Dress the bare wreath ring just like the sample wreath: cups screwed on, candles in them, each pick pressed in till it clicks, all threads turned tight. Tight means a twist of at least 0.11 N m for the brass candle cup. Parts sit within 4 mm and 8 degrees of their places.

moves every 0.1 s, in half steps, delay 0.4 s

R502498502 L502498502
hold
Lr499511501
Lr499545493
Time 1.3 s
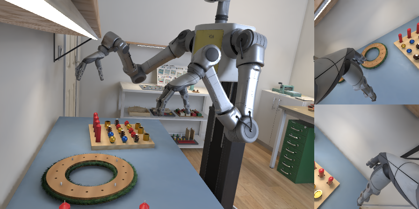C513 R419546559500600500411500454104t509490633i525612635m507613635r489613631e475543638 L522553456500600500589500546104t509510633i525388635m506387635r489387631e596571476

Li501500500r500563468
Lr501552444
Lr502523451
hold
Lr500500492
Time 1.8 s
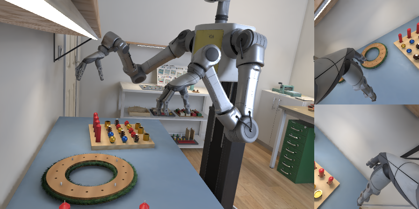C513 R419546559500600500411500454104t509490633i525612635m507613635r489613631e475543638 L522553456500600500589500546104t509510633i525388635m506387635r487420629e596571476

Lt500498501i500501500
R505504503 Lt501494501i500504501m500504500
R512514506 Lt501491501i500507501m500507500
R518528508 Lt502490500i500510500m500510500
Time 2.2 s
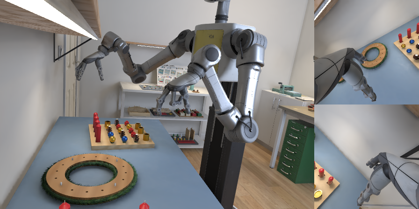C513 R419546559500600500411500454104t509490633i525612635m507613635r489613631e475543638 L522553456500600500589500546104t509510633i526388635m506387635r489457573e596571476

R525538511 Li500510500m500510500
R525542513 Li500509499m500511500
R523538513 Lt500498499i500509500m500511500
R517530511 Lt501495500i500510500m500511500
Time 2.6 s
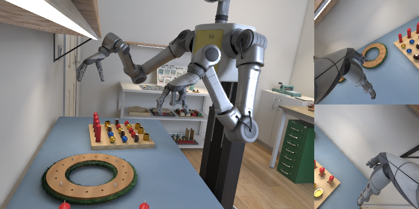C513 R420548560500600500411500454104t509490633i525612635m507613635r489613631e476544639 L522553456500600500589500546094t510503634i526394636m506393635r489457572e596571476

R512520506 Lt501491500i500511500m500510500
R509510502 Lt502490500i500511500m500510500
Lt502489500i500505500m500505500
R502498502 L502498500t502489500i500505500m500505500
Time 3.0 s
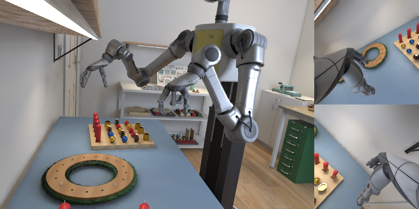C513 R425556562500600500411500454104t509490633i525612635m507613635r489613631e481549642 L522553456500600500589500546074t511497634i526407635m506407635r489457572e596571476

Lt500498500m500502500
Lt500489498i499509498m500508498r500499498
Lt500499500i500501500m500502500r500499500
Lt500497500
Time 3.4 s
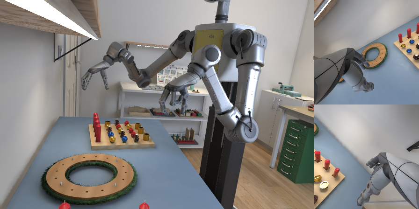C513 R426558563500600500411500454104t509490633i525612635m507613635r489613631e483550644 L522553456500600500589500546050t513484634i526418636m506417635r489457572e596571476

R504496501 L502498502t500493499i500502500m500503500r500500499e489504513
Lt500499500i500499500m500499500r500501500e487506515
hold
L502498502r500500501
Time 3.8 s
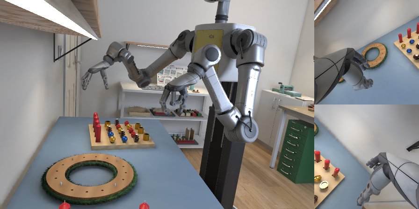C513 R426558563500600500411500454104t509490633i525612635m507613635r489613631e483550644 L522553456500600500589500546038t514477633i525423635m506423635r489456571e596571476

hold
B500500499
B498503494
B496509484
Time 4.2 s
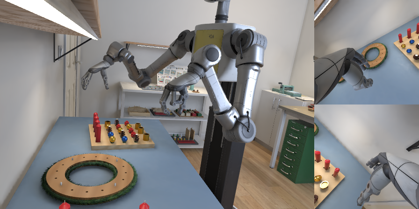C513 R426558563500600500411500454104t509490633i525612635m507613635r489613631e483550644 L522552456500600500589500546039t514476634i525422635m506421635r489457571e594572478

B493516473
B491521462
B488527451
B486532442
B485537434
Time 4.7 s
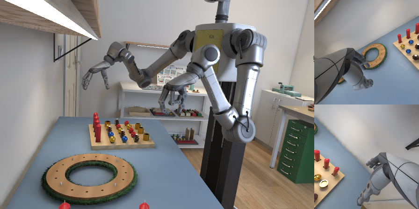C513 R427558565500600500410500456104t509490633i525612635m507613635r489613631e486550645 L521552457500600500590500544039t514477634i525422635m506421635r489457571e594572477

B484541427
R502498498 B482544422
B481546418
B481547416
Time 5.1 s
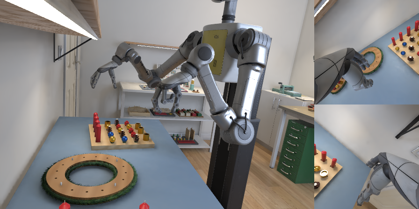C513 R436558580500600500405500468104t509490633i525612635m507613635r489613631e504550651 L515552460500600500595500532039t514477634i525422635m506421635r489457571e589572470

B482548415
B482547417
B482546419
B483542424
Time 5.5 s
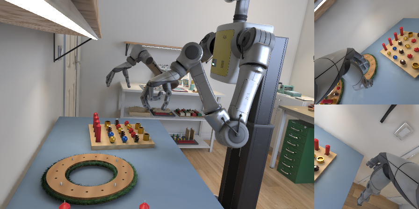C513 R454558601500600500401500489104t509490633i525612635m507613635r489613631e536550656 L505552466500600500599500511039t514477634i525422635m506421635r489457571e580572461

B484539429
B485535436
B487531445
B489526454
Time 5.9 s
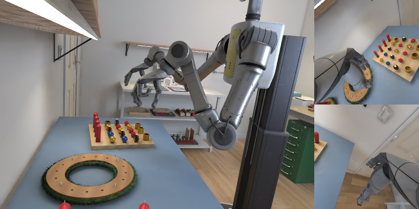C513 R478558618500600500401500513104t509490633i525612635m507613635r489613631e571550653 L496553476500600500599500487039t514477634i525421635m506421635r489457571e568572453

B491520464
B494513476
B497507488
hold
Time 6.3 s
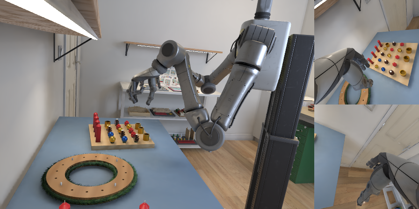C513 R500558628500600500405500531104t509490633i525612635m507613635r489613631e597550645 L491552485500600500595500469039t514477634i525421635m506421635r489457571e558572449

hold
hold
hold
hold
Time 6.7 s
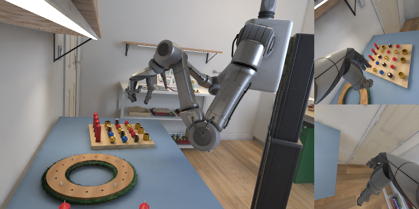C513 R509558631500600500408500538104t509490633i525612635m507613635r489613631e608550640 L490552488500600500593500462039t514477634i525421635m506421635r489457571e553572448

L500498502500502502500
L497500513499512504500e492494481
L492502530496528509500e486484454
L492510549494546512500e478470427
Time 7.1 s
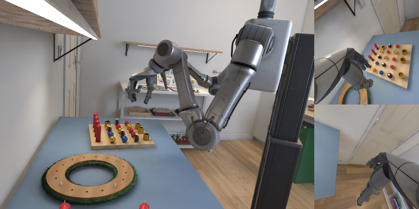C513 R509558631500600500408500538104t509490633i525612635m507613635r489613631e608550640 L490552489500600500592500462039t514477634i525421635m506421635r489457571e553572448

L504522563494560512500e475458407
L521540567497566505500e476448393
L540552559502566498500e480438392
L553560544504558491500e486436399
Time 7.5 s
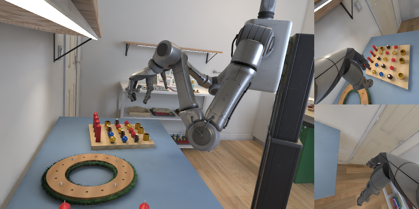C513 R509558631500600500408500538104t509490633i525612635m507613635r489613631e608550640 L489553492497600498589502454039t514477634i525421635m506421635r489457571e552570444

L555558525505546487500e489440416
L545546510503530487500e492452438
L530526504504516491500e496470464
L515510501503506495500e501488485
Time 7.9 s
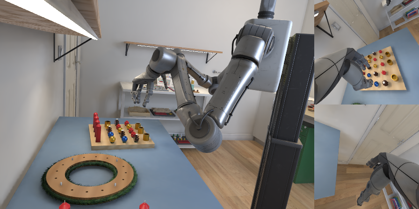C513 R509558631500600500408500538104t509490633i525612635m507613635r489613631e608550640 L492560504492600497561502421039t514477634i525421635m506421635r489457571e546560424

hold
hold
hold
L500514500
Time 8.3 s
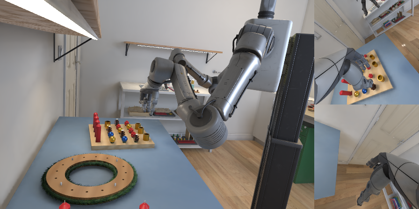C513 R509558631500600500408500538104t509490633i525612635m507613635r489613631e608550640 L500569508499600499541499409039t514477634i525421635m506421635r489457571e544551411

L498532502502502500500
L497558507
L498576509
L498586509
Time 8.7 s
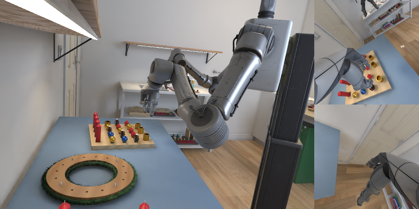C513 R509558631500600500408500538104t509490633i525612635m507613635r489613631e608550640 L501570508500600500540500408039t514477634i525421635m506421635r489457571e545550411

L497586507
L499574504
L502560502
L504542499
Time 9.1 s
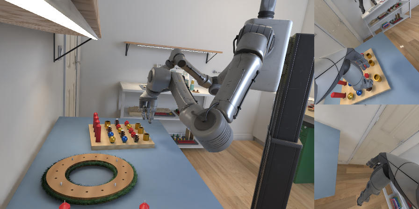C513 R509558631500600500408500538104t509490633i525612635m507613635r489613631e608550640 L500580509501600501539500408039t514477634i525421635m506421635r489457571e549554412

L504528499
L500512500
hold
hold
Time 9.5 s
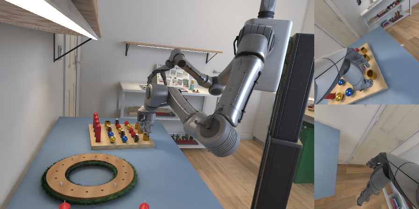C513 R509558631500600500408500538104t509490633i525612635m507613635r489613631e608550640 L499596510501600501539500408039t514477634i525421635m506421635r489457571e555558414

hold
Lt500497500i500503500m500503500
Lt501496500i500504500m500504500
Li500504500m500504500
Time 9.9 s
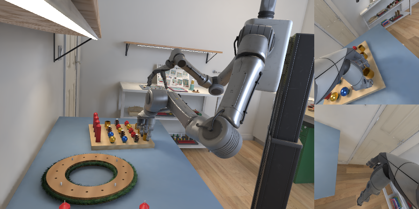C513 R509558631500600500408500538104t509490633i525612635m507613635r489613631e608550640 L499600510500600501539500408039t514477634i525421635m506421635r489457571e556559414

Lt500497500i500504500m500504500
Lt500497500i500504500m501504500
Li500504500m501504500
Lt500497500i500505500m500504500
Li501500500m500504500
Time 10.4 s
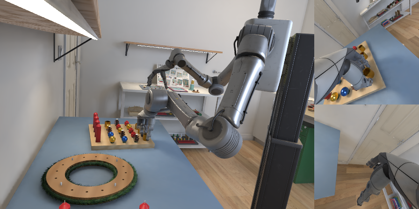C513 R509558631500600500408500538104t509490633i525612635m507613635r489613631e608550640 L499600510500600501539500408032t515473634i525426635m506425635r489457571e556559414

Lt500502500i500499500m500505500
Lt500497499i499503499m500501499
Lt501489498i499507499m499503498r500500498
Lt501487497r500500497
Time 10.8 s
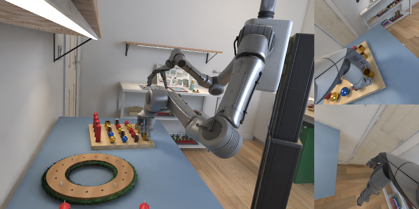C513 R509558631500600500408500538104t509490633i525612635m507613635r489613631e608550640 L499600510500600501539500408025t515471634i526430636m507430635r489457571e556559414

Lt501487497i499506498m500505498r500500497
Lt501487497i499508498r500500497
Lt501487497i499509498m500506499r500500497
Lt501486497i499509498r500500497
L502490500500498500500t501486496m500506498r500499497
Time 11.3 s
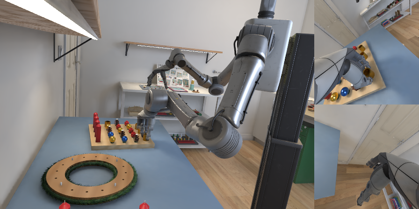C513 R509558631500600500408500538104t509490633i525612635m507613635r489613631e608550640 L499600510500600501539500408023t515470634i526430636m506431635r489456570e556559414

L502474498500494500500t501485496r500499497
L498452490500484500500t501484495i498509497r500499497e503506505
L491430477500470500500t501484496r500499497
L479426451500452500500t501483495i498510497m499506497
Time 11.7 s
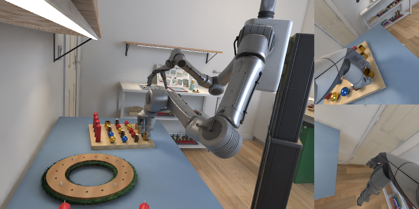C513 R509558631500600500408500538104t509490633i525612635m507613635r489613631e608550640 L499600510500600501539500408022t515470634i526431636m507432635r489456566e556559414

L462438420498438500500t501481495i498511497m499507497r500499499
L448460397498424500500t501481494r500499499
L444482386498416500500t501481494
L443494382498410500500t501482494i498512496
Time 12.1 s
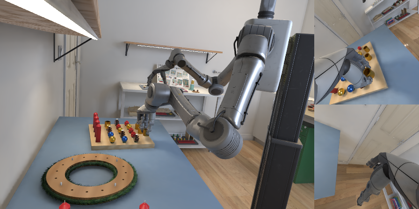C513 R509558631500600500408500538104t509490633i525612635m507613635r489613631e608550640 L498591508500600501550501413022t515469634i526431636m507432635r489455562e557560415

L441500382498406500500t501482494
L440500380498400500500t501482494
L440500380496398501500t501481494
L440500380496396501500t501481495
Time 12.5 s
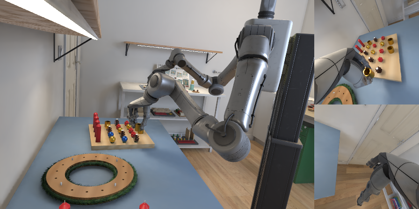C513 R509558631500600500408500538104t509490633i525612635m507613635r489613631e608550640 L489582489501600501585500448021t515469634i526430636m506432635r489454560e565562413

L441500382496396499500t501482495
L443498382496398499500t501482495
L441498382496398501500t501481494e421492548
L440498380496400501500t501481494e411480540
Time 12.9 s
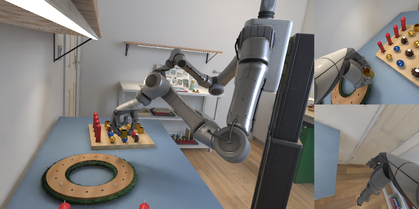C513 R509558631500600500408500538104t509490633i525612635m507613635r489613631e608550640 L476582465500600502599499513021t515469634i525431636m506433635r489454560e568567422

L441498382496404499500t501481495e401468534
L443500382496410499500t500481495e398458529
L443502384496416499500t500481495e398446519
L447508393496426501500t500481494e404440511
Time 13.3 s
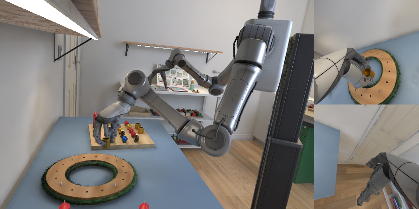C513 R509558631500600500408500538104t509490633i525612635m507613635r489613631e608550640 L464583441500600502566498575021t515469634i525431636m506433635r489454560e557569433

L454520406496438501500t500481494
L468532429496452501500t500481494
L480542455498464500500t500481494
L491540477498476502500t500481494
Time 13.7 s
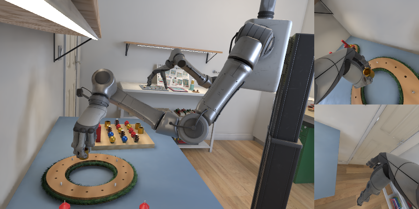C513 R509558631500600500408500538104t509490633i525612635m507613635r489613631e608550640 L452584418501600502508498600021t515469634i525431636m506433635r489454560e537561439

L498530492t500481494m501506498
L502516500t500481494
L504506501498500500500t500481494
Lt500481494
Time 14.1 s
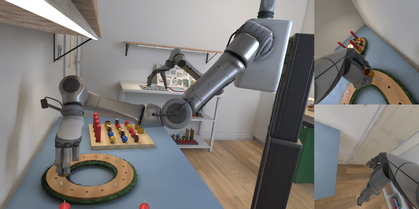C513 R509558631500600500408500538104t509490633i525612635m507613635r489613631e608550640 L444590403501600501472499596021t515469634i525431636m506433635r489454560e523551441

Lt500481494
Lt500481494
Lt500481494
Lt500482494
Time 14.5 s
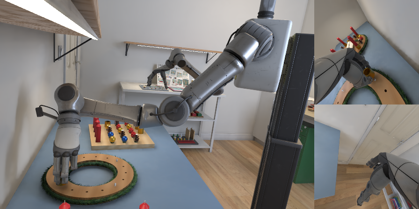C513 R509558631500600500408500538104t509490633i525612635m507613635r489613631e608550640 L443595402500600501468499595021t515469634i526431636m507432635r489454560e522550442

Lt500482494
Lt500481494
Lt500481494
Lt500481494
Lt500482494
Lt500482494
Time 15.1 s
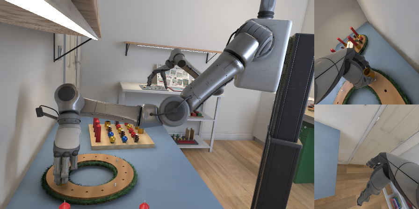C513 R509558631500600500408500538104t509490633i525612635m507613635r489613631e608550640 L443595402500600500468500595022t515469634i526431636m507432635r489454560e522550442

L503496503t500482494
Lt499482495
Lt499482495
Lt499482495
Lt500481495
L502494502t500481495
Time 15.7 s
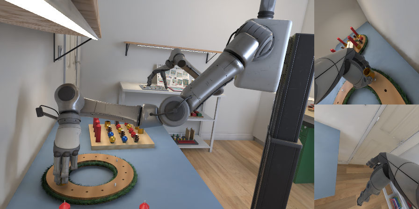C513 R509558631500600500408500538104t509490633i525612635m507613635r489613631e608550640 L443595402500600500468500595022t515469633i526431636m507432635r489454560e522550442

L499486504t499481494
L496480509t499481494
L492484518t499481494
L489494525t499481494
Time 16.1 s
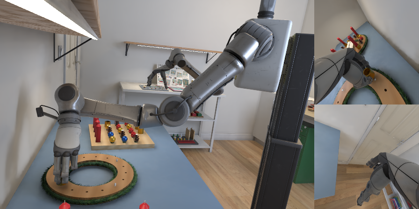C513 R509558631500600500408500538104t509490633i525612635m507613635r489613631e608550640 L443595402500600500468500595022t515469634i526431635m507432635r489454560e522550442

L492504520t499481494
L498508509t499481494
Lt499482494
L504500499t499482494
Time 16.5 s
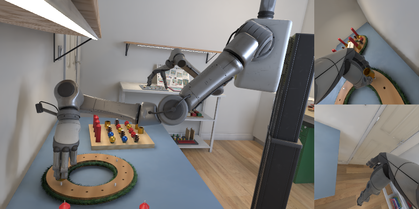C513 R509558631500600500408500538104t509490633i525612635m507613635r489613631e608550640 L442593404500600500468500595022t515469634i526431635m507432635r489454560e521549443

Lt499481494
Lt499481495
Lt499482495
Lt499482495
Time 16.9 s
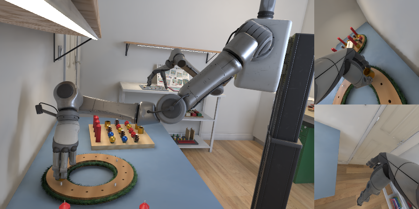C513 R509558631500600500408500538104t509490633i525612635m507613635r489613631e608550640 L441594406500600500468500595022t515469634i526431635m507432635r489454560e520549445

Lt499481494
Lt499481494
Lt499481494
Lt499481494
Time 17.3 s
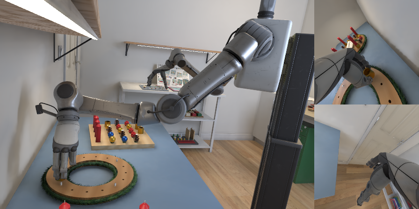C513 R509558631500600500408500538104t509490633i525612635m507613635r489613631e608550640 L441594406500600500468500595022t515469634i526431635m507432635r489454560e520549445

Lt499481494
L504502499t499482495
L506506499t499482495
L506510499t499482495
L504510501t499481494
L502508502t499481494
L502506502t499481494
Lt499481495
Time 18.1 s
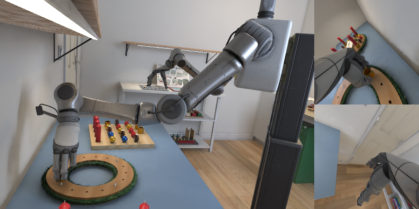C513 R509558631500600500408500538104t509490633i525612635m507613635r489613631e608550640 L441595406500600500468500595022t515470634i526431635m507432635r489454560e520549445

Lt499482495
Lt499482495
Lt499481494
L502502502500502500500t499481494
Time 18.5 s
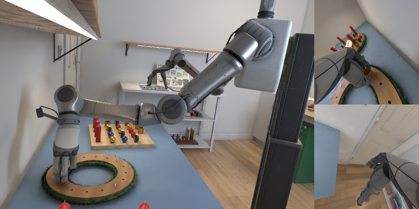C513 R509558631500600500408500538104t509490633i525612635m507613635r489613631e608550640 L441597406500600500468500595021t515469634i526431635m507432635r489454560e520549445

L502502502500520500500t499481494
L500502502500544500500t499481494
L500502500500576502500t499482494e571544449
L502502500500602502500t499482494
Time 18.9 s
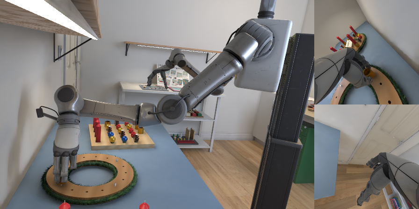C513 R509558631500600500408500538104t509490633i525612635m507613635r489613631e608550640 L441597406500600500468500595022t515470634i526431635m507432635r489454560e520549445

L504502501500614500500t499481494
L504502501500618500500t499481495e594516405
L504502501502618502500t499482495
L504502501502618502500t499482495
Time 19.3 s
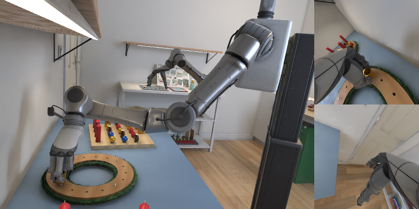C513 R509558631500600500408500538104t509490633i525612635m507613635r489613631e608550640 L441597406500600500505500600021t515469634i526431635m507433635r489454560e528555440

L504502501502618502500t499481494m499505498
L504502501502618502500t499481494
L504502499504616501500t499481495
L506502499504616499500t499482495m500505499
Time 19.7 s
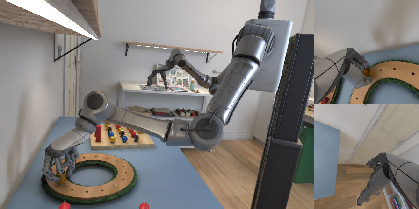C513 R509558631500600500408500538104t509490633i525612635m507613635r489613631e608550640 L441597406501600499576500565022t515470634i526431635m507433635r489454560e546559421

L505504497502614500500t499482495
L503504495502612500500t499482495
L503502495504612499500t499482495i498512496
L502502498504612499500t499482495
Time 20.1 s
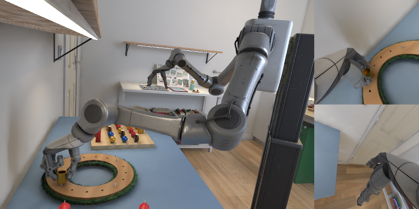C513 R509558631500600500408500538104t509490633i525612635m507613635r489613631e608550640 L441597407501600499599499488021t515469634i525431635m506433634r489454560e553547401

L502502502504596499500t499482495
L503502503504574499500t499482495
L505502503502544498500t499482495
Lt498482495
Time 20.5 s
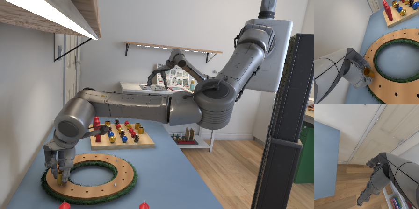C513 R509558631500600500408500538104t509490633i525612635m507613635r489613631e608550640 L441597406500600498562499421021t515469634i525431635m506433635r489454560e541530395

L506502501500504498500t498482495
Lt498482495
L505502503t498482495
L505502503t498482495
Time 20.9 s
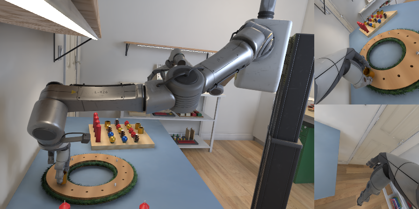C513 R508558631500600500408500538104t509490633i525612635m507613635r489613631e607550640 L441597406499600500522500402021t515469634i525431635m506433635r489454560e523524406

Lt498485496i499510497m500504498
Lt499494499i500504499m500502500
L505500503t500501500i500499500m500499500
hold
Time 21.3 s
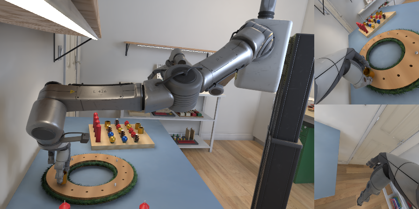C513 R509558631500600500408500538104t509490633i525612635m507613635r489613631e608550640 L441597406500600500522500402021t515470634i525431635m506433635r489454560e522524407

L504500501500498500500i499499500m500499500
L504500501500482500500t500500499i500499500m500499500
L504498501500458500500t500502500i500498500m500497500
L506498499498426500500t500503500i500497500m500496500
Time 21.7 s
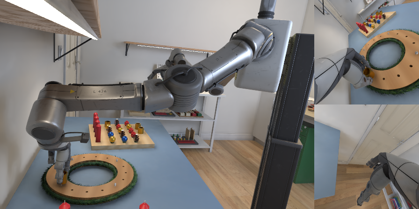C513 R509558631500600500408500538104t509490633i525612635m507613635r489613631e608550640 L441597406500600500522500402024t515471634i526430635m506432635r489454560e522524407

L504496499498402502500m500497500
L505496503500390502500t500501500m500499500r500500501e608552461
L504496507503388503500t500499500m500499500r500501503e591570494
L501496506501386506500m500498500r500501506e571584523
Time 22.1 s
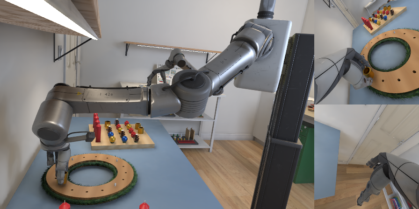C513 R509558631500600500408500538104t509490633i525612635m507613635r489613631e608550640 L441598406501600499540499408028t515472633i526428636m506429635r489454560e528526403

L499496504499386504500r500501506
L499498504499384504500r500501505
L499496504497384503500r500502505
L500498502496384501500
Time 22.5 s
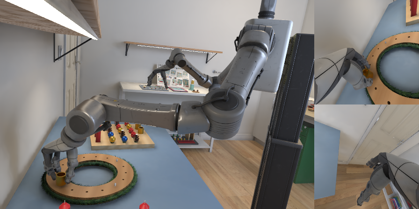C513 R509558631500600500408500538104t509490633i525612635m507613635r489613631e608550640 L442598406502600500592498461031t515473634i525426636m506427635r489454562e548535394

L500496502496384501500
L500498502496382501500
L501496504496382499500t500500501r500500501
L501496504498384498500
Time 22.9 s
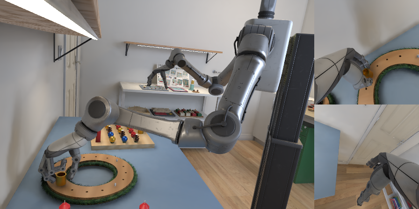C513 R509558631500600500408500538104t509490633i525612635m507613635r489613631e608550640 L441597406501600501592499540031t515473634i525426636m506425635r489456570e553552407

L501496504498384498500
L503496503497402497500
L503496503497424497500
L502496502497454497500
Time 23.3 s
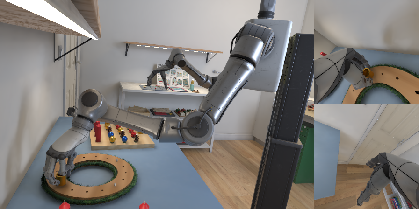C513 R509558631500600500408500538104t509490633i525612635m507613635r489613631e607550640 L441597406499600502533499594031t515473634i525426636m506425635r489457571e541559429

hold
L504496501
hold
Lt500498500i500502500m500501500
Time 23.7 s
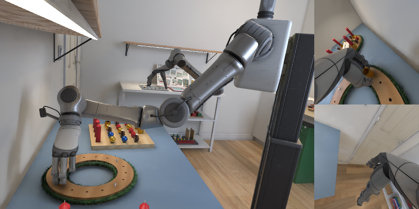C513 R509558631500600500408500538104t509490633i525612635m507613635r489613631e608550640 L441598406499600501471499596031t515473635i525425636m506425635r489457571e523552444

Lt501494500i500505500m500504500
L502500500i500501500m500505500
Lt501495500m500505500
Lt500499500i500502500m501500500
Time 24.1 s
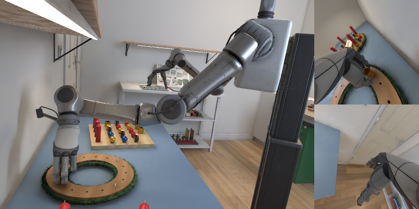C513 R509558631500600500408500538104t509490633i525612635m507613635r489613631e608550640 L441597406500600500468500595031t515473635i526425636m506425635r489457571e520549446

Lt501493498i499506499m500503499r500500499
Lt501485495i499510497m500507497r500500497
L502500502500516502500t502482494i499511497m500509496e515510486
L502502502500540502500t501487496i499508498m500507498r500500497
L502502500500570500500t501485496i499509498m500507498r500500497
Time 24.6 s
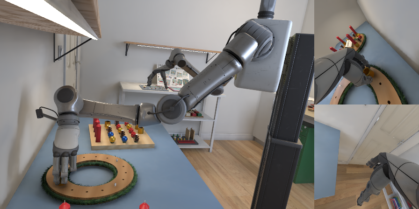C513 R509558631500600500408500538104t509490633i525612635m507613635r489613631e608550640 L441597406500600500468500595024t515468635i526427636m507428636r489457571e520549446

L502502500500596500500t501483495i498510498m500508498r500500497
L502502500500612502500t501481494i498511497m500509497r500499497e598538417
L500502502502616502500t502481494i498510497r500499497
L500502502502618500500t502481494r500499497
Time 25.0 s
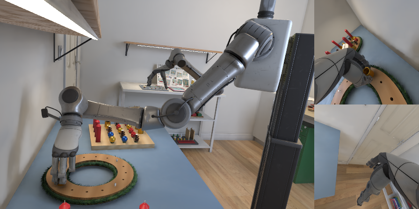C513 R509558631500600500408500538104t509490633i525612635m507613635r489613631e608550640 L441598406500600500485500599022t516466634i526428635m507429635r489457568e524552443

L500502502502618502500t501481494r500499497e573480396
L501502504502618502500t502481494
L501500504502618502500t502481494r500499498
L501502504504616501500t501481494r500498499
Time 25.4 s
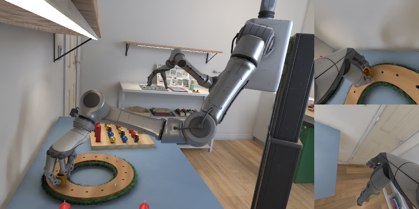C513 R509558631500600500408500538104t509490633i525612635m507613635r489613631e608550640 L441598406501600499558500582021t516467634i526429635m507429635r489456564e542559428

L503502503504616501500t501480494
L503502503504614501500t501480494e460406441
L503502503504612499500t501480493i499508498
L503502503502612500500t501480493
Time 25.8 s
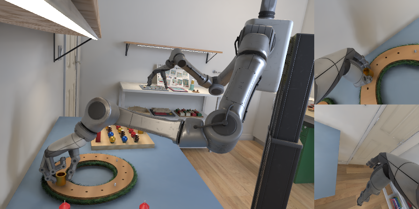C513 R509558631500600500408500538104t509490633i525612635m507613635r489613631e607550640 L441598406501600498599499513021t516467634i525430635m507430635r489455561e553552406

L503502503502614500500t501480493
L503500505504602499500t501480494m500507498
L503500505503580497500t501480494
L504500507502548498500t501480494
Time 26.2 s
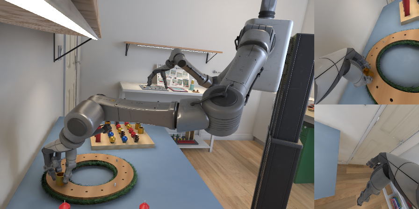C513 R509558631500600500408500538104t509490633i525612635m507613635r489613631e608550640 L441598405500600498578499438021t516468634i525430635m507430634r489453561e547533393

L506498507t501479494
L505498505500506498500t501479493
L505500505t501479493
Lt501479493
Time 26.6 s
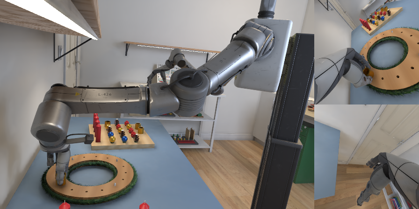C513 R509558631500600500408500538104t509490633i525612635m507613635r489613631e608550640 L441598405499600500526500403021t515468634i525430635m507431635r489453561e526525404

Lt501481495i499506499m500506498
L505498505t500491498i500503499m500503499
L505496505t500499500i500499500m500499500
Lt500500499
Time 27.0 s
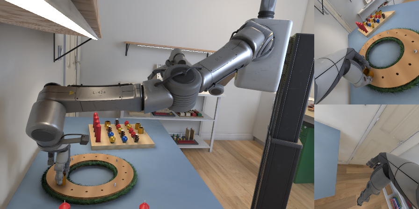C513 R509558631500600500408500538104t509490633i525612635m507613635r489613631e608550640 L441598405500600500521500402021t515468634i525431635m507431635r489453561e522524407

Li500499500m500499500
L505496503500484500500t500499500i500498500m500499500
L504496501500462500500t500500499i500497500m500498500
L506498499500432500500t500501500m500497500
L504496499500404502500
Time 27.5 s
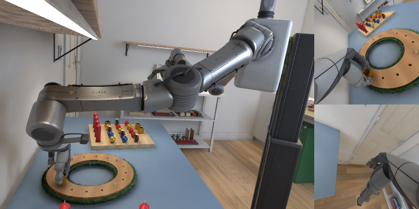C513 R509558631500600500408500538104t509490633i525612635m507613635r489613631e608550640 L441598406500600500521500402025t515471634i525430635m507430635r489453561e522524407

L505496503500390502500e612548452
L503494505501388504500r500501503e595564485
L501496506501388504500r500502504
L499496504499386504500e549588546
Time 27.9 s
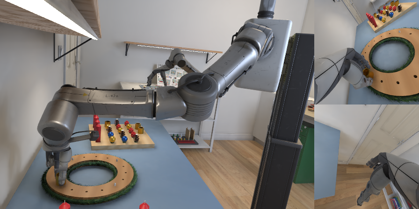C513 R509558631500600500408500538104t509490633i525612635m507613635r489613631e608550640 L441598406501600499552498415029t515473634i526427635m507427635r489453561e532527400

L498496502499384504500
L500498502499382504500
L500496500497382503500
L500496502496382501500
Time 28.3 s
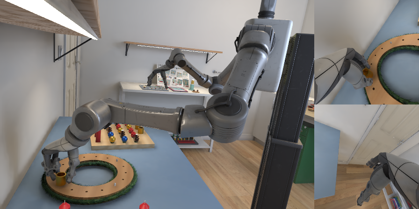C513 R509558631500600500408500538104t509490633i525612635m507613635r489613631e608550640 L442598406502600500597498476031t515473634i526427635m507426635r489455564e551538395

L500496502496382499500
L500496502496382499500i500499500r500500501
L500496502496384499500m500499500r500500502e399484598
L500496502498384498500r500501503
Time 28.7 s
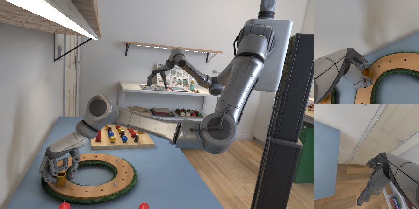C513 R509558631500600500408500538104t509490633i525612635m507613635r489613631e608550640 L441598406500600502584499554031t515473634i526427635m507426635r489455564e552555412

L502494500497398497500r500501504
L502494502497418497500r500501504
L502496502497448497500
L504496501498476498500r500500502
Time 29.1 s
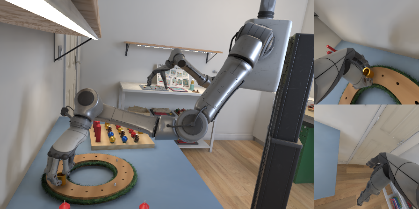C513 R509558631500600500408500538104t509490633i525612635m507613635r489613631e608550640 L441598406499600502518499598031t515473634i526426635m507426635r489455566e537559433

hold
hold
Li500499500
L500498502t501496500i500503500m500503500
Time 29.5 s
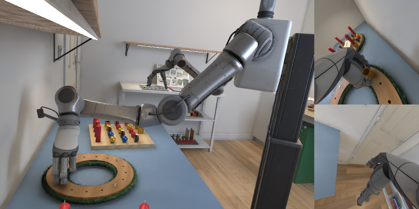C513 R509558631500600500408500538104t509490633i525612635m507613635r489613631e608550640 L441598406500600501468499595031t515473634i526426635m507426635r489456570e521550445

L500500500t501495500i500504500m500504500
Lt501495500m500504500
Lt501496500i500499500m500504500
Lt500498499i500501500m500501500
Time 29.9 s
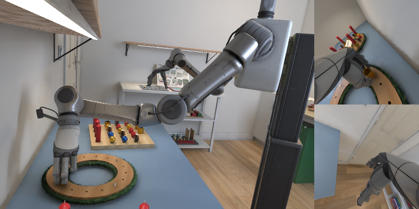C513 R509558631500600500408500538104t509490633i525612635m507613635r489613631e608550640 L441598406500600500468500595031t515473634i526425635m507426635r489456571e520550445

L502498502500502500500t501490498i499505499m500503499r500500498
L502500502500520500500t501486496i499507499m500505498r500500497
L502500502500544500500t501489497i499505499r500500497
L504500499500576502500t501488496i499506498m500506497r500500497e573546449
L504502499500600502500t501486496i499507498m500507497r500500497
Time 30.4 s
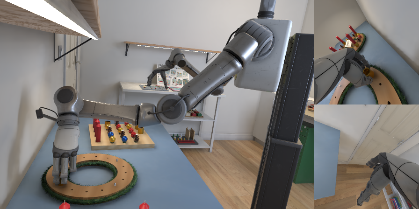C513 R509558631500600500408500538104t509490633i525612635m507613635r489613631e608550640 L441598406500600500468500595025t515469634i526427635m507429635r489456571e520549445

L504500499500614502500t501484495i499508498r500500497
L502500500500616502500t501482495i499509498m500508498r500499497e592516406
L502500502500616502500t501482495r500499497
L502500502502616502500t501482495r500499497
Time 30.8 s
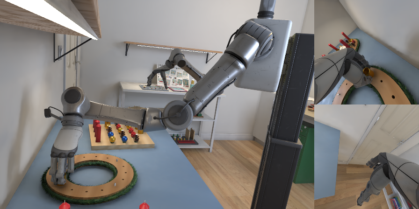C513 R509558631500600500408500538104t509490633i525612635m507613635r489613631e608550640 L441598406500600500496500600022t516468634i525429635m507430635r489456568e528555440

L502500502502616502500t501483495m500508497r500499497
L502500502502616502500t501483495
L503500503502616500500t501483495r500499499
L503500503504616499500t501483495
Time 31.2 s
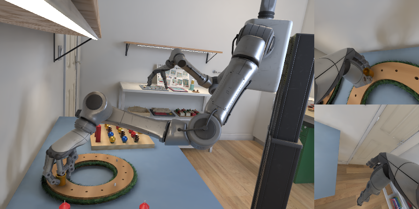C513 R509558631500600500408500538104t509490633i525612635m507613635r489613631e608550640 L441598406500600499569500572021t516467634i526429635m507430635r489455564e547559421

L504502501504614499500t501483495
L504500501504612499500t501482494i499508498
L504500501504612499500t501482494
L503500503504612499500t500482494
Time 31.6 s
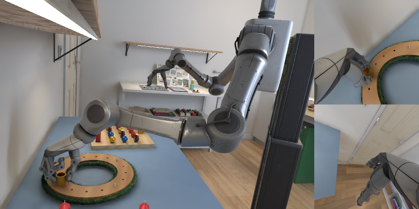C513 R509558631500600500408500538104t509490633i525612635m507613635r489613631e607550640 L441598406501600498600499499021t516467634i525429635m507430635r489454561e554547401

L503500505504596499500t500483494
L503498505502574498500t500482494
L505498505500542498500t500482495i499507498
Lt500482495
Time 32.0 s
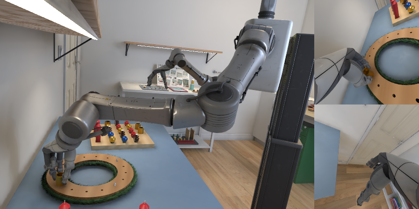C513 R509558631500600500408500538104t509490633i525612635m507613635r489613631e608550640 L441598405500600498569499428021t516467634i526430635m507430634r489454561e541530395

Lt500481495
L507498503500500498500t500481494
Lt500481494
Lt500481494
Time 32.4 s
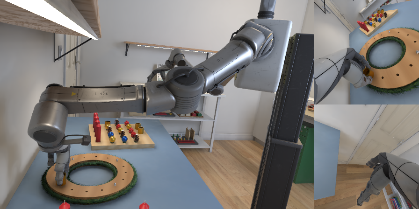C513 R508558631500600500408500538104t509490633i525612635m507613635r489613631e608550640 L441598406499600500523501403021t516468634i526430635m507431634r489454561e523524406

Lt500485496i499505499m500505498
Lt500494498i500502499m500502499
L505496505t500501500i500499500m500499500
hold
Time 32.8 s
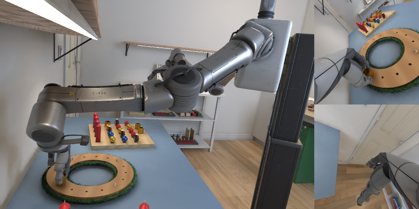C513 R509558631500600500408500538104t509490633i525612635m507613635r489613631e608550640 L441598406499600500521501402021t515468634i526430635m507431634r489454561e522524407

L505496503500498500500i500499500m500499500
L504496501500480500500t500499500i500498500m500499500
L504496501500458498500t500501500i500497500m500497500
L506498499498426498500i500498500m500498500
L504498499498400500500t500501499
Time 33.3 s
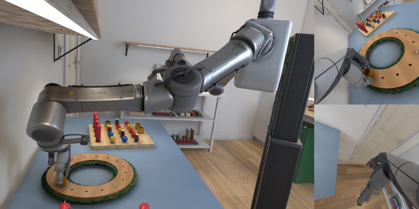C513 R509558631500600500408500538104t509490633i525612635m507613635r489613631e608550640 L441598406500600500521500402025t515471634i526430635m507430635r489454561e522524407

L505496503500390502500r500501502e610552459
L503494505501388504500e593570494
L501496504501386506500
L499496504499386506500m500501500
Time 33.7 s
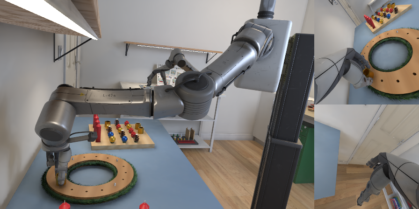C513 R509558631500600500408500538104t509490633i525612635m507613635r489613631e608550640 L441598406501600499548498412029t515472634i526427635m507427635r489454561e533527399

L500496502499384504500e518596582
L500496502498384502500
L500496502496382501500
L500496502496382501500
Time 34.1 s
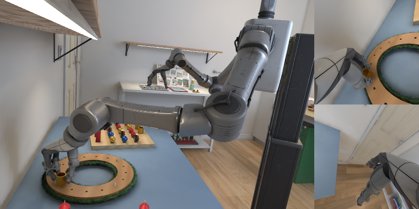C513 R509558631500600500408500538104t509490633i525612635m507613635r489613631e608550640 L442598406502600500596498471030t515473633i526427635m507426635r489455562e551539395

L500496502496382501500t500500501
L500496502496384499500i500499500r500501503e411502604
L500496500495384497500m500499500
L500496500495384497500r500501505
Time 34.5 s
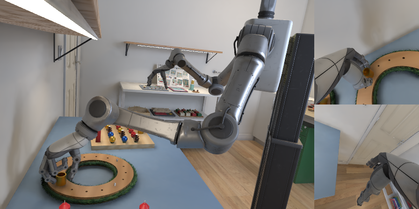C513 R509558631500600500408500538104t509490633i525612635m507613635r489613631e608550640 L441598406501600502587499549030t515473633i526427635m507426635r489455562e552556413

L502496502496400499500r500501505
L503494503496424499500r500501504
L504494501498454498500r500500503
L504494501498480498500
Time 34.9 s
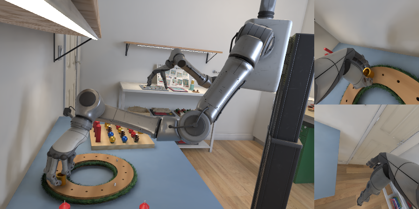C513 R509558631500600500408500538104t509490633i525612635m507613635r489613631e608550640 L441598406499600502524498597030t515473634i526426635m507427635r489456565e536558434

hold
hold
L500498502500500500500t500498500
L500500500t501495500i500503500m500504500
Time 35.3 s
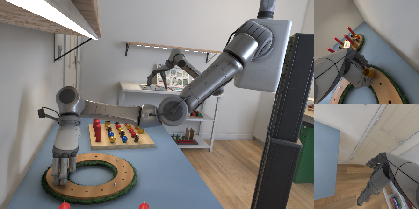C513 R509558631500600500408500538104t509490633i525612635m507613635r489613631e608550640 L441598406499600501469499595031t515473634i526426635m507426635r489457570e521550445

Lt501495500
Lt501495500i500504500m500504500
Lt500500499i500504500m500499500
L502498502500504500500t500496499i500501500m500501500
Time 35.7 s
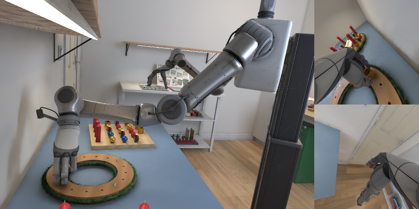C513 R509558631500600500408500538104t509490633i525612635m507613635r489613631e608550640 L441598406500600500467500595030t515472634i526426635m507426635r489456571e520550446

L502500502500522500500t501488497i499503499m500505498r500500498
L502502502500544500500t502484496i499505499m500507498r500500497
L504502499500574500500t501488497i499505499m500505498r500500497e570544447
L504500499500600502500t501487496i499506498m500506498r500500497
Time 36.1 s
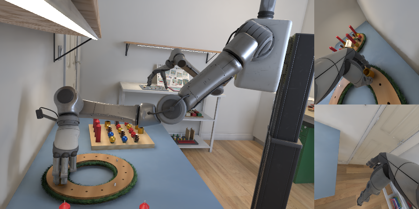C513 R509558631500600500408500538104t509490633i525612635m507613635r489613631e608550640 L441598406500600500468500595025t515470634i526429635m507428635r489456571e520549446

L504500499500614502500t501485496i499506498m500507498r500500497
L504500499502616500500t501483495i499507498m500508497r500499497
L502500500502616500500t501481494i499508498m500509497r500499497e582492398
L502500500502616502500t501481494r500499497
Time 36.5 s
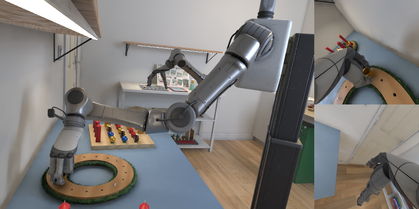C513 R509558631500600500408500538104t509490633i525612635m507613635r489613631e608550640 L441598406500600500505500600022t516468634i526429635m507430635r489456568e528555440

L502500502502618502500t501481494r500499497
L502500502502618502500t501481494r500499497
L502500502504618501500t501481494r500499498
L502500502504616501500t501481494r500499499
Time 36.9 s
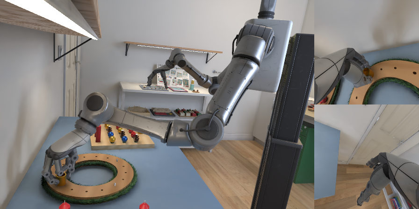C513 R509558631500600500408500538104t509490633i525612635m507613635r489613631e608550640 L441598406501600499576500565021t516467634i526429635m507430635r489455564e546559422

L504502501504612501500t501481494
L504500501504610499500t501481494e431430487
L502500502504612499500t501481494
L503500503504612499500t501482494
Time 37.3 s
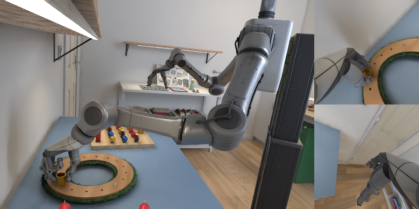C513 R509558631500600500408500538104t509490633i525612635m507613635r489613631e607550640 L441599406501600498599499488021t516467634i526430635m507430635r489454560e554546400

L503500503502596500500t501481494
L503498505502574498500t501481494
L505498505502542498500t501481494
L505498505t501481494
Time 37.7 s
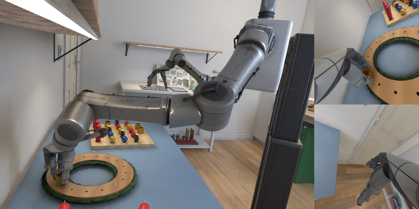C513 R509558631500600500408500538104t509490633i525612635m507613635r489613631e608550640 L441599405499600499561499421021t516467634i526430635m507430635r489454560e541531395

L505498505500504498500t501481494m500507497
Lt501481494
Lt501481494
Lt501484496i499505499m500506498
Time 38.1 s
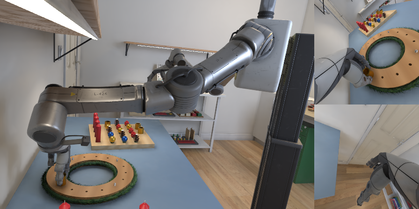C513 R508558631500600500408500538104t509490633i525612635m507613635r489613631e608550640 L441599406499600500522501402021t516468634i526430635m507430635r489454560e523525407

L505496505t500494499i500502500m500502500
Lt500500499i500499500m500499500
L505496503t500500499
L505496503500496500500i500499500m500499500
L504496501500480500500t500499500i500498500m500499500
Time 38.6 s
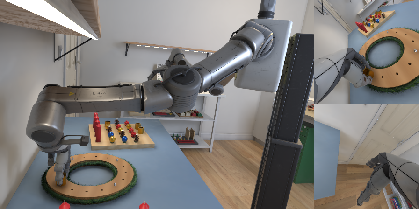C513 R509558631500600500408500538104t509490633i525612635m507613635r489613631e608550640 L441599406499600500521500402022t515468634i526430635m507431634r489454560e521524408

L504496501500458500500t500501500i500497500m500497500
L504496499500426500500i500498500
L504496499500400500500
L505496503500390502500r500501502e609548457
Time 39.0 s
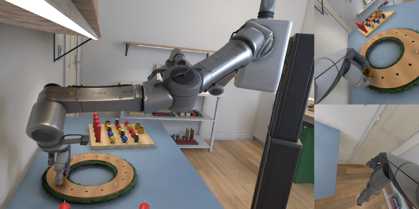C513 R509558631500600500408500538104t509490633i525612635m507613635r489613631e608550640 L441598406500600500522500402026t515471634i526429635m507429635r489454560e522524407

L503496505501388504500r500502505e592564490
L501496506501386504500t500501500r500502505
L499496504501384504500r500501504e545590554
L499496504499384504500
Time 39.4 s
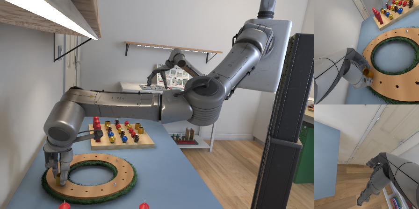C513 R509558631500600500408500538104t509490633i525612635m507613635r489613631e608550640 L441599405502600499563498423029t515472634i526427635m507427635r489454560e539530396

L500498502497384503500i500499500r500500502
L500496502496382501500
L500496502496382501500r500500502
L500496502496382501500m500499500r500501503
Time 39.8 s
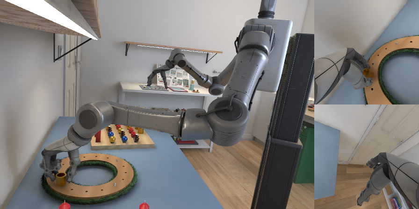C513 R509558631500600500408500538104t509490633i525612635m507613635r489613631e608550640 L441598406502600501600498490030t515473634i526427635m507426635r489456566e553544398

L500498502496382499500
L500496502498382498500r500500502e397480599
L500496502497384497500
L502494502495402497500
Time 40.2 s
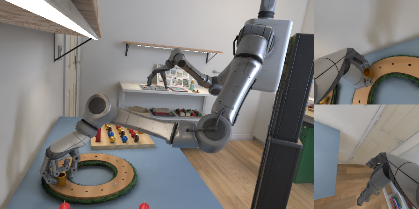C513 R509558631500600500408500538104t509490633i525612635m507613635r489613631e608550640 L441598406500600502575499566031t515473634i526426635m507426635r489456568e549558419

L503494503495424497500
L502496502498454498500
L502496502
hold
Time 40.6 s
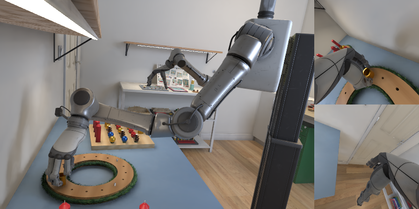C513 R509558631500600500408500538104t509490633i525612635m507613635r489613631e608550640 L441598406499600502503498600031t515473634i526426635m507425635r489456571e531556438

hold
L502498502
L502500500t500497500i500503500m500503500
L502500500t501496500i500504500m500504500
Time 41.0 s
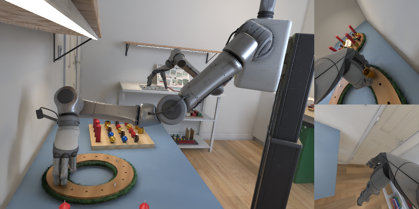C513 R509558631500600500408500538104t509490633i525612635m507613635r489613631e608550640 L441598406500600501467499595031t515473634i526426635m507425635r489456571e520550445

Li500504500
Lt500497500i500504500m500504500
L502498502500502500500t500502500i500499500m500504500
L502500502500520500500t500499500i500501500m500499500
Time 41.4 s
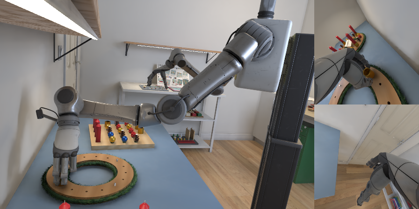C513 R509558631500600500408500538104t509490633i525612635m507613635r489613631e608550640 L441598406500600500468500595030t515473634i526426635m507426635r489456571e520549446

L502500502500546500500t501492498i499504499m500502499r500500499
L502500502500576500500t501484496i499508498m500506497r500500497e571546451
L502500502500600502500t501481495i498510497m499509497
L504500499500612502500t501483495r500500497
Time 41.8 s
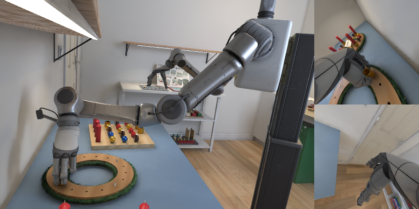C513 R509558631500600500408500538104t509490633i525612635m507613635r489613631e608550640 L441598406500600500469500595026t515471634i526428635m507430635r489456571e520549445

L504498499500616502500t501483495i498510497m500509497r500500497e594514405
L502500502500616502500t501483495r500500497
L502500502502616502500t501483495r500499497
L502498502502618502500t501483495r500499497
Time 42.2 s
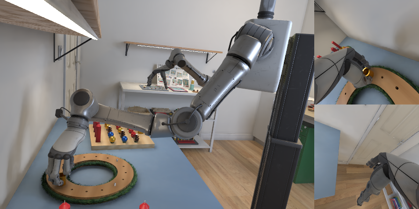C513 R509558631500600500408500538104t509490633i525612635m507613635r489613631e608550640 L441599406500600500525500597021t516468634i526430635m506430635r489456568e533558436

L502500502502616502500t501483495r500499497
L504500501504616501500t501483495r500499497
L504500501504616499500t500482495i499509498
L504500501504614499500t500483495r500499498
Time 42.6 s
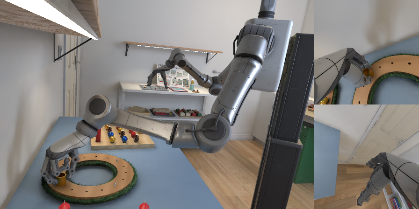C513 R509558631500600500408500538104t509490633i525612635m507613635r489613631e608550640 L441599406501600499588500548021t516468634i525430635m507430635r489456564e550558417

L504500501504610499500t500482494r500499499e429430485
L504500501504610499500t500482494
L502500502502612500500t500482494
L502498502502596500500t500482494
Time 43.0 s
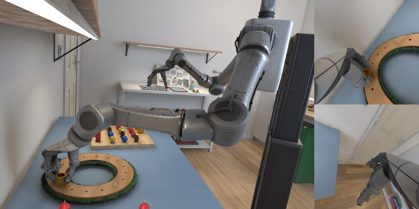C513 R509558631500600500408500538104t509490633i525612635m507613635r489613631e608550640 L441599406500600498595499468021t516468634i525431635m507430634r489454561e552541396

L503498503502574498500t500482495
L505498503501542496500t500482495m500507498
Lt500482495
L505498503500502498500t500481494
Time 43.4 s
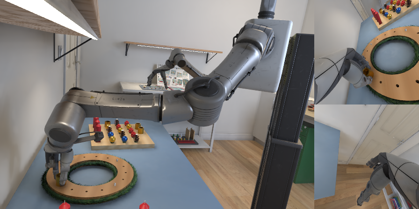C513 R509558631500600500408500538104t509490633i525612635m507613635r489613631e608550640 L441599406499600499546500411021t515469634i525431635m507431634r489453560e536529398

Lt500481494
Lt500485496i499506498m500506498
L505496503t500494498i500502499m500502499
Lt500501500i500499500m500499500
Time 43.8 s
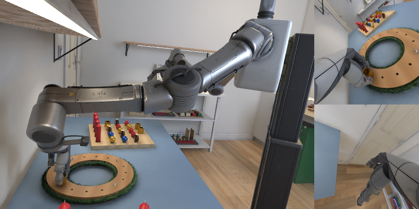C513 R509558631500600500408500538104t509490633i525612635m507613635r489613631e608550640 L441599406499600500521500402021t515469634i525431635m507431635r489453560e522524408

L505494503
L504494501500498500500i500499500m500499500
L504496501500480500500t500499500i500498500m500499500
L504496501500458500500t500501500i500497500m500497500
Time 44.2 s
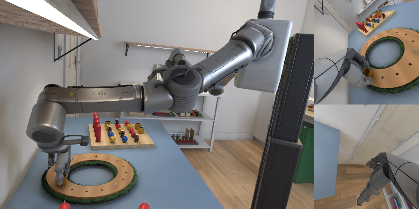C513 R509558631500600500408500538104t509490633i525612635m507613635r489613631e608550640 L441599406499600500521500402023t515470634i526431635m507431635r489453560e522524408

L504496499500426500500t500501499
L504496499498400500500t500501499
L505498503500390500500t500501500i500498500m500499500r500501502e606548460
L503496505501388504500r500502505e590564490
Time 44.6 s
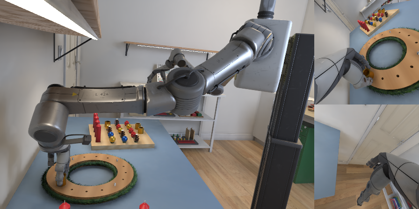C513 R509558631500600500408500538104t509490633i525612635m507613635r489613631e608550640 L441599406500600500530500405027t515472634i525429635m507429635r489453560e524525406

L501496506501386506500
L499496504499384506500t500499500e546590551
L498496502499384504500
L500496502498384502500
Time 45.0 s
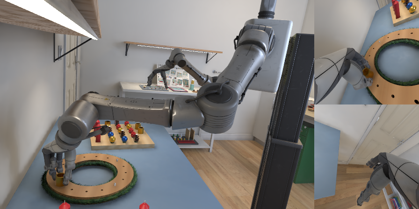C513 R509558631500600500408500538104t509490633i525612635m507613635r489613631e608550640 L442599406502600499583498444031t515473634i525426635m507426635r489454561e544532394

L500496502498382500500
L500496502496382501500r500501503
L500498502496382501500m500499500r500501505
L500498502496382499500
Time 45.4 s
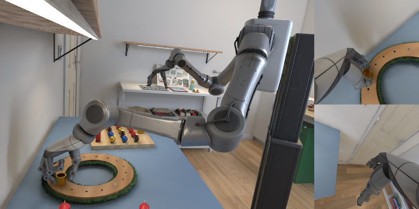C513 R509558631500600500408500538104t509490633i525612635m507613635r489613631e608550640 L441598406501600501598499521031t515473634i525426635m507426635r489455565e554549402

L500496502497382497500r500500503
L500496502497386497500
L500496502495402497500
L502494502495424497500
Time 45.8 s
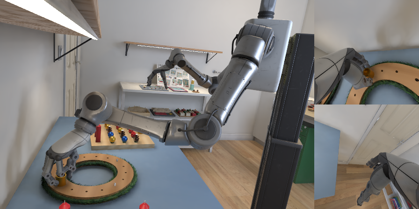C513 R509558631500600500408500538104t509490633i525612635m507613635r489613631e607550640 L441598406499600502551499586031t515473634i525426635m507426635r489457569e545560424

L505494503498454498500r500500501
hold
hold
hold
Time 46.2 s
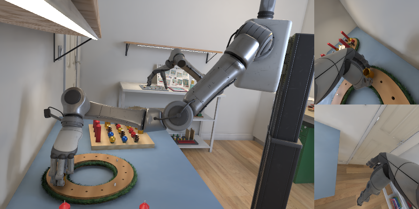C513 R509558631500600500408500538104t509490633i525612635m507613635r489613631e608550640 L441598406499600501481499598031t515473634i525426635m507425635r489456571e526554442

L500500502
Lt500497500i500504500m500504500
L502500502
Lt500497500i500501500m500504500
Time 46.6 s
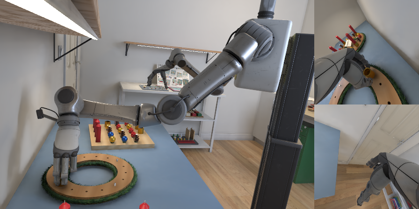C513 R509558631500600500408500538104t509490633i525612635m507613635r489613631e608550640 L441598406500600501468499595031t515473634i525426635m507425635r489456572e520550446

Lt500497500i500498500m500499500
L502498502500502500500i500498500
L502500502500520500500t500497499i500503499m500502499e517512484
L504500499500544500500t501488497i499508499m500508498r500500497
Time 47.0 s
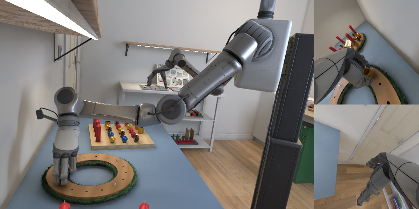C513 R509558631500600500408500538104t509490633i525612635m507613635r489613631e608550640 L441598406500600500468500595026t515470634i526428635m507428635r489456572e520550446

L504500499500574500500t501483495i499511498m500511497
L502500500500596502500t502480494i499510498r500500497
L502500500500608502500t502477492i498511497m499511496r500500497
L502500500500610502500t502474490i498512496m499512495r500500497e591516410
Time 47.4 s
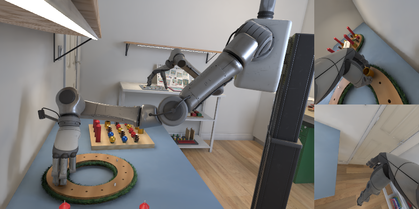C513 R509558631500600500408500538104t509490633i525612635m507613635r489613631e608550640 L441599406500600500477500597024t516468634i526427635m507428635r489456571e521551445

L502500502500612502500t503471488i498514495m499513494r500500497
L502500502502612502500t502472489r500499497
L502500502502612502500t502473489r500499497
L500498502502612502500t502473489r500499497
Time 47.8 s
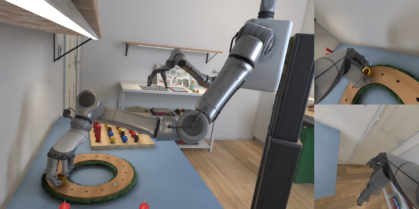C513 R509558631500600500408500538104t509490633i525612635m507613635r489613631e608550640 L441599406500600500541500591021t516467633i526429635m506430635r489456567e538559433

L500498502502610502500t502473489r500499497
L503500503504610499500t502473489
L502500502504610499500t502473489r500499499
L502500502504606499500t502473489r500499499
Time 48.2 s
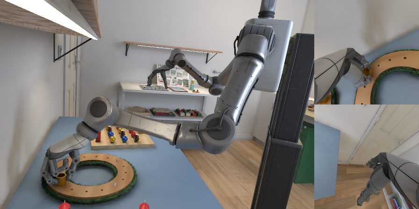C513 R509558631500600500408500538104t509490633i525612635m507613635r489613631e608550640 L441599406500600499594500535020t516466633i526429635m505430634r489455563e552556413

L502498502502590502500t502472489i498513496m501513495
L503498503502572502500t502472489
L503498503502562500500t502472489
L503498505502560498500t502472489
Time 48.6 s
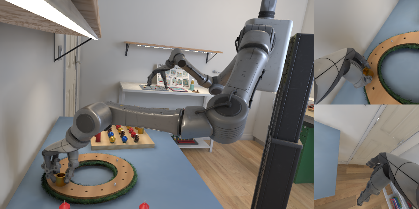C513 R509558631500600500408500538104t509490633i525612635m507613635r489613631e608550640 L441599406500600499591499459020t516466633i526430635m505430634r489454561e551539395

L503498505502558498500t502472489
L505498505500556498500t502472489
L505498505500548498500t501472489
L505498505500536498500t501472489
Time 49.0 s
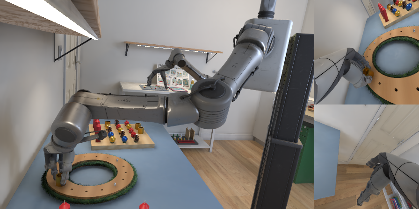C513 R509558631500600500408500538104t509490633i525612635m507613635r489613631e608550640 L441599406499600499559500419020t516467633i526430634m506430634r489454560e540530396

L505498505500520498500t501472489
Lt501472489
Lt501472489
Lt501472489
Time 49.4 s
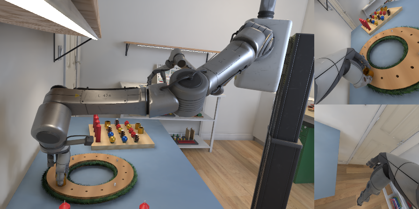C513 R509558631500600500408500538104t509490633i525612635m507613635r489613631e608550640 L441599406499600500527500404020t516467633i526430634m506430634r489454560e526526404

Lt501478492i498509497m500510496
L505496505t500492498i499503499m500503499
L505494505t500501500i500499500m500499500
hold
L505496503500496500500i500499500m500499500
L502496502500478500500t500499500i500499500m500499500
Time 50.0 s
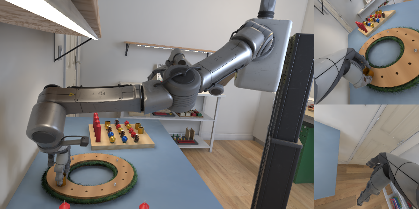C513 R509558631500600500408500538104t509490633i525612635m507613635r489613631e608550640 L441599406499600500521500402020t516467633i526430634m506430634r489454560e521524408

L500496502500458500500t500500499i500498500m500498500
L502494502500446500500i500499500
L504494501500442500500
L502496502500440502500i500501500
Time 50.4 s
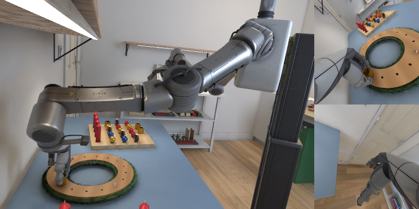C513 R509558631500600500408500538104t509490633i525612635m507613635r489613631e608550640 L441599406499600500522500402025t515470634i526429635m506429634r489454560e522524407

L502496502500444502500
L502496502500462502500
hold
hold
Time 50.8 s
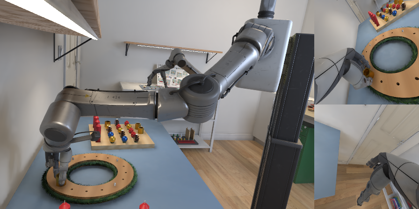C513 R509558631500600500408500538104t509490633i525612635m507613635r489613631e608550640 L441599406501600499553499415028t515471633i526428635m506427634r489454560e534528399

hold
L502498502t499504501i500499501m500500501r500503511
L502500502i500502501m500503501
Li500503501
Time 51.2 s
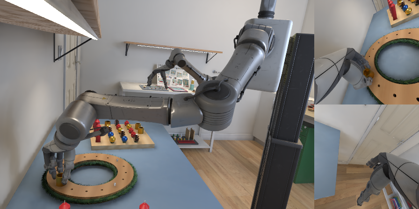C513 R509558631500600500408500538104t509490633i525612635m507613635r489613631e608550640 L441598406500600500574499432027t515471633i526428635m506427634r489454560e543531394

Li500505500m500505500
Li500501500m501505500
Li499502499m500501499
Lt501488498i499507498m500505498r500500499
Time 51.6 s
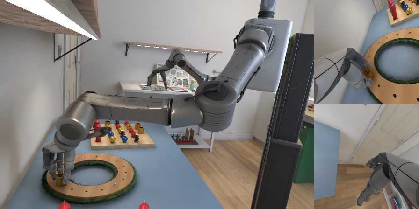C513 R509558631500600500408500538104t509490633i525612635m507613635r489613631e608550640 L441599406500600500574500432029t515474634i526429636m506429635r489457570e543531394

Lt502476494i498513496m499510495r500500497
Lt503469489i497517494m499515493
Lt502472489r500500497
Lt502471490i497518494m500515494r500500497
L502496500500502500500t502472490r500500497
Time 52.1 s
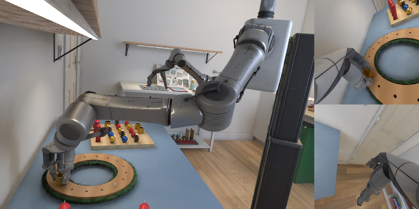C513 R509558631500600500408500538104t509490633i525612635m507613635r489613631e608550640 L441599406500600500574500432023t515471633i526432635m507432635r489457570e543531394

L502498502500516500500t502472490r500499497
L504498501500534500500t502471489r500499497
L504500499500542500500t502471489r500499497
L502500500500544500500t502471489r500499497
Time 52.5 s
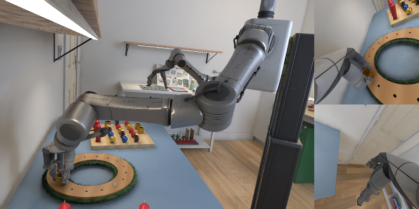C513 R509558631500600500408500538104t509490633i525612635m507613635r489613631e608550640 L441599406500600500573500432020t515469633i526432635m506433635r489457566e543531394

L504498499500544500500t502471489
L504500499500542500500t502472489r500499499
L502500500498542498500t502472489r500499499
L502500500498540498500t502472489
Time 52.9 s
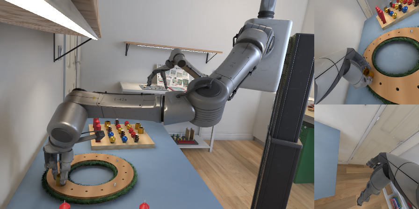C513 R509558631500600500408500538104t509490633i525612635m507613635r489613631e608550640 L441599406500600500556500417020t515469633i526433635m507433635r489455562e537529397

L504498499498526498500t502472490
Lt502472490
L504500499t502472490
Lt502472489
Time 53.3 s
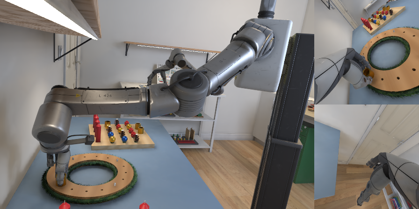C513 R509558631500600500408500538104t509490633i525612635m507613635r489613631e608550640 L441599406499600501529501404020t515469633i526433636m507433635r489454560e526526404

Lt502472489
Lt501478493i498514495m500512495
L504498499500500500500t500493499i499505499m500504499
L504496499t500501500i500499500m499500500
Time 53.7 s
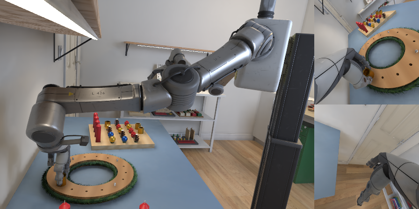C513 R509558631500600500408500538104t509490633i525612635m507613635r489613631e608550640 L441599406500600500522500402020t515469633i526433636m507433635r489454560e521524409

L504496499m500499500
L504496499498496500500i500499500
L502496502498478500500t500501500m500500499
L504496501498458500500t500503500i499498500m500498500
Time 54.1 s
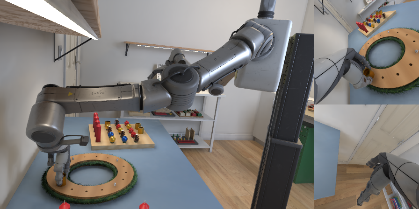C513 R509558631500600500408500538104t509490633i525612635m507613635r489613631e608550640 L441599406500600501521501402022t515470634i527432636m507432635r489454560e520524409

L504496501500444500500t499504499i499496499m500496499
L504494501500436502500
L502496502500432502500t500501500i500498500
L503496503500432502500t500499501i500498500m500499500r500502504e563512461
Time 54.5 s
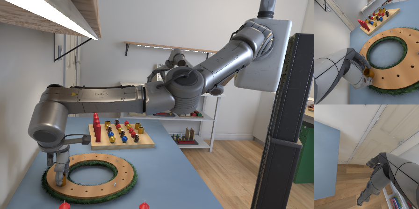C513 R508558631500600500408500538104t509490633i525612635m507613635r489613631e608550640 L441599406500600500531500405026t515472633i527430636m507430635r489454560e523525406

L503496503502436502500i500499500m500499501r500501506
L503496503503442503500r500501506
L503496503501462504500r500501506
Lr500501505
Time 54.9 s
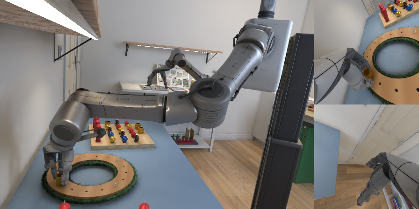C513 R509558631500600500408500538104t509490633i525612635m507613635r489613631e608550640 L441599406501600499569499427033t515475633i526426635m507426635r489454560e539530396

hold
L500498502r500500502
Li500501500m500502500
L502498502t500497501i500505500m500505500
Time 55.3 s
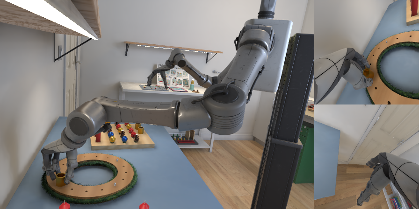C513 R509558631500600500408500538104t509490633i525612635m507613635r489613631e608550640 L441598406500600500589500453032t515474634i526425635m507425635r489456568e548532392

Lm500505500
L502500500t501496500i500505500m500505500
L502498500t501494500i500505500m500501500
Lt500499499i500505500
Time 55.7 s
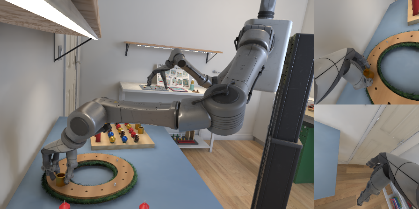C513 R509558631500600500408500538104t509490633i525612635m507613635r489613631e608550640 L441599406500600500589500454031t515474634i526426635m507426635r489456571e548532392

Lt501493498i499502499m500504498
Lt502481494i498508497m499511496r500500497
Lt502476492i498510496m499512495
Lt502477493r500500497
Lt502477493i498511497m500511496r500500497
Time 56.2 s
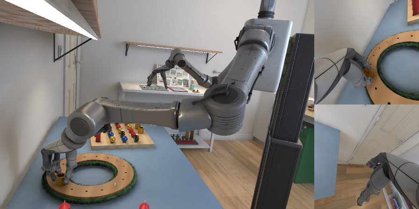C513 R509558631500600500408500538104t509490633i525612635m507613635r489613631e608550640 L441599406500600500589500454024t515471634i526431636m507430636r489456571e548532392

Lt502476493r500500497
L502498502500504500500t502476492i498511496m500512495r500499497
L502498502500522500500t502475492i498512496r500499497
L502500500500540500500t502475491r500499497
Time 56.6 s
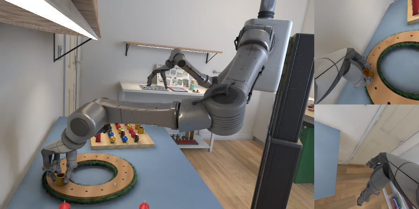C513 R509558631500600500408500538104t509490633i525612635m507613635r489613631e608550640 L441599406500600500589500454021t515469634i526432635m506432635r489456568e548532392

L502500502500548500500t502474491m500513495r500499497
L502500502500548500500t502471489i498514495m500514494
L502500500500550500500t503469488i498515495m499515494r500499498
L502500500500556498500t502469488
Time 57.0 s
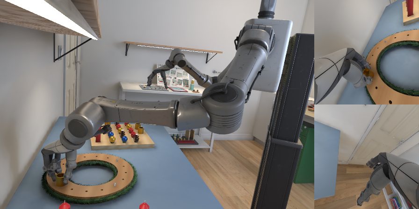C513 R509558631500600500408500538104t509490633i525612635m507613635r489613631e608550640 L441599406500600500584500445021t515469634i526432635m506432635r489455564e547531392

L502500500500558498500t502469488m499515493r500499499
L502500502500558498500t502470488
L502500502500548500500t502470488
L502500502500536500500t502470489
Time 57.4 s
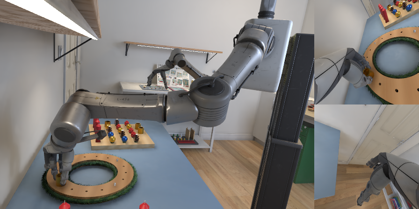C513 R509558631500600500408500538104t509490633i525612635m507613635r489613631e608550640 L441599406499600500560501420020t515468634i526432635m506432635r489454561e539529395

L502498502498520498500t502470489m500515494
Lt502470489
Lt502470488
Lt502470488
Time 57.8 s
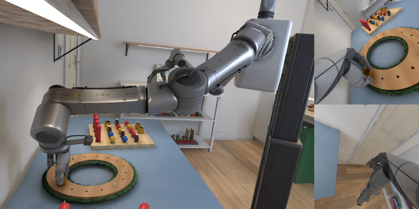C513 R509558631500600500408500538104t509490633i525612635m507613635r489613631e608550640 L441599406499600501527501404020t516468634i526432635m506432635r489453560e525525405

Lt501477492i497512496m500511495
Lt500492498i499504499m500504499
L502496502t500501500i500499500m499500500
Lm500499500
L504496499500496500500i500499500
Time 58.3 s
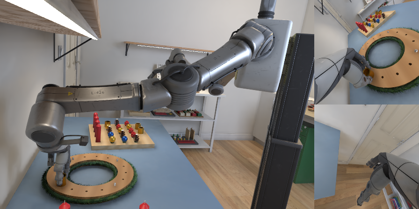C513 R509558631500600500408500538104t509490633i525612635m507613635r489613631e608550640 L441599406500600500521500402020t515468634i526432635m507432635r489453560e520523409

L504496499500478500500t500500499i500499500m500499500
L504496501500456500500t500502500i500497500m500497500
L504496501500432500500t499504500i500496500m500496500
L504496501500416502500i500496500
L505496503500410502500t500501500i500498500r500502504
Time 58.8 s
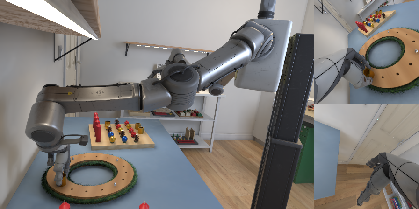C513 R509558631500600500408500538104t509490633i525612635m507613635r489613631e608550640 L441599406500600500522500402025t515471634i527430635m507430635r489453560e521523408

L505496503501412504500i499500500r500503507
L503496505501422504500r501503507
L501498506501436504500r500501506
L501498506501462504500r500500504
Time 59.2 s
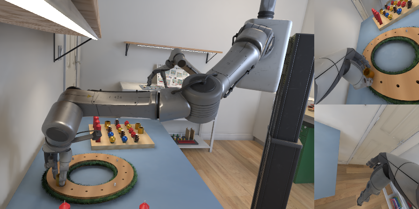C513 R509558631500600500408500538104t509490633i525612635m507613635r489613631e608550640 L441599406501600499560498420032t515474634i527426635m507426636r489453560e537528396

Lr500500503
hold
hold
L502498500500498500500i500502500m500502500
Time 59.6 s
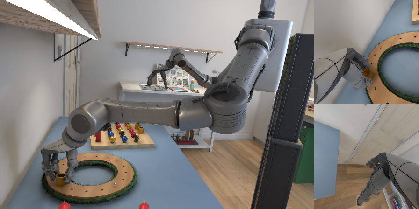C513 R509558631500600500408500538104t509490633i525612635m507613635r489613631e608550640 L441598406501600500593499463032t515474634i526426635m507426636r489457568e549531391

L502500500t501496501i500505500m500505500
L502500502500500500500i500505500m500505500
Lt501496500i500505500m500506500
Lt500499500i500505500m500501500
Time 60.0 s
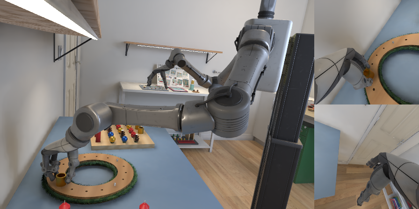C513 R509558631500600500408500538104t509490633i525612635m507613635r489613631e608550640 L441599406500600500595500469032t515474634i526426635m507426636r489457571e551533391

Lt501493498i499503499m500503498
Lt502480494i499508497m500509496r500499498
Lt503470489i498513495m499514494r500500497
Lt502476493i498511497m499511496r500500497
Lt502478493r500500497
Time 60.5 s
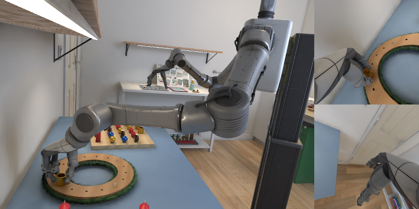C513 R509558631500600500408500538104t509490633i525612635m507613635r489613631e608550640 L441599406500600500595500470024t515471635i526431636m507431636r489457571e551533391

Lt502478493r500500497
L502496500500504500500t502477493r500500497
L502498500500522500500t502477493r500499497
L502500500500542500500t502477493r500499497
L504500499498566500500t502476492i499512496m500511495r500499497
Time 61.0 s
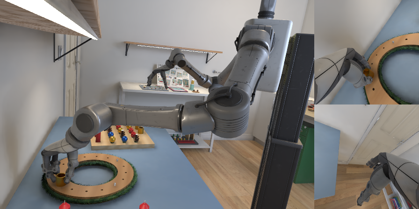C513 R509558631500600500408500538104t509490633i525612635m507613635r489613631e608550640 L441599406500600500595500470021t515469634i525432635m506432635r489456567e551533391

L502500498498582500500t502473490i498513495m500513494
L502500500500580500500t502470489i498515495m500514494r500499498
L502498500502568498500t502469488i497516495m500515494
L502498500500562498500t502469488r500498499
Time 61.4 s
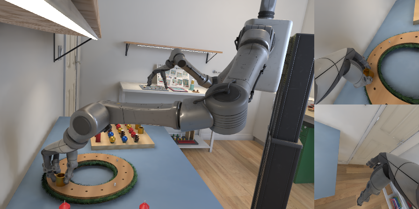C513 R509558631500600500408500538104t509490633i525612635m507613635r489613631e608550640 L441599406500600500590500456021t515469634i525431636m506432635r489455563e548530391

L502498500500558498500t502469488i497516494
L502498500500548500500t502470488
L502498502500536498500t502470488m500515493
L502498502498520498500t502470488
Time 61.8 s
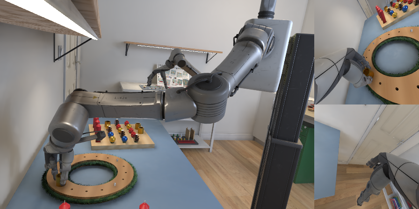C513 R509558631500600500408500538104t509490633i525612635m507613635r489613631e608550640 L441599406499600500556500417020t515468634i526432635m506432635r489454561e535526396

Lt502470488
Lt502469488
L504498499500500500500t502470488
Lt502470488
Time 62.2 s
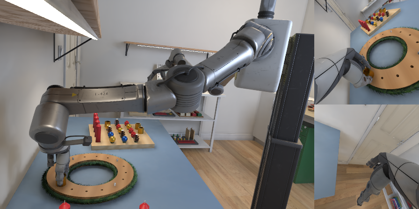C513 R509558631500600500408500538104t509490633i525612635m507613635r489613631e608550640 L441599406499600501525501403020t516468634i526431635m506432635r489453560e522523406

Lt502470488
Lt501477492i498512496m499511495
L502496502t500492498i499504499m500504499
L502494502t500501500i500499500m501500500
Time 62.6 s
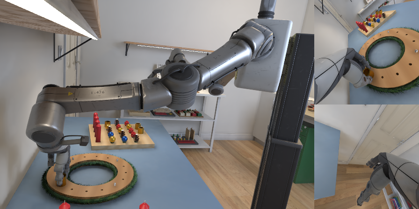C513 R509558631500600500408500538104t509490633i525612635m507613635r489613631e608550640 L441599406500600500522500402020t516468634i526432635m507432635r489453560e520522408

Lm500499500
L504496501500498500500i500499500
L504496501498480500500t500500499m500499500
L502496502498456500500t500502500i500498500m500497500
L504496501500432500500t499504500i500496500m500496500
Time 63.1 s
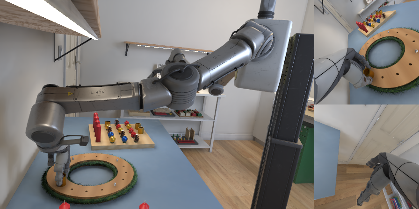C513 R509558631500600500408500538104t509490633i525612635m507613635r489613631e608550640 L441599406500600500522500402024t515470634i526430635m507430636r489453560e520522408

L504494499500418502500
L504496501500410502500t500502500i500499500r500501502
L503496503501410504500r500503506
L503496505503420503500t500499500r500503507
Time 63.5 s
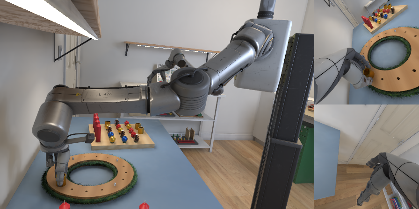C513 R509558631500600500408500538104t509490633i525612635m507613635r489613631e608550640 L440599406501600499541499409027t515471634i526428636m507428636r489453560e527524402

L504496507501436504500r500502507
L501498506501462504500r500501505
Lr500500503
L502498500
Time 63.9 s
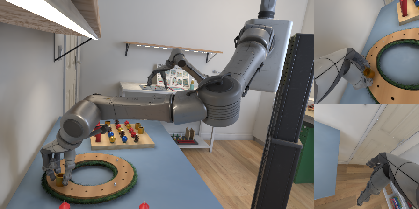C513 R509558631500600500408500538104t509490633i525612635m507613635r489613631e608550640 L441599406501600499586498449032t515474634i526426636m507425636r489455564e544526391

Lr500500501
Lt500499500i499502500m500502500
L502498502t501496501i499506500m500505500
L502500502m500505500
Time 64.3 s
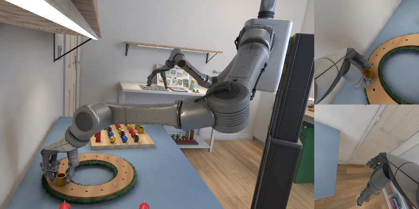C513 R509558631500600500408500538104t509490633i525612635m507613635r489613631e608550640 L441598406500600500595500470031t515473634i526426636m507425636r489457571e550529389

Lt501496500i500506500m500506500
Lt500500499i500501500m500506500
L502498500t501492498i500504499m500503499
Lt502479494i499509497m500507496r500500498
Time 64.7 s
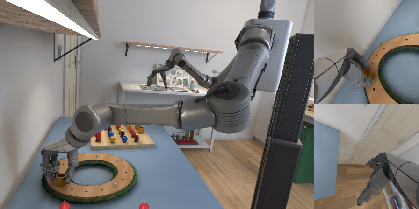C513 R509558631500600500408500538104t509490633i525612635m507613635r489613631e608550640 L441599406500600500595500470026t515471634i525430636m506429636r489457571e550530389

Lt504469490i498514495m500512494r500500497
Lt503475492i498512496m500510495r500500497
Lt502476492r500500497
Lt502476492r500500497
Lt502475492r500500497
L502498502500504500500t503474492i498513496m499511496r500499497
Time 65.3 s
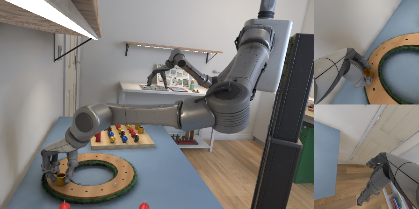C513 R509558631500600500408500538104t509490633i525612635m507613635r489613631e608550640 L441599406500600500595500470021t515469634i526432636m507432635r489457569e550530389

L502500502500522500500t503474491m499511495r500499497
L502500500500544500500t503473490r500499497
L502502498500566500500t503471490i497514495m500512495r500499497
L502500500500582500500t503469488i497516494m500514494
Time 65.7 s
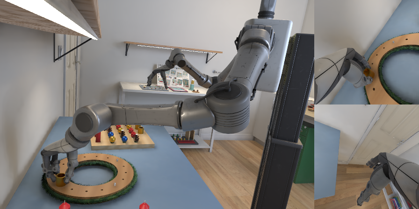C513 R509558631500600500408500538104t509490633i525612635m507613635r489613631e608550640 L441599406500600500595500470021t515469634i526432636m507432635r489457566e550530389

L502500500500580500500t504468488i497517494r500499499
L500500500500570500500t503468488r500498499
L502500500500562500500t504468488
L504500501500558498500t503469488i497519493
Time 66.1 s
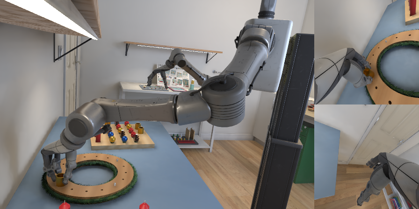C513 R509558631500600500408500538104t509490633i525612635m507613635r489613631e608550640 L441599406500600500584500445020t515468634i526431636m507432635r489455562e545525390

L507500503500550498500t503469488
L507500505500538498500t503469488i496521493m499511495
L509498504498522498500t503469488
Lt503469487i497521492m500506497
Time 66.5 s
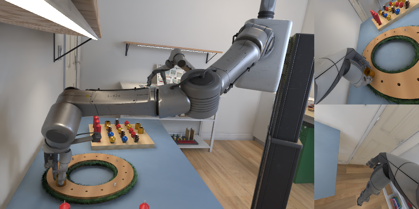C513 R509558631500600500408500538104t509490633i525612635m507613635r489613631e608550640 L440599406499600500547501412020t516468634i526430636m507433635r489453560e531524398

Lt503469487
Lt503469488i498522492m500505498
Lt503470488
Lt502477492i497517495m500503499
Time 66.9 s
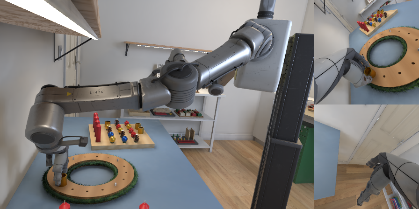C513 R508558631500600500408500538104t509490633i525612635m507613635r489613631e608550640 L440599406499600501522501403017t516467634i525429636m506438633r489453560e520521408

Lt501492498i499506499m500501500
L507496503t500500499i500499500m500499500
Lt500500499m500499500
L507494503t500500499i500499500m500498500
L507482503i500499500
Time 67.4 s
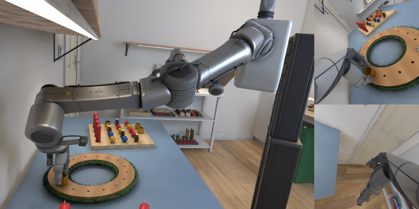C513 R509558631500600500408500538104t509490633i525612635m507613635r489613631e608550640 L440599406499600500522500402017t516467634i526429636m506439633r489453560e520521408

L507468503500502500500t500502500i500497500m501496500
L508454508500510500500t499505500i500494499m501490500r500502503
L513450522500520500500t498509501i500493500m501485501r500503507
L524456554500538500500t499507501i500496500m500489502r500503507
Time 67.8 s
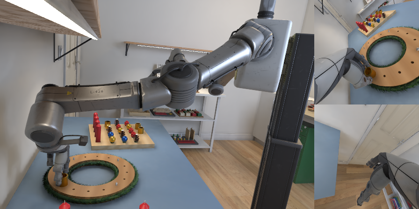C513 R509558631500600500408500538104t509490633i525612635m507613635r489613631e608550640 L440599406500600500521500402021t515470633i526427636m506437633r489453560e520521408

L535466582500552500500t499503500i500499500r500501506
L544478607500558498500i500501500r500500504
L549486618502554498500r500500503e501510506
L552492624502544498500r500500502
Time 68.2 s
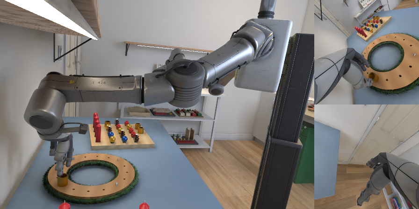C513 R509558631500600500408500538104t509490633i525612635m507613635r489613631e608550640 L442590409499600500511500401038t514476634i526421636m507423634r489456565e523519404

L553494626502534500500
L553498626502524500500
L550498624502516500500
L551498626502510500500
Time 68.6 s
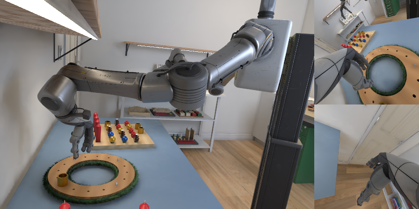C513 R509558631500600500408500538104t509490633i525612635m507613635r489613631e608550640 L450586430499600499473499404040t514477634i526421636m507421635r489456570e525521402

L553498627502506498500
L550498624
L553498626502502500500
L550496624
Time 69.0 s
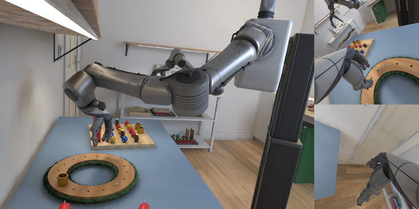C513 R509558631500600500408500538104t509490633i525612635m507613635r489613631e608550640 L461586455499600499458499409040t514477634i526421636m507421635r489456571e527525403

L550496624
L550498624
L552498622502502500500
L552498622
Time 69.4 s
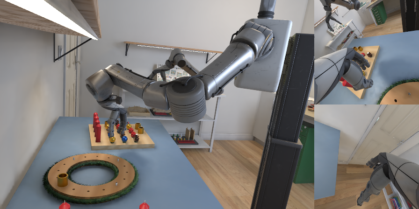C513 R509558631500600500408500538104t509490633i525612635m507613635r489613631e608550640 L471586480500600499456499410040t514477634i526421636m507421635r489456571e527531407

L551498618
L544498607
L539498592
L531496573
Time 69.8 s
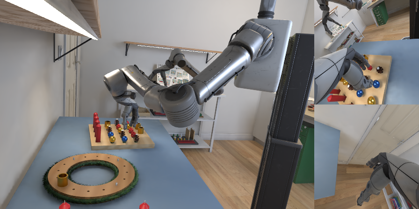C513 R509558631500600500408500538104t509490633i525612635m507613635r489613631e608550640 L481586505500600499455499411040t514477634i526421636m507421635r489456571e524538417

L525498556
L516506533
L509512512
L504510499
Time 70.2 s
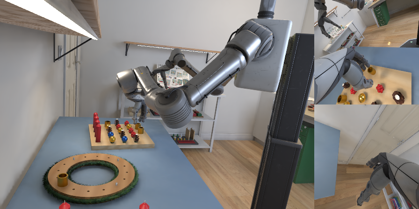C513 R509558631500600500408500538104t509490633i525612635m507613635r489613631e608550640 L490586526500600499455499411040t514477634i526421636m507421635r489456571e521544431

L502504498
hold
hold
hold
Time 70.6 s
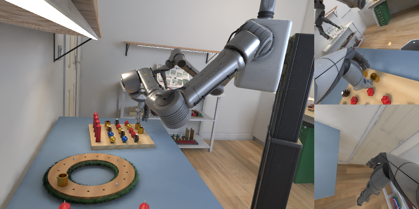C513 R509558631500600500408500538104t509490633i525612635m507613635r489613631e608550640 L492588532500600499455499411040t514477634i526421636m507421635r489456571e520546436

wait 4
L502500498
hold
hold
hold
L502506498
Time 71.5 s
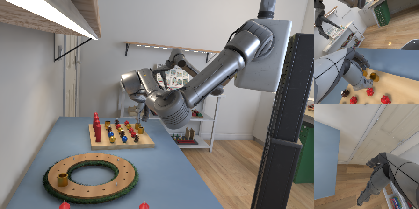C513 R509558631500600500408500538104t509490633i525612635m507613635r489613631e608550640 L492588532500600500455500411040t514477634i526421636m507421635r489456571e521547436

L502516498
L500530498
L500536498
L502536498
L502532498
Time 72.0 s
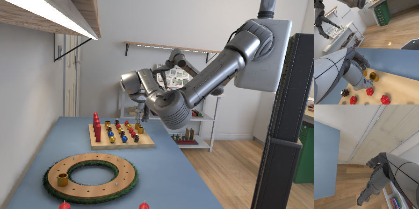C513 R509558631500600500408500538104t509490633i525612635m507613635r489613631e608550640 L492589532500600500455500411040t514477634i526421636m507421635r489456571e521547436

L502522500
L502512500
L502506500
hold
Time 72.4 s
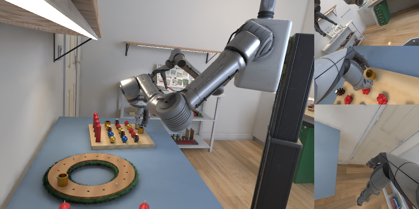C513 R509558631500600500408500538104t509490633i525612635m507613635r489613631e608550640 L492596531500600499455500411040t514477634i526421636m507421635r489456571e523549437

hold
hold
Lt500498501i500505500m500504500
Lt501496501i500506500m500505500
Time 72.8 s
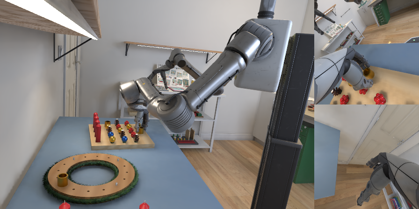C513 R509558631500600500408500538104t509490633i525612635m507613635r489613631e608550640 L492599532500600500455500411040t514477634i526421636m507421635r489456571e524550437

Lt501495500i500506500m500505500
Lt501494500i500506500m500505500
Lt501495500i500506500m500505500
Lt501495500i500507500m500505500
Lt500500499i499502500m500505500
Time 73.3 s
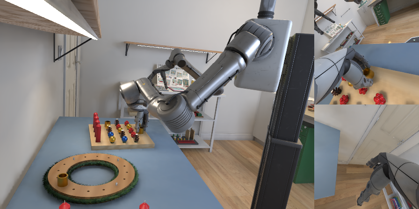C513 R509558631500600500408500538104t509490633i525612635m507613635r489613631e608550640 L492600532500600500455500411033t514475635i526426636m507425635r489456571e524550437

L502498498t500498499i499503499m500501499
Lt501489497i499506498m500503498r500500499
Lt502481495i499509497m500505497r500500497
Lt502480495i499510497m500507497
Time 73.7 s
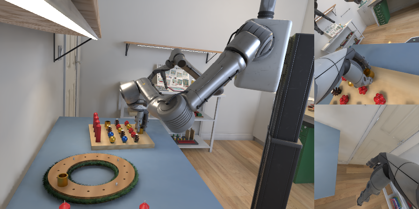C513 R509558631500600500408500538104t509490633i525612635m507613635r489613631e608550640 L492600532500600500455500411024t515471635i526431636m507430636r489456571e524550437

Lt502481495i498510497r500500497
Lt501482495m499508497r500500497
Lt501482495i498511497r500500497
L502488500502496500500t501482495r500500497
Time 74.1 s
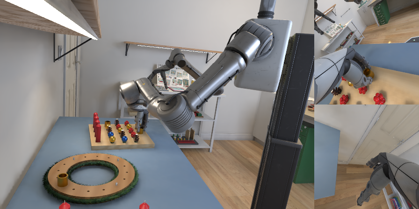C513 R509558631500600500408500538104t509490633i525612635m507613635r489613631e608550640 L492600531500600500455500411022t515470634i526432636m507431635r489456569e524550437

L502472498502492500500t501482495r500499497
L501452485500482500500t501482495r500499497
L498436464500466500500t501482495r500499497
L497434431500444500500t501481494r500499498
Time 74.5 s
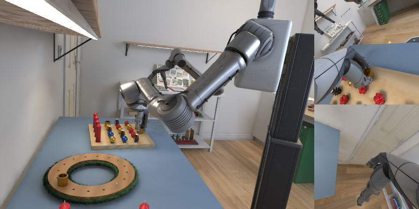C513 R509558631500600500408500538104t509490633i525612635m507613635r489613631e608550640 L492599531500600500455500410021t515469634i526432636m506432635r489456565e524550437

L494446399500426500500t501480494i497512496e575508405
L493462379500412500500t501480494r500499499e601516404
L492478371500402500500t501480494e619524416
L491488369500396500500t501480494e626530439
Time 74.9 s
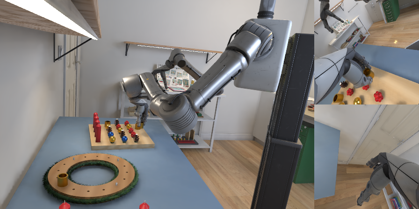C513 R509558631500600500408500538104t509490633i525612635m507613635r489613631e608550640 L491589527500600500472500404021t515469634i527432636m506432635r489455561e525549431

L492496373500394500500t501480494e626542468
L493498377498394500500t501480494e618548496
L491500379496394501500t501480494e603550520
L491500379496394501500t501480494
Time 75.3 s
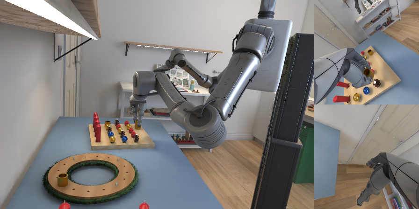C513 R509558631500600500408500538104t509490633i525612635m507613635r489613631e608550640 L489582503500600501534501406021t515469634i526432636m506432635r489454560e544551412

L492502381498394500500t501480494
L492502381498392498500t501480494
L493502379496392499500t501480494
L492502375496392499500t500480494
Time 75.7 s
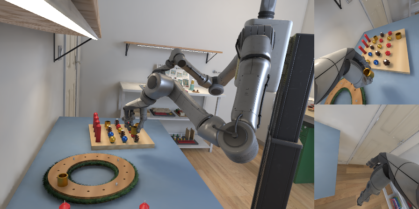C513 R509558631500600500408500538104t509490633i525612635m507613635r489613631e608550640 L487582478500600501589501454021t515469634i526432636m506432635r489454560e568560409

L492502373496394499500t500480494
L492506371496396499500t500480494e466518549
L492510371496400499500t500480494e455508537
L493518379498412498500t500480494e455502527
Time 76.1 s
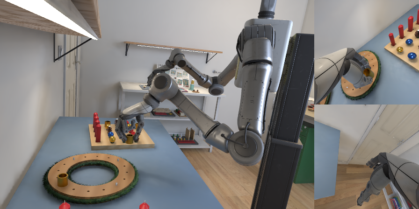C513 R509558631500600500408500538104t509490633i525612635m507613635r489613631e608550640 L485582453500600502596500527021t515469634i526432636m506432635r489454560e579568419

L493524393498428498500t500480494e459500517
L495532415496442499500t500480494e466500514
L497540441496456499500t500480494
L501540469498472498500t500480494
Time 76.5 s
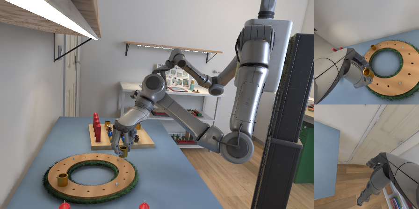C513 R509558631500600500408500538104t509490633i525612635m507613635r489613631e607550640 L482583427499600502556499583021t515469634i526432636m506432635r489454560e575572429

L501532487t500480494
L502520498t499480494
Lt499480494
Lt499480494
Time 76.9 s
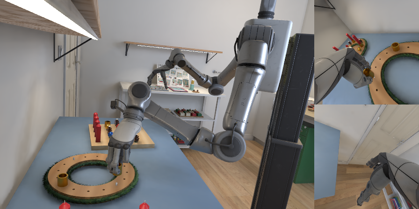C513 R509558631500600500408500538104t509490633i525612635m507613635r489613631e607550640 L481590411499600501521499598021t515469634i526432636m506432635r489454560e569572432

Lt499480494
Lt499480494
Lt499480494
Lt499480494
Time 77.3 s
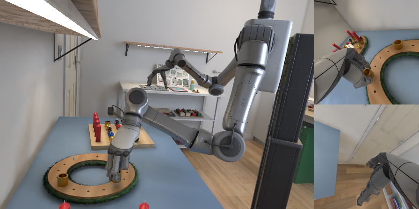C513 R509558631500600500408500538104t509490633i525612635m507613635r489613631e608550640 L481594411500600500518500598021t515469634i526432636m506432635r489454560e569573433

Lt499480494
Lt499480494
Lt499480494
Lt499480494
L504500501t498480494m500507498
L507504503t498480494
L507508505t498480494
L505512503t498480494
L502512502t498480494
L502510502t498480494
L502506502t498480494
Lt498480494
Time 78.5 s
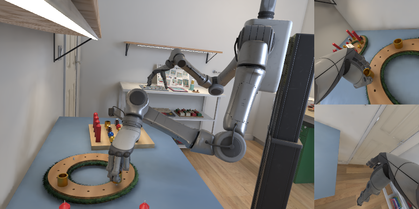C513 R509558631500600500408500538104t509490633i525612635m507613635r489613631e607550640 L481595411500600500518500598021t515469634i526432636m506432635r489454560e570573434

Lt498480494
Lt498480494
Lt497480494
L502502500t497480494
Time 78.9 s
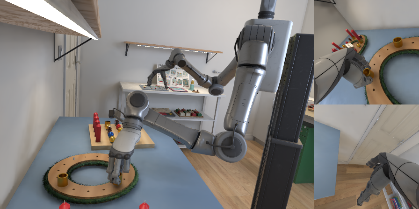C513 R509558631500600500408500538104t509490633i525612635m507613635r489613631e607550640 L482597411499600500518500598021t515469634i526432636m506432635r489454560e571573434

L502494500t497481494
L504490501t497480494
Lt497480494
Lt497480494
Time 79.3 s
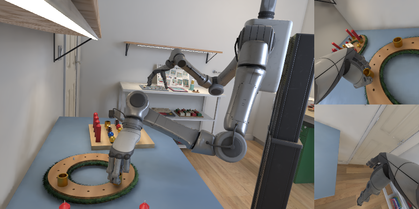C513 R509558631500600500408500538104t509490633i525612635m507613635r489613631e607550640 L481597411499600500518500598021t515469634i526432636m506432635r489454560e571573434

Lt497480494
L502502500t497480494
L502506500t497480494
L502508500t497480494
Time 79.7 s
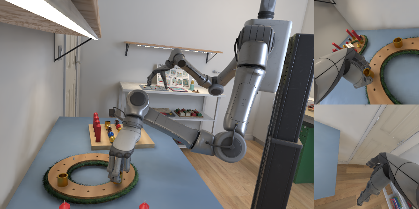C513 R509558631500600500408500538104t509490633i525612635m507613635r489613631e607550640 L482596411500600500518500598021t515469634i526432636m506432635r489454560e570573434

L502506500t497481494
L502506502t496480494
Lt496480494
L502506500t496481494
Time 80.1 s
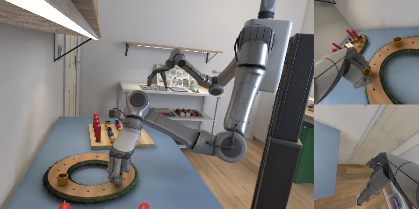C513 R509558631500600500408500538104t509490633i525612635m507613635r489613631e607550640 L482597411500600500518500598021t515469634i526432636m506432635r489454560e571573434

Lt496481494
Lt496481494
L502502500t496480494
L502494500t496480494
L502490500t496480494
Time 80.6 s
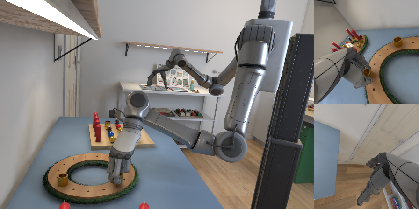C513 R509558631500600500408500538104t509490633i525612635m507613635r489613631e607550640 L482597411499600500518500598021t515469634i526432636m506432635r489454560e571573434

L502492498t496480494
L502496498500498500500t496480494
Lt496480494
L502500500t495480494
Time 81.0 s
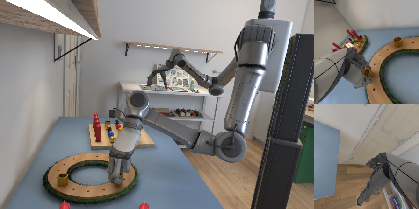C513 R509558631500600500408500538104t509490633i525612635m507613635r489613631e607550640 L482596411500600500518500598021t515469634i526432636m506432635r489454560e571573434

L502504500t495480494
L502506500t495480494
L502508502t495480494
Lt495480494i499512496
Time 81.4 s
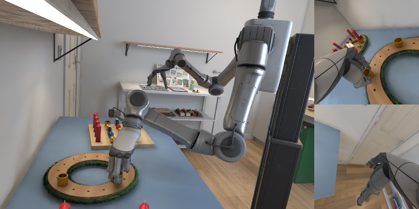C513 R509558631500600500408500538104t509490633i525612635m507613635r489613631e607550640 L482596411500600500518500598021t515470634i526432636m506432635r489454560e570573434

L502506500t495481494
L502506500t495481494
Lt495480494
Lt495480494i497511496
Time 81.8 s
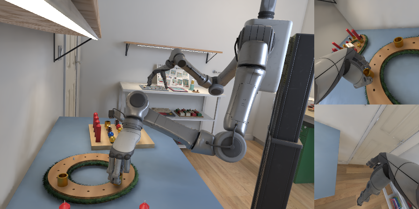C513 R509558631500600500408500538104t509490633i525612635m507613635r489613631e607550640 L482597411500600500518500598021t515469634i526432636m506432635r489454560e570573435

L502502500t495480494
L502494500t495480494e496496493
L500490502t495480494
L498492502t495480494
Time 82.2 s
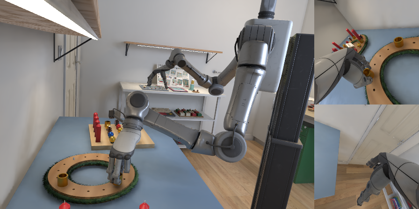C513 R509558631500600500408500538104t509490633i525612635m507613635r489613631e607550640 L482597411500600500517500598021t515470634i527433636m506432635r489454560e571573435

Lt495480494
L500498502t495480494
L502500502t495480494
L502504502t494480494
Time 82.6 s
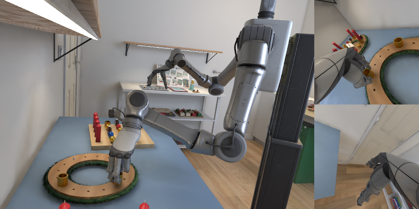C513 R509558631500600500408500538104t509490633i525612635m507613635r489613631e607550640 L482596411500600500518500598021t515470634i526433635m506432635r489454560e570573434

L502506500t494480494
L502508500t494480494
L502506500t494480494
L502506500t494480494
L502506500t494480494
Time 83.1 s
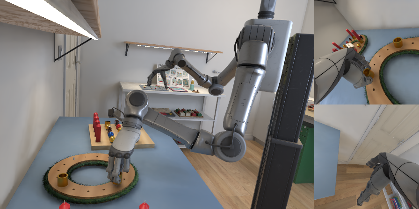C513 R509558631500600500408500538104t509490633i525612635m507613635r489613631e608550640 L481596411500600500518500598021t515470634i526433635m506432635r489454560e570573434

Lt494480494
Lt494480494
L502502500t494480494
L502494500t494480494
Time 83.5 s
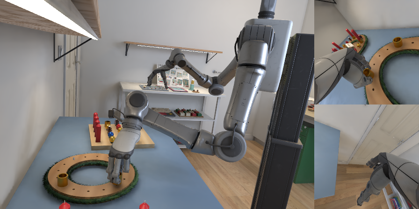C513 R509558631500600500408500538104t509490633i525612635m507613635r489613631e608550640 L481597411500600500518500598021t515470634i526433635m506432635r489454560e570573434

L502490498t494480494
Lt494480494
L503496497t494480494
Lt494480494
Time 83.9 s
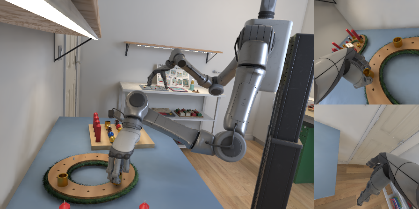C513 R509558631500600500408500538104t509490633i525612635m507613635r489613631e607550640 L481597411500600500518500598021t515470634i526433635m506432635r489454560e570573434

L502500498t494480494
L500504500t494480494
L502506500t493480494
L502508502t493480494
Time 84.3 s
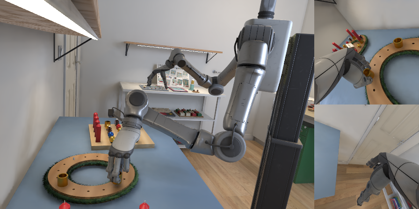C513 R509558631500600500408500538104t509490633i525612635m507613635r489613631e607550640 L481596411500600500518500598021t515470634i526433635m506432635r489454560e570573434

L502506500t493480494
Lt493480494
Lt493480494
Lt493480494
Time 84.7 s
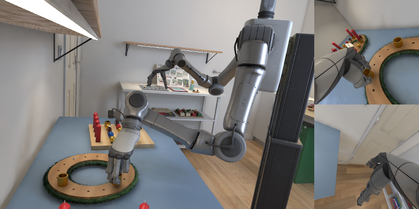C513 R509558631500600500408500538104t509490633i525612635m507613635r489613631e608550640 L481597411500600500518500598021t515470634i526433635m506432635r489454560e570573434

Lt493480494i498511497
L504502499500512500500t493480494
L504502501500532500500t493480494
L504502501500564500500t493480493e556486440
L504502501500596500500t493480494
L504502501500618500500t493481494e591446377
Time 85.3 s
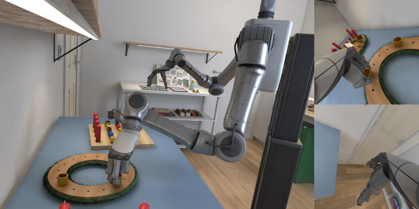C513 R509558631500600500408500538104t509490633i525612635m507613635r489613631e608550640 L481597411500600500518500598021t515470634i526433635m506432635r489454560e570573434

L506502501502626500500t493481494
L506502501502626500500t493481494
L506502501504626501500t493481494i498512496
L506502501504622501500t493481494
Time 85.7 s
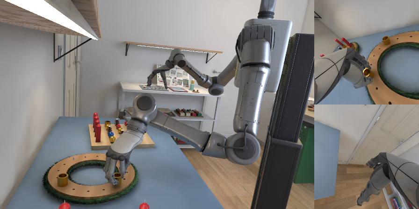C513 R509558631500600500408500538104t509490633i525612635m507613635r489613631e607550640 L481598411500600499555500583021t515469634i526432636m506432635r489454560e580570423

L506502501504614501500t493481494m501508497
L508502500502608500500t493481494
L508502500502602500500t493481494e407342431
L508502498502596498500t493481494e408404471
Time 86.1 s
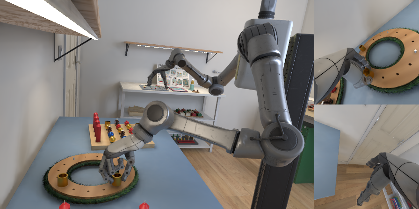C513 R509558631500600500408500538104t509490633i525612635m507613635r489613631e607550640 L481598411501600499599499510021t515469634i526432636m506432635r489454560e592551395

L508502498502600498500t493481494e415474505
L508502498502612498500t493481494
L506502499502624498500t493481494m499508497
L506502501502628498500t493482494
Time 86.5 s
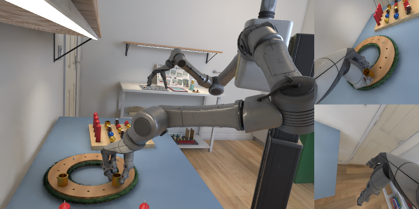C513 R509558631500600500408500538104t509490633i525612635m507613635r489613631e607550640 L481598411500600499578500438021t515469634i527433636m507431635r489454560e580518375

L506500499499628496500t493481494
L506500499499626496500t493481494
L504500499497612497500t493481494
L504500499498588498500t493481494
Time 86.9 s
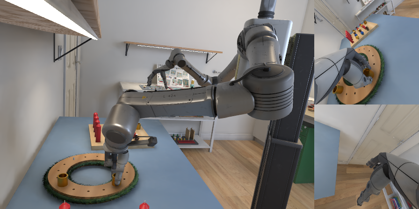C513 R509558631500600500408500538104t509490633i525612635m507613635r489613631e608550640 L481598411498600499514500401021t515469634i527433636m507431635r489454560e563517378

L506500499498556498500t493481494
L506500499498526498500t493480494
Lt494480494i498510497
Lt494480494
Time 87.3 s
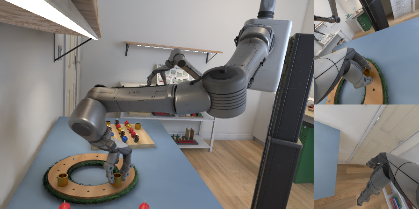C513 R508558631500600500408500538104t509490633i525612635m507613635r489613631e608550640 L481598411499600501434500425021t515470634i526433635m507432635r489454560e544520388

Lt494480494
Lt496490498i499505499m500503499
L504498499t500500501i500501500m500501500
Lt500501500i500499500m500499500
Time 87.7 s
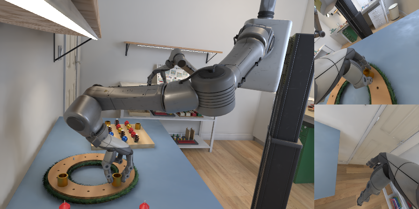C513 R509558631500600500408500538104t509490633i525612635m507613635r489613631e608550640 L481598411500600500417500444021t515470634i526433635m507432635r489454560e540520390

hold
L504498499500490500500t500500499i500499500m500499500
L502496500500468500500i500499500m500499500
L502496500500438500500t500503500i500496500m500496500
L504498501500406500500e560490464
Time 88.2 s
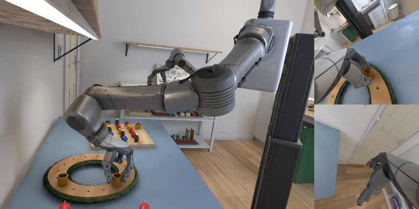C513 R509558631500600500408500538104t509490633i525612635m507613635r489613631e608550640 L482598411500600500417500444024t515472635i527432636m507431635r489454560e539520390

L504498501500384502500
L504496501500374502500t500499500i500497500m500499500r500501504
L504496499502372502500m500499500r500501506
L502496500500374502500i499498500r500501506
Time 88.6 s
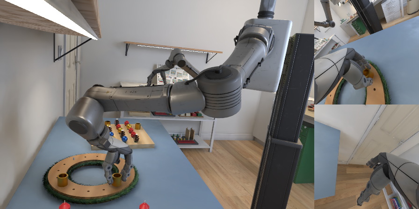C513 R509558631500600500408500538104t509490633i525612635m507613635r489613631e608550640 L482598411500600500438500422029t515474634i526429636m507428635r489454560e543520388

L502498500501380504500r500501506e588462464
L503496503501394504500r500501504e579484478
L503496505503404503500e586542501
L504496507501404506500
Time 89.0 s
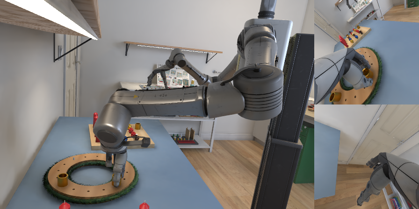C513 R509558631500600500408500538104t509490633i525612635m507613635r489613631e608550640 L482598411501600499520499402032t515474634i526426636m507426635r489455565e561517378

L501496504499400506500r500501501e592648563
L501496504499392504500
L500498502498382502500
L500498502496376501500r500500501
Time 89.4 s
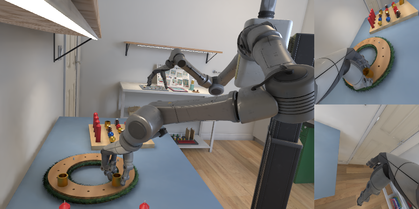C513 R509558631500600500408500538104t509490633i525612635m507613635r489613631e608550640 L482598411502600500581498441032t515474634i526425636m507425635r489456570e578515374

L498498502496374501500
L498498502496372501500
L500498502496372499500
L501498504498384498500e404554620
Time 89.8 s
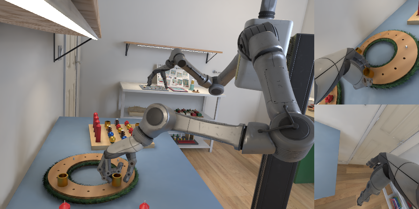C513 R509558631500600500408500538104t509490633i525612635m507613635r489613631e607550640 L482598411501600502599499514032t515474634i526425636m507426635r489457571e593546390

L501498506498410498500
L503498503495442497500
L502498502497472497500
L502498500498490498500
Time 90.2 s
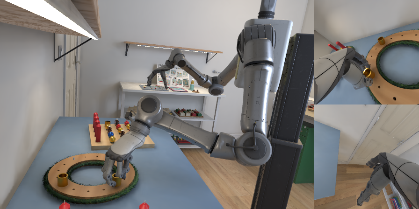C513 R509558631500600500408500538104t509490633i525612635m507613635r489613631e607550640 L482598411499600502551499586032t515474634i525425636m507426635r489457571e583568419

hold
L502498502
Lt500497500i500504500m500503500
L502500500t501495500i500506500m500505500
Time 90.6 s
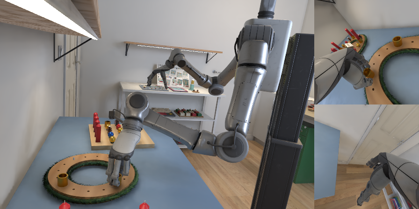C513 R509558631500600500408500538104t509490633i525612635m507613635r489613631e608550640 L482598411500600501518499598032t515474634i525425636m507426635r489457571e571572432

Li500506500
L502500498t501496500i500501499m500505500
Lt500497499i500503499m500501499
Lt501489497i499506498m500504498r500500498
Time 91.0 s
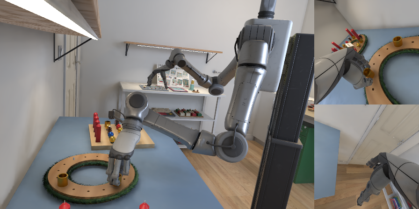C513 R509558631500600500408500538104t509490633i525612635m507613635r489613631e608550640 L482598411500600500518500598028t515472634i526428636m507427635r489457571e571572432

L502500500500510500500t501485496i499508498m500505498r500500497
L502502500500530500500t501486496r500500497
L502502500500560500500t501485496i499508498m500505498r500500497
L502502500500592500500t501483496i499509498m500506498r500500497e578468407
L502502500502614500500t501482495i498510497m500507497r500500497
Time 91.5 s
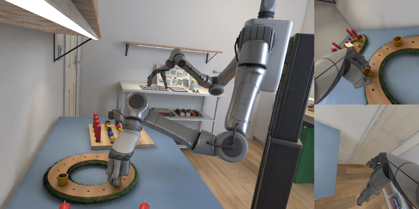C513 R509558631500600500408500538104t509490633i525612635m507613635r489613631e608550640 L481598411500600500518500598024t515470634i526430635m507430635r489457571e571572432

L504502499502624502500t502481494i498510497r500500497
L504502501502628502500t501481494r500499497e563396361
L504500501502628502500t501481494r500499497
L504500501504622501500t501482495i499511497
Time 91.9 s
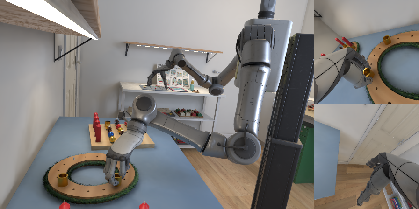C513 R509558631500600500408500538104t509490633i525612635m507613635r489613631e608550640 L481598411500600499553500585022t515469634i526431635m507431635r489457567e580569422

L505502503504614501500t501482495r500499498
L505502503504608499500t501482495
L506502501504598499500t501482495r500499499e401334434
L505500497502588500500t501482494r500498499e410396473
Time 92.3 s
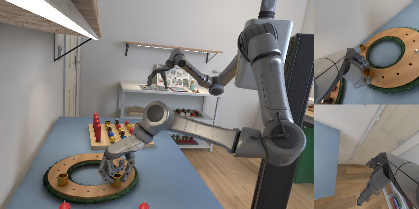C513 R509558631500600500408500538104t509490633i525612635m507613635r489613631e607550640 L481598411501600498599499512022t515468634i525430635m507431634r489456563e592549394

L506500499502588500500t501482495
L506500499502602498500t501483495m500508498
L504500501502618498500t501483495
L504500501502626498500t501483495m500509497
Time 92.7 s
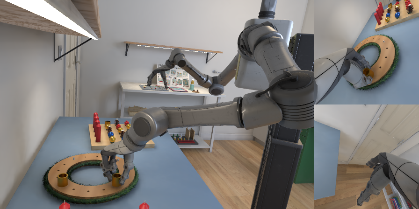C513 R509558631500600500408500538104t509490633i525612635m507613635r489613631e607550640 L481598411500600499580499440021t515468634i526431635m507431634r489455561e578515374

L504500501502628498500t501483495
L506500501500628498500t501483495
L506500501499620496500t501483495
L506500499497598497500t501482495
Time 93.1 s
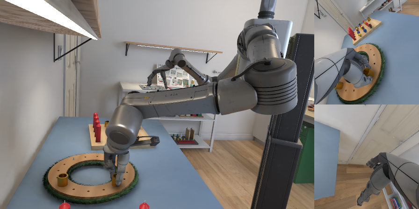C513 R509558631500600500408500538104t509490633i525612635m507613635r489613631e608550640 L481598411499600499522499403021t516468633i526430636m507430635r489453560e564514376

L506500499497570497500t501482494
L506500499498538498500t501482494
Lt501481494
Lt501481494
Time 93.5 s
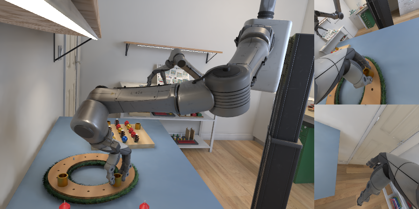C513 R509558631500600500408500538104t509490633i525612635m507613635r489613631e608550640 L481598411498600501439500421021t515469634i526431635m507431635r489453560e545519386

Lt501481494
Lt501487496i498507498m500505498
L506498499t500496499i500502499m500502499
L506496499t500501500i500499500m500499500
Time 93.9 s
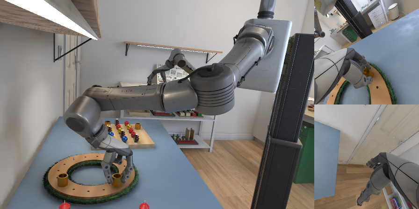C513 R509558631500600500408500538104t509490633i525612635m507613635r489613631e608550640 L481598411499600501417500444021t515469634i526432635m507431635r489453560e539520390

hold
L504496499500494500500i500499500m500499500
L504496499500476500500t500500499i500498500m500499500
L502496502500452500500t500502500i500497500m500497500
L502498502500418500500e545492472
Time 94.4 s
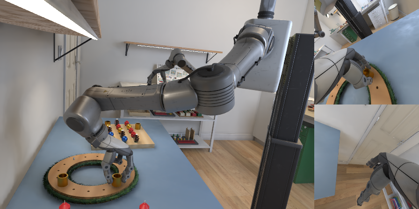C513 R509558631500600500408500538104t509490633i525612635m507613635r489613631e608550640 L481598411500600500417500444025t515471634i526431635m507430635r489453560e539520390

L504498501500390500500t500501500
L504496501500376500500i500498500r500502504
L504496501500374502500r500503507
L502496502501374504500r500503507e600466453
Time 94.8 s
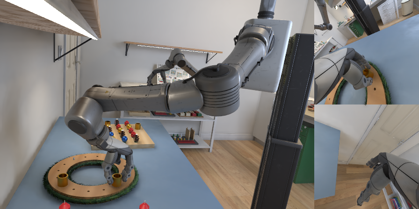C513 R509558631500600500408500538104t509490633i525612635m507613635r489613631e608550640 L482598411500600500432500426029t515473633i526428635m507427635r489453560e542520388

L502496500501378504500t500500501m500499500r500501505
L502496500501392504500
L503498503503410503500e560484483
L502498508503418503500e574548502
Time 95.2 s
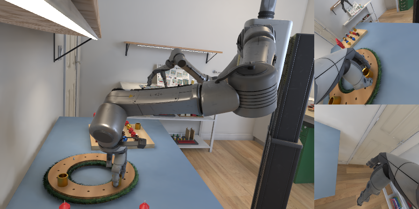C513 R509558631500600500408500538104t509490633i525612635m507613635r489613631e608550640 L482598411501600499511499401031t515473633i526426635m507426635r489456565e558516379

L502496508501414504500i499500500m500501500e597620530
L503496503499406504500r500500501e597660560
L502496502497396505500r500500502
L500498502497386505500
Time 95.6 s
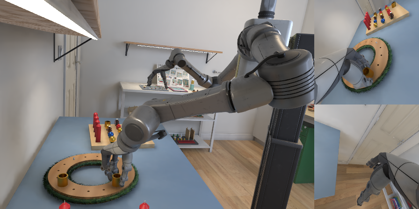C513 R509558631500600500408500538104t509490633i525612635m507613635r489613631e608550640 L482598411502600500574498433032t515473634i526426635m507425635r489456569e572508372

L498498502498378502500
L498498502498374500500
L498498502496374501500
L500498502496374499500e412586637
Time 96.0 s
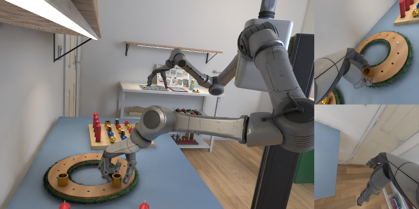C513 R509558631500600500408500538104t509490633i525612635m507613635r489613631e607550640 L482598411501600501600499494031t515473634i525425635m507426635r489456570e590535382

L501498504498384498500
L501496504498410498500r500500501
L501498504497440497500
L502498502497472497500e466502522
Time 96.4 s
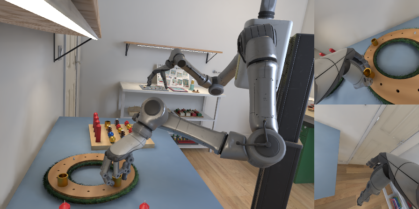C513 R509558631500600500408500538104t509490633i525612635m507613635r489613631e607550640 L482598411499600502569499573031t515473634i525425635m507426635r489456571e587563409

hold
hold
L500498500498500500500
hold
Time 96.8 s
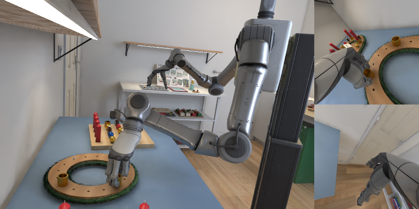C513 R509558631500600500408500538104t509490633i525612635m507613635r489613631e607550640 L481598411499600501519499598031t515473634i525425635m507426635r489456572e573572429

hold
Lt501496500i500503500m500502500
L502500500t501494500i500505500m500504500
Li500505500m500504500
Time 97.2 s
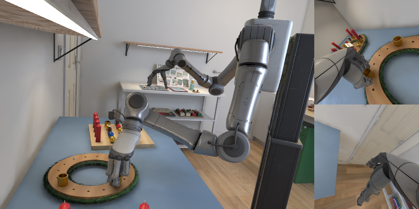C513 R509558631500600500408500538104t509490633i525612635m507613635r489613631e608550640 L481598411500600500518500598031t515473634i525425635m507426635r489456572e571571429

Lt500500499i500505500m500504500
Li500501500m500504500
L502500500500502500500t501494499i500502500m500501500
L502500500500520500500t502485497i499505498m500503498r500500498
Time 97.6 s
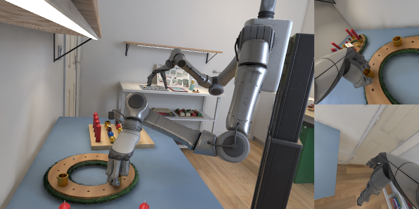C513 R509558631500600500408500538104t509490633i525612635m507613635r489613631e608550640 L481598411500600500518500598026t515471635i525429635m507429635r489456572e571571429

L502502500500546500500t502482496i499507498m500504498r500500497
L504502499500580500500t502483496m500506498r500500497
L503502497500608500500t502482495i499508498m500507498r500500497e586450389
L503502497502622502500t502480494i499509497m500508497r500500497
L504502499502626502500t502479494r500500497
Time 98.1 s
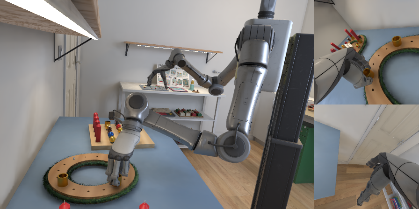C513 R509558631500600500408500538104t509490633i525612635m507613635r489613631e608550640 L481598411500600500523500597023t515470634i525431636m507430635r489456571e572571428

L504500499502628502500t502479494r500500497
L504500499502624502500t502480494r500499497
L504500499504616501500t502480494i498510497r500499497
L504502501504606501500t502480494r500499497
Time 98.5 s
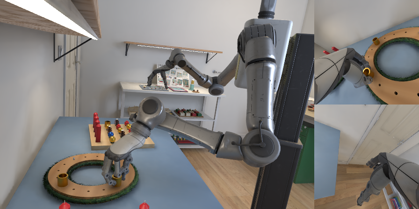C513 R509558631500600500408500538104t509490633i525612635m507613635r489613631e608550640 L481598411501600499579500561022t515469634i526431635m507431635r489456567e587562408

L504502501504594499500t502480494
L506502499502584500500t502480494r500499498e392346458
L503500495500576500500t502480494e418422490
L503500497500578500500t502480494r500499499e449504511
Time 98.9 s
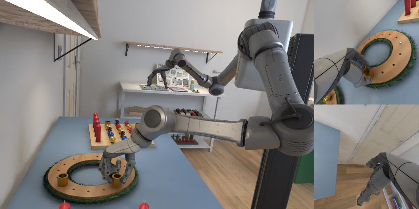C513 R509558631500600500408500538104t509490633i525612635m507613635r489613631e607550640 L482599411500600499598499480021t515468634i526431635m507430635r489455563e589534382

L504500499502598498500t501481494m499509497
L504502499502616498500t501481494
L504502501502626498500t501482494
L504500501502626498500t501482494
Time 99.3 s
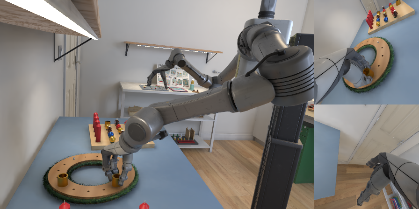C513 R509558631500600500408500538104t509490633i525612635m507613635r489613631e607550640 L481599411500600499568499427021t516468634i526430635m507430635r489454560e571506372

L504500501499628496500t501482494
L504500499497622497500t501481494
L504500499498598498500t501481494
L504500499498568498500t501480494
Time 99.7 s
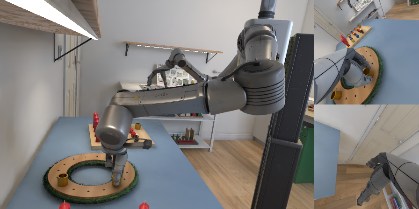C513 R509558631500600500408500538104t509490633i525612635m507613635r489613631e607550640 L481599411499600500500500400021t516468634i526430635m506430635r489454560e558515379

L506500499498538498500t501481494
Lt501480494
Lt501480494
L506500499500500498500t501480494
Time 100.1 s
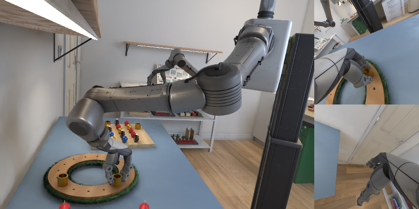C513 R508558631500600500408500538104t509490633i525612635m507613635r489613631e608550640 L481599411499600501428500431021t515468634i526431635m506431635r489454560e541519388

Lt501480494
Lt501480494
Lt500486496i499507498m501506498
L506498499t500496499i500502499m500502499
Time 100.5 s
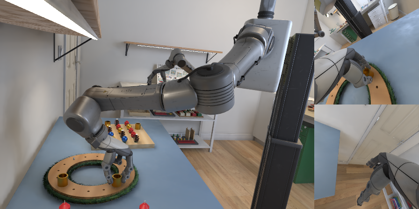C513 R509558631500600500408500538104t509490633i525612635m507613635r489613631e608550640 L481599411499600500417500444021t515468634i526431635m506431635r489454560e539519390

L506496499t500501500i500499500m499500500
Lm499499500
L504496499500494500500i500499500m500499500
L504496499500476500500t500500499i500499500m501499500
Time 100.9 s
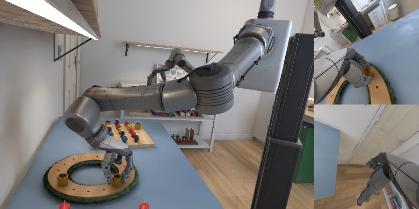C513 R509558631500600500408500538104t509490633i525612635m507613635r489613631e608550640 L481599411500600500417500444022t515469634i526431635m506431635r489454560e538520390

L504496501500452500500t500502500i500497500m501497500e521492483
L504498501500418500500t500503500
L504498501500390500500t500502500
L502496500500376502500r500501501
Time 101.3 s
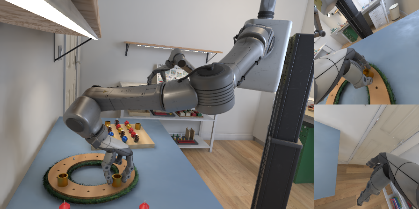C513 R509558631500600500408500538104t509490633i525612635m507613635r489613631e608550640 L481598411500600500419500442025t515471634i526430635m505429635r489454560e539519390

L502494500500374502500i500499500r500502505
L502494500500374502500r500501507e594458452
L502496502501378504500r500501506
L502496502501394504500r500501504
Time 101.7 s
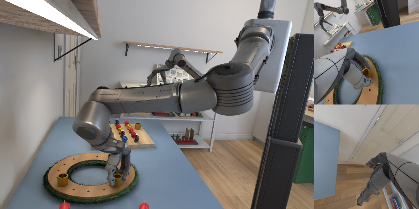C513 R509558631500600500408500538104t509490633i525612635m507613635r489613631e608550640 L482599411501600499468500405031t515473634i526427635m506426635r489454560e548517384

L503496503501414504500e547468481
L501498506503426503500e565530496
L502498508503422505500
L503498503501414504500e604654544
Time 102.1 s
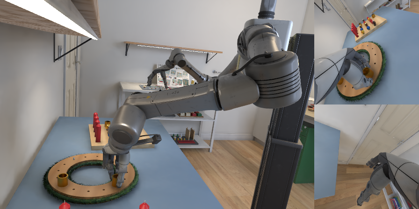C513 R509558631500600500408500538104t509490633i525612635m507613635r489613631e608550640 L482599410502600499550498414032t515473634i526426635m506425635r489456567e566509374

L502494502499406504500r500500502
L500496502497394503500m501499500
L498496502497380503500r500500502
L498498502497374503500
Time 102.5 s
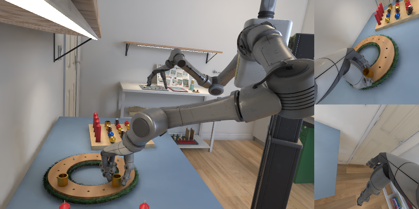C513 R509558631500600500408500538104t509490633i525612635m507613635r489613631e607550640 L482598411502600501589499454031t515473634i526426635m506426635r489456568e578512373

L498498502496372501500
L498498502498372500500e421596634
L500498502498378498500
L500498502498400498500
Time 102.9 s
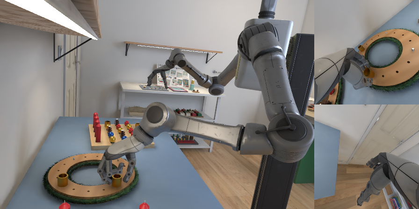C513 R509558631500600500408500538104t509490633i525612635m507613635r489613631e607550640 L482598411500600501596499528032t515473634i526426635m507425635r489456571e592547391

L501498504497428497500
L502496502495460497500
L502496502496484499500
hold
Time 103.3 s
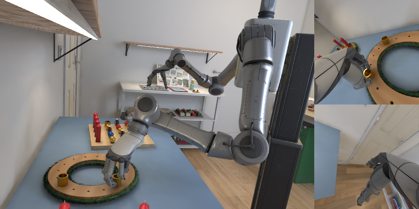C513 R509558631500600500408500538104t509490633i525612635m507613635r489613631e607550640 L481598411499600502542499591032t515474634i526426635m507425635r489456571e580567418

hold
hold
hold
hold
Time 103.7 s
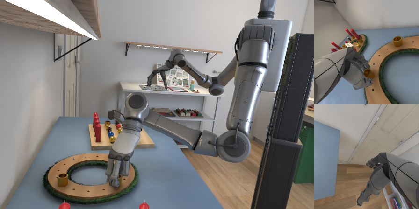C513 R509558631500600500408500538104t509490633i525612635m507613635r489613631e608550640 L481598411499600500518500598032t515474634i526426635m507425635r489456571e571571428

hold
L500498500
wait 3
L502500502t500497500i500502500m500503500
Lt501496500i500504500m500505500
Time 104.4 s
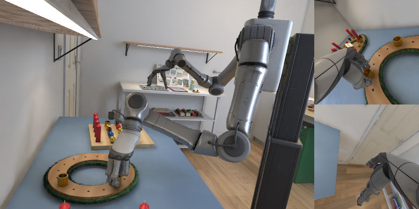C513 R509558631500600500408500538104t509490633i525612635m507613635r489613631e608550640 L481598411500600500518500598032t515474634i526426635m507425635r489456571e571571428

hold
L502500500t500501500i500504500m500505500
Li500504500m500502500
L502500500502504500500i500499500m500501500
L502500502502520500500t501492498i499502499m499503498r500500499e515494476
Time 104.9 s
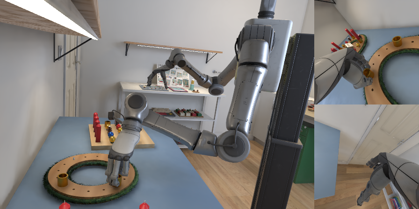C513 R509558631500600500408500538104t509490633i525612635m507613635r489613631e608550640 L481598411500600500518500598026t515471634i526429635m507429635r489456571e571571428

L502502502500544500500t501485497i499506498m499507497r500500497
L502502500500580500500t501483496i499508498m499508497
L503500497500608500500t501483496i499508498m500508497r500500497e584446391
L504500499500622502500t501482495m500508497r500500497
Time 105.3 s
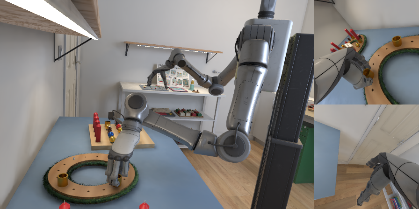C513 R509558631500600500408500538104t509490633i525612635m507613635r489613631e608550640 L481598411500600500520500598026t515472634i526430635m507430636r489456571e571571428

L504500499502626502500t501482495r500500497
L504500499504628501500t501483495r500500497e539372364
L504500499504624501500t501483495r500499497
L504500499504614501500t500483495r500499497
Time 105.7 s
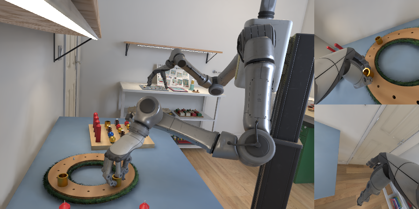C513 R509558631500600500408500538104t509490633i525612635m507613635r489613631e608550640 L481599411501600499572500570021t515469634i526432635m506431635r489456567e583565413

L504500501504604501500t500483495m500509497
L504500501504594501500t500483495r500499498
L503500497502578502500t500483495e387342464
L503500493500566500500t500483495r500499499e416414492
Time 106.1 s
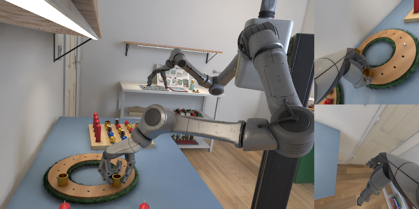C513 R509558631500600500408500538104t509490633i525612635m507613635r489613631e608550640 L481599411501600499599499489021t515469634i526431635m506431635r489456563e590541386

L503498495500564500500t500483495m500508497r500499499e459504509
L502500498502582498500t500484495i498509497
L502500498502604498500t500484495m500509497
L502500500502622498500t499485496
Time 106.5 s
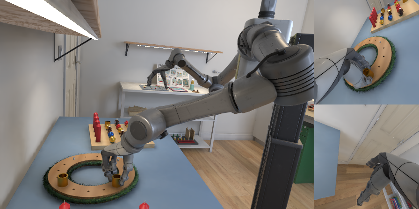C513 R509558631500600500408500538104t509490633i525612635m507613635r489613631e607550640 L481599411500600499575500433021t515469633i526431635m506431635r489455561e573506372

L502500500500626498500t499485496
L502500500500626498500t499485496
L502500500500626498500t499484496e394514557
L502498500497610497500t499484495i499508498
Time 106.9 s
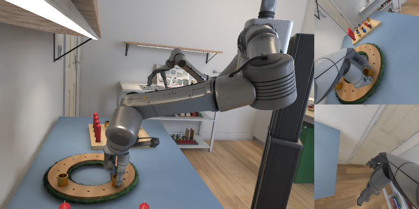C513 R509558631500600500408500538104t509490633i525612635m507613635r489613631e608550640 L482599411499600500522500402021t516468633i525431635m506430635r489454560e564510375

L502498500497584497500t499483495
L502498500498554498500t499483495
Lt499483495
Lt499483495
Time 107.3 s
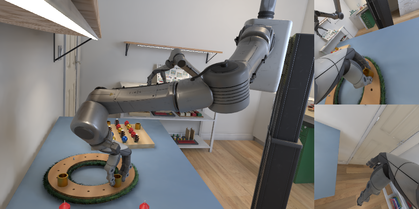C513 R509558631500600500408500538104t509490633i525612635m507613635r489613631e607550640 L481599411499600501439500421021t515469634i525431635m506431635r489454560e545517385

Lt498483495
Lt498484495m500508497
Lt499492498i500504499m500504499
L502496500t500501500i500499500m500501500
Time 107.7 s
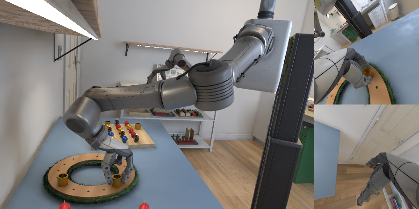C513 R509558631500600500408500538104t509490633i525612635m507613635r489613631e608550640 L481599411500600501417500444021t515469634i525431635m506431635r489454560e538517390

Lm500499500
L502496500
L502496500500488500500t500501500i500499500m500499500
L502496502500466500500i500499500m500499500
L502496502500434500500t500502500i500498500m500498500
L504496501500402500500m500498499
L504496501500382502500e579476450
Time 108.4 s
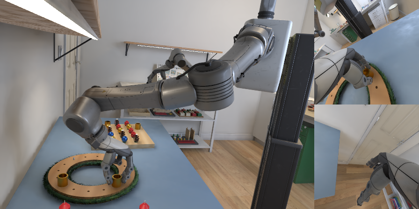C513 R509558631500600500408500538104t509490633i525612635m507613635r489613631e608550640 L481599411500600500418500443025t515471634i526430635m506429635r489454560e538517390

L504496501500376502500i500499500m500499500r500501503
L504496501500374502500i500499500r500502506
L502496500500372502500i500499500r500503507e584442455
L502496502503392503500i500499500m501500500r500501506
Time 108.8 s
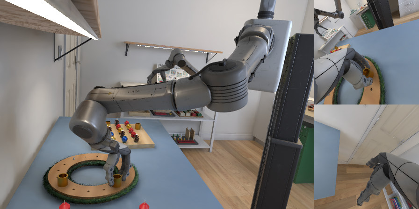C513 R509558631500600500408500538104t509490633i525612635m507613635r489613631e608550640 L481599411501600499457500410029t515472634i526428635m506427635r489454560e545516385

L503496503503422505500r500500504e520432479
L503498503501444504500r500500502
L502498502500450502500r500500501e499458494
L504498507503454503500r500500501e541522493
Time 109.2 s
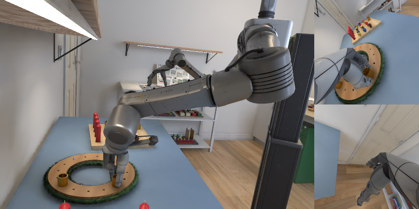C513 R509558631500600500408500538104t509490633i525612635m507613635r489613631e608550640 L481599410502600498543498410030t515473634i526426635m506426635r489456567e562507375

L506498509503446503500e594608499
L505498505500428502500m500499500r500500501
L503496497498412502500
L500498498497398503500r500500501
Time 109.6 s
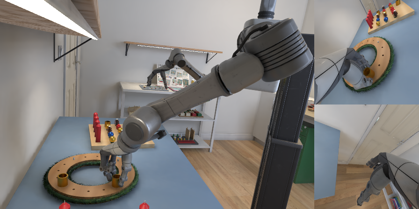C513 R508558631500600500408500538104t509490633i525612635m507613635r489613631e607550640 L481599411502600500575498434030t515473634i526426635m507426635r489456570e564494372

L498498500497384503500
L498498502496376501500
L500498502496374501500
L500498502496374501500e435612631
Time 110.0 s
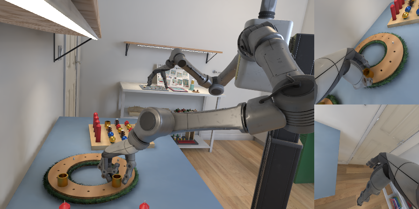C513 R509558631500600500408500538104t509490633i525612635m507613635r489613631e608550640 L482598411501600501598499480031t515473634i526426635m507425635r489456571e584521375

L500498502496374499500
L501496504498392498500
L501498506498418498500e422538583
L503498503497450497500
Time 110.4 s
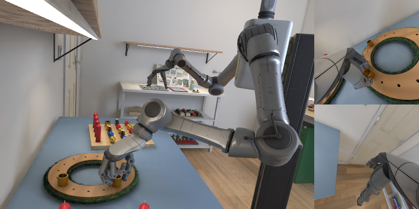C513 R509558631500600500408500538104t509490633i525612635m507613635r489613631e607550640 L481598411500600502579499561031t515473634i526426635m507425635r489456571e588554398

hold
hold
hold
L502500500
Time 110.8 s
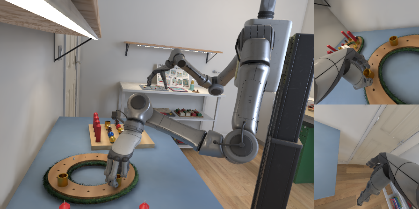C513 R509558631500600500408500538104t509490633i525612635m507613635r489613631e607550640 L481598411499600501523499597031t515473634i526426635m507425635r489456571e574568420

L502502500t500497500i500503500m500504500
Lt501496500i500504500m500505500
Lt500501500i500504500m500505500
Li500504500m500505500
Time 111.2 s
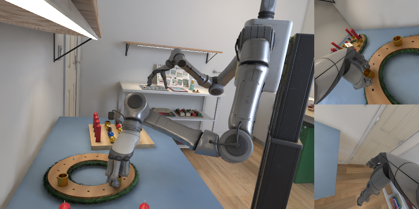C513 R509558631500600500408500538104t509490633i525612635m507613635r489613631e608550640 L481598411500600500518500598031t515473634i526426635m507425635r489456571e571569423

L502498500500502500500i500504500m500505500
L502500502500520500500t500499500i499500500m500501500
L502502502500546500500t501488498i499504499m499504498r500500498
L504502501500580502500t502477494i499510497m499509496r500500497e566464420
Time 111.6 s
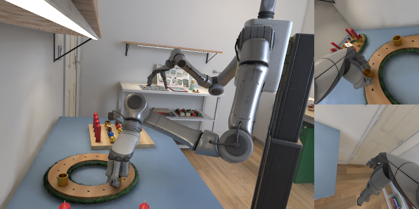C513 R509558631500600500408500538104t509490633i525612635m507613635r489613631e608550640 L481599411500600500518500598027t515473634i526430635m507430635r489456571e571569423

L504500499500606502500t503469489i498516494m499514493r500500497
L504498499502618502500t503470489r500500497e577414378
L504498499502622502500t503470489i497517494m500515494r500500497
L504498501502624502500t503471489r500500497
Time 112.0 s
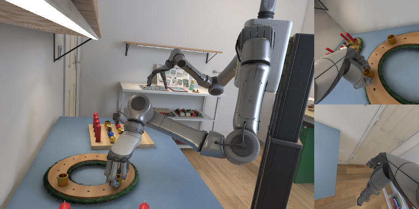C513 R509558631500600500408500538104t509490633i525612635m507613635r489613631e607550640 L481599411501600500539500592023t515471634i525431635m506432635r489456570e575567419

L504498501502622502500t502471489r500500497e502346379
L506498501502614502500t502471489r500499497
L507500503504604501500t502471489r500499497
L507500503504586499500t502471489r500499497
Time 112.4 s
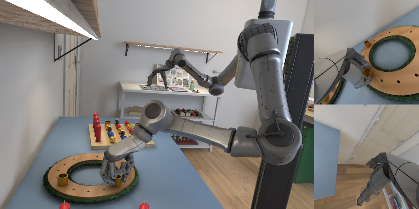C513 R509558631500600500408500538104t509490633i525612635m507613635r489613631e608550640 L481599411501600499594500534020t515469633i526431635m506433635r489456566e589552396

L506498501502562500500t502471489r500499498
L506498499502544500500t502471489
L505498495500538498500t502471489r500499499e416414511
L505498495498536498500t502470489
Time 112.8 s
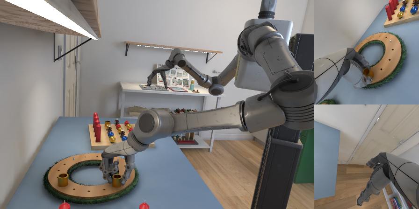C513 R509558631500600500408500538104t509490633i525612635m507613635r489613631e607550640 L481599411500600500591500458020t515469633i525432635m506432635r489455562e582518374

L505498497500538498500t502471489
L504500499500548498500t502471489
L506500499500576498500t502471489
L504500499500602498500t502471489
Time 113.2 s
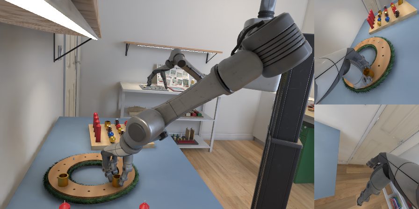C513 R509558631500600500408500538104t509490633i525612635m507613635r489613631e608550640 L481599411500600500572500431020t515468633i526431635m507432635r489454560e563492372

L504500499502618498500t501471489
L504498499500616498500t501471489e416554545
L504498499500596498500t501471489
L504498499498574498500t501471489
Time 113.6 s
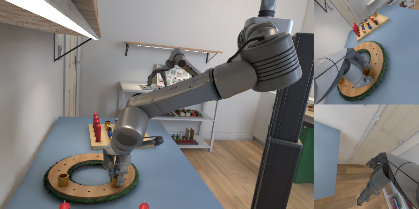C513 R509558631500600500408500538104t509490633i525612635m507613635r489613631e608549640 L482599411499600500537500407020t516468633i526431635m506432635r489454560e562500374

L504498499498562498500t501471489
L504498499498560498500t501471489
L504498499498560498500t501471489
L502498500498556498500t501471489
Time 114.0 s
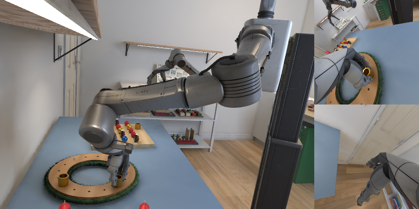C513 R508558631500600500408500538104t509490633i525612635m507613635r489613631e608550640 L482599411499600501465501406020t515468633i525431635m506432635r489454560e549512381

L502498500498546500500t501471489
L504498499498534500500t501471489i498518494
L504498499498520500500t501471489m500513494
L504498499t501471489
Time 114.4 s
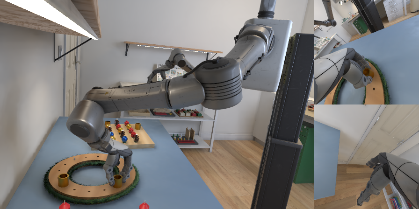C513 R509558631500600500408500538104t509490633i525612635m507613635r489613631e608550640 L482599411500600501430500428020t515469633i525431635m506433635r489454560e541515387

Lt500471489
Lt500471489m500511494
Lt500479493i498513496m500508496
Lt500494499i499504499m500502499
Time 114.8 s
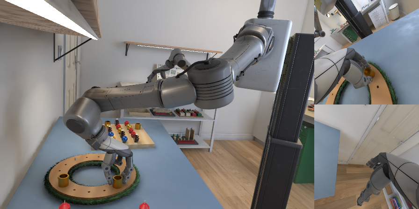C513 R509558631500600500408500538104t509490633i525612635m507613635r489613631e608550640 L482599411500600501417500444019t516468633i525431635m506435635r489454560e537516390

L504496499t500501500i500499500m500499500
hold
L504494499i500499500m500499500
L504482499t500500499m500499500
L502466502t500502500i500497500m500497500
L502454510t499506500i500494500m500490500r500501504
L504450526t499508500i500493499m500487499r500501506
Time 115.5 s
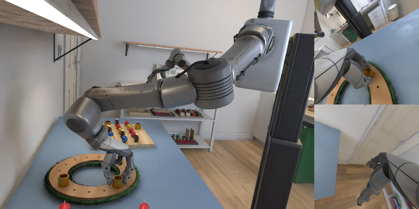C513 R509558631500600500408500538104t509490633i525612635m507613635r489613631e608550640 L482599411500600500417500444023t515471634i525429636m506434635r489454560e537516390

L505458560t499505501i500496500m501491500r500501506e491482498
L504468591t500501500m501498500r500501506
L505478616t500499500r500501505
L506486626t500499500r500501504
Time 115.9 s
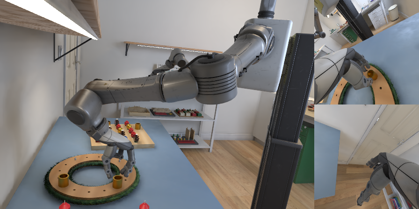C513 R509558631500600500408500538104t509490633i525612635m507613635r489613631e608550640 L482593412500600500417500444033t514475634i525424636m506426635r489455562e538513388

L507492632
L509494631502498500500
L509496631
L507498632502496500500
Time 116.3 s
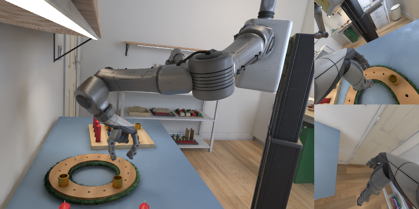C513 R509558631500600500408500538104t509490633i525612635m507613635r489613631e608550640 L483587431500600499417499444040t514478634i525422636m507421635r489456570e536511388

L507498634502496500500
L507498632502494502500
L507498632502490502500
L507498632502484500500
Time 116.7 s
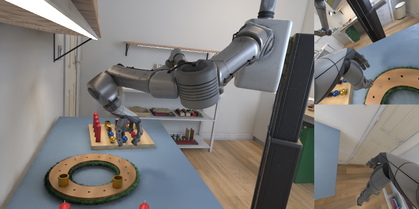C513 R509558631500600500408500538104t509490633i525612635m507613635r489613631e608550640 L484586457500600499418500443040t514477634i525422636m507421635r489456571e531518396

L509496631500476500500
L508498629500466502500
L506498630502448502500
L508498627502430502500
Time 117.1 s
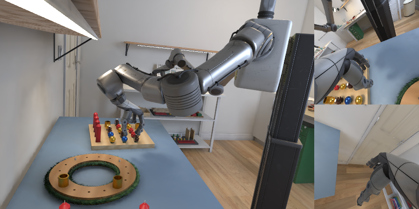C513 R509558631500600500408500538104t509490633i525612635m507613635r489613631e608550640 L485587484500600500421500439040t514477634i525422636m507421635r489456571e523527408

L508498617502412502500
L507500603503400503500
L507500587503396503500e555582543
L506498574503396503500e567592561
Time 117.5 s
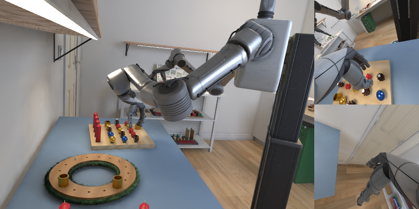C513 R509558631500600500408500538104t509490633i525612635m507613635r489613631e608550640 L486586511501600499442500419040t514477634i525422636m507421635r489456571e519535421

L504498565503396503500e574594582
L504500556501400504500e573586598
L505500548501410504500
L505500540499420504500
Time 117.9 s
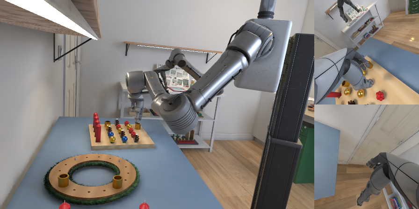C513 R509558631500600500408500538104t509490633i525612635m507613635r489613631e608550640 L487586531501600499506499400040t514477634i525422636m507421635r489456571e525548430

L503500530498436502500
L502504520498452502500
L502510508498472502500
L502516500
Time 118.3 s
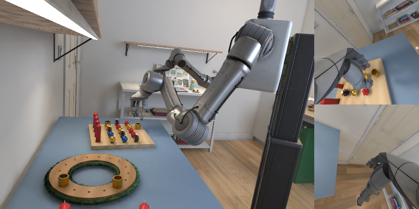C513 R509558631500600500408500538104t509490633i525612635m507613635r489613631e608550640 L488586543501600501567500425040t514477634i525422636m507421635r489456571e539565448

L501512496
hold
hold
hold
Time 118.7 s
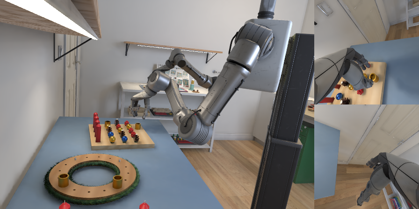C513 R509558631500600500408500538104t509490633i525612635m507613635r489613631e608550640 L488587547500600501585500448040t514477634i525422636m507421635r489456571e546570461

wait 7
L501508496
L499518496
L499530496
L498536498500500500500
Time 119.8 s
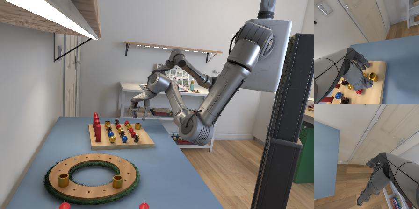C513 R509558631500600500408500538104t509490633i525612635m507613635r489613631e608550640 L488588547500600500585500448040t514477634i525422636m507421635r489456571e547571461

L500538498
L502532498
L502522498
L502514498
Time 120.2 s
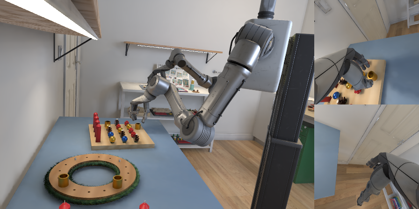C513 R509558631500600500408500538104t509490633i525612635m507613635r489613631e608550640 L488593547500600500585500448040t514477634i525422636m507421635r489456571e548571460

hold
hold
hold
Lt500497500i500504500m500503500
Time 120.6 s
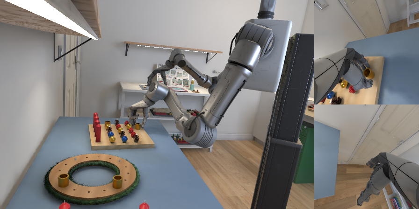C513 R509558631500600500408500538104t509490633i525612635m507613635r489613631e608550640 L487599547500600500585500448040t514477634i525422636m507421635r489456571e551572459

Lt501496500i500506499m500504500
Lt501496500i500506499m500504500
Lt501496500i500505500m500504500
Lt501496500m500504500
Lt501496500i500504500m500504500
Lt501496500m500504500
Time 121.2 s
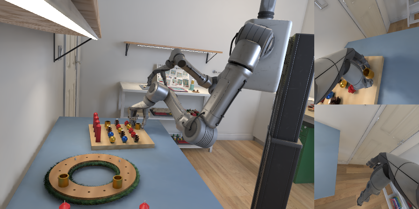C513 R509558631500600500408500538104t509490633i525612635m507613635r489613631e608550640 L487600547500600500585500448034t514475634i525425635m507424635r489456571e551572459

Lt500501500i500500499m500502500
Lt500493498i499504499m499502499r500500499
Lt501485496i499507498m499505498r500500497
Lt502479494i499510498m499508497
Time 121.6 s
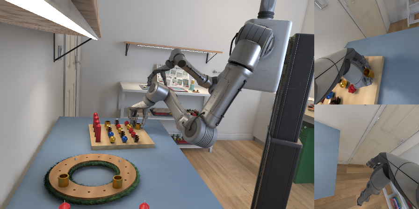C513 R509558631500600500408500538104t509490633i525612635m507613635r489613631e608550640 L487600547500600500585500448026t515471634i526430636m507429635r489456571e551572459

Lt502481495m500508497r500500497
Lt501481495i498511497m500509497r500500497
Lt501482495r500500497
Lt501482495r500500497
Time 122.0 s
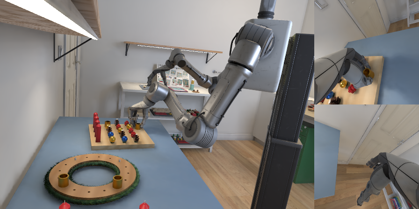C513 R509558631500600500408500538104t509490633i525612635m507613635r489613631e608550640 L487600547500600500585500448024t515470634i525430635m506430635r489456570e551572459

Lt501482495r500499497
L502490498t501481495r500499497
L502474498500498500500t501481494r500499497
L499456486t501481494
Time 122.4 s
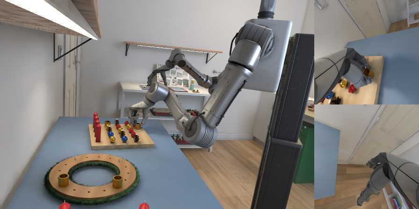C513 R509558631500600500408500538104t509490633i525612635m507613635r489613631e608550640 L487600546500600500585500448022t515469634i526431635m506430635r489456566e551572459

L496440466500496500500t501481494r500499498
L491442432500492500500t501482494e487490462
L488456400500490500500t501482494r499499499e498490437
L481474379500486500500t500482495e511492422
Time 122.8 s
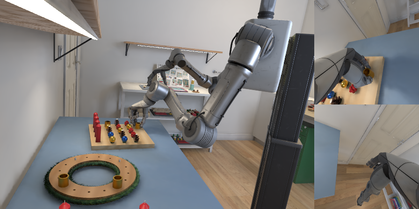C513 R509558631500600500408500538104t509490633i525612635m507613635r489613631e608550640 L487598546500600500586500448022t515469634i525431635m506431635r489455562e550572459

L478488372500482498500t500482495e521492419
L473496371500476498500t500482495
L470500374498472500500t500481494
L464500377498464500500t500481494
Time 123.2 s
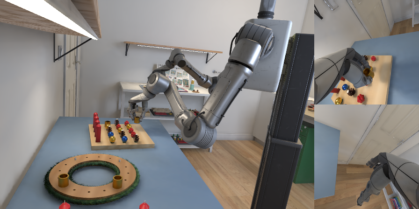C513 R509558631500600500408500538104t509490633i525612635m507613635r489613631e608550640 L486587534500600500588501452022t515469634i525431635m506431635r489454560e549571452

L456498379498456500500t500481494
L449498380498446500500t500481495
L443500384498436500500t500481495e496500501
L438500389498422500500t500481494e481502523
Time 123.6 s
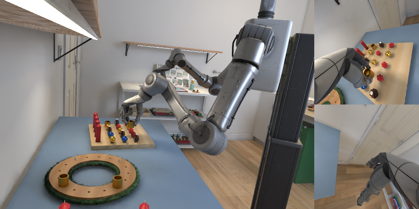C513 R509558631500600500408500538104t509490633i525612635m507613635r489613631e608550640 L480586509500600501594500467022t515469634i525431635m506431635r488454560e555569436

L433498392498410500500t500481494e463502545
L431498401498402500500t500482494e446498563
L431498411496400501500t499482494e430490573
L433500421496398501500t499482494e419480576
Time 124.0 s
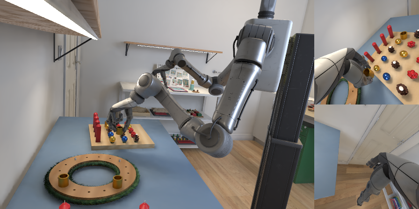C513 R509558631500600500408500538104t509490633i525612635m507613635r489613631e608550640 L469586484500600501600500502022t515469634i525431635m506431635r488454560e557569432

L436502426496398501500t499482495e410468573
L442506435496404501500t499482495e410460567
L450510443496416501500t499482495e415454558
L462518457496428501500t499482494e427454549
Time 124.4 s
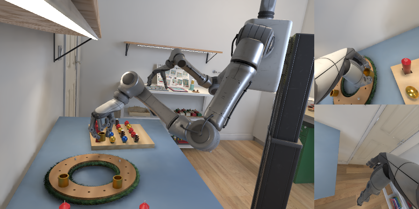C513 R509558631500600500408500538104t509490633i525612635m507613635r489613631e608550640 L455586463501600501578499563021t515469634i525431635m506431635r488454560e548568443

L473524471498442500500t499482494
L486526485498460500500t499482494
L497522495t499482495
L502516500t499482495
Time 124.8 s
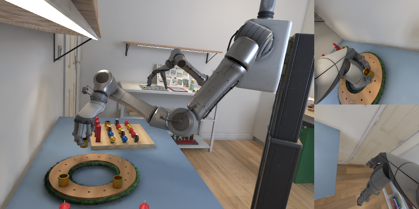C513 R509558631500600500408500538104t509490633i525612635m507613635r489613631e608550640 L443588450500600501522499598022t515469634i525431635m506431635r488454560e532561455

Lt499482495
Lt498482494
Lt498482494
Lt498482494
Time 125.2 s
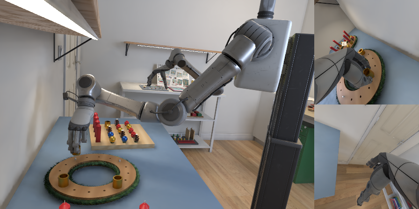C513 R509558631500600500408500538104t509490633i525612635m507613635r489613631e608550640 L439593445500600500493500600021t515469634i525431635m506431635r488454560e524556461

Lt498482495
Lt498482495
L502498500500498500500t498482495
Lt498482494
Lt498482494
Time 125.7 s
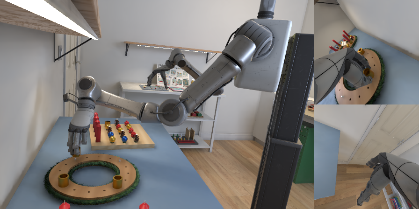C513 R509558631500600500408500538104t509490633i525612635m507613635r489613631e608550640 L439594445500600500493500600021t515469634i525431635m506431635r488454560e524556461

Lt498482494
Lt498482495
L502496502t498482495
Lt497482495
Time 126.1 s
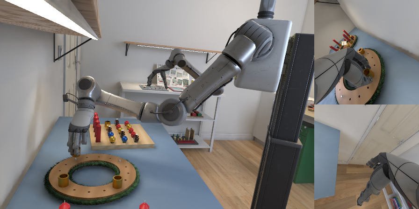C513 R509558631500600500408500538104t509490633i525612635m507613635r489613631e608550640 L439594445500600500492500600021t515469634i525431635m506431635r488454560e524556461

L502496502t497482494
Lt497482494
Lt497482494
Lt497482495
L502498500t497482495
L500502498t497482495
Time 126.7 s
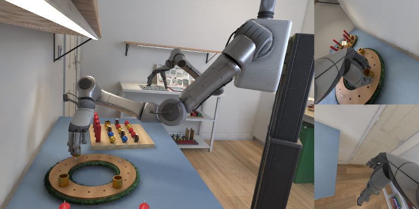C513 R509558631500600500408500538104t509490633i525612635m507613635r489613631e608550640 L439594446500600500492500600021t515469634i525431635m506431635r488454560e524556462

L500508498t497482494
L500512498t497482494
L502512498t497482494
L502508498t497482495
L502506500t496482495
Lt496482495
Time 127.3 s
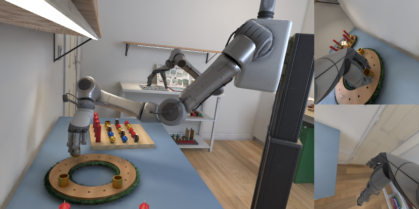C513 R509558631500600500408500538104t509490633i525612635m507613635r489613631e608550640 L439595445500600500492500600021t515469634i525431635m506431635r488454560e524556462

Lt496482494
Lt496482494
Lt496482494
L502500500500504500500t496482494
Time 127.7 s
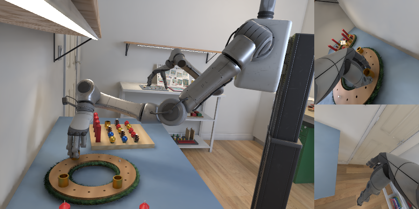C513 R509558631500600500408500538104t509490633i525612635m507613635r489613631e608550640 L438597445500600500492500600022t515469634i525431635m506431635r488454560e524556462

L502500500500522500500t496482494
L502500500500546502500t496482494
L502500500500576502500t496482494
L502500500500600500500t496482494m501507497e568534411
L502500500502614500500t496482494
L502500502502618500500t496481494
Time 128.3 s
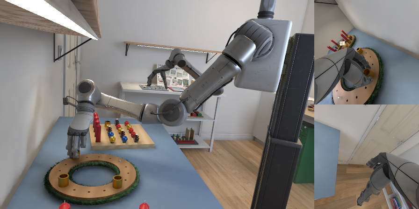C513 R509558631500600500408500538104t509490633i525612635m507613635r489613631e608550640 L438597445500600500498500600021t515469634i525431635m506431635r488454560e525557461

L502500502502618502500t495481494e555490381
L502500502502618502500t495482494
L502500502502618502500t495481494
L504500501502618500500t495481494
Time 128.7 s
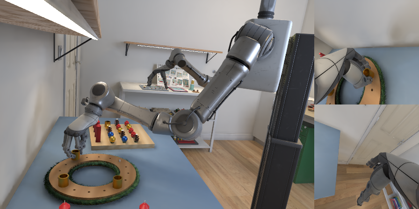C513 R509558631500600500408500538104t509490633i525612635m507613635r489613631e608550640 L438597445500600499558500582022t515469634i525432635m507431635r488454560e538563444

L504500501504618499500t495481494
L504500501504618499500t495481494
L504500501504618499500t495481495
L504500499502616500500t495481495e426420488
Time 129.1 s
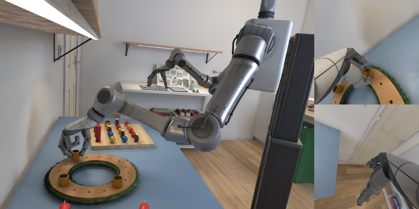C513 R509558631500600500408500538104t509490633i525612635m507613635r489613631e608550640 L438598445500600499599500513022t515469634i525432635m507431634r488454560e546558421

L504500499502616498500t495481495i499509498
L504500501502614498500t495481494
L504500501503596497500t495481494
L504500501503572497500t495481494i498509497
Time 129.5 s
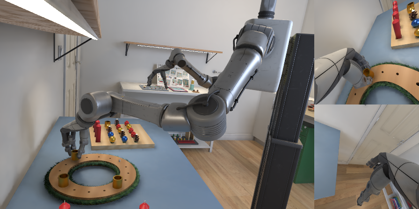C513 R509558631500600500408500538104t509490633i525612635m507613635r489613631e608550640 L438598445500600498577499436022t515470634i525432635m507431634r488454560e540539403

L504498501502540500500t495481494
Lt495481494
Lt495481494
Lt495481494
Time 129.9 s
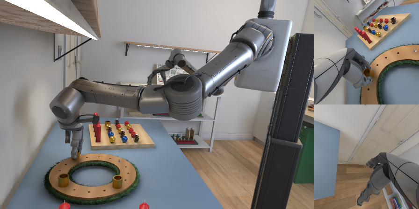C513 R509558631500600500408500538104t509490633i525612635m507613635r489613631e608550640 L438598445499600499512499401021t515469634i526432635m507431634r488454560e523529411

Lt496486496i499507498m500505498
Lt499495499i500502500m500502500
L504498501t500501500i500499500m500499500
hold
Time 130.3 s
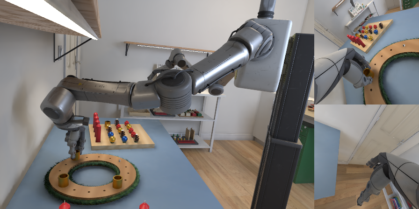C513 R509558631500600500408500538104t509490633i525612635m507613635r489613631e608550640 L438598445499600501494501400022t515469634i526432635m507431634r488454560e518528415

L504498501500498500500i500499500m500499500
L502496502500480500500t500501500i500499500m500499500
L502496500498456500500t500502500i500497500m500497500
L504498499498422500500t500502500
L504498499500398500500r500500501
L504496501500388502500i500498500r500501502
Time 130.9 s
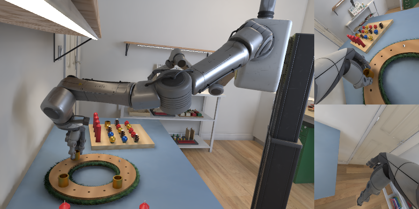C513 R509558631500600500408500538104t509490633i525612635m507613635r489613631e608550640 L439598445500600500496500400026t515472634i526430635m507429635r488454560e518528415

L503494503501388504500r500501503e576550475
L502496508501388506500
L501496506501384504500
L501496504501382504500t500499500
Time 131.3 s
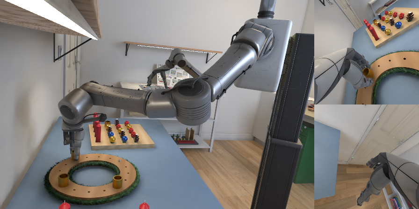C513 R509558631500600500408500538104t509490633i525612635m507613635r489613631e608550640 L439598445502600499551498414030t515474634i526427635m507426635r488454560e530532405

L500496502499382504500r501501504
L500498502497382503500m500499500r501501505
L498496502496382501500r500501506
L499498504496382501500r500501504
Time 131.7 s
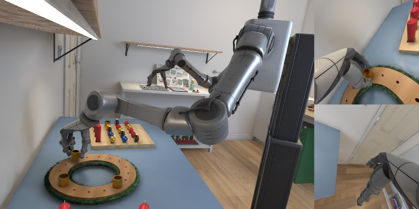C513 R509558631500600500408500538104t509490633i525612635m507613635r489613631e608550640 L439597445502600500597499476031t515474634i526426635m507426635r488455563e544544405

L500498502496382501500
L502498502496382499500r500500502
L502496502498386498500r500500501
L501496504498404498500e424460591
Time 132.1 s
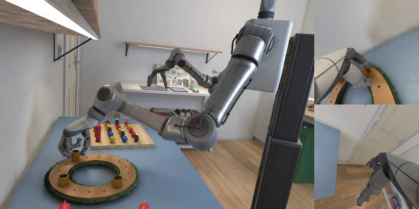C513 R509558631500600500408500538104t509490633i525612635m507613635r489613631e607550640 L438597445500600502583499555031t515473634i526426635m507425635r489456569e544560426

L503496503495426497500
L502494502495458497500
L502496502498484498500
hold
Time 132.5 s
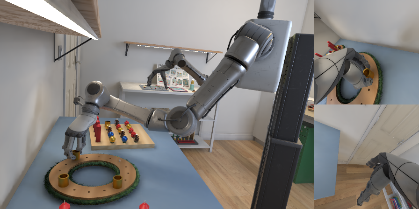C513 R509558631500600500408500538104t509490633i525612635m507613635r489613631e607550640 L438598445499600502518498598031t515473634i526426635m507425635r489457571e532561451

hold
L502498500t500497500i500503500m499502500
L502500500t501495500i500505500m499504500
Li500505500
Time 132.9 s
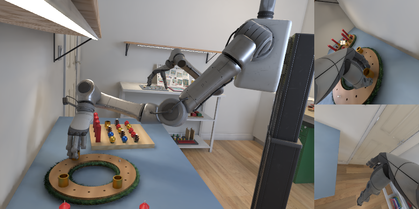C513 R509558631500600500408500538104t509490633i525612635m507613635r489613631e608550640 L438597446500600500492500600031t515473634i526426635m507425635r489457571e524556460

L502500500t501496500i500501500m500504500
Lt500499500i499502500m500500501
L502500500500504500500t501492498i499505499m500502499r500500499
L502500500500520500500t501485496i499509498m500506498r500500497
L502502500500544500500t501484495i499509497m500507497r500500497
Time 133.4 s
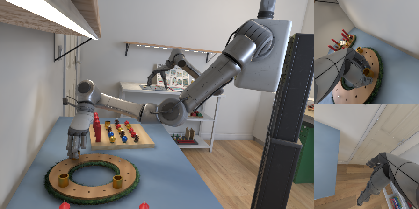C513 R509558631500600500408500538104t509490633i525612635m507613635r489613631e608550640 L438598445500600500492500600024t515469634i526429636m507429635r489457571e524556460

L502502500502576500500t501483495i498510497m500508497r500500497
L502502500502602500500t501482494r500500497e569532407
L502500500500616502500t501482494r500500497
L502502500500618502500t501482494r500500497
L502500500502616500500t501482494r500499497e555484379
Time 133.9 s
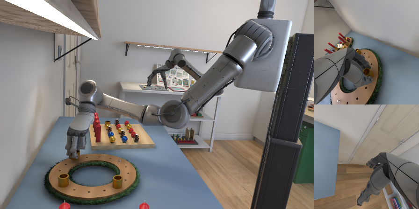C513 R509558631500600500408500538104t509490633i525612635m507613635r489613631e608550640 L438598446500600499507501600022t516468634i526430636m507430635r489457569e527558457

L502500500502618500500t501482494r500499497
L502500500504618501500t501482494i499509497r500499497
L502500502504618501500t501481494r500499498
L502500502504616499500t501481495
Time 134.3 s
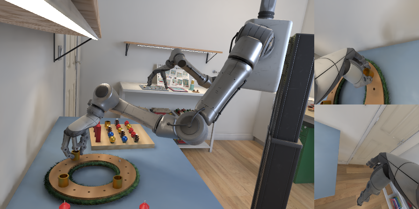C513 R509558631500600500408500538104t509490633i525612635m507613635r489613631e608550640 L439598445500600499573501568021t516468634i525431635m507430634r489457565e541562436

L502500502504616499500t501481495r500498499
L504502499504614499500t501481495i499508498
L504502499504612499500t501481494m500506498
L502500500502614500500t501481494
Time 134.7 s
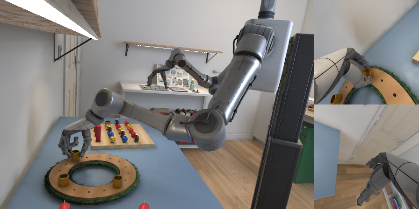C513 R509558631500600500408500538104t509490633i525612635m507613635r489613631e608550640 L439598445500600498600500492021t516468634i525431635m507430634r489455561e546552412

L502500502502614498500t501482494
L503500503503596497500t500482495
L503500503503574497500t500482495
L503500503502542498500t500482495
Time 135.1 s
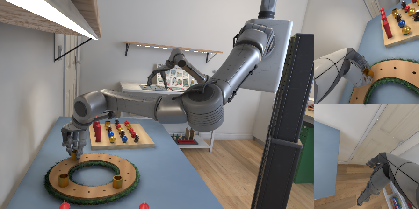C513 R509558631500600500408500538104t509490633i525612635m507613635r489613631e608550640 L439598445500600498563499423021t516468634i526431635m507430634r489453560e535532401

L505498503500518498500t500482495
Lt500482494
L505500503t500482494
Lt500485496i499507498m500505498
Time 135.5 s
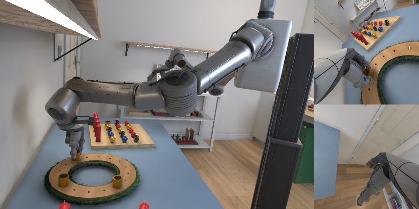C513 R508558631500600500408500538104t509490633i525612635m507613635r489613631e607550640 L439598445499600500502500400021t516468634i526431635m507430634r489453560e520527412

L503498503t500494499i500503500m500502500
L503496503t500501500i500499500m500499500
hold
L505496503500498500500i500499500m500499500
L505496503500480500500t500500499i500499500m500499500
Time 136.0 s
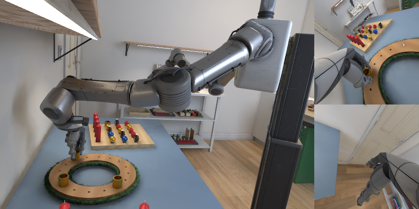C513 R509558631500600500408500538104t509490633i525612635m507613635r489613631e608550640 L439598445500600500494500400021t516468634i526431635m507430634r489453560e517526414

L502496502500458502500t500502500i500497500m500497500
L504498499500426500500m500498500
L504498499498400500500
L505498503500390502500i500499500r500501502e588544454
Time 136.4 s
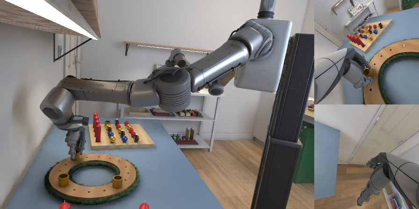C513 R509558631500600500408500538104t509490633i525612635m507613635r489613631e608550640 L439598445500600500494500400025t515471634i526430635m507429635r489453560e517526414

L503496505501388504500r500502505e584568483
L503496505501386504500i500499500m500499500r500501506
L501496504501384504500m500499501r500501506e558598549
L501496504499384506500r500501505
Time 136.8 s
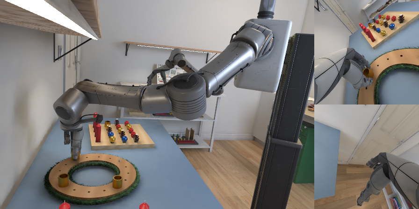C513 R509558631500600500408500538104t509490633i525612635m507613635r489613631e608550640 L439598445502600498540498408030t515473634i526427635m507427635r489453560e529529404

L500498502499382504500
L500498502497382503500r500501503
L500498502496382501500
L500498502496382501500t500501500
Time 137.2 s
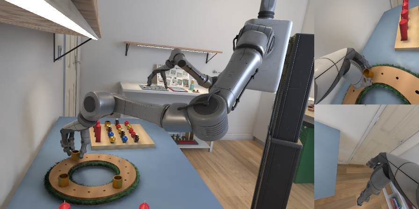C513 R509558631500600500408500538104t509490633i525612635m507613635r489613631e608550640 L439598445502600500593498464031t515473634i526426635m507426635r489455567e543544404

L500498502496382499500e436512627
L500498502496382499500
L500496502496384499500
L503496503498400498500
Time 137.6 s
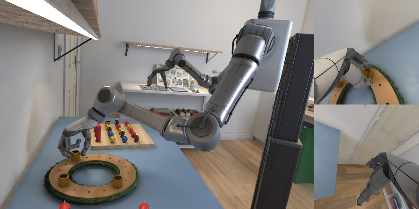C513 R509558631500600500408500538104t509490633i525612635m507613635r489613631e608550640 L439598445500600502590499544031t515473634i526426635m507425636r489456571e545560426

L503496503498422498500
L504498501498454498500
hold
L504496499498496498500
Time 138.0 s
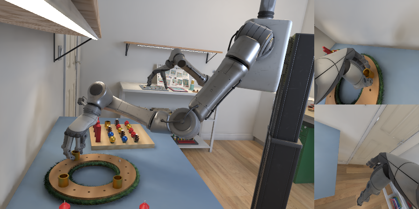C513 R509558631500600500408500538104t509490633i525612635m507613635r489613631e608550640 L438598445499600501529499596032t515474634i526426635m507425636r489457571e532561450

L502496500
hold
hold
hold
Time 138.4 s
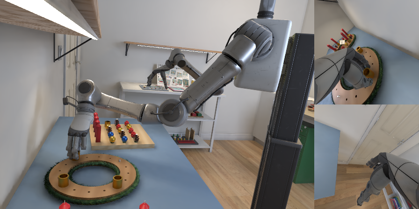C513 R509558631500600500408500538104t509490633i525612635m507613635r489613631e608550640 L438598446499600501492499600032t515474634i526426635m507425636r489457571e524556460

L502500500t500498500i500503500m500503500
L502502500t501495500i500505500m500506500
Li500505500
Lt501496500i500502500m500503500
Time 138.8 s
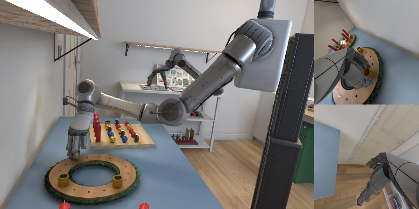C513 R509558631500600500408500538104t509490633i525612635m507613635r489613631e608550640 L438597446500600500492500600032t515474634i526426635m507425636r489457571e524556460

Li499502500m500503499
L502498500500504500500t501490497i499506498m500506497r500500498
L502500500500522500500t501483495i498510497m500510496r500500497e512508479
L502502500500546500500t501481494i498510497m500510496r500500497
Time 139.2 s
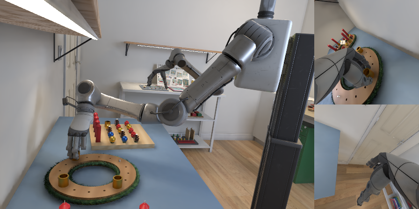C513 R509558631500600500408500538104t509490633i525612635m507613635r489613631e608550640 L438598445500600500492500600025t515470634i526429636m507429636r489457571e524556460

L502500500500576500500t501482494i498510497m500511496r500500497
L502500500502600500500t501482494i499510497r500500497
L502500500502614500500t501482494r500500497e570520390
L502500500502618502500t501482495r500499497
L502500502502618502500t501481495r500499497
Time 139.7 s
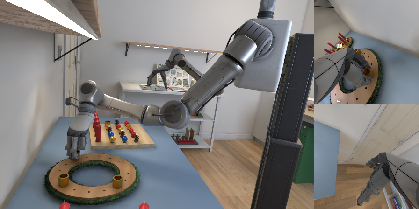C513 R509558631500600500408500538104t509490633i525612635m507613635r489613631e608550640 L438598445500600499507501600022t515468634i525430635m507431635r489456569e527558456

L502500502502618502500t501481495m499509497r500499497e542466378
L502500502502618502500t501481495r500499497
L502500502502616502500t501481494
L502500502504616499500t501481494r500499499
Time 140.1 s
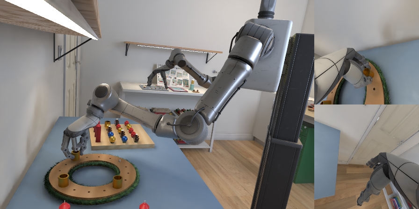C513 R509558631500600500408500538104t509490633i525612635m507613635r489613631e608550640 L438598445501600499573500568021t515469634i526431635m507431635r489456565e540562436

L504502501504618499500t501481494r500499499
L504502499504616499500t501481494i499508498
L504502499504612499500t501481494e429424493
L502500500502612498500t501481494
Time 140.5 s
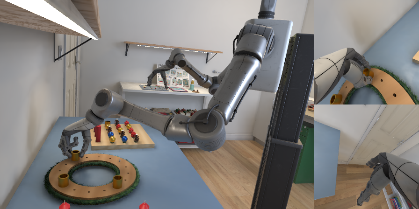C513 R509558631500600500408500538104t509490633i525612635m507613635r489613631e608550640 L439598445500600498600500492021t515469634i526432635m506431635r489455561e546552412

L502500502502612498500t500481495i498508498
L502500502503596497500t500481495
L502500502503574497500t500481495
L502498502502544498500t500481494
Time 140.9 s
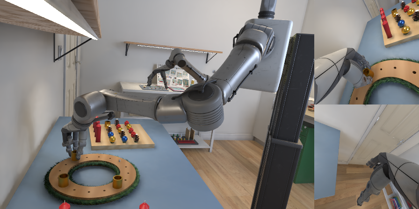C513 R509558631500600500408500538104t509490633i525612635m507613635r489613631e608550640 L439599445500600498563499422021t515468634i526432635m506431635r489454560e535532401

Lt500481494
Lt500481494
Lt500481494
Lt500485495i499507498m501507497
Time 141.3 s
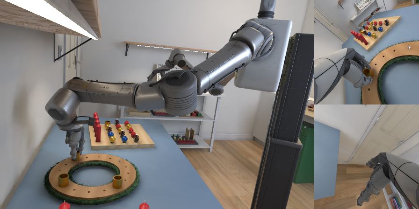C513 R509558631500600500408500538104t509490633i525612635m507613635r489613631e608550640 L439598445499600500502500400021t515468634i526431635m506431635r489454560e520527412

L503498503t500494498i500503499m500503499
L503496503t500500501i500499500m499500500
Lt500500501m499499500
L502496502500498500500t500499500i500498500m500498500
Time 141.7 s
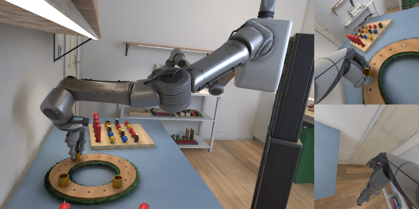C513 R509558631500600500408500538104t509490633i525612635m507613635r489613631e608550640 L439598445500600500494500400021t515469634i526431635m506431635r489454560e517526415

L502496502500480500500t500500499
L504496501500458500500t500501499i500497500m500497500
L504498499498426500500t500502499i500497500m500497500
L504498499498400502500
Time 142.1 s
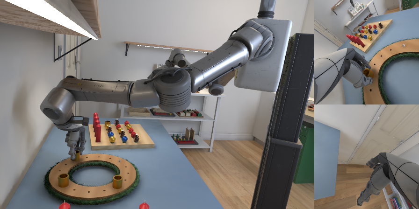C513 R509558631500600500408500538104t509490633i525612635m507613635r489613631e608550640 L439598445500600500494500400024t515471635i526431635m505431635r489454560e517526415

L504496501500390502500i500498500m500498500r500501502e589540449
L505496505503388503500m501499500r500501505e583564479
L501496506501386504500t500499500m501499500r500501506
L499496506501386504500r500501506e558598549
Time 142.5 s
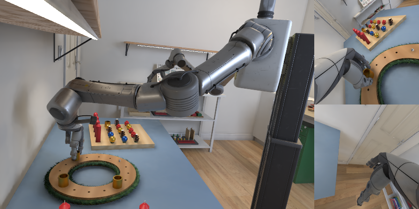C513 R509558631500600500408500538104t509490633i525612635m507613635r489613631e608550640 L438598445501600499522499402029t515473634i526428635m505428635r489454560e525528408

L501496504499384504500t500500501r500501505
L502498502499380504500r500501504
L500498500497382503500r500501503
L500498502496382501500
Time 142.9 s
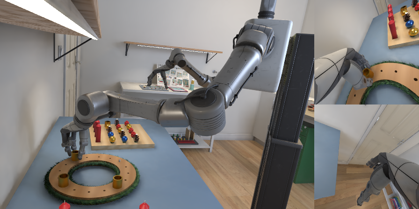C513 R509558631500600500408500538104t509490633i525612635m507613635r489613631e608550640 L439598445502600500584498446032t515474634i526426635m506426635r489455565e541539402

L500498502496382499500
L500498502496382499500e438514627
L500498502496382499500
L502496502496384499500
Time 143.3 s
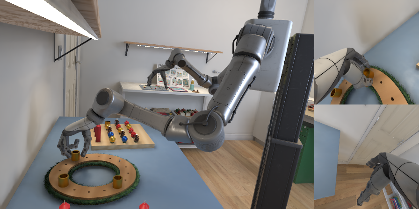C513 R509558631500600500408500538104t509490633i525612635m507613635r489613631e608550640 L439598445500600502597499525032t515474634i526426635m506426635r489456570e546558420

L503496503496400499500
L503498503496424499500
L504498501498454498500
hold
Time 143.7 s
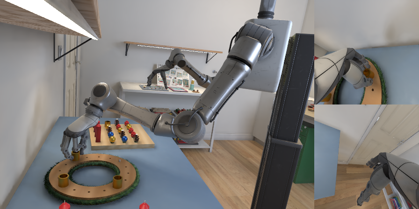C513 R509558631500600500408500538104t509490633i525612635m507613635r489613631e607550640 L438598445500600502548499588032t515474634i526426635m506425635r489457571e536562444

L504496499500496498500
hold
Lt500498500m500501500
L502500500t501494500i499504500m500504500
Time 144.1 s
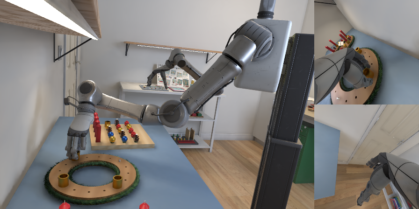C513 R509558631500600500408500538104t509490633i525612635m507613635r489613631e608550640 L438598445499600500494500600032t515474634i526426635m506425635r489457571e525557460

L502502500m500505500
Lt501495500i500504500m500505500
Lt500497499i500501500m500501500
Lt501490497i499504499m500504498r500500499
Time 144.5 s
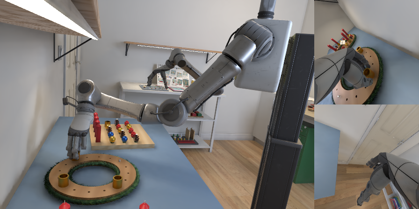C513 R509558631500600500408500538104t509490633i525612635m507613635r489613631e608550640 L439598445500600500492500600031t515473634i526426635m506426635r489457571e524556460

Lt502482495i499508498m500507497r500500497
L504500499500516500500t502479493i499509497m500509496e511506483
L504502499500540500500t502480494i499509497r500500497
L502502498500572500500t502481494i498510497m500509497r500500497
L502502498500598500500t501481494r500500497
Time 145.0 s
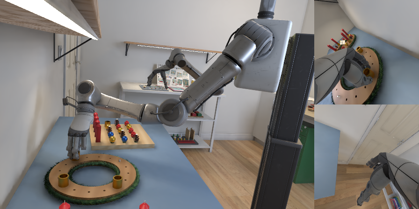C513 R509558631500600500408500538104t509490633i525612635m507613635r489613631e608550640 L439598445500600500493500600023t515469634i525429635m507429635r489457571e524556460

L502500500500612500500t501481494r500500497e572522392
L502502500500616502500t501481494r500499497
L502502500502618502500t501481494r500499497
L502500500502618500500t501481494r500499497e546468377
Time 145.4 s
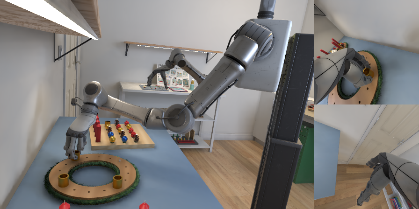C513 R509558631500600500408500538104t509490633i525612635m507613635r489613631e608550640 L439598446500600500527500596022t516467634i525429635m507430635r489457566e530560454

L502502502502618500500t501481494r500499498
L502502502502618500500t501481494r500499499
L504500501504618501500t501481494r500498499
L504502501504616499500t501481494
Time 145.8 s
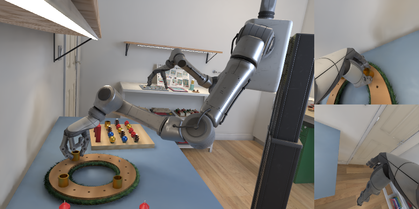C513 R509558631500600500408500538104t509490633i525612635m507613635r489613631e608550640 L439598445500600499589500546022t516468634i525429635m507430635r489456562e543562431

L504502501504616499500t501481494e442396443
L504502501503612497500t501481494i499509498
L504502501503612497500t501481494
L504500501503614497500t501481494
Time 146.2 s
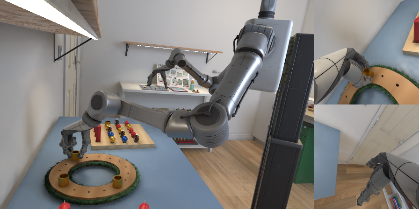C513 R509558631500600500408500538104t509490633i525612635m507613635r489613631e608550640 L439599445500600498594499466022t516467634i525429635m507430635r489454560e545548408

L505500503504602499500t501481494
L505500503502582500500t501481494
L505500505502550498500t501481494
L507500503500522498500t501480494
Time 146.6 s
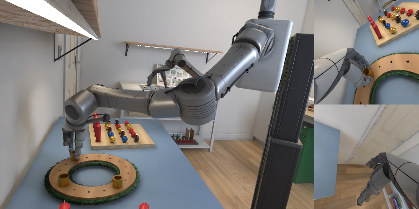C513 R509558631500600500408500538104t509490633i525612635m507613635r489613631e608550640 L439599445500600498542499409021t516468634i526430635m507430635r489453560e532530402

Lt501480494
L507500503t501480494
L507500503500500498500t501482495i499508498m500508498
L505498503t500492498i500503499m500503499
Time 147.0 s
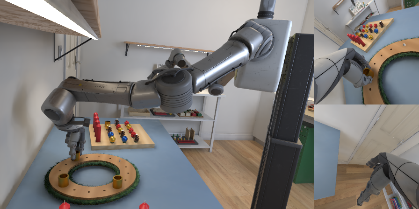C513 R509558631500600500408500538104t509490633i525612635m507613635r489613631e608550640 L438599445499600500495500400021t516468634i526430635m507430635r489453560e518527413

L505496503t500500499i500499500m500500499
Lt500501500m500499500
Li500499500m500499500
L505496503500486500500i500499500m500499500
L505496503500464500500t500501500i500498500m500498500
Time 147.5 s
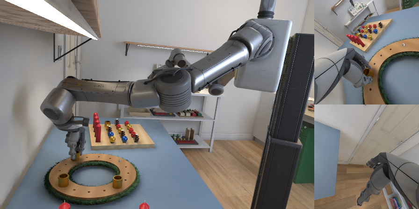C513 R509558631500600500408500538104t509490633i525612635m507613635r489613631e608550640 L439599445500600500494500400022t515469634i526430635m506430635r489453560e518526414

L504498499500432500500i500498500m500497500
L503498497498404500500t500501499i500498500m500498500
L504496501500390502500r500501502e588536445
L503496505501386504500t500501500e587560475
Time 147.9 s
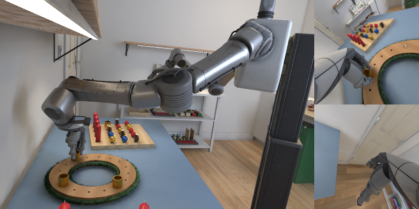C513 R509558631500600500408500538104t509490633i525612635m507613635r489613631e608550640 L439598445500600500500500400027t515472634i526429635m506429635r489453560e518527413

L501496506501386504500
L501496504501384506500e563598541
L501496504499384506500
L500498502499382504500r500501504
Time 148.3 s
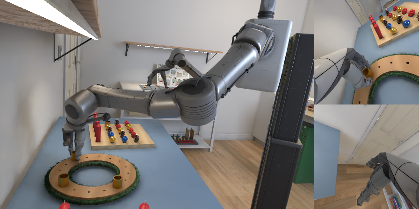C513 R509558631500600500408500538104t509490633i525612635m507613635r489613631e608550640 L439599445502600499561498421030t515473633i526426635m506426635r489454561e532530402

L498496502498380502500
L500496502496382501500r500501505
L500498502496382501500i500499500r500501504
L500498502496382501500m500499500r500501504e440518626
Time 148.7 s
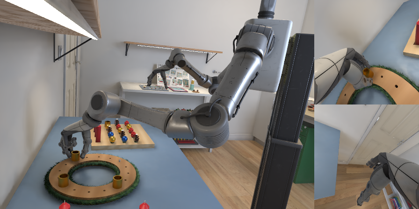C513 R509558631500600500408500538104t509490633i525612635m507613635r489613631e608550640 L439598445501600501599499490031t515473634i526426635m506426635r489454562e546548407

L500498502496382499500
L500494502496382499500r500500502
L503496503496396499500r500500501
L503496503496420499500
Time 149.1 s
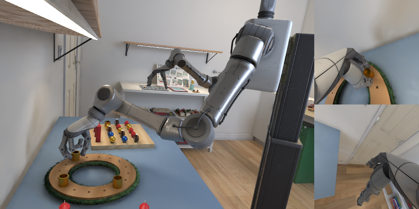C513 R509558631500600500408500538104t509490633i525612635m507613635r489613631e607550640 L439598445500600502575499566031t515473634i526426635m506426635r489456569e543562431

L502496502498450498500
L502496500498476498500
hold
hold
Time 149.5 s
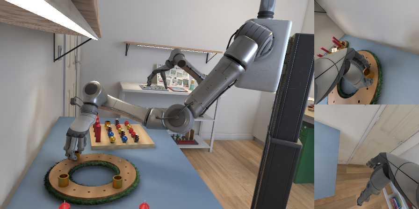C513 R509558631500600500408500538104t509490633i525612635m507613635r489613631e608550640 L439598445499600501509499600032t515473634i526425635m506425635r489456571e530560454

hold
L502500500t500497500i500503500m500503500
Lt501496500i500505500m500504500
L502500498t501496500m500504500
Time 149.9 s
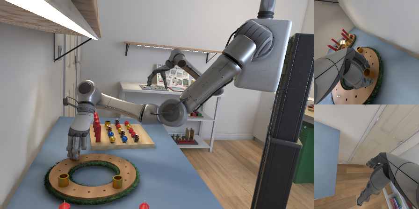C513 R509558631500600500408500538104t509490633i525612635m507613635r489613631e608550640 L439598445500600500492500600032t515473634i526425635m506425635r489456571e524556460

Lt501496500i500505500m500504500
Lt500501500i500499500m500504500
L502498500500502500500t500499500i500501500m501500500
L502500500500520500500t501491498i499504499m500502499r500500499
L502502500500546500500t501484496i499508498m500505498r500500497e530520460
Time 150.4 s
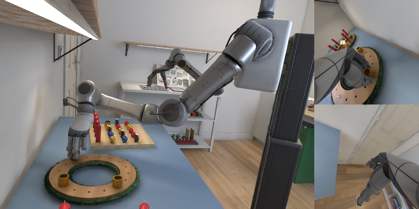C513 R509558631500600500408500538104t509490633i525612635m507613635r489613631e608550640 L439598445500600500493500600025t515471634i526429635m506429635r489456571e524556460

L502502500502576500500t501488497i499506498
L502502500502600500500t501487497i499507498m500506498r500500497
L502500500500614500500t501485496i499508498r500500497e572520390
L502500500500618502500t501483495i499509497m500507497r500500497
L502500500502618502500t501482494i498510497m500508497r500500497
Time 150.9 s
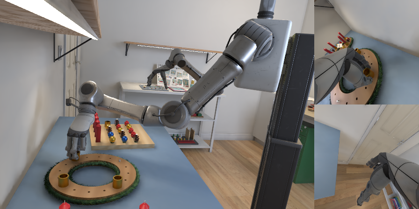C513 R509558631500600500408500538104t509490633i525612635m507613635r489613631e608550640 L439599445500600499507501600023t515469634i526430636m507430635r489456570e527558457

L504500499502616500500t501482494r500499497e542464378
L504500501502618500500t501482494r500499497
L504500501504618499500t501482495r500499497
L504500501504618501500t501482495r500499498
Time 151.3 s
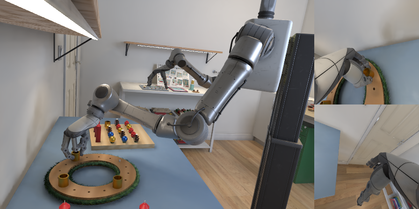C513 R509558631500600500408500538104t509490633i525612635m507613635r489613631e608550640 L439599445500600499574501568022t515469634i526430635m507430635r489456566e541562436

L504500501504618499500t501482495
L504500499504614499500t501482495r500498499e438400452
L504500499503612497500t501482495
L504500499503612497500t501482494
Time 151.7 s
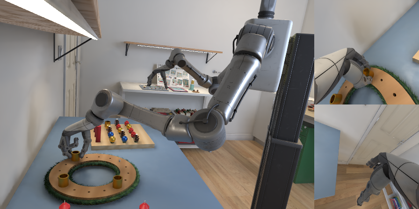C513 R509558631500600500408500538104t509490633i525612635m507613635r489613631e608550640 L439599445501600498600499492022t516468634i525430635m507430635r489455562e546552412

L504500501502612498500t501482494
L504498501504596499500t501483495
L505498503502574498500t501483495
L505498503502542498500t501482495
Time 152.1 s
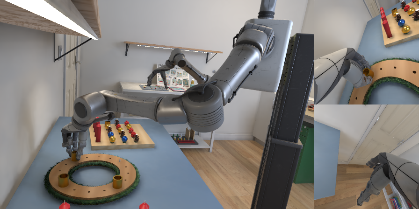C513 R509558631500600500408500538104t509490633i525612635m507613635r489613631e608550640 L439599445500600498563499423022t516468634i525430635m507430634r489453560e535533401

L504498501500516498500t500482495
Lt500482494
Lt500482495i499509498
Lt500485496i499507498m500506498
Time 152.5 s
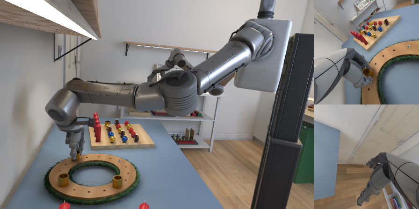C513 R508558631500600500408500538104t509490633i525612635m507613635r489613631e608550640 L439599445499600500501500400022t516468634i525430635m507431634r489453560e520527412

L505498503t500494499i500503499m500502499
L505496503t500501500i499500500m500499500
Li500499500
L504496501500498498500i500499500m500499500
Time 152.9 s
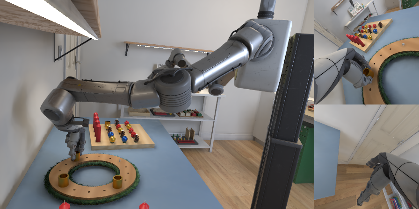C513 R509558631500600500408500538104t509490633i525612635m507613635r489613631e608550640 L439599445499600500494500400022t515468634i526431635m507431635r489453560e518527414

L504496501500482500500t500500499i500498500m500499500
L502496502500458500500t500501500i500497500m500498500
L504496499498426500500m500498500
L503496497498400500500t500501500
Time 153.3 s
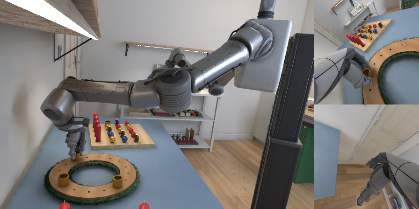C513 R509558631500600500408500538104t509490633i525612635m507613635r489613631e608550640 L439599445500600500494500400025t515471634i525430635m507429635r489453560e518527414

L504496501500388502500r500501502e589540449
L503496503503386503500e586566481
L501496506501386506500
L501496504501384504500
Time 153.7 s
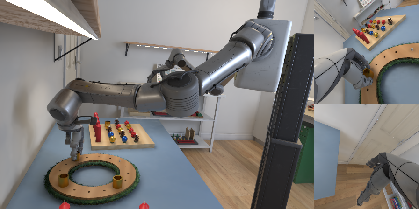C513 R509558631500600500408500538104t509490633i525612635m507613635r489613631e608550640 L439599445501600499521499402029t515472634i526427635m507427635r489453560e525528408

L501496504499382504500e541604581
L500498502499382504500
L500498502497382503500r500501502
L500498502496382501500m500499500r500502505
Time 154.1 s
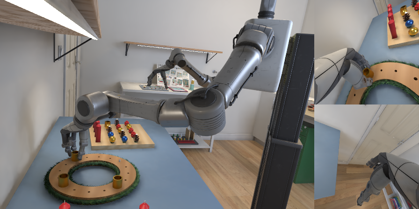C513 R509558631500600500408500538104t509490633i525612635m507613635r489613631e608550640 L439599445502600499584498446030t515473634i526426635m507426635r489454562e541539402

L501496504496382501500i500499500r500501506
L500496502496382501500r500501506e438514627
L500496502496382499500
L500496502496382499500r500501502
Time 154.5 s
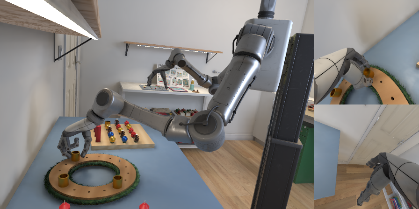C513 R509558631500600500408500538104t509490633i525612635m507613635r489613631e608550640 L439599445501600502597499525030t515473634i526426635m507427635r489454563e546557420

L503496503496400499500r500500501
L502496502496424499500r500500501
L502496500498456498500
L502496500498480498500
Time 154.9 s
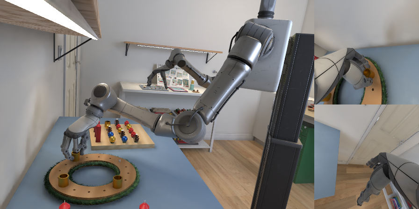C513 R509558631500600500408500538104t509490633i525612635m507613635r489613631e608550640 L439598445500600502547499588031t515473634i526425635m507426635r489456570e536562445

hold
hold
L502500500i500501500
L502502500t500497500i500504500m500504500
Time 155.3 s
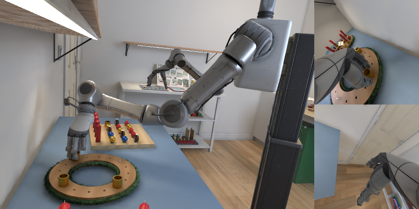C513 R509558631500600500408500538104t509490633i525612635m507613635r489613631e608550640 L438598445499600501495499600031t515473634i526425635m507426635r489456571e525556460

Li500504500
Lt500497500i500505500m500504500
Lt500502500i500505500m500504500
L502498500500504500500t500495499i499502499m500502499
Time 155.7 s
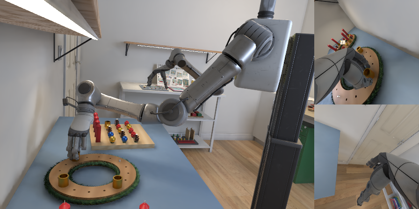C513 R509558631500600500408500538104t509490633i525612635m507613635r489613631e608550640 L439598445500600500492500600031t515473634i526426635m507426635r489456571e524556460

L502500502500522500500t501482495i498507497m500507497r500500497e514510479
L502502502500544500500t503471490i498512496m500511495
L502500500500574502500t502474491i498514496m500512495r500500497
L502500500502596502500t502474490i498515495m499512495r500500497
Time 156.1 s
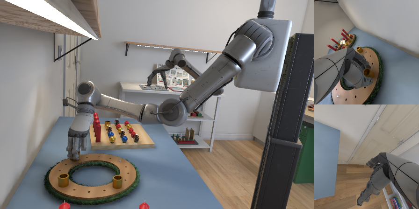C513 R509558631500600500408500538104t509490633i525612635m507613635r489613631e608550640 L439599445500600500492500600025t515472634i526430636m507430635r489456571e524556460

L502500500502608500500t502473490i498516495m499513495r500500497e567520395
L502500500502612500500t502473490r500500497
L502500500502614500500t502473490r500499497
L502500502502612502500t502473490r500499497e542468386
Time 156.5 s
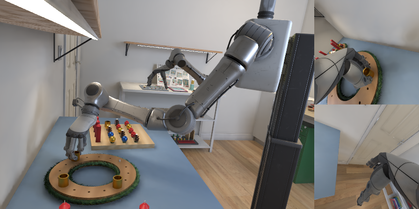C513 R509558631500600500408500538104t509490633i525612635m507613635r489613631e608550640 L439599445500600499530501595021t516468633i525429635m507430634r489456568e530560453

L503500503502612502500t502473490r500499497
L503500503502612502500t502473490
L503500503504612499500t502473490r500499498
L505500503504610499500t502473490
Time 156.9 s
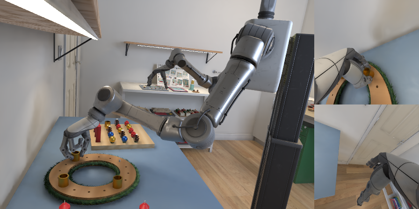C513 R509558631500600500408500538104t509490633i525612635m507613635r489613631e607550640 L439599445501600499589500546021t516468633i525430635m506431634r489456564e543562431

L504500501504608499500t502472490r500499499
L504500501504606499500t501472490e436414471
L504500501504590499500t501472490
L504498501502572498500t501473490
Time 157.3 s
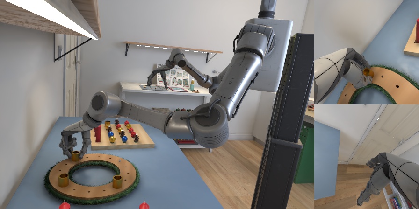C513 R509558631500600500408500538104t509490633i525612635m507613635r489613631e608550640 L439599445500600498595499470021t516468633i525430635m506431634r489454561e545549408

L504498501502562498500t501472489
L504500501502560498500t501473490
L504500501500560500500t501473490
L504500501500558498500t501473490
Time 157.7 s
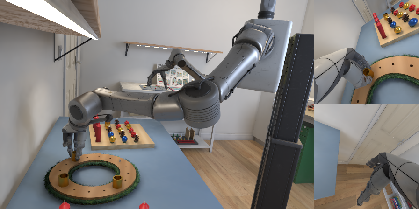C513 R509558631500600500408500538104t509490633i525612635m507613635r489613631e608550640 L439599445499600499555500417021t516468633i525430635m506431634r489454560e535532400

L505498503500550498500t501473490
L507498503500538498500t500473490
L506498501498522498500t500473490m501510496
L506498501498510498500t500473489i498517494
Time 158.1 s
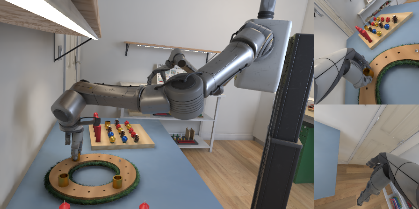C513 R509558631500600500408500538104t509490633i525612635m507613635r489613631e608550640 L439599445499600500516500401020t516467633i525430635m505432634r489454560e525529407

Lt500473489m501508496
Lt500473489
Lt500473490m500508497
Lt499479493i498514496m500507498
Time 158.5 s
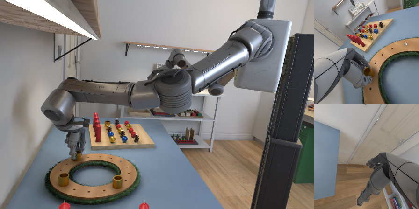C513 R509558631500600500408500538104t509490633i525612635m507613635r489613631e608550640 L439599446499600501494501400020t516467633i525429635m506434634r489454560e518527414

Lt500492498i499505499m500503499
L504496499t500501500i500499500m501500500
Lm500499500
hold
L504484499t500500499i500499500m500499500
L504468499t500502500i500498500m500497500
L504450499t499507500i500494500m501493500r500501503
L505442505t499507501i500494500m501490500r500501506
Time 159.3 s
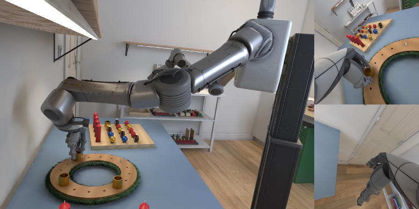C513 R509558631500600500408500538104t509490633i525612635m507613635r489613631e608550640 L439599446500600500493500400023t515469633i526427636m506432634r489454560e518527415

L504432528500498500500i500497500m501493501r500501506
L507426558500496500500m500497501r500501506
L510434590500494500500r500501505
L513450612502492500500r500501504
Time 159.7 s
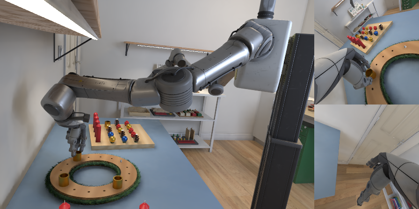C513 R509558631500600500408500538104t509490633i525612635m507613635r489613631e608550640 L439594445500600500494500400029t515472633i526424636m506428634r489454561e519525412

L514468626502490500500e487508523
L515480630502488500500
L515492630500486500500
L515496632502482500500
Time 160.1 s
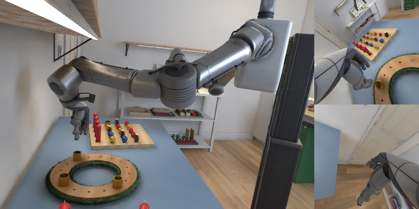C513 R509558631500600500408500538104t509490633i525612635m507613635r489613631e608550640 L440581456500600499496499400039t514477634i526421636m507421635r489456569e519522409

L515496632502476502500
L517498631502470502500
L517500631500462502500
L515502630500456502500
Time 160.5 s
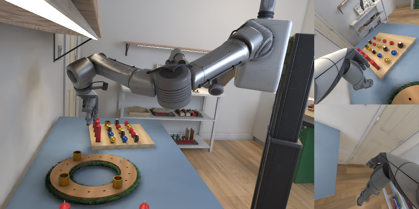C513 R509558631500600500408500538104t509490633i525612635m507613635r489613631e608550640 L443576482500600499504499400039t514477634i526421636m507421635r489456571e517525414

L515506630500450502500
L514512626500446502500
L515520613500448502500
L511526596501452504500
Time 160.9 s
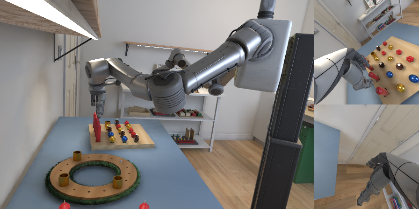C513 R509558631500600500408500538104t509490633i525612635m507613635r489613631e608550640 L445576508501600499525499403039t514477634i526421636m507421635r489456571e514531425

L509536570501458504500
L508542543498468502500
L504538518498480502500
L501530504
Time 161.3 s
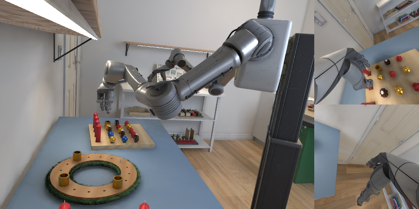C513 R509558631500600500408500538104t509490633i525612635m507613635r489613631e608550640 L448579533501600500557499418039t514477634i526421636m507421635r489456571e514542443

hold
L501506496
hold
hold
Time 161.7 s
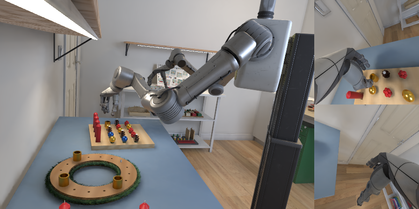C513 R509558631500600500408500538104t509490633i525612635m507613635r489613631e608550640 L449586544500600500574500433039t514477634i526421636m507421635r489456571e518549456

hold
hold
hold
hold
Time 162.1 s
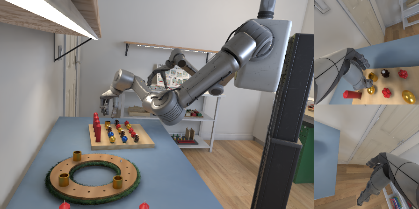C513 R509558631500600500408500538104t509490633i525612635m507613635r489613631e608550640 L449588544500600500575500434039t514477634i526421636m507421635r489456571e518550456

Le502504510
L502498500e515516521
Le526528535
Le532532544
Le525526539
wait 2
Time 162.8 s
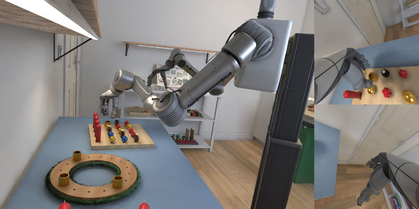C513 R509558631500600500408500538104t509490633i525612635m507613635r489613631e608550640 L449588544500600500575500434039t514477634i526421636m507421635r489456571e520552457

hold
L499506496
L497516495
L495530495
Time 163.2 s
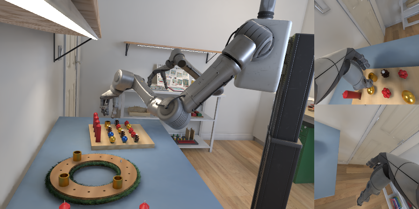C513 R509558631500600500408500538104t509490633i525612635m507613635r489613631e608550640 L449588544500600500575500434039t514477634i526421636m507421635r489456571e525557463

L495538497
L499538496
L502532498
L502522500
L502514500
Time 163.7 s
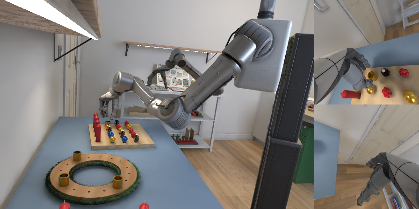C513 R509558631500600500408500538104t509490633i525612635m507613635r489613631e608550640 L448592544500600500575500434039t514477634i526421636m507421635r489456571e525557463

hold
hold
L502498498
hold
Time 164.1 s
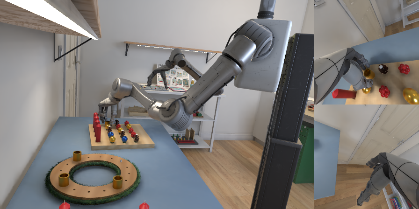C513 R509558631500600500408500538104t509490633i525612635m507613635r489613631e608550640 L448599543500600499575500434039t514477634i526421636m507421635r489456571e527559464

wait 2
Lt500497500i500504500m500503500
Lt501496500i500506500m500505500
Li500506500m500505500
Lt501497500i500506500m500505500
Lt500497500i500506500m500505500
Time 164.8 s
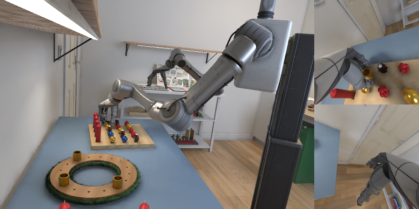C513 R509558631500600500408500538104t509490633i525612635m507613635r489613631e608550640 L448600543500600500575500434039t514477634i526421636m507421635r489456571e527559464

Lt500497500i500506500m500505500
Lt500500501i500501500m500505500
Lt500499500i499502499m500501500
Lt501491498i499505498m500503498r500500499
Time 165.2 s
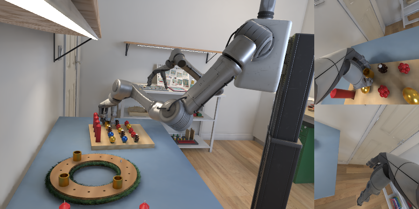C513 R509558631500600500408500538104t509490633i525612635m507613635r489613631e608550640 L448600543500600500575500434028t515472634i526429636m507428635r489456571e527559464

Lt502483495i499509497m500505497r500500497
Lt501485496i499508498
Lt501486496i499509498m500506498r500500497
Lt501486497i498509498m500507498r500500497
Lt501486497r500500497
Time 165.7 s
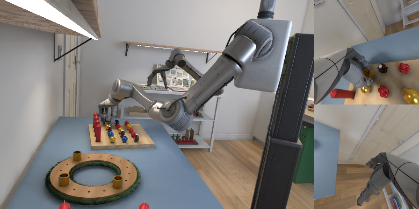C513 R509558631500600500408500538104t509490633i525612635m507613635r489613631e608550640 L448600543500600500575500434024t515472634i526432635m507431635r489456571e527559464

L502490500t501485496r500500497
L502474500t501484495r500499497
L502458498500492500500t501484495r500499497
L502446498500478500500t501484496r500499497
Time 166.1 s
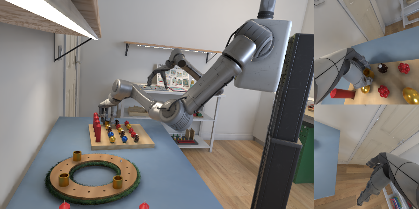C513 R509558631500600500408500538104t509490633i525612635m507613635r489613631e608550640 L448600543500600500575500434022t515470634i526432636m507431635r489456567e527559464

L505446493500454500500t501484496i498510497
L507452486500426500500t501482495i498511497m499508497r500499499
L511462475500406500500t501480494i498512496m499509496r499498499
L515468466498400500500t501481494e509502551
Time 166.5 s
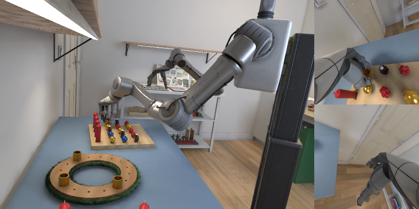C513 R509558631500600500408500538104t509490633i525612635m507613635r489613631e608550640 L448595543500600500576500435022t515470634i526432636m507432635r489455563e527558464

L518476453498398500500t501481494e488488527
L518482441498398500500t501481494m500508497e490488529
L524490425498398500500t501481494e507498541
L531494409498400498500t501481494e517506539
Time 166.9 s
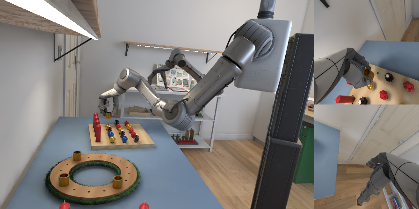C513 R509558631500600500408500538104t509490633i525612635m507613635r489613631e608550640 L449586541500600501597500476021t515470634i526433636m506432635r489454561e531561473

L538496395498412498500t501481495
L540498385498432498500t501481495e544524521
L542500378496452499500t501481494e561530523
L546504375495468497500t501480494m500507497e563532506
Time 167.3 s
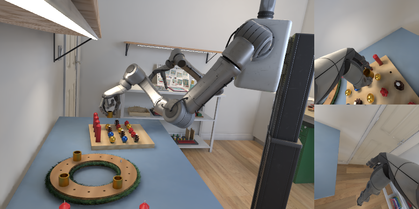C513 R509558631500600500408500538104t509490633i525612635m507613635r489613631e608550640 L452582529499600502589500545021t515470634i526433636m506432635r488453560e532561478

L544502375496480499500t501480494e552530478
L542500376498488498500t501481494e543528455
L542500374t501481494
L542500374498496498500t500481494
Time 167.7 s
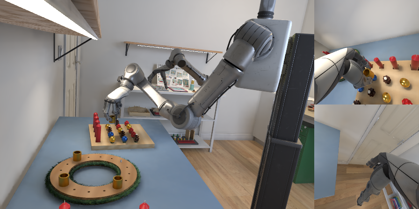C513 R509558631500600500408500538104t509490633i525612635m507613635r489613631e608550640 L459582507499600502556499583021t515470634i526433636m506432635r488453560e541566482

L542502376t500481494
L541504382t500481494
L537512391t500481494
L531524409t500481494e544510439
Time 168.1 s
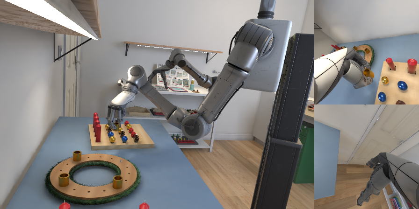C513 R509558631500600500408500538104t509490633i525612635m507613635r489613631e608550640 L468582482500600501548499588021t515470634i526433636m506432635r488453560e552572474

L524536433t500481494e542506452
L516544460t500481494
L508542480t500481494
L503532493t500481494
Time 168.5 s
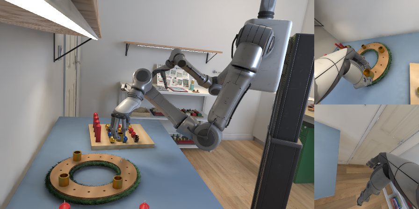C513 R509558631500600500408500538104t509490633i525612635m507613635r489613631e608550640 L476583458500600501547499588021t515470634i526433636m506432635r488453560e561576460

L502518500t500481494
Lt500481494
Lt500481494
Lt500481494
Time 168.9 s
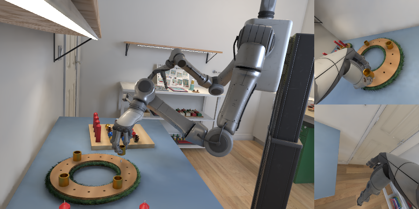C513 R509558631500600500408500538104t509490633i525612635m507613635r489613631e608550640 L479591449500600500547499588021t515470634i526433636m506432635r488453560e569577453

Lt499481494
Lt499481494
Lt499481494
Lt499481494
Lt499481494
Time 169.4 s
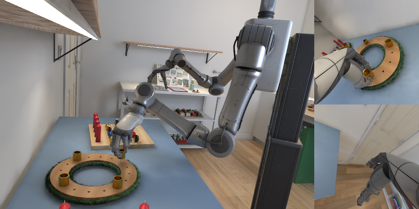C513 R509558631500600500408500538104t509490633i525612635m507613635r489613631e608550640 L479594449500600500547500588021t515470634i526433636m506432635r488453560e570577453

Lt499481494
Lt499481495
L502502500t499481495
L504506499t499481494
L504512501t499481494
L502514502t499481494
L502512500t499481494
L502510500t499481494
Lt499481494
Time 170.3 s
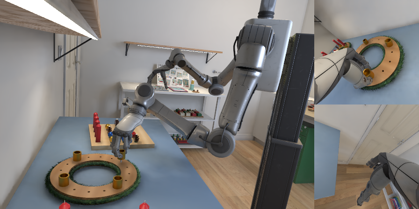C513 R509558631500600500408500538104t509490633i525612635m507613635r489613631e608550640 L479595449500600500547500588021t515470634i526433636m506432635r488453560e570577454

Lt499480495i498510497
Lt498480495
Lt498480494
Lt498480494
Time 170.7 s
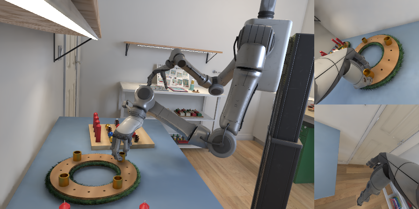C513 R509558631500600500408500538104t509490633i525612635m507613635r489613631e608550640 L479597449500600500547500588021t515470634i526433635m506433635r488453560e572578454

L502502500500510500500t498481494m500507498
L502502500500532500500t498481494
L502502500500562500500t498481494e537494426
L504502499500596500500t498481494
L504502499500618500500t498481494
L503502497502624500500t498481494e541442335
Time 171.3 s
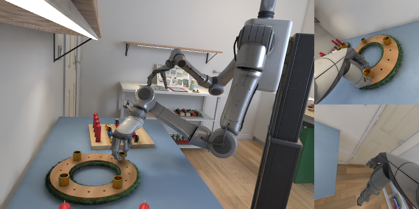C513 R509558631500600500408500538104t509490633i525612635m507613635r489613631e608550640 L479597449500600500551500586021t515470634i526433636m506432635r488453560e572578453

L503502497502624500500t498481494
L504502499504626499500t498481494
L504502499504626499500t497481494
L505502497504626499500t497481494
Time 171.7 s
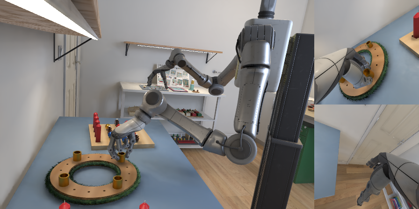C513 R509558631500600500408500538104t509490633i525612635m507613635r489613631e608550640 L479598449500600498594500535021t515470634i526433636m506432635r488453560e581574433

L505502497504624499500t497481494e403342388
L503502495502624498500t497481494e385364435
L503502495502624498500t497482494
L503502495502624498500t497482494e387454519
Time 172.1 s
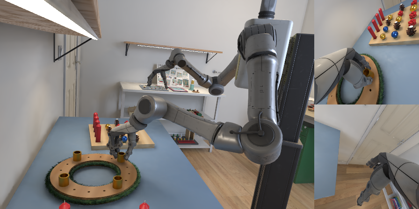C513 R509558631500600500408500538104t509490633i525612635m507613635r489613631e607550640 L479598449500600498587499450021t515470634i526433636m506432635r488453560e579554399

L503500495502624498500t497482494
L502500498502626498500t497482495i499512496
L502502498500626498500t497482495
L502500498498626498500t496482495
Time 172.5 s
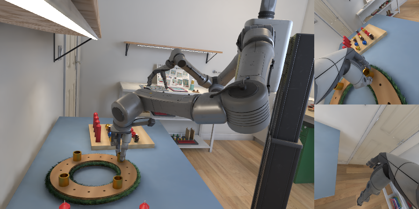C513 R509558631500600500408500538104t509490633i525612635m507613635r489613631e608550640 L479598449499600499517499401021t515469633i526432636m506432635r488453560e558527384

L502500498498612498500t496482495i498510497
L502500498497588497500t497482494
L502500498498556498500t496482494
L502500498498526498500t497482494
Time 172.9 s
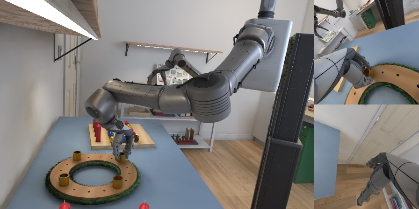C513 R509558631500600500408500538104t509490633i525612635m507613635r489613631e608550640 L479598449498600501436500423021t515469634i527433635m506432635r488453560e538526394

Lt496482495
Lt496482495
Lt496482495
Lt498491498i499505499m500504499
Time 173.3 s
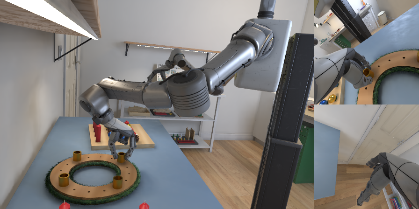C513 R509558631500600500408500538104t509490633i525612635m507613635r489613631e608550640 L479598449500600501405500468021t515470633i527433636m506432635r488453560e527526403

L502498498t500500499i500501500m500501500e494492499
Lt500501500i500499500m500499500e492488500
hold
L500498498500488502500t500501500i500499500m500499500e499490496
L502496500498468502500i500499500m500499500
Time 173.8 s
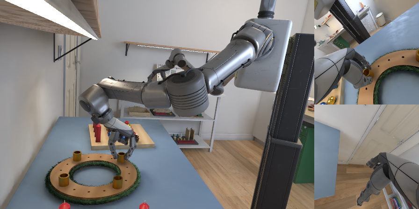C513 R509558631500600500408500538104t509490633i525612635m507613635r489613631e608550640 L479598449500600500405501469021t515470634i527433636m506432635r488453560e526526404

L502496500498438500500t500503500i500496500m500497500
L504498501500406500500t500502500m500497499
L502498500502384502500t500501500
L504496499502376502500t500499500i500498500r500501503
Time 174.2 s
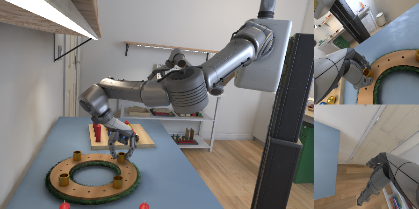C513 R509558631500600500408500538104t509490633i525612635m507613635r489613631e608550640 L479598449500600500406500466025t515472634i527431636m506430636r488453560e526524403

L504496499502376502500i499498499r500501505e597494437
L502498500500376502500i499498500r500501506
L502498502501376504500i499499500r500501506e603516458
L503496505503378503500r501502505e621574489
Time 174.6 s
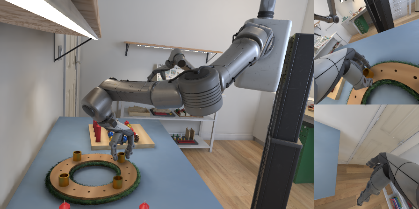C513 R509558631500600500408500538104t509490633i525612635m507613635r489613631e608550640 L479598449500600499441499419031t515474634i527428636m506426635r488453560e535522394

L503496505503380505500e629624528
L503496503501378506500t500500501r500501502
L500496502499376504500e598660609
L500498502499374504500r500500501
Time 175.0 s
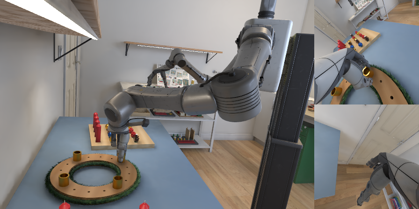C513 R509558631500600500408500538104t509490633i525612635m507613635r489613631e608550640 L479598448502600498523497403031t515473634i526425636m506425635r489455567e554521383

L500498502498372502500
L501496504497374503500
L501496504496374501500
L500498502496374501500e451562665
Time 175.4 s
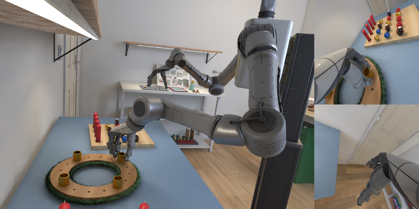C513 R509558631500600500408500538104t509490633i525612635m507613635r489613631e608550640 L479598449501600500588499453031t515473634i526425636m506425635r489456570e577548394

L503498503496386499500
L503498503496410499500e442518605
L502498502498440498500e455502555
L502498500498470498500
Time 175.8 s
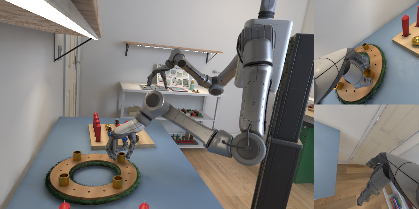C513 R509558631500600500408500538104t509490633i525612635m507613635r489613631e607550640 L479597448500600502592500539031t515473635i526425636m506425635r489456571e582572427

hold
hold
hold
hold
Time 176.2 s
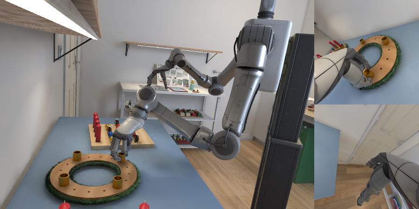C513 R509558631500600500408500538104t509490633i525612635m507613635r489613631e607550640 L479597449499600501550500587032t515473635i526425636m506425635r489456571e572577448

hold
L500500498
hold
hold
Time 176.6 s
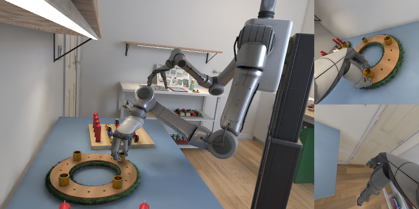C513 R509558631500600500408500538104t509490633i525612635m507613635r489613631e608550640 L479597449500600500547500589031t515473635i526425636m506425635r489456571e571577449

hold
L502500498t501496500i500504500m501502501
L502502498t501494500i500506500m501504501
Lt500499500i500506500m500505500
Li500506500m500506500
L500500498i500506500m500506500
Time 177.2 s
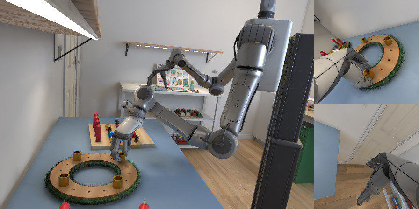C513 R509558631500600500408500538104t509490633i525612635m507613635r489613631e608550640 L479598449500600500547500588031t515473635i526426636m506425635r489456571e571577449

L500500498500504500500t501496499i500502499m500501499
L502502500500522500500t501487497i499503498m500502498r500500499
L502502500500546500500t502479495i498506498m499505497r500500497
L502502498500580502500t502476493i498510497m499509496e544484404
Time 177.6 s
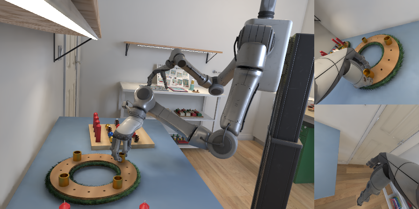C513 R509558631500600500408500538104t509490633i525612635m507613635r489613631e608550640 L479598449500600500547500589025t515473635i526432636m507431636r489456571e571577449

L501500496500606502500t502478494r500500497
L503500495500622502500t502478494m500508497r500500497e546442340
L503500495502626500500t502478494r500500497
L503500495502626500500t502478494r500500497
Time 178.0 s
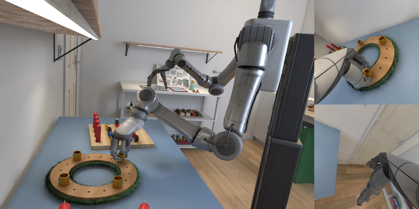C513 R509558631500600500408500538104t509490633i525612635m507613635r489613631e608550640 L479598449501600500565500576023t515471634i526432636m506431635r489456569e573576444

L503500495502624500500t502479494r500499497
L503500497502626502500t502479494r500499497
L503502495504626499500t501479494r500499497
L503502493504620499500t501479494r500499498e384330419
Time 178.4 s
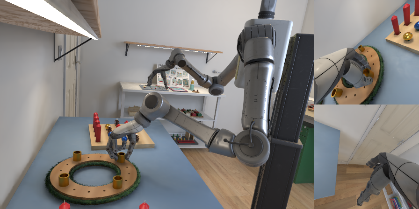C513 R509558631500600500408500538104t509490633i525612635m507613635r489613631e608550640 L479598449501600499600499503022t515470634i526433635m506432635r489456565e581566415

L500502492502614498500t501479494e384376468
L500500492502614498500t501480494r500499499e396440511
L501500494502620498500t501480494i498512496m500509497
L499500496502626498500t501482494m500510496
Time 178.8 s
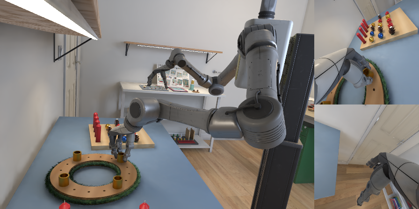C513 R509558631500600500408500538104t509490633i525612635m507613635r489613631e607550640 L479598449500600498565499424022t515470634i526432636m506431635r489455561e570536386

L499500496502626498500t501482494
L499500496500626498500t500482494
L499500496498624498500t500482494
L499498496498604498500t500482494
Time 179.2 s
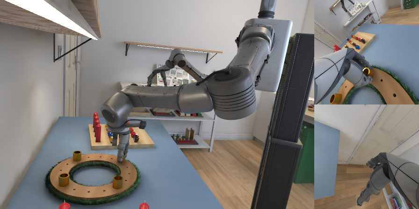C513 R509558631500600500408500538104t509490633i525612635m507613635r489613631e608550640 L479599449499600499489499401022t515469634i526431636m506430635r489454560e549520385

L499498496498578498500t500482494
L499498496498546498500t500482495
Lt500482495
Lt500482495
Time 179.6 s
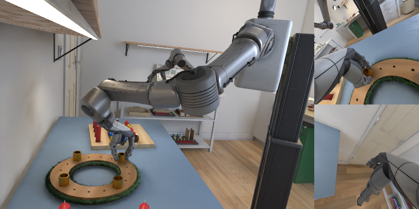C513 R509558631500600500408500538104t509490633i525612635m507613635r489613631e608550640 L479599449499600501417500444022t515469634i526432635m506430635r489454560e531523398

Lt500482495
Lt500484496i498510497m500509497
Lt500493499i499504499m500504499
L500496498t500501500i500499500m500499500
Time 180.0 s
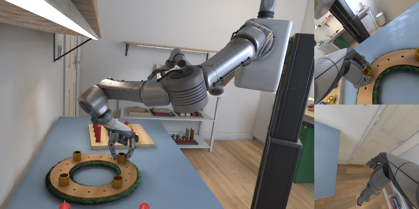C513 R509558631500600500408500538104t509490633i525612635m507613635r489613631e608550640 L479599449500600501405501468022t515469634i526432635m506430635r489454560e525524404

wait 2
L502496498498484502500t500501500i500500499m500500499
L502496498498460502500t500502500i500499500m500499500
L502496500500426502500t500503500i500498500m500498500
L504498501502398500500t500502500i500498500
L504498499502382500500
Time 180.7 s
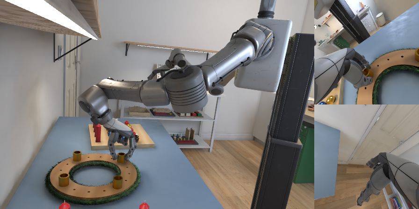C513 R509558631500600500408500538104t509490633i525612635m507613635r489613631e608550640 L479598449500600500405500468026t515470634i527429636m506428635r489454560e525524404

L504498499502374502500r500500501e585482432
L502496500500374502500i500499500m500501500r500501502
L502496500501374504500
L503498503503378503500i499500500e602520463
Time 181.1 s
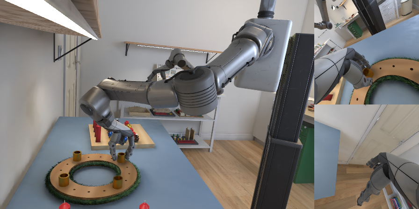C513 R509558631500600500408500538104t509490633i525612635m507613635r489613631e608550640 L479598448500600499429499429030t515473634i527427636m506425635r489454560e533523397

L505496505503384503500e612570489
L503496505503384503500i499502500e620620524
L501496504501380506500i499500500r500501503
L500498502499376506500i500499500r500501505
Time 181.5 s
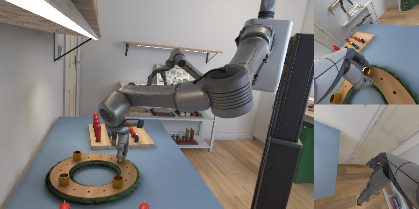C513 R509558631500600500408500538104t509490633i525612635m507613635r489613631e608550640 L479598448501600498509497400031t515473634i527425636m506425635r489455562e549518384

L500498502499374504500i500499500r500501506
L500496502498372502500m500499500r500501505
L501498504498372502500r500501504
L501498504496374501500r500500502
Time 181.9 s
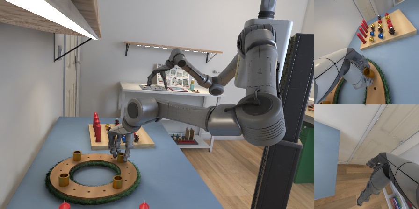C513 R509558631500600500408500538104t509490633i525612635m507613635r489613631e608550640 L479598448502600500579499439031t515473634i526426636m506426635r489455563e572538387

L503498503496376499500
L503498503496390499500
L503498503496414499500e445520604
L500498502496448499500
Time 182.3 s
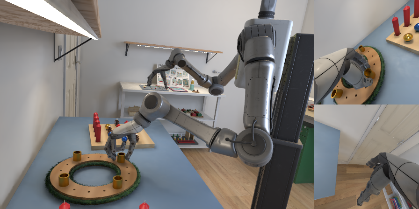C513 R509558631500600500408500538104t509490633i525612635m507613635r489613631e607550640 L479598448500600502597499523032t515474634i526425636m506425635r489457570e581566416

L502498500498476498500
hold
hold
Li500501500r500500501
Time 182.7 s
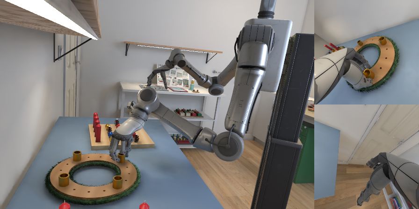C513 R509558631500600500408500538104t509490633i525612635m507613635r489613631e607550640 L479598449499600501556499583032t515474634i526425636m506425635r489456571e573576444

L502500500t501496500i500504500m500504500
L502502500t501495500i500506500m500505500
Lt500501500i500506500m500505500
Lt500501500i500506500m500505500
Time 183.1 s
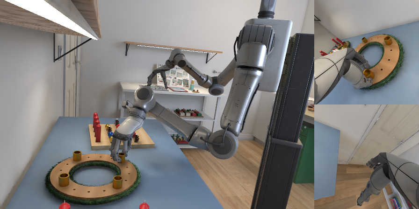C513 R509558631500600500408500538104t509490633i525612635m507613635r489613631e608550640 L479598449500600500547500588032t515474634i526425636m506425635r489456571e571576447

Li500501500m500505500
L502500500500504500500m500505500
L502500500500522500500t501494499i499504499m500502499r500500499
L504502499500546500500t501487497i499508498m500504497r500500497
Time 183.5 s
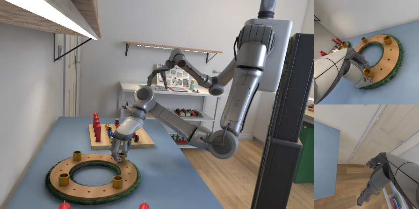C513 R509558631500600500408500538104t509490633i525612635m507613635r489613631e608550640 L479598449500600500547500588025t515472634i526431636m506430635r489456571e571577448

L504502499500578502500t502481495i498511497m500507496e545482406
L504502499500606502500t501483495r500500497
L503502497502622500500t501482495i498511497m500508497r500500497
L503500497502626500500t501481495r500500497e526416334
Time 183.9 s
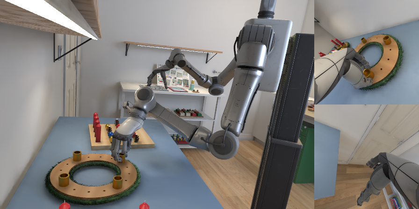C513 R509558631500600500408500538104t509490633i525612635m507613635r489613631e608550640 L479598449500600500552500586024t515473634i526432636m506433636r489456571e572576446

L503500497502626500500t501481495i498512496r500500497
L505502497502626500500t501481495r500499497
L505502497504626499500t501482495r500499497
L505502497503624497500t501482495r500499497
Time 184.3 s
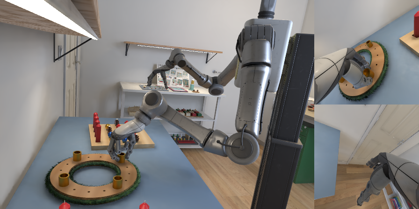C513 R509558631500600500408500538104t509490633i525612635m507613635r489613631e608550640 L479599449500600499594500535021t515470634i526433636m507433635r489456567e581570422

L505502495503616497500t501482495e381332426
L505502493502610498500t501482495r500499498
L505502493502610498500t501482495e400440510
L505500493502618498500t501482495r500498499
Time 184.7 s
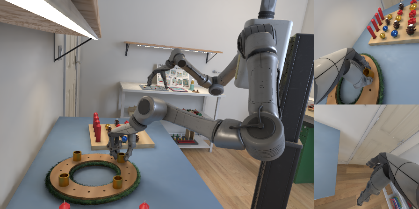C513 R509558631500600500408500538104t509490633i525612635m507613635r489613631e608550640 L479599449500600498586499449021t515470634i526433636m507433635r489455563e575544390

L503500495502624498500t500484495m500510496
L503502495500626498500t500484495
L503500495499626496500t500483495
L501500496497624497500t500484495
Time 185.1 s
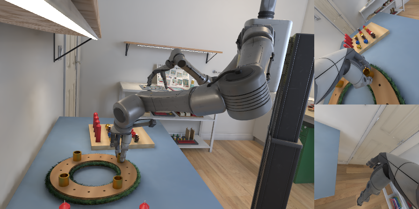C513 R509558631500600500408500538104t509490633i525612635m507613635r489613631e608550640 L479599449499600498524499403021t515469634i526431636m507432635r489454561e553518382

L501500496497608497500t500483495
L499500496496582499500t500483495
L499500496496550499500t500483495
Lt500483495
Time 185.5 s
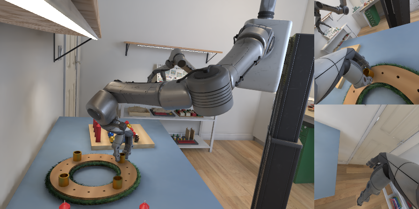C513 R509558631500600500408500538104t509490633i525612635m507613635r489613631e608550640 L479599449498600501441500419021t515469634i526432636m507432635r489453560e536521393

L501500496498504500500t500483495
Lt500483495
Lt500484496i499511497m499509497
L499498496t500493499i499505499m500504499
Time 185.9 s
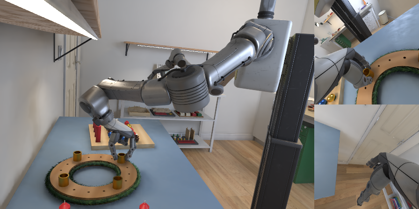C513 R509558631500600500408500538104t509490633i525612635m507613635r489613631e608550640 L479599449500600501406500467021t515470634i526432636m507432635r489453560e526523403

L499496496t500501500i499500500m501500500
Li499499500m501499500
hold
L502498498500486500500t500501499i500500499m500500499
L502496500500464500500t500502500i500499499m500499499
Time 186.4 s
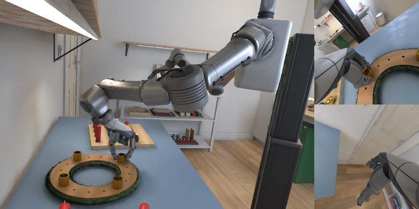C513 R509558631500600500408500538104t509490633i525612635m507613635r489613631e608550640 L479599449500600500405500469022t515470634i526432636m507432635r489453560e525523403

L502496500500430502500t499504500i500496499m500497499
L502498500500398502500t500502500i500496500
L502498500500380500500e574484436
L502496500502376500500t500499500i500500501
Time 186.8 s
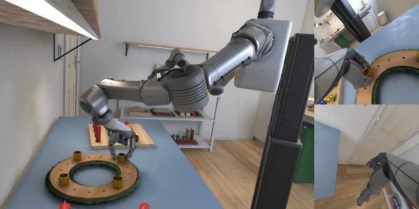C513 R509558631500600500408500538104t509490633i525612635m507613635r489613631e608550640 L479599448500600500407500463026t515472633i526430636m507429635r489453560e526523403

L502496500500374502500i500499500r500502504
L502498500500374502500r500502505
L502498502503378503500r500502505e592496455
L503496505503386505500e604554481
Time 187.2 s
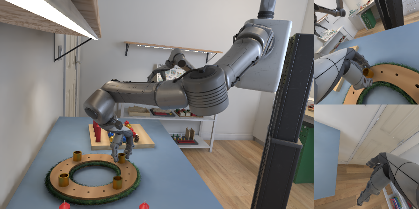C513 R509558631500600500408500538104t509490633i525612635m507613635r489613631e608550640 L479599448500600499453499412032t515474633i526426636m507426635r489453560e536521393

L504496507503388503500e618612515
L503496505501382504500r500501502e623658556
L500496502499376504500r500501504
L500496500499374504500m500499501
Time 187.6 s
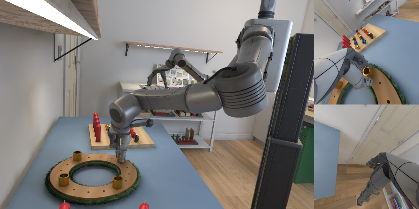C513 R509558631500600500408500538104t509490633i525612635m507613635r489613631e608550640 L479599448502600498536498407032t515473634i526425635m507426635r489455565e553517382

L500498500499372504500r500500503
L500498500497374503500
L500498502496372501500
L500498502496372501500
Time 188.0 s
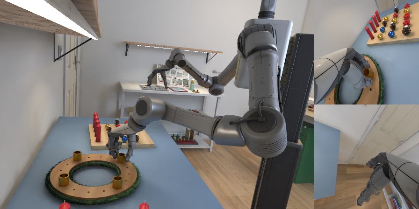C513 R509558631500600500408500538104t509490633i525612635m507613635r489613631e608550640 L479598449502600500593499464031t515473634i526425635m507426635r489457569e575544390

L501498504496386501500e443548648
L501498504496410499500
L502498502498440498500
L502498502498470498500
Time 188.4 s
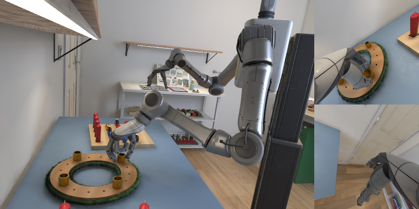C513 R509558631500600500408500538104t509490633i525612635m507613635r489613631e607550640 L479598448500600502587499549032t515473634i526425635m507425636r489456571e581569421

hold
hold
hold
L502500498t500498501i500503500m500504500
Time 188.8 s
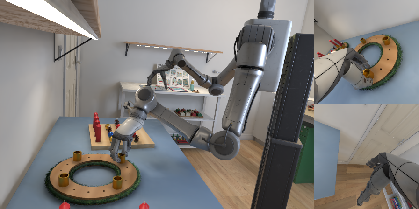C513 R509558631500600500408500538104t509490633i525612635m507613635r489613631e608550640 L479598449499600501548499588032t515473634i526425635m507425636r489456571e572576445

L502502498t501496501i500505500m500506500
Li500505500m500506500
Lt500500499i500505500m500506500
Li500505500m500501499
L502500500500504500500i500503500
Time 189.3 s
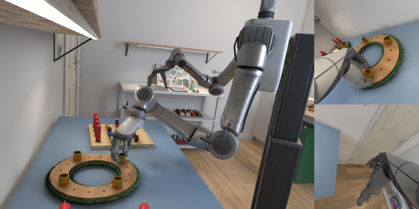C513 R509558631500600500408500538104t509490633i525612635m507613635r489613631e608550640 L479598449500600500547500588031t515473634i526426635m507426636r489456571e571576447

L502502500500522500500t501490498i499502499m499505498
L504502499500546500500t502482497i499505498m499508498r500500497e527492445
L504502499500578500500t502482496i499506497m499508497
L503500497502606500500t502482496i499508498m500509497r500500497e551460363
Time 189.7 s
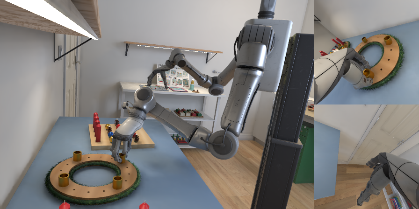C513 R509558631500600500408500538104t509490633i525612635m507613635r489613631e608550640 L479598448500600500547500588026t515473634i526432636m507431636r489456571e571576447

L503500497502622500500t501481494i499509497m500510496r500500497
L503500497502626502500t501480494r500500497
L503502497502626502500t501480494i498509497r500500497e502388336
L503500497502624500500t501480494r500499497
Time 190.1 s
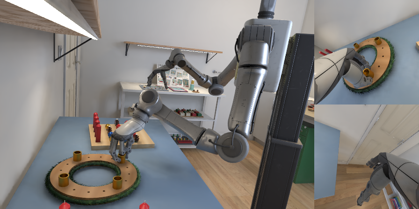C513 R509558631500600500408500538104t509490633i525612635m507613635r489613631e608550640 L479599449500600499578500563022t515470634i526432635m506432635r489456568e576575436

L503500497504626499500t501480494r500499497
L503502497504624499500t501481494r500499497
L505502495504616499500t501480494r500499498e381326428
L503500493502608498500t501480494e386374474
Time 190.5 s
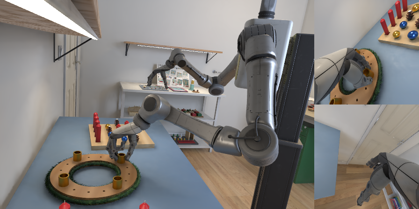C513 R509558631500600500408500538104t509490633i525612635m507613635r489613631e608550640 L479599449500600498598500481021t515470634i526432635m507432635r489456564e581559404

L503500493502606498500t501481494r500498499
L501500494502612498500t500482495i499510497
L501500496502618498500t500482495m500511496
L502500498502624498500t500483495i498511497
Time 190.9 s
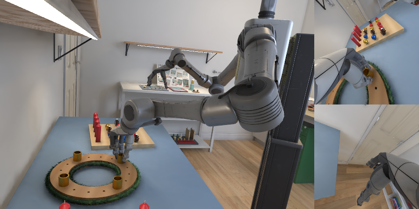C513 R509558631500600500408500538104t509490633i525612635m507613635r489613631e607550640 L480599449499600499551499414021t515469634i525432635m506432635r489455561e563524381

L502500498499626496500t500483495
L502500498497626497500t500482495
L502500498498612498500t500482495
L502500498498586498500t500482495
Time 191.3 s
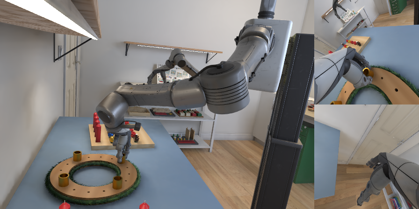C513 R509558631500600500408500538104t509490633i525612635m507613635r489613631e608550640 L479599448498600500474499403021t515468634i526431635m507431635r489453560e545518386

L502500498498556498500t500482495
Lt500482495
Lt500481494
L502500498498502500500t499481494
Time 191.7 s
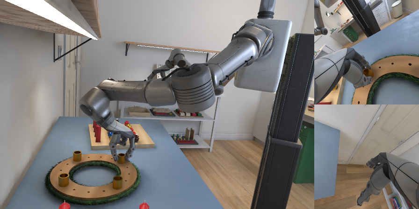C513 R509558631500600500408500538104t509490633i525612635m507613635r489613631e607550640 L479599448499600501412500452021t515469634i525432635m507431635r489453560e529522399

Lt499481494
Lt499481495
L502498498t499491498i499505499m500506499
L502496498t500500499i500501500m500501500
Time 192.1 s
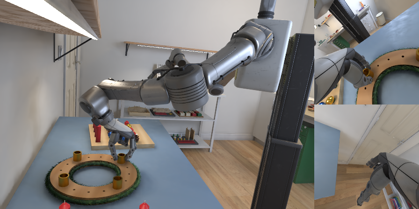C513 R509558631500600500408500538104t509490633i525612635m507613635r489613631e608550640 L479599448500600501405500468021t515469634i525432635m507431635r489453560e525522403

Lt500501500i500499500m500499500
hold
L502496498500488500500t500501500i500499499m500499499
L502496498500468500500
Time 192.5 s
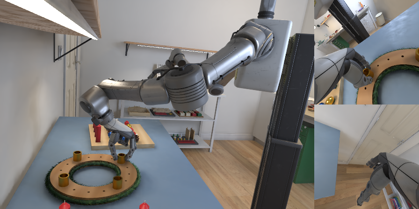C513 R509558631500600500408500538104t509490633i525612635m507613635r489613631e608550640 L479599448500600500405500469022t515470634i525431636m507431636r489453560e525522403

L502498500500436500500t500503500i500497500m500498500
L502498500500404500500t500502500m500498499
L504498499500384502500t500501500
L504496499500378502500e581478433
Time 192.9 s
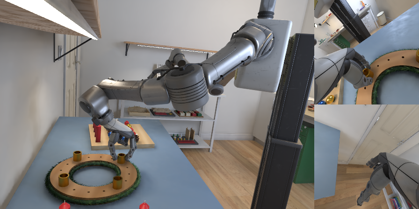C513 R509558631500600500408500538104t509490633i525612635m507613635r489613631e608550640 L479599448500600500407500464026t515471634i526430635m506428636r489453560e525522402

L504496501502374502500
L502496500502374502500m500501501
L502498502501380504500
L503498503501388504500e592530473
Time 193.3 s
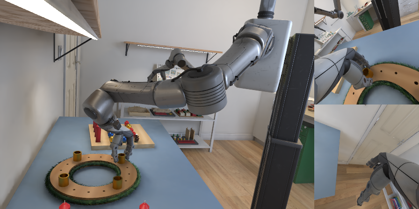C513 R509558631500600500408500538104t509490633i525612635m507613635r489613631e608550640 L479599448500600499450499414031t515473634i526427635m507426635r489453560e535521394

L504498507503394503500i499502500e611594500
L503498505503390505500e623646536
L500496502501384506500i500499500m500499500r500501503
L500496500499376504500r500502505
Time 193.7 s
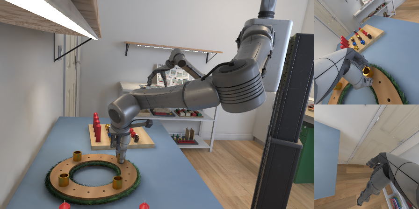C513 R509558631500600500408500538104t509490633i525612635m507613635r489613631e608550640 L479599448501600498532497405032t515473634i526425636m507426636r489453560e551515382

L500496502498374502500r500501506
L501498504497374503500r500501506
L500498502497374503500r500501505
L500498502496374501500r500502504
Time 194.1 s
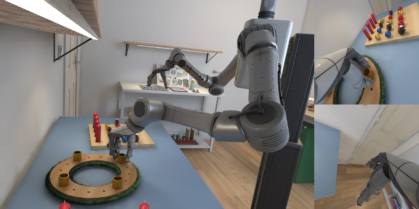C513 R509558631500600500408500538104t509490633i525612635m507613635r489613631e607550640 L479599448501600501590499456031t515473634i525426636m507426636r489454562e573539387

L503498503496378499500
L503498505496400499500
L501498506496426499500e450518589
L502500502498460498500
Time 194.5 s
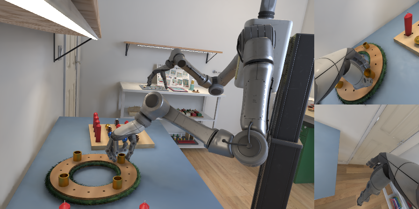C513 R509558631500600500408500538104t509490633i525612635m507613635r489613631e607550640 L479598448500600502591500541032t515473634i526425636m507425636r489456569e581567416

hold
hold
hold
L500500498t500499500i500502500m500503499
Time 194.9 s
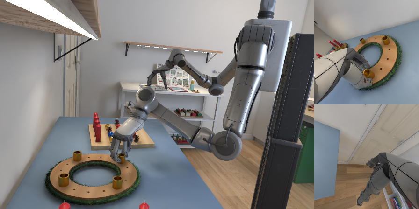C513 R509558631500600500408500538104t509490633i525612635m507613635r489613631e607550640 L479598449499600501549500587032t515474634i526425636m507425636r489457571e572576443

L502500498t501496500i500505500m500506499
L502500498i500505500
Lt500501500i500506500m500505500
Li500506500m500504500
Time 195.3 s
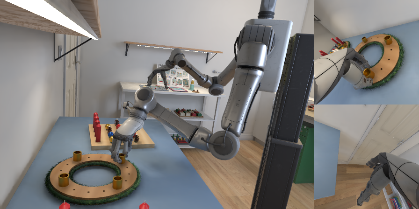C513 R509558631500600500408500538104t509490633i525612635m507613635r489613631e608550640 L479598448500600500547500588032t515474634i526425636m507425636r489457571e571576445

L502500498500504500500i500501500m500501500
L502502500500520500500t501487497i499505498m500503498r500500499
L502502500500544500500t503474493i498510496m500508496r500500497
L502502500500578500500t504466488i498515494m500513494e543478406
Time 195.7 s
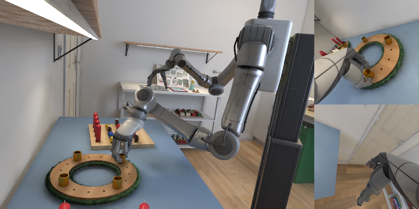C513 R509558631500600500408500538104t509490633i525612635m507613635r489613631e608550640 L479599448500600500547500588026t515473634i526431636m507431635r489457571e571576444

L503500497500604500500t503468489r500500497
L503500497502618502500t503468489i497516495m499513495r500500497e544436347
L502500500502622502500t503469489r500500497
L504500499502622500500t503469488i497517494r500500497
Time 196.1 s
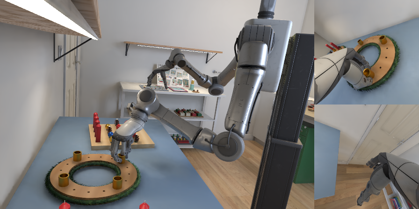C513 R509558631500600500408500538104t509490633i525612635m507613635r489613631e607550640 L479599448500600500564500577022t515471634i526433635m507433634r489457569e573575440

L504502499502624500500t503470488r500499497
L504502499504622499500t503470489m500513494r500499497
L506502501504620499500t503470489
L506502499503612497500t503470489r500499498e383322424
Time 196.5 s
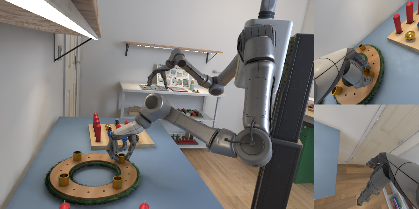C513 R509558631500600500408500538104t509490633i525612635m507613635r489613631e608550640 L479599448500600498600500505021t515469634i526432636m506433635r489457565e581564412

L507502494502604498500t503470489
L507502494500600498500t503470489r500498499e400420504
L507500494500604498500t503470489e417486531
L507500496502612498500t502471489i496519493e422522546
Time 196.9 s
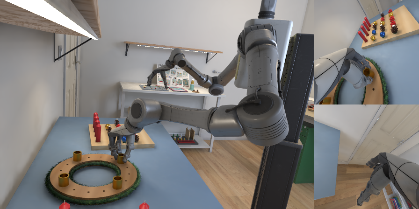C513 R509558631500600500408500538104t509490633i525612635m507613635r489613631e607550640 L479599448499600499569500428020t515469634i527432635m506433634r489456562e570533384

L505500497501618496500t502471489
L503500497499610496500t502471489
L503500497499588496500t502471489
L503500497498570498500t502471489
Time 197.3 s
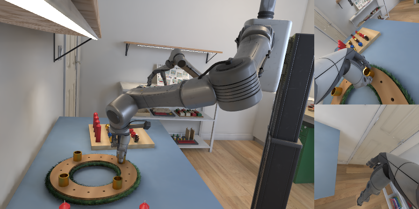C513 R509558631500600500408500538104t509490633i525612635m507613635r489613631e608550640 L479599448498600499504499400020t515468634i527431636m506433634r489454561e549515382

L503500497498562498500t502471489
L502500498498560498500t502471489i496519493
L502500498498560498500t502471489
L502500498498556500500t502471489
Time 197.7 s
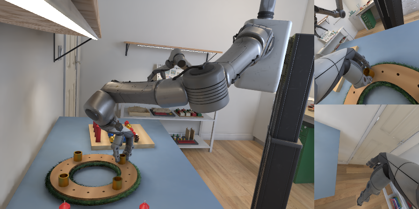C513 R509558631500600500408500538104t509490633i525612635m507613635r489613631e607550640 L480599448499600501439500421020t515468634i527431636m506433634r489454561e536520392

L502500498498544500500t502472489i496521492m500512495
L502500498498530500500t502471489m500510495
L502500498498516500500t502471489
Lt502471489m500509496
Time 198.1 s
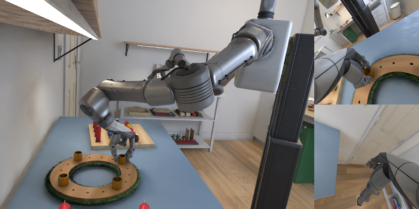C513 R509558631500600500408500538104t509490633i525612635m507613635r489613631e608550640 L480599448500600500412500452020t516468634i526430636m506435634r489454561e528521399

Lt502472489m500508497
Lt502472489
L499498496t501484495i499513496m500504498
L499496496t500499500i500501500m500500499
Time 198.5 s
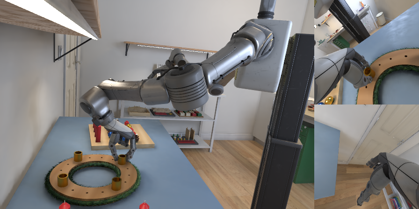C513 R509558631500600500408500538104t509490633i525612635m507613635r489613631e608550640 L480599448500600500405500468019t516468633i525430636m506437633r489454561e525522403

Lt500501500i499500500
L502496498t500501500i499500500m500500499
L503496495500492500500t500501500
L504496491500474500500t500501500i500500499m500500499
L506494488500458502500t499504500i500497500m500497500
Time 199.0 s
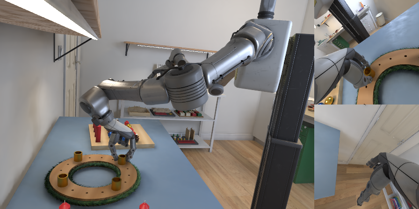C513 R509558631500600500408500538104t509490633i525612635m507613635r489613631e608550640 L480599448500600500405500469021t515469634i525428636m506435634r489454561e525522403

L504494491500450502500i500496499m501497499
L503496495500458500500t500502500
L502498498502476500500i501500500
Li500501500m500502499
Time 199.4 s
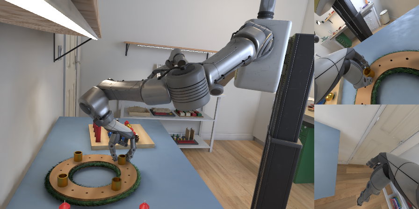C513 R509558631500600500408500538104t509490633i525612635m507613635r489613631e608550640 L480599447500600500409500458025t515471634i524427636m505432634r489454561e526522401

Lm500503499
L500496502m500504499
Lt500498500i501503500m501497501r500503511
L502498500t500497500i501504500
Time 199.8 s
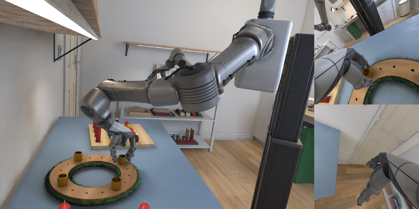C513 R509558631500600500408500538104t509490633i525612635m507613635r489613631e608550640 L480599446500600500421500438031t515473634i525424635m506428634r489454561e530521397

L502500498i501504500m500497501
Lt500497501i500504500
Lt500497501i500499500m500499501
L502498502t501496501i500499500
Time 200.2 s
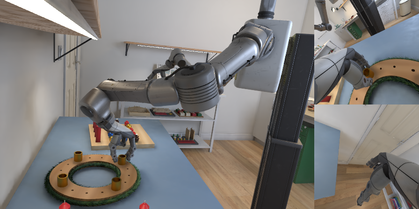C513 R509558631500600500408500538104t509490633i525612635m507613635r489613631e607550640 L480599446500600500421500438030t515472634i525426635m507427634r490456567e531521397

Lt501495500
Lt500495498i500503499m500502499
Lt501486495i499508498m500507497r500500497
Lt502478492i499512497m499511496
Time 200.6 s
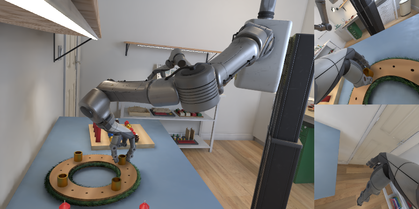C513 R509558631500600500408500538104t509490633i525612635m507613635r489613631e607550640 L480599446500600500421500438027t515469635i526427636m507424635r489457571e531521397

Lt502477492i498512497r500500497
Lt502477492r500500497
L502498502498504500500t502474490i498512496m500511496r500500497
L502500502498514500500t503471488i498514496m500512496r500500497
L502500502500524500500t503470488m500513496r500499497e481498517
L503500503500528500500t503470488r500499497
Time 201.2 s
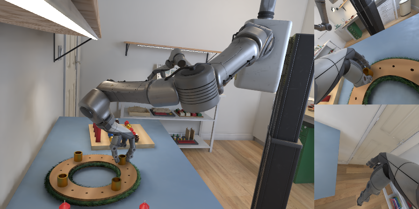C513 R509558631500600500408500538104t509490633i525612635m507613635r489613631e607550640 L480599446500600500421500438022t516466634i526429635m506427634r489457568e531521397

L505500503500524500500t503470488r500499497
L504500501t503470487i498515495
Lt503470487r500499498
Lt502470487
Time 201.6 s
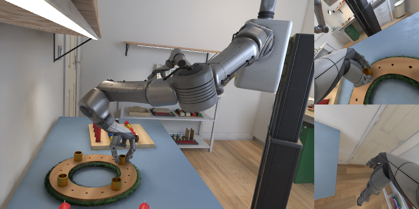C513 R509558631500600500408500538104t509490633i525612635m507613635r489613631e608550640 L480599446500600500416500445021t516465634i526429635m506427634r489456564e529521398

Lt502470488r500499499
L504500501500506500500t502471488
L504500501500516500500t502470488
L504500501498522500500t502470487
L504500501498522500500t502471488
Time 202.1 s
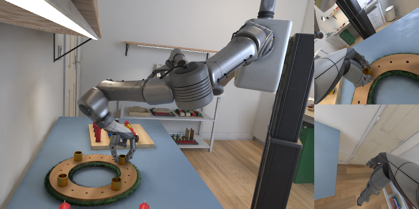C513 R509558631500600500408500538104t509490633i525612635m507613635r489613631e608550640 L480599446500600500411500454020t516465634i526429635m506428634r489455561e527520400

L504500501500518500500t502471488
Lt502471488m501511496
L506500499t502471488
Lt501471488i498516495
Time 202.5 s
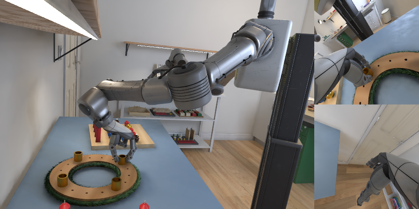C513 R509558631500600500408500538104t509490633i525612635m507613635r489613631e608550640 L480599446500600500408500461020t516465634i526429635m506428634r489454560e526521401

Lt501471488
Lt501471488
Lt500483495i498509498m500506498
L506498499t500498500i500501500m500501500
Lt500501500i500499500m500499500
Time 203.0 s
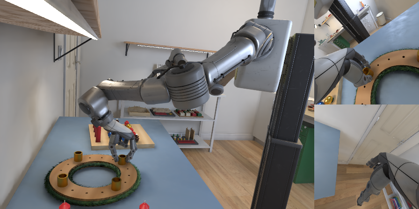C513 R509558631500600500408500538104t509490633i525612635m507613635r489613631e608550640 L480599446500600500405500467020t516465634i526429635m506429634r489454560e525521402

hold
L502492500t500500499i500499500m500499500
L502480502i500498500m500499500
L502464502t500503500i500495500m500496500
L502450502500498500500t499507500m501494500r500502505
L496440509500490500500t499507500i500498500m501495500r500501506
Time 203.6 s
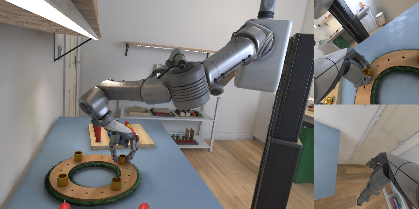C513 R509558631500600500408500538104t509490633i525612635m507613635r489613631e608550640 L480599446500600500405500468024t515468634i526428635m505427635r489454560e525521401

L483432526500478500500t499504500m501499500r500501506
L466432551500466500500r500501506
L447444575500456500500m500502500
L435462592500448500500
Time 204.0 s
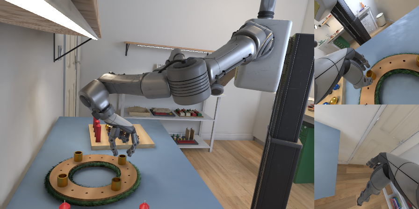C513 R509558631500600500408500538104t509490633i525612635m507613635r489613631e608550640 L480592446500600500406500467034t515473634i526423635m506422635r489455563e526518400

L430478602500444500500r500500501
L430490602500444502500r500500501
L432496599502446502500
L437498592502452502500
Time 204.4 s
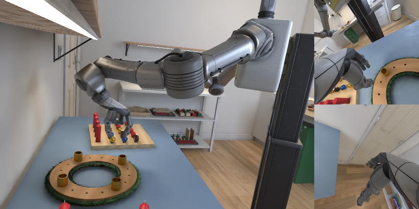C513 R509558631500600500408500538104t509490633i525612635m507613635r489613631e608550640 L471580458500600500417500444036t514475634i526423635m506422635r489457570e522514402

L443498582500460502500e468510556
L452498570501468504500
L461498556501478504500
L476504540501486504500
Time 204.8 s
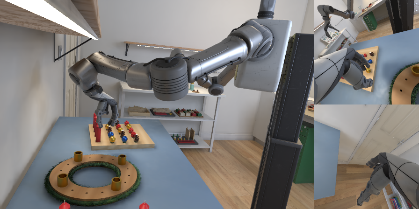C513 R509558631500600500408500538104t509490633i525612635m507613635r489613631e608550640 L457578478501600500444500417036t514475634i526423635m506423635r489457571e514519413

L490510519
L499512504500498502500
L502506498
hold
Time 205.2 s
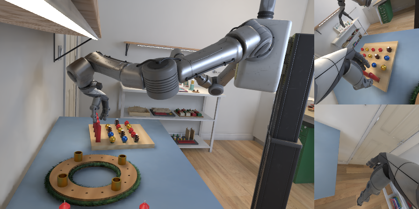C513 R509558631500600500408500538104t509490633i525612635m507613635r489613631e608550640 L447578491501600500462500408036t514475634i526423635m506423635r489457571e508520423

hold
hold
hold
hold
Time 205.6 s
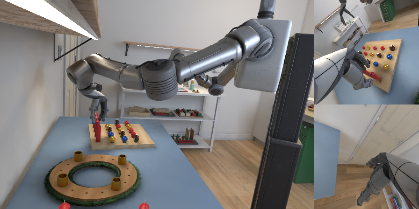C513 R509558631500600500408500538104t509490633i525612635m507613635r489613631e608550640 L446580493500600500463500407036t514475634i526423635m506423635r489457571e508521426

hold
hold
hold
L504498501
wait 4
L502496502e504524518
Le510540525
Le512544528
hold
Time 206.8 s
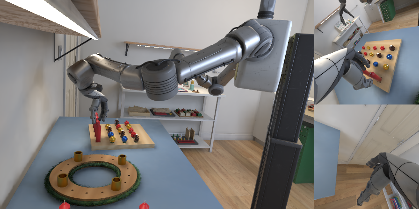C513 R509558631500600500408500538104t509490633i525612635m507613635r489613631e608550640 L447580493500600500463500407036t514475634i526423635m506423635r489457571e508522425

hold
L502498500
hold
hold
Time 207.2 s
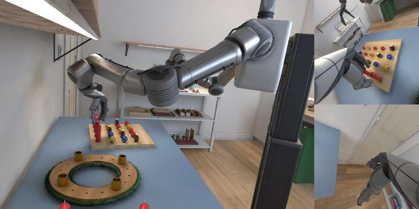C513 R509558631500600500408500538104t509490633i525612635m507613635r489613631e608550640 L447580493500600500463500407036t514475634i526423635m506423635r489457571e510528428

L504506499
L506516499
L508530500
L506536501
L506538501
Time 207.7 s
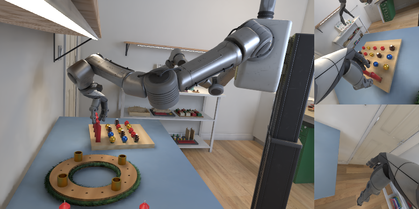C513 R509558631500600500408500538104t509490633i525612635m507613635r489613631e608550640 L447580493500600500463500407036t514475634i526423635m506423635r489457571e510529429

L504532499
L504522499
L502514500
hold
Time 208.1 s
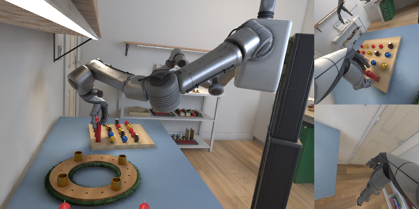C513 R509558631500600500408500538104t509490633i525612635m507613635r489613631e608550640 L447586493500600500463500407036t514475634i526423635m506423635r489457571e511531430

hold
hold
Lt500497500i500503500m501502500
Lt501496500i500504500m501504500
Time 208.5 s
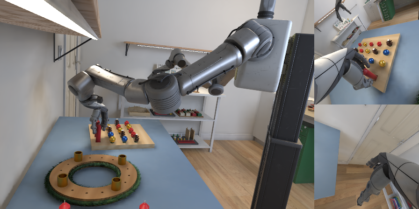C513 R509558631500600500408500538104t509490633i525612635m507613635r489613631e608550640 L448591493500600500463500407036t514475634i526423635m506423635r489457571e512533431

Li500504500
Lt501497500i500505500m500504500
Lt500497500i500504500m500504500
Lt500497500i500505500m500504500
Lt500497500i500505500m500504500
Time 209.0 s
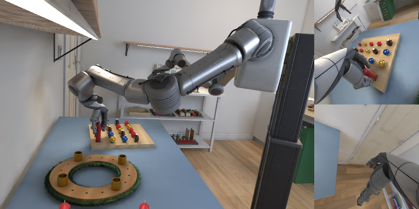C513 R509558631500600500408500538104t509490633i525612635m507613635r489613631e608550640 L447591493500600500463500407030t515472634i526427635m507426635r489457571e512533431

Lt500497500i500505500m500504500
Lt501497500i500505500m500504500
Lt501497500i500505500m500504500
Lt500501500i500503500m500504500
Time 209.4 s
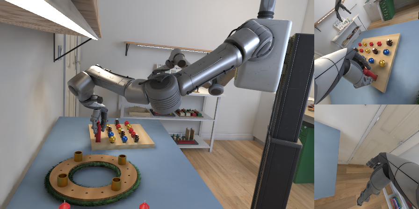C513 R509558631500600500408500538104t509490633i525612635m507613635r489613631e608550640 L447591493500600500463500407022t515469634i526432635m507431635r489457571e512533431

Lt500495499i499502499m499501499r500500499
Lt501487496i498504498m499503498r500500497
Lt502481494i498506497m499505497
Lt501484495i499508497m500506497r500500497
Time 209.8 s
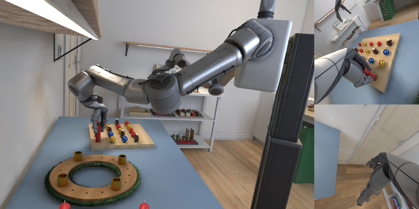C513 R509558631500600500408500538104t509490633i525612635m507613635r489613631e608550640 L447591493500600500463500407015t516468634i526437636m507435635r489457571e512533431

Lt501485496i499509497m500507497r500500497
Lt501485496r500500497
Lt501485495r500500497
L502490500t501485495r500499497
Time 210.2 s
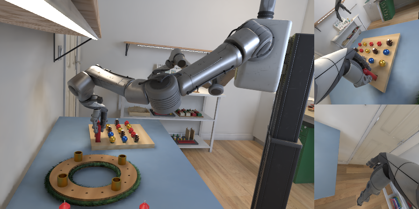C513 R509558631500600500408500538104t509490633i525612635m507613635r489613631e608550640 L447591493500600500463500407013t516465633i525437635m506435635r489457569e512533431

L502478500t501485495r500499497
L502464500500496500500t500485495r500499497
L503452495500492500500t500485495
L503446477500480500500t500485495r500499498
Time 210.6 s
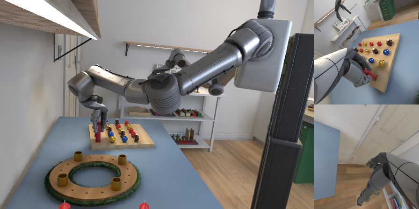C513 R509558631500600500408500538104t509490633i525612635m507613635r489613631e608550640 L447591493500600500463500407012t516465634i526437635m507435634r489456565e512533431

L501444449500464500500t500485495r500498499
L498452416500452500500t500485495
L496464392502446500500t500485495
L495478378502446500500t500486495
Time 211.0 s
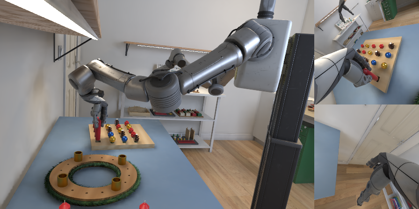C513 R509558631500600500408500538104t509490633i525612635m507613635r489613631e608550640 L447584492500600500467500406012t516465634i526437635m507435634r489455561e512531429

L494488374500450500500t500486495
L494492374500458500500t500485495
L495496376500468500500t500485496
L495498376500474500500t500485496
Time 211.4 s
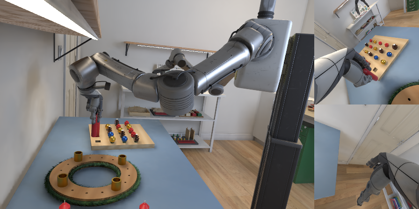C513 R509558631500600500408500538104t509490633i525612635m507613635r489613631e608550640 L446575475500600500501500400012t516465634i526437635m507435634r489453560e520528413

L495498376498480500500t500485496
L495498376498486500500t500485495
L496498380498490500500t500485495
L498498390500492500500t499485495
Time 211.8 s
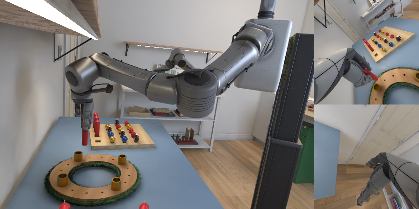C513 R509558631500600500408500538104t509490633i525612635m507613635r489613631e608550640 L445574449500600500528500404013t516465634i526438635m507435634r489453560e531525399

L497496402500494500500t499485495
L498496418498496500500t499485495
L498498435t499485495
L501500457t499486495
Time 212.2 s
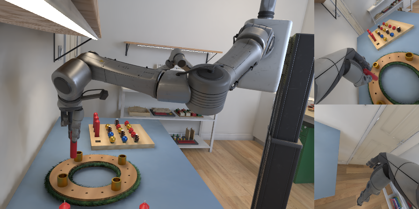C513 R509558631500600500408500538104t509490633i525612635m507613635r489613631e608550640 L443574424500600500538500407012t516465634i526438635m507435634r489453560e536520393

L502508481t499486495
L503510497t499485495
Lt499485496
L502498502t499485496
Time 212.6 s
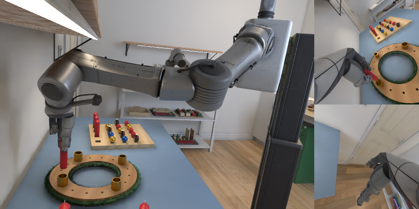C513 R509558631500600500408500538104t509490633i525612635m507613635r489613631e608550640 L442574407500600501540501408012t516465634i526438635m507435634r489453560e535517392

Lt499485496
Lt499485495
Lt499485495
Lt499485495
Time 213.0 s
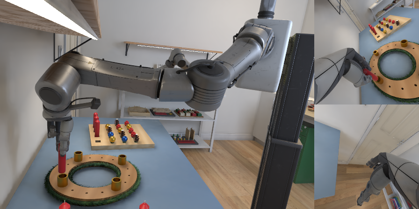C513 R509558631500600500408500538104t509490633i525612635m507613635r489613631e608550640 L442576406500600500540500408013t516465634i526438635m507435634r489453560e535518392

Lt498485495
Lt498485495
Lt498485495
Lt498485495
L504500501t498485495
L506506501t498485495
L506510501t498485495
L506512499t498485495
L504512499t498485495
L504510501t498485495
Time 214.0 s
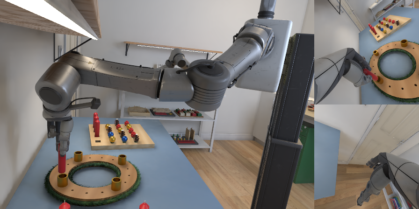C513 R509558631500600500408500538104t509490633i525612635m507613635r489613631e608550640 L442576406500600500540500408012t516465634i526438635m507435634r489453560e535518392

L502504502t498485495
Lt498485495
Lt498485495
Lt498485495
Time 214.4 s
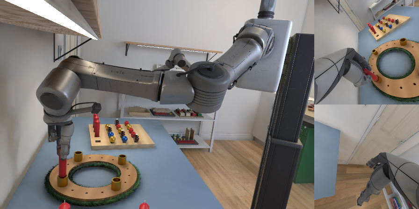C513 R509558631500600500408500538104t509490633i525612635m507613635r489613631e608550640 L442579406500600500540500408012t516465634i526438635m507435634r489453560e535519393

Lt497485495
L502498502t497485495
L502502502t497485495
L502506502t497485495
L502510502t497485495
L502510502t497485495
L502506502t497485495
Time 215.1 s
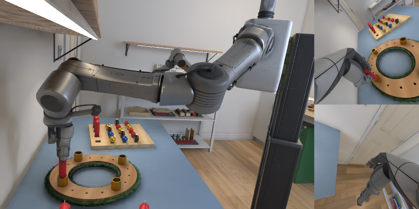C513 R509558631500600500408500538104t509490633i525612635m507613635r489613631e608550640 L442580406500600500540500408013t516465634i526438635m507435634r489453560e535520393

L502502502t497485495
Lt497486495
Lt497486495
Lt497485495m500506498
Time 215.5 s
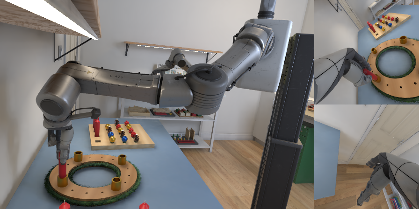C513 R509558631500600500408500538104t509490633i525612635m507613635r489613631e608550640 L442583406500600500540500408013t516465634i526438635m507435634r489453560e534521394

Lt497485495
Lt498493498i499504499m500503499
L502498502t500501500i500501500m500500499
Li500499500
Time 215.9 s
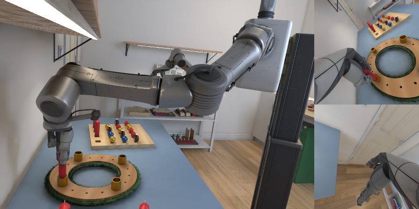C513 R509558631500600500408500538104t509490633i525612635m507613635r489613631e608550640 L442583406500600500540500408013t516465634i526438635m507435634r489453560e534521394

Lm500499500
L502490500t500500499i500499500
L502474502t500501500i500499500m500499500
L502456502t499505500i500494500m500495500
L504448501t499507500i500489499m500492500r500502505
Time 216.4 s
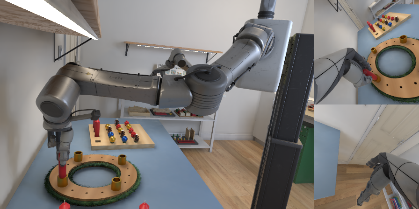C513 R509558631500600500408500538104t509490633i525612635m507613635r489613631e608550640 L442583406500600500540500408016t516467634i526437635m507434634r489453560e534521394

L516454507i499491500r500503507
L536470525t500502500r500503507
L563484543t500500501r500501506
L585492561
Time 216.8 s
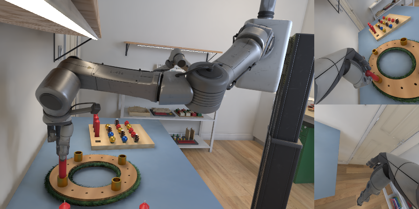C513 R509558631500600500408500538104t509490633i525612635m507613635r489613631e608550640 L442578406500600500540500408022t515470634i526433635m507430635r489453561e535519393

L592496580
L580498601r500500501
L553500617
L520502627
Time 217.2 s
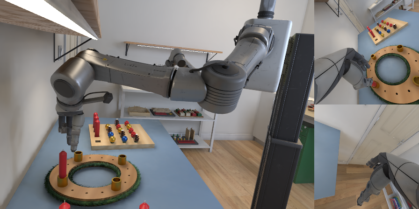C513 R509558631500600500408500538104t509490633i525612635m507613635r489613631e608550640 L450573411499600499540499408032t515474634i525425635m507425635r489457570e542517387

L492502631502488498500
L474502631502466500500
L467502626502444502500e461566556
L465500627502428502500e462590576
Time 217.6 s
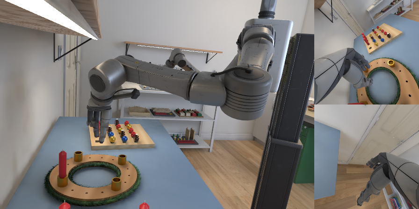C513 R509558631500600500408500538104t509490633i525612635m507613635r489613631e608550640 L464573432499600499540499408032t515474634i525425635m507425635r489457571e555518381

L461498630501432504500e450596599
L459498630501446504500
L459500628501466504500
L460502626
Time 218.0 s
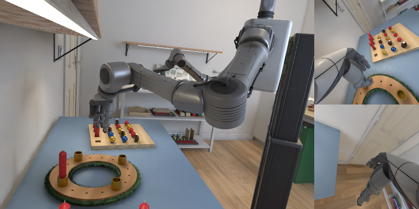C513 R509558631500600500408500538104t509490633i525612635m507613635r489613631e607550640 L459574458501600499563499423032t515474634i525425635m507425635r489457571e547527389

L465502617
L468504604
L474508586
L482516566
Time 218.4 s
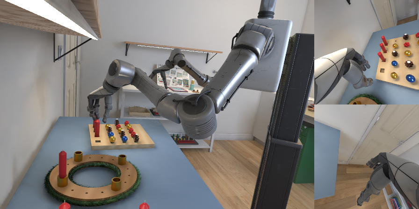C513 R509558631500600500408500538104t509490633i525612635m507613635r489613631e608550640 L450574484501600500585500448032t515474634i525425635m507425635r489457571e536543410

L488522539
L495522515
L500516502500500500500
L502508498
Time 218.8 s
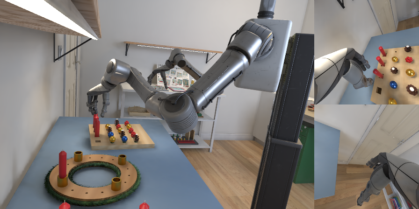C513 R509558631500600500408500538104t509490633i525612635m507613635r489613631e608550640 L444576504500600500585500448032t515474634i525425635m507425635r489457571e525547428

hold
hold
hold
hold
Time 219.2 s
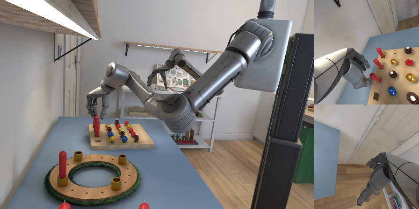C513 R509558631500600500408500538104t509490633i525612635m507613635r489613631e608550640 L443580508500600500585500448032t515474634i525425635m507425635r489457571e524549433

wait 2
L502506500
L502516500
L504530499
L502536500
L502536500
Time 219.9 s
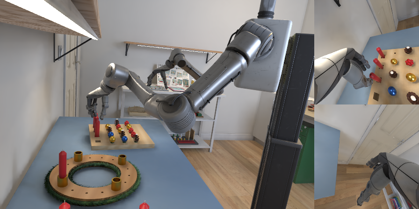C513 R509558631500600500408500538104t509490633i525612635m507613635r489613631e608550640 L443580508500600500585500448032t515474634i525425635m507425635r489457571e524549433

L502530500
L502522500
L502514500
hold
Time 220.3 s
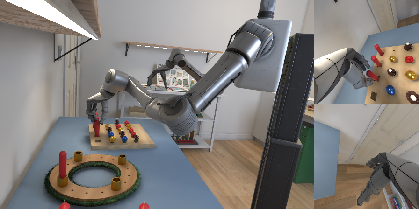C513 R509558631500600500408500538104t509490633i525612635m507613635r489613631e608550640 L443587508500600500585500448032t515474634i525425635m507425635r489457571e526551434

hold
hold
Lt501496500i500504500m500502501
Lt501494500i500505500m500504501
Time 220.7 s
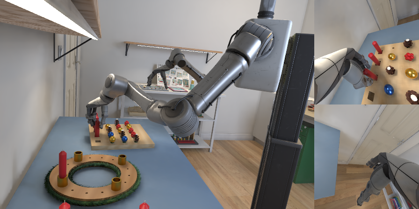C513 R509558631500600500408500538104t509490633i525612635m507613635r489613631e608550640 L443591508500600500585500448032t515474634i525425635m507425635r489457571e528552434

Li500505500m500505500
Lt501495500i500505500m500506500
Lt501495500i500505500m500506500
Li500505500m500505500
Lt500500499i500501500m500506500
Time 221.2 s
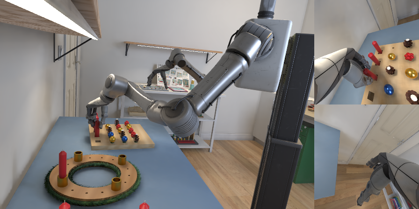C513 R509558631500600500408500538104t509490633i525612635m507613635r489613631e608550640 L443591508500600500585500448024t515469634i525429635m507428636r489457571e528552434

Lt500496499i500502499m500502499
L502500500t501489497i499505498m500503498r500500498
Lt502485496i499506498m500504497r500500497
Lt501487496r500500497
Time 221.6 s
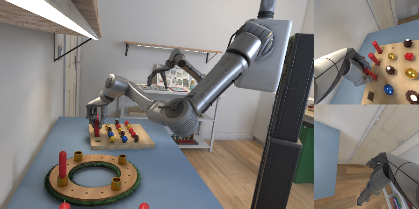C513 R509558631500600500408500538104t509490633i525612635m507613635r489613631e608550640 L443591508500600500585500448016t516466635i526434636m507434636r489457571e528552434

Lt501488496i499506498r500500497
L502490500t501488497i499507498m499506498r500500497
L502476500t501487497r500500497
L503460497t501487496r500500497
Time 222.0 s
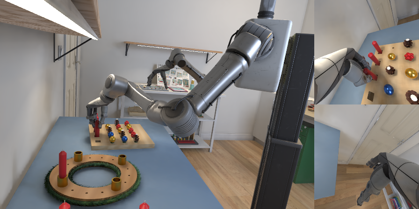C513 R509558631500600500408500538104t509490633i525612635m507613635r489613631e608550640 L443591508500600500585500448014t516464634i526434635m507435635r489457569e528552434

L505448493500502500500t501487496r500499497
L512442473500506500500t501486496r500499497
L524442441500510500500t501486495i498508497m500506497
L537452408500514500500t501485495i498509497m500507497r500499498
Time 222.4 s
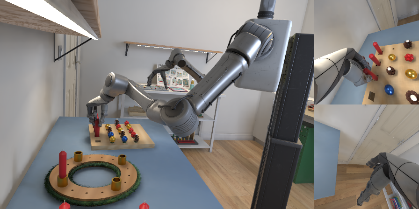C513 R509558631500600500408500538104t509490633i525612635m507613635r489613631e608550640 L443588508500600500585500448013t516464634i526434635m507435635r490457565e527552434

L547466387500518500500t501484495
L551480378500520498500t501484495r499498499
L550490374500522498500t501484495
L550494374500524498500t501484495
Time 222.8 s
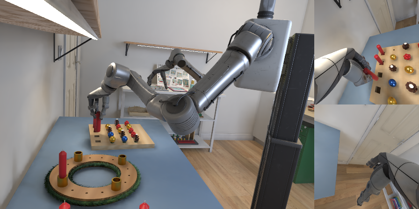C513 R509558631500600500408500538104t509490633i525612635m507613635r489613631e608550640 L446578500499600500583500444013t516464634i525434635m507435635r489456562e527548427

L550498374502524498500t501484495
L552498376502524498500t501484495
L552498374500526498500t501484495
L550498376500526500500t501484495e566434436
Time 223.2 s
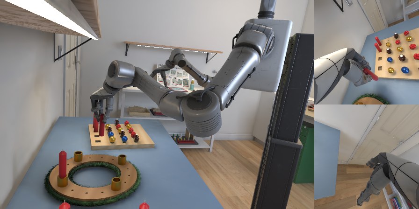C513 R509558631500600500408500538104t509490633i525612635m507613635r489613631e608550640 L455574475499600500574500433013t516464634i525434635m507435635r489453560e538539404

L550498376500524500500t501484495e564442449
L552500376500522498500t501484495e560450458
L550498376500520498500t500484495
L546498383500518498500t500484495
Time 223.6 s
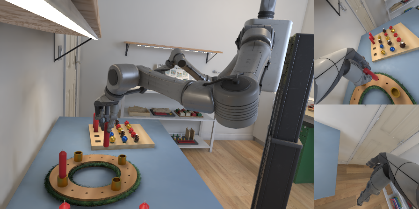C513 R509558631500600500408500538104t509490633i525612635m507613635r489613631e608550640 L465574450499600500561500421012t516464634i525434635m507435635r489453560e552525385

L542498396500516498500t500484495
L536498412498512498500t500484495
L531500429498508498500t500484495
L522502452500506498500t500484495
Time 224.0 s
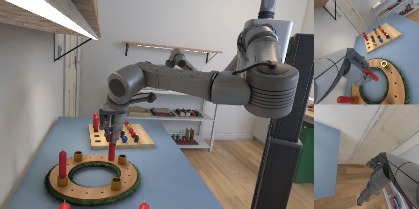C513 R509558631500600500408500538104t509490633i525612635m507613635r489613631e608550640 L475574425499600501548501412012t516464634i525434635m507435635r489453560e566515376

L513510475t500484495
L505512493t500484495
L502506500t500484495
L502500500498500500500t500484495
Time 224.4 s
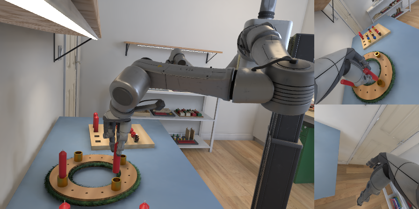C513 R509558631500600500408500538104t509490633i525612635m507613635r489613631e607550640 L481574408499600500541501409012t516464634i525434635m507435635r489453560e574511373

Lt500484495
Lt500484495
Lt500484495
Lt500484495
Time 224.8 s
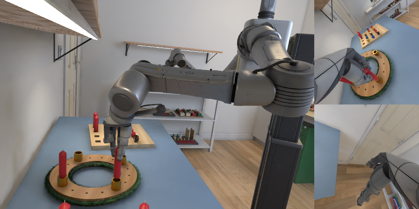C513 R509558631500600500408500538104t509490633i525612635m507613635r489613631e607550640 L482576407500600501540500408012t516464634i525434635m507435635r489453560e574512373

Lt500484495
Lt500484495
Lt499484495
Lt499484495i499510497
L503500503t499484495
L501504506t499484495i498509497
L502508508t499484494
L501512506t499484494
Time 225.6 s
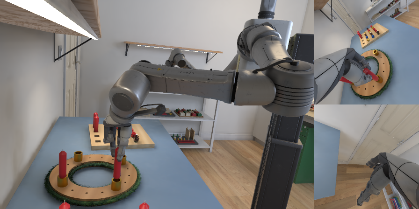C513 R509558631500600500408500538104t509490633i525612635m507613635r489613631e607550640 L482576406500600500540500408012t516464634i525434635m507435635r489453560e574512373

L503512503t499484494
L502510502t499484495
L502504502t499484495
Lt499484495
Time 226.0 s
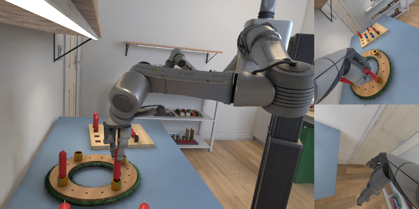C513 R509558631500600500408500538104t509490633i525612635m507613635r489613631e607550640 L482577407500600500540500408012t516464634i526435635m507435635r489453560e574513373

Lt499484495
Lt499484495
Lt499484495
L502500500t499484495
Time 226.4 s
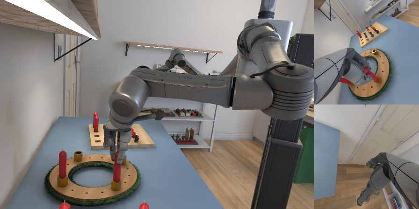C513 R509558631500600500408500538104t509490633i525612635m507613635r489613631e607550640 L482580407500600500540500408012t516464634i526435635m507435635r489453560e574514374

L502504500t499484495
L504508499t499484495
L504510499t499484495
L504510499t499484495
L502506500t499484495
Lt499484495
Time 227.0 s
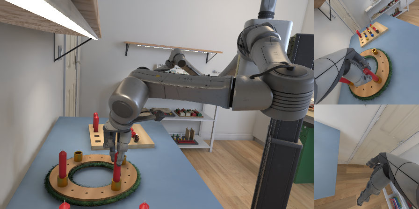C513 R509558631500600500408500538104t509490633i525612635m507613635r489613631e607550640 L481581407500600500540500408012t516464634i526435635m507435635r489453560e574515374

Lt498484495
Lt498484495
Lt498484495
Lt498484495
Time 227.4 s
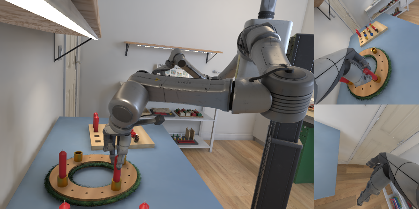C513 R509558631500600500408500538104t509490633i525612635m507613635r489613631e607550640 L482583407500600500540500408012t516464634i526435635m507435635r489453560e574516375

L502500502t499492498i499505499m500503499
Lt500499500i500501500m500501500
Lt500501500i500499500m500499500
hold
L502492502t500500499i500499500m500498500
L502476502t500501500i500498500
L502458502t499504500i500495500m500494500
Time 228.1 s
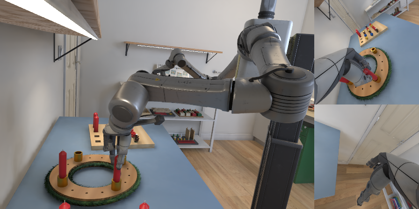C513 R509558631500600500408500538104t509490633i525612635m507613635r489613631e607550640 L482583407500600500540500408014t516465634i526434636m507435635r489453560e574516375

L504448501t499507500i500492500m500492500r500502505
L501450514i500494500r501503507
L500460537r501503507
L495472569r500501506
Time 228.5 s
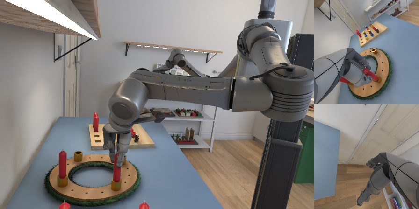C513 R509558631500600500408500538104t509490633i525612635m507613635r489613631e607550640 L482580407500600500540500408018t516467634i526432636m507433635r489453560e574515374

L492482600r500500504e468494505
L488490621e455500510
L486494630
L485496633
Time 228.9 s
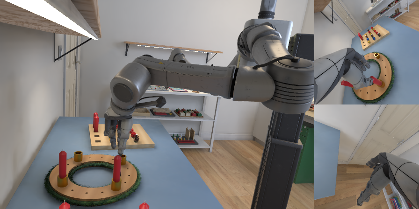C513 R509558631500600500408500538104t509490633i525612635m507613635r489613631e607550640 L481571412500600500540500408031t515473634i526425636m507425635r489457568e574511373

L480496631
L473498629
L468498630502498502500
L461496628
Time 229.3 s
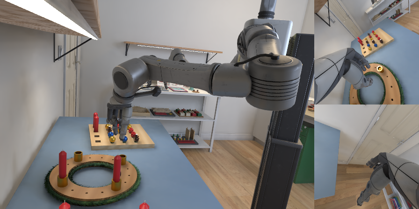C513 R509558631500600500408500538104t509490633i525612635m507613635r489613631e607550640 L478570436500600499540499408032t515473634i526425636m507425635r489457571e566510375

L457496627502496502500e415566578
L450496624500494502500
L445498623500492502500
L439496620500488502500
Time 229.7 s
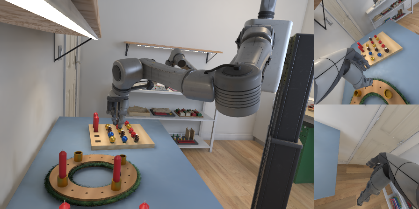C513 R509558631500600500408500538104t509490633i525612635m507613635r489613631e607550640 L473570462501600499541499409032t515473634i526425636m507425635r489456571e551517382

L434498617502484502500
L431498614501474504500
L430500610501464504500
L432504601501456504500
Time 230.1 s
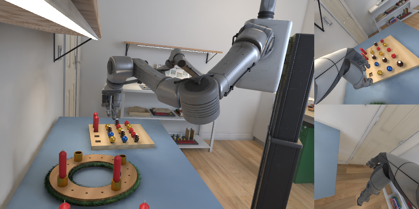C513 R509558631500600500408500538104t509490633i525612635m507613635r489613631e607550640 L462570487501600499545499411032t515473634i526425636m507425635r489456571e534529399

L440514589500452502500
L454526570498452502500
L469536546499456504500
L483538524499468504500
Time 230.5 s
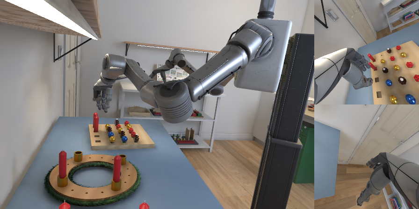C513 R509558631500600500408500538104t509490633i525612635m507613635r489613631e608550640 L447570509501600500562499421032t515473634i526425636m507425635r489456571e520536421

L494532510500484502500
L500520500500494502500
L502508498
hold
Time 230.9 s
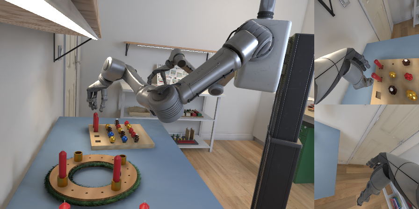C513 R509558631500600500408500538104t509490633i525612635m507613635r489613631e608550640 L438576522501600500583499444032t515473634i526425636m507425635r489456571e516543441

L502500500
hold
hold
hold
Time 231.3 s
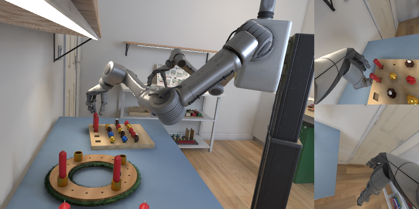C513 R509558631500600500408500538104t509490633i525612635m507613635r489613631e608550640 L438580523500600500585500448032t515473634i526425636m507425635r489456571e517546444

hold
L502506498
L502516498
L502530498
L502538498
L502538498
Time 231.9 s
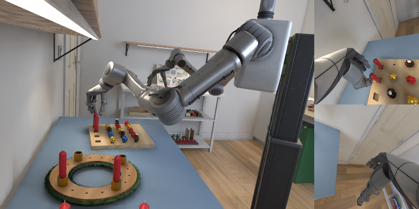C513 R509558631500600500408500538104t509490633i525612635m507613635r489613631e608550640 L438580523500600500585500448032t515473634i526425636m507425635r489456571e517546444

L504532499
L504522499
L502514500
hold
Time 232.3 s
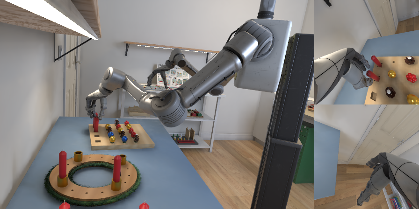C513 R509558631500600500408500538104t509490633i525612635m507613635r489613631e608550640 L438587522500600500585500448032t515473634i526425636m507425635r489456571e519548445

hold
hold
Lt500497500i500504500m500503500
Lt501496500i500505500m500505500
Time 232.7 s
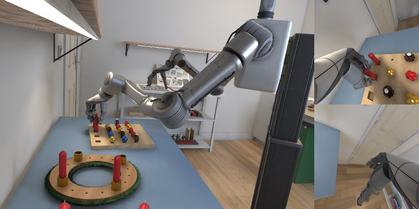C513 R509558631500600500408500538104t509490633i525612635m507613635r489613631e608550640 L438591522500600500585500448032t515473634i526425636m507425635r489456571e520550445

Lt501496500i500505500m500505500
Lt501496500i500506500m500505500
Li500506500m500505500
Lt500497500i500506500m500505500
Lt501497500i500506500m500505500
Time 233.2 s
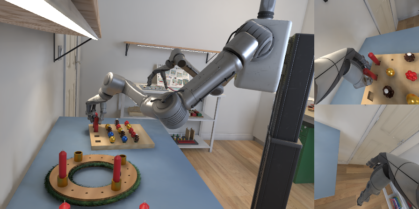C513 R509558631500600500408500538104t509490633i525612635m507613635r489613631e608550640 L438591522500600500585500448025t515470634i526429636m507429635r489456571e520550445

Lt500501500i500501500m500505500
Lm500505500
Lt501493498i499505498m500502498
Lt502486497i499508498m500503498r500500497
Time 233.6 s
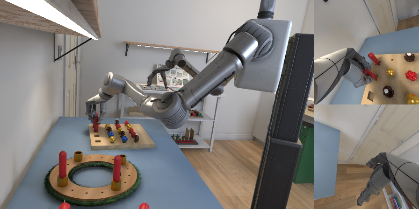C513 R509558631500600500408500538104t509490633i525612635m507613635r489613631e608550640 L438591522500600500585500448016t516468634i526435636m507435635r489456571e520550445

Lt501489498i499505499m500501499
Lt501489497i499506498m500503498r500500497
Lt501489497i498507498m500505498r500500497
L502492500t501488496i498508497m500505497r500500497
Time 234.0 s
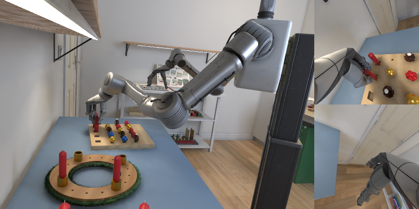C513 R509558631500600500408500538104t509490633i525612635m507613635r489613631e608550640 L438591522500600500585500448014t515468634i526437636m507438635r489456571e520550445

L502478500t501488497r500500497
L503462497t501487497r500499497
L503450493t501487496m499505498r500499497
L503446475500502500500t501487496r500499497
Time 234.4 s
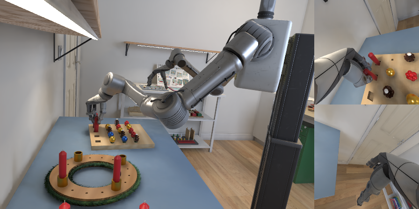C513 R509558631500600500408500538104t509490633i525612635m507613635r489613631e608550640 L438591522500600500585500448013t516466634i526437636m507437635r489456566e520550445

L504444444500504500500t501487496r500499498
L507450410500504500500t501486496i498509497
L507464386500506498500t501485496i498510497m500506498r500498499
L507478374500510498500t501483495i498511496
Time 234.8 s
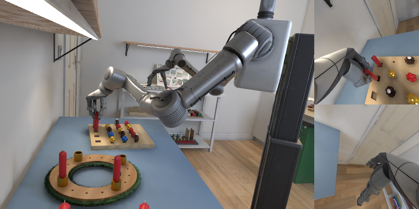C513 R509558631500600500408500538104t509490633i525612635m507613635r489613631e608550640 L438584522500600500585500448013t516466634i526437636m507437635r489455563e519548444

L508486369500514498500t501483495
L508492369500520500500t501483495m500506497
L508496371500526500500t501483495
L508498371500532498500t501483495
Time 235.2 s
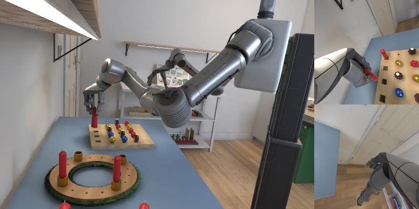C513 R509558631500600500408500538104t509490633i525612635m507613635r489613631e608550640 L439575503500600500583500445013t516466634i526437636m506437635r489454561e520543430

L509498373500540498500t501483494
L506496382500542500500t501483494
L507498394500542500500t501483494
L507498412500538498500t501483495
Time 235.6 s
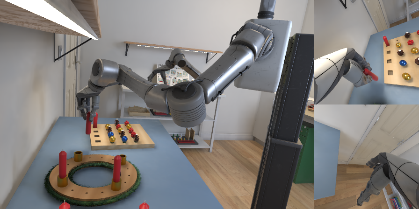C513 R509558631500600500408500538104t509490633i525612635m507613635r489613631e608550640 L440574477499600500574500433012t516466634i527438636m507438635r489453560e528535410

L505496429500532498500t501483495
L504500454500520498500t501483495
L503508479500510498500t501483495
L503512495t502483495
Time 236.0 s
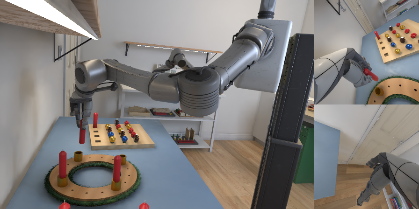C513 R509558631500600500408500538104t509490633i525612635m507613635r489613631e608550640 L441574454499600500551500414012t516466634i527438636m507438635r489453560e532523397

Lt502483495
Lt502483495
Lt502483495
Lt502483495
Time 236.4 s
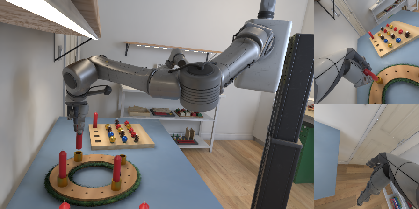C513 R509558631500600500408500538104t509490633i525612635m507613635r489613631e608550640 L441575446500600500540500408012t516466634i527438636m507438635r489453560e532520395

Lt502483495
Lt502483495
Lt502483495
Lt502483495
Lt502483495
Lt502483495
L502500502t502483495
L502506502500500502500t502483495
L502510502t502483495
L502512502t502483495
L502512502t502483495
L502510502t502483495
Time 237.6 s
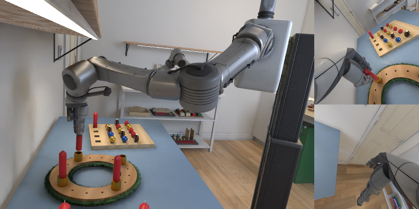C513 R509558631500600500408500538104t509490633i525612635m507613635r489613631e608550640 L441576445500600500540500408012t516466634i527438636m507438635r489453560e532520396

Lt502483495
Lt502483495
Lt502483495i497511496
Lt502483495
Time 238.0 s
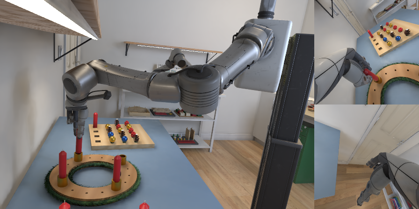C513 R509558631500600500408500538104t509490633i525612635m507613635r489613631e608550640 L441579446500600500540500408012t516466634i527438636m507438635r489453560e532522396

Lt502483495
L502500500t502483495m500505498
L502504500t502483495
L502506500t502483495
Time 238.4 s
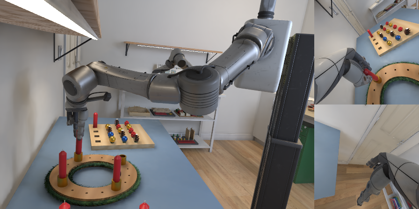C513 R509558631500600500408500538104t509490633i525612635m507613635r489613631e608550640 L441580446500600500540500408012t516466634i526438636m507438635r489453560e532522396

L502508500t502483495
L502508500t502483495
L502506502t502483495
L504502501t502483495
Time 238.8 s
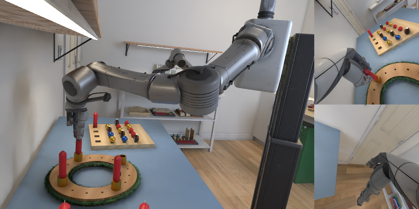C513 R509558631500600500408500538104t509490633i525612635m507613635r489613631e608550640 L441581445500600500540500408012t516466634i526438636m507437635r489453560e532522397

L504500501t502483495
Lt502483495
Lt502483495
Lt502483495
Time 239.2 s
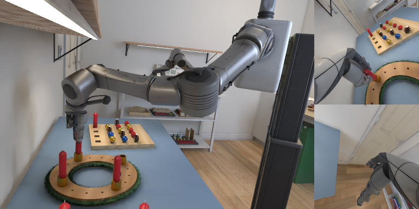C513 R509558631500600500408500538104t509490633i525612635m507613635r489613631e608550640 L441583445500600500540500408012t516466634i526438636m507437635r489453560e532523397

Lt501491498i499506498m500503499
L502498500t500500499i500501500m500501500
Lt500501500i500499500m500499500
L502500502
L502490502i500499500m500498500
L502474502t500501500i500499500
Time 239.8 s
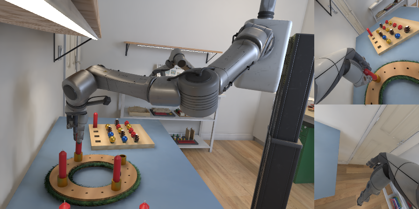C513 R509558631500600500408500538104t509490633i525612635m507613635r489613631e608550640 L441583445500600500540500408013t516467634i526438636m507437635r489453560e532524397

L502456502t499504500i499494500m500494500
L504448501t499508500i499488499m500490500r500502505
L516452507t499506500i499490500
L537464518t500502500i500495500r500501506
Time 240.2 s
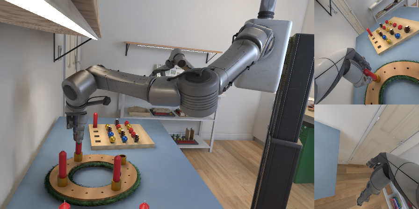C513 R509558631500600500408500538104t509490633i525612635m507613635r489613631e608550640 L441583445500600500540500408016t515469634i526436636m507436635r489453560e532523397

L558478540t500498500r500501506
L571490568
L556496596i500501500r500501503
L525500620r500501502
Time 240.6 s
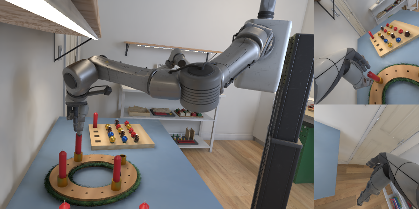C513 R509558631500600500408500538104t509490633i525612635m507613635r489613631e608550640 L442574446499600500540500408033t514475634i525426635m507427635r489455564e532519395

L490502629
L472504631
L465502629
L465500627
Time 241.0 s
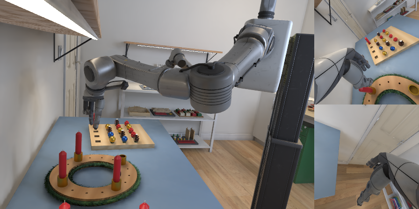C513 R509558631500600500408500538104t509490633i525612635m507613635r489613631e608550640 L453571458499600500540500408032t515473634i526425636m507425635r489456570e537519391

L465500627
L463500627
L463500627
L464502625
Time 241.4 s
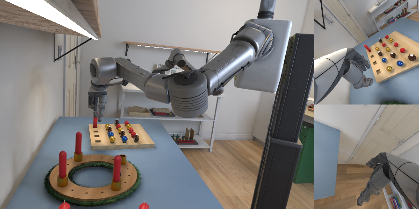C513 R508558631500600500408500538104t509490633i525612635m507613635r489613631e607550640 L449573484500600500540499408032t515473634i525426636m507425635r489457571e525527406

L467504618
L470506605
L476510585
L481518564
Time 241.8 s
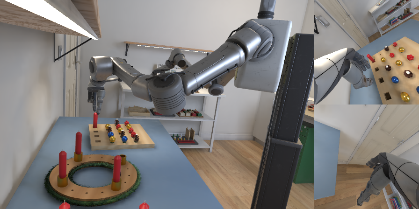C513 R509558631500600500408500538104t509490633i525612635m507613635r489613631e608550640 L441573510501600500540499408032t515473634i525426636m507425635r489457571e513532427

L490524537
L495524515
L500518500
hold
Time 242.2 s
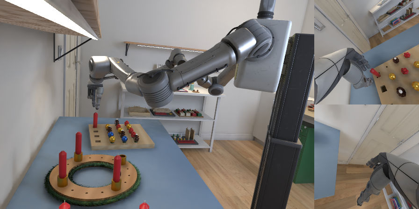C513 R509558631500600500408500538104t509490633i525612635m507613635r489613631e608550640 L435575532501600500540499408032t515473634i525426636m507425635r489457571e505532448

L502502498
hold
L502498500
hold
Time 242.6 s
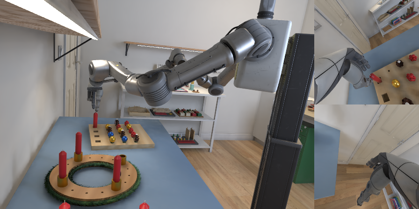C513 R509558631500600500408500538104t509490633i525612635m507613635r489613631e608550640 L433579538500600500540500408032t515473634i525426636m507425635r489457571e505533453

hold
hold
hold
L502506498
L502518498
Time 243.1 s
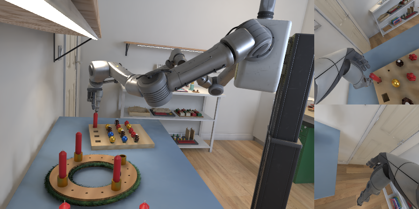C513 R509558631500600500408500538104t509490633i525612635m507613635r489613631e608550640 L433580537500600500540500408032t515473634i525426636m507425635r489457571e505533453

L502530498
L502538498
L502538500
L502532500
L502522500
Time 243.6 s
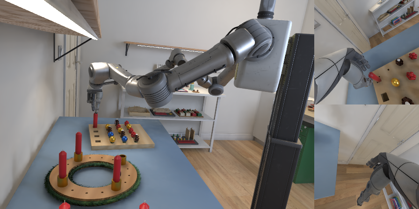C513 R509558631500600500408500538104t509490633i525612635m507613635r489613631e608550640 L433582537500600500540500408032t515473634i525426636m507425635r489457571e506534454

L502514498
hold
hold
L504498499
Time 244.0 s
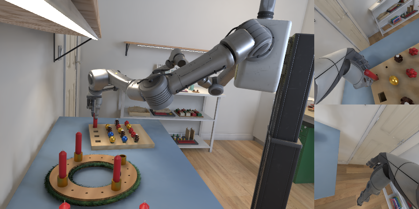C513 R509558631500600500408500538104t509490633i525612635m507613635r489613631e608550640 L433590537500600500540500408032t515473634i525426636m507425635r489457571e507536455

hold
Lt500498500i500503500m500502500
Lt501495500i500506500m500505500
Lt501495500i500506500m500505500
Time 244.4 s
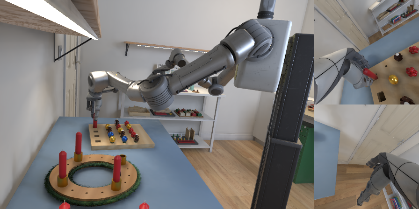C513 R509558631500600500408500538104t509490633i525612635m507613635r489613631e608550640 L433591537500600500540500408032t515473634i525426636m507425635r489457571e507537456

Lt501495500i500506500m500505500
Lt501496500i500506500m500505500
Lt501496500i500506500m500505500
Lt500501500i500502500m500506500
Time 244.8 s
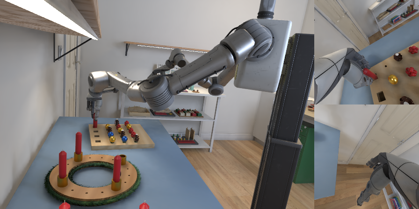C513 R509558631500600500408500538104t509490633i525612635m507613635r489613631e608550640 L433591537500600500540500408025t515470634i526430636m507428636r489457571e507537456

Li500501499m500506500
Lt501494499i499505499m499502499
Lt502486497i499507498m499502498r500500497
Lt502486496
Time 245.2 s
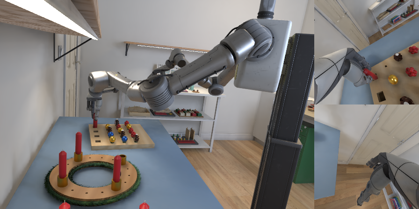C513 R509558631500600500408500538104t509490633i525612635m507613635r489613631e608550640 L433591537500600500540500408016t516467635i526435636m507434636r489457571e507537456

Lt501487496i499507497m500504498r500500497
L502496500t501487496i498509497m500505498r500500497
L502484500t501488497r500500497
L502468500t501487496r500500497
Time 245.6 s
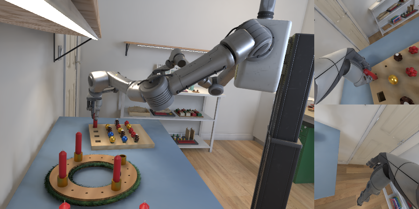C513 R509558631500600500408500538104t509490633i525612635m507613635r489613631e608550640 L433591537500600500540500408014t516466635i526437636m506436635r489457570e507537456

L503454495t501487496r500499497
L508448488t501486496r500499497
L520444463t501486496i498510497r500499497
L535448435t501486496
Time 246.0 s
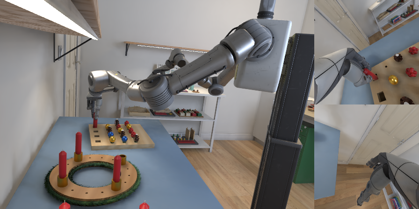C513 R509558631500600500408500538104t509490633i525612635m507613635r489613631e608550640 L433590537500600500540500408013t516466634i526437636m507436635r489457566e507537455

L549458407t501484495i498511496m500506497r500499498
L558472393t501483495m500507497
L563484386t501483495r500498499
L563492386t501483494
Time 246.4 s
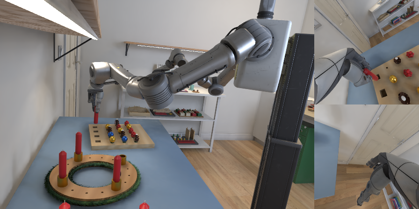C513 R509558631500600500408500538104t509490633i525612635m507613635r489613631e608550640 L435579533499600500540500408013t516465634i526437636m507436635r489456562e507535450

L563496386t501482494m499506497
L563500386t501482494
L563500386t501483495i497511496
L562500384t501483495e574472408
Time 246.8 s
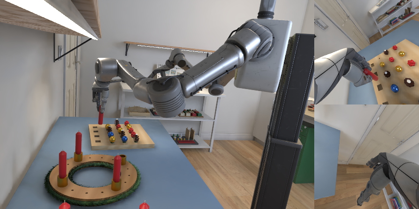C513 R509558631500600500408500538104t509490633i525612635m507613635r489613631e608550640 L446574511498600500540501409012t516465634i526437636m507436635r489454560e514534428

L562500384t501483495
L563500386t501483495m500505498
L561500388t501483495
L560500392t501483495
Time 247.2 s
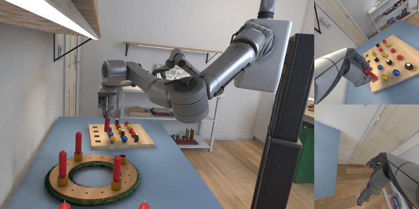C513 R509558631500600500408500538104t509490633i525612635m507613635r489613631e608550640 L458574488499600500540501408012t516465634i526437636m506437635r489453560e528531406

L554500402t501483495
L549500415t501483495
L538500430t500483495
L529500446t500483495i498512496e535480482
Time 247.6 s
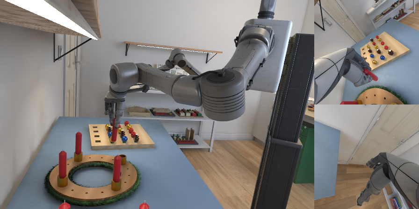C513 R509558631500600500408500538104t509490633i525612635m507613635r489613631e608550640 L471574465499600500540501408012t516465634i525437636m506437635r489453560e545522388

L518506469t500483495
L510512490500500498500t500483494
L504510499t500483494
Lt500483494
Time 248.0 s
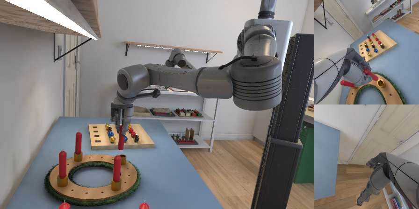C513 R509558631500600500408500538104t509490633i525612635m507613635r489613631e608550640 L479574449499600500540501408012t516465634i525437636m506437635r489453560e559512377

Lt500483495
Lt500483495
Lt500483495
Lt500483494
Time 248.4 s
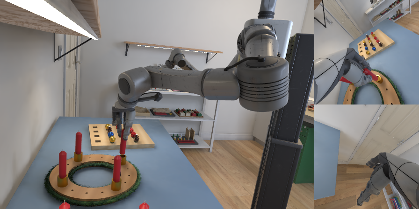C513 R509558631500600500408500538104t509490633i525612635m507613635r489613631e608550640 L480576446500600500540500408012t516465634i526437636m506436635r489453560e562512376

Lt500483494
Lt500483494i498512495
Lt500483495
Lt499483495i497512495
Lt499483495
L505502503t500483495
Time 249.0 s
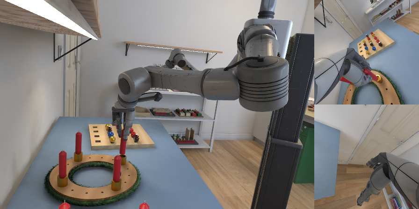C513 R509558631500600500408500538104t509490633i525612635m507613635r489613631e607550640 L480576446500600500540500408012t516465634i526437636m506436635r489453560e562512376

L506508507t499483495m500504499
L506512507t499483495
L503514505t499483494
L503512503t499483495
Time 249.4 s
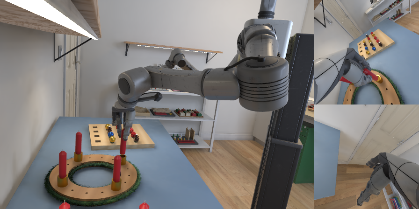C513 R509558631500600500408500538104t509490633i525612635m507613635r489613631e608550640 L480576446500600500540500408012t516466634i526437636m506437635r489453560e562512376

L502506502t499483495
Lt499483495
Lt499483495m500504498
Lt499483495
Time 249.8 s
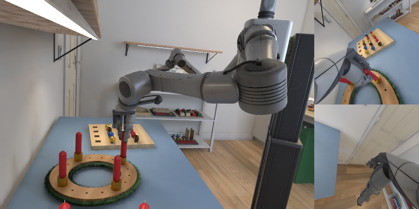C513 R509558631500600500408500538104t509490633i525612635m507613635r489613631e607550640 L481579447500600500540500408012t516465634i525437636m506436635r489453560e562513377

Lt499483495
Lt499483494
Lt499483494
L502496502t499483495
L502492502t498483495
L502490500t498483495
L504490499t498483495
L504492501t498483495
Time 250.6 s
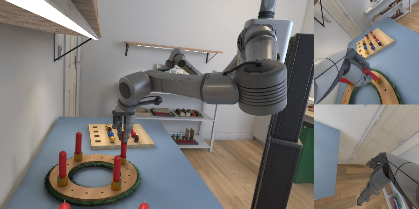C513 R509558631500600500408500538104t509490633i525612635m507613635r489613631e607550640 L481579447500600500540500408012t516466634i525437636m506437635r489453560e562514377

Lt498483495
L502496502t498483494
Lt498483494
Lt498483495
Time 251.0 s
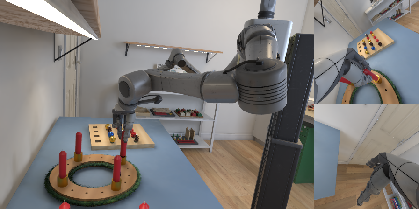C513 R509558631500600500408500538104t509490633i525612635m507613635r489613631e607550640 L481578447500600500540500408013t516466634i525437636m506437635r489453560e562513377

Lt498483495
Lt498483495
Lt498483495
Lt498483495
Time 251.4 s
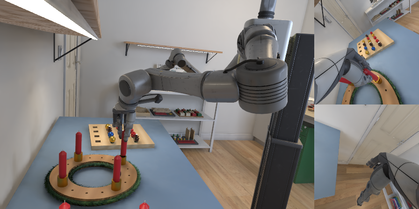C513 R509558631500600500408500538104t509490633i525612635m507613635r489613631e607550640 L481578447500600500540500408012t516466634i525437636m506437635r489453560e562513377

Lt498483495
Lt498483495
Lt497483494
L502500500t497483494i498513495
L500500500t497483495
L500500500t497483495
L502500500t497483495
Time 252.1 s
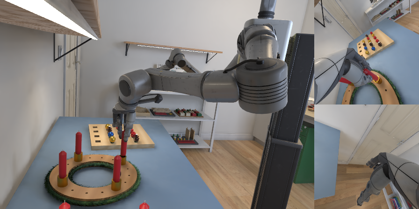C513 R509558631500600500408500538104t509490633i525612635m507613635r489613631e607550640 L481578447500600500540500408013t516466634i525437636m506437635r489453560e562513377

L502502500t497483494
L502504502t497483494
L502504502t497483494
L502504502t497483495
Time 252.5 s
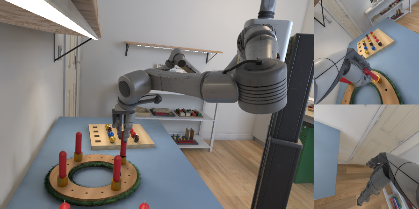C513 R509558631500600500408500538104t509490633i525612635m507613635r489613631e607550640 L481578447500600500540500408012t516466634i526438635m507437635r489453560e561513377

Lt497483495
Lt497483495
Lt497483494
L504498501t497483494
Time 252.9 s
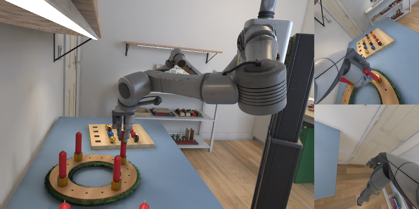C513 R509558631500600500408500538104t509490633i525612635m507613635r489613631e607550640 L481580447500600500540500408012t516466634i526438635m507437635r489453560e562514377

Lt497483494
Lt497483495
L502500500t497483495
L502502500t497483495
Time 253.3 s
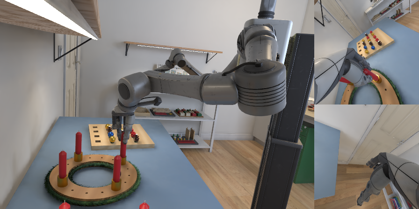C513 R509558631500600500408500538104t509490633i525612635m507613635r489613631e607550640 L480580447500600500540500408012t516466634i526438635m507437635r489453560e562514377

L502506500t497483495
L502510500t497483495
L502510500t497483495
L500508502t497483495
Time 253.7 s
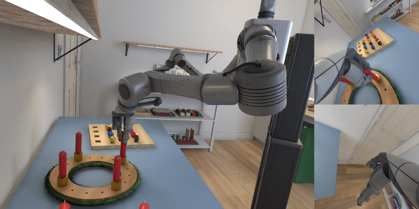C513 R509558631500600500408500538104t509490633i525612635m507613635r489613631e607550640 L481580447500600500540500408012t516466634i526438635m507437635r489453560e562514377

Lt497483495
Lt497483495
Lt497483495i497513495
Lt497483495
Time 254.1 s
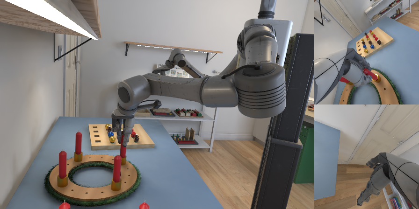C513 R509558631500600500408500538104t509490633i525612635m507613635r489613631e607550640 L480583446500600500540500408012t516466634i526438635m507437635r489453560e562516378

L504498499t497483495
Lt498491498i498507498m500502500
Lt500500499i500499500m500501500
L502500502t500501500m500499500
L502500502
L502490502t500501500i500499500m500498500
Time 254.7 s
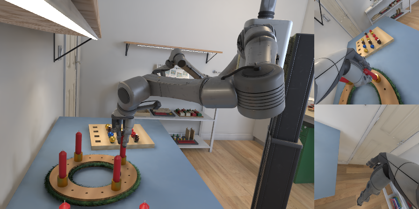C513 R509558631500600500408500538104t509490633i525612635m507613635r489613631e608550640 L480583446500600500540500408012t516466634i526438635m507437635r489453560e562516378

L502474502
L502460500t499504500i500495500m500495500
L502452500t499506500i500490500m500492500r500502505
L505454505500510500500t499509500i499488500m500489500r500503507
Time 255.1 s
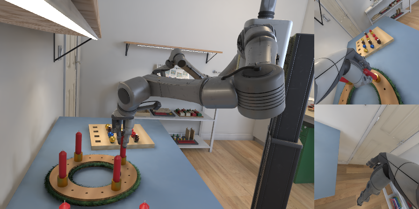C513 R509558631500600500408500538104t509490633i525612635m507613635r489613631e608550640 L480583446500600500540500408016t515468635i527436636m507435635r489453560e562516378

L510462510500526500500i499491500m500491500r500503507
L517474519500546500500t500503500r500501506
L525482529500568500500
L537488547500584498500
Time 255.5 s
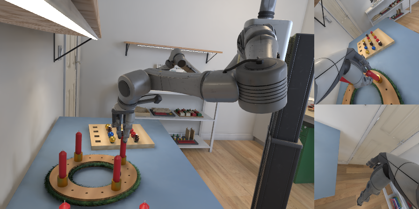C513 R509558631500600500408500538104t509490633i525612635m507613635r489613631e607550640 L480577446500600500540500408025t515472635i527431636m507430635r489454562e561512376

L550490567500592498500r500500501
L556492586500584498500
L554494603500564500500
L538498616500540500500
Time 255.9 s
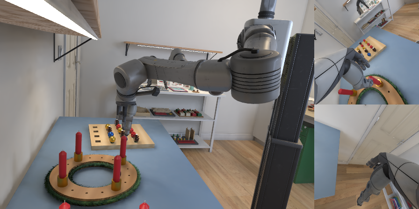C513 R509558631500600500408500538104t509490633i525612635m507613635r489613631e607550640 L483571450499600500511500401040t514477634i526422636m507421635r489457570e556508377

L517498623500520498500
L494506620502508498500
L476518614502504500500
L472536596
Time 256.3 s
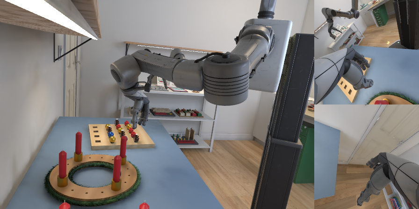C513 R509558631500600500408500538104t509490633i525612635m507613635r489613631e607550640 L493570466499600500457499410040t514477634i526422636m507421635r489457571e543513385

L475550573
L483558545
L493556522
L500546508
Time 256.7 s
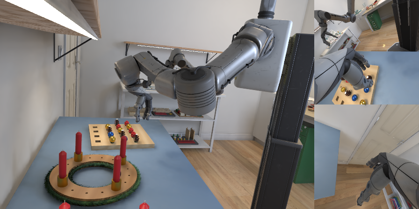C513 R509558631500600500408500538104t509490633i525612635m507613635r489613631e607550640 L493572490500600499448500415040t514477634i526422636m507421635r489457571e529525401

L502532502
L502516500
L500506498
hold
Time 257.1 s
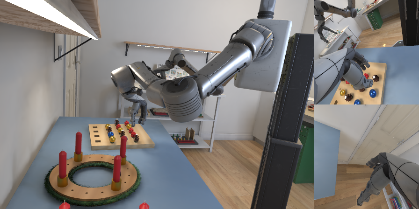C513 R509558631500600500408500538104t509490633i525612635m507613635r489613631e608550640 L489583501501600500448500415040t514477634i526422636m507421635r489457571e524533412

L502498500
hold
hold
hold
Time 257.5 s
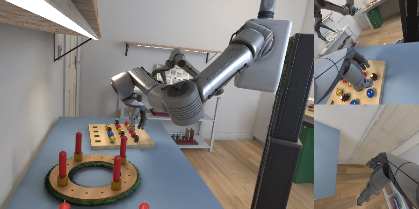C513 R509558631500600500408500538104t509490633i525612635m507613635r489613631e608550640 L489588501500600500448500415040t514477634i526422636m507421635r489457571e525535413

hold
L502508502
L503518503
L503530505
L503536505
L503538503
L502532500
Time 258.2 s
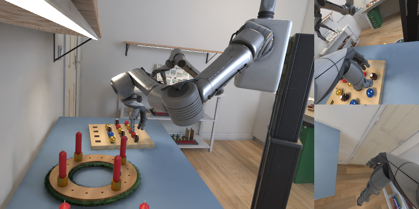C513 R509558631500600500408500538104t509490633i525612635m507613635r489613631e608550640 L489589501500600500448500415040t514477634i526422636m507421635r489457571e526535413

L502522500
L502514500
hold
hold
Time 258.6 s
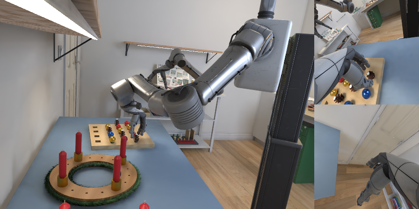C513 R509558631500600500408500538104t509490633i525612635m507613635r489613631e608550640 L489596502500600500448500415040t514477634i526422636m507421635r489457571e527539415

hold
Lt500497500i500503500m500502500
Lt501494500i500506500m500505500
Lt501494500i500506500m500505500
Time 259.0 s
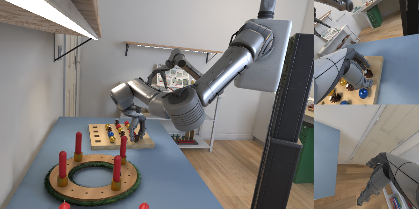C513 R509558631500600500408500538104t509490633i525612635m507613635r489613631e608550640 L489599502500600500448500415040t514477634i526422636m507421635r489457571e527540415

Lt501495500i500506500m500505500
Lt501495500i500506500m500505500
Lt501495500i500506500m500505500
Lt500500499i500501500m500505500
Li500500499m500506500
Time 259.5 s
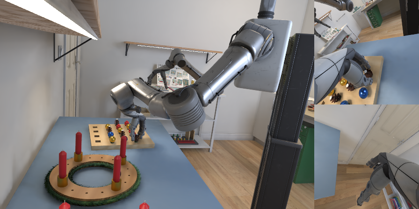C513 R509558631500600500408500538104t509490633i525612635m507613635r489613631e608550640 L489599502500600500448500415029t515472634i526428636m507426635r489457571e527540415

Lt501493499i499506499m500501499
Lt501487498i499508498m500502498r500500498
Lt502486497r500500497
Lt501488497m500503499r500500497
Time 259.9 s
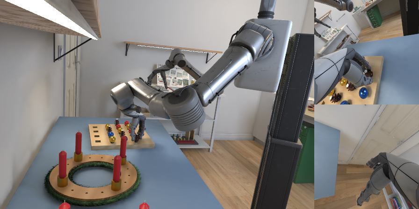C513 R509558631500600500408500538104t509490633i525612635m507613635r489613631e608550640 L489599502500600500448500415024t515471635i526430636m507431636r489457571e527540415

Lt501488497i499508498r500500497
Lt501489498r500500497
L502496500t501489497m500504498r500500497
L502484500t501488497r500500497
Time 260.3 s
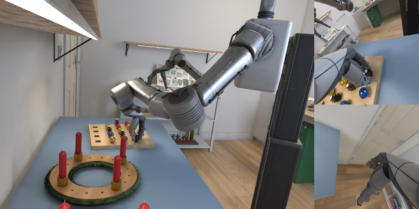C513 R509558631500600500408500538104t509490633i525612635m507613635r489613631e608550640 L489599502500600500448500415022t515469634i526431636m507432635r489457569e527540415

L502470500t501488497r500499497
L501454496500498500500t501487497i498509498r500499497
L499446486500496500500t501487497i498509497
L488444456500490500500t501487497r500499498
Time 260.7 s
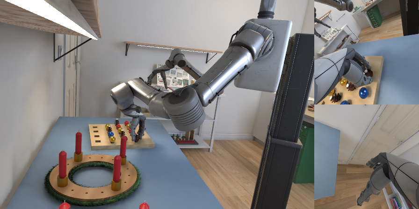C513 R509558631500600500408500538104t509490633i525612635m507613635r489613631e608550640 L489599502500600500448500415022t515469635i527431636m507432635r489457565e527540415

L475448424500484500500t501486496i498510497m500504499
L466464395500480500500t502485496r499498499
L461480382500476500500t502485496e536464441
L460494376500474498500t501485496
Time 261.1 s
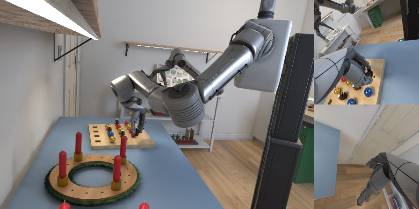C513 R509558631500600500408500538104t509490633i525612635m507613635r489613631e608550640 L488590500500600500450500414022t515469635i526431636m507432635r489456562e526536413

L460500378500476498500t501485496m500505498
L463506389500478500500t501486496
L468514405498482500500t501486496
L478524427498488500500t501486496
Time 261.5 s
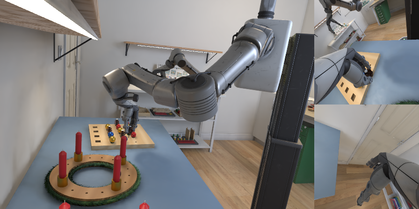C513 R509558631500600500408500538104t509490633i525612635m507613635r489613631e608550640 L481583479499600500463500407022t515469634i526431636m507432635r489453560e532528400

L485530450498492500500t501486496
L495530477t501486496
L498522492t501486496
L502510502t501486497
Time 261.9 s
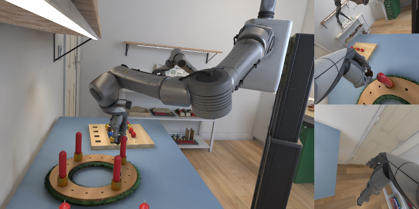C513 R509558631500600500408500538104t509490633i525612635m507613635r489613631e608550640 L473585457500600500477500403021t515469634i526431636m507432635r488453560e539523392

Lt501486497
Lt501485497m500504499
Lt502485496
hold
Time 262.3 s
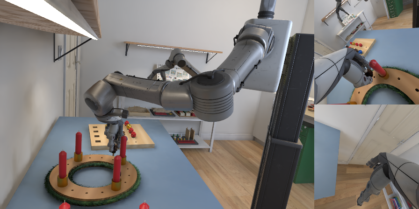C513 R509558631500600500408500538104t509490633i525612635m507613635r489613631e608550640 L471591452500600500480500402021t515469634i526431636m507432635r488453560e540524392

hold
hold
L500502502
L500506502
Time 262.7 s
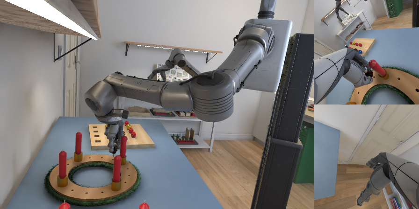C513 R509558631500600500408500538104t509490633i525612635m507613635r489613631e608550640 L471591452500600500480500402021t515469635i526431636m507432635r488453560e540524392

L500510502
L500510500
L502510500
L502510500500498502500
L502508502
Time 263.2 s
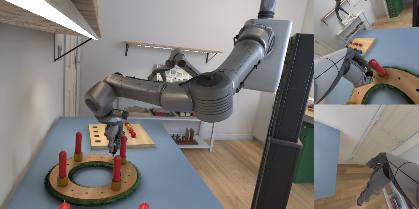C513 R509558631500600500408500538104t509490633i525612635m507613635r489613631e608550640 L471592452500600500479500402021t515469635i526431636m507432635r488453560e540525392

L502504502
hold
hold
hold
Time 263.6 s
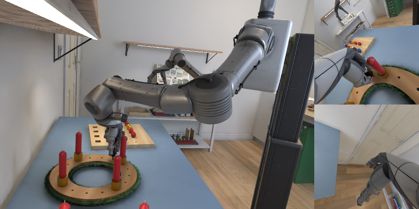C513 R509558631500600500408500538104t509490633i525612635m507613635r489613631e608550640 L471595452500600500480500402021t515469635i526431636m507432635r488453560e540526393

L502502500t502479493i498515495m499508497
L504506499t503471490i497518494m499511495
L504510501t503471489i497519493m499512495
L504512501t503471489
L502512502t503471489
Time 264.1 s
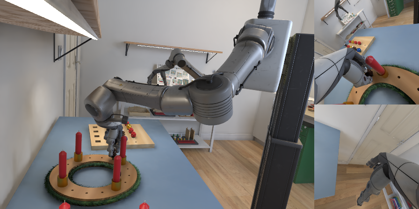C513 R509558631500600500408500538104t509490633i525612635m507613635r489613631e608550640 L471596452499600500480500402021t515469635i526431636m507432635r488453560e540527393

L502510500t503471489i496519493
L504510499t503470490
L504512499t503470490
L504514499t504470489
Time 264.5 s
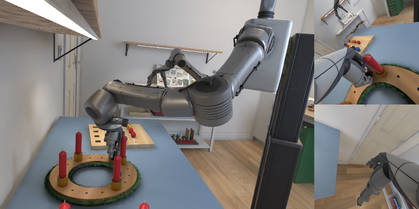C513 R509558631500600500408500538104t509490633i525612635m507613635r489613631e608550640 L471598452499600500480500402020t515468634i527431636m506433635r488453560e540528394

L504516499t504470489m500510496
Lt504470489
Lt503470489i497517495m500512495
Lt503470489
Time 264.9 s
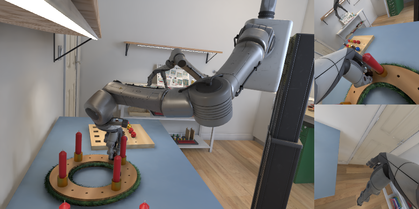C513 R509558631500600500408500538104t509490633i525612635m507613635r489613631e608550640 L471599453499600500480500402020t515469635i526432636m506433635r488453560e540528394

Lt503470489
L504512499t503470489
L506504499t503470489
L506496499t503470489
L504494499t503470489
L504492499t503470489
Lt503470489
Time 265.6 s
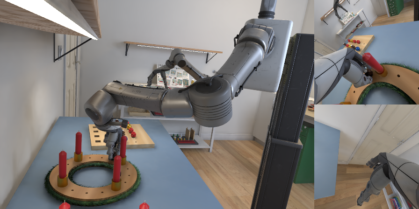C513 R509558631500600500408500538104t509490633i525612635m507613635r489613631e608550640 L471599453499600500480500402020t515469634i527432636m507433635r488453560e540529395

Lt503470489i496518494
Lt503470489
Lt503470489
Lt502477493i498514496m499509496
L502496502t501492498i499505499m500503499
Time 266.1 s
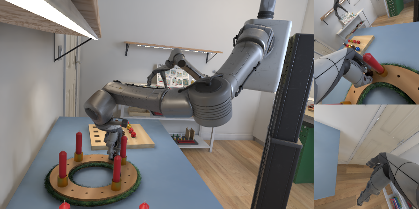C513 R509558631500600500408500538104t509490633i525612635m507613635r489613631e608550640 L471598452500600500480500402020t515468634i527431636m507433635r488453560e540528394

L502498502t500501500i500499500m501500500
Lm500499500
L502496500i500499500
L504482499t500500499i500499500m500499500
L502464502t500502500i500497500m500497500
L505454511500502500500t499506500i499493499m500493500r500501503
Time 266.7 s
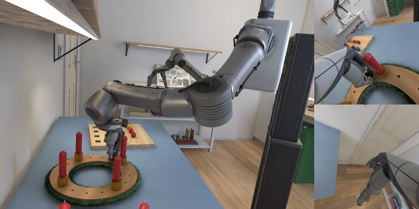C513 R509558631500600500408500538104t509490633i525612635m507613635r489613631e608550640 L471598452499600500480500402023t515471635i527430637m507432635r488453560e540528394

L508452525500504500500i499493499m500492500r500501506
L514462552500508500500t500503500i499496499m500495500
L518474582500512498500i499500500m500499500r501501506
L524484607500516498500i500501500r501502505
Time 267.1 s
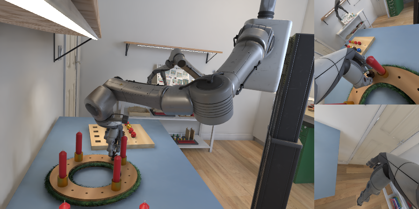C513 R509558631500600500408500538104t509490633i525612635m507613635r489613631e608550640 L471594452499600500480500402027t515472634i527427637m507429635r488453561e540526393

L527488619500518500500t500499500
L527492623500520500500r500501502
L527496623500522500500
L527498619502522500500
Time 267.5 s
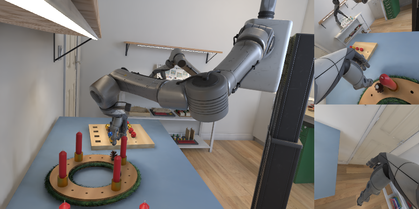C513 R509558631500600500408500538104t509490633i525612635m507613635r489613631e608550640 L474587465500600500474500404037t514476634i525422636m507423636r489455568e537525394

L526498615502520502500
L523496603502516502500
L520496590500514500500
L518498572500510500500
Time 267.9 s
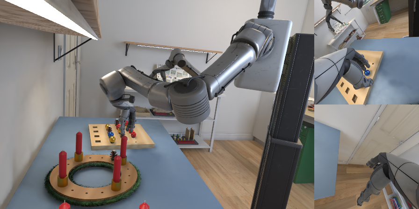C513 R509558631500600500408500538104t509490633i525612635m507613635r489613631e608550640 L479587490500600499460499408036t514475634i526423636m507423636r489457571e529531406

L514500554
L509506531502502500500
L502510510
L502510500
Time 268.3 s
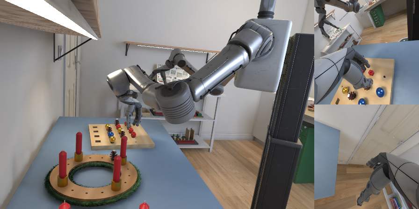C513 R509558631500600500408500538104t509490633i525612635m507613635r489613631e608550640 L483586510500600499449499414036t514475634i526423636m507423636r489457571e521537420

hold
hold
hold
hold
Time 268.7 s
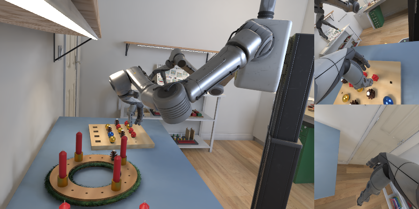C513 R509558631500600500408500538104t509490633i525612635m507613635r489613631e608550640 L484588516500600500448500414036t514475634i526423636m507423636r489457571e519539426

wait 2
L502506498
L502518498500502502500
L502530498
L502538498
L502536500
L502532500
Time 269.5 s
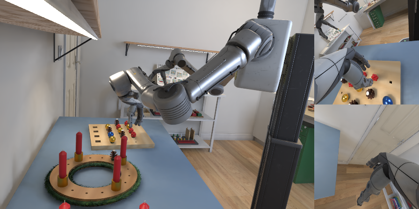C513 R509558631500600500408500538104t509490633i525612635m507613635r489613631e608550640 L484589515500600500448500414036t514475634i526423636m507423636r489457571e519539425

L502522500
L502514500
hold
hold
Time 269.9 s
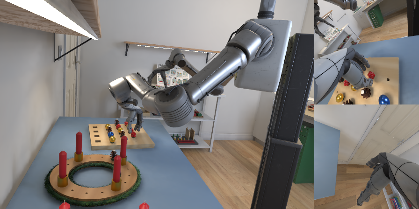C513 R509558631500600500408500538104t509490633i525612635m507613635r489613631e608550640 L484596515500600500447500415036t514475634i526423636m507423636r489457571e521542427

hold
Lt501496500i500504500m500504500
Lt501494500i500506500m500505500
Li500506500m500506500
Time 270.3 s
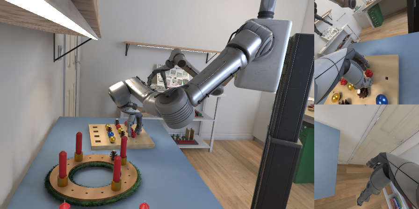C513 R509558631500600500408500538104t509490633i525612635m507613635r489613631e608550640 L484600515500600500447500415036t514475634i526423636m507423636r489457571e522543427

Lt501495500i500506500m500506500
Lt501496500i500506500m500506500
Lt501496500i500506500m500506500
Lt500500499i500501500m500503500
Lt501494499i499503499m500502499
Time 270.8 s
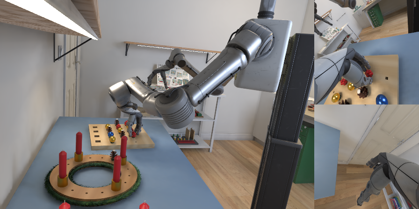C513 R509558631500600500408500538104t509490633i525612635m507613635r489613631e608550640 L484600515499600500447500415025t515470634i526428636m507428636r489457571e522543427

Lt501488497i499505498m500503498r500500497
Lt502485496i499507498m500505497
Lt501486496r500500497
Lt501486496i498508497m499507497r500500497
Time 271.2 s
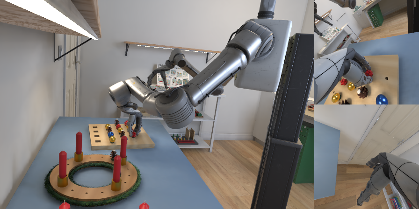C513 R509558631500600500408500538104t509490633i525612635m507613635r489613631e608550640 L484600515499600500447500415019t515469635i526433636m507434636r489457571e522543427

Lt501487496r500500497
Lt501487496r500500497
L502492500t501487496i499508498r500499497
L502478500t501486496m500506498r500499497
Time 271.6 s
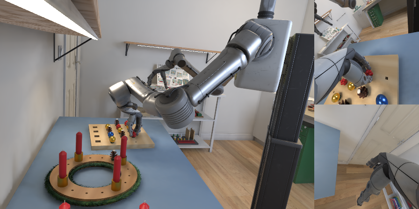C513 R509558631500600500408500538104t509490633i525612635m507613635r489613631e608550640 L484600515500600500447500415017t516466634i526433636m507433635r489457568e522543427

L502460498500494500500t501486496r500499497
L501446494500484500500t501486496r500499498
L490442474500468500500t501486497
L473444443500452500500t501486497r500498499
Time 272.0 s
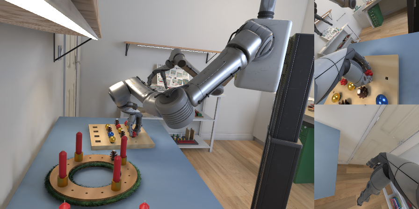C513 R509558631500600500408500538104t509490633i525612635m507613635r489613631e608550640 L484599515500600500447500415017t516467634i526433635m506434635r489456564e522543427

L458454411502444500500t501486496
L449474391502448500500t501486496
L446490379500458500500t501486496
L447496374500468500500t501487496
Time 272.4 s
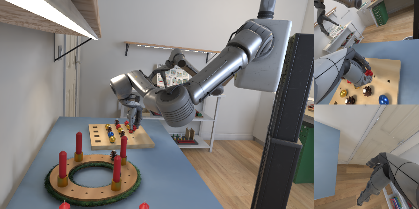C513 R509558631500600500408500538104t509490633i525612635m507613635r489613631e608550640 L483590513499600500458500409017t516467634i526433636m506434635r489455561e522540422

L452498376500478500500t501487496
L458498374498484500500t500486496
L465498371498490500500t500486496
L471498369498494500500t500486496
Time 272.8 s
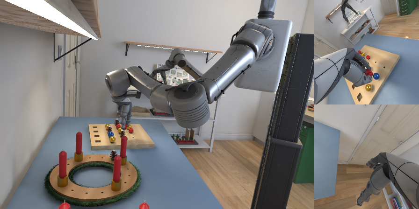C513 R509558631500600500408500538104t509490633i525612635m507613635r489613631e608550640 L473584493500600500492500400017t516466635i526433636m506434635r489453560e530534407

L477498368t500486496
L485498368t500486496
L491498367t500486496
L499498367500498500500t500486496
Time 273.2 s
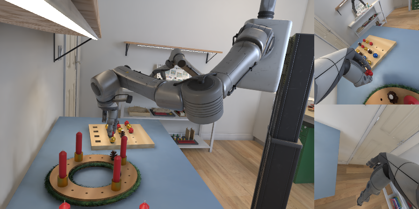C513 R509558631500600500408500538104t509490633i525612635m507613635r489613631e608550640 L464584467500600500504500400017t516467634i526433636m506434635r489453560e536527396

L503498368t500486496
L508500369t500486496
L509504377t500486496
L511510391t500486496
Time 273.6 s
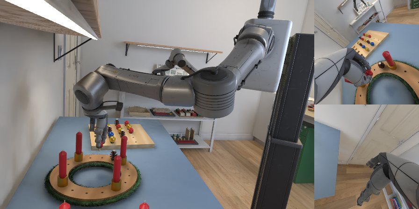C513 R509558631500600500408500538104t509490633i525612635m507613635r489613631e608550640 L460584439500600500506500400017t516467634i526433636m506434635r489453560e540521390

L511518411t500486496
L511528438t500486496
L507532466t500486496
L503528487t500486496
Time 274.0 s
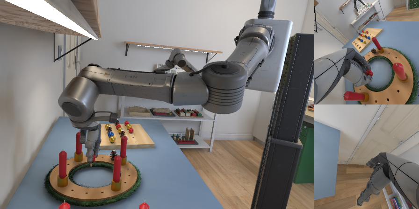C513 R509558631500600500408500538104t509490633i525612635m507613635r489613631e608550640 L460584413499600502506502400017t516467634i526433636m506434635r489453560e543517386

L502518500t500486496
L502506502t500486496
Lt500486496
L502496502498500500500t500486496
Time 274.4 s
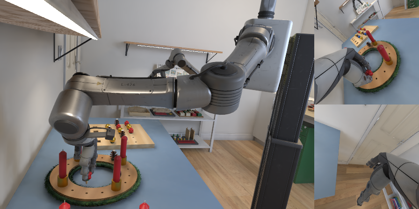C513 R509558631500600500408500538104t509490633i525612635m507613635r489613631e608550640 L461589398499600501506501400017t516467634i526433636m506434635r489453560e542518388

L502496502t500486496
Lt500486496
Lt500486496
Lt499486496
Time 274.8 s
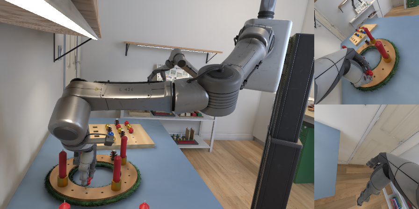C513 R509558631500600500408500538104t509490633i525612635m507613635r489613631e608550640 L461592398500600501506501400017t516467634i526433636m506434635r489453560e541519389

Lt499486496
Lt499486496
Lt499486496
L504500501t499486496
L504502501t499486496
L504506501t499486496
L504510501t499486496
L504512501t499486496
L504510501t499486496
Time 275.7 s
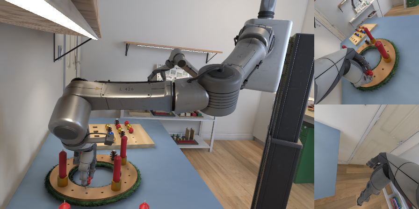C513 R509558631500600500408500538104t509490633i525612635m507613635r489613631e608550640 L461592398500600500506500400017t516467634i526433636m506434635r489453560e541519388

L502508502t499486496
L502504502t499486496
L502502502t499486496
Lt499486496
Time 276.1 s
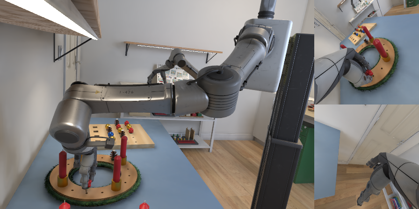C513 R509558631500600500408500538104t509490633i525612635m507613635r489613631e608550640 L462595398500600500506500400017t516467634i526433636m506434635r489453560e541521389

Lt499486496
Lt499486496
Lt499486496
L504498501t500480493i498511496m500509496
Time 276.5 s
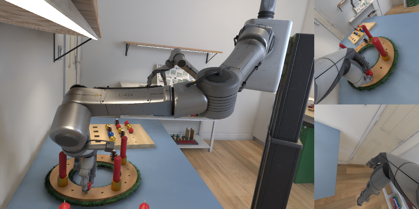C513 R509558631500600500408500538104t509490633i525612635m507613635r489613631e608550640 L462596398500600500506500400017t516467634i526433636m506434635r489453560e541522390

L504502501t500475491i497514495m500511495
L504506501t500474490m500512495
L502510502t500474490i498514495
L502512502t500474490m499512495
L502512502t500475491
L504510501t500475491
L504512501t500475491
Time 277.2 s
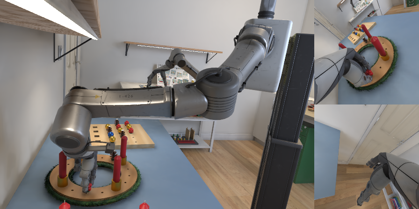C513 R509558631500600500408500538104t509490633i525612635m507613635r489613631e608550640 L462597398500600500506500400016t516466634i526433636m507434635r489453560e541522390

L504514501t500474490
L504516501t500474490
Lt500474490
Lt500474491
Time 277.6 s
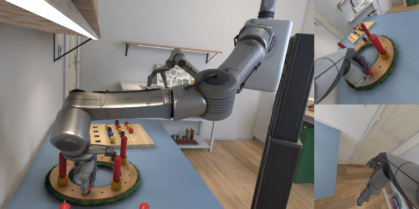C513 R509558631500600500408500538104t509490633i525612635m507613635r489613631e608550640 L462599398499600500506500400015t516466634i527434635m507434635r489453560e540523391

Lt500474491
Lt500474491
Lt500474491
L504508501t500474491
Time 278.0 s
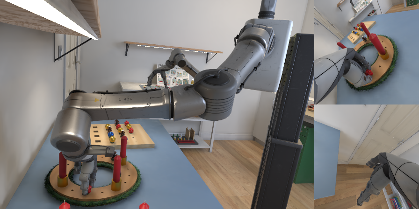C513 R509558631500600500408500538104t509490633i525612635m507613635r489613631e608550640 L462599398499600500506500400015t516466634i527434635m507435635r489453560e540523392

L504500501t500474491
L504494501t500474491
L504492499t500474490
Lt500474490
L504492501t500474490
Lt500474490
Lt500474490
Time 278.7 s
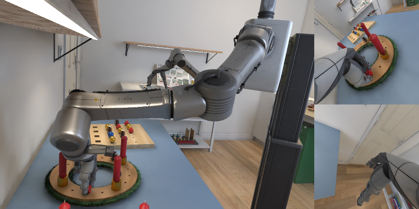C513 R508558631500600500408500538104t509490633i525612635m507613635r489613631e607550640 L462599398500600500506500400015t516466634i527434635m507435635r489453560e540523391

Lt500474490
L502494502t500487496i498507498m500506498
L502496502t500501500i500501500m500501500
L504498501i500499500m500499500
hold
L502488500t500500499i500499500m500499500
L502470502t500501500
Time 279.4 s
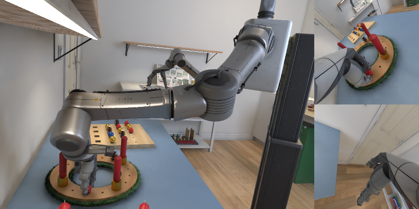C513 R509558631500600500408500538104t509490633i525612635m507613635r489613631e608550640 L462599398500600500506500400016t516466634i527433636m507434636r489453560e541523391

L504454507t499504499i500495499m500495499
L506448519t499507500i499492499m500491499r500502505
L507454548500502500500t499508500i499490500m500490500r500503507e513478483
L509464584r500503507e515488486
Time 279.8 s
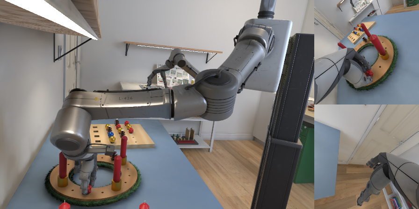C513 R509558631500600500408500538104t509490633i525612635m507613635r489613631e608550640 L462598398500600500506500400020t516468634i527432636m507432636r489453560e541523391

L511476612502504500500r500501506e509498494
L512484626502504500500m500499500
L513488632502506500500
L514494636502508500500r500500501
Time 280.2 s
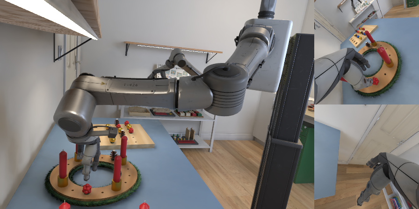C513 R509558631500600500408500538104t509490633i525612635m507613635r489613631e608550640 L463589404499600499506499400037t514476634i526423635m507423635r489456566e544518386

L514496636502510500500
L512498637502512502500
L512496635502514502500
L514498634502518500500
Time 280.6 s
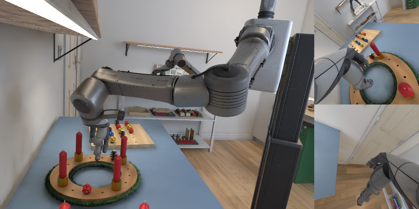C513 R509558631500600500408500538104t509490633i525612635m507613635r489613631e608550640 L465586430500600499502499400040t514477634i526421636m507421636r489456571e545519386

L513498632500522500500
L514498634500528502500
L512496635502532502500
L513496632502536500500
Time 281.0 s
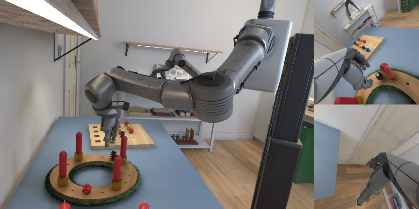C513 R509558631500600500408500538104t509490633i525612635m507613635r489613631e608550640 L467586457500600500493500400040t514477634i526421636m507421636r489457571e540525392

L511496625500534500500
L511496612500532502500
L511496594500528502500
L508498574502524500500
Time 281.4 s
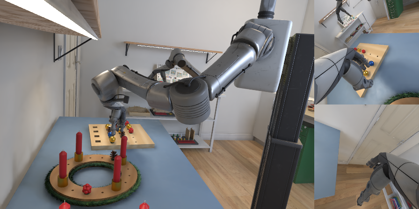C513 R509558631500600500408500538104t509490633i525612635m507613635r489613631e608550640 L469586485500600500473500404040t514477634i526421636m507421636r489457571e529531405

L507502550502516500500
L504510526
L504510507500502500500
L502506500
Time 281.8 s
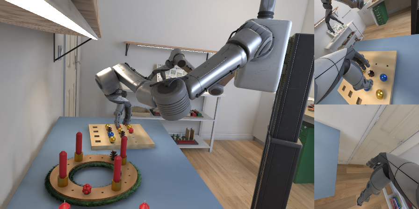C513 R509558631500600500408500538104t509490633i525612635m507613635r489613631e608550640 L471586506500600499453499412040t514477634i526421636m507421636r489457571e518535422

hold
hold
hold
hold
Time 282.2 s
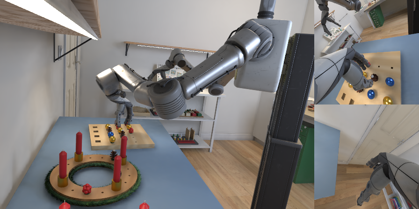C513 R509558631500600500408500538104t509490633i525612635m507613635r489613631e608550640 L472588511500600500448500415040t514477634i526421636m507421636r489457571e515536429

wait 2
L502506498
L501516496
L501530496
L502536498
L502536500
L502532500
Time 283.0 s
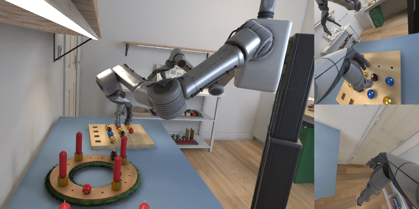C513 R509558631500600500408500538104t509490633i525612635m507613635r489613631e608550640 L472588511500600500448500415040t514477634i526421636m507421636r489457571e515536429

L502522500
L502514500500500502500
hold
hold
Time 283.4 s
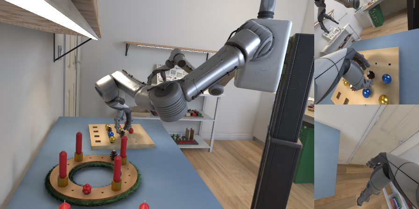C513 R509558631500600500408500538104t509490633i525612635m507613635r489613631e608550640 L471595511501600500448500415040t514477634i526421636m507421636r489457571e517539430

hold
Lt500497501i500504500m500504500
Lt501496501i500506500m500506500
Lt501495500
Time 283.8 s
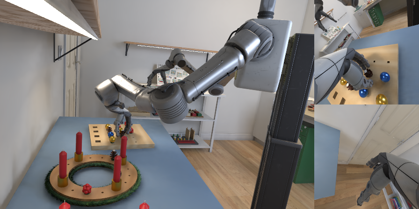C513 R509558631500600500408500538104t509490633i525612635m507613635r489613631e608550640 L471599511500600500448500415040t514477634i526421636m507421636r489457571e517540431

Lt501494500i500506500m500506500
Lt501494500i500506500m500506500
Li500506500m500506500
Lt500498499i499502499m500501499
Lt501493498i499503499m500502498r500500499
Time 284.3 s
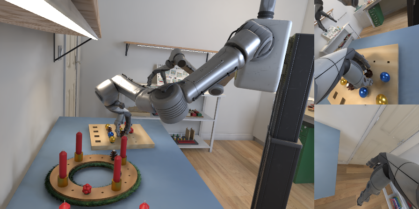C513 R509558631500600500408500538104t509490633i525612635m507613635r489613631e608550640 L471599511500600500448500415031t515474635i526426636m507426636r489457571e517540431

Lt501488496i499504498m499504497r500500497
Lt501486496i499506498m499506498
Lt501487497i499507498r500500497
Lt501488497r500500497
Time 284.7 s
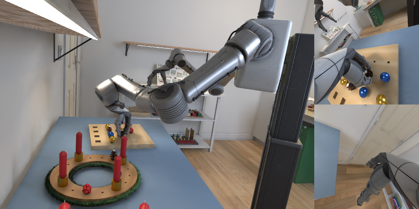C513 R509558631500600500408500538104t509490633i525612635m507613635r489613631e608550640 L471599511500600500448500415024t515471635i526431636m507431636r489457571e517540431

Lt500488497r500500497
Lt500488497r500500497
L502492500t500488497r500499497
L502478500t500488497r500499497
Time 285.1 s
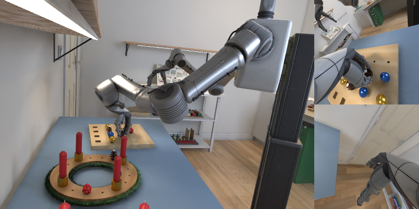C513 R509558631500600500408500538104t509490633i525612635m507613635r489613631e608550640 L471599511500600500448500415022t515469634i526430635m506431635r489457568e517540431

L502462500t500488497r500499497
L504452499500498500500t500488497r500499498
L508438488500494500500t500488497i499508498
L517424474500490500500t500488497r500498499
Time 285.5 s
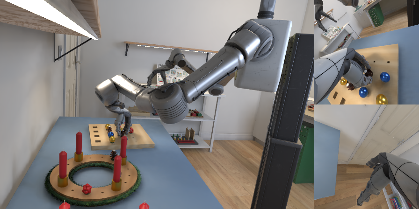C513 R509558631500600500408500538104t509490633i525612635m507613635r489613631e608550640 L471599511500600500448500415022t515469634i526430635m506431635r489456564e517540431

L530420450500488500500t500488497
L545428426500484498500t500488497
L552442404500480498500t499488497
L556460393500478498500t499488497
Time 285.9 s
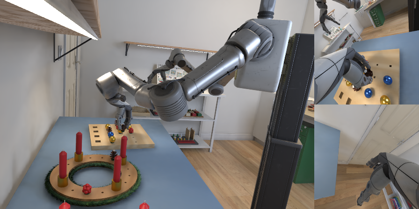C513 R509558631500600500408500538104t509490633i525612635m507613635r489613631e608550640 L472589510500600500449500414021t515469634i526430635m506432635r489455561e517537427

L553478388500476498500t499488497
L550490382502476498500t499488497
L541496380502476498500t499488497
L534498376500474498500t499488497
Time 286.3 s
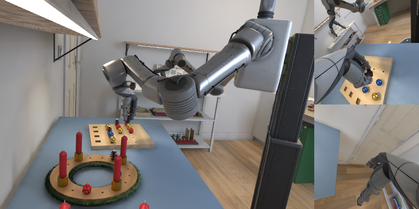C513 R509558631500600500408500538104t509490633i525612635m507613635r489613631e608550640 L479575496499600500460499409022t515469634i526430635m506432635r489453560e524530410

L524500376500474498500t499488497m501504499
L515500374498476500500t499488497
L507504374498476500500t499488496
L499510375498476498500t499488497
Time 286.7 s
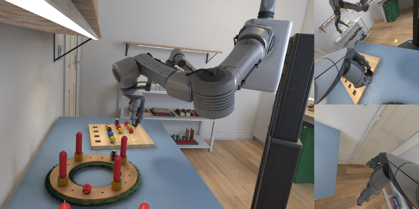C513 R509558631500600500408500538104t509490633i525612635m507613635r489613631e608550640 L489572473499600501476500403022t515469634i526430635m506432635r489453560e542521388

L493518379500478498500t499488497
L488528382498480498500t499488497
L488542398498482500500t499488497
L488554419498484500500t499488497
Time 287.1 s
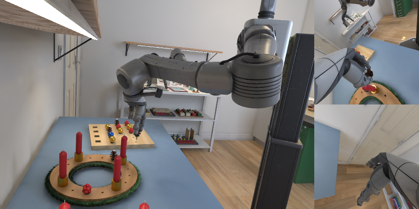C513 R509558631500600500408500538104t509490633i525612635m507613635r489613631e608550640 L492572447499600501493501400022t515469634i526430635m507431635r489453560e560510376

L492558446498488500500t499488497
L496554472498492500500t499488497
L500546490t499488497
L502532498498498500500t499488497
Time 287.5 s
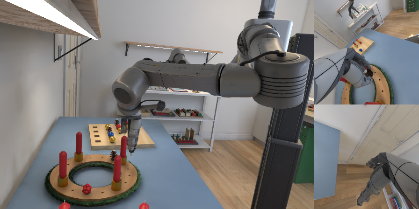C513 R509558631500600500408500538104t509490633i525612635m507613635r489613631e608550640 L489578423500600501508501400022t515469634i526430635m507431635r489453560e569509373

L502516500t499488497
Lt499488497
L502500502t499488497
Lt499488497
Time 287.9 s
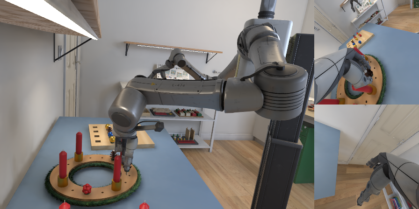C513 R509558631500600500408500538104t509490633i525612635m507613635r489613631e607550640 L488589416500600501514501401022t515469634i526430635m507431635r489453560e570515375

Lt499488497
Lt499488497
Lt498488497
Lt498488497
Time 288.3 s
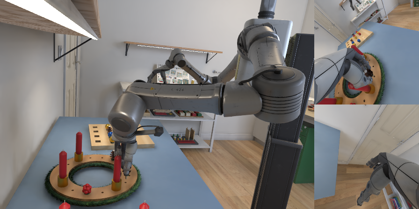C513 R509558631500600500408500538104t509490633i525612635m507613635r489613631e608550640 L488591415500600500515500401022t515469634i526430635m507431635r489453560e570517376

Lt498488497
Lt498488497
Lt498488497
L502498502t498488497
L502502502t498488497
L503508503t498488497
L503512503t498488497
L503512503t498488497
L502510502t498488497
L502506500t498488497
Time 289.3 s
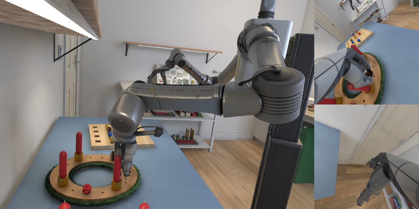C513 R509558631500600500408500538104t509490633i525612635m507613635r489613631e608550640 L487592416500600500515500401022t515469634i526430635m507431635r489453560e570517376

L502504500t498488497
L502502502t498488497
Lt498488497
Lt498488497m500505498
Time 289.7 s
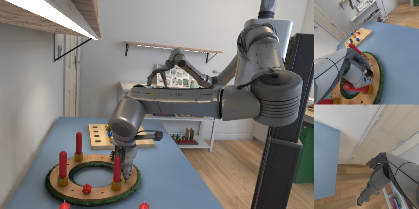C513 R509558631500600500408500538104t509490633i525612635m507613635r489613631e607550640 L488595416500600500515500401022t515469634i526430635m507431635r489453560e570519377

Lt498488497
Lt498488497
L504500501t499481494i498510497m499508497
L504502501t500473491i497514496m499511495
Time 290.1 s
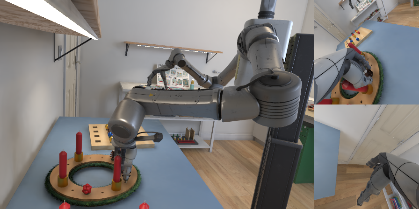C513 R509558631500600500408500538104t509490633i525612635m507613635r489613631e608550640 L487596416500600500515500401022t515469634i526430635m507431635r489453560e570519377

L502508502t500473490i497514495m499512495
L502512502t500473490i498515495
L502512502t500473491i498516495
L502510500t500474491
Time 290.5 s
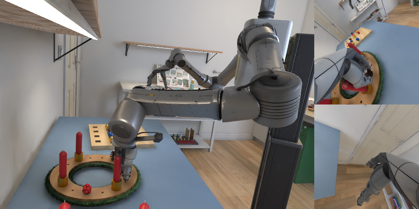C513 R509558631500600500408500538104t509490633i525612635m507613635r489613631e608550640 L488596416500600500515500401021t515469634i526431635m507432635r489453560e570519377

L504510501t500473490
L504512501t500473490
L504514499t500473490
L504514499t500473490
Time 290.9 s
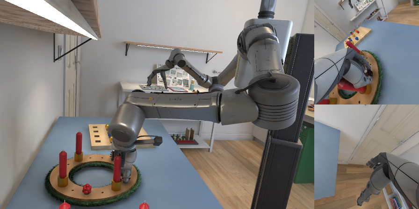C513 R509558631500600500408500538104t509490633i525612635m507613635r489613631e607550640 L487598416500600500515500401020t515468634i526431635m506432635r489453560e570521378

L504514499t500473490
Lt499473491
Lt503472490i498514495m500512495
Lt503472490
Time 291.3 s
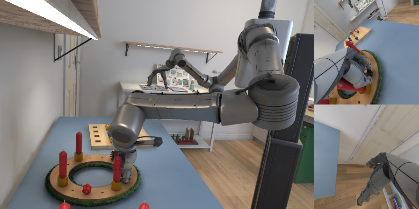C513 R509558631500600500408500538104t509490633i525612635m507613635r489613631e607550640 L487599416499600500515500401020t515469634i526431635m506433634r489453560e569522378

Lt503472490
L506508501t503472491
L506500501t503472490
L506494501t503472490i497513496
L506492501t503472490
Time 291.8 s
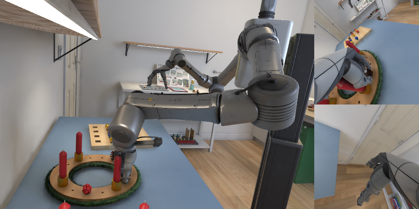C513 R509558631500600500408500538104t509490633i525612635m507613635r489613631e607550640 L487599416499600500515500401020t515469634i526431635m507433634r489453560e569522378

L506492501t503472490
L504492501t503472490i498514496
Lt503472490
Lt503473490i498515495
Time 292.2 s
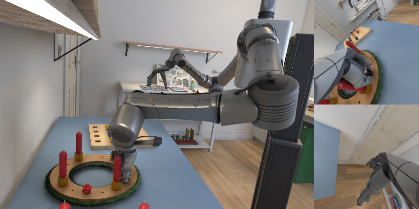C513 R509558631500600500408500538104t509490633i525612635m507613635r489613631e607550640 L487599416500600500515500401021t515469634i526431635m507433634r489453560e570521378

Lt503473490
Lt501486496i499508498m500507498
L504496499t500500501i499500500m500501500
L504498499t500501500i500499500m500499500
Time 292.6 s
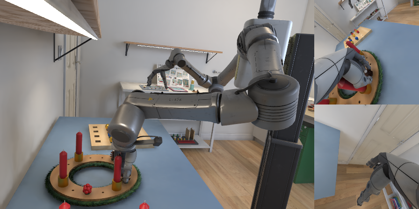C513 R509558631500600500408500538104t509490633i525612635m507613635r489613631e608550640 L488598416500600500515500401021t515469634i527431635m507432635r489453560e570521378

hold
L504490499t500500499i500499500m500499499
L504472501t500501500
L503452503t499504500i499495500m500496500
L504442507500502500500t499505500i499494499m500494500r500502505
L508438525500506500500i500496499
L514438554500510500500i500499500r500501506
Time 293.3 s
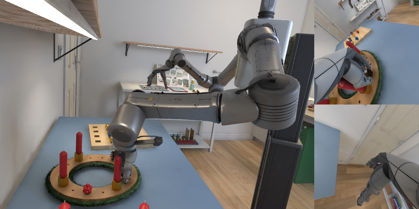C513 R509558631500600500408500538104t509490633i525612635m507613635r489613631e608550640 L488598416500600500515500401025t515470634i527428636m507430635r489453560e570521377

L520448588500514500500r500501506
L525468611500518500500r500501505e472492504
L526486623502522500500
L523492630502522500500r500501502
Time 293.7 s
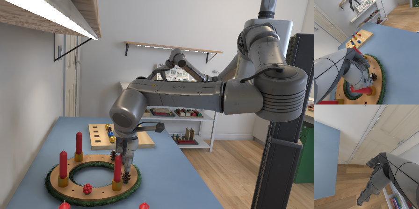C513 R509558631500600500408500538104t509490633i525612635m507613635r489613631e608550640 L488587418500600500513500401035t514475634i526423635m507424635r489455564e571515375

L519496631502522500500
L513498630502524500500
L507498632502526500500
L499498631502526500500
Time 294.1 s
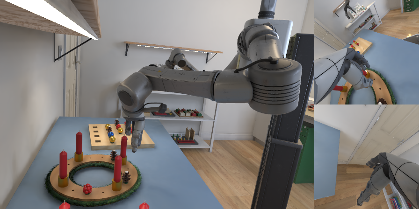C513 R509558631500600500408500538104t509490633i525612635m507613635r489613631e607550640 L493580438500600499501499400036t514475634i526423636m507423635r489456570e566513375

L492498631502524502500
L486496630502524502500
L479496628502524502500
L471496625500524500500
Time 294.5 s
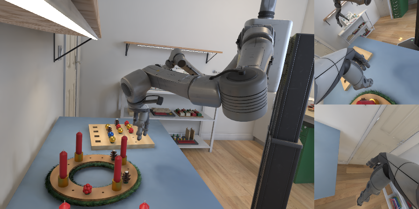C513 R509558631500600500408500538104t509490633i525612635m507613635r489613631e607550640 L495580465500600499484499401036t514475634i526423636m507423635r489457572e552521383

L466498624500522500500
L464498623502520502500
L466502612502518502500
L466508596500514502500
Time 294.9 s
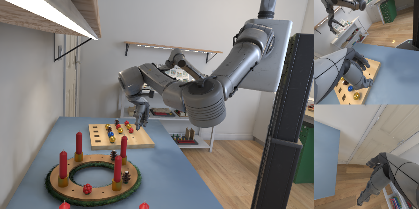C513 R509558631500600500408500538104t509490633i525612635m507613635r489613631e607550640 L492580491500600500467500406036t514475634i526423636m507423635r489457572e535531400

L472518576500510502500
L481528551500508502500
L490530529
L498526511502502502500
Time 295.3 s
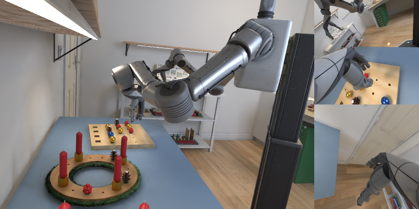C513 R509558631500600500408500538104t509490633i525612635m507613635r489613631e608550640 L485581516501600500454500411036t514475634i526423636m507423635r489457572e519537423

L500516502
hold
L502500498
hold
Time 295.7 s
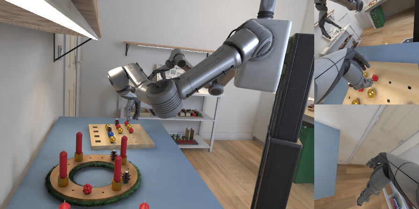C513 R509558631500600500408500538104t509490633i525612635m507613635r489613631e608550640 L480586528501600499448499415036t514475634i526423636m507423635r489457572e513538437

hold
hold
hold
hold
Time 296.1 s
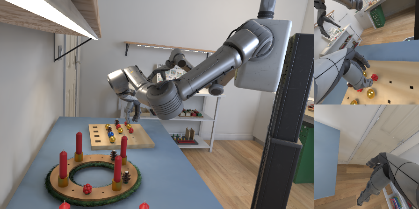C513 R509558631500600500408500538104t509490633i525612635m507613635r489613631e608550640 L480588528500600500448500415036t514475634i526423636m507423635r489457572e514540438

hold
L502508498
L502518498
L502530500
L502536500
L502538500
L502532500
L502522500
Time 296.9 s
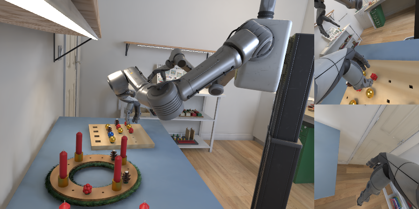C513 R509558631500600500408500538104t509490633i525612635m507613635r489613631e608550640 L480590528500600500448500415036t514475634i526423636m507423635r489457572e514540438

L502514500
hold
hold
hold
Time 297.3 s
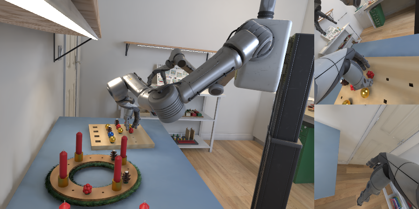C513 R509558631500600500408500538104t509490633i525612635m507613635r489613631e608550640 L480598528500600500448500415036t514475634i526423636m507423635r489457572e516543439

Lt500497500i500504500m500503500
Lt501496500i500505500m500504500
Li500506500m500504500
Lt500497500i500506500m500504500
Lt500497500i500506500m500504500
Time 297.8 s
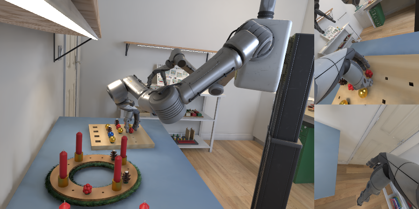C513 R509558631500600500408500538104t509490633i525612635m507613635r489613631e608550640 L480600528500600500448500415036t514475634i526423636m507423635r489457572e516543440

Li500506500m500504501
Lt501497500i500506499m500504500
Lt501496501i500501500m500505500
Lt500501500m500506500
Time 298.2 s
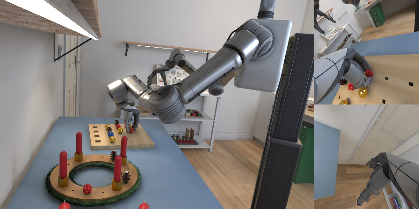C513 R509558631500600500408500538104t509490633i525612635m507613635r489613631e608550640 L480600528500600500448500415026t515471634i526430636m507428635r489457572e516543440

Lm500505500
Lt501494499i499504499m500501499
Lt501488498i499506499m500502498r500499497
Lt501487497i499506498m500503498r500500497
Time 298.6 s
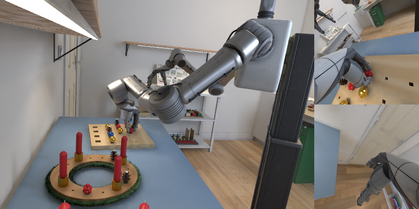C513 R509558631500600500408500538104t509490633i525612635m507613635r489613631e608550640 L480600528500600500448500415019t515470634i526435636m507433635r489457572e516543440

Lt501489497m500505498r500500497
Lt501490498i499507498r500500497
Lt501490498r500500497
Lt501490498r500500497
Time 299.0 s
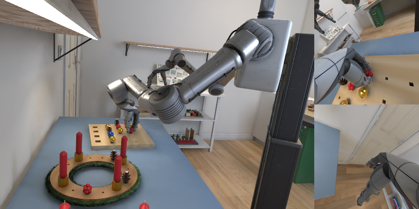C513 R509558631500600500408500538104t509490633i525612635m507613635r489613631e608550640 L480600528500600500448500415018t515469634i526435636m507434636r489457571e516543440

Lt501489497r500500497
L502492498
L502478498t501488497r500499497
L502462498500494500500t501488497m499505498
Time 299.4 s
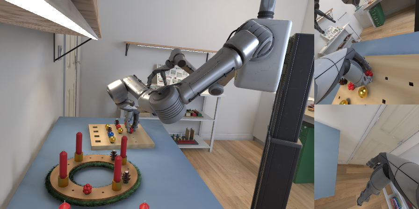C513 R509558631500600500408500538104t509490633i525612635m507613635r489613631e608550640 L480600528500600500448500415017t515468635i526435636m507434635r489456566e516543440

L501450494500486500500t501488497r500499498
L496448472500468500500t501488497r500499499e514498462
L488450439500448500500t501487496i498508497m500506497
L481460408500432500500t501486496r499498499
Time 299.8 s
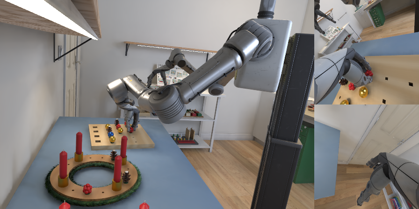C513 R509558631500600500408500538104t509490633i525612635m507613635r489613631e608550640 L480598528500600500448500415017t515468634i526435636m507434635r489456563e516543439

L475470387500426500500t501486496
L473482377500430500500t501486497
L472490373500440500500t501486497
L472496373500452500500t501486496e563488426
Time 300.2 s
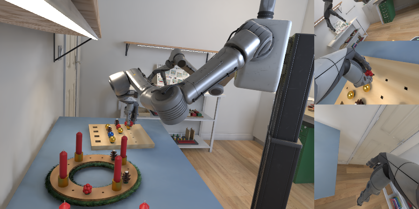C513 R509558631500600500408500538104t509490633i525612635m507613635r489613631e608550640 L478588523500600500467500406017t515468634i526435636m507435635r489455561e519542430

L470500374500464500500t501486496
L470504374500472500500t501486496
L473504377498480500500t501486496
L475508387498486500500t501486496
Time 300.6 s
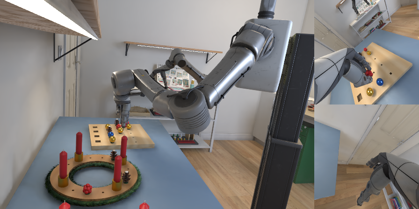C513 R509558631500600500408500538104t509490633i525612635m507613635r489613631e608550640 L473584499500600500514500401017t515468635i526435636m507435635r488453560e533540410

L477512399498490500500t501486496
L482518420t501486496
L489524441498496500500t501486496
L494526464t501486496
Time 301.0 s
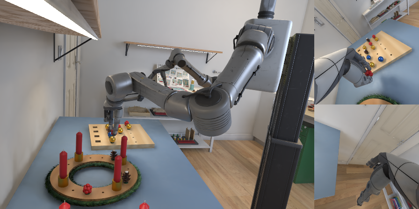C513 R509558631500600500408500538104t509490633i525612635m507613635r489613631e608550640 L466584473500600501535500406017t515468635i526435636m507435635r488453560e543535397

L499524486t501486496
L502516498t501486496
Lt501486496
Lt501486496
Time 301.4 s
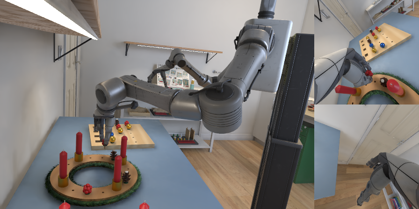C513 R509558631500600500408500538104t509490633i525612635m507613635r489613631e608550640 L462588456500600500540500408017t515468634i526435636m507435635r488453560e547531392

Lt501486496
Lt501486496
Lt501486496
Lt501486496
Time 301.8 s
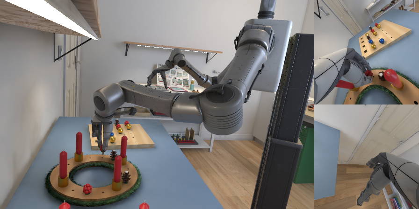C513 R509558631500600500408500538104t509490633i525612635m507613635r489613631e608550640 L461592454500600500540500408017t515468634i526435636m507435635r488453560e547532392

Lt501486496
Lt501486496
Lt501486496
Lt501486496m500505498
L502500502t501486496
L500502502t501486496
L500506502t501486496
L498510500t501486496
L500512500t501486496
L500512502t501486496
L502508502500500502500t501486496
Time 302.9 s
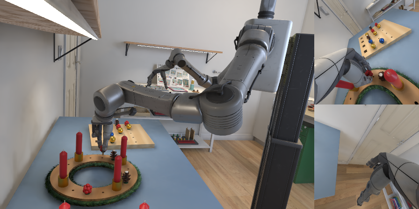C513 R509558631500600500408500538104t509490633i525612635m507613635r489613631e608550640 L461593454500600500540500408017t515468634i526435636m507435635r488453560e547532393

L502506502t501486496
Lt500486496
Lt500486496
Lt500486496
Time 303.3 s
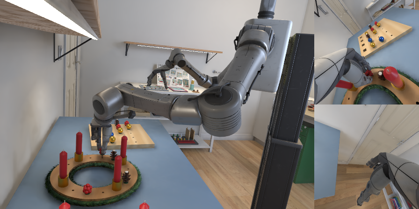C513 R509558631500600500408500538104t509490633i525612635m507613635r489613631e608550640 L461596454500600500540500408017t515468634i526435636m507435635r488453560e547534394

Lt500486496
Lt500486496
L502500500t501479493i498511496m499509496
L504502499t502474491i497514495m499511495
L504508501t502474491
L504512501t502474491i497515495m499511495
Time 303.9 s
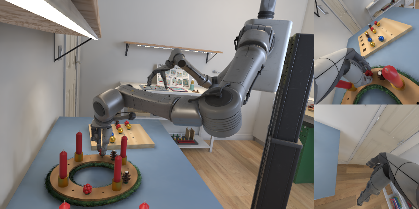C513 R509558631500600500408500538104t509490633i525612635m507613635r489613631e608550640 L461596454500600500540500408017t515468634i526435636m507435635r488453560e547534394

L502514502t502474491
L502510500t502474490
L502508500t502474490
L502512500t501474491
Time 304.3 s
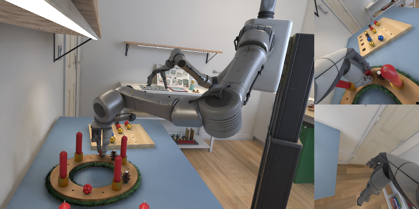C513 R509558631500600500408500538104t509490633i525612635m507613635r489613631e608550640 L461598454500600500540500408016t516467634i526435636m507435635r488453560e547535394

L502514500t501475491
L502516500t501475491
Lt501475491
Lt501475491
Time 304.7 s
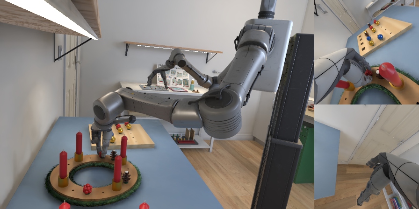C513 R509558631500600500408500538104t509490633i525612635m507613635r489613631e608550640 L461599454499600500540500408015t516467634i526435636m506435635r488453560e547536395

Lt503474491i498514495m500511495
Lt503474491
Lt503474491
L504508499t503474491
L504500499t503474491
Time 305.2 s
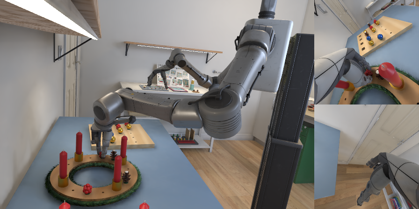C513 R509558631500600500408500538104t509490633i525612635m507613635r489613631e607550640 L461599454499600500540500408015t516467634i526435636m506435635r488453560e547536395

L504494499t503474491
L504492499t503474491m500512495
L504492499t503474491
Lt503474491
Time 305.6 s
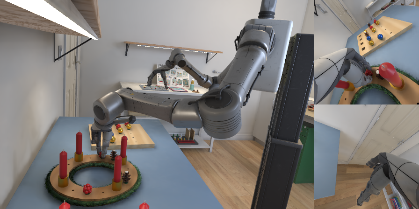C513 R509558631500600500408500538104t509490633i525612635m507613635r489613631e607550640 L461599454499600500540500408015t516467634i527436636m506435635r488453560e547536395

Lt503474491m499513494
Lt503474491
Lt503474491
Lt502487496i498508497m499507497
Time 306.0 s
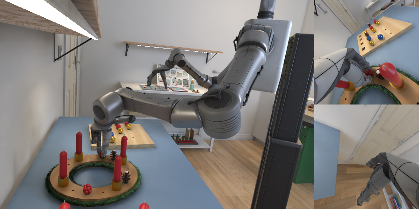C513 R509558631500600500408500538104t509490633i525612635m507613635r489613631e608550640 L461599454500600500540500408015t516467634i527435636m507435635r488453560e547535394

L502496500t500500499i500501500m501500500
L502498500t500501500i500499500m500499500
hold
L502488502t500501500i500500499m500500499
L502472502i500499500m500499500
L501456506500498500500t499504500i499495500m500495500
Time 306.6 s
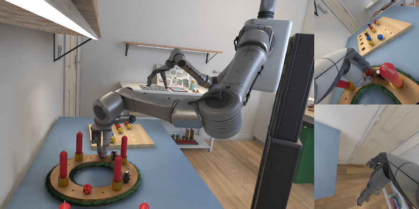C513 R509558631500600500408500538104t509490633i525612635m507613635r489613631e608550640 L461599454500600500540500408018t516468634i527434636m507433636r488453560e548535394

L501450514500496500500t499507500i499491500m500492500r500502505
L499454539500488500500t499509500i499490499m500490500r500501505e490504508
L496462573500478500500t499506500r500501506e484526528
L492474602500468500500t500502500r501501506e478548550
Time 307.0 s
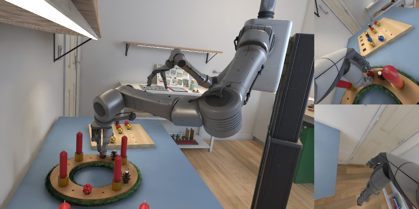C513 R509558631500600500408500538104t509490633i525612635m507613635r489613631e608550640 L461595454499600500540500409021t515469634i527432636m507432636r488453560e547534394

L490484619500460500500e475564571
L490490627500454500500r500501504e473578592
L490494629500452502500r500501502e473582610
L490496629500452502500
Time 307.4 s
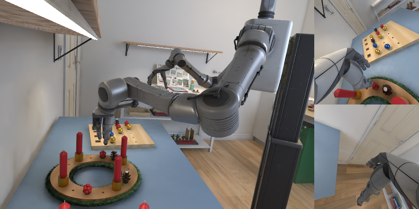C513 R509558631500600500408500538104t509490633i525612635m507613635r489613631e608550640 L460587464500600500550500414040t514478634i526422635m507422636r489455566e546535395

L490496627500454502500
L492498619500458502500
L493500604498466502500
L495500587498474502500
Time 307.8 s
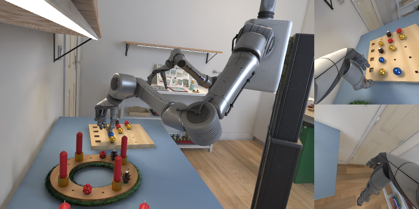C513 R509558631500600500408500538104t509490633i525612635m507613635r489613631e607550640 L457586489500600500575500434040t514478634i526421635m507421636r489456571e541549412

L495498571498482500500
L498504546500490500500
L499510521
L503514503500498502500
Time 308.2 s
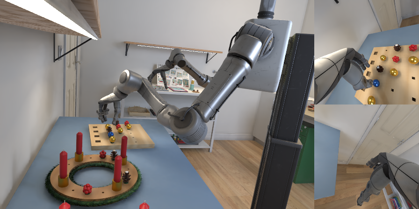C513 R509558631500600500408500538104t509490633i525612635m507613635r489613631e607550640 L455585512500600500590500457040t514477634i526421635m507421636r489457571e536559436

hold
hold
hold
hold
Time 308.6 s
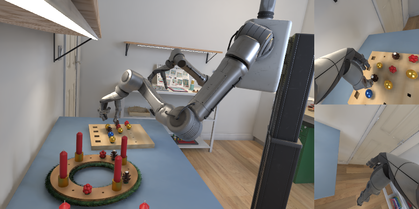C513 R509558631500600500408500538104t509490633i525612635m507613635r489613631e608550640 L454587520500600500593500463040t514477634i526421635m507421636r489457571e534561447

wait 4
L502506498
L502518498
L501530496
L502538498
L503538497
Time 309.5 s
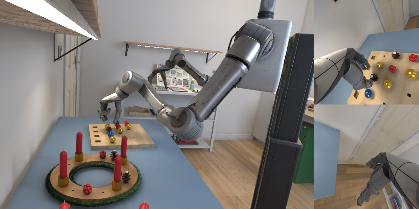C513 R509558631500600500408500538104t509490633i525612635m507613635r489613631e608550640 L454588520500600500593500464040t514477634i526421635m507421636r489457571e535562448

L504532499
L502522498500500500500
L502514500
hold
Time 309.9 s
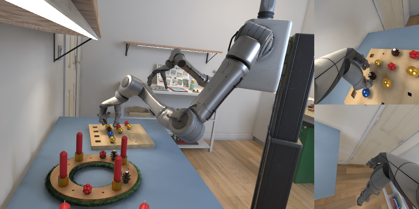C513 R509558631500600500408500538104t509490633i525612635m507613635r489613631e608550640 L454593520500600500593500464040t514477634i526421635m507421636r489457571e536563447

hold
hold
Lt501496500i500503500m500504499
Lt501495500i500505500m500506499
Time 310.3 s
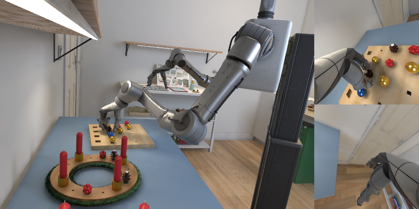C513 R509558631500600500408500538104t509490633i525612635m507613635r489613631e608550640 L454599520500600500593500463040t514477634i526421635m507421636r489457571e538564448

Lt501495500
Lt501496500i500504500m500504500
Lt501496500i500504500m500504500
Lt501496500i500504500m500504500
Lt500501500i500505500m499500500
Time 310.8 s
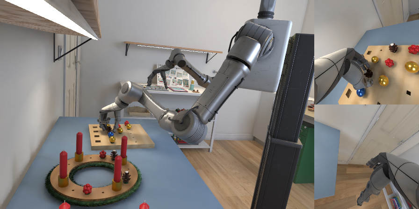C513 R509558631500600500408500538104t509490633i525612635m507613635r489613631e608550640 L455599520500600500593500463034t514474634i526424635m507425635r489457571e538564448

Lt500499500i499500500
Lt501494498i499501499m500502499r500500499
Lt501488497i499503499m500505499r500500497
Lt501493498i500503499m500504499r500500497
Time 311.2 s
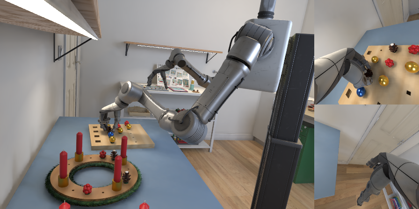C513 R509558631500600500408500538104t509490633i525612635m507613635r489613631e608550640 L455599520500600500593500463025t515471634i526429635m507429635r489457571e538564448

Lt500493499i499504499m500504499r500500497
Lt500493499i499505499r500500497
Lt500492498m500505498r500500497
L502492498t500491498r500500497
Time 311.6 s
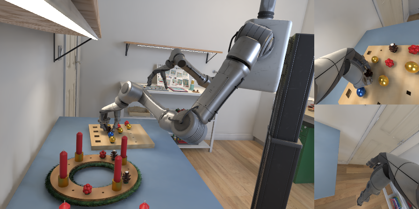C513 R509558631500600500408500538104t509490633i525612635m507613635r489613631e608550640 L455599520500600500593500463024t515469634i526429635m507429635r489457570e538564448

L502478498t500491498r500499497
L499466494t500490498r500499497
L493460489t500490498r500499497
L483466469t500490498r500499498
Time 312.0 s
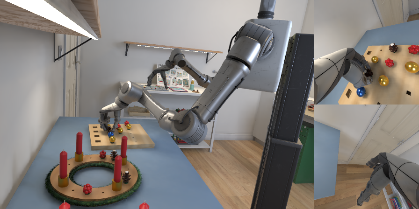C513 R509558631500600500408500538104t509490633i525612635m507613635r489613631e608550640 L455599520500600500593500463024t515470634i525430635m507429635r489457566e538564448

L468476440t500490498i500505499r500499498
L452486414t500490497r500499499
L442492398t500490497r500499499
L439494393t500488497i499506498m500506498
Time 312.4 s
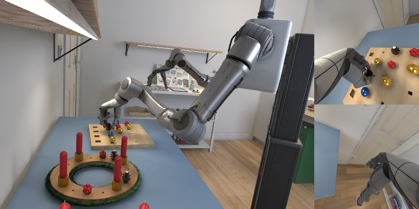C513 R509558631500600500408500538104t509490633i525612635m507613635r489613631e608550640 L454593519500600500593500464023t515469634i525430635m507430635r489455562e537563447

L438494389t500488497
L439492391500510500500t500488497
L441492390500526500500t500488497
L439492391500542500500t500488497
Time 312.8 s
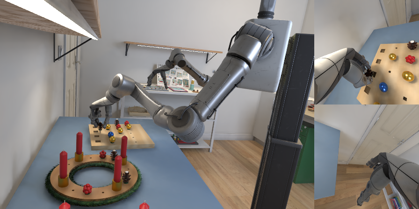C513 R509558631500600500408500538104t509490633i525612635m507613635r489613631e608550640 L445590504500600500593500463023t515469634i526430635m507430635r489454560e534559438

L438494389500552500500t500488497
L442492388502554502500t500488497
L452490386502550502500t500488497
L479490388500536502500t500488497
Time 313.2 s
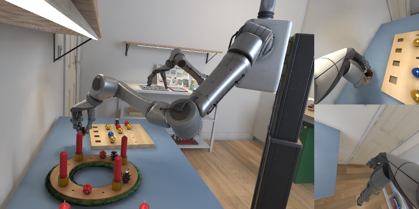C513 R509558631500600500408500538104t509490633i525612635m507613635r489613631e608550640 L432590482501600500590499456023t515469634i526430635m507430635r489454560e529550426

L517492394500518502500t500488497
L552496411t500488497
L572498435t500488497
L571500460t500488497
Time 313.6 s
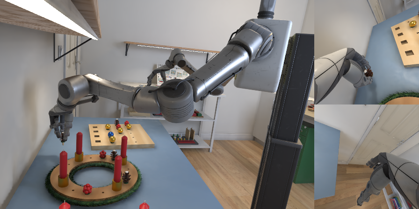C513 R509558631500600500408500538104t509490633i525612635m507613635r489613631e608550640 L420589459501600500568500427023t515469634i526430635m507430635r489454560e520533418

L560504474t500488497
L540508485t500488497
L519514494t500488497
L506512499t500488497
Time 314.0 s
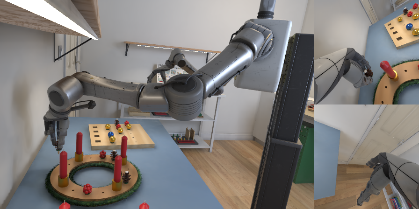C513 R509558631500600500408500538104t509490633i525612635m507613635r489613631e608550640 L427588440499600500562501422023t515469634i526430635m507430635r489454560e527530406

L502506502t500488497
Lt500488497
Lt500488497
Lt500488497
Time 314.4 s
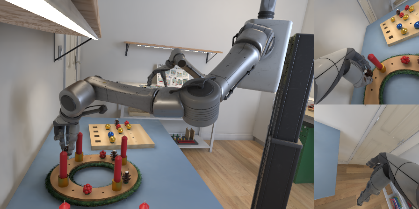C513 R509558631500600500408500538104t509490633i525612635m507613635r489613631e608550640 L435590436499600500562501422023t515469634i526430635m507430635r489454560e535531400

Lt500488497
Lt500488497
Lt500488497m499506498
Lt500488497
Lt500488497
Lt500488497
L504500501t500488497
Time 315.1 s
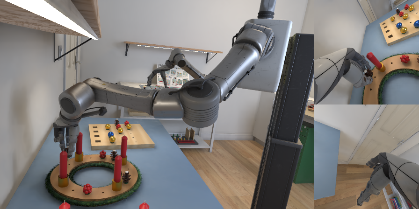C513 R509558631500600500408500538104t509490633i525612635m507613635r489613631e608550640 L435591436500600500562500422023t515469634i526430635m507430635r489454560e534531400

L506502501t500488497m500505498
L506506501t500488497
L506510501t500488497
L504512501t500488497
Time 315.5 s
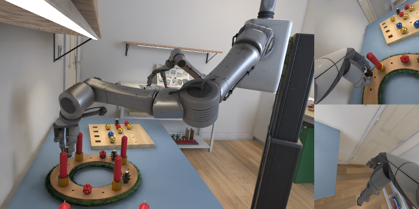C513 R509558631500600500408500538104t509490633i525612635m507613635r489613631e608550640 L435591436500600500562500422023t515469634i526430635m506430635r489454560e534531400

L504512501t500488497
L502508502t500488497
L502506502t500488497
Lt500488497
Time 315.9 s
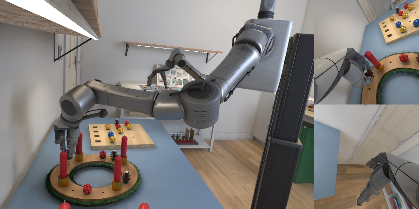C513 R509558631500600500408500538104t509490633i525612635m507613635r489613631e608550640 L436593436500600500562500422023t515469634i526430635m506430635r489454560e535532400

Lt500488497
Lt500488497
Lt500488497
Lt500488497
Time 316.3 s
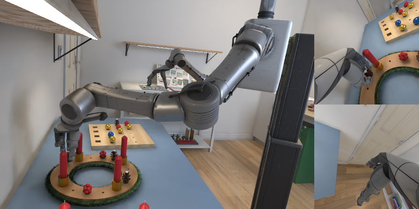C513 R509558631500600500408500538104t509490633i525612635m507613635r489613631e608550640 L436596436500600500562500422023t515469634i526430635m506430635r489454560e535533401

L502498502t500481494i499509498m500509497r500500501
L502502502t501474490i498512496m500512495
L502508502t501473490i498513496
L504512499t500481494i498510497m500510496r500500499
L504512499t500482495m500509497
L502510502t500482495
L503510503t500480494m499510497
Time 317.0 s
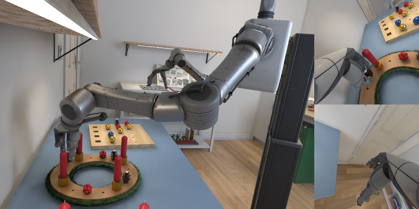C513 R509558631500600500408500538104t509490633i525612635m507613635r489613631e608550640 L436596436500600500562500422022t516468634i526430635m507430635r489454561e535533402

L502512502t501476492i499511497m499510496
L502514502t501473491i498512497m499511496
L502516502t501472490i498513496m500512495
Lt501473490m500511496
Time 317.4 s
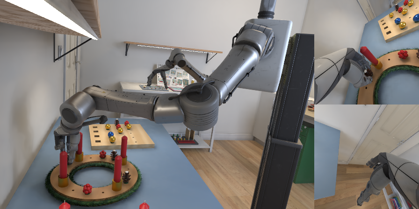C513 R509558631500600500408500538104t509490633i525612635m507613635r489613631e608550640 L436598436500600500562501422022t515469634i526430635m507431634r489454560e535534402

Lt501473490m500509497
Lt501473490
Lt501473491
L505510503t501474491
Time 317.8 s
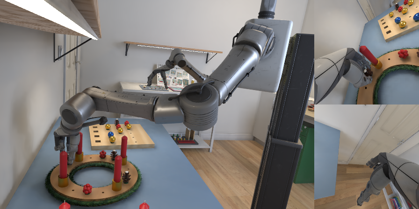C513 R509558631500600500408500538104t509490633i525612635m507613635r489613631e607550640 L435599436499600500562501422020t516468634i526430635m506433633r489454560e535535403

L505506503t501474491
L505498503t501473490
L505494503t501473490
L505492503t500473491
L505492503t500474491
L505492503t500474490i498514495
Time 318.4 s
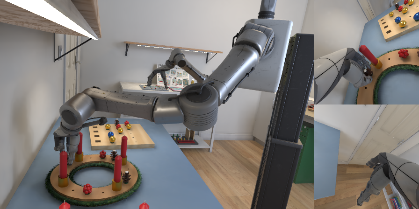C513 R509558631500600500408500538104t509490633i525612635m507613635r489613631e607550640 L435599436499600500562501422020t516468634i526430635m506433634r489454560e535535403

Lt500474490
Lt500474490
Lt500474491
Lt500474491
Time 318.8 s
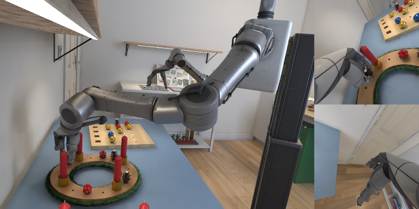C513 R509558631500600500408500538104t509490633i525612635m507613635r489613631e608550640 L436599436500600500562500422020t516468634i526430635m506433634r489454560e535534402

L504492501t500474491
L504490501t500474491
L502490502t500474490
L502490502t500474490
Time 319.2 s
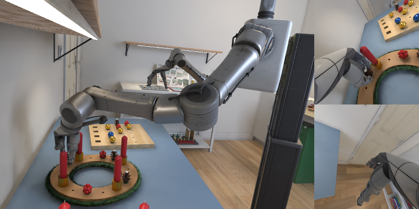C513 R509558631500600500408500538104t509490633i525612635m507613635r489613631e608550640 L436598436500600500562500422020t516467634i527430635m506433634r489454560e535534402

Lt500474490m500509497
Lt500474491
Lt499481494i497511497m501506498
Lt499480493i497512496
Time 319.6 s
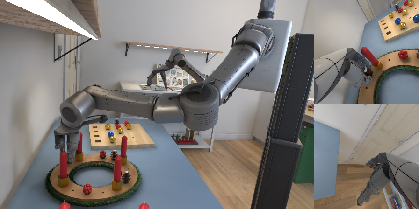C513 R509558631500600500408500538104t509490633i525612635m507613635r489613631e608550640 L436597436500600500562500422020t516468634i527430635m506433634r489454560e535534402

Lt499481494i497511497m500506498
L504496501t498482494m500506498
L504498501t498482494
L502502502t498482494
L502506502t498482494
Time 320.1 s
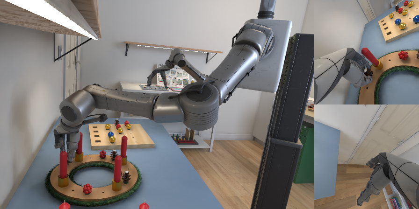C513 R509558631500600500408500538104t509490633i525612635m507613635r489613631e608550640 L436597436500600500562500422020t516468634i526430635m507432634r489454560e535534402

L504512501t498481494i498513496
L504512501t498482494i498512496
L504512501t498480494i498513496m500507498
L505510503t499477492i498514495m500508497
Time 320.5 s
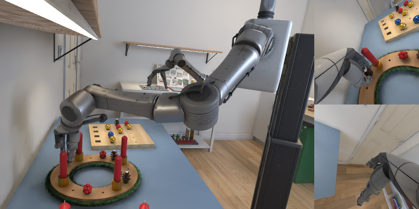C513 R509558631500600500408500538104t509490633i525612635m507613635r489613631e608550640 L436597436500600500562500422021t516468634i526429635m507432634r489454560e535534402

L505512503t499474491i498515495m500509497
L505514503t499474490
L505516503t499473490
L505516503500500498500t499474490
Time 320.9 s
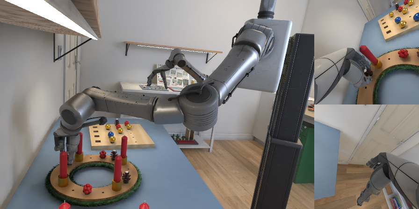C513 R509558631500600500408500538104t509490633i525612635m507613635r489613631e608550640 L436599436499600500562501422020t516468634i526430635m507432634r489454560e535534403

Lt499474491
Lt499474491
Lt499474491
Lt499473491
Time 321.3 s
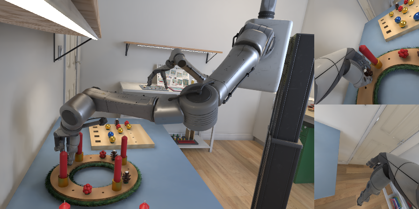C513 R509558631500600500408500538104t509490633i525612635m507613635r489613631e608550640 L435599436499600500562501422020t516468634i527431635m507433634r489454560e535535403

L507510503t499473491
L507500503t499473491
L507494503t499473491
L505492503t499473490
L504492501t499474490
Lt499474490
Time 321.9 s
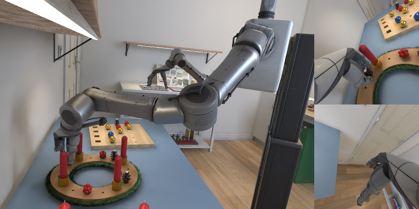C513 R509558631500600500408500538104t509490633i525612635m507613635r489613631e607550640 L435600436500600500562500422020t516468634i527431635m507433634r489454560e534535403

Lt499474490
Lt499474490
Lt499474490
L505494503t499487496i498508498m500505498
L505496503t500501500i500501500m500501500
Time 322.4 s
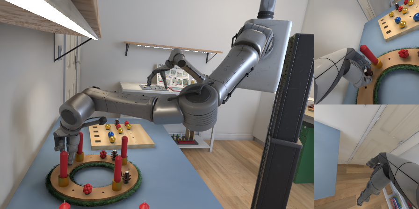C513 R509558631500600500408500538104t509490633i525612635m507613635r489613631e608550640 L436599436500600500562500422020t516468634i527430635m507432635r489454560e535534403

L505498503i500499500m500499500
L504498501
L504488501t500500499i500499500m500499500
L502470502i500499500m500499500
L500452502t499505500i500495500m500495500r500500501
L497442505t499506501m500493500r500502505
L480444521t499505501i499497500m500495500r500501506
L453456545t500502500r500501506
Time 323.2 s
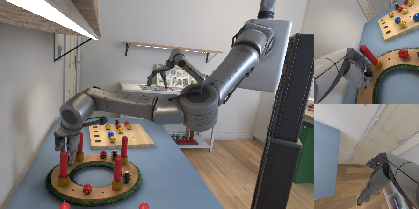C513 R509558631500600500408500538104t509490633i525612635m507613635r489613631e608550640 L436599436500600500562500422025t515470634i527428635m507430635r489454560e535534402

L444470578r500501506
L460484607r500501505
L493490623498494500500
L526494625498486502500
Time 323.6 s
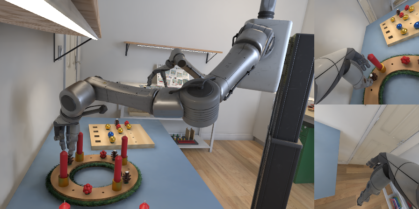C513 R509558631500600500408500538104t509490633i525612635m507613635r489613631e608550640 L434589438500600500562500422036t514475634i527424635m507424635r489455564e533531401

L548496623500476502500
L558498620502470502500
L558498620502470500500
L558500620500478500500
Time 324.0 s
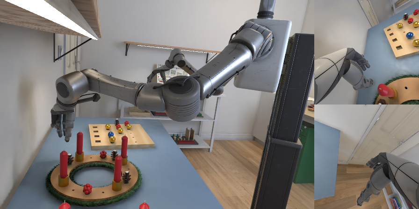C513 R508558631500600500408500538104t509490633i525612635m507613635r489613631e608550640 L426585457501600500563499423036t514476634i526424635m507423635r489456571e524532411

L557500618500488500500
L559500618500494500500
L561498618
L559498618
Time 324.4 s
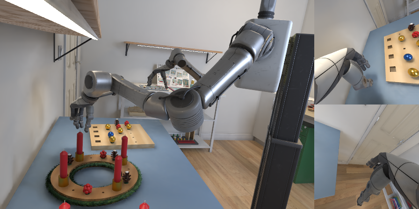C513 R509558631500600500408500538104t509490633i525612635m507613635r489613631e608550640 L436585481500600500577500436036t514476634i526424635m507423635r489456571e528542417

L559500618
L559500616
L559500616
L556500614
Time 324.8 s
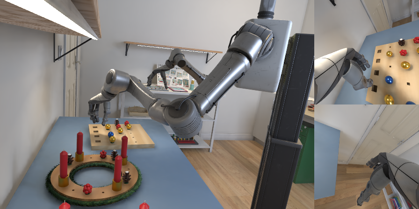C513 R509558631500600500408500538104t509490633i525612635m507613635r489613631e608550640 L448585505500600500581500441036t514476634i526424635m507423635r489456571e529551429

L553498607
L548500594
L542502579
L532504562
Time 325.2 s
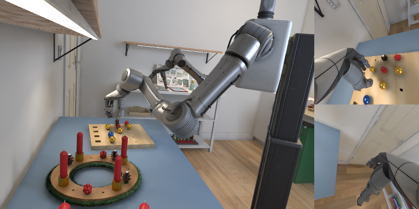C513 R509558631500600500408500538104t509490633i525612635m507613635r489613631e608550640 L460585529500600500581500441036t514476634i526424635m507423635r489456571e529558445

L521508540
L510514518
L502514502
L501508496
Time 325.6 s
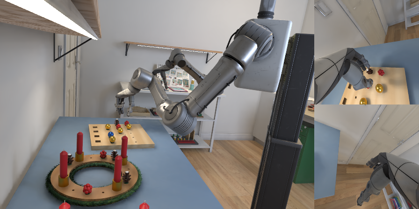C513 R509558631500600500408500538104t509490633i525612635m507613635r489613631e608550640 L469585549500600500581499441036t514476634i526424635m507423635r489456571e530561461

hold
hold
hold
hold
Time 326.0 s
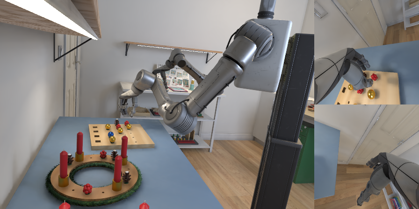C513 R509558631500600500408500538104t509490633i525612635m507613635r489613631e608550640 L472588555500600500581499441036t514476634i526424635m507423635r489456571e532562465

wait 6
L500506498
L499516496
L500530498
L500538498
L500540498
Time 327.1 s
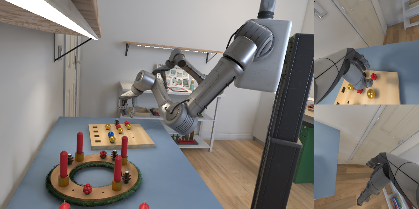C513 R509558631500600500408500538104t509490633i525612635m507613635r489613631e608550640 L472588555500600500581500441036t514476634i526424635m507423635r489456571e532562465

L500532498
L502522500
L502514498500500502500
hold
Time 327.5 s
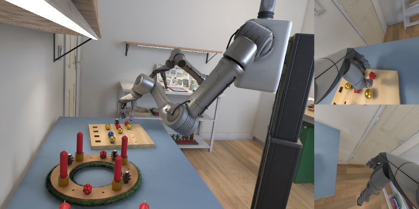C513 R509558631500600500408500538104t509490633i525612635m507613635r489613631e608550640 L472594555501600500581499441036t514476634i526424635m507423635r489456571e533563464

hold
hold
Lt500498500i500504500m500503500
Lt501496500i500505500m500504500
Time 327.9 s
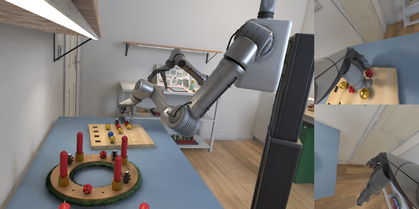C513 R509558631500600500408500538104t509490633i525612635m507613635r489613631e608550640 L471600555500600500581500441036t514476634i526424635m507423635r489456571e535564464

Li500505500m500504500
Lt500497500i500505500m500504500
Lt500497500i500505500m500504500
Li500505500m500504500
Lt500497500i500506500m500504500
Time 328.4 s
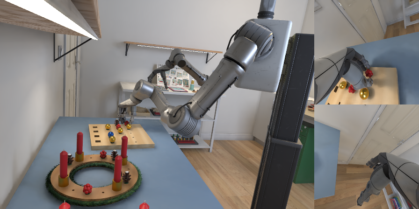C513 R509558631500600500408500538104t509490633i525612635m507613635r489613631e608550640 L471600555500600500581500441031t515474634i526427635m507426635r489456571e535564464

Lt500497501i500501500m500504501
Lt500501500m500504500
Lm500505500
Lt501495499i499504499m500502499
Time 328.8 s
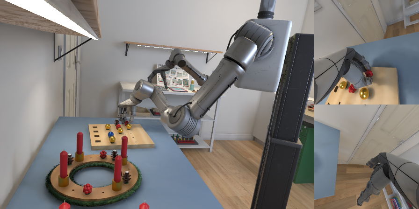C513 R509558631500600500408500538104t509490633i525612635m507613635r489613631e608550640 L471600555500600500581500441022t515470634i526433636m507431635r489456571e535564464

Lt501490498i499506498m500503498r500500499
Lt501488498i499506499m500504498r500500497
Lt501490498
Lt501490498i499506498r500500497
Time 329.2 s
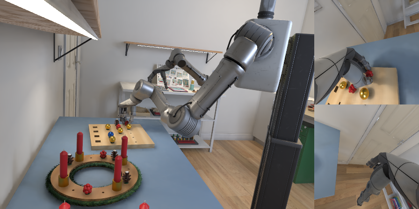C513 R509558631500600500408500538104t509490633i525612635m507613635r489613631e608550640 L471600555500600500581500441020t515471634i526433636m507435636r489456571e535564464

Lt500491498i499507498m499505498r500500497
Lt500490498r500500497
Lt501490498r500500497
L502492498t501489497r500499497
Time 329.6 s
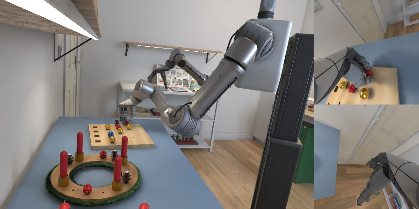C513 R509558631500600500408500538104t509490633i525612635m507613635r489613631e608550640 L471600555500600500581500441018t515468634i526434636m507435635r489456568e535564464

L502478498t500489497r500499497
L500462498t500489497r500499497
L499448496t500489497i498507497m500505498r500499498
L487442478t500489497
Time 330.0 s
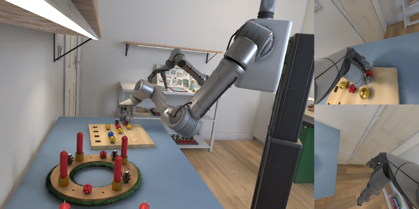C513 R509558631500600500408500538104t509490633i525612635m507613635r489613631e608550640 L471600555500600500581500441017t515469634i526435636m506435635r489456565e535564464

L468442450t500488497r500499499
L450452421t500487497i499508498e465470444
L437466403t500487497
L431476392t500487497
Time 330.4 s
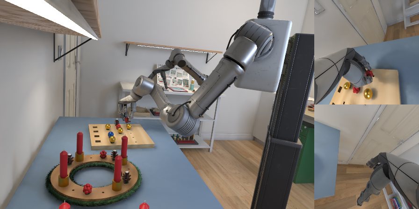C513 R509558631500600500408500538104t509490633i525612635m507613635r489613631e608550640 L471593554500600500581500441017t515468634i526435636m506436635r489455561e534563464

L428480389t500487496
L430480391t500487496
L429480391t500487496
L430480391t500487496
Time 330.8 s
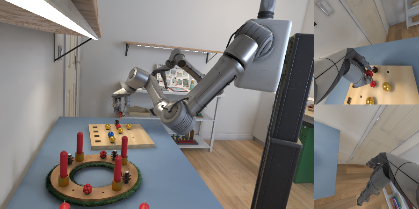C513 R509558631500600500408500538104t509490633i525612635m507613635r489613631e608550640 L462584541500600500581500441017t515468634i526435636m506436635r489454560e528558454

L429480391t500487497
L429478391t500487497
L429478393t500487497
L431478392t500487496
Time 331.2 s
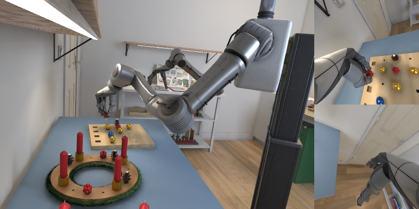C513 R509558631500600500408500538104t509490633i525612635m507613635r489613631e608550640 L447580519500600500580500441017t515468634i526435636m506436635r489454560e524552440

L430480391t500487496
L436480389500496500500t500487496
L444484386500490502500t499487496
L463492379498486502500t499487497
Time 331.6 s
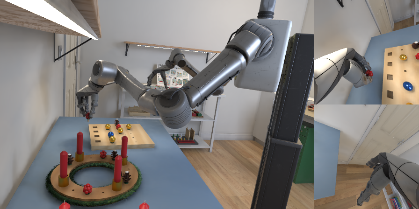C513 R509558631500600500408500538104t509490633i525612635m507613635r489613631e608550640 L432576497500600500580500441017t515468634i526435636m506436635r489454560e521543429

L486498374498482502500t499487497
L515508376500482500500t499487497
L541518380500482500500t499487496
L559524386500488500500t499487496
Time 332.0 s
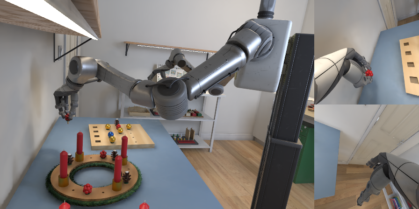C513 R509558631500600500408500538104t509490633i525612635m507613635r489613631e608550640 L418573474500600500582500443017t515468634i526435636m506436635r489454560e517534423

L566528393498494500500t499487496
L565532406t499487496
L556536420t499487496
L540542442t499487496
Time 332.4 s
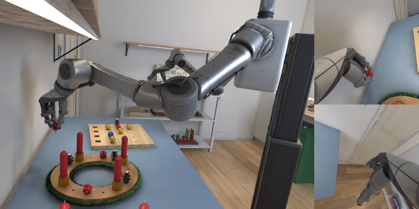C513 R509558631500600500408500538104t509490633i525612635m507613635r489613631e608550640 L419575449500600501588500453017t515468634i526435636m506436635r489454560e525532411

L521550473t499487497i498509497
L509548494t499487497
L504534501t499487497
L502516502t499487496i498508497m500504498
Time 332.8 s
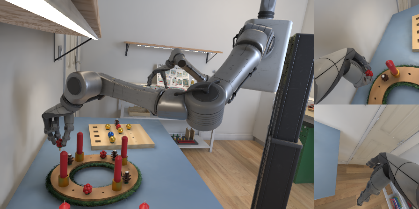C513 R509558631500600500408500538104t509490633i525612635m507613635r489613631e608550640 L431582429500600500590500455017t516468634i526435636m506436635r489454560e539533398

L502504502t499487496
Lt499487496
Lt498487496
Lt498487497
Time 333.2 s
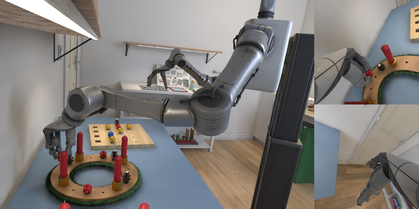C513 R509558631500600500408500538104t509490633i525612635m507613635r489613631e608550640 L433591425500600500590500455017t515468634i526435636m506436635r489454560e542536398

Lt498487497
Lt498487497m500504499
Lt498487497
Lt498487496
Lt498487496
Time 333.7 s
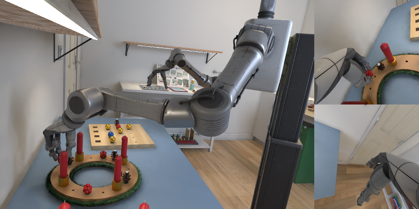C513 R509558631500600500408500538104t509490633i525612635m507613635r489613631e608550640 L433592425500600500590500456017t515468634i526435636m507436635r489454560e542536399

Lt498487496
Lt498487496
Lt498487496
L503496503t498487496
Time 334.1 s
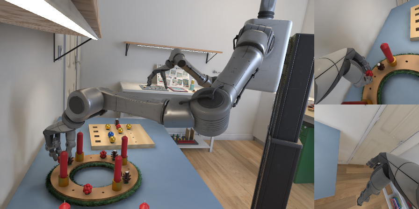C513 R509558631500600500408500538104t509490633i525612635m507613635r489613631e608550640 L433592425500600500590500456017t515468634i526435635m507435635r489454560e542536399

Lt498487496
Lt498487496
Lt497487496
Lt497487496
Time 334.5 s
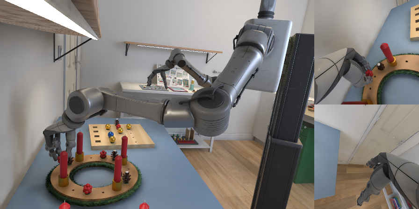C513 R509558631500600500408500538104t509490633i525612635m507613635r489613631e608550640 L433592425500600500590500456017t515468634i526435636m507435636r489454560e542536399

Lt497487496
L504500501t497487496
L505504503t497487496
L505510503t497487496
L505512503t497487496
L504512501t497487497
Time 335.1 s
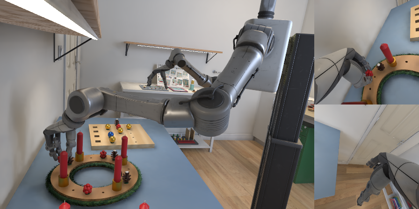C513 R509558631500600500408500538104t509490633i525612635m507613635r489613631e608550640 L433592425500600500590500456017t516468634i526435636m507435636r489454560e542536399

L504508501t497487497
L504506501t497487496
L502504502t497487496
Lt497487496
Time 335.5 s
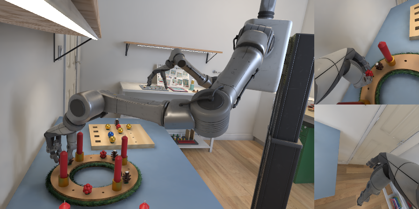C513 R509558631500600500408500538104t509490633i525612635m507613635r489613631e608550640 L434594426500600500590500456017t516468634i526435636m507435636r489454560e542537399

Lt496487496
Lt496487496
Lt496487496
Lt497484496i498510497m500505498
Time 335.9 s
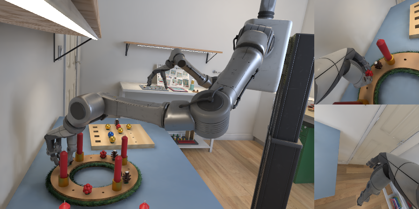C513 R509558631500600500408500538104t509490633i525612635m507613635r489613631e608550640 L434596426500600500590500456017t516468634i526435636m507435636r489454560e542538400

L504500501t498476492i498514495m500509496r500500501
L504504501t498475492m500510496
L504510501t498475491i497515494m499510495
L504514501t498475491r500500499
L504514501t498475491
L502510502t498475492i497515495
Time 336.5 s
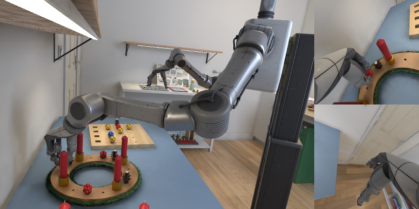C513 R509558631500600500408500538104t509490633i525612635m507613635r489613631e608550640 L434596426500600500590500456016t516468634i526435636m507436635r489454560e542538400

L504510501t498476492m500510496
L504512501t497476491
L504516501t497476491
Lt497476491
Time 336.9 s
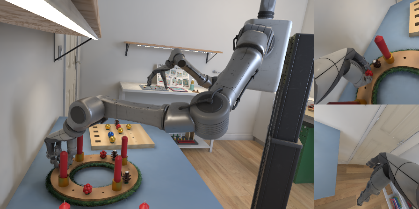C513 R509558631500600500408500538104t509490633i525612635m507613635r489613631e608550640 L434599426500600500590500455016t516467634i526435635m506436635r489454560e542539401

L504516501t497475491
Lt497476491
Lt497476491
Lt497476492
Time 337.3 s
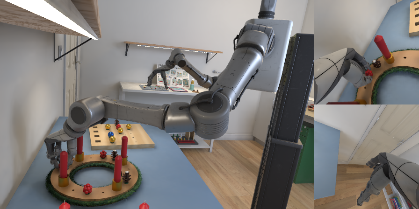C513 R509558631500600500408500538104t509490633i525612635m507613635r489613631e608550640 L434599426499600500590500456016t516467634i526435636m507436635r489454560e542539401

L504512501t497476492
L504504501t497476492
L506496501t497476492
L506492501t496476491
L504490501t496476492
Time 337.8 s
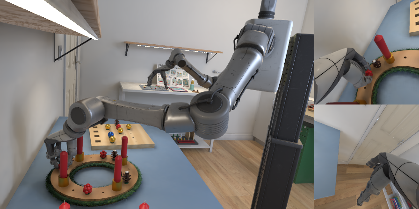C513 R509558631500600500408500538104t509490633i525612635m507613635r489613631e607550640 L434599426499600500590500456016t516467633i526435636m507436635r489454560e542539401

Lt496476492
Lt496476492
Lt496476492
Lt496476492i497516494
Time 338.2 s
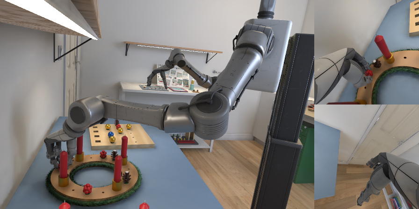C513 R508558631500600500408500538104t509490633i525612635m507613635r489613631e607550640 L434599426500600500590500455016t516467633i526434636m507435635r489454560e542539401

Lt496482494i498512495m500508496
L504494501t499494498i499504499m500503499
L504496501t500501500i500499500m500499500
hold
L504494501t500501500
L502478502t500501500i500500499m500500499
L501460504t500503500i500498500m500498500
L496446511t499506500i499492499m500492499r500501503
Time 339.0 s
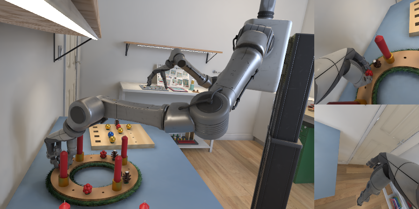C513 R509558631500600500408500538104t509490633i525612635m507613635r489613631e608550640 L434599426500600500590500455018t516468634i526433636m507434636r489454560e542539400

L489446523t499506500i500492500m500491500r500501506
L467458554r500501506
L448472587t500501500i500499500m500498500r500501506
L439482610r500501505
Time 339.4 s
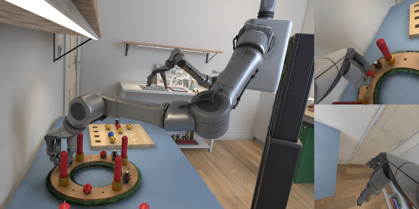C513 R509558631500600500408500538104t509490633i525612635m507613635r489613631e608550640 L434595426500600500590500456021t515469634i526431636m507432636r489454560e542538399

L438484618r500501504
L455486627
L478488630
L509490631r500500501
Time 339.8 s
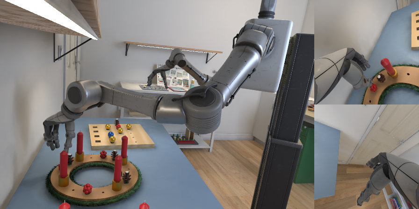C513 R509558631500600500408500538104t509490633i525612635m507613635r489613631e608550640 L428587436500600500590500456035t514475634i526424636m507424636r489455567e535536404

L535494629
L558496624
L571498617
L577500614
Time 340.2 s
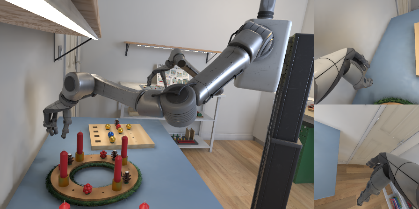C513 R508558631500600500408500538104t509490633i525612635m507613635r489613631e608550640 L418585461501600500590499456034t514475634i525424635m507424635r489456571e523539420

L579500614
L579500614
L579500614
L578500612
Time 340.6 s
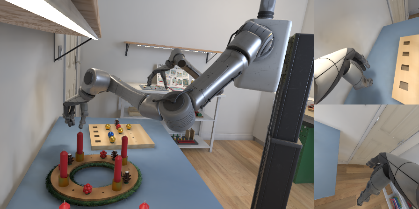C513 R509558631500600500408500538104t509490633i525612635m507613635r489613631e608550640 L428584487500600500590500456034t514475634i525424635m507424635r489456571e525547429

L578498610
L569498599
L563500588
L551504571
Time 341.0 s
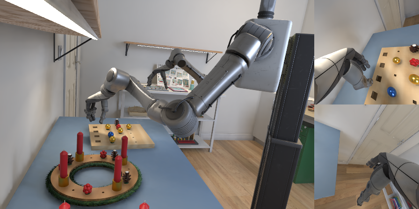C513 R509558631500600500408500538104t509490633i525612635m507613635r489613631e608550640 L444585510499600500590500456034t514475634i525424635m507424635r489456571e528555439

L537508553
L521514528
L508516508
L502512498
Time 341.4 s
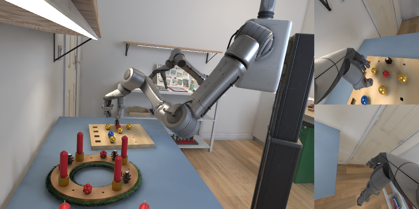C513 R509558631500600500408500538104t509490633i525612635m507613635r489613631e608550640 L458585530500600500590500456034t514475634i525424635m507424635r489456571e532561452

hold
hold
hold
hold
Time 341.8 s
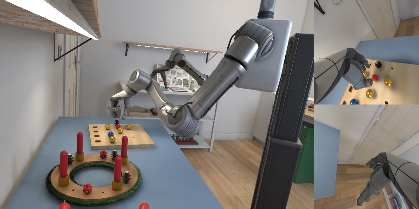C513 R509558631500600500408500538104t509490633i525612635m507613635r489613631e608550640 L463587538500600499590500456034t514475634i525424635m507424635r489456571e534563457

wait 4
L502500498
hold
hold
L502498498
hold
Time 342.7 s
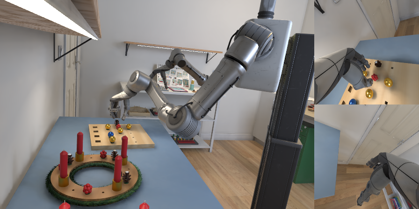C513 R509558631500600500408500538104t509490633i525612635m507613635r489613631e608550640 L463588538500600500590500456034t514475634i525424635m507424635r489456571e534563457

hold
L502506498
L502516498
L504530499
L504538499
L502538498
L502532498
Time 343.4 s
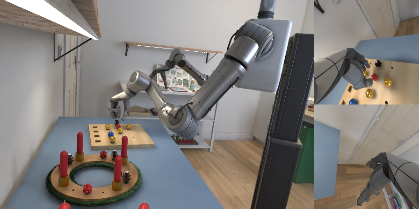C513 R509558631500600500408500538104t509490633i525612635m507613635r489613631e608550640 L463589537500600500590500456034t514475634i525424635m507424635r489456571e534563456

L502522500
L502514500
L502506498
hold
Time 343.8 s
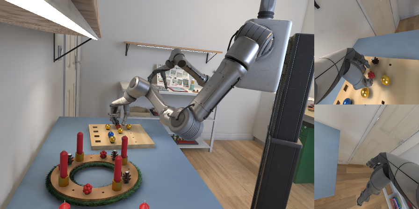C513 R509558631500600500408500538104t509490633i525612635m507613635r489613631e608550640 L463596537500600500590500456034t514475634i525424635m507424635r489456571e537565456

L502498498
hold
Lt500499500i500502500m500502500
Lt501496500i500505500m500505500
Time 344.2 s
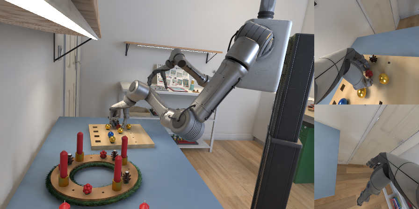C513 R509558631500600500408500538104t509490633i525612635m507613635r489613631e608550640 L463600537500600500590500456034t514475634i525424635m507424635r489456571e538565456

Li500505500m500505500
Lt501496500i500505500m500505500
Lt500497501i500505500m500505500
Lt500497501i500505500m500505500
Lt501496500i500506500m500505500
Lt500499500i500501500m500506500
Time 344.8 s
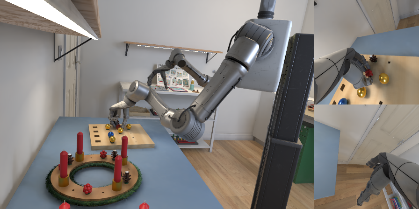C513 R509558631500600500408500538104t509490633i525612635m507613635r489613631e608550640 L463600537500600500590500456026t515471634i525429636m507429635r489456571e538565456

Lt501495499i500502499m500502499
Lt501490497i499504498m500503498r500500498
Lt501488497i499505499r500500497
Lt501489497i499505499m500504498r500500497
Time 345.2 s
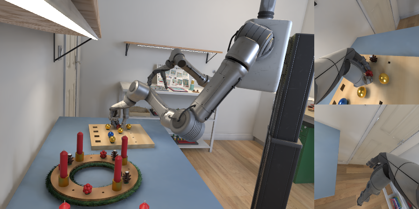C513 R509558631500600500408500538104t509490633i525612635m507613635r489613631e608550640 L463600537500600500590500456019t515469635i526434636m507434636r489456571e538565456

Lt501491498i499506498r500500497
Lt501491498r500500497
L502496498t501491498r500500497
L502484498
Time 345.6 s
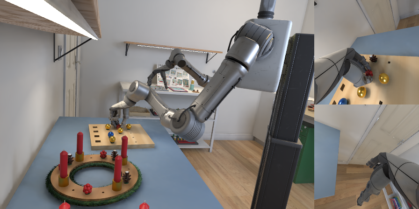C513 R509558631500600500408500538104t509490633i525612635m507613635r489613631e608550640 L463600537500600500590500456017t516467634i526433636m507434636r489456569e538565456

L502468498t501490497r500499497
L502452500
L503438495500498500500t501489497m500505498r500499497e477486499
L511418483500496500500t501489497e477484491
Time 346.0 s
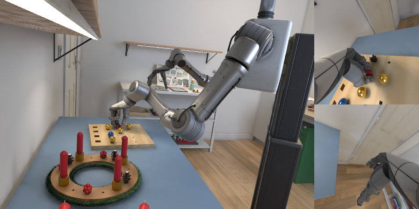C513 R509558631500600500408500538104t509490633i525612635m507613635r489613631e608550640 L463599537500600500590500456017t516467634i526434635m507434635r489456565e538565456

L521404465500494500500t501488497i499506498r500499498
L538406440500494500500t501487496i499507498m499506497
L551418415500492498500t501487496r500499499
L559440397500492498500t501487496
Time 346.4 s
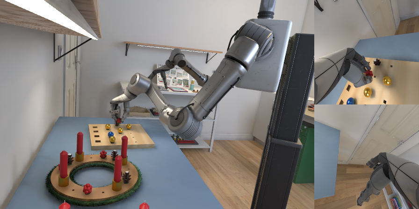C513 R509558631500600500408500538104t509490633i525612635m507613635r489613631e608550640 L463589537500600500590500456017t516467634i526434635m507434635r489455562e535564456

L563460386500490498500t501487497
L561480380500490498500t501487497
L556490377498488498500t501487497m500506498
L551496372498488498500t501487497
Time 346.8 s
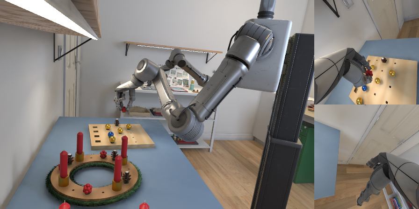C513 R509558631500600500408500538104t509490633i525612635m507613635r489613631e608550640 L471571523499600501592501461017t516467634i526434635m506434635r489454560e535563449

L546500369498488498500t501487497
L540502368500490498500t501487497
L532500366498488498500t501487496
L523500366498488498500t501487496
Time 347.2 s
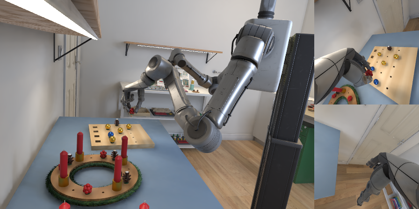C513 R509558631500600500408500538104t509490633i525612635m507613635r489613631e608550640 L483567499499600501595501468017t516467634i526434635m506434635r489454560e547564431

L517502365498488498500t501487496
L511508364500490500500t501487497
L505516366500490500500t500487497
L502532372498490500500t500487497
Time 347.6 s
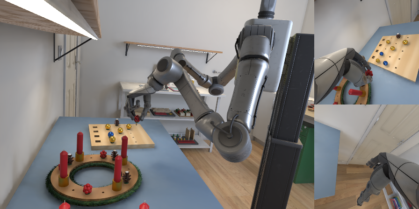C513 R509558631500600500408500538104t509490633i525612635m507613635r489613631e608550640 L490567472499600501597501475017t516467634i526434635m507434635r489454560e565561412

L501548383498490500500t500487496
L499564406498492500500t500487496
L499572433498494500500t500487496
L500572461498494502500t500487496
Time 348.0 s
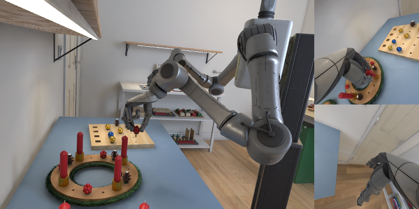C513 R509558631500600500408500538104t509490633i525612635m507613635r489613631e608550640 L491570445500600501598500482017t516467635i526434635m507434635r489454560e583553398

L500564484t500487496
L502546498t500487497
L502528502t500487497
L503512503t500487497
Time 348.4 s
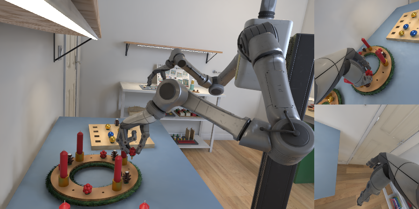C513 R509558631500600500408500538104t509490633i525612635m507613635r489613631e607550640 L490583427501600501599499487017t516467634i526434635m507434635r489454560e596551395

Lt500487496
Lt500487496
Lt500487496
Lt500487496
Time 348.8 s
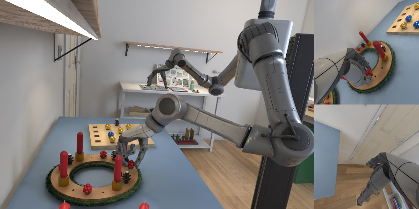C513 R509558631500600500408500538104t509490633i525612635m507613635r489613631e607550640 L490592426500600501599500488017t516467635i526434635m507434635r489454560e599554399

Lt500487496
Lt500487497
Lt500487497
Lt500487497
Lt500487496
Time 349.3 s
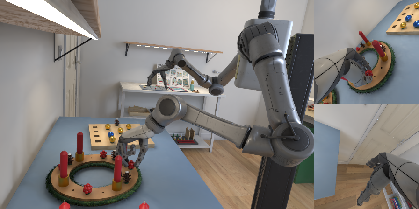C513 R509558631500600500408500538104t509490633i525612635m507613635r489613631e607550640 L490592426500600500599500488017t516467634i526434635m507434635r489454560e599554399

L502500500t500487496
L502502502t500487496
L501506504t500487496
L501510504t500487496
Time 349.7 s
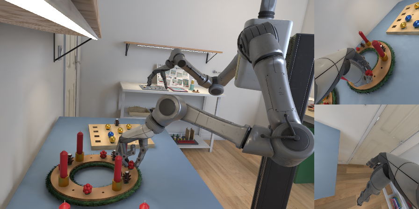C513 R509558631500600500408500538104t509490633i525612635m507613635r489613631e607550640 L490592426500600500599500488017t516467635i526434635m507434635r489454560e599554399

L503512503t500487497i498508498
L502512502t500487497
L502510502t500487496
L502506502t500487496
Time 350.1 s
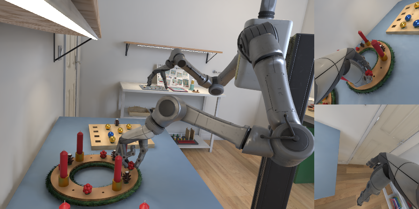C513 R509558631500600500408500538104t509490633i525612635m507613635r489613631e607550640 L490593426500600500599500488017t516467634i526434635m507434635r489454560e599555399

L502504500t500487496
L502502500t500487496
Lt500487496
Lt500487496
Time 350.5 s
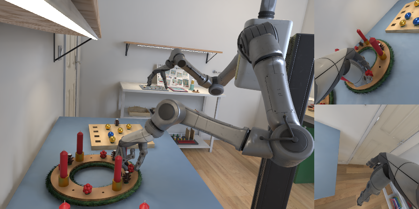C513 R509558631500600500408500538104t509490633i525612635m507613635r489613631e607550640 L490596427500600500599500488017t516467634i525434636m507434635r489454560e600555401

Lt500487497
Lt500484495i499509497m500507497
L502502500t501476492i498513495m500511495
L502506500t501474491
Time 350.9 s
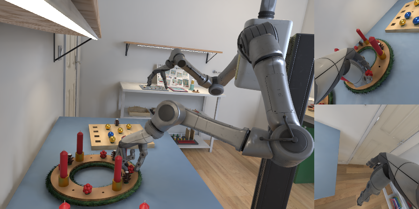C513 R509558631500600500408500538104t509490633i525612635m507613635r489613631e607550640 L490596427500600500599500488017t516467634i525434636m507434635r489454560e600556401

L502510500t501474491i498514495m499512495
L502512502t501474491
L502512502t501474491
L502510500t501474491
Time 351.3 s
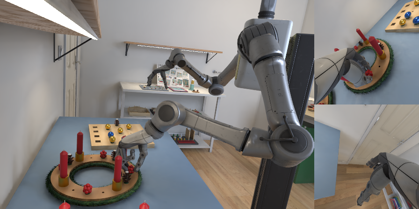C513 R509558631500600500408500538104t509490633i525612635m507613635r489613631e607550640 L490597427500600500599500488016t516467634i526434635m507435635r489454560e600556401

L502512500t501474491
L502516500t501474491
L502518500t501474491
Lt501474490
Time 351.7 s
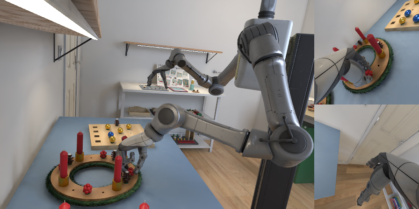C513 R509558631500600500408500538104t509490633i525612635m507613635r489613631e607550640 L490599427499600500599501488015t516467634i526435635m507435635r489454560e600556402

L504516499t503473490i497512496
Lt503474491
Lt503474491
Lt503474491
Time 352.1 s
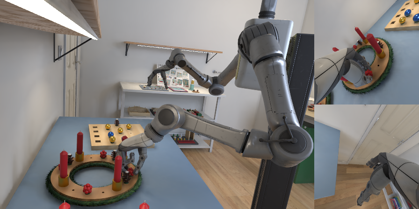C513 R509558631500600500408500538104t509490633i525612635m507613635r489613631e607550640 L490599427499600500599501488015t516467634i526435635m506435635r489454560e600557402

L504514499t503474491
L504506499t503474491
L504498499t503474491
L504494499t503474491
L504494499t503474490
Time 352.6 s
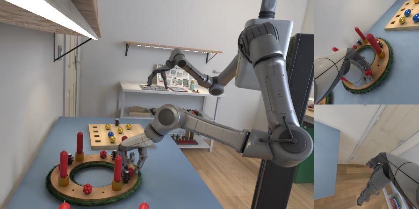C513 R509558631500600500408500538104t509490633i525612635m507613635r489613631e607550640 L490599427499600500599501488015t516467634i525435635m506435635r489454560e600557402

Lt503474491i498514495
L502494500t503474491
Lt503474491m500512494
L502494502t503475491
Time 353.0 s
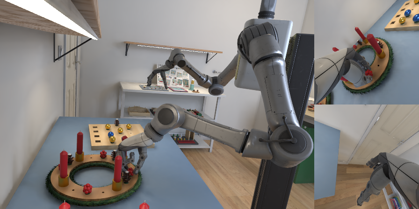C513 R509558631500600500408500538104t509490633i525612635m507613635r489613631e607550640 L490599427500600500599500488016t516466634i526434636m506435635r489454560e600556402

Lt502480494i498510497m499510496
L502496502t501493498i499504499m499504499
L502498502t500501500i500499500m499500500
L502500500
L504496499i500499500m500499500
L504482499t500500499
L502462500t500502499i500497499m501497499
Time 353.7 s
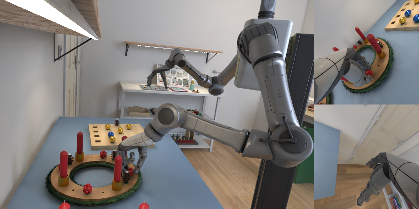C513 R509558631500600500408500538104t509490633i525612635m507613635r489613631e607550640 L490599427500600500599500488016t516467634i526434636m506434636r489454560e600556402

L502446502t499506500i499493499m501493499r500501503
L501434504t499508501i499491500m500490500r500502506
L497416515t499507500i500492500m500491500r500503507
L492400530i500496500m500495500r500501506
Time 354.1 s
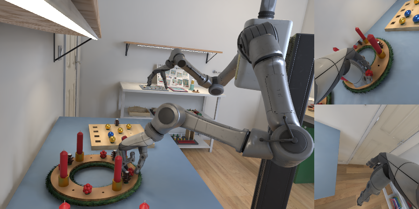C513 R509558631500600500408500538104t509490633i525612635m507613635r489613631e607550640 L490598427500600500599500488020t516468634i527431636m506432636r489454560e600556401

L487406560500500498500r500500505
L478420587t500501500r500500503
L471450611
L470476623
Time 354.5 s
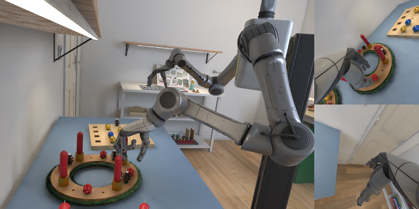C513 R509558631500600500408500538104t509490633i525612635m507613635r489613631e607550640 L490585428499600500599501488036t514475634i526423635m507423636r489456566e597552397

L469492628
L470496630
L470498630
L469498628
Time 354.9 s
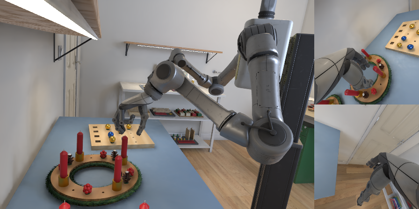C513 R509558631500600500408500538104t509490633i525612635m507613635r489613631e607550640 L486569444500600500599500489040t514478634i526421635m507421635r489457571e580553398

L467496628
L469498628
L469498628
L469498628
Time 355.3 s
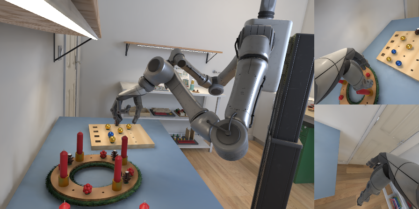C513 R509558631500600500408500538104t509490633i525612635m507613635r489613631e607550640 L479568470500600500599500489040t514478634i526421635m507421635r489457571e560560413

L469496628
L469498628
L469498626
L469500626e453480601
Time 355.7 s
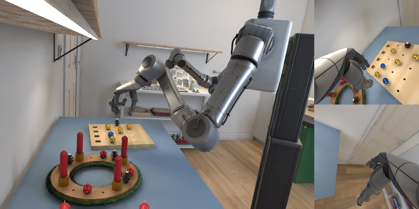C513 R509558631500600500408500538104t509490633i525612635m507613635r489613631e608550640 L472568496500600500599500489040t514478634i526421635m507421635r489457571e544563434

L470510622e462478595
L472526613e474480586
L477548591e492490565
L485566563e505500540
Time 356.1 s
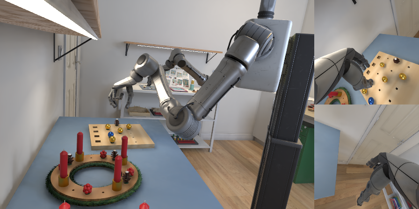C513 R509558631500600500408500538104t509490633i525612635m507613635r489613631e608550640 L466568523501600499599499489040t514478634i526421635m507421635r489457571e532562456

L492568530
L498562511
L500546500
L501530496
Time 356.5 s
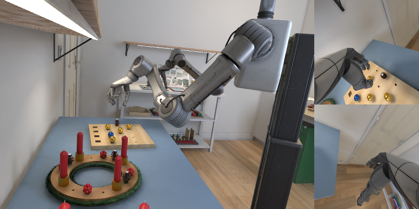C513 R509558631500600500408500538104t509490633i525612635m507613635r489613631e608550640 L460573546501600499599499489040t514478634i526421635m507421635r489457571e527558474

L501514496
hold
hold
hold
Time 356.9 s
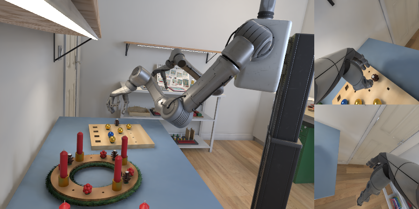C513 R509558631500600500408500538104t509490633i525612635m507613635r489613631e608550640 L459586551500600499599500488040t514478634i526421635m507421635r489457571e529560476

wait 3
Le504502509
Le517508523
Le528514533
hold
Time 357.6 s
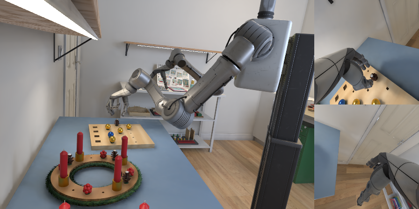C513 R509558631500600500408500538104t509490633i525612635m507613635r489613631e608550640 L459588551500600500599500488040t514478634i526421635m507421635r489457571e530560475

hold
hold
L502506498
L502516498500498500500e497498495
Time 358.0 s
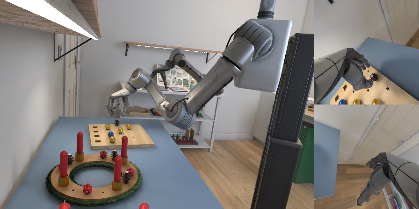C513 R509558631500600500408500538104t509490633i525612635m507613635r489613631e608550640 L459588551500600500599500488040t514478634i526421635m507421635r489457571e534562479

L502530498e490496484
L502538498e482492475
L501538496e482490475
L499532496e488494484
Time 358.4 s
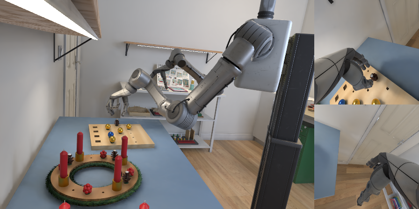C513 R509558631500600500408500538104t509490633i525612635m507613635r489613631e608550640 L459588551500600500599500489040t514478634i526421635m507421635r489457571e535563479

L502522498
L502514498
hold
L502500498
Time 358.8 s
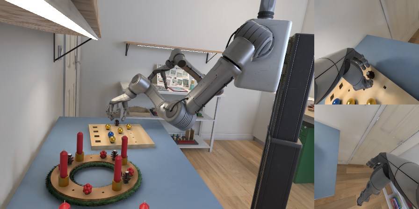C513 R509558631500600500408500538104t509490633i525612635m507613635r489613631e608550640 L459595551500600499599500489040t514478634i526421635m507421635r489457571e532562475

hold
hold
Lt500499500i500501500m500502500
Lt501496500i500505500m500505500
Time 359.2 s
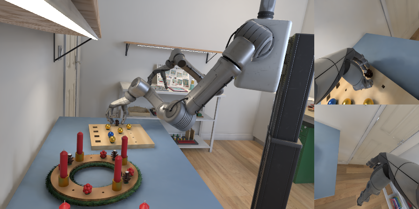C513 R509558631500600500408500538104t509490633i525612635m507613635r489613631e608550640 L459599551500600500599500489040t514478634i526421635m507421635r489457571e532562474

Lm500505500
Lt501496500i500505500m500505500
Lt501497500i500505500m500505500
Lt500497500i500505500m500505500
Lt500497500i500505500m500505500
Lt500501500i500501500m500501500
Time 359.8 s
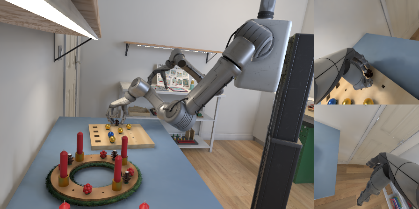C513 R509558631500600500408500538104t509490633i525612635m507613635r489613631e608550640 L459599551500600500599500489033t514475634i526425635m507425635r489457571e532562474

Lt500496499i499502499m500502499
Lt501490498i499504499m500504498r500500497
Lt501487497i499505498m500506497
Lt501488497r500500497
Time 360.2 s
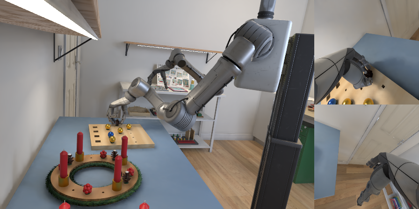C513 R509558631500600500408500538104t509490633i525612635m507613635r489613631e608550640 L459599551500600500599500489026t515472634i526430636m507430636r489457571e532562474

Lt501488497i499507498m500507498r500500497
Lt501488497r500500497
L502496498t501488498r500500497
L502484498t501488498r500499497
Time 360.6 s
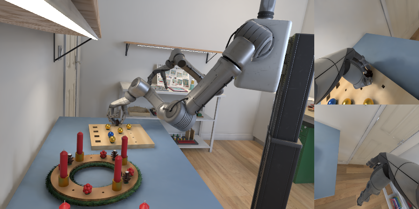C513 R509558631500600500408500538104t509490633i525612635m507613635r489613631e608550640 L459599551500600500599500489024t515471634i526431635m507431635r489457569e532562474

L502468498t501488497r500499497
L502450498t501488497i499506499r500499497
L501436496500496500500t501488497r500499498
L504414489500492500500t501488497
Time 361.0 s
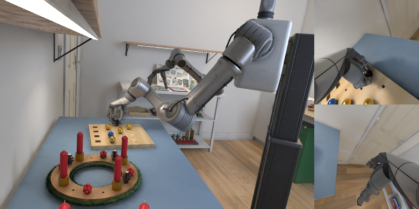C513 R509558631500600500408500538104t509490633i525612635m507613635r489613631e608550640 L459599551500600500599500489023t515471634i526431635m507431635r489457565e532562474

L507396476500490500500t501488497r500498499e474480504
L511394448498488500500t500488497
L516406416498486500500t500488497
L522440388500484498500t500488497
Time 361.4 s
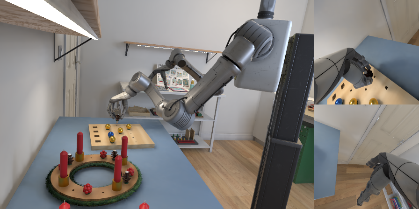C513 R509558631500600500408500538104t509490633i525612635m507613635r489613631e608550640 L459590550500600500600500490023t515471634i526431636m507431636r489455561e531561475

L525472372500482498500t500488497
L523494364498482498500t500488497e528518416
L520498362498482498500t500488497e532514413
L518500359498480498500t500488497e536512412
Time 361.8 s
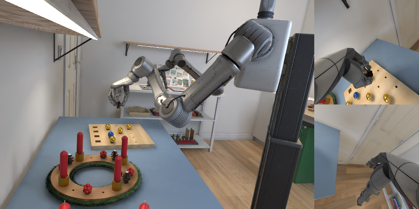C513 R509558631500600500408500538104t509490633i525612635m507613635r489613631e608550640 L461570541499600500600501498023t515471634i526431636m507431636r489453560e527559472

L516500359500480498500t500488497e539508418
L512500360500480498500t500488497e539504419
L508500361498478498500t500488497e540500421
L504500362498478498500t500488497e539496426
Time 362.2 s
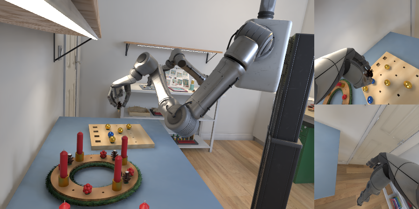C513 R509558631500600500408500538104t509490633i525612635m507613635r489613631e608550640 L465567515499600501599501511023t515471634i526431636m507431636r489453560e533562455

L500500361498478500500t500488497e537492428
L494500362498480500500t500488497e536488431
L490498363498480500500t500488497e533484435
L486498364498480500500t500488497e528480441
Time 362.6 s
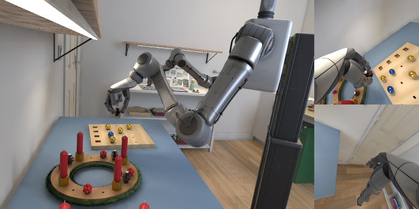C513 R509558631500600500408500538104t509490633i525612635m507613635r489613631e608550640 L467567487500600501597500525023t515471634i526431636m507431636r489453560e542564438

L482498365498480500500t500488497e523480446
L478498366498480500500t500488497e518478451
L474498366498480500500t500488497e513476456
L472498367498482500500t500488497e507474457
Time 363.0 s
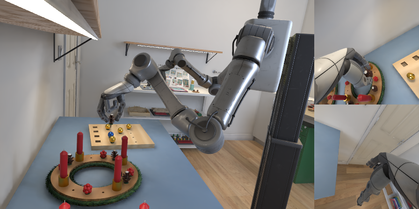C513 R509558631500600500408500538104t509490633i525612635m507613635r489613631e608550640 L465567459500600501592500538023t515471634i526431636m507431636r489453560e550562423

L471502369498484502500t500488497e504474462
L470520376498484502500t500488497e506478470
L473542387498486502500t500488497
L483568422498488500500t500488497
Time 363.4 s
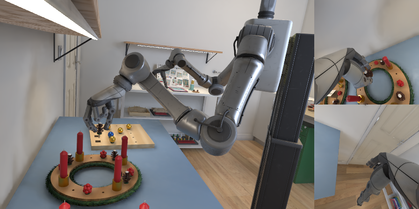C513 R509558631500600500408500538104t509490633i525612635m507613635r489613631e608550640 L460567431501600500586499551023t515471634i526431636m507431636r489453560e554557413

L491584461498492502500t500488497
L499584488t500488497
L502570500t500488497
L503548503t500488497
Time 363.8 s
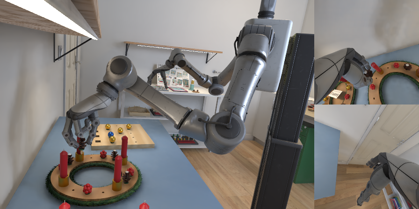C513 R509558631500600500408500538104t509490633i525612635m507613635r489613631e608550640 L454571405501600501580499560023t515471634i526431636m507431636r489453560e556553406

L503530503t500488497
Lt500488497
L502502502t500488497
Lt500488497
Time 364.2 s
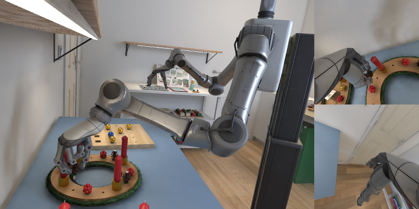C513 R509558631500600500408500538104t509490633i525612635m507613635r489613631e608550640 L452587400500600501578499563023t515471634i526431636m507431636r489453560e559556409

L502498502t500488497
Lt500488497
Lt500488497
Lt500488497
Lt500488497m499506498
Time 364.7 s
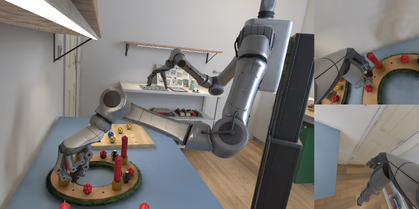C513 R509558631500600500408500538104t509490633i525612635m507613635r489613631e608550640 L452591400500600500578500562023t515471634i526431636m507431636r489453560e560557410

Lt500488497
Lt500488497
Lt500488497
Lt500488497
Lt500488497
L503496503t500488497
Lt500488497
Lt500488497
Lt499488497
Lt499488497
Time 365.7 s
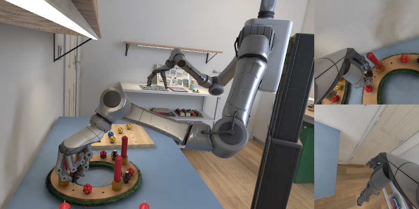C513 R509558631500600500408500538104t509490633i525612635m507613635r489613631e608550640 L452591400500600500578500562023t515470634i526431636m506431636r489453560e560557410

L500500500t499488497
L500504500t499488497
L500508500t499488497
L500510500t499488497
L500512502t499488497
L502510502t499488497
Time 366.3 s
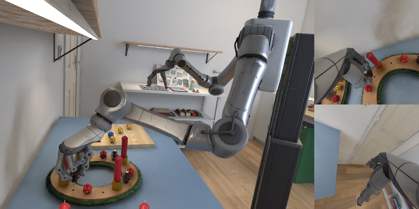C513 R509558631500600500408500538104t509490633i525612635m507613635r489613631e608550640 L452591400500600500578500562023t515470634i526431636m506431636r489453560e560558410

L502508502t499488497
L502506500t499488497
Lt499488497
Lt499488497
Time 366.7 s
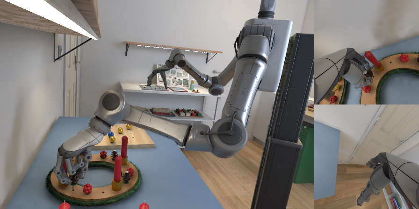C513 R509558631500600500408500538104t509490633i525612635m507613635r489613631e608550640 L452594400500600500578500562023t515470634i526431636m506431636r489453560e560558411

Lt499488497
Lt499488497
Lt499488497
L504500501t499481494i499509497m500509496
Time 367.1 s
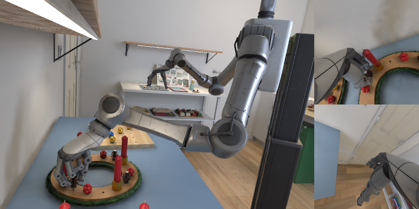C513 R509558631500600500408500538104t509490633i525612635m507613635r489613631e608550640 L452596400500600500578500562023t515471634i526431636m506431636r489453560e560558411

L504504501t500473491i498513496m500512495
L502508502t500473490i498513495m500513494
L502510502t500472490i497515495m500514495
L502512502t500473491
L502512502t500473491
L502510502t500473490
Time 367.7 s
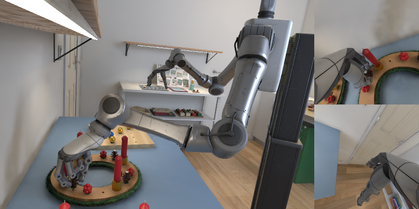C513 R509558631500600500408500538104t509490633i525612635m507613635r489613631e608550640 L452596400500600500578500562021t515469634i526431636m506432635r489453560e560559412

L502512502t500473490
L502516502t500473490
Lt500473491e498500498
L502518502t500473491
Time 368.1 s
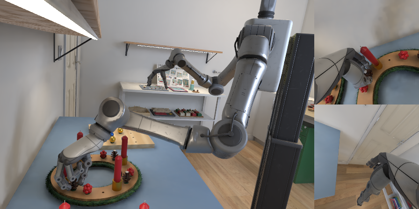C513 R509558631500600500408500538104t509490633i525612635m507613635r489613631e608550640 L452598400499600500578500562021t515469634i526432635m507432636r489453560e560559412

L502516502t500473491
Lt500473491
Lt500473491
Lt500473491
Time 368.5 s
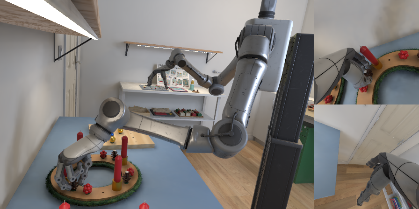C513 R509558631500600500408500538104t509490633i525612635m507613635r489613631e608550640 L452599400499600500578501563021t515469633i526432635m507432635r489453560e560559412

L502510502t500473491
L502500502t500473491
L502494502t500473491
L502492502t500473491
Lt500473490
L503492503t500473490
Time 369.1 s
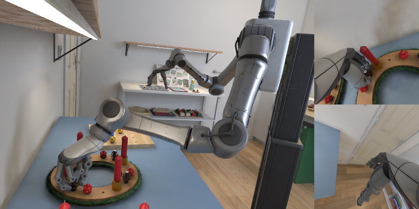C513 R509558631500600500408500538104t509490633i525612635m507613635r489613631e607550640 L452599400499600500578501563021t515469634i526432635m507432635r489453560e560559412

Lt500473491
Lt500473491m499514494
Lt499473491i497516495
Lt499486496i499508498m500507497
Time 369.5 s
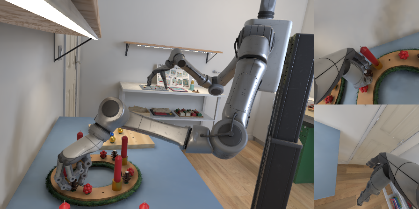C513 R509558631500600500408500538104t509490633i525612635m507613635r489613631e607550640 L452598400500600500578500563021t515469634i526431636m507432636r489453560e560559411

L502496502t500501500i500501500m501500500
L502498502i500499500m501500500
Lm500499500
L502488502t500500499i499499500
L502472502t500501500m500499500
L504454501t499505500i500495499m500496499
L504444501t499506500i500493499m501492499r500502505
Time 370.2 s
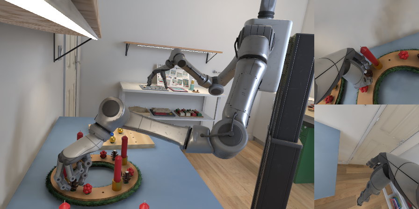C513 R509558631500600500408500538104t509490633i525612635m507613635r489613631e608550640 L452598400500600500578500563025t515471634i527430636m507430636r489453560e560559411

L515432501505504493500t499503500i500495499m500494499
L531422499512510481500m500498500r500501506
L550428511519516473500r500501506
L569450536522520469500r500501505
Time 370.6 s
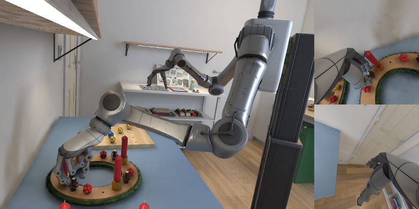C513 R509558631500600500408500538104t509490633i525612635m507613635r489613631e608550640 L452592401499600500578500562031t515474634i526426636m506427636r489453560e560558410

L565472570523520464500e486486491
L539488600522522462500r500501502e455488510
L509496621517522467500e441472501
L494498628508522482500e447452481
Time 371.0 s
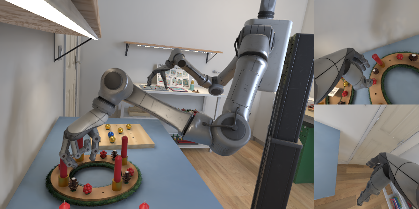C513 R509558631500600500408500538104t509490633i525612635m507613635r489613631e608550640 L459579402512599508582485556036t514475634i526423635m507423636r489456569e558553405

L491500627503520493500e453456484
L494500628503520497500e453484517
L494500630504522499500e447502538
L490500631502522500500e442492535
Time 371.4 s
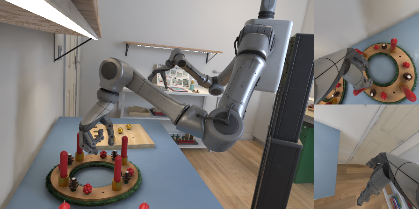C513 R509558631500600500408500538104t509490633i525612635m507613635r489613631e608550640 L467577423535592516583461540036t514475634i526423635m507423636r490457571e553550405

L490502629502520500500e440494544
L490500627502520502500
L491500627502518502500
L493500625
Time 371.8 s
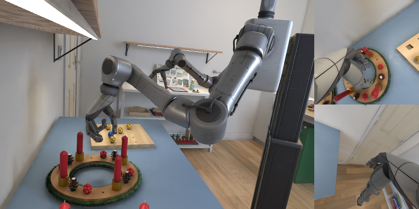C513 R509558631500600500408500538104t509490633i525612635m507613635r489613631e608550640 L465577449539591511587459527036t514475634i526423635m507423636r490457571e543545406

L495508614502504500500
L494516600
L495528571
L499538539500500502500
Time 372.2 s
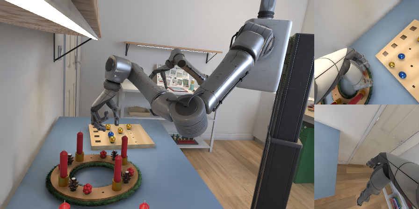C513 R509558631500600500408500538104t509490633i525612635m507613635r489613631e608550640 L463577474540591506590459515036t514475634i526423635m507423636r490457571e532545417

L503540514
L502532502
L502518500
hold
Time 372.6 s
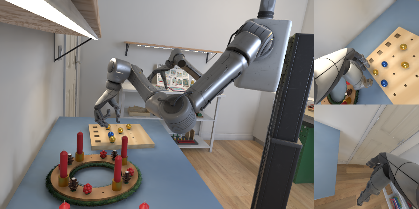C513 R509558631500600500408500538104t509490633i525612635m507613635r489613631e608550640 L461582493541591506590459514036t514475634i526423635m507423636r490457571e525549431

hold
hold
hold
hold
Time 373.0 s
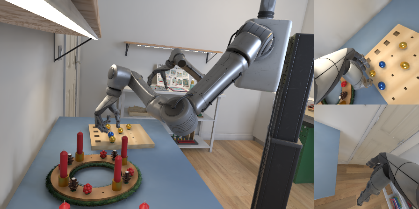C513 R509558631500600500408500538104t509490633i525612635m507613635r489613631e608550640 L461588493540591506590459514036t514475634i526423635m507423636r490457571e527551433

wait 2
L504506499
L504516499
L504530499
L504536499
L504536499
L504530499
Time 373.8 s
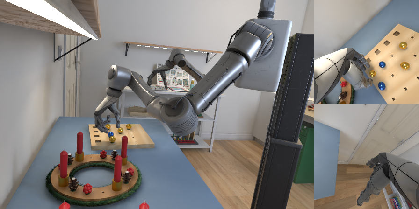C513 R509558631500600500408500538104t509490633i525612635m507613635r489613631e608550640 L461588493540591506590460514036t514475634i526423635m507423636r490457571e527551433

L502520500
L502512500
L502506500
hold
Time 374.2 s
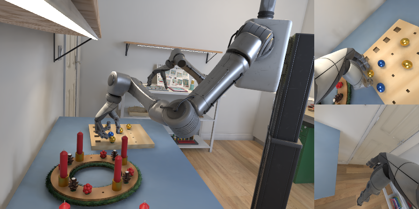C513 R509558631500600500408500538104t509490633i525612635m507613635r489613631e608550640 L462595493540591506590459514036t514475634i526423635m507423636r490457571e529553433

hold
hold
L502500500t500497500i500502500m500504499
Lt501496500i500503500m500506499
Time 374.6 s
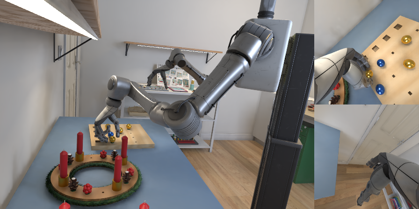C513 R509558631500600500408500538104t509490633i525612635m507613635r489613631e608550640 L462599493540591506590459514036t514475634i526423635m507423636r490457571e530554433

L502500500i500503501m500505500
Lt500497500i500504500m500504500
Lt500497500i500505500m500504500
Lt500497500i500505500m500505500
Lt500497500i500504500m500504500
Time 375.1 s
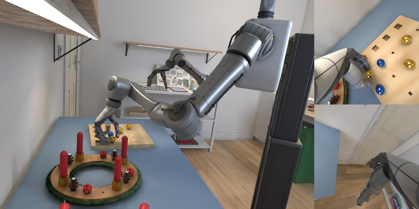C513 R509558631500600500408500538104t509490633i525612635m507613635r489613631e608550640 L462599493540591506590459514030t515472634i526425635m506428635r490457571e530554433

Lt500499500i500505500m500502500
Lt500501500i500505500m500499500
Li500505500
Lt500495499i499501499m500502499
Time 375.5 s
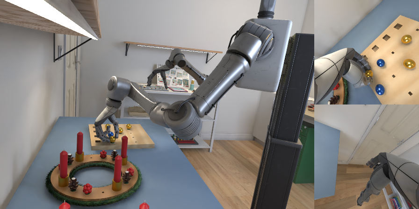C513 R509558631500600500408500538104t509490633i525612635m507613635r489613631e608550640 L462599493540591506590459514022t515470634i526431635m506433635r490457571e530554433

Lt501489498i499501499m500505499r500499498
Lt501490498r500500497
L502496500t500494499m500503499r500500497
L502482500t500493499i499504499m500504498r500500497
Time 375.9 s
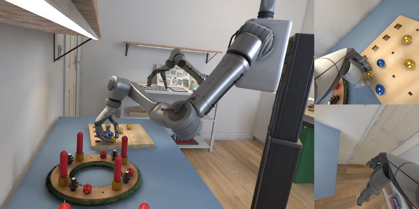C513 R509558631500600500408500538104t509490633i525612635m507613635r489613631e608550640 L462599493540591506590459514021t515471634i526435636m507432635r490457571e530554433

L500466498t500492498i499505499m500505498r500500497
L494456493t501491498r500500497
L486454483t500491498r500500497
L464458457t500492498r500499497e473468479
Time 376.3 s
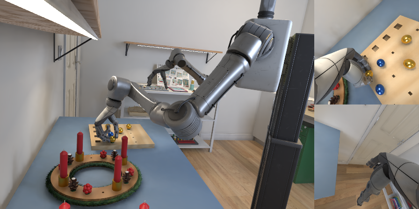C513 R509558631500600500408500538104t509490633i525612635m507613635r489613631e608550640 L462599493540591506590459514019t515469634i526433635m507433636r490457568e530554433

L442466431t500492497r500499497
L425474412t500491497
L419478405t500490497r500499498
L418478399t500489498i499505498m500505498
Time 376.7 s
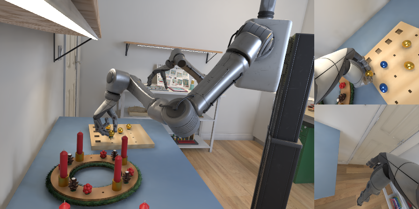C513 R509558631500600500408500538104t509490633i525612635m507613635r489613631e608550640 L460590491540592506590460514018t515469634i525434636m507434635r490456564e528552432

L420480397t501488497m500506497r499499499
L429482391500490502500t500488497r499498499
L442482386498478502500t500488497
L464486377498474502500t500488497
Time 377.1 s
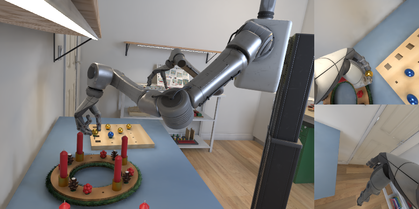C513 R509558631500600500408500538104t509490633i525612635m507613635r489613631e608550640 L444586473541591506590459514018t515468634i525434636m507434635r489455561e522543427

L488490372498478502500t500488497
L516498369t500488497
L532500376t500488497
L537506391498498502500t500488497e540486440
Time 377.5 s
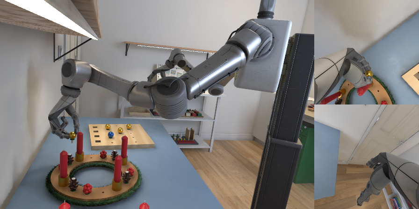C513 R509558631500600500408500538104t509490633i525612635m507613635r489613631e608550640 L430582451540591510588458522018t515468634i525434635m507434635r489453560e517534424

L533512411t500488497e533490454
L522528444t500488497
L513542475t500488497
L505538495t500488497
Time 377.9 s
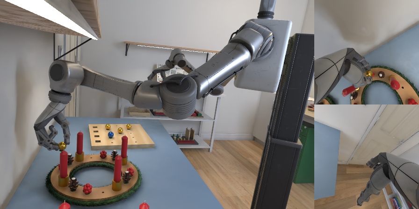C513 R509558631500600500408500538104t509490633i525612635m507613635r489613631e608550640 L432582425539591513587459529018t515468634i525434635m507434635r488453560e522531413

L504528501t500488497
Lt500488497
L504502501t500488497
Lt500488497
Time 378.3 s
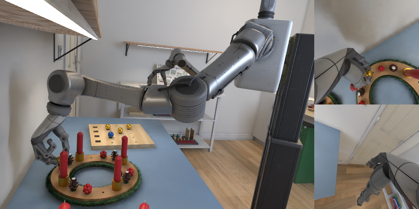C513 R509558631500600500408500538104t509490633i525612635m507613635r489613631e608550640 L436589415538591513586459529018t515468634i525434635m507434635r488453560e527531407

Lt500488497
Lt500488497
Lt500488497
Lt500488497
Lt500488497
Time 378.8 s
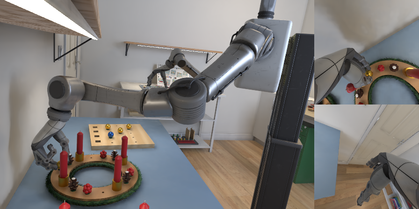C513 R509558631500600500408500538104t509490633i525612635m507613635r489613631e608550640 L436592415538591513587460529018t515468634i525434635m507434635r488453560e527532408

Lt500488497
Lt500488497
Lt500488497
L500500502t500488497
L500504500t500488497
L500508500t500488497
L500510502t500488497
L500510502500500500500t499488497i500505499
L502510502t499488497
L502506502t499488497
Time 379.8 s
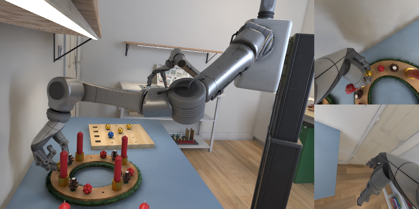C513 R509558631500600500408500538104t509490633i525612635m507613635r489613631e608550640 L435593415538591513587459529018t515468634i525434635m507434635r488453560e527532408

L502504502t499492498i499503499m499504499
Lt499492498
Lt499492498
Lt499492498
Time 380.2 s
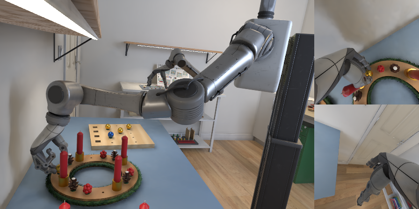C513 R509558631500600500408500538104t509490633i525612635m507613635r489613631e608550640 L435595415539591513586459529018t515468634i526434635m507434635r488453560e527533409

Lt499492498
Lt499490498i499504499m500505498r500501500
L504500501t500484495i499508497m500508496r500501501
L504504501t500481494i499509497m500509496
L502510502t500480494i499510497m500510496
L502512502t500481494r500500499
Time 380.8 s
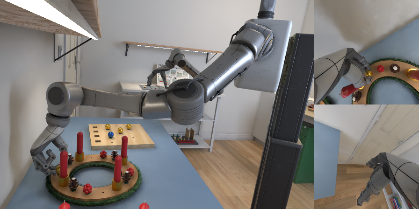C513 R509558631500600500408500538104t509490633i525612635m507613635r489613631e608550640 L435596415539591513586459529018t515468634i526434635m506434635r488453560e527533410

L502512502t500481494i498509497
L502510502t500479493m500510496
L504512501t501476492i498510497m499511496
L504516501t501472490i498511496m499512495
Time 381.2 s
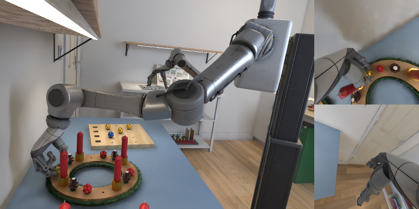C513 R509558631500600500408500538104t509490633i525612635m507613635r489613631e608550640 L435598415539591513586459529017t516467634i527434635m506434635r489454561e527534410

L504516501t501471489
L504516501t501471489
Lt501471490
Lt501471490
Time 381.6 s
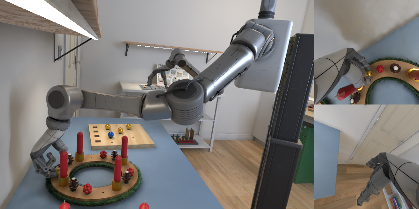C513 R509558631500600500408500538104t509490633i525612635m507613635r489613631e608550640 L435599415538591513587460529016t515468634i526436635m506436635r489454560e526534411

Lt503471490i497511496m500511495
Lt503470490
Lt503470490
L504506501t503470490
L506496501t503470490
L504492501t503471490
L504490501t503472490i498513495m500513494
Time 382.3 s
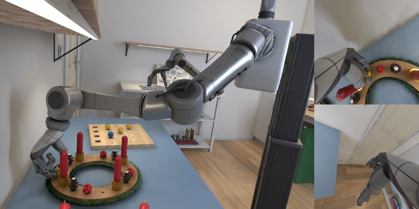C513 R509558631500600500408500538104t509490633i525612635m507613635r489613631e607550640 L435599415538591513587459529016t515469634i525437634m506437634r489454560e526534411

Lt503472490
Lt503473490
Lt503473490
Lt503473490
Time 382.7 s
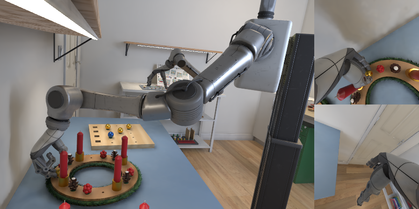C513 R508558631500600500408500538104t509490633i525612635m507613635r489613631e607550640 L435598415539591513586459529016t516468634i525435635m506435635r489454560e526534411

Lt502479493i498511496m499511495
Lt501493498i499504499m500504498
L502494502t500501500i500499500m501500500
Lm501500500
Lt500501500m500500499
Lt500501500i500500499m499500500
L502494502t500503499i500498499m499498499
L504482501t499506500i499493500m500493499r500501503
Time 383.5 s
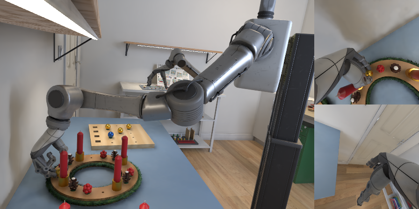C513 R509558631500600500408500538104t509490633i525612635m507613635r489613631e608550640 L435598415539591513586459530020t515469634i527433636m507433636r489454560e527534410

L504464501i499491500m500490499r501502506
L503450503t499503501i499494501m500494500r501502508
L500442510i500498500r500501506
L490442537r500501505
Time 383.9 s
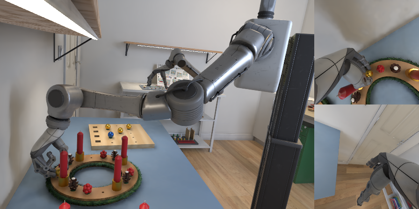C513 R509558631500600500408500538104t509490633i525612635m507613635r489613631e608550640 L435598415539591513586459529024t515471633i527431635m507431635r489454560e527534410

L481448570500502500500m500501500r500500503
L472464603500508498500
L467478618500516498500
L464488625500530500500
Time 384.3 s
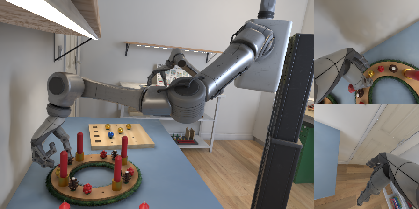C513 R509558631500600500408500538104t509490633i525612635m507613635r489613631e608550640 L435588416538592513587460530036t514475634i526424635m507423635r489456569e527531408

L465492627500542500500
L469492626500546500500
L475492628502546502500
L488492630502548502500
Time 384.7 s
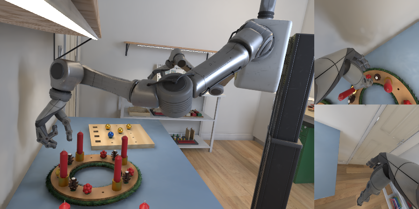C513 R509558631500600500408500538104t509490633i525612635m507613635r489613631e608550640 L429582437540591510588459523035t514475634i526424635m507424635r489456571e519531416

L503494631500548502500
L521494629500548502500
L535496628500546500500e487504550
L548498623502542500500
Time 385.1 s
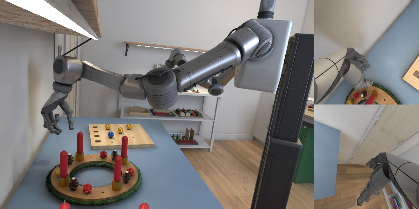C513 R509558631500600500408500538104t509490633i525612635m507613635r489613631e608550640 L422581462541591497591459493035t514475634i526424635m507424635r489456571e509529431

L553498619502536500500
L558500614502522500500
L558500614
L559500610
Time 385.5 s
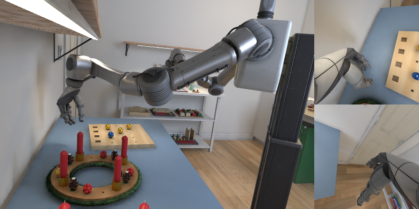C513 R509558631500600500408500538104t509490633i525612635m507613635r489613631e608550640 L427580488537591483584459464035t514475634i526424635m507424635r489456571e506530442

L557500608
L552504597
L543510583
L532520560
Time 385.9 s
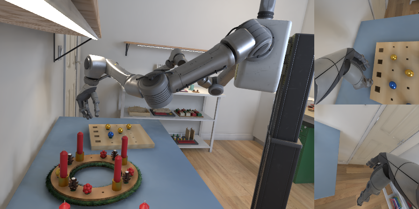C513 R509558631500600500408500538104t509490633i525612635m507613635r489613631e608550640 L438581511535591479578459452035t514475634i526424635m507424635r489456571e506534451

L521528538
L512526518
L506520507
L502512500
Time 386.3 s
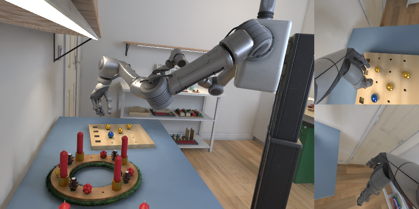C513 R509558631500600500408500538104t509490633i525612635m507613635r489613631e608550640 L448582531535591479578459453035t514475634i526424635m507424635r489456571e507538462

hold
hold
hold
hold
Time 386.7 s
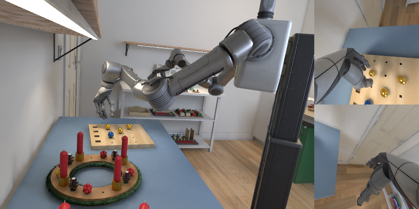C513 R509558631500600500408500538104t509490633i525612635m507613635r489613631e608550640 L449587535535591479578459453035t514475634i526424635m507424635r489456571e509540466

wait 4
L503498495
hold
hold
hold
L500506498
L500516498500502500500
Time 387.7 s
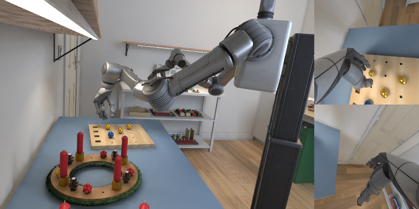C513 R509558631500600500408500538104t509490633i525612635m507613635r489613631e608550640 L450588534535591479578459453035t514475634i526424635m507424635r489456571e509541466

L502528498
L501536496
L501536496
L502530498
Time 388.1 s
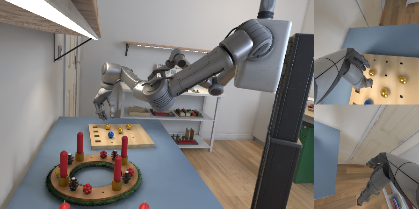C513 R509558631500600500408500538104t509490633i525612635m507613635r489613631e608550640 L449589534535591479578459453035t514475634i526424635m507424635r489456571e509541466

L502522500
L502512500
L502504500
hold
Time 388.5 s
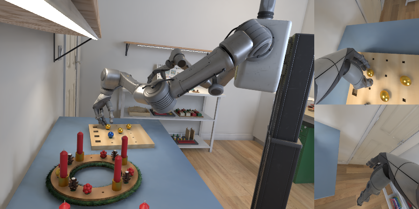C513 R509558631500600500408500538104t509490633i525612635m507613635r489613631e608550640 L449596533535591479578459452035t514475634i526424635m507424635r489456571e511542466

hold
hold
L502500498t501495499i500503500m500503500
L502502498t501494500i500504500m500504500
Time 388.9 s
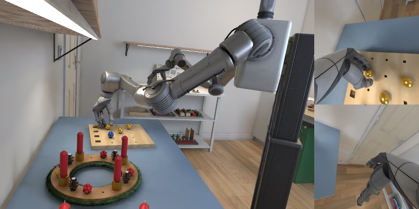C513 R509558631500600500408500538104t509490633i525612635m507613635r489613631e608550640 L449599534535591479578459452035t514475634i526424635m507424635r489456571e511543467

Li500504500m500504500
Lt501496500i500504500m500504500
Lt501496500i500504500m500504500
Lt501496500i500504500m500504500
Lt500499500i500504500m500505500
Li499500500m500501500
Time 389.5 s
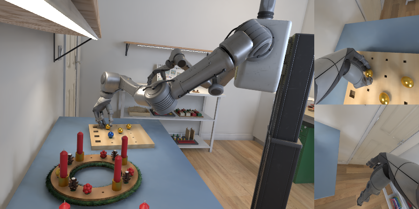C513 R509558631500600500408500538104t509490633i525612635m507613635r489613631e608550640 L449599534535591479578459452026t515470634i526428635m507428635r489456571e512544467

Lt501493498i499502499m500501499
Lt501487497i499503499m500502499r500500497
Lt501486496i499506498m500505498
Lt501488496r500500497
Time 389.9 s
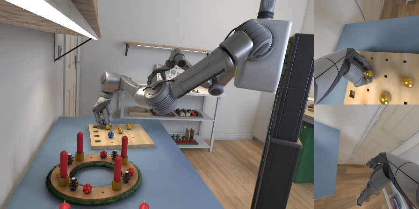C513 R509558631500600500408500538104t509490633i525612635m507613635r489613631e608550640 L449599534535591479578459452020t515468635i526432635m507432635r489456571e512544467

Lt501488496i499507498m500507497r500500497
L502496500t501489497r500500497
L502482500t501488497r500500497
L502466498t501488497m499506498r500499497
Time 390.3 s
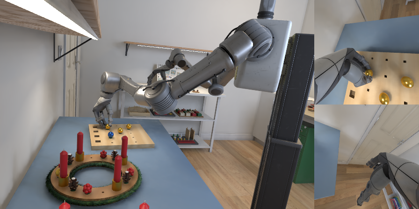C513 R509558631500600500408500538104t509490633i525612635m507613635r489613631e608550640 L449599534535591479578459452018t516466634i526431635m507432635r489456569e512544467

L502454489500502500500t501488497r500499497
L503454477500504500500t500492498i499505499m500504499r500499497e487482476
L504460444500510500500t500491498r500499498
L505470411500516500500t500490497
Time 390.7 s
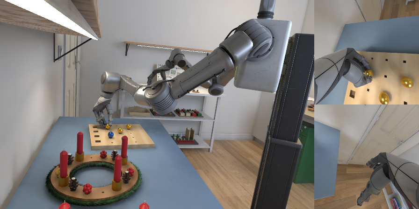C513 R509558631500600500408500538104t509490633i525612635m507613635r489613631e608550640 L449598534535591479578459452018t516466634i526431635m507432635r489456565e511543467

L505480384500522498500t500488497i499506498m500505498r500499499
L507488374500526498500t500487496i499507498
L506492370500530498500t500488496
L507496367500532498500t500488497m499506498
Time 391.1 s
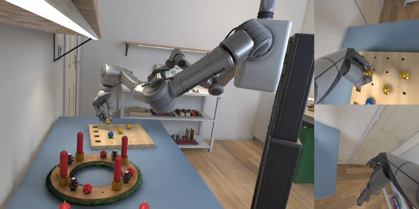C513 R509558631500600500408500538104t509490633i525612635m507613635r489613631e608550640 L449589529533592478576460449018t516466634i525431635m507432635r489455561e510541460

L507498367500534498500t500488497
L507500367500532498500t500488497
L506500370500530498500t500488496m500504498
L507502375500528498500t500488496
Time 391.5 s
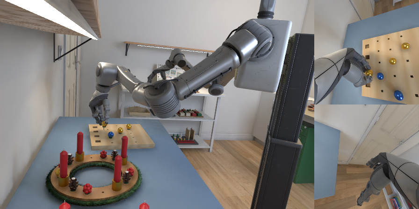C513 R509558631500600500408500538104t509490633i525612635m507613635r489613631e608550640 L450587505529592472566460437018t516466634i526432635m507432635r489454560e513539440

L507504386500524498500t500488497
L505504403500518500500t500488497
L503508423500514500500t500488497
L503512442498510500500t500488497
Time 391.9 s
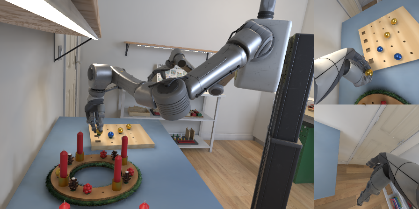C513 R509558631500600500408500538104t509490633i525612635m507613635r489613631e608550640 L450587478522592466550460423017t516466634i526431635m506434635r489454560e519534420

L503516467t499488497
L504516489t499488497
L504510501t499488496
Lt499488496
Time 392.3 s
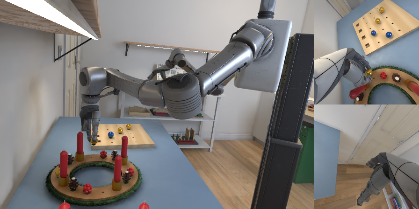C513 R509558631500600500408500538104t509490633i525612635m507613635r489613631e608550640 L451588457517592464538460417017t516466634i526431635m506434634r489454560e524529409

L502498502500500500500t499488496
Lt499488497
Lt499488497
Lt499488497m500503499
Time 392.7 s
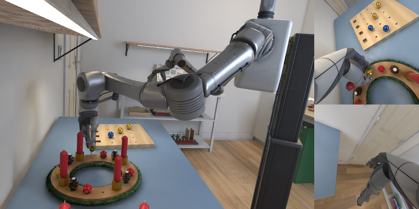C513 R509558631500600500408500538104t509490633i525612635m507613635r489613631e608550640 L451591453516591462537459416017t516466634i526431635m506434634r489454560e526529407

Lt499488496
Lt499488496
Lt498488496
Lt498489497i499508498
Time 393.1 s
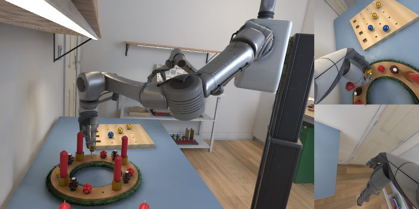C513 R509558631500600500408500538104t509490633i525612635m507613635r489613631e608550640 L451592453516591463537459416017t516466634i526431635m506434634r489454560e525529407

Lt498489497
Lt498489497
Lt498488497
L503496503t498488497
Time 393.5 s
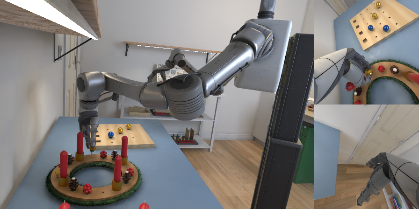C513 R509558631500600500408500538104t509490633i525612635m507613635r489613631e608550640 L451591453516591463537459416017t516466634i526431635m506434635r489454560e525529407

Lt498488497
Lt498488496
Lt498488496
L502498500t498488496
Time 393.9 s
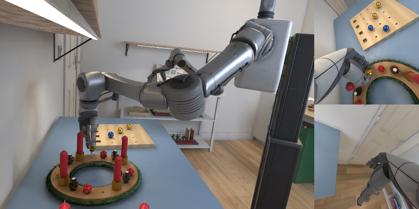C513 R509558631500600500408500538104t509490633i525612635m507613635r489613631e608550640 L451591453516591463537459416017t516466634i526431636m506434635r489454560e525529407

L502500500t498489497
L502504500t498489497
L502508502t498489496
L502512502t498488496
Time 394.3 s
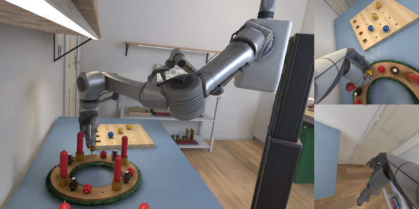C513 R509558631500600500408500538104t509490633i525612635m507613635r489613631e608550640 L451591453516591462537459416017t516466634i526431636m506434635r489454560e525529407

L502512502t497489496
L502512500t497489497
L502508500t497489497
L502506500t497489497
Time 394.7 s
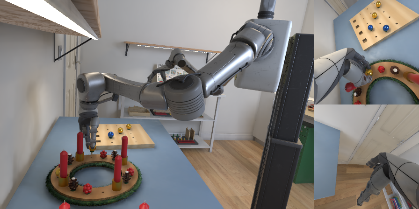C513 R509558631500600500408500538104t509490633i525612635m507613635r489613631e608550640 L451592453516591463537459416017t516466634i526431636m506434635r489454560e525530408

Lt497488497
L502500502t497488497
Lt497488497
Lt497488496m501502499
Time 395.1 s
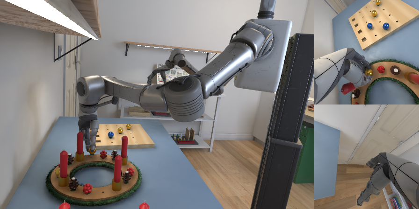C513 R509558631500600500408500538104t509490633i525612635m507613635r489613631e608550640 L451595453516591462537459416017t516466634i526431636m506434635r489454560e526531409

Lt497488496
L502498502t498481494i498511496m500506498
L503502503t499474490i497515494m499510496
L503508503t499474490
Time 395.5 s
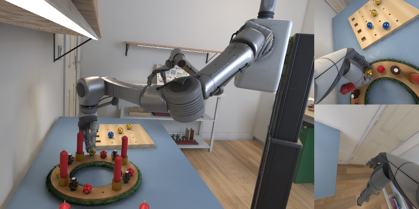C513 R509558631500600500408500538104t509490633i525612635m507613635r489613631e608550640 L451596453516591462537459416017t516466634i526431636m506434635r489454560e526531409

L503512503t499473490i498515495
L503514503t499473490
L503512503t499473490
L505512503t499473490
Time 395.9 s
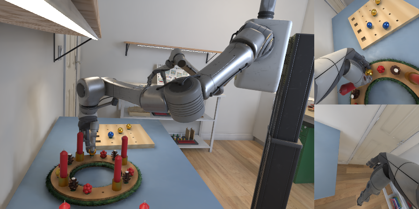C513 R509558631500600500408500538104t509490633i525612635m507613635r489613631e608550640 L451596453516591462537459416016t516466634i526432635m506435634r489454560e526531409

L505514503t499473490
L505514503t499472489m500507497
L505514503t499472489
L507516503t499471490i497512496
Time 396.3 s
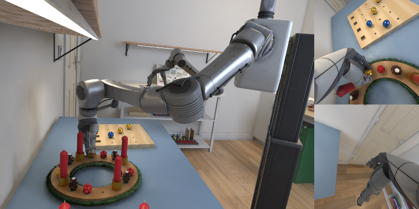C513 R509558631500600500408500538104t509490633i525612635m507613635r489613631e608550640 L450598453516591462537459417016t516466634i527433635m506435634r489454560e526532410

Lt503470489i497511496m500509496
Lt503470489
Lt503470489
L506514501t503470489
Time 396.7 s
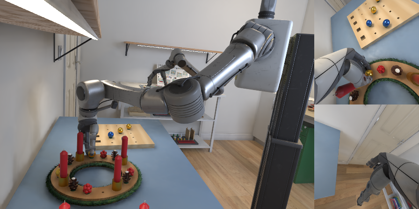C513 R509558631500600500408500538104t509490633i525612635m507613635r489613631e608550640 L450599453516591462537459417016t516468634i526435635m506437634r489454560e525533410

L506510501t503470489
L506500501t503470489
L506494501t503470489
L504492501t503470489i498512496
L505492503t503471490
L505492503t503472490i498514495m499511495
Lt503473490m499511494
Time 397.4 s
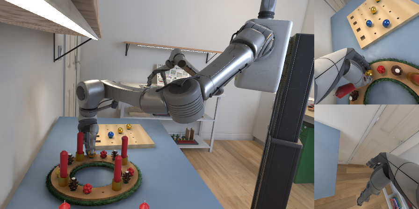C513 R509558631500600500408500538104t509490633i525612635m507613635r489613631e607550640 L450599453516591462536459417016t516467634i525434635m507436634r489454560e525533410

Lt503473490
Lt503474490
Lt501486496i498508498m500506498
L502496502t500501500i500501500m500500501
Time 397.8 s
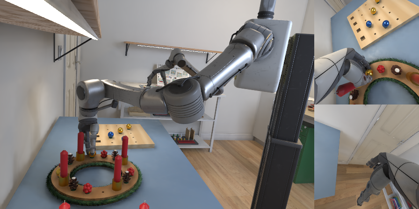C513 R509558631500600500408500538104t509490633i525612635m507613635r489613631e608550640 L451598453516591462536459416016t516466634i526432635m506435635r489454560e526532410

Li500499500
Lm500500499
Lt500500499i500499500m500499499
Lt500501500m500499499
L502488500t499505500i500495500m500495500r500500501
L502472502t499507500i499493499m500491499r500502505
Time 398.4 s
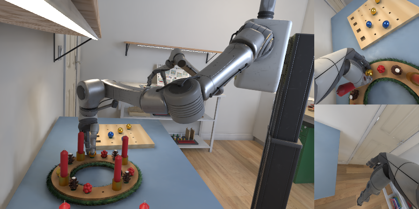C513 R509558631500600500408500538104t509490633i525612635m507613635r489613631e608550640 L451598454516591463536459416019t516468634i527431636m506434636r489454560e526532410

L504456507m501491500r500503507
L507450521m501495500r500502507
L512454546i500500501m501499500r500500505
L520466582m500501500r500500504
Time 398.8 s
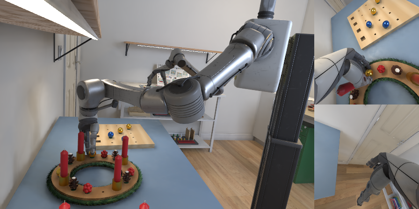C513 R509558631500600500408500538104t509490633i525612635m507613635r489613631e608550640 L451598453516591462537459416023t515469634i527429636m506431635r489454561e526532409

L527478611i500501500
L530486626
L532490632
L531494630
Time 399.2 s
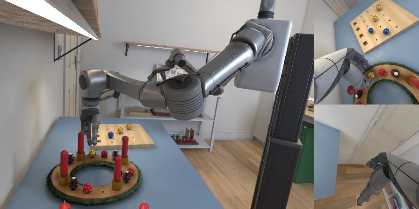C513 R509558631500600500408500538104t509490633i525612635m507613635r489613631e608550640 L452589458516591463537459416036t514475634i526423635m507423635r489457569e524530409

L531496630
L531498628
L529498623
L526498609
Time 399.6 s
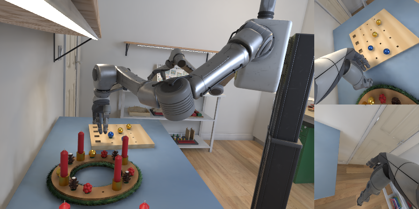C513 R509558631500600500408500538104t509490633i525612635m507613635r489613631e608550640 L457586482516591462537459417035t514475634i526424635m507424635r489457571e519534419

L523498593
L519498574
L515502548
L507508523
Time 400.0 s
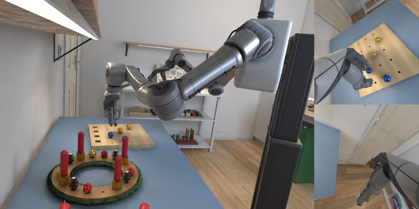C513 R509558631500600500408500538104t509490633i525612635m507613635r489613631e608550640 L463586508517591462537459417035t514475634i526424635m507424635r489457571e514539436

L503512505
L502508498
hold
hold
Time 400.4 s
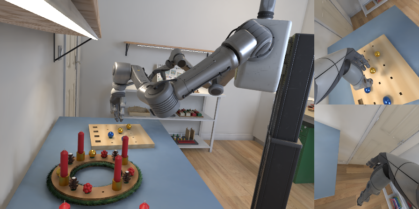C513 R509558631500600500408500538104t509490633i525612635m507613635r489613631e608550640 L467586524516591462537459417035t514475634i526424635m507424635r489457571e512541448

hold
hold
hold
hold
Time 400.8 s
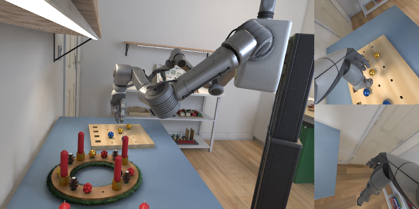C513 R509558631500600500408500538104t509490633i525612635m507613635r489613631e608550640 L467588525516591462537459416035t514475634i526424635m507424635r489457571e512542448

hold
hold
L502498498
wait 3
L502506500
L502516502
L500530502
L500536502
L502536500
L504530499
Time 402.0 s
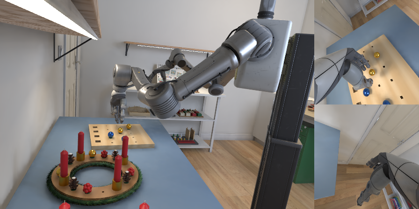C513 R509558631500600500408500538104t509490633i525612635m507613635r489613631e608550640 L467589525516591462537459416035t514475634i526424635m507424635r489457571e512542448

L502522500
L502512500
L502504500
hold
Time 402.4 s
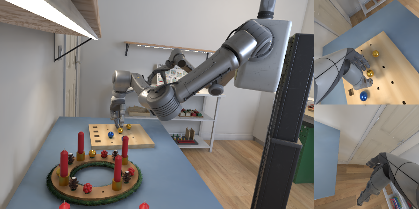C513 R509558631500600500408500538104t509490633i525612635m507613635r489613631e608550640 L467596525517591462537459416035t514475634i526424635m507424635r489457571e514544449

hold
hold
L502500498t500498500i500503500m500502500
L502502498t501496500i500504500m500504500
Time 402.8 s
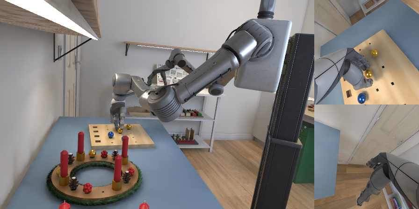C513 R509558631500600500408500538104t509490633i525612635m507613635r489613631e608550640 L467599525516591462536459416035t514475634i526424635m507424635r489457571e515545450

Li500504500
Lt500497500i500504500m500504500
Lt500497500i500504500m500504500
Li500505500m500504500
Lt500497500i500505500m500504500
Lt500497500i500505500m500504500
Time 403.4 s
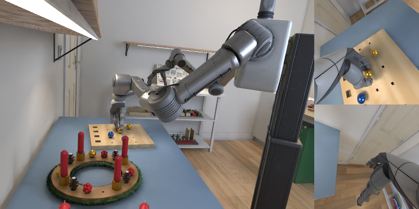C513 R509558631500600500408500538104t509490633i525612635m507613635r489613631e608550640 L467599525516591462537459416028t515472634i526428635m507427635r489457571e515546450

Lt500501500i499500500m500504500
Lt500497499i499501499m500500499
Lt501491498i499503499m500502499r500500498
Lt501488497i500505498m500503498r500500497
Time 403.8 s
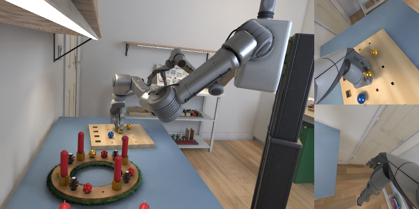C513 R509558631500600500408500538104t509490633i525612635m507613635r489613631e608550640 L467599525516591462537459416021t515469634i526433635m507432635r489457571e515546450

Lt501490498r500500497
L502496500t500490497i499506498m500505498r500500497
L502482500t500490498r500500497
L500466500t500490498r500500497
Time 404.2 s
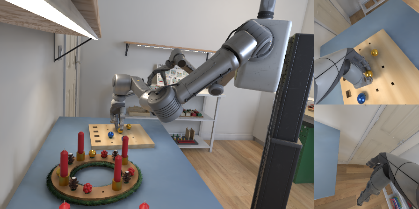C513 R509558631500600500408500538104t509490633i525612635m507613635r489613631e608550640 L467599525516591462537459416020t515469634i525434635m507433635r489457571e515546450

L499452496t500489498i499506499r500500497
L499446488t500489497r500499497
L494440462t500489496r500499497
L487440433t500489497i499507498m500505498
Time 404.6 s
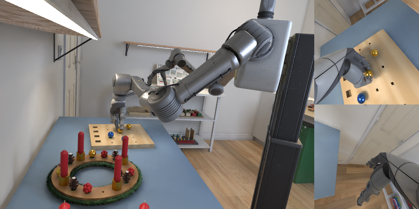C513 R509558631500600500408500538104t509490633i525612635m507613635r489613631e608550640 L467598525516591462537459416018t516468634i526434635m507433635r489457567e515545450

L480450402t500489497r500499498
L476466382t500489497
L476480372t500488497r500498499
L479488371t500488497
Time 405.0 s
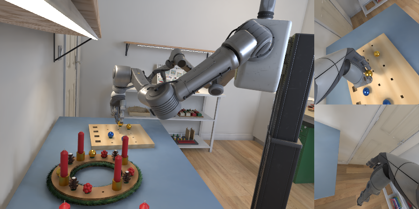C513 R509558631500600500408500538104t509490633i525612635m507613635r489613631e608550640 L466588522516591462537459416018t516468634i526434636m507433635r489456563e513542446

L483492371t500489497
L490496371t500489497
L494498372t500489497
L500500371t500489497
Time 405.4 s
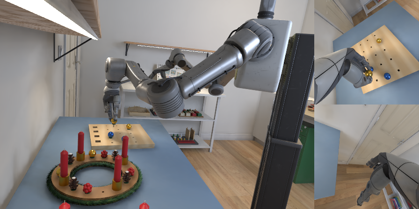C513 R509558631500600500408500538104t509490633i525612635m507613635r489613631e608550640 L461580500516591463537460416018t516468634i526434636m507433635r489454561e515536429

L506498372t500489497e544474433
L512498372t500489497
L519498373t500489497
L523498374t500489497
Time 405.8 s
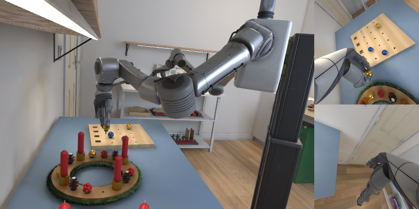C513 R509558631500600500408500538104t509490633i525612635m507613635r489613631e608550640 L458580474516591463537460416018t516468634i526434636m507433635r489453560e522530412

L529500375t500489497
L532502376t500489497
L535506380t500489497
L538512385t500489497
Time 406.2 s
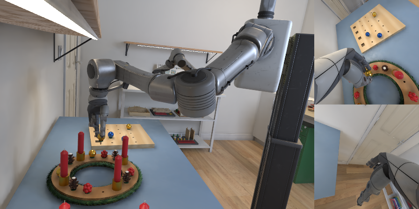C513 R509558631500600500408500538104t509490633i525612635m507613635r489613631e608550640 L460580448516592463537460416018t516468634i526434636m507433635r489453560e532523397

L537520398t500489497
L530526415t500489497
L521534440t500489497
L514538464t500489497
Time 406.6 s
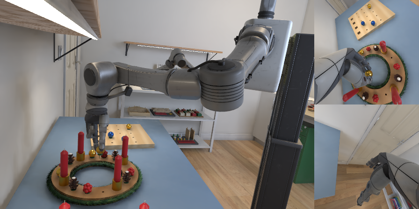C513 R509558631500600500408500538104t509490633i525612635m507613635r489613631e608550640 L466580422516592463537460416018t516468634i526434636m507433635r489453560e544515385

L509532486t500489497
L505522495t500489497
L504510501t500489497
Lt500489497
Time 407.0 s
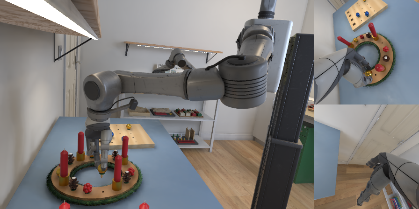C513 R509558631500600500408500538104t509490633i525612635m507613635r489613631e608550640 L471586404516591463537460416018t516468634i526434636m507433635r489453560e552512380

Lt500489497
Lt500489497
Lt500489497
Lt500489497
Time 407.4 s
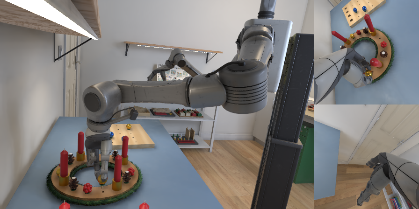C513 R509558631500600500408500538104t509490633i525612635m507613635r489613631e608550640 L472592401516591463536459416018t516468634i526434636m507433635r489453560e553515380

Lt500489497
Lt500489497
Lt500489497
Lt500489497
Lt500489497
Lt500489497m499505499
Lt500489497
L503496503t500489497
Lt500489497
Lt500489497
Lt500489497
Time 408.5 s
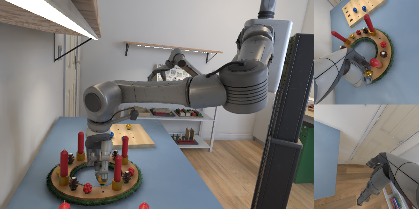C513 R509558631500600500408500538104t509490633i525612635m507613635r489613631e608550640 L472592402516591463537459416018t516468634i526434636m507433635r489453560e553515380

Lt500489497
L502500502t500489497
L502504502t500489497
L505508503t500489497
L505510503t500489497
L505512503t500489497
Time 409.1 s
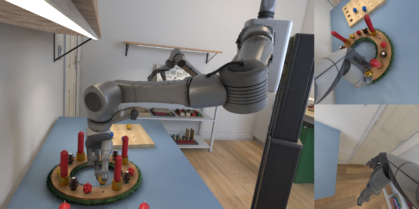C513 R509558631500600500408500538104t509490633i525612635m507613635r489613631e608550640 L472592402516591463537459416018t516468634i526434636m506433635r489453560e553515380

L502510502t500489497m500505498
L502508502t500489497
L502504502t500489497
L504502501t500489497
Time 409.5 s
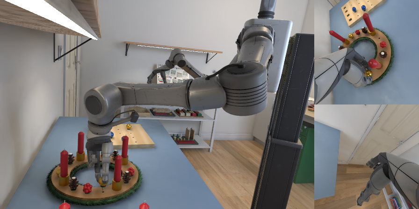C513 R509558631500600500408500538104t509490633i525612635m507613635r489613631e608550640 L473594402516591463536459416018t516468634i526434636m506433635r489453560e553516381

Lt500489497
Lt500489497
Lt500489497
Lt500489497
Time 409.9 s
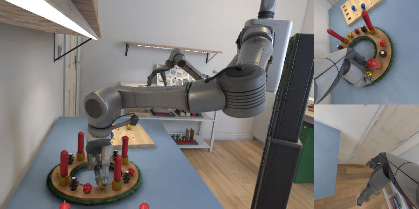C513 R509558631500600500408500538104t509490633i525612635m507613635r489613631e608550640 L473596402516591463537459416018t516468634i526434636m506433635r489453560e553517381

L502500502t501481494i498510496m500508496
L502502502t501474491i497514495m500512495
L502508502t502474491
L502512502t502473490m499512495
L502514502t502473490i498514495
L502510502t501473490
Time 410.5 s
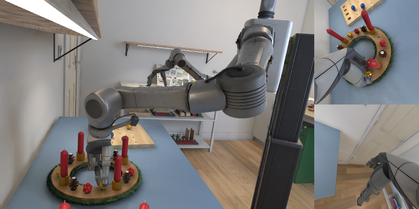C513 R509558631500600500408500538104t509490633i525612635m507613635r489613631e608550640 L473596402516591463537459416017t516468634i526435635m506433635r489453560e553518381

L502512500t501473490
L502514500t501473490
L502516500t501472490
L504516499t501472490i497512496m500510496
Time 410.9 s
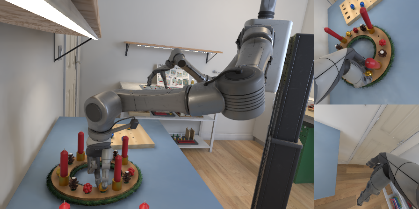C513 R509558631500600500408500538104t509490633i525612635m507613635r489613631e608550640 L473598403516591462536459416016t516467634i526435635m506434635r489453560e553519382

L504516499t503471490m500510496
Lt503471490
Lt503471490i498512495m500510495
Lt503471489
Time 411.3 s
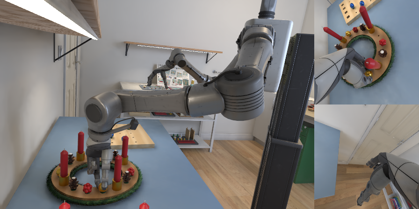C513 R509558631500600500408500538104t509490633i525612635m507613635r489613631e607550640 L473599403516591462537459417016t515469634i526437635m506436634r489453560e553520383

Lt503471489
L503510497t503470490
L503500497t503470490
L503494497t503471490
L504492499t503471490
L504492499t503472490i497513495
Lt503473491i497514495m500512494
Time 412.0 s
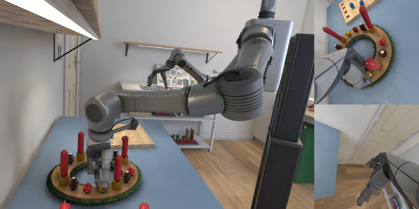C513 R509558631500600500408500538104t509490633i525612635m507613635r489613631e607550640 L473599403516591462537458417016t515470634i526438634m506437634r489453560e553520383

L502492502t502474491m500513494
Lt502475491i497516494
Lt502475491
L502494502t501487496i499508497m500507497
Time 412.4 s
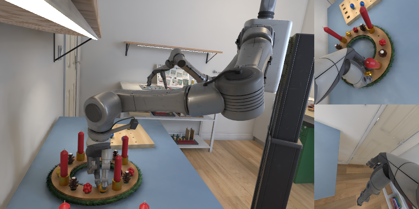C513 R508558631500600500408500538104t509490633i525612635m507613635r489613631e607550640 L473599402517591462536459416016t516467634i526435635m506434635r489453560e553519382

L502496502t500499500i501500500m500501500
Lt500501500i500499500m500499500
hold
Lt500500499i499500500m500500499
Lt500501500i500499500m500499500
L502488502t499504500i500495500m500495500
L502470502t499507500i500490499m500491499r500502505
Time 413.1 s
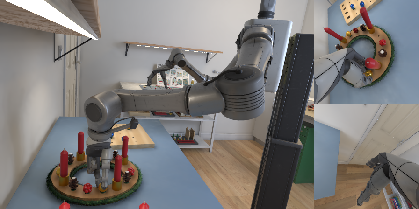C513 R509558631500600500408500538104t509490633i525612635m507613635r489613631e608550640 L473598402516591462537459416020t515469634i526433636m506432636r489453560e553519382

L501454506t499505500i500492499m500494499r500503507
L500446516i500496500m500497500r500503507
L493446543r500501505
L485454579r500500504
L477466610e456524530
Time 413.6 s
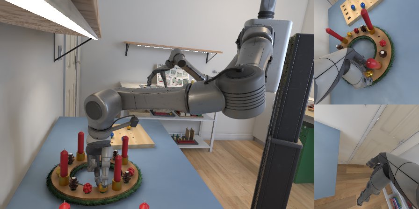C513 R509558631500600500408500538104t509490633i525612635m507613635r489613631e608550640 L473596402516591462537459416029t515473634i526427636m506427635r489454562e553517381

L473476627
L476486632502500500500
L479492634
L483496635
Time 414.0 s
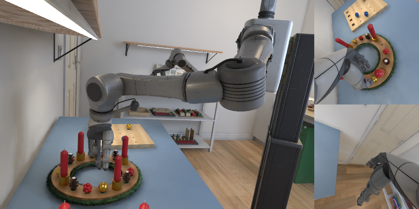C513 R509558631500600500408500538104t509490633i525612635m507613635r489613631e608550640 L471586411516591462537459416036t514476634i526423636m506424635r489457570e551514381

L485496636
L490496638
L494496637
L502498637
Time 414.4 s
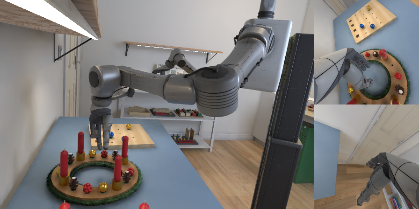C513 R509558631500600500408500538104t509490633i525612635m507613635r489613631e608550640 L466583437517591463537459416036t514475634i526423636m506424635r489457571e540521391

L506498636
L512498637
L516498636
L520498635e465534600
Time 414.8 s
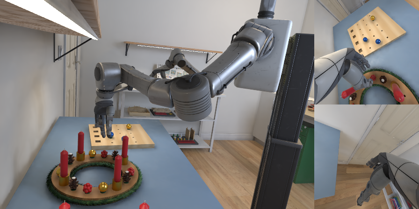C513 R509558631500600500408500538104t509490633i525612635m507613635r489613631e608550640 L463583465517591463536459416036t514475634i526423636m506424635r489457571e528529405

L524498634
L528498633
L532498632
L531500622
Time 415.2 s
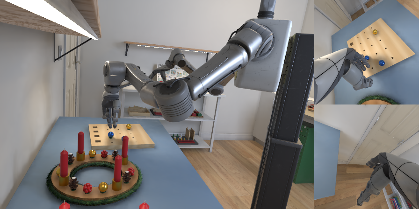C513 R509558631500600500408500538104t509490633i525612635m507613635r489613631e608550640 L465583493517591463536459416036t514475634i526423636m506424635r489457571e519536423

L531504610
L527506592
L520510573
L514514546
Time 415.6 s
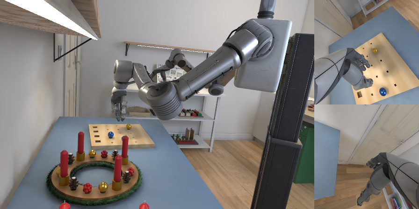C513 R509558631500600500408500538104t509490633i525612635m507613635r489613631e608550640 L470583520517591463536459416036t514475634i526423636m506424635r489457571e513541443

L509518521
L503516503
L502508498
hold
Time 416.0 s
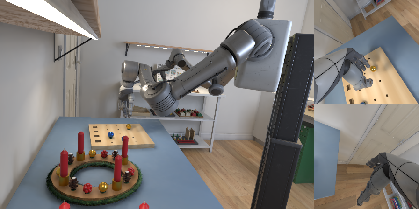C513 R509558631500600500408500538104t509490633i525612635m507613635r489613631e608550640 L475584540517591462536459416036t514475634i526423636m506424635r489457571e512543460

hold
hold
hold
hold
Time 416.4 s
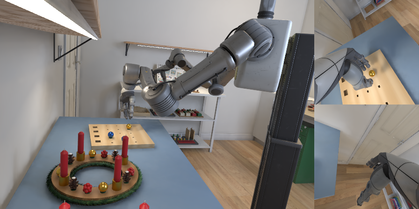C513 R509558631500600500408500538104t509490633i525612635m507613635r489613631e608550640 L476588543517591463536459416036t514475634i526423636m506424635r489457571e512544462

hold
L502498498
hold
L501498496
hold
L501500496
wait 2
L502506500
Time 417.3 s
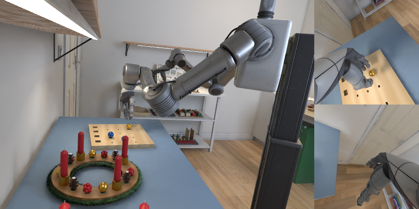C513 R509558631500600500408500538104t509490633i525612635m507613635r489613631e608550640 L476588543516591463537459416036t514475634i526423636m506424635r489457571e513544462

L500516500
L500528500
L500536498
L502536498
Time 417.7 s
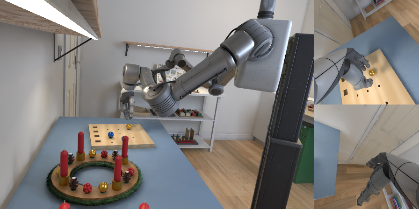C513 R509558631500600500408500538104t509490633i525612635m507613635r489613631e608550640 L476588542516591463537459416036t514475634i526423636m506424635r489457571e513544461

L502530500
L502520500
L502512500
L502506498
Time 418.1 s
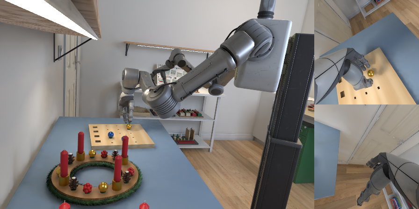C513 R509558631500600500408500538104t509490633i525612635m507613635r489613631e608550640 L475594543517591463536459416036t514475634i526423636m506424635r489457571e514546462

hold
hold
hold
Lt500498500i500504500m500503500
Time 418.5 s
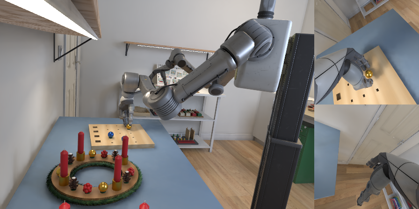C513 R509558631500600500408500538104t509490633i525612635m507613635r489613631e608550640 L476598543517591463536459416036t514475634i526423636m506424635r489457571e515547462

L502500498t501496500i500506500m500504500
Li500506500m500504500
Lt500497501i500506500m500504501
Lt500497501i500506500m500504501
Lt501496500i500506500m500505500
Lt501495500i500506500m500506500
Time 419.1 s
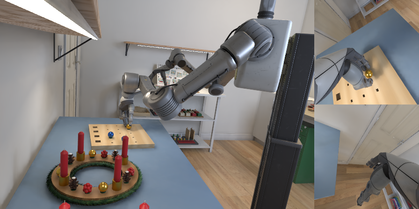C513 R509558631500600500408500538104t509490633i525612635m507613635r489613631e608550640 L475599543516591463537459416031t515474634i526427636m506426635r489457571e515548462

Lt500499500i499501500m500506500
Lt500496499i499503499m500502499
Lt501490497i499505498m500502497r500500498
Lt501488497m500503497r500500497
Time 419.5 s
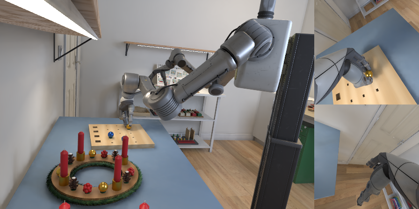C513 R509558631500600500408500538104t509490633i525612635m507613635r489613631e608550640 L476599543516591463537459416021t515470635i526434636m506431636r489457571e515548462

Lt501489497r500500497
Lt501490498r500500497
L502496500t501490498i499506498r500500497
L502484500t501490498r500500497
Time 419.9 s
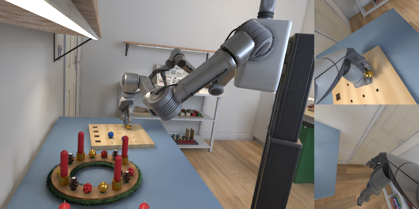C513 R509558631500600500408500538104t509490633i525612635m507613635r489613631e608550640 L475599543516591463537459416019t515469634i526435636m506433636r489457571e515548462

L502468500500502500500t501490497r500500497
L502452498500508500500t501489497m500505498r500499497
L502442498500518500500t501489497i498506498r500499497
L507422494500536500500t501488497
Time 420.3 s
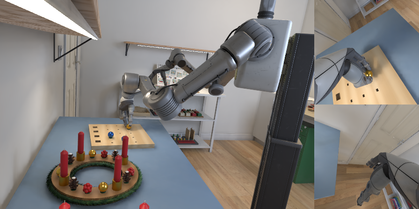C513 R509558631500600500408500538104t509490633i525612635m507613635r489613631e608550640 L476599543516591463537459416018t515469634i526435636m507433635r489456566e515548462

L511404487500554500500t501487496i498507497m500506498r500499498
L520390471500566500500t501487496
L530392450500572498500t501487497r500498499
L540412423498572498500t501487497i499507498
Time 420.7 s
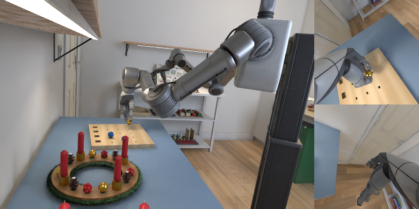C513 R509558631500600500408500538104t509490633i525612635m507613635r489613631e608550640 L476590543514591462532460414018t515468634i526435636m507433635r489456562e513545461

L548438401498568498500t501487497
L554468383497564497500t501487496
L553488378497558497500t501487497
L548498375497550497500t501487497
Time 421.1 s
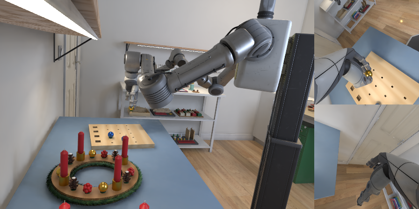C513 R509558631500600500408500538104t509490633i525612635m507613635r489613631e608550640 L478570537496592460493460409018t515468634i526435635m507433635r489454560e506534455

L541500372499544496500t501487497e545478388
L534500369499538496500t501487497
L526500367497534497500t501487496
L517500367498528498500t501487496
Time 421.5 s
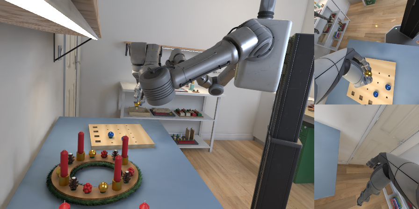C513 R509558631500600500408500538104t509490633i525612635m507613635r489613631e608550640 L487562516477591466454459421017t515468634i526436635m507433635r489453560e507528435

L510500369498524498500t501487496
L501500369498520498500t500487497
L493502368498516498500t500487497e570432419
L488510372498512498500t500487497i499505499e569438431
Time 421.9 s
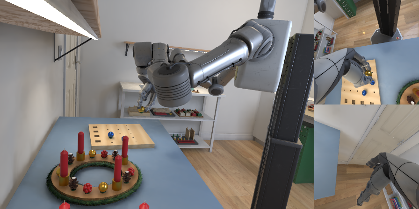C513 R509558631500600500408500538104t509490633i525612635m507613635r489613631e608550640 L494562490469591473433459438017t515468634i526436635m507433635r489453560e518522410

L485524378498510498500t500487496
L485552397498510500500t500487496
L488576419498508500500t500487496
L495588448498506500500t500487496
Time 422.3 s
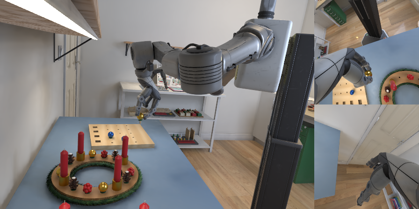C513 R509558631500600500408500538104t509490633i525612635m507613635r489613631e608550640 L493562464466591478424460449017t515468634i526436635m507433635r489453560e532507390

L497588470t500488496
L501576487498502502500t500488496
L503560497498502502500t500488497
L505540503t500488497
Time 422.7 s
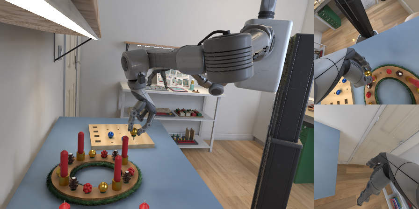C513 R509558631500600500408500538104t509490633i525612635m507613635r489613631e608550640 L490572442465592481421460454017t516468634i526436636m507433635r489453560e543501381

L503524503t500488497
L503512503t500487497
Lt500487497
Lt500487497
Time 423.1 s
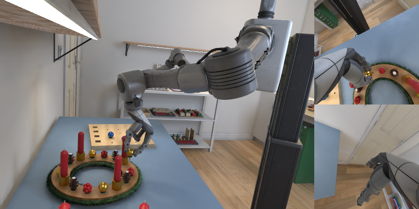C513 R509558631500600500408500538104t509490633i525612635m507613635r489613631e607550640 L489588438465592481420460456017t516468634i526436636m507433635r489453560e546509382

Lt500488496
Lt500488496
Lt500488496
Lt500488497
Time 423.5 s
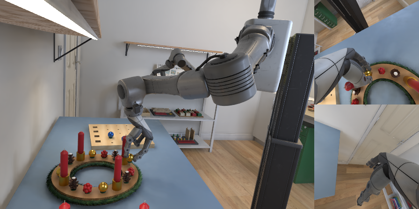C513 R509558631500600500408500538104t509490633i525612635m507613635r489613631e608550640 L489592438464591481420459456017t516468634i526436636m507433635r489453560e546512383

Lt500488497
Lt500488497
Lt500487497
Lt500487497
Lt500488497
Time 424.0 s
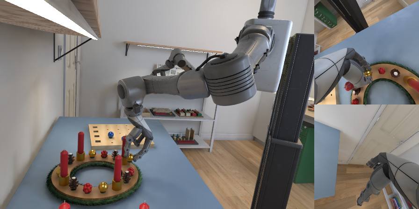C513 R509558631500600500408500538104t509490633i525612635m507613635r489613631e608550640 L489592438464591481420459456017t516468634i526436636m507433635r489453560e546512383

Lt500488496
L503496503t500488496
Lt500488496
L502498502t500488497
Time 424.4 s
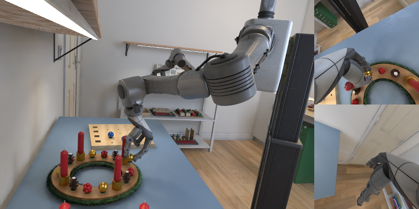C513 R509558631500600500408500538104t509490633i525612635m507613635r489613631e608550640 L489592438464591481420459456017t516468634i526436636m507433635r489453560e546512383

Lt500488497
Lt500488497
L502500502t500488497
L502504502t500488497
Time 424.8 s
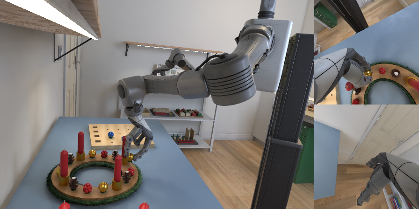C513 R509558631500600500408500538104t509490633i525612635m507613635r489613631e608550640 L489591438464591481420459456017t516468634i526436636m507433635r489453560e546512383

L502508502t500488497
L502510502t500488497
L502512502t500488497m499507497
L502512502t500488497
L502508502t500488497
L502504500t500488497
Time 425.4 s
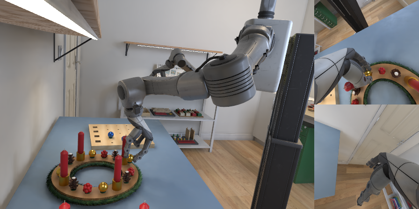C513 R509558631500600500408500538104t509490633i525612635m507613635r489613631e608550640 L489593438464591481420459456017t516468634i526436636m507433635r489453560e546513383

L502502500t500488497
Lt500488497
Lt500488497
L502498502t500488497
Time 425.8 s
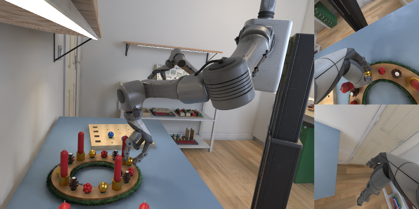C513 R509558631500600500408500538104t509490633i525612635m507613635r489613631e608550640 L489595438464591481420459456017t516468634i526436636m506433635r489453560e546514384

Lt500488497
L502500502t500480494i498509497m500510496
L502504502t501473490i498512495m500513494
L502508502t501473490i498513495m500514494
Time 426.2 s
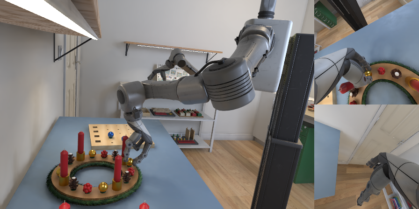C513 R509558631500600500408500538104t509490633i525612635m507613635r489613631e608550640 L489596438464591481420459456017t516468634i526436636m506433635r489453560e546515384

L502512502t501473490
L502512502t501473490m499515494
L502512502t501473490
L502512502t501473490
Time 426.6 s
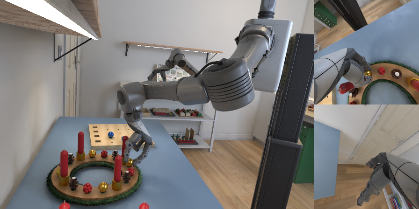C513 R509558631500600500408500538104t509490633i525612635m507613635r489613631e608550640 L489597438464591481420459457016t516467634i526437635m507433635r489453560e546515384

L502514502t501472490m499514494
L502514502t502472490i497511496
L500514502t502472489i497510496m499513494
L500516502t503471489i496512495
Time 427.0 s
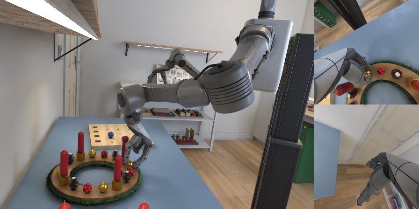C513 R509558631500600500408500538104t509490633i525612635m507613635r489613631e607550640 L489599438464591480420459456015t516468634i527438635m507434635r489453560e546516385

Lt503471490
L500514502t503471490
Lt503471490
Lt503470490
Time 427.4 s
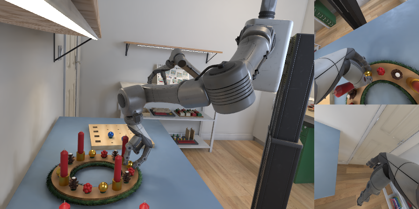C513 R509558631500600500408500538104t509490633i525612635m507613635r489613631e607550640 L489599438463591480420458457015t515468634i526439635m506435634r489453560e546517385

L500508502t503470490
L500500502t503470490
L500496502t503470490
L500492502t503471490
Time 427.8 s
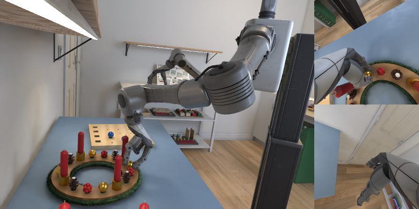C513 R509558631500600500408500538104t509490633i525612635m507613635r489613631e607550640 L489599438463591480420458457016t515469634i525439635m506435634r489453560e546517385

Lt503472490i497514495
Lt503473490m500514493
L503494503t503473490m500515493
Lt503473490
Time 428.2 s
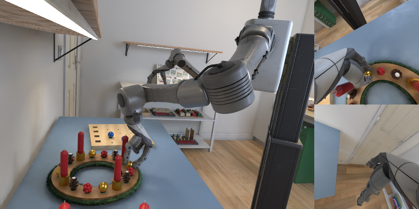C513 R509558631500600500408500538104t509490633i525612635m507613635r489613631e607550640 L489599438464591480420459457016t516468634i526437635m506434635r489453560e546517385

L502494502t503473490
Lt503473491
Lt501486496i499508497m500508497
L502496502t500501500i500501500m500501500
Li500499500m500500499
Lm500500499
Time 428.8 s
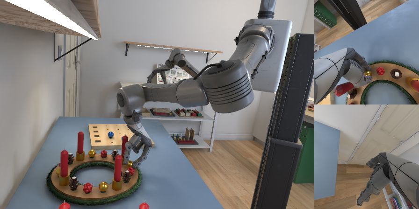C513 R509558631500600500408500538104t509490633i525612635m507613635r489613631e608550640 L489598438464591481420459456016t516467634i526437636m506433636r489453560e546516385

Lt500500499i499499500m500500499
Lt500501500m500499500
L502490502t499505500i499496500m500496500
L502474502t499508500i500488499m500492500r500502505
L502462502500494500500t499509500i500485498m500490499r500503507e499488496
L502458502500484500500t499505500i500490499m500494500r500503507
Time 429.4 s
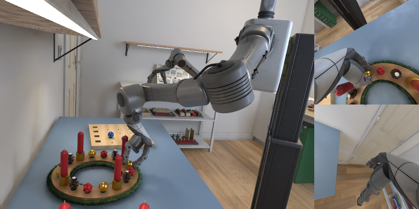C513 R509558631500600500408500538104t509490633i525612635m507613635r489613631e608550640 L489598438464591481420459456020t515469634i526434636m506431636r489453560e546516385

L502454502502464498500i500497500r500501506
L502448502505442495500
L504438499510422490500t500499500i501502500
L509430496518410488500r500500501
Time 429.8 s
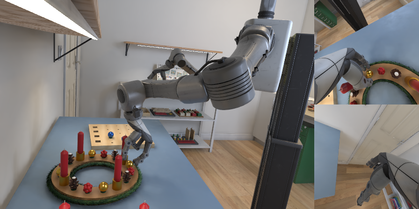C513 R509558631500600500408500538104t509490633i525612635m507613635r489613631e608550640 L489594439464591480420459455037t514476634i525423635m506423635r489455565e546514384

L522424489526406488500i500501500e559452462
L545422482532408489500e596448452
L568432475537418492500e635468451
L591454467540434497500e670506464
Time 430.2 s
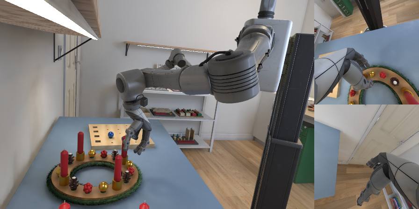C513 R509558631500600500408500538104t509490633i525612635m507613635r489613631e608550640 L490584438477593472441464428042t514478634i525420635m506421636r489457571e548509381

L602476463533452501500
L598492464516468500500
L582498473504482499500
L564500482500490500500
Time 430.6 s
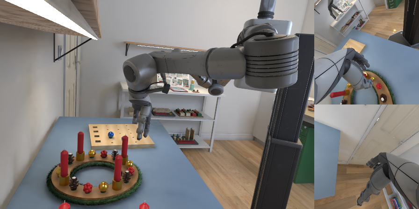C513 R509558631500600500408500538104t509490633i525612635m507613635r489613631e607550640 L498569436499599485495485401040t514478634i525421635m506421636r489457571e566499372

L548502487
L535502490
L523498495500500498500
L512498497
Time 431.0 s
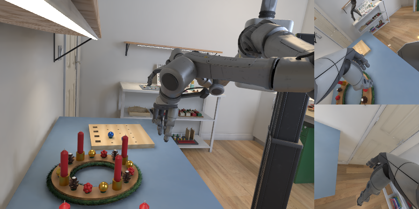C513 R509558631500600500408500538104t509490633i525612635m507613635r489613631e608550640 L517566429500600500521500402040t514478634i525421635m506421636r489457571e598503369

hold
hold
hold
hold
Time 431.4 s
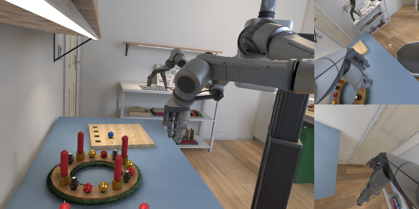C513 R509558631500600500408500538104t509490633i525612635m507613635r489613631e607550640 L524566427500600500523500403040t514478634i525421635m506421636r489457571e607503370

hold
hold
hold
hold
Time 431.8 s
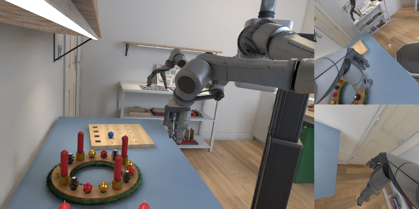C513 R509558631500600500408500538104t509490633i525612635m507613635r489613631e607550640 L525566427500600500523500403040t514478634i525421635m506421636r489457571e607503370

hold
hold
hold
hold
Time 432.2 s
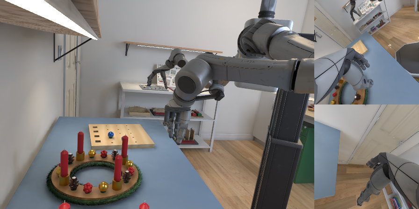C513 R509558631500600500408500538104t509490633i525612635m507613635r489613631e607550640 L525566427500600500523500403040t514478634i525421635m506421636r489457571e607503370

hold
hold
hold
hold
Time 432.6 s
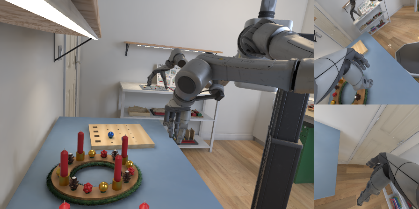C513 R509558631500600500408500538104t509490633i525612635m507613635r489613631e607550640 L525566427500600500523500403040t514478634i525421635m506421636r489457571e607503370

done
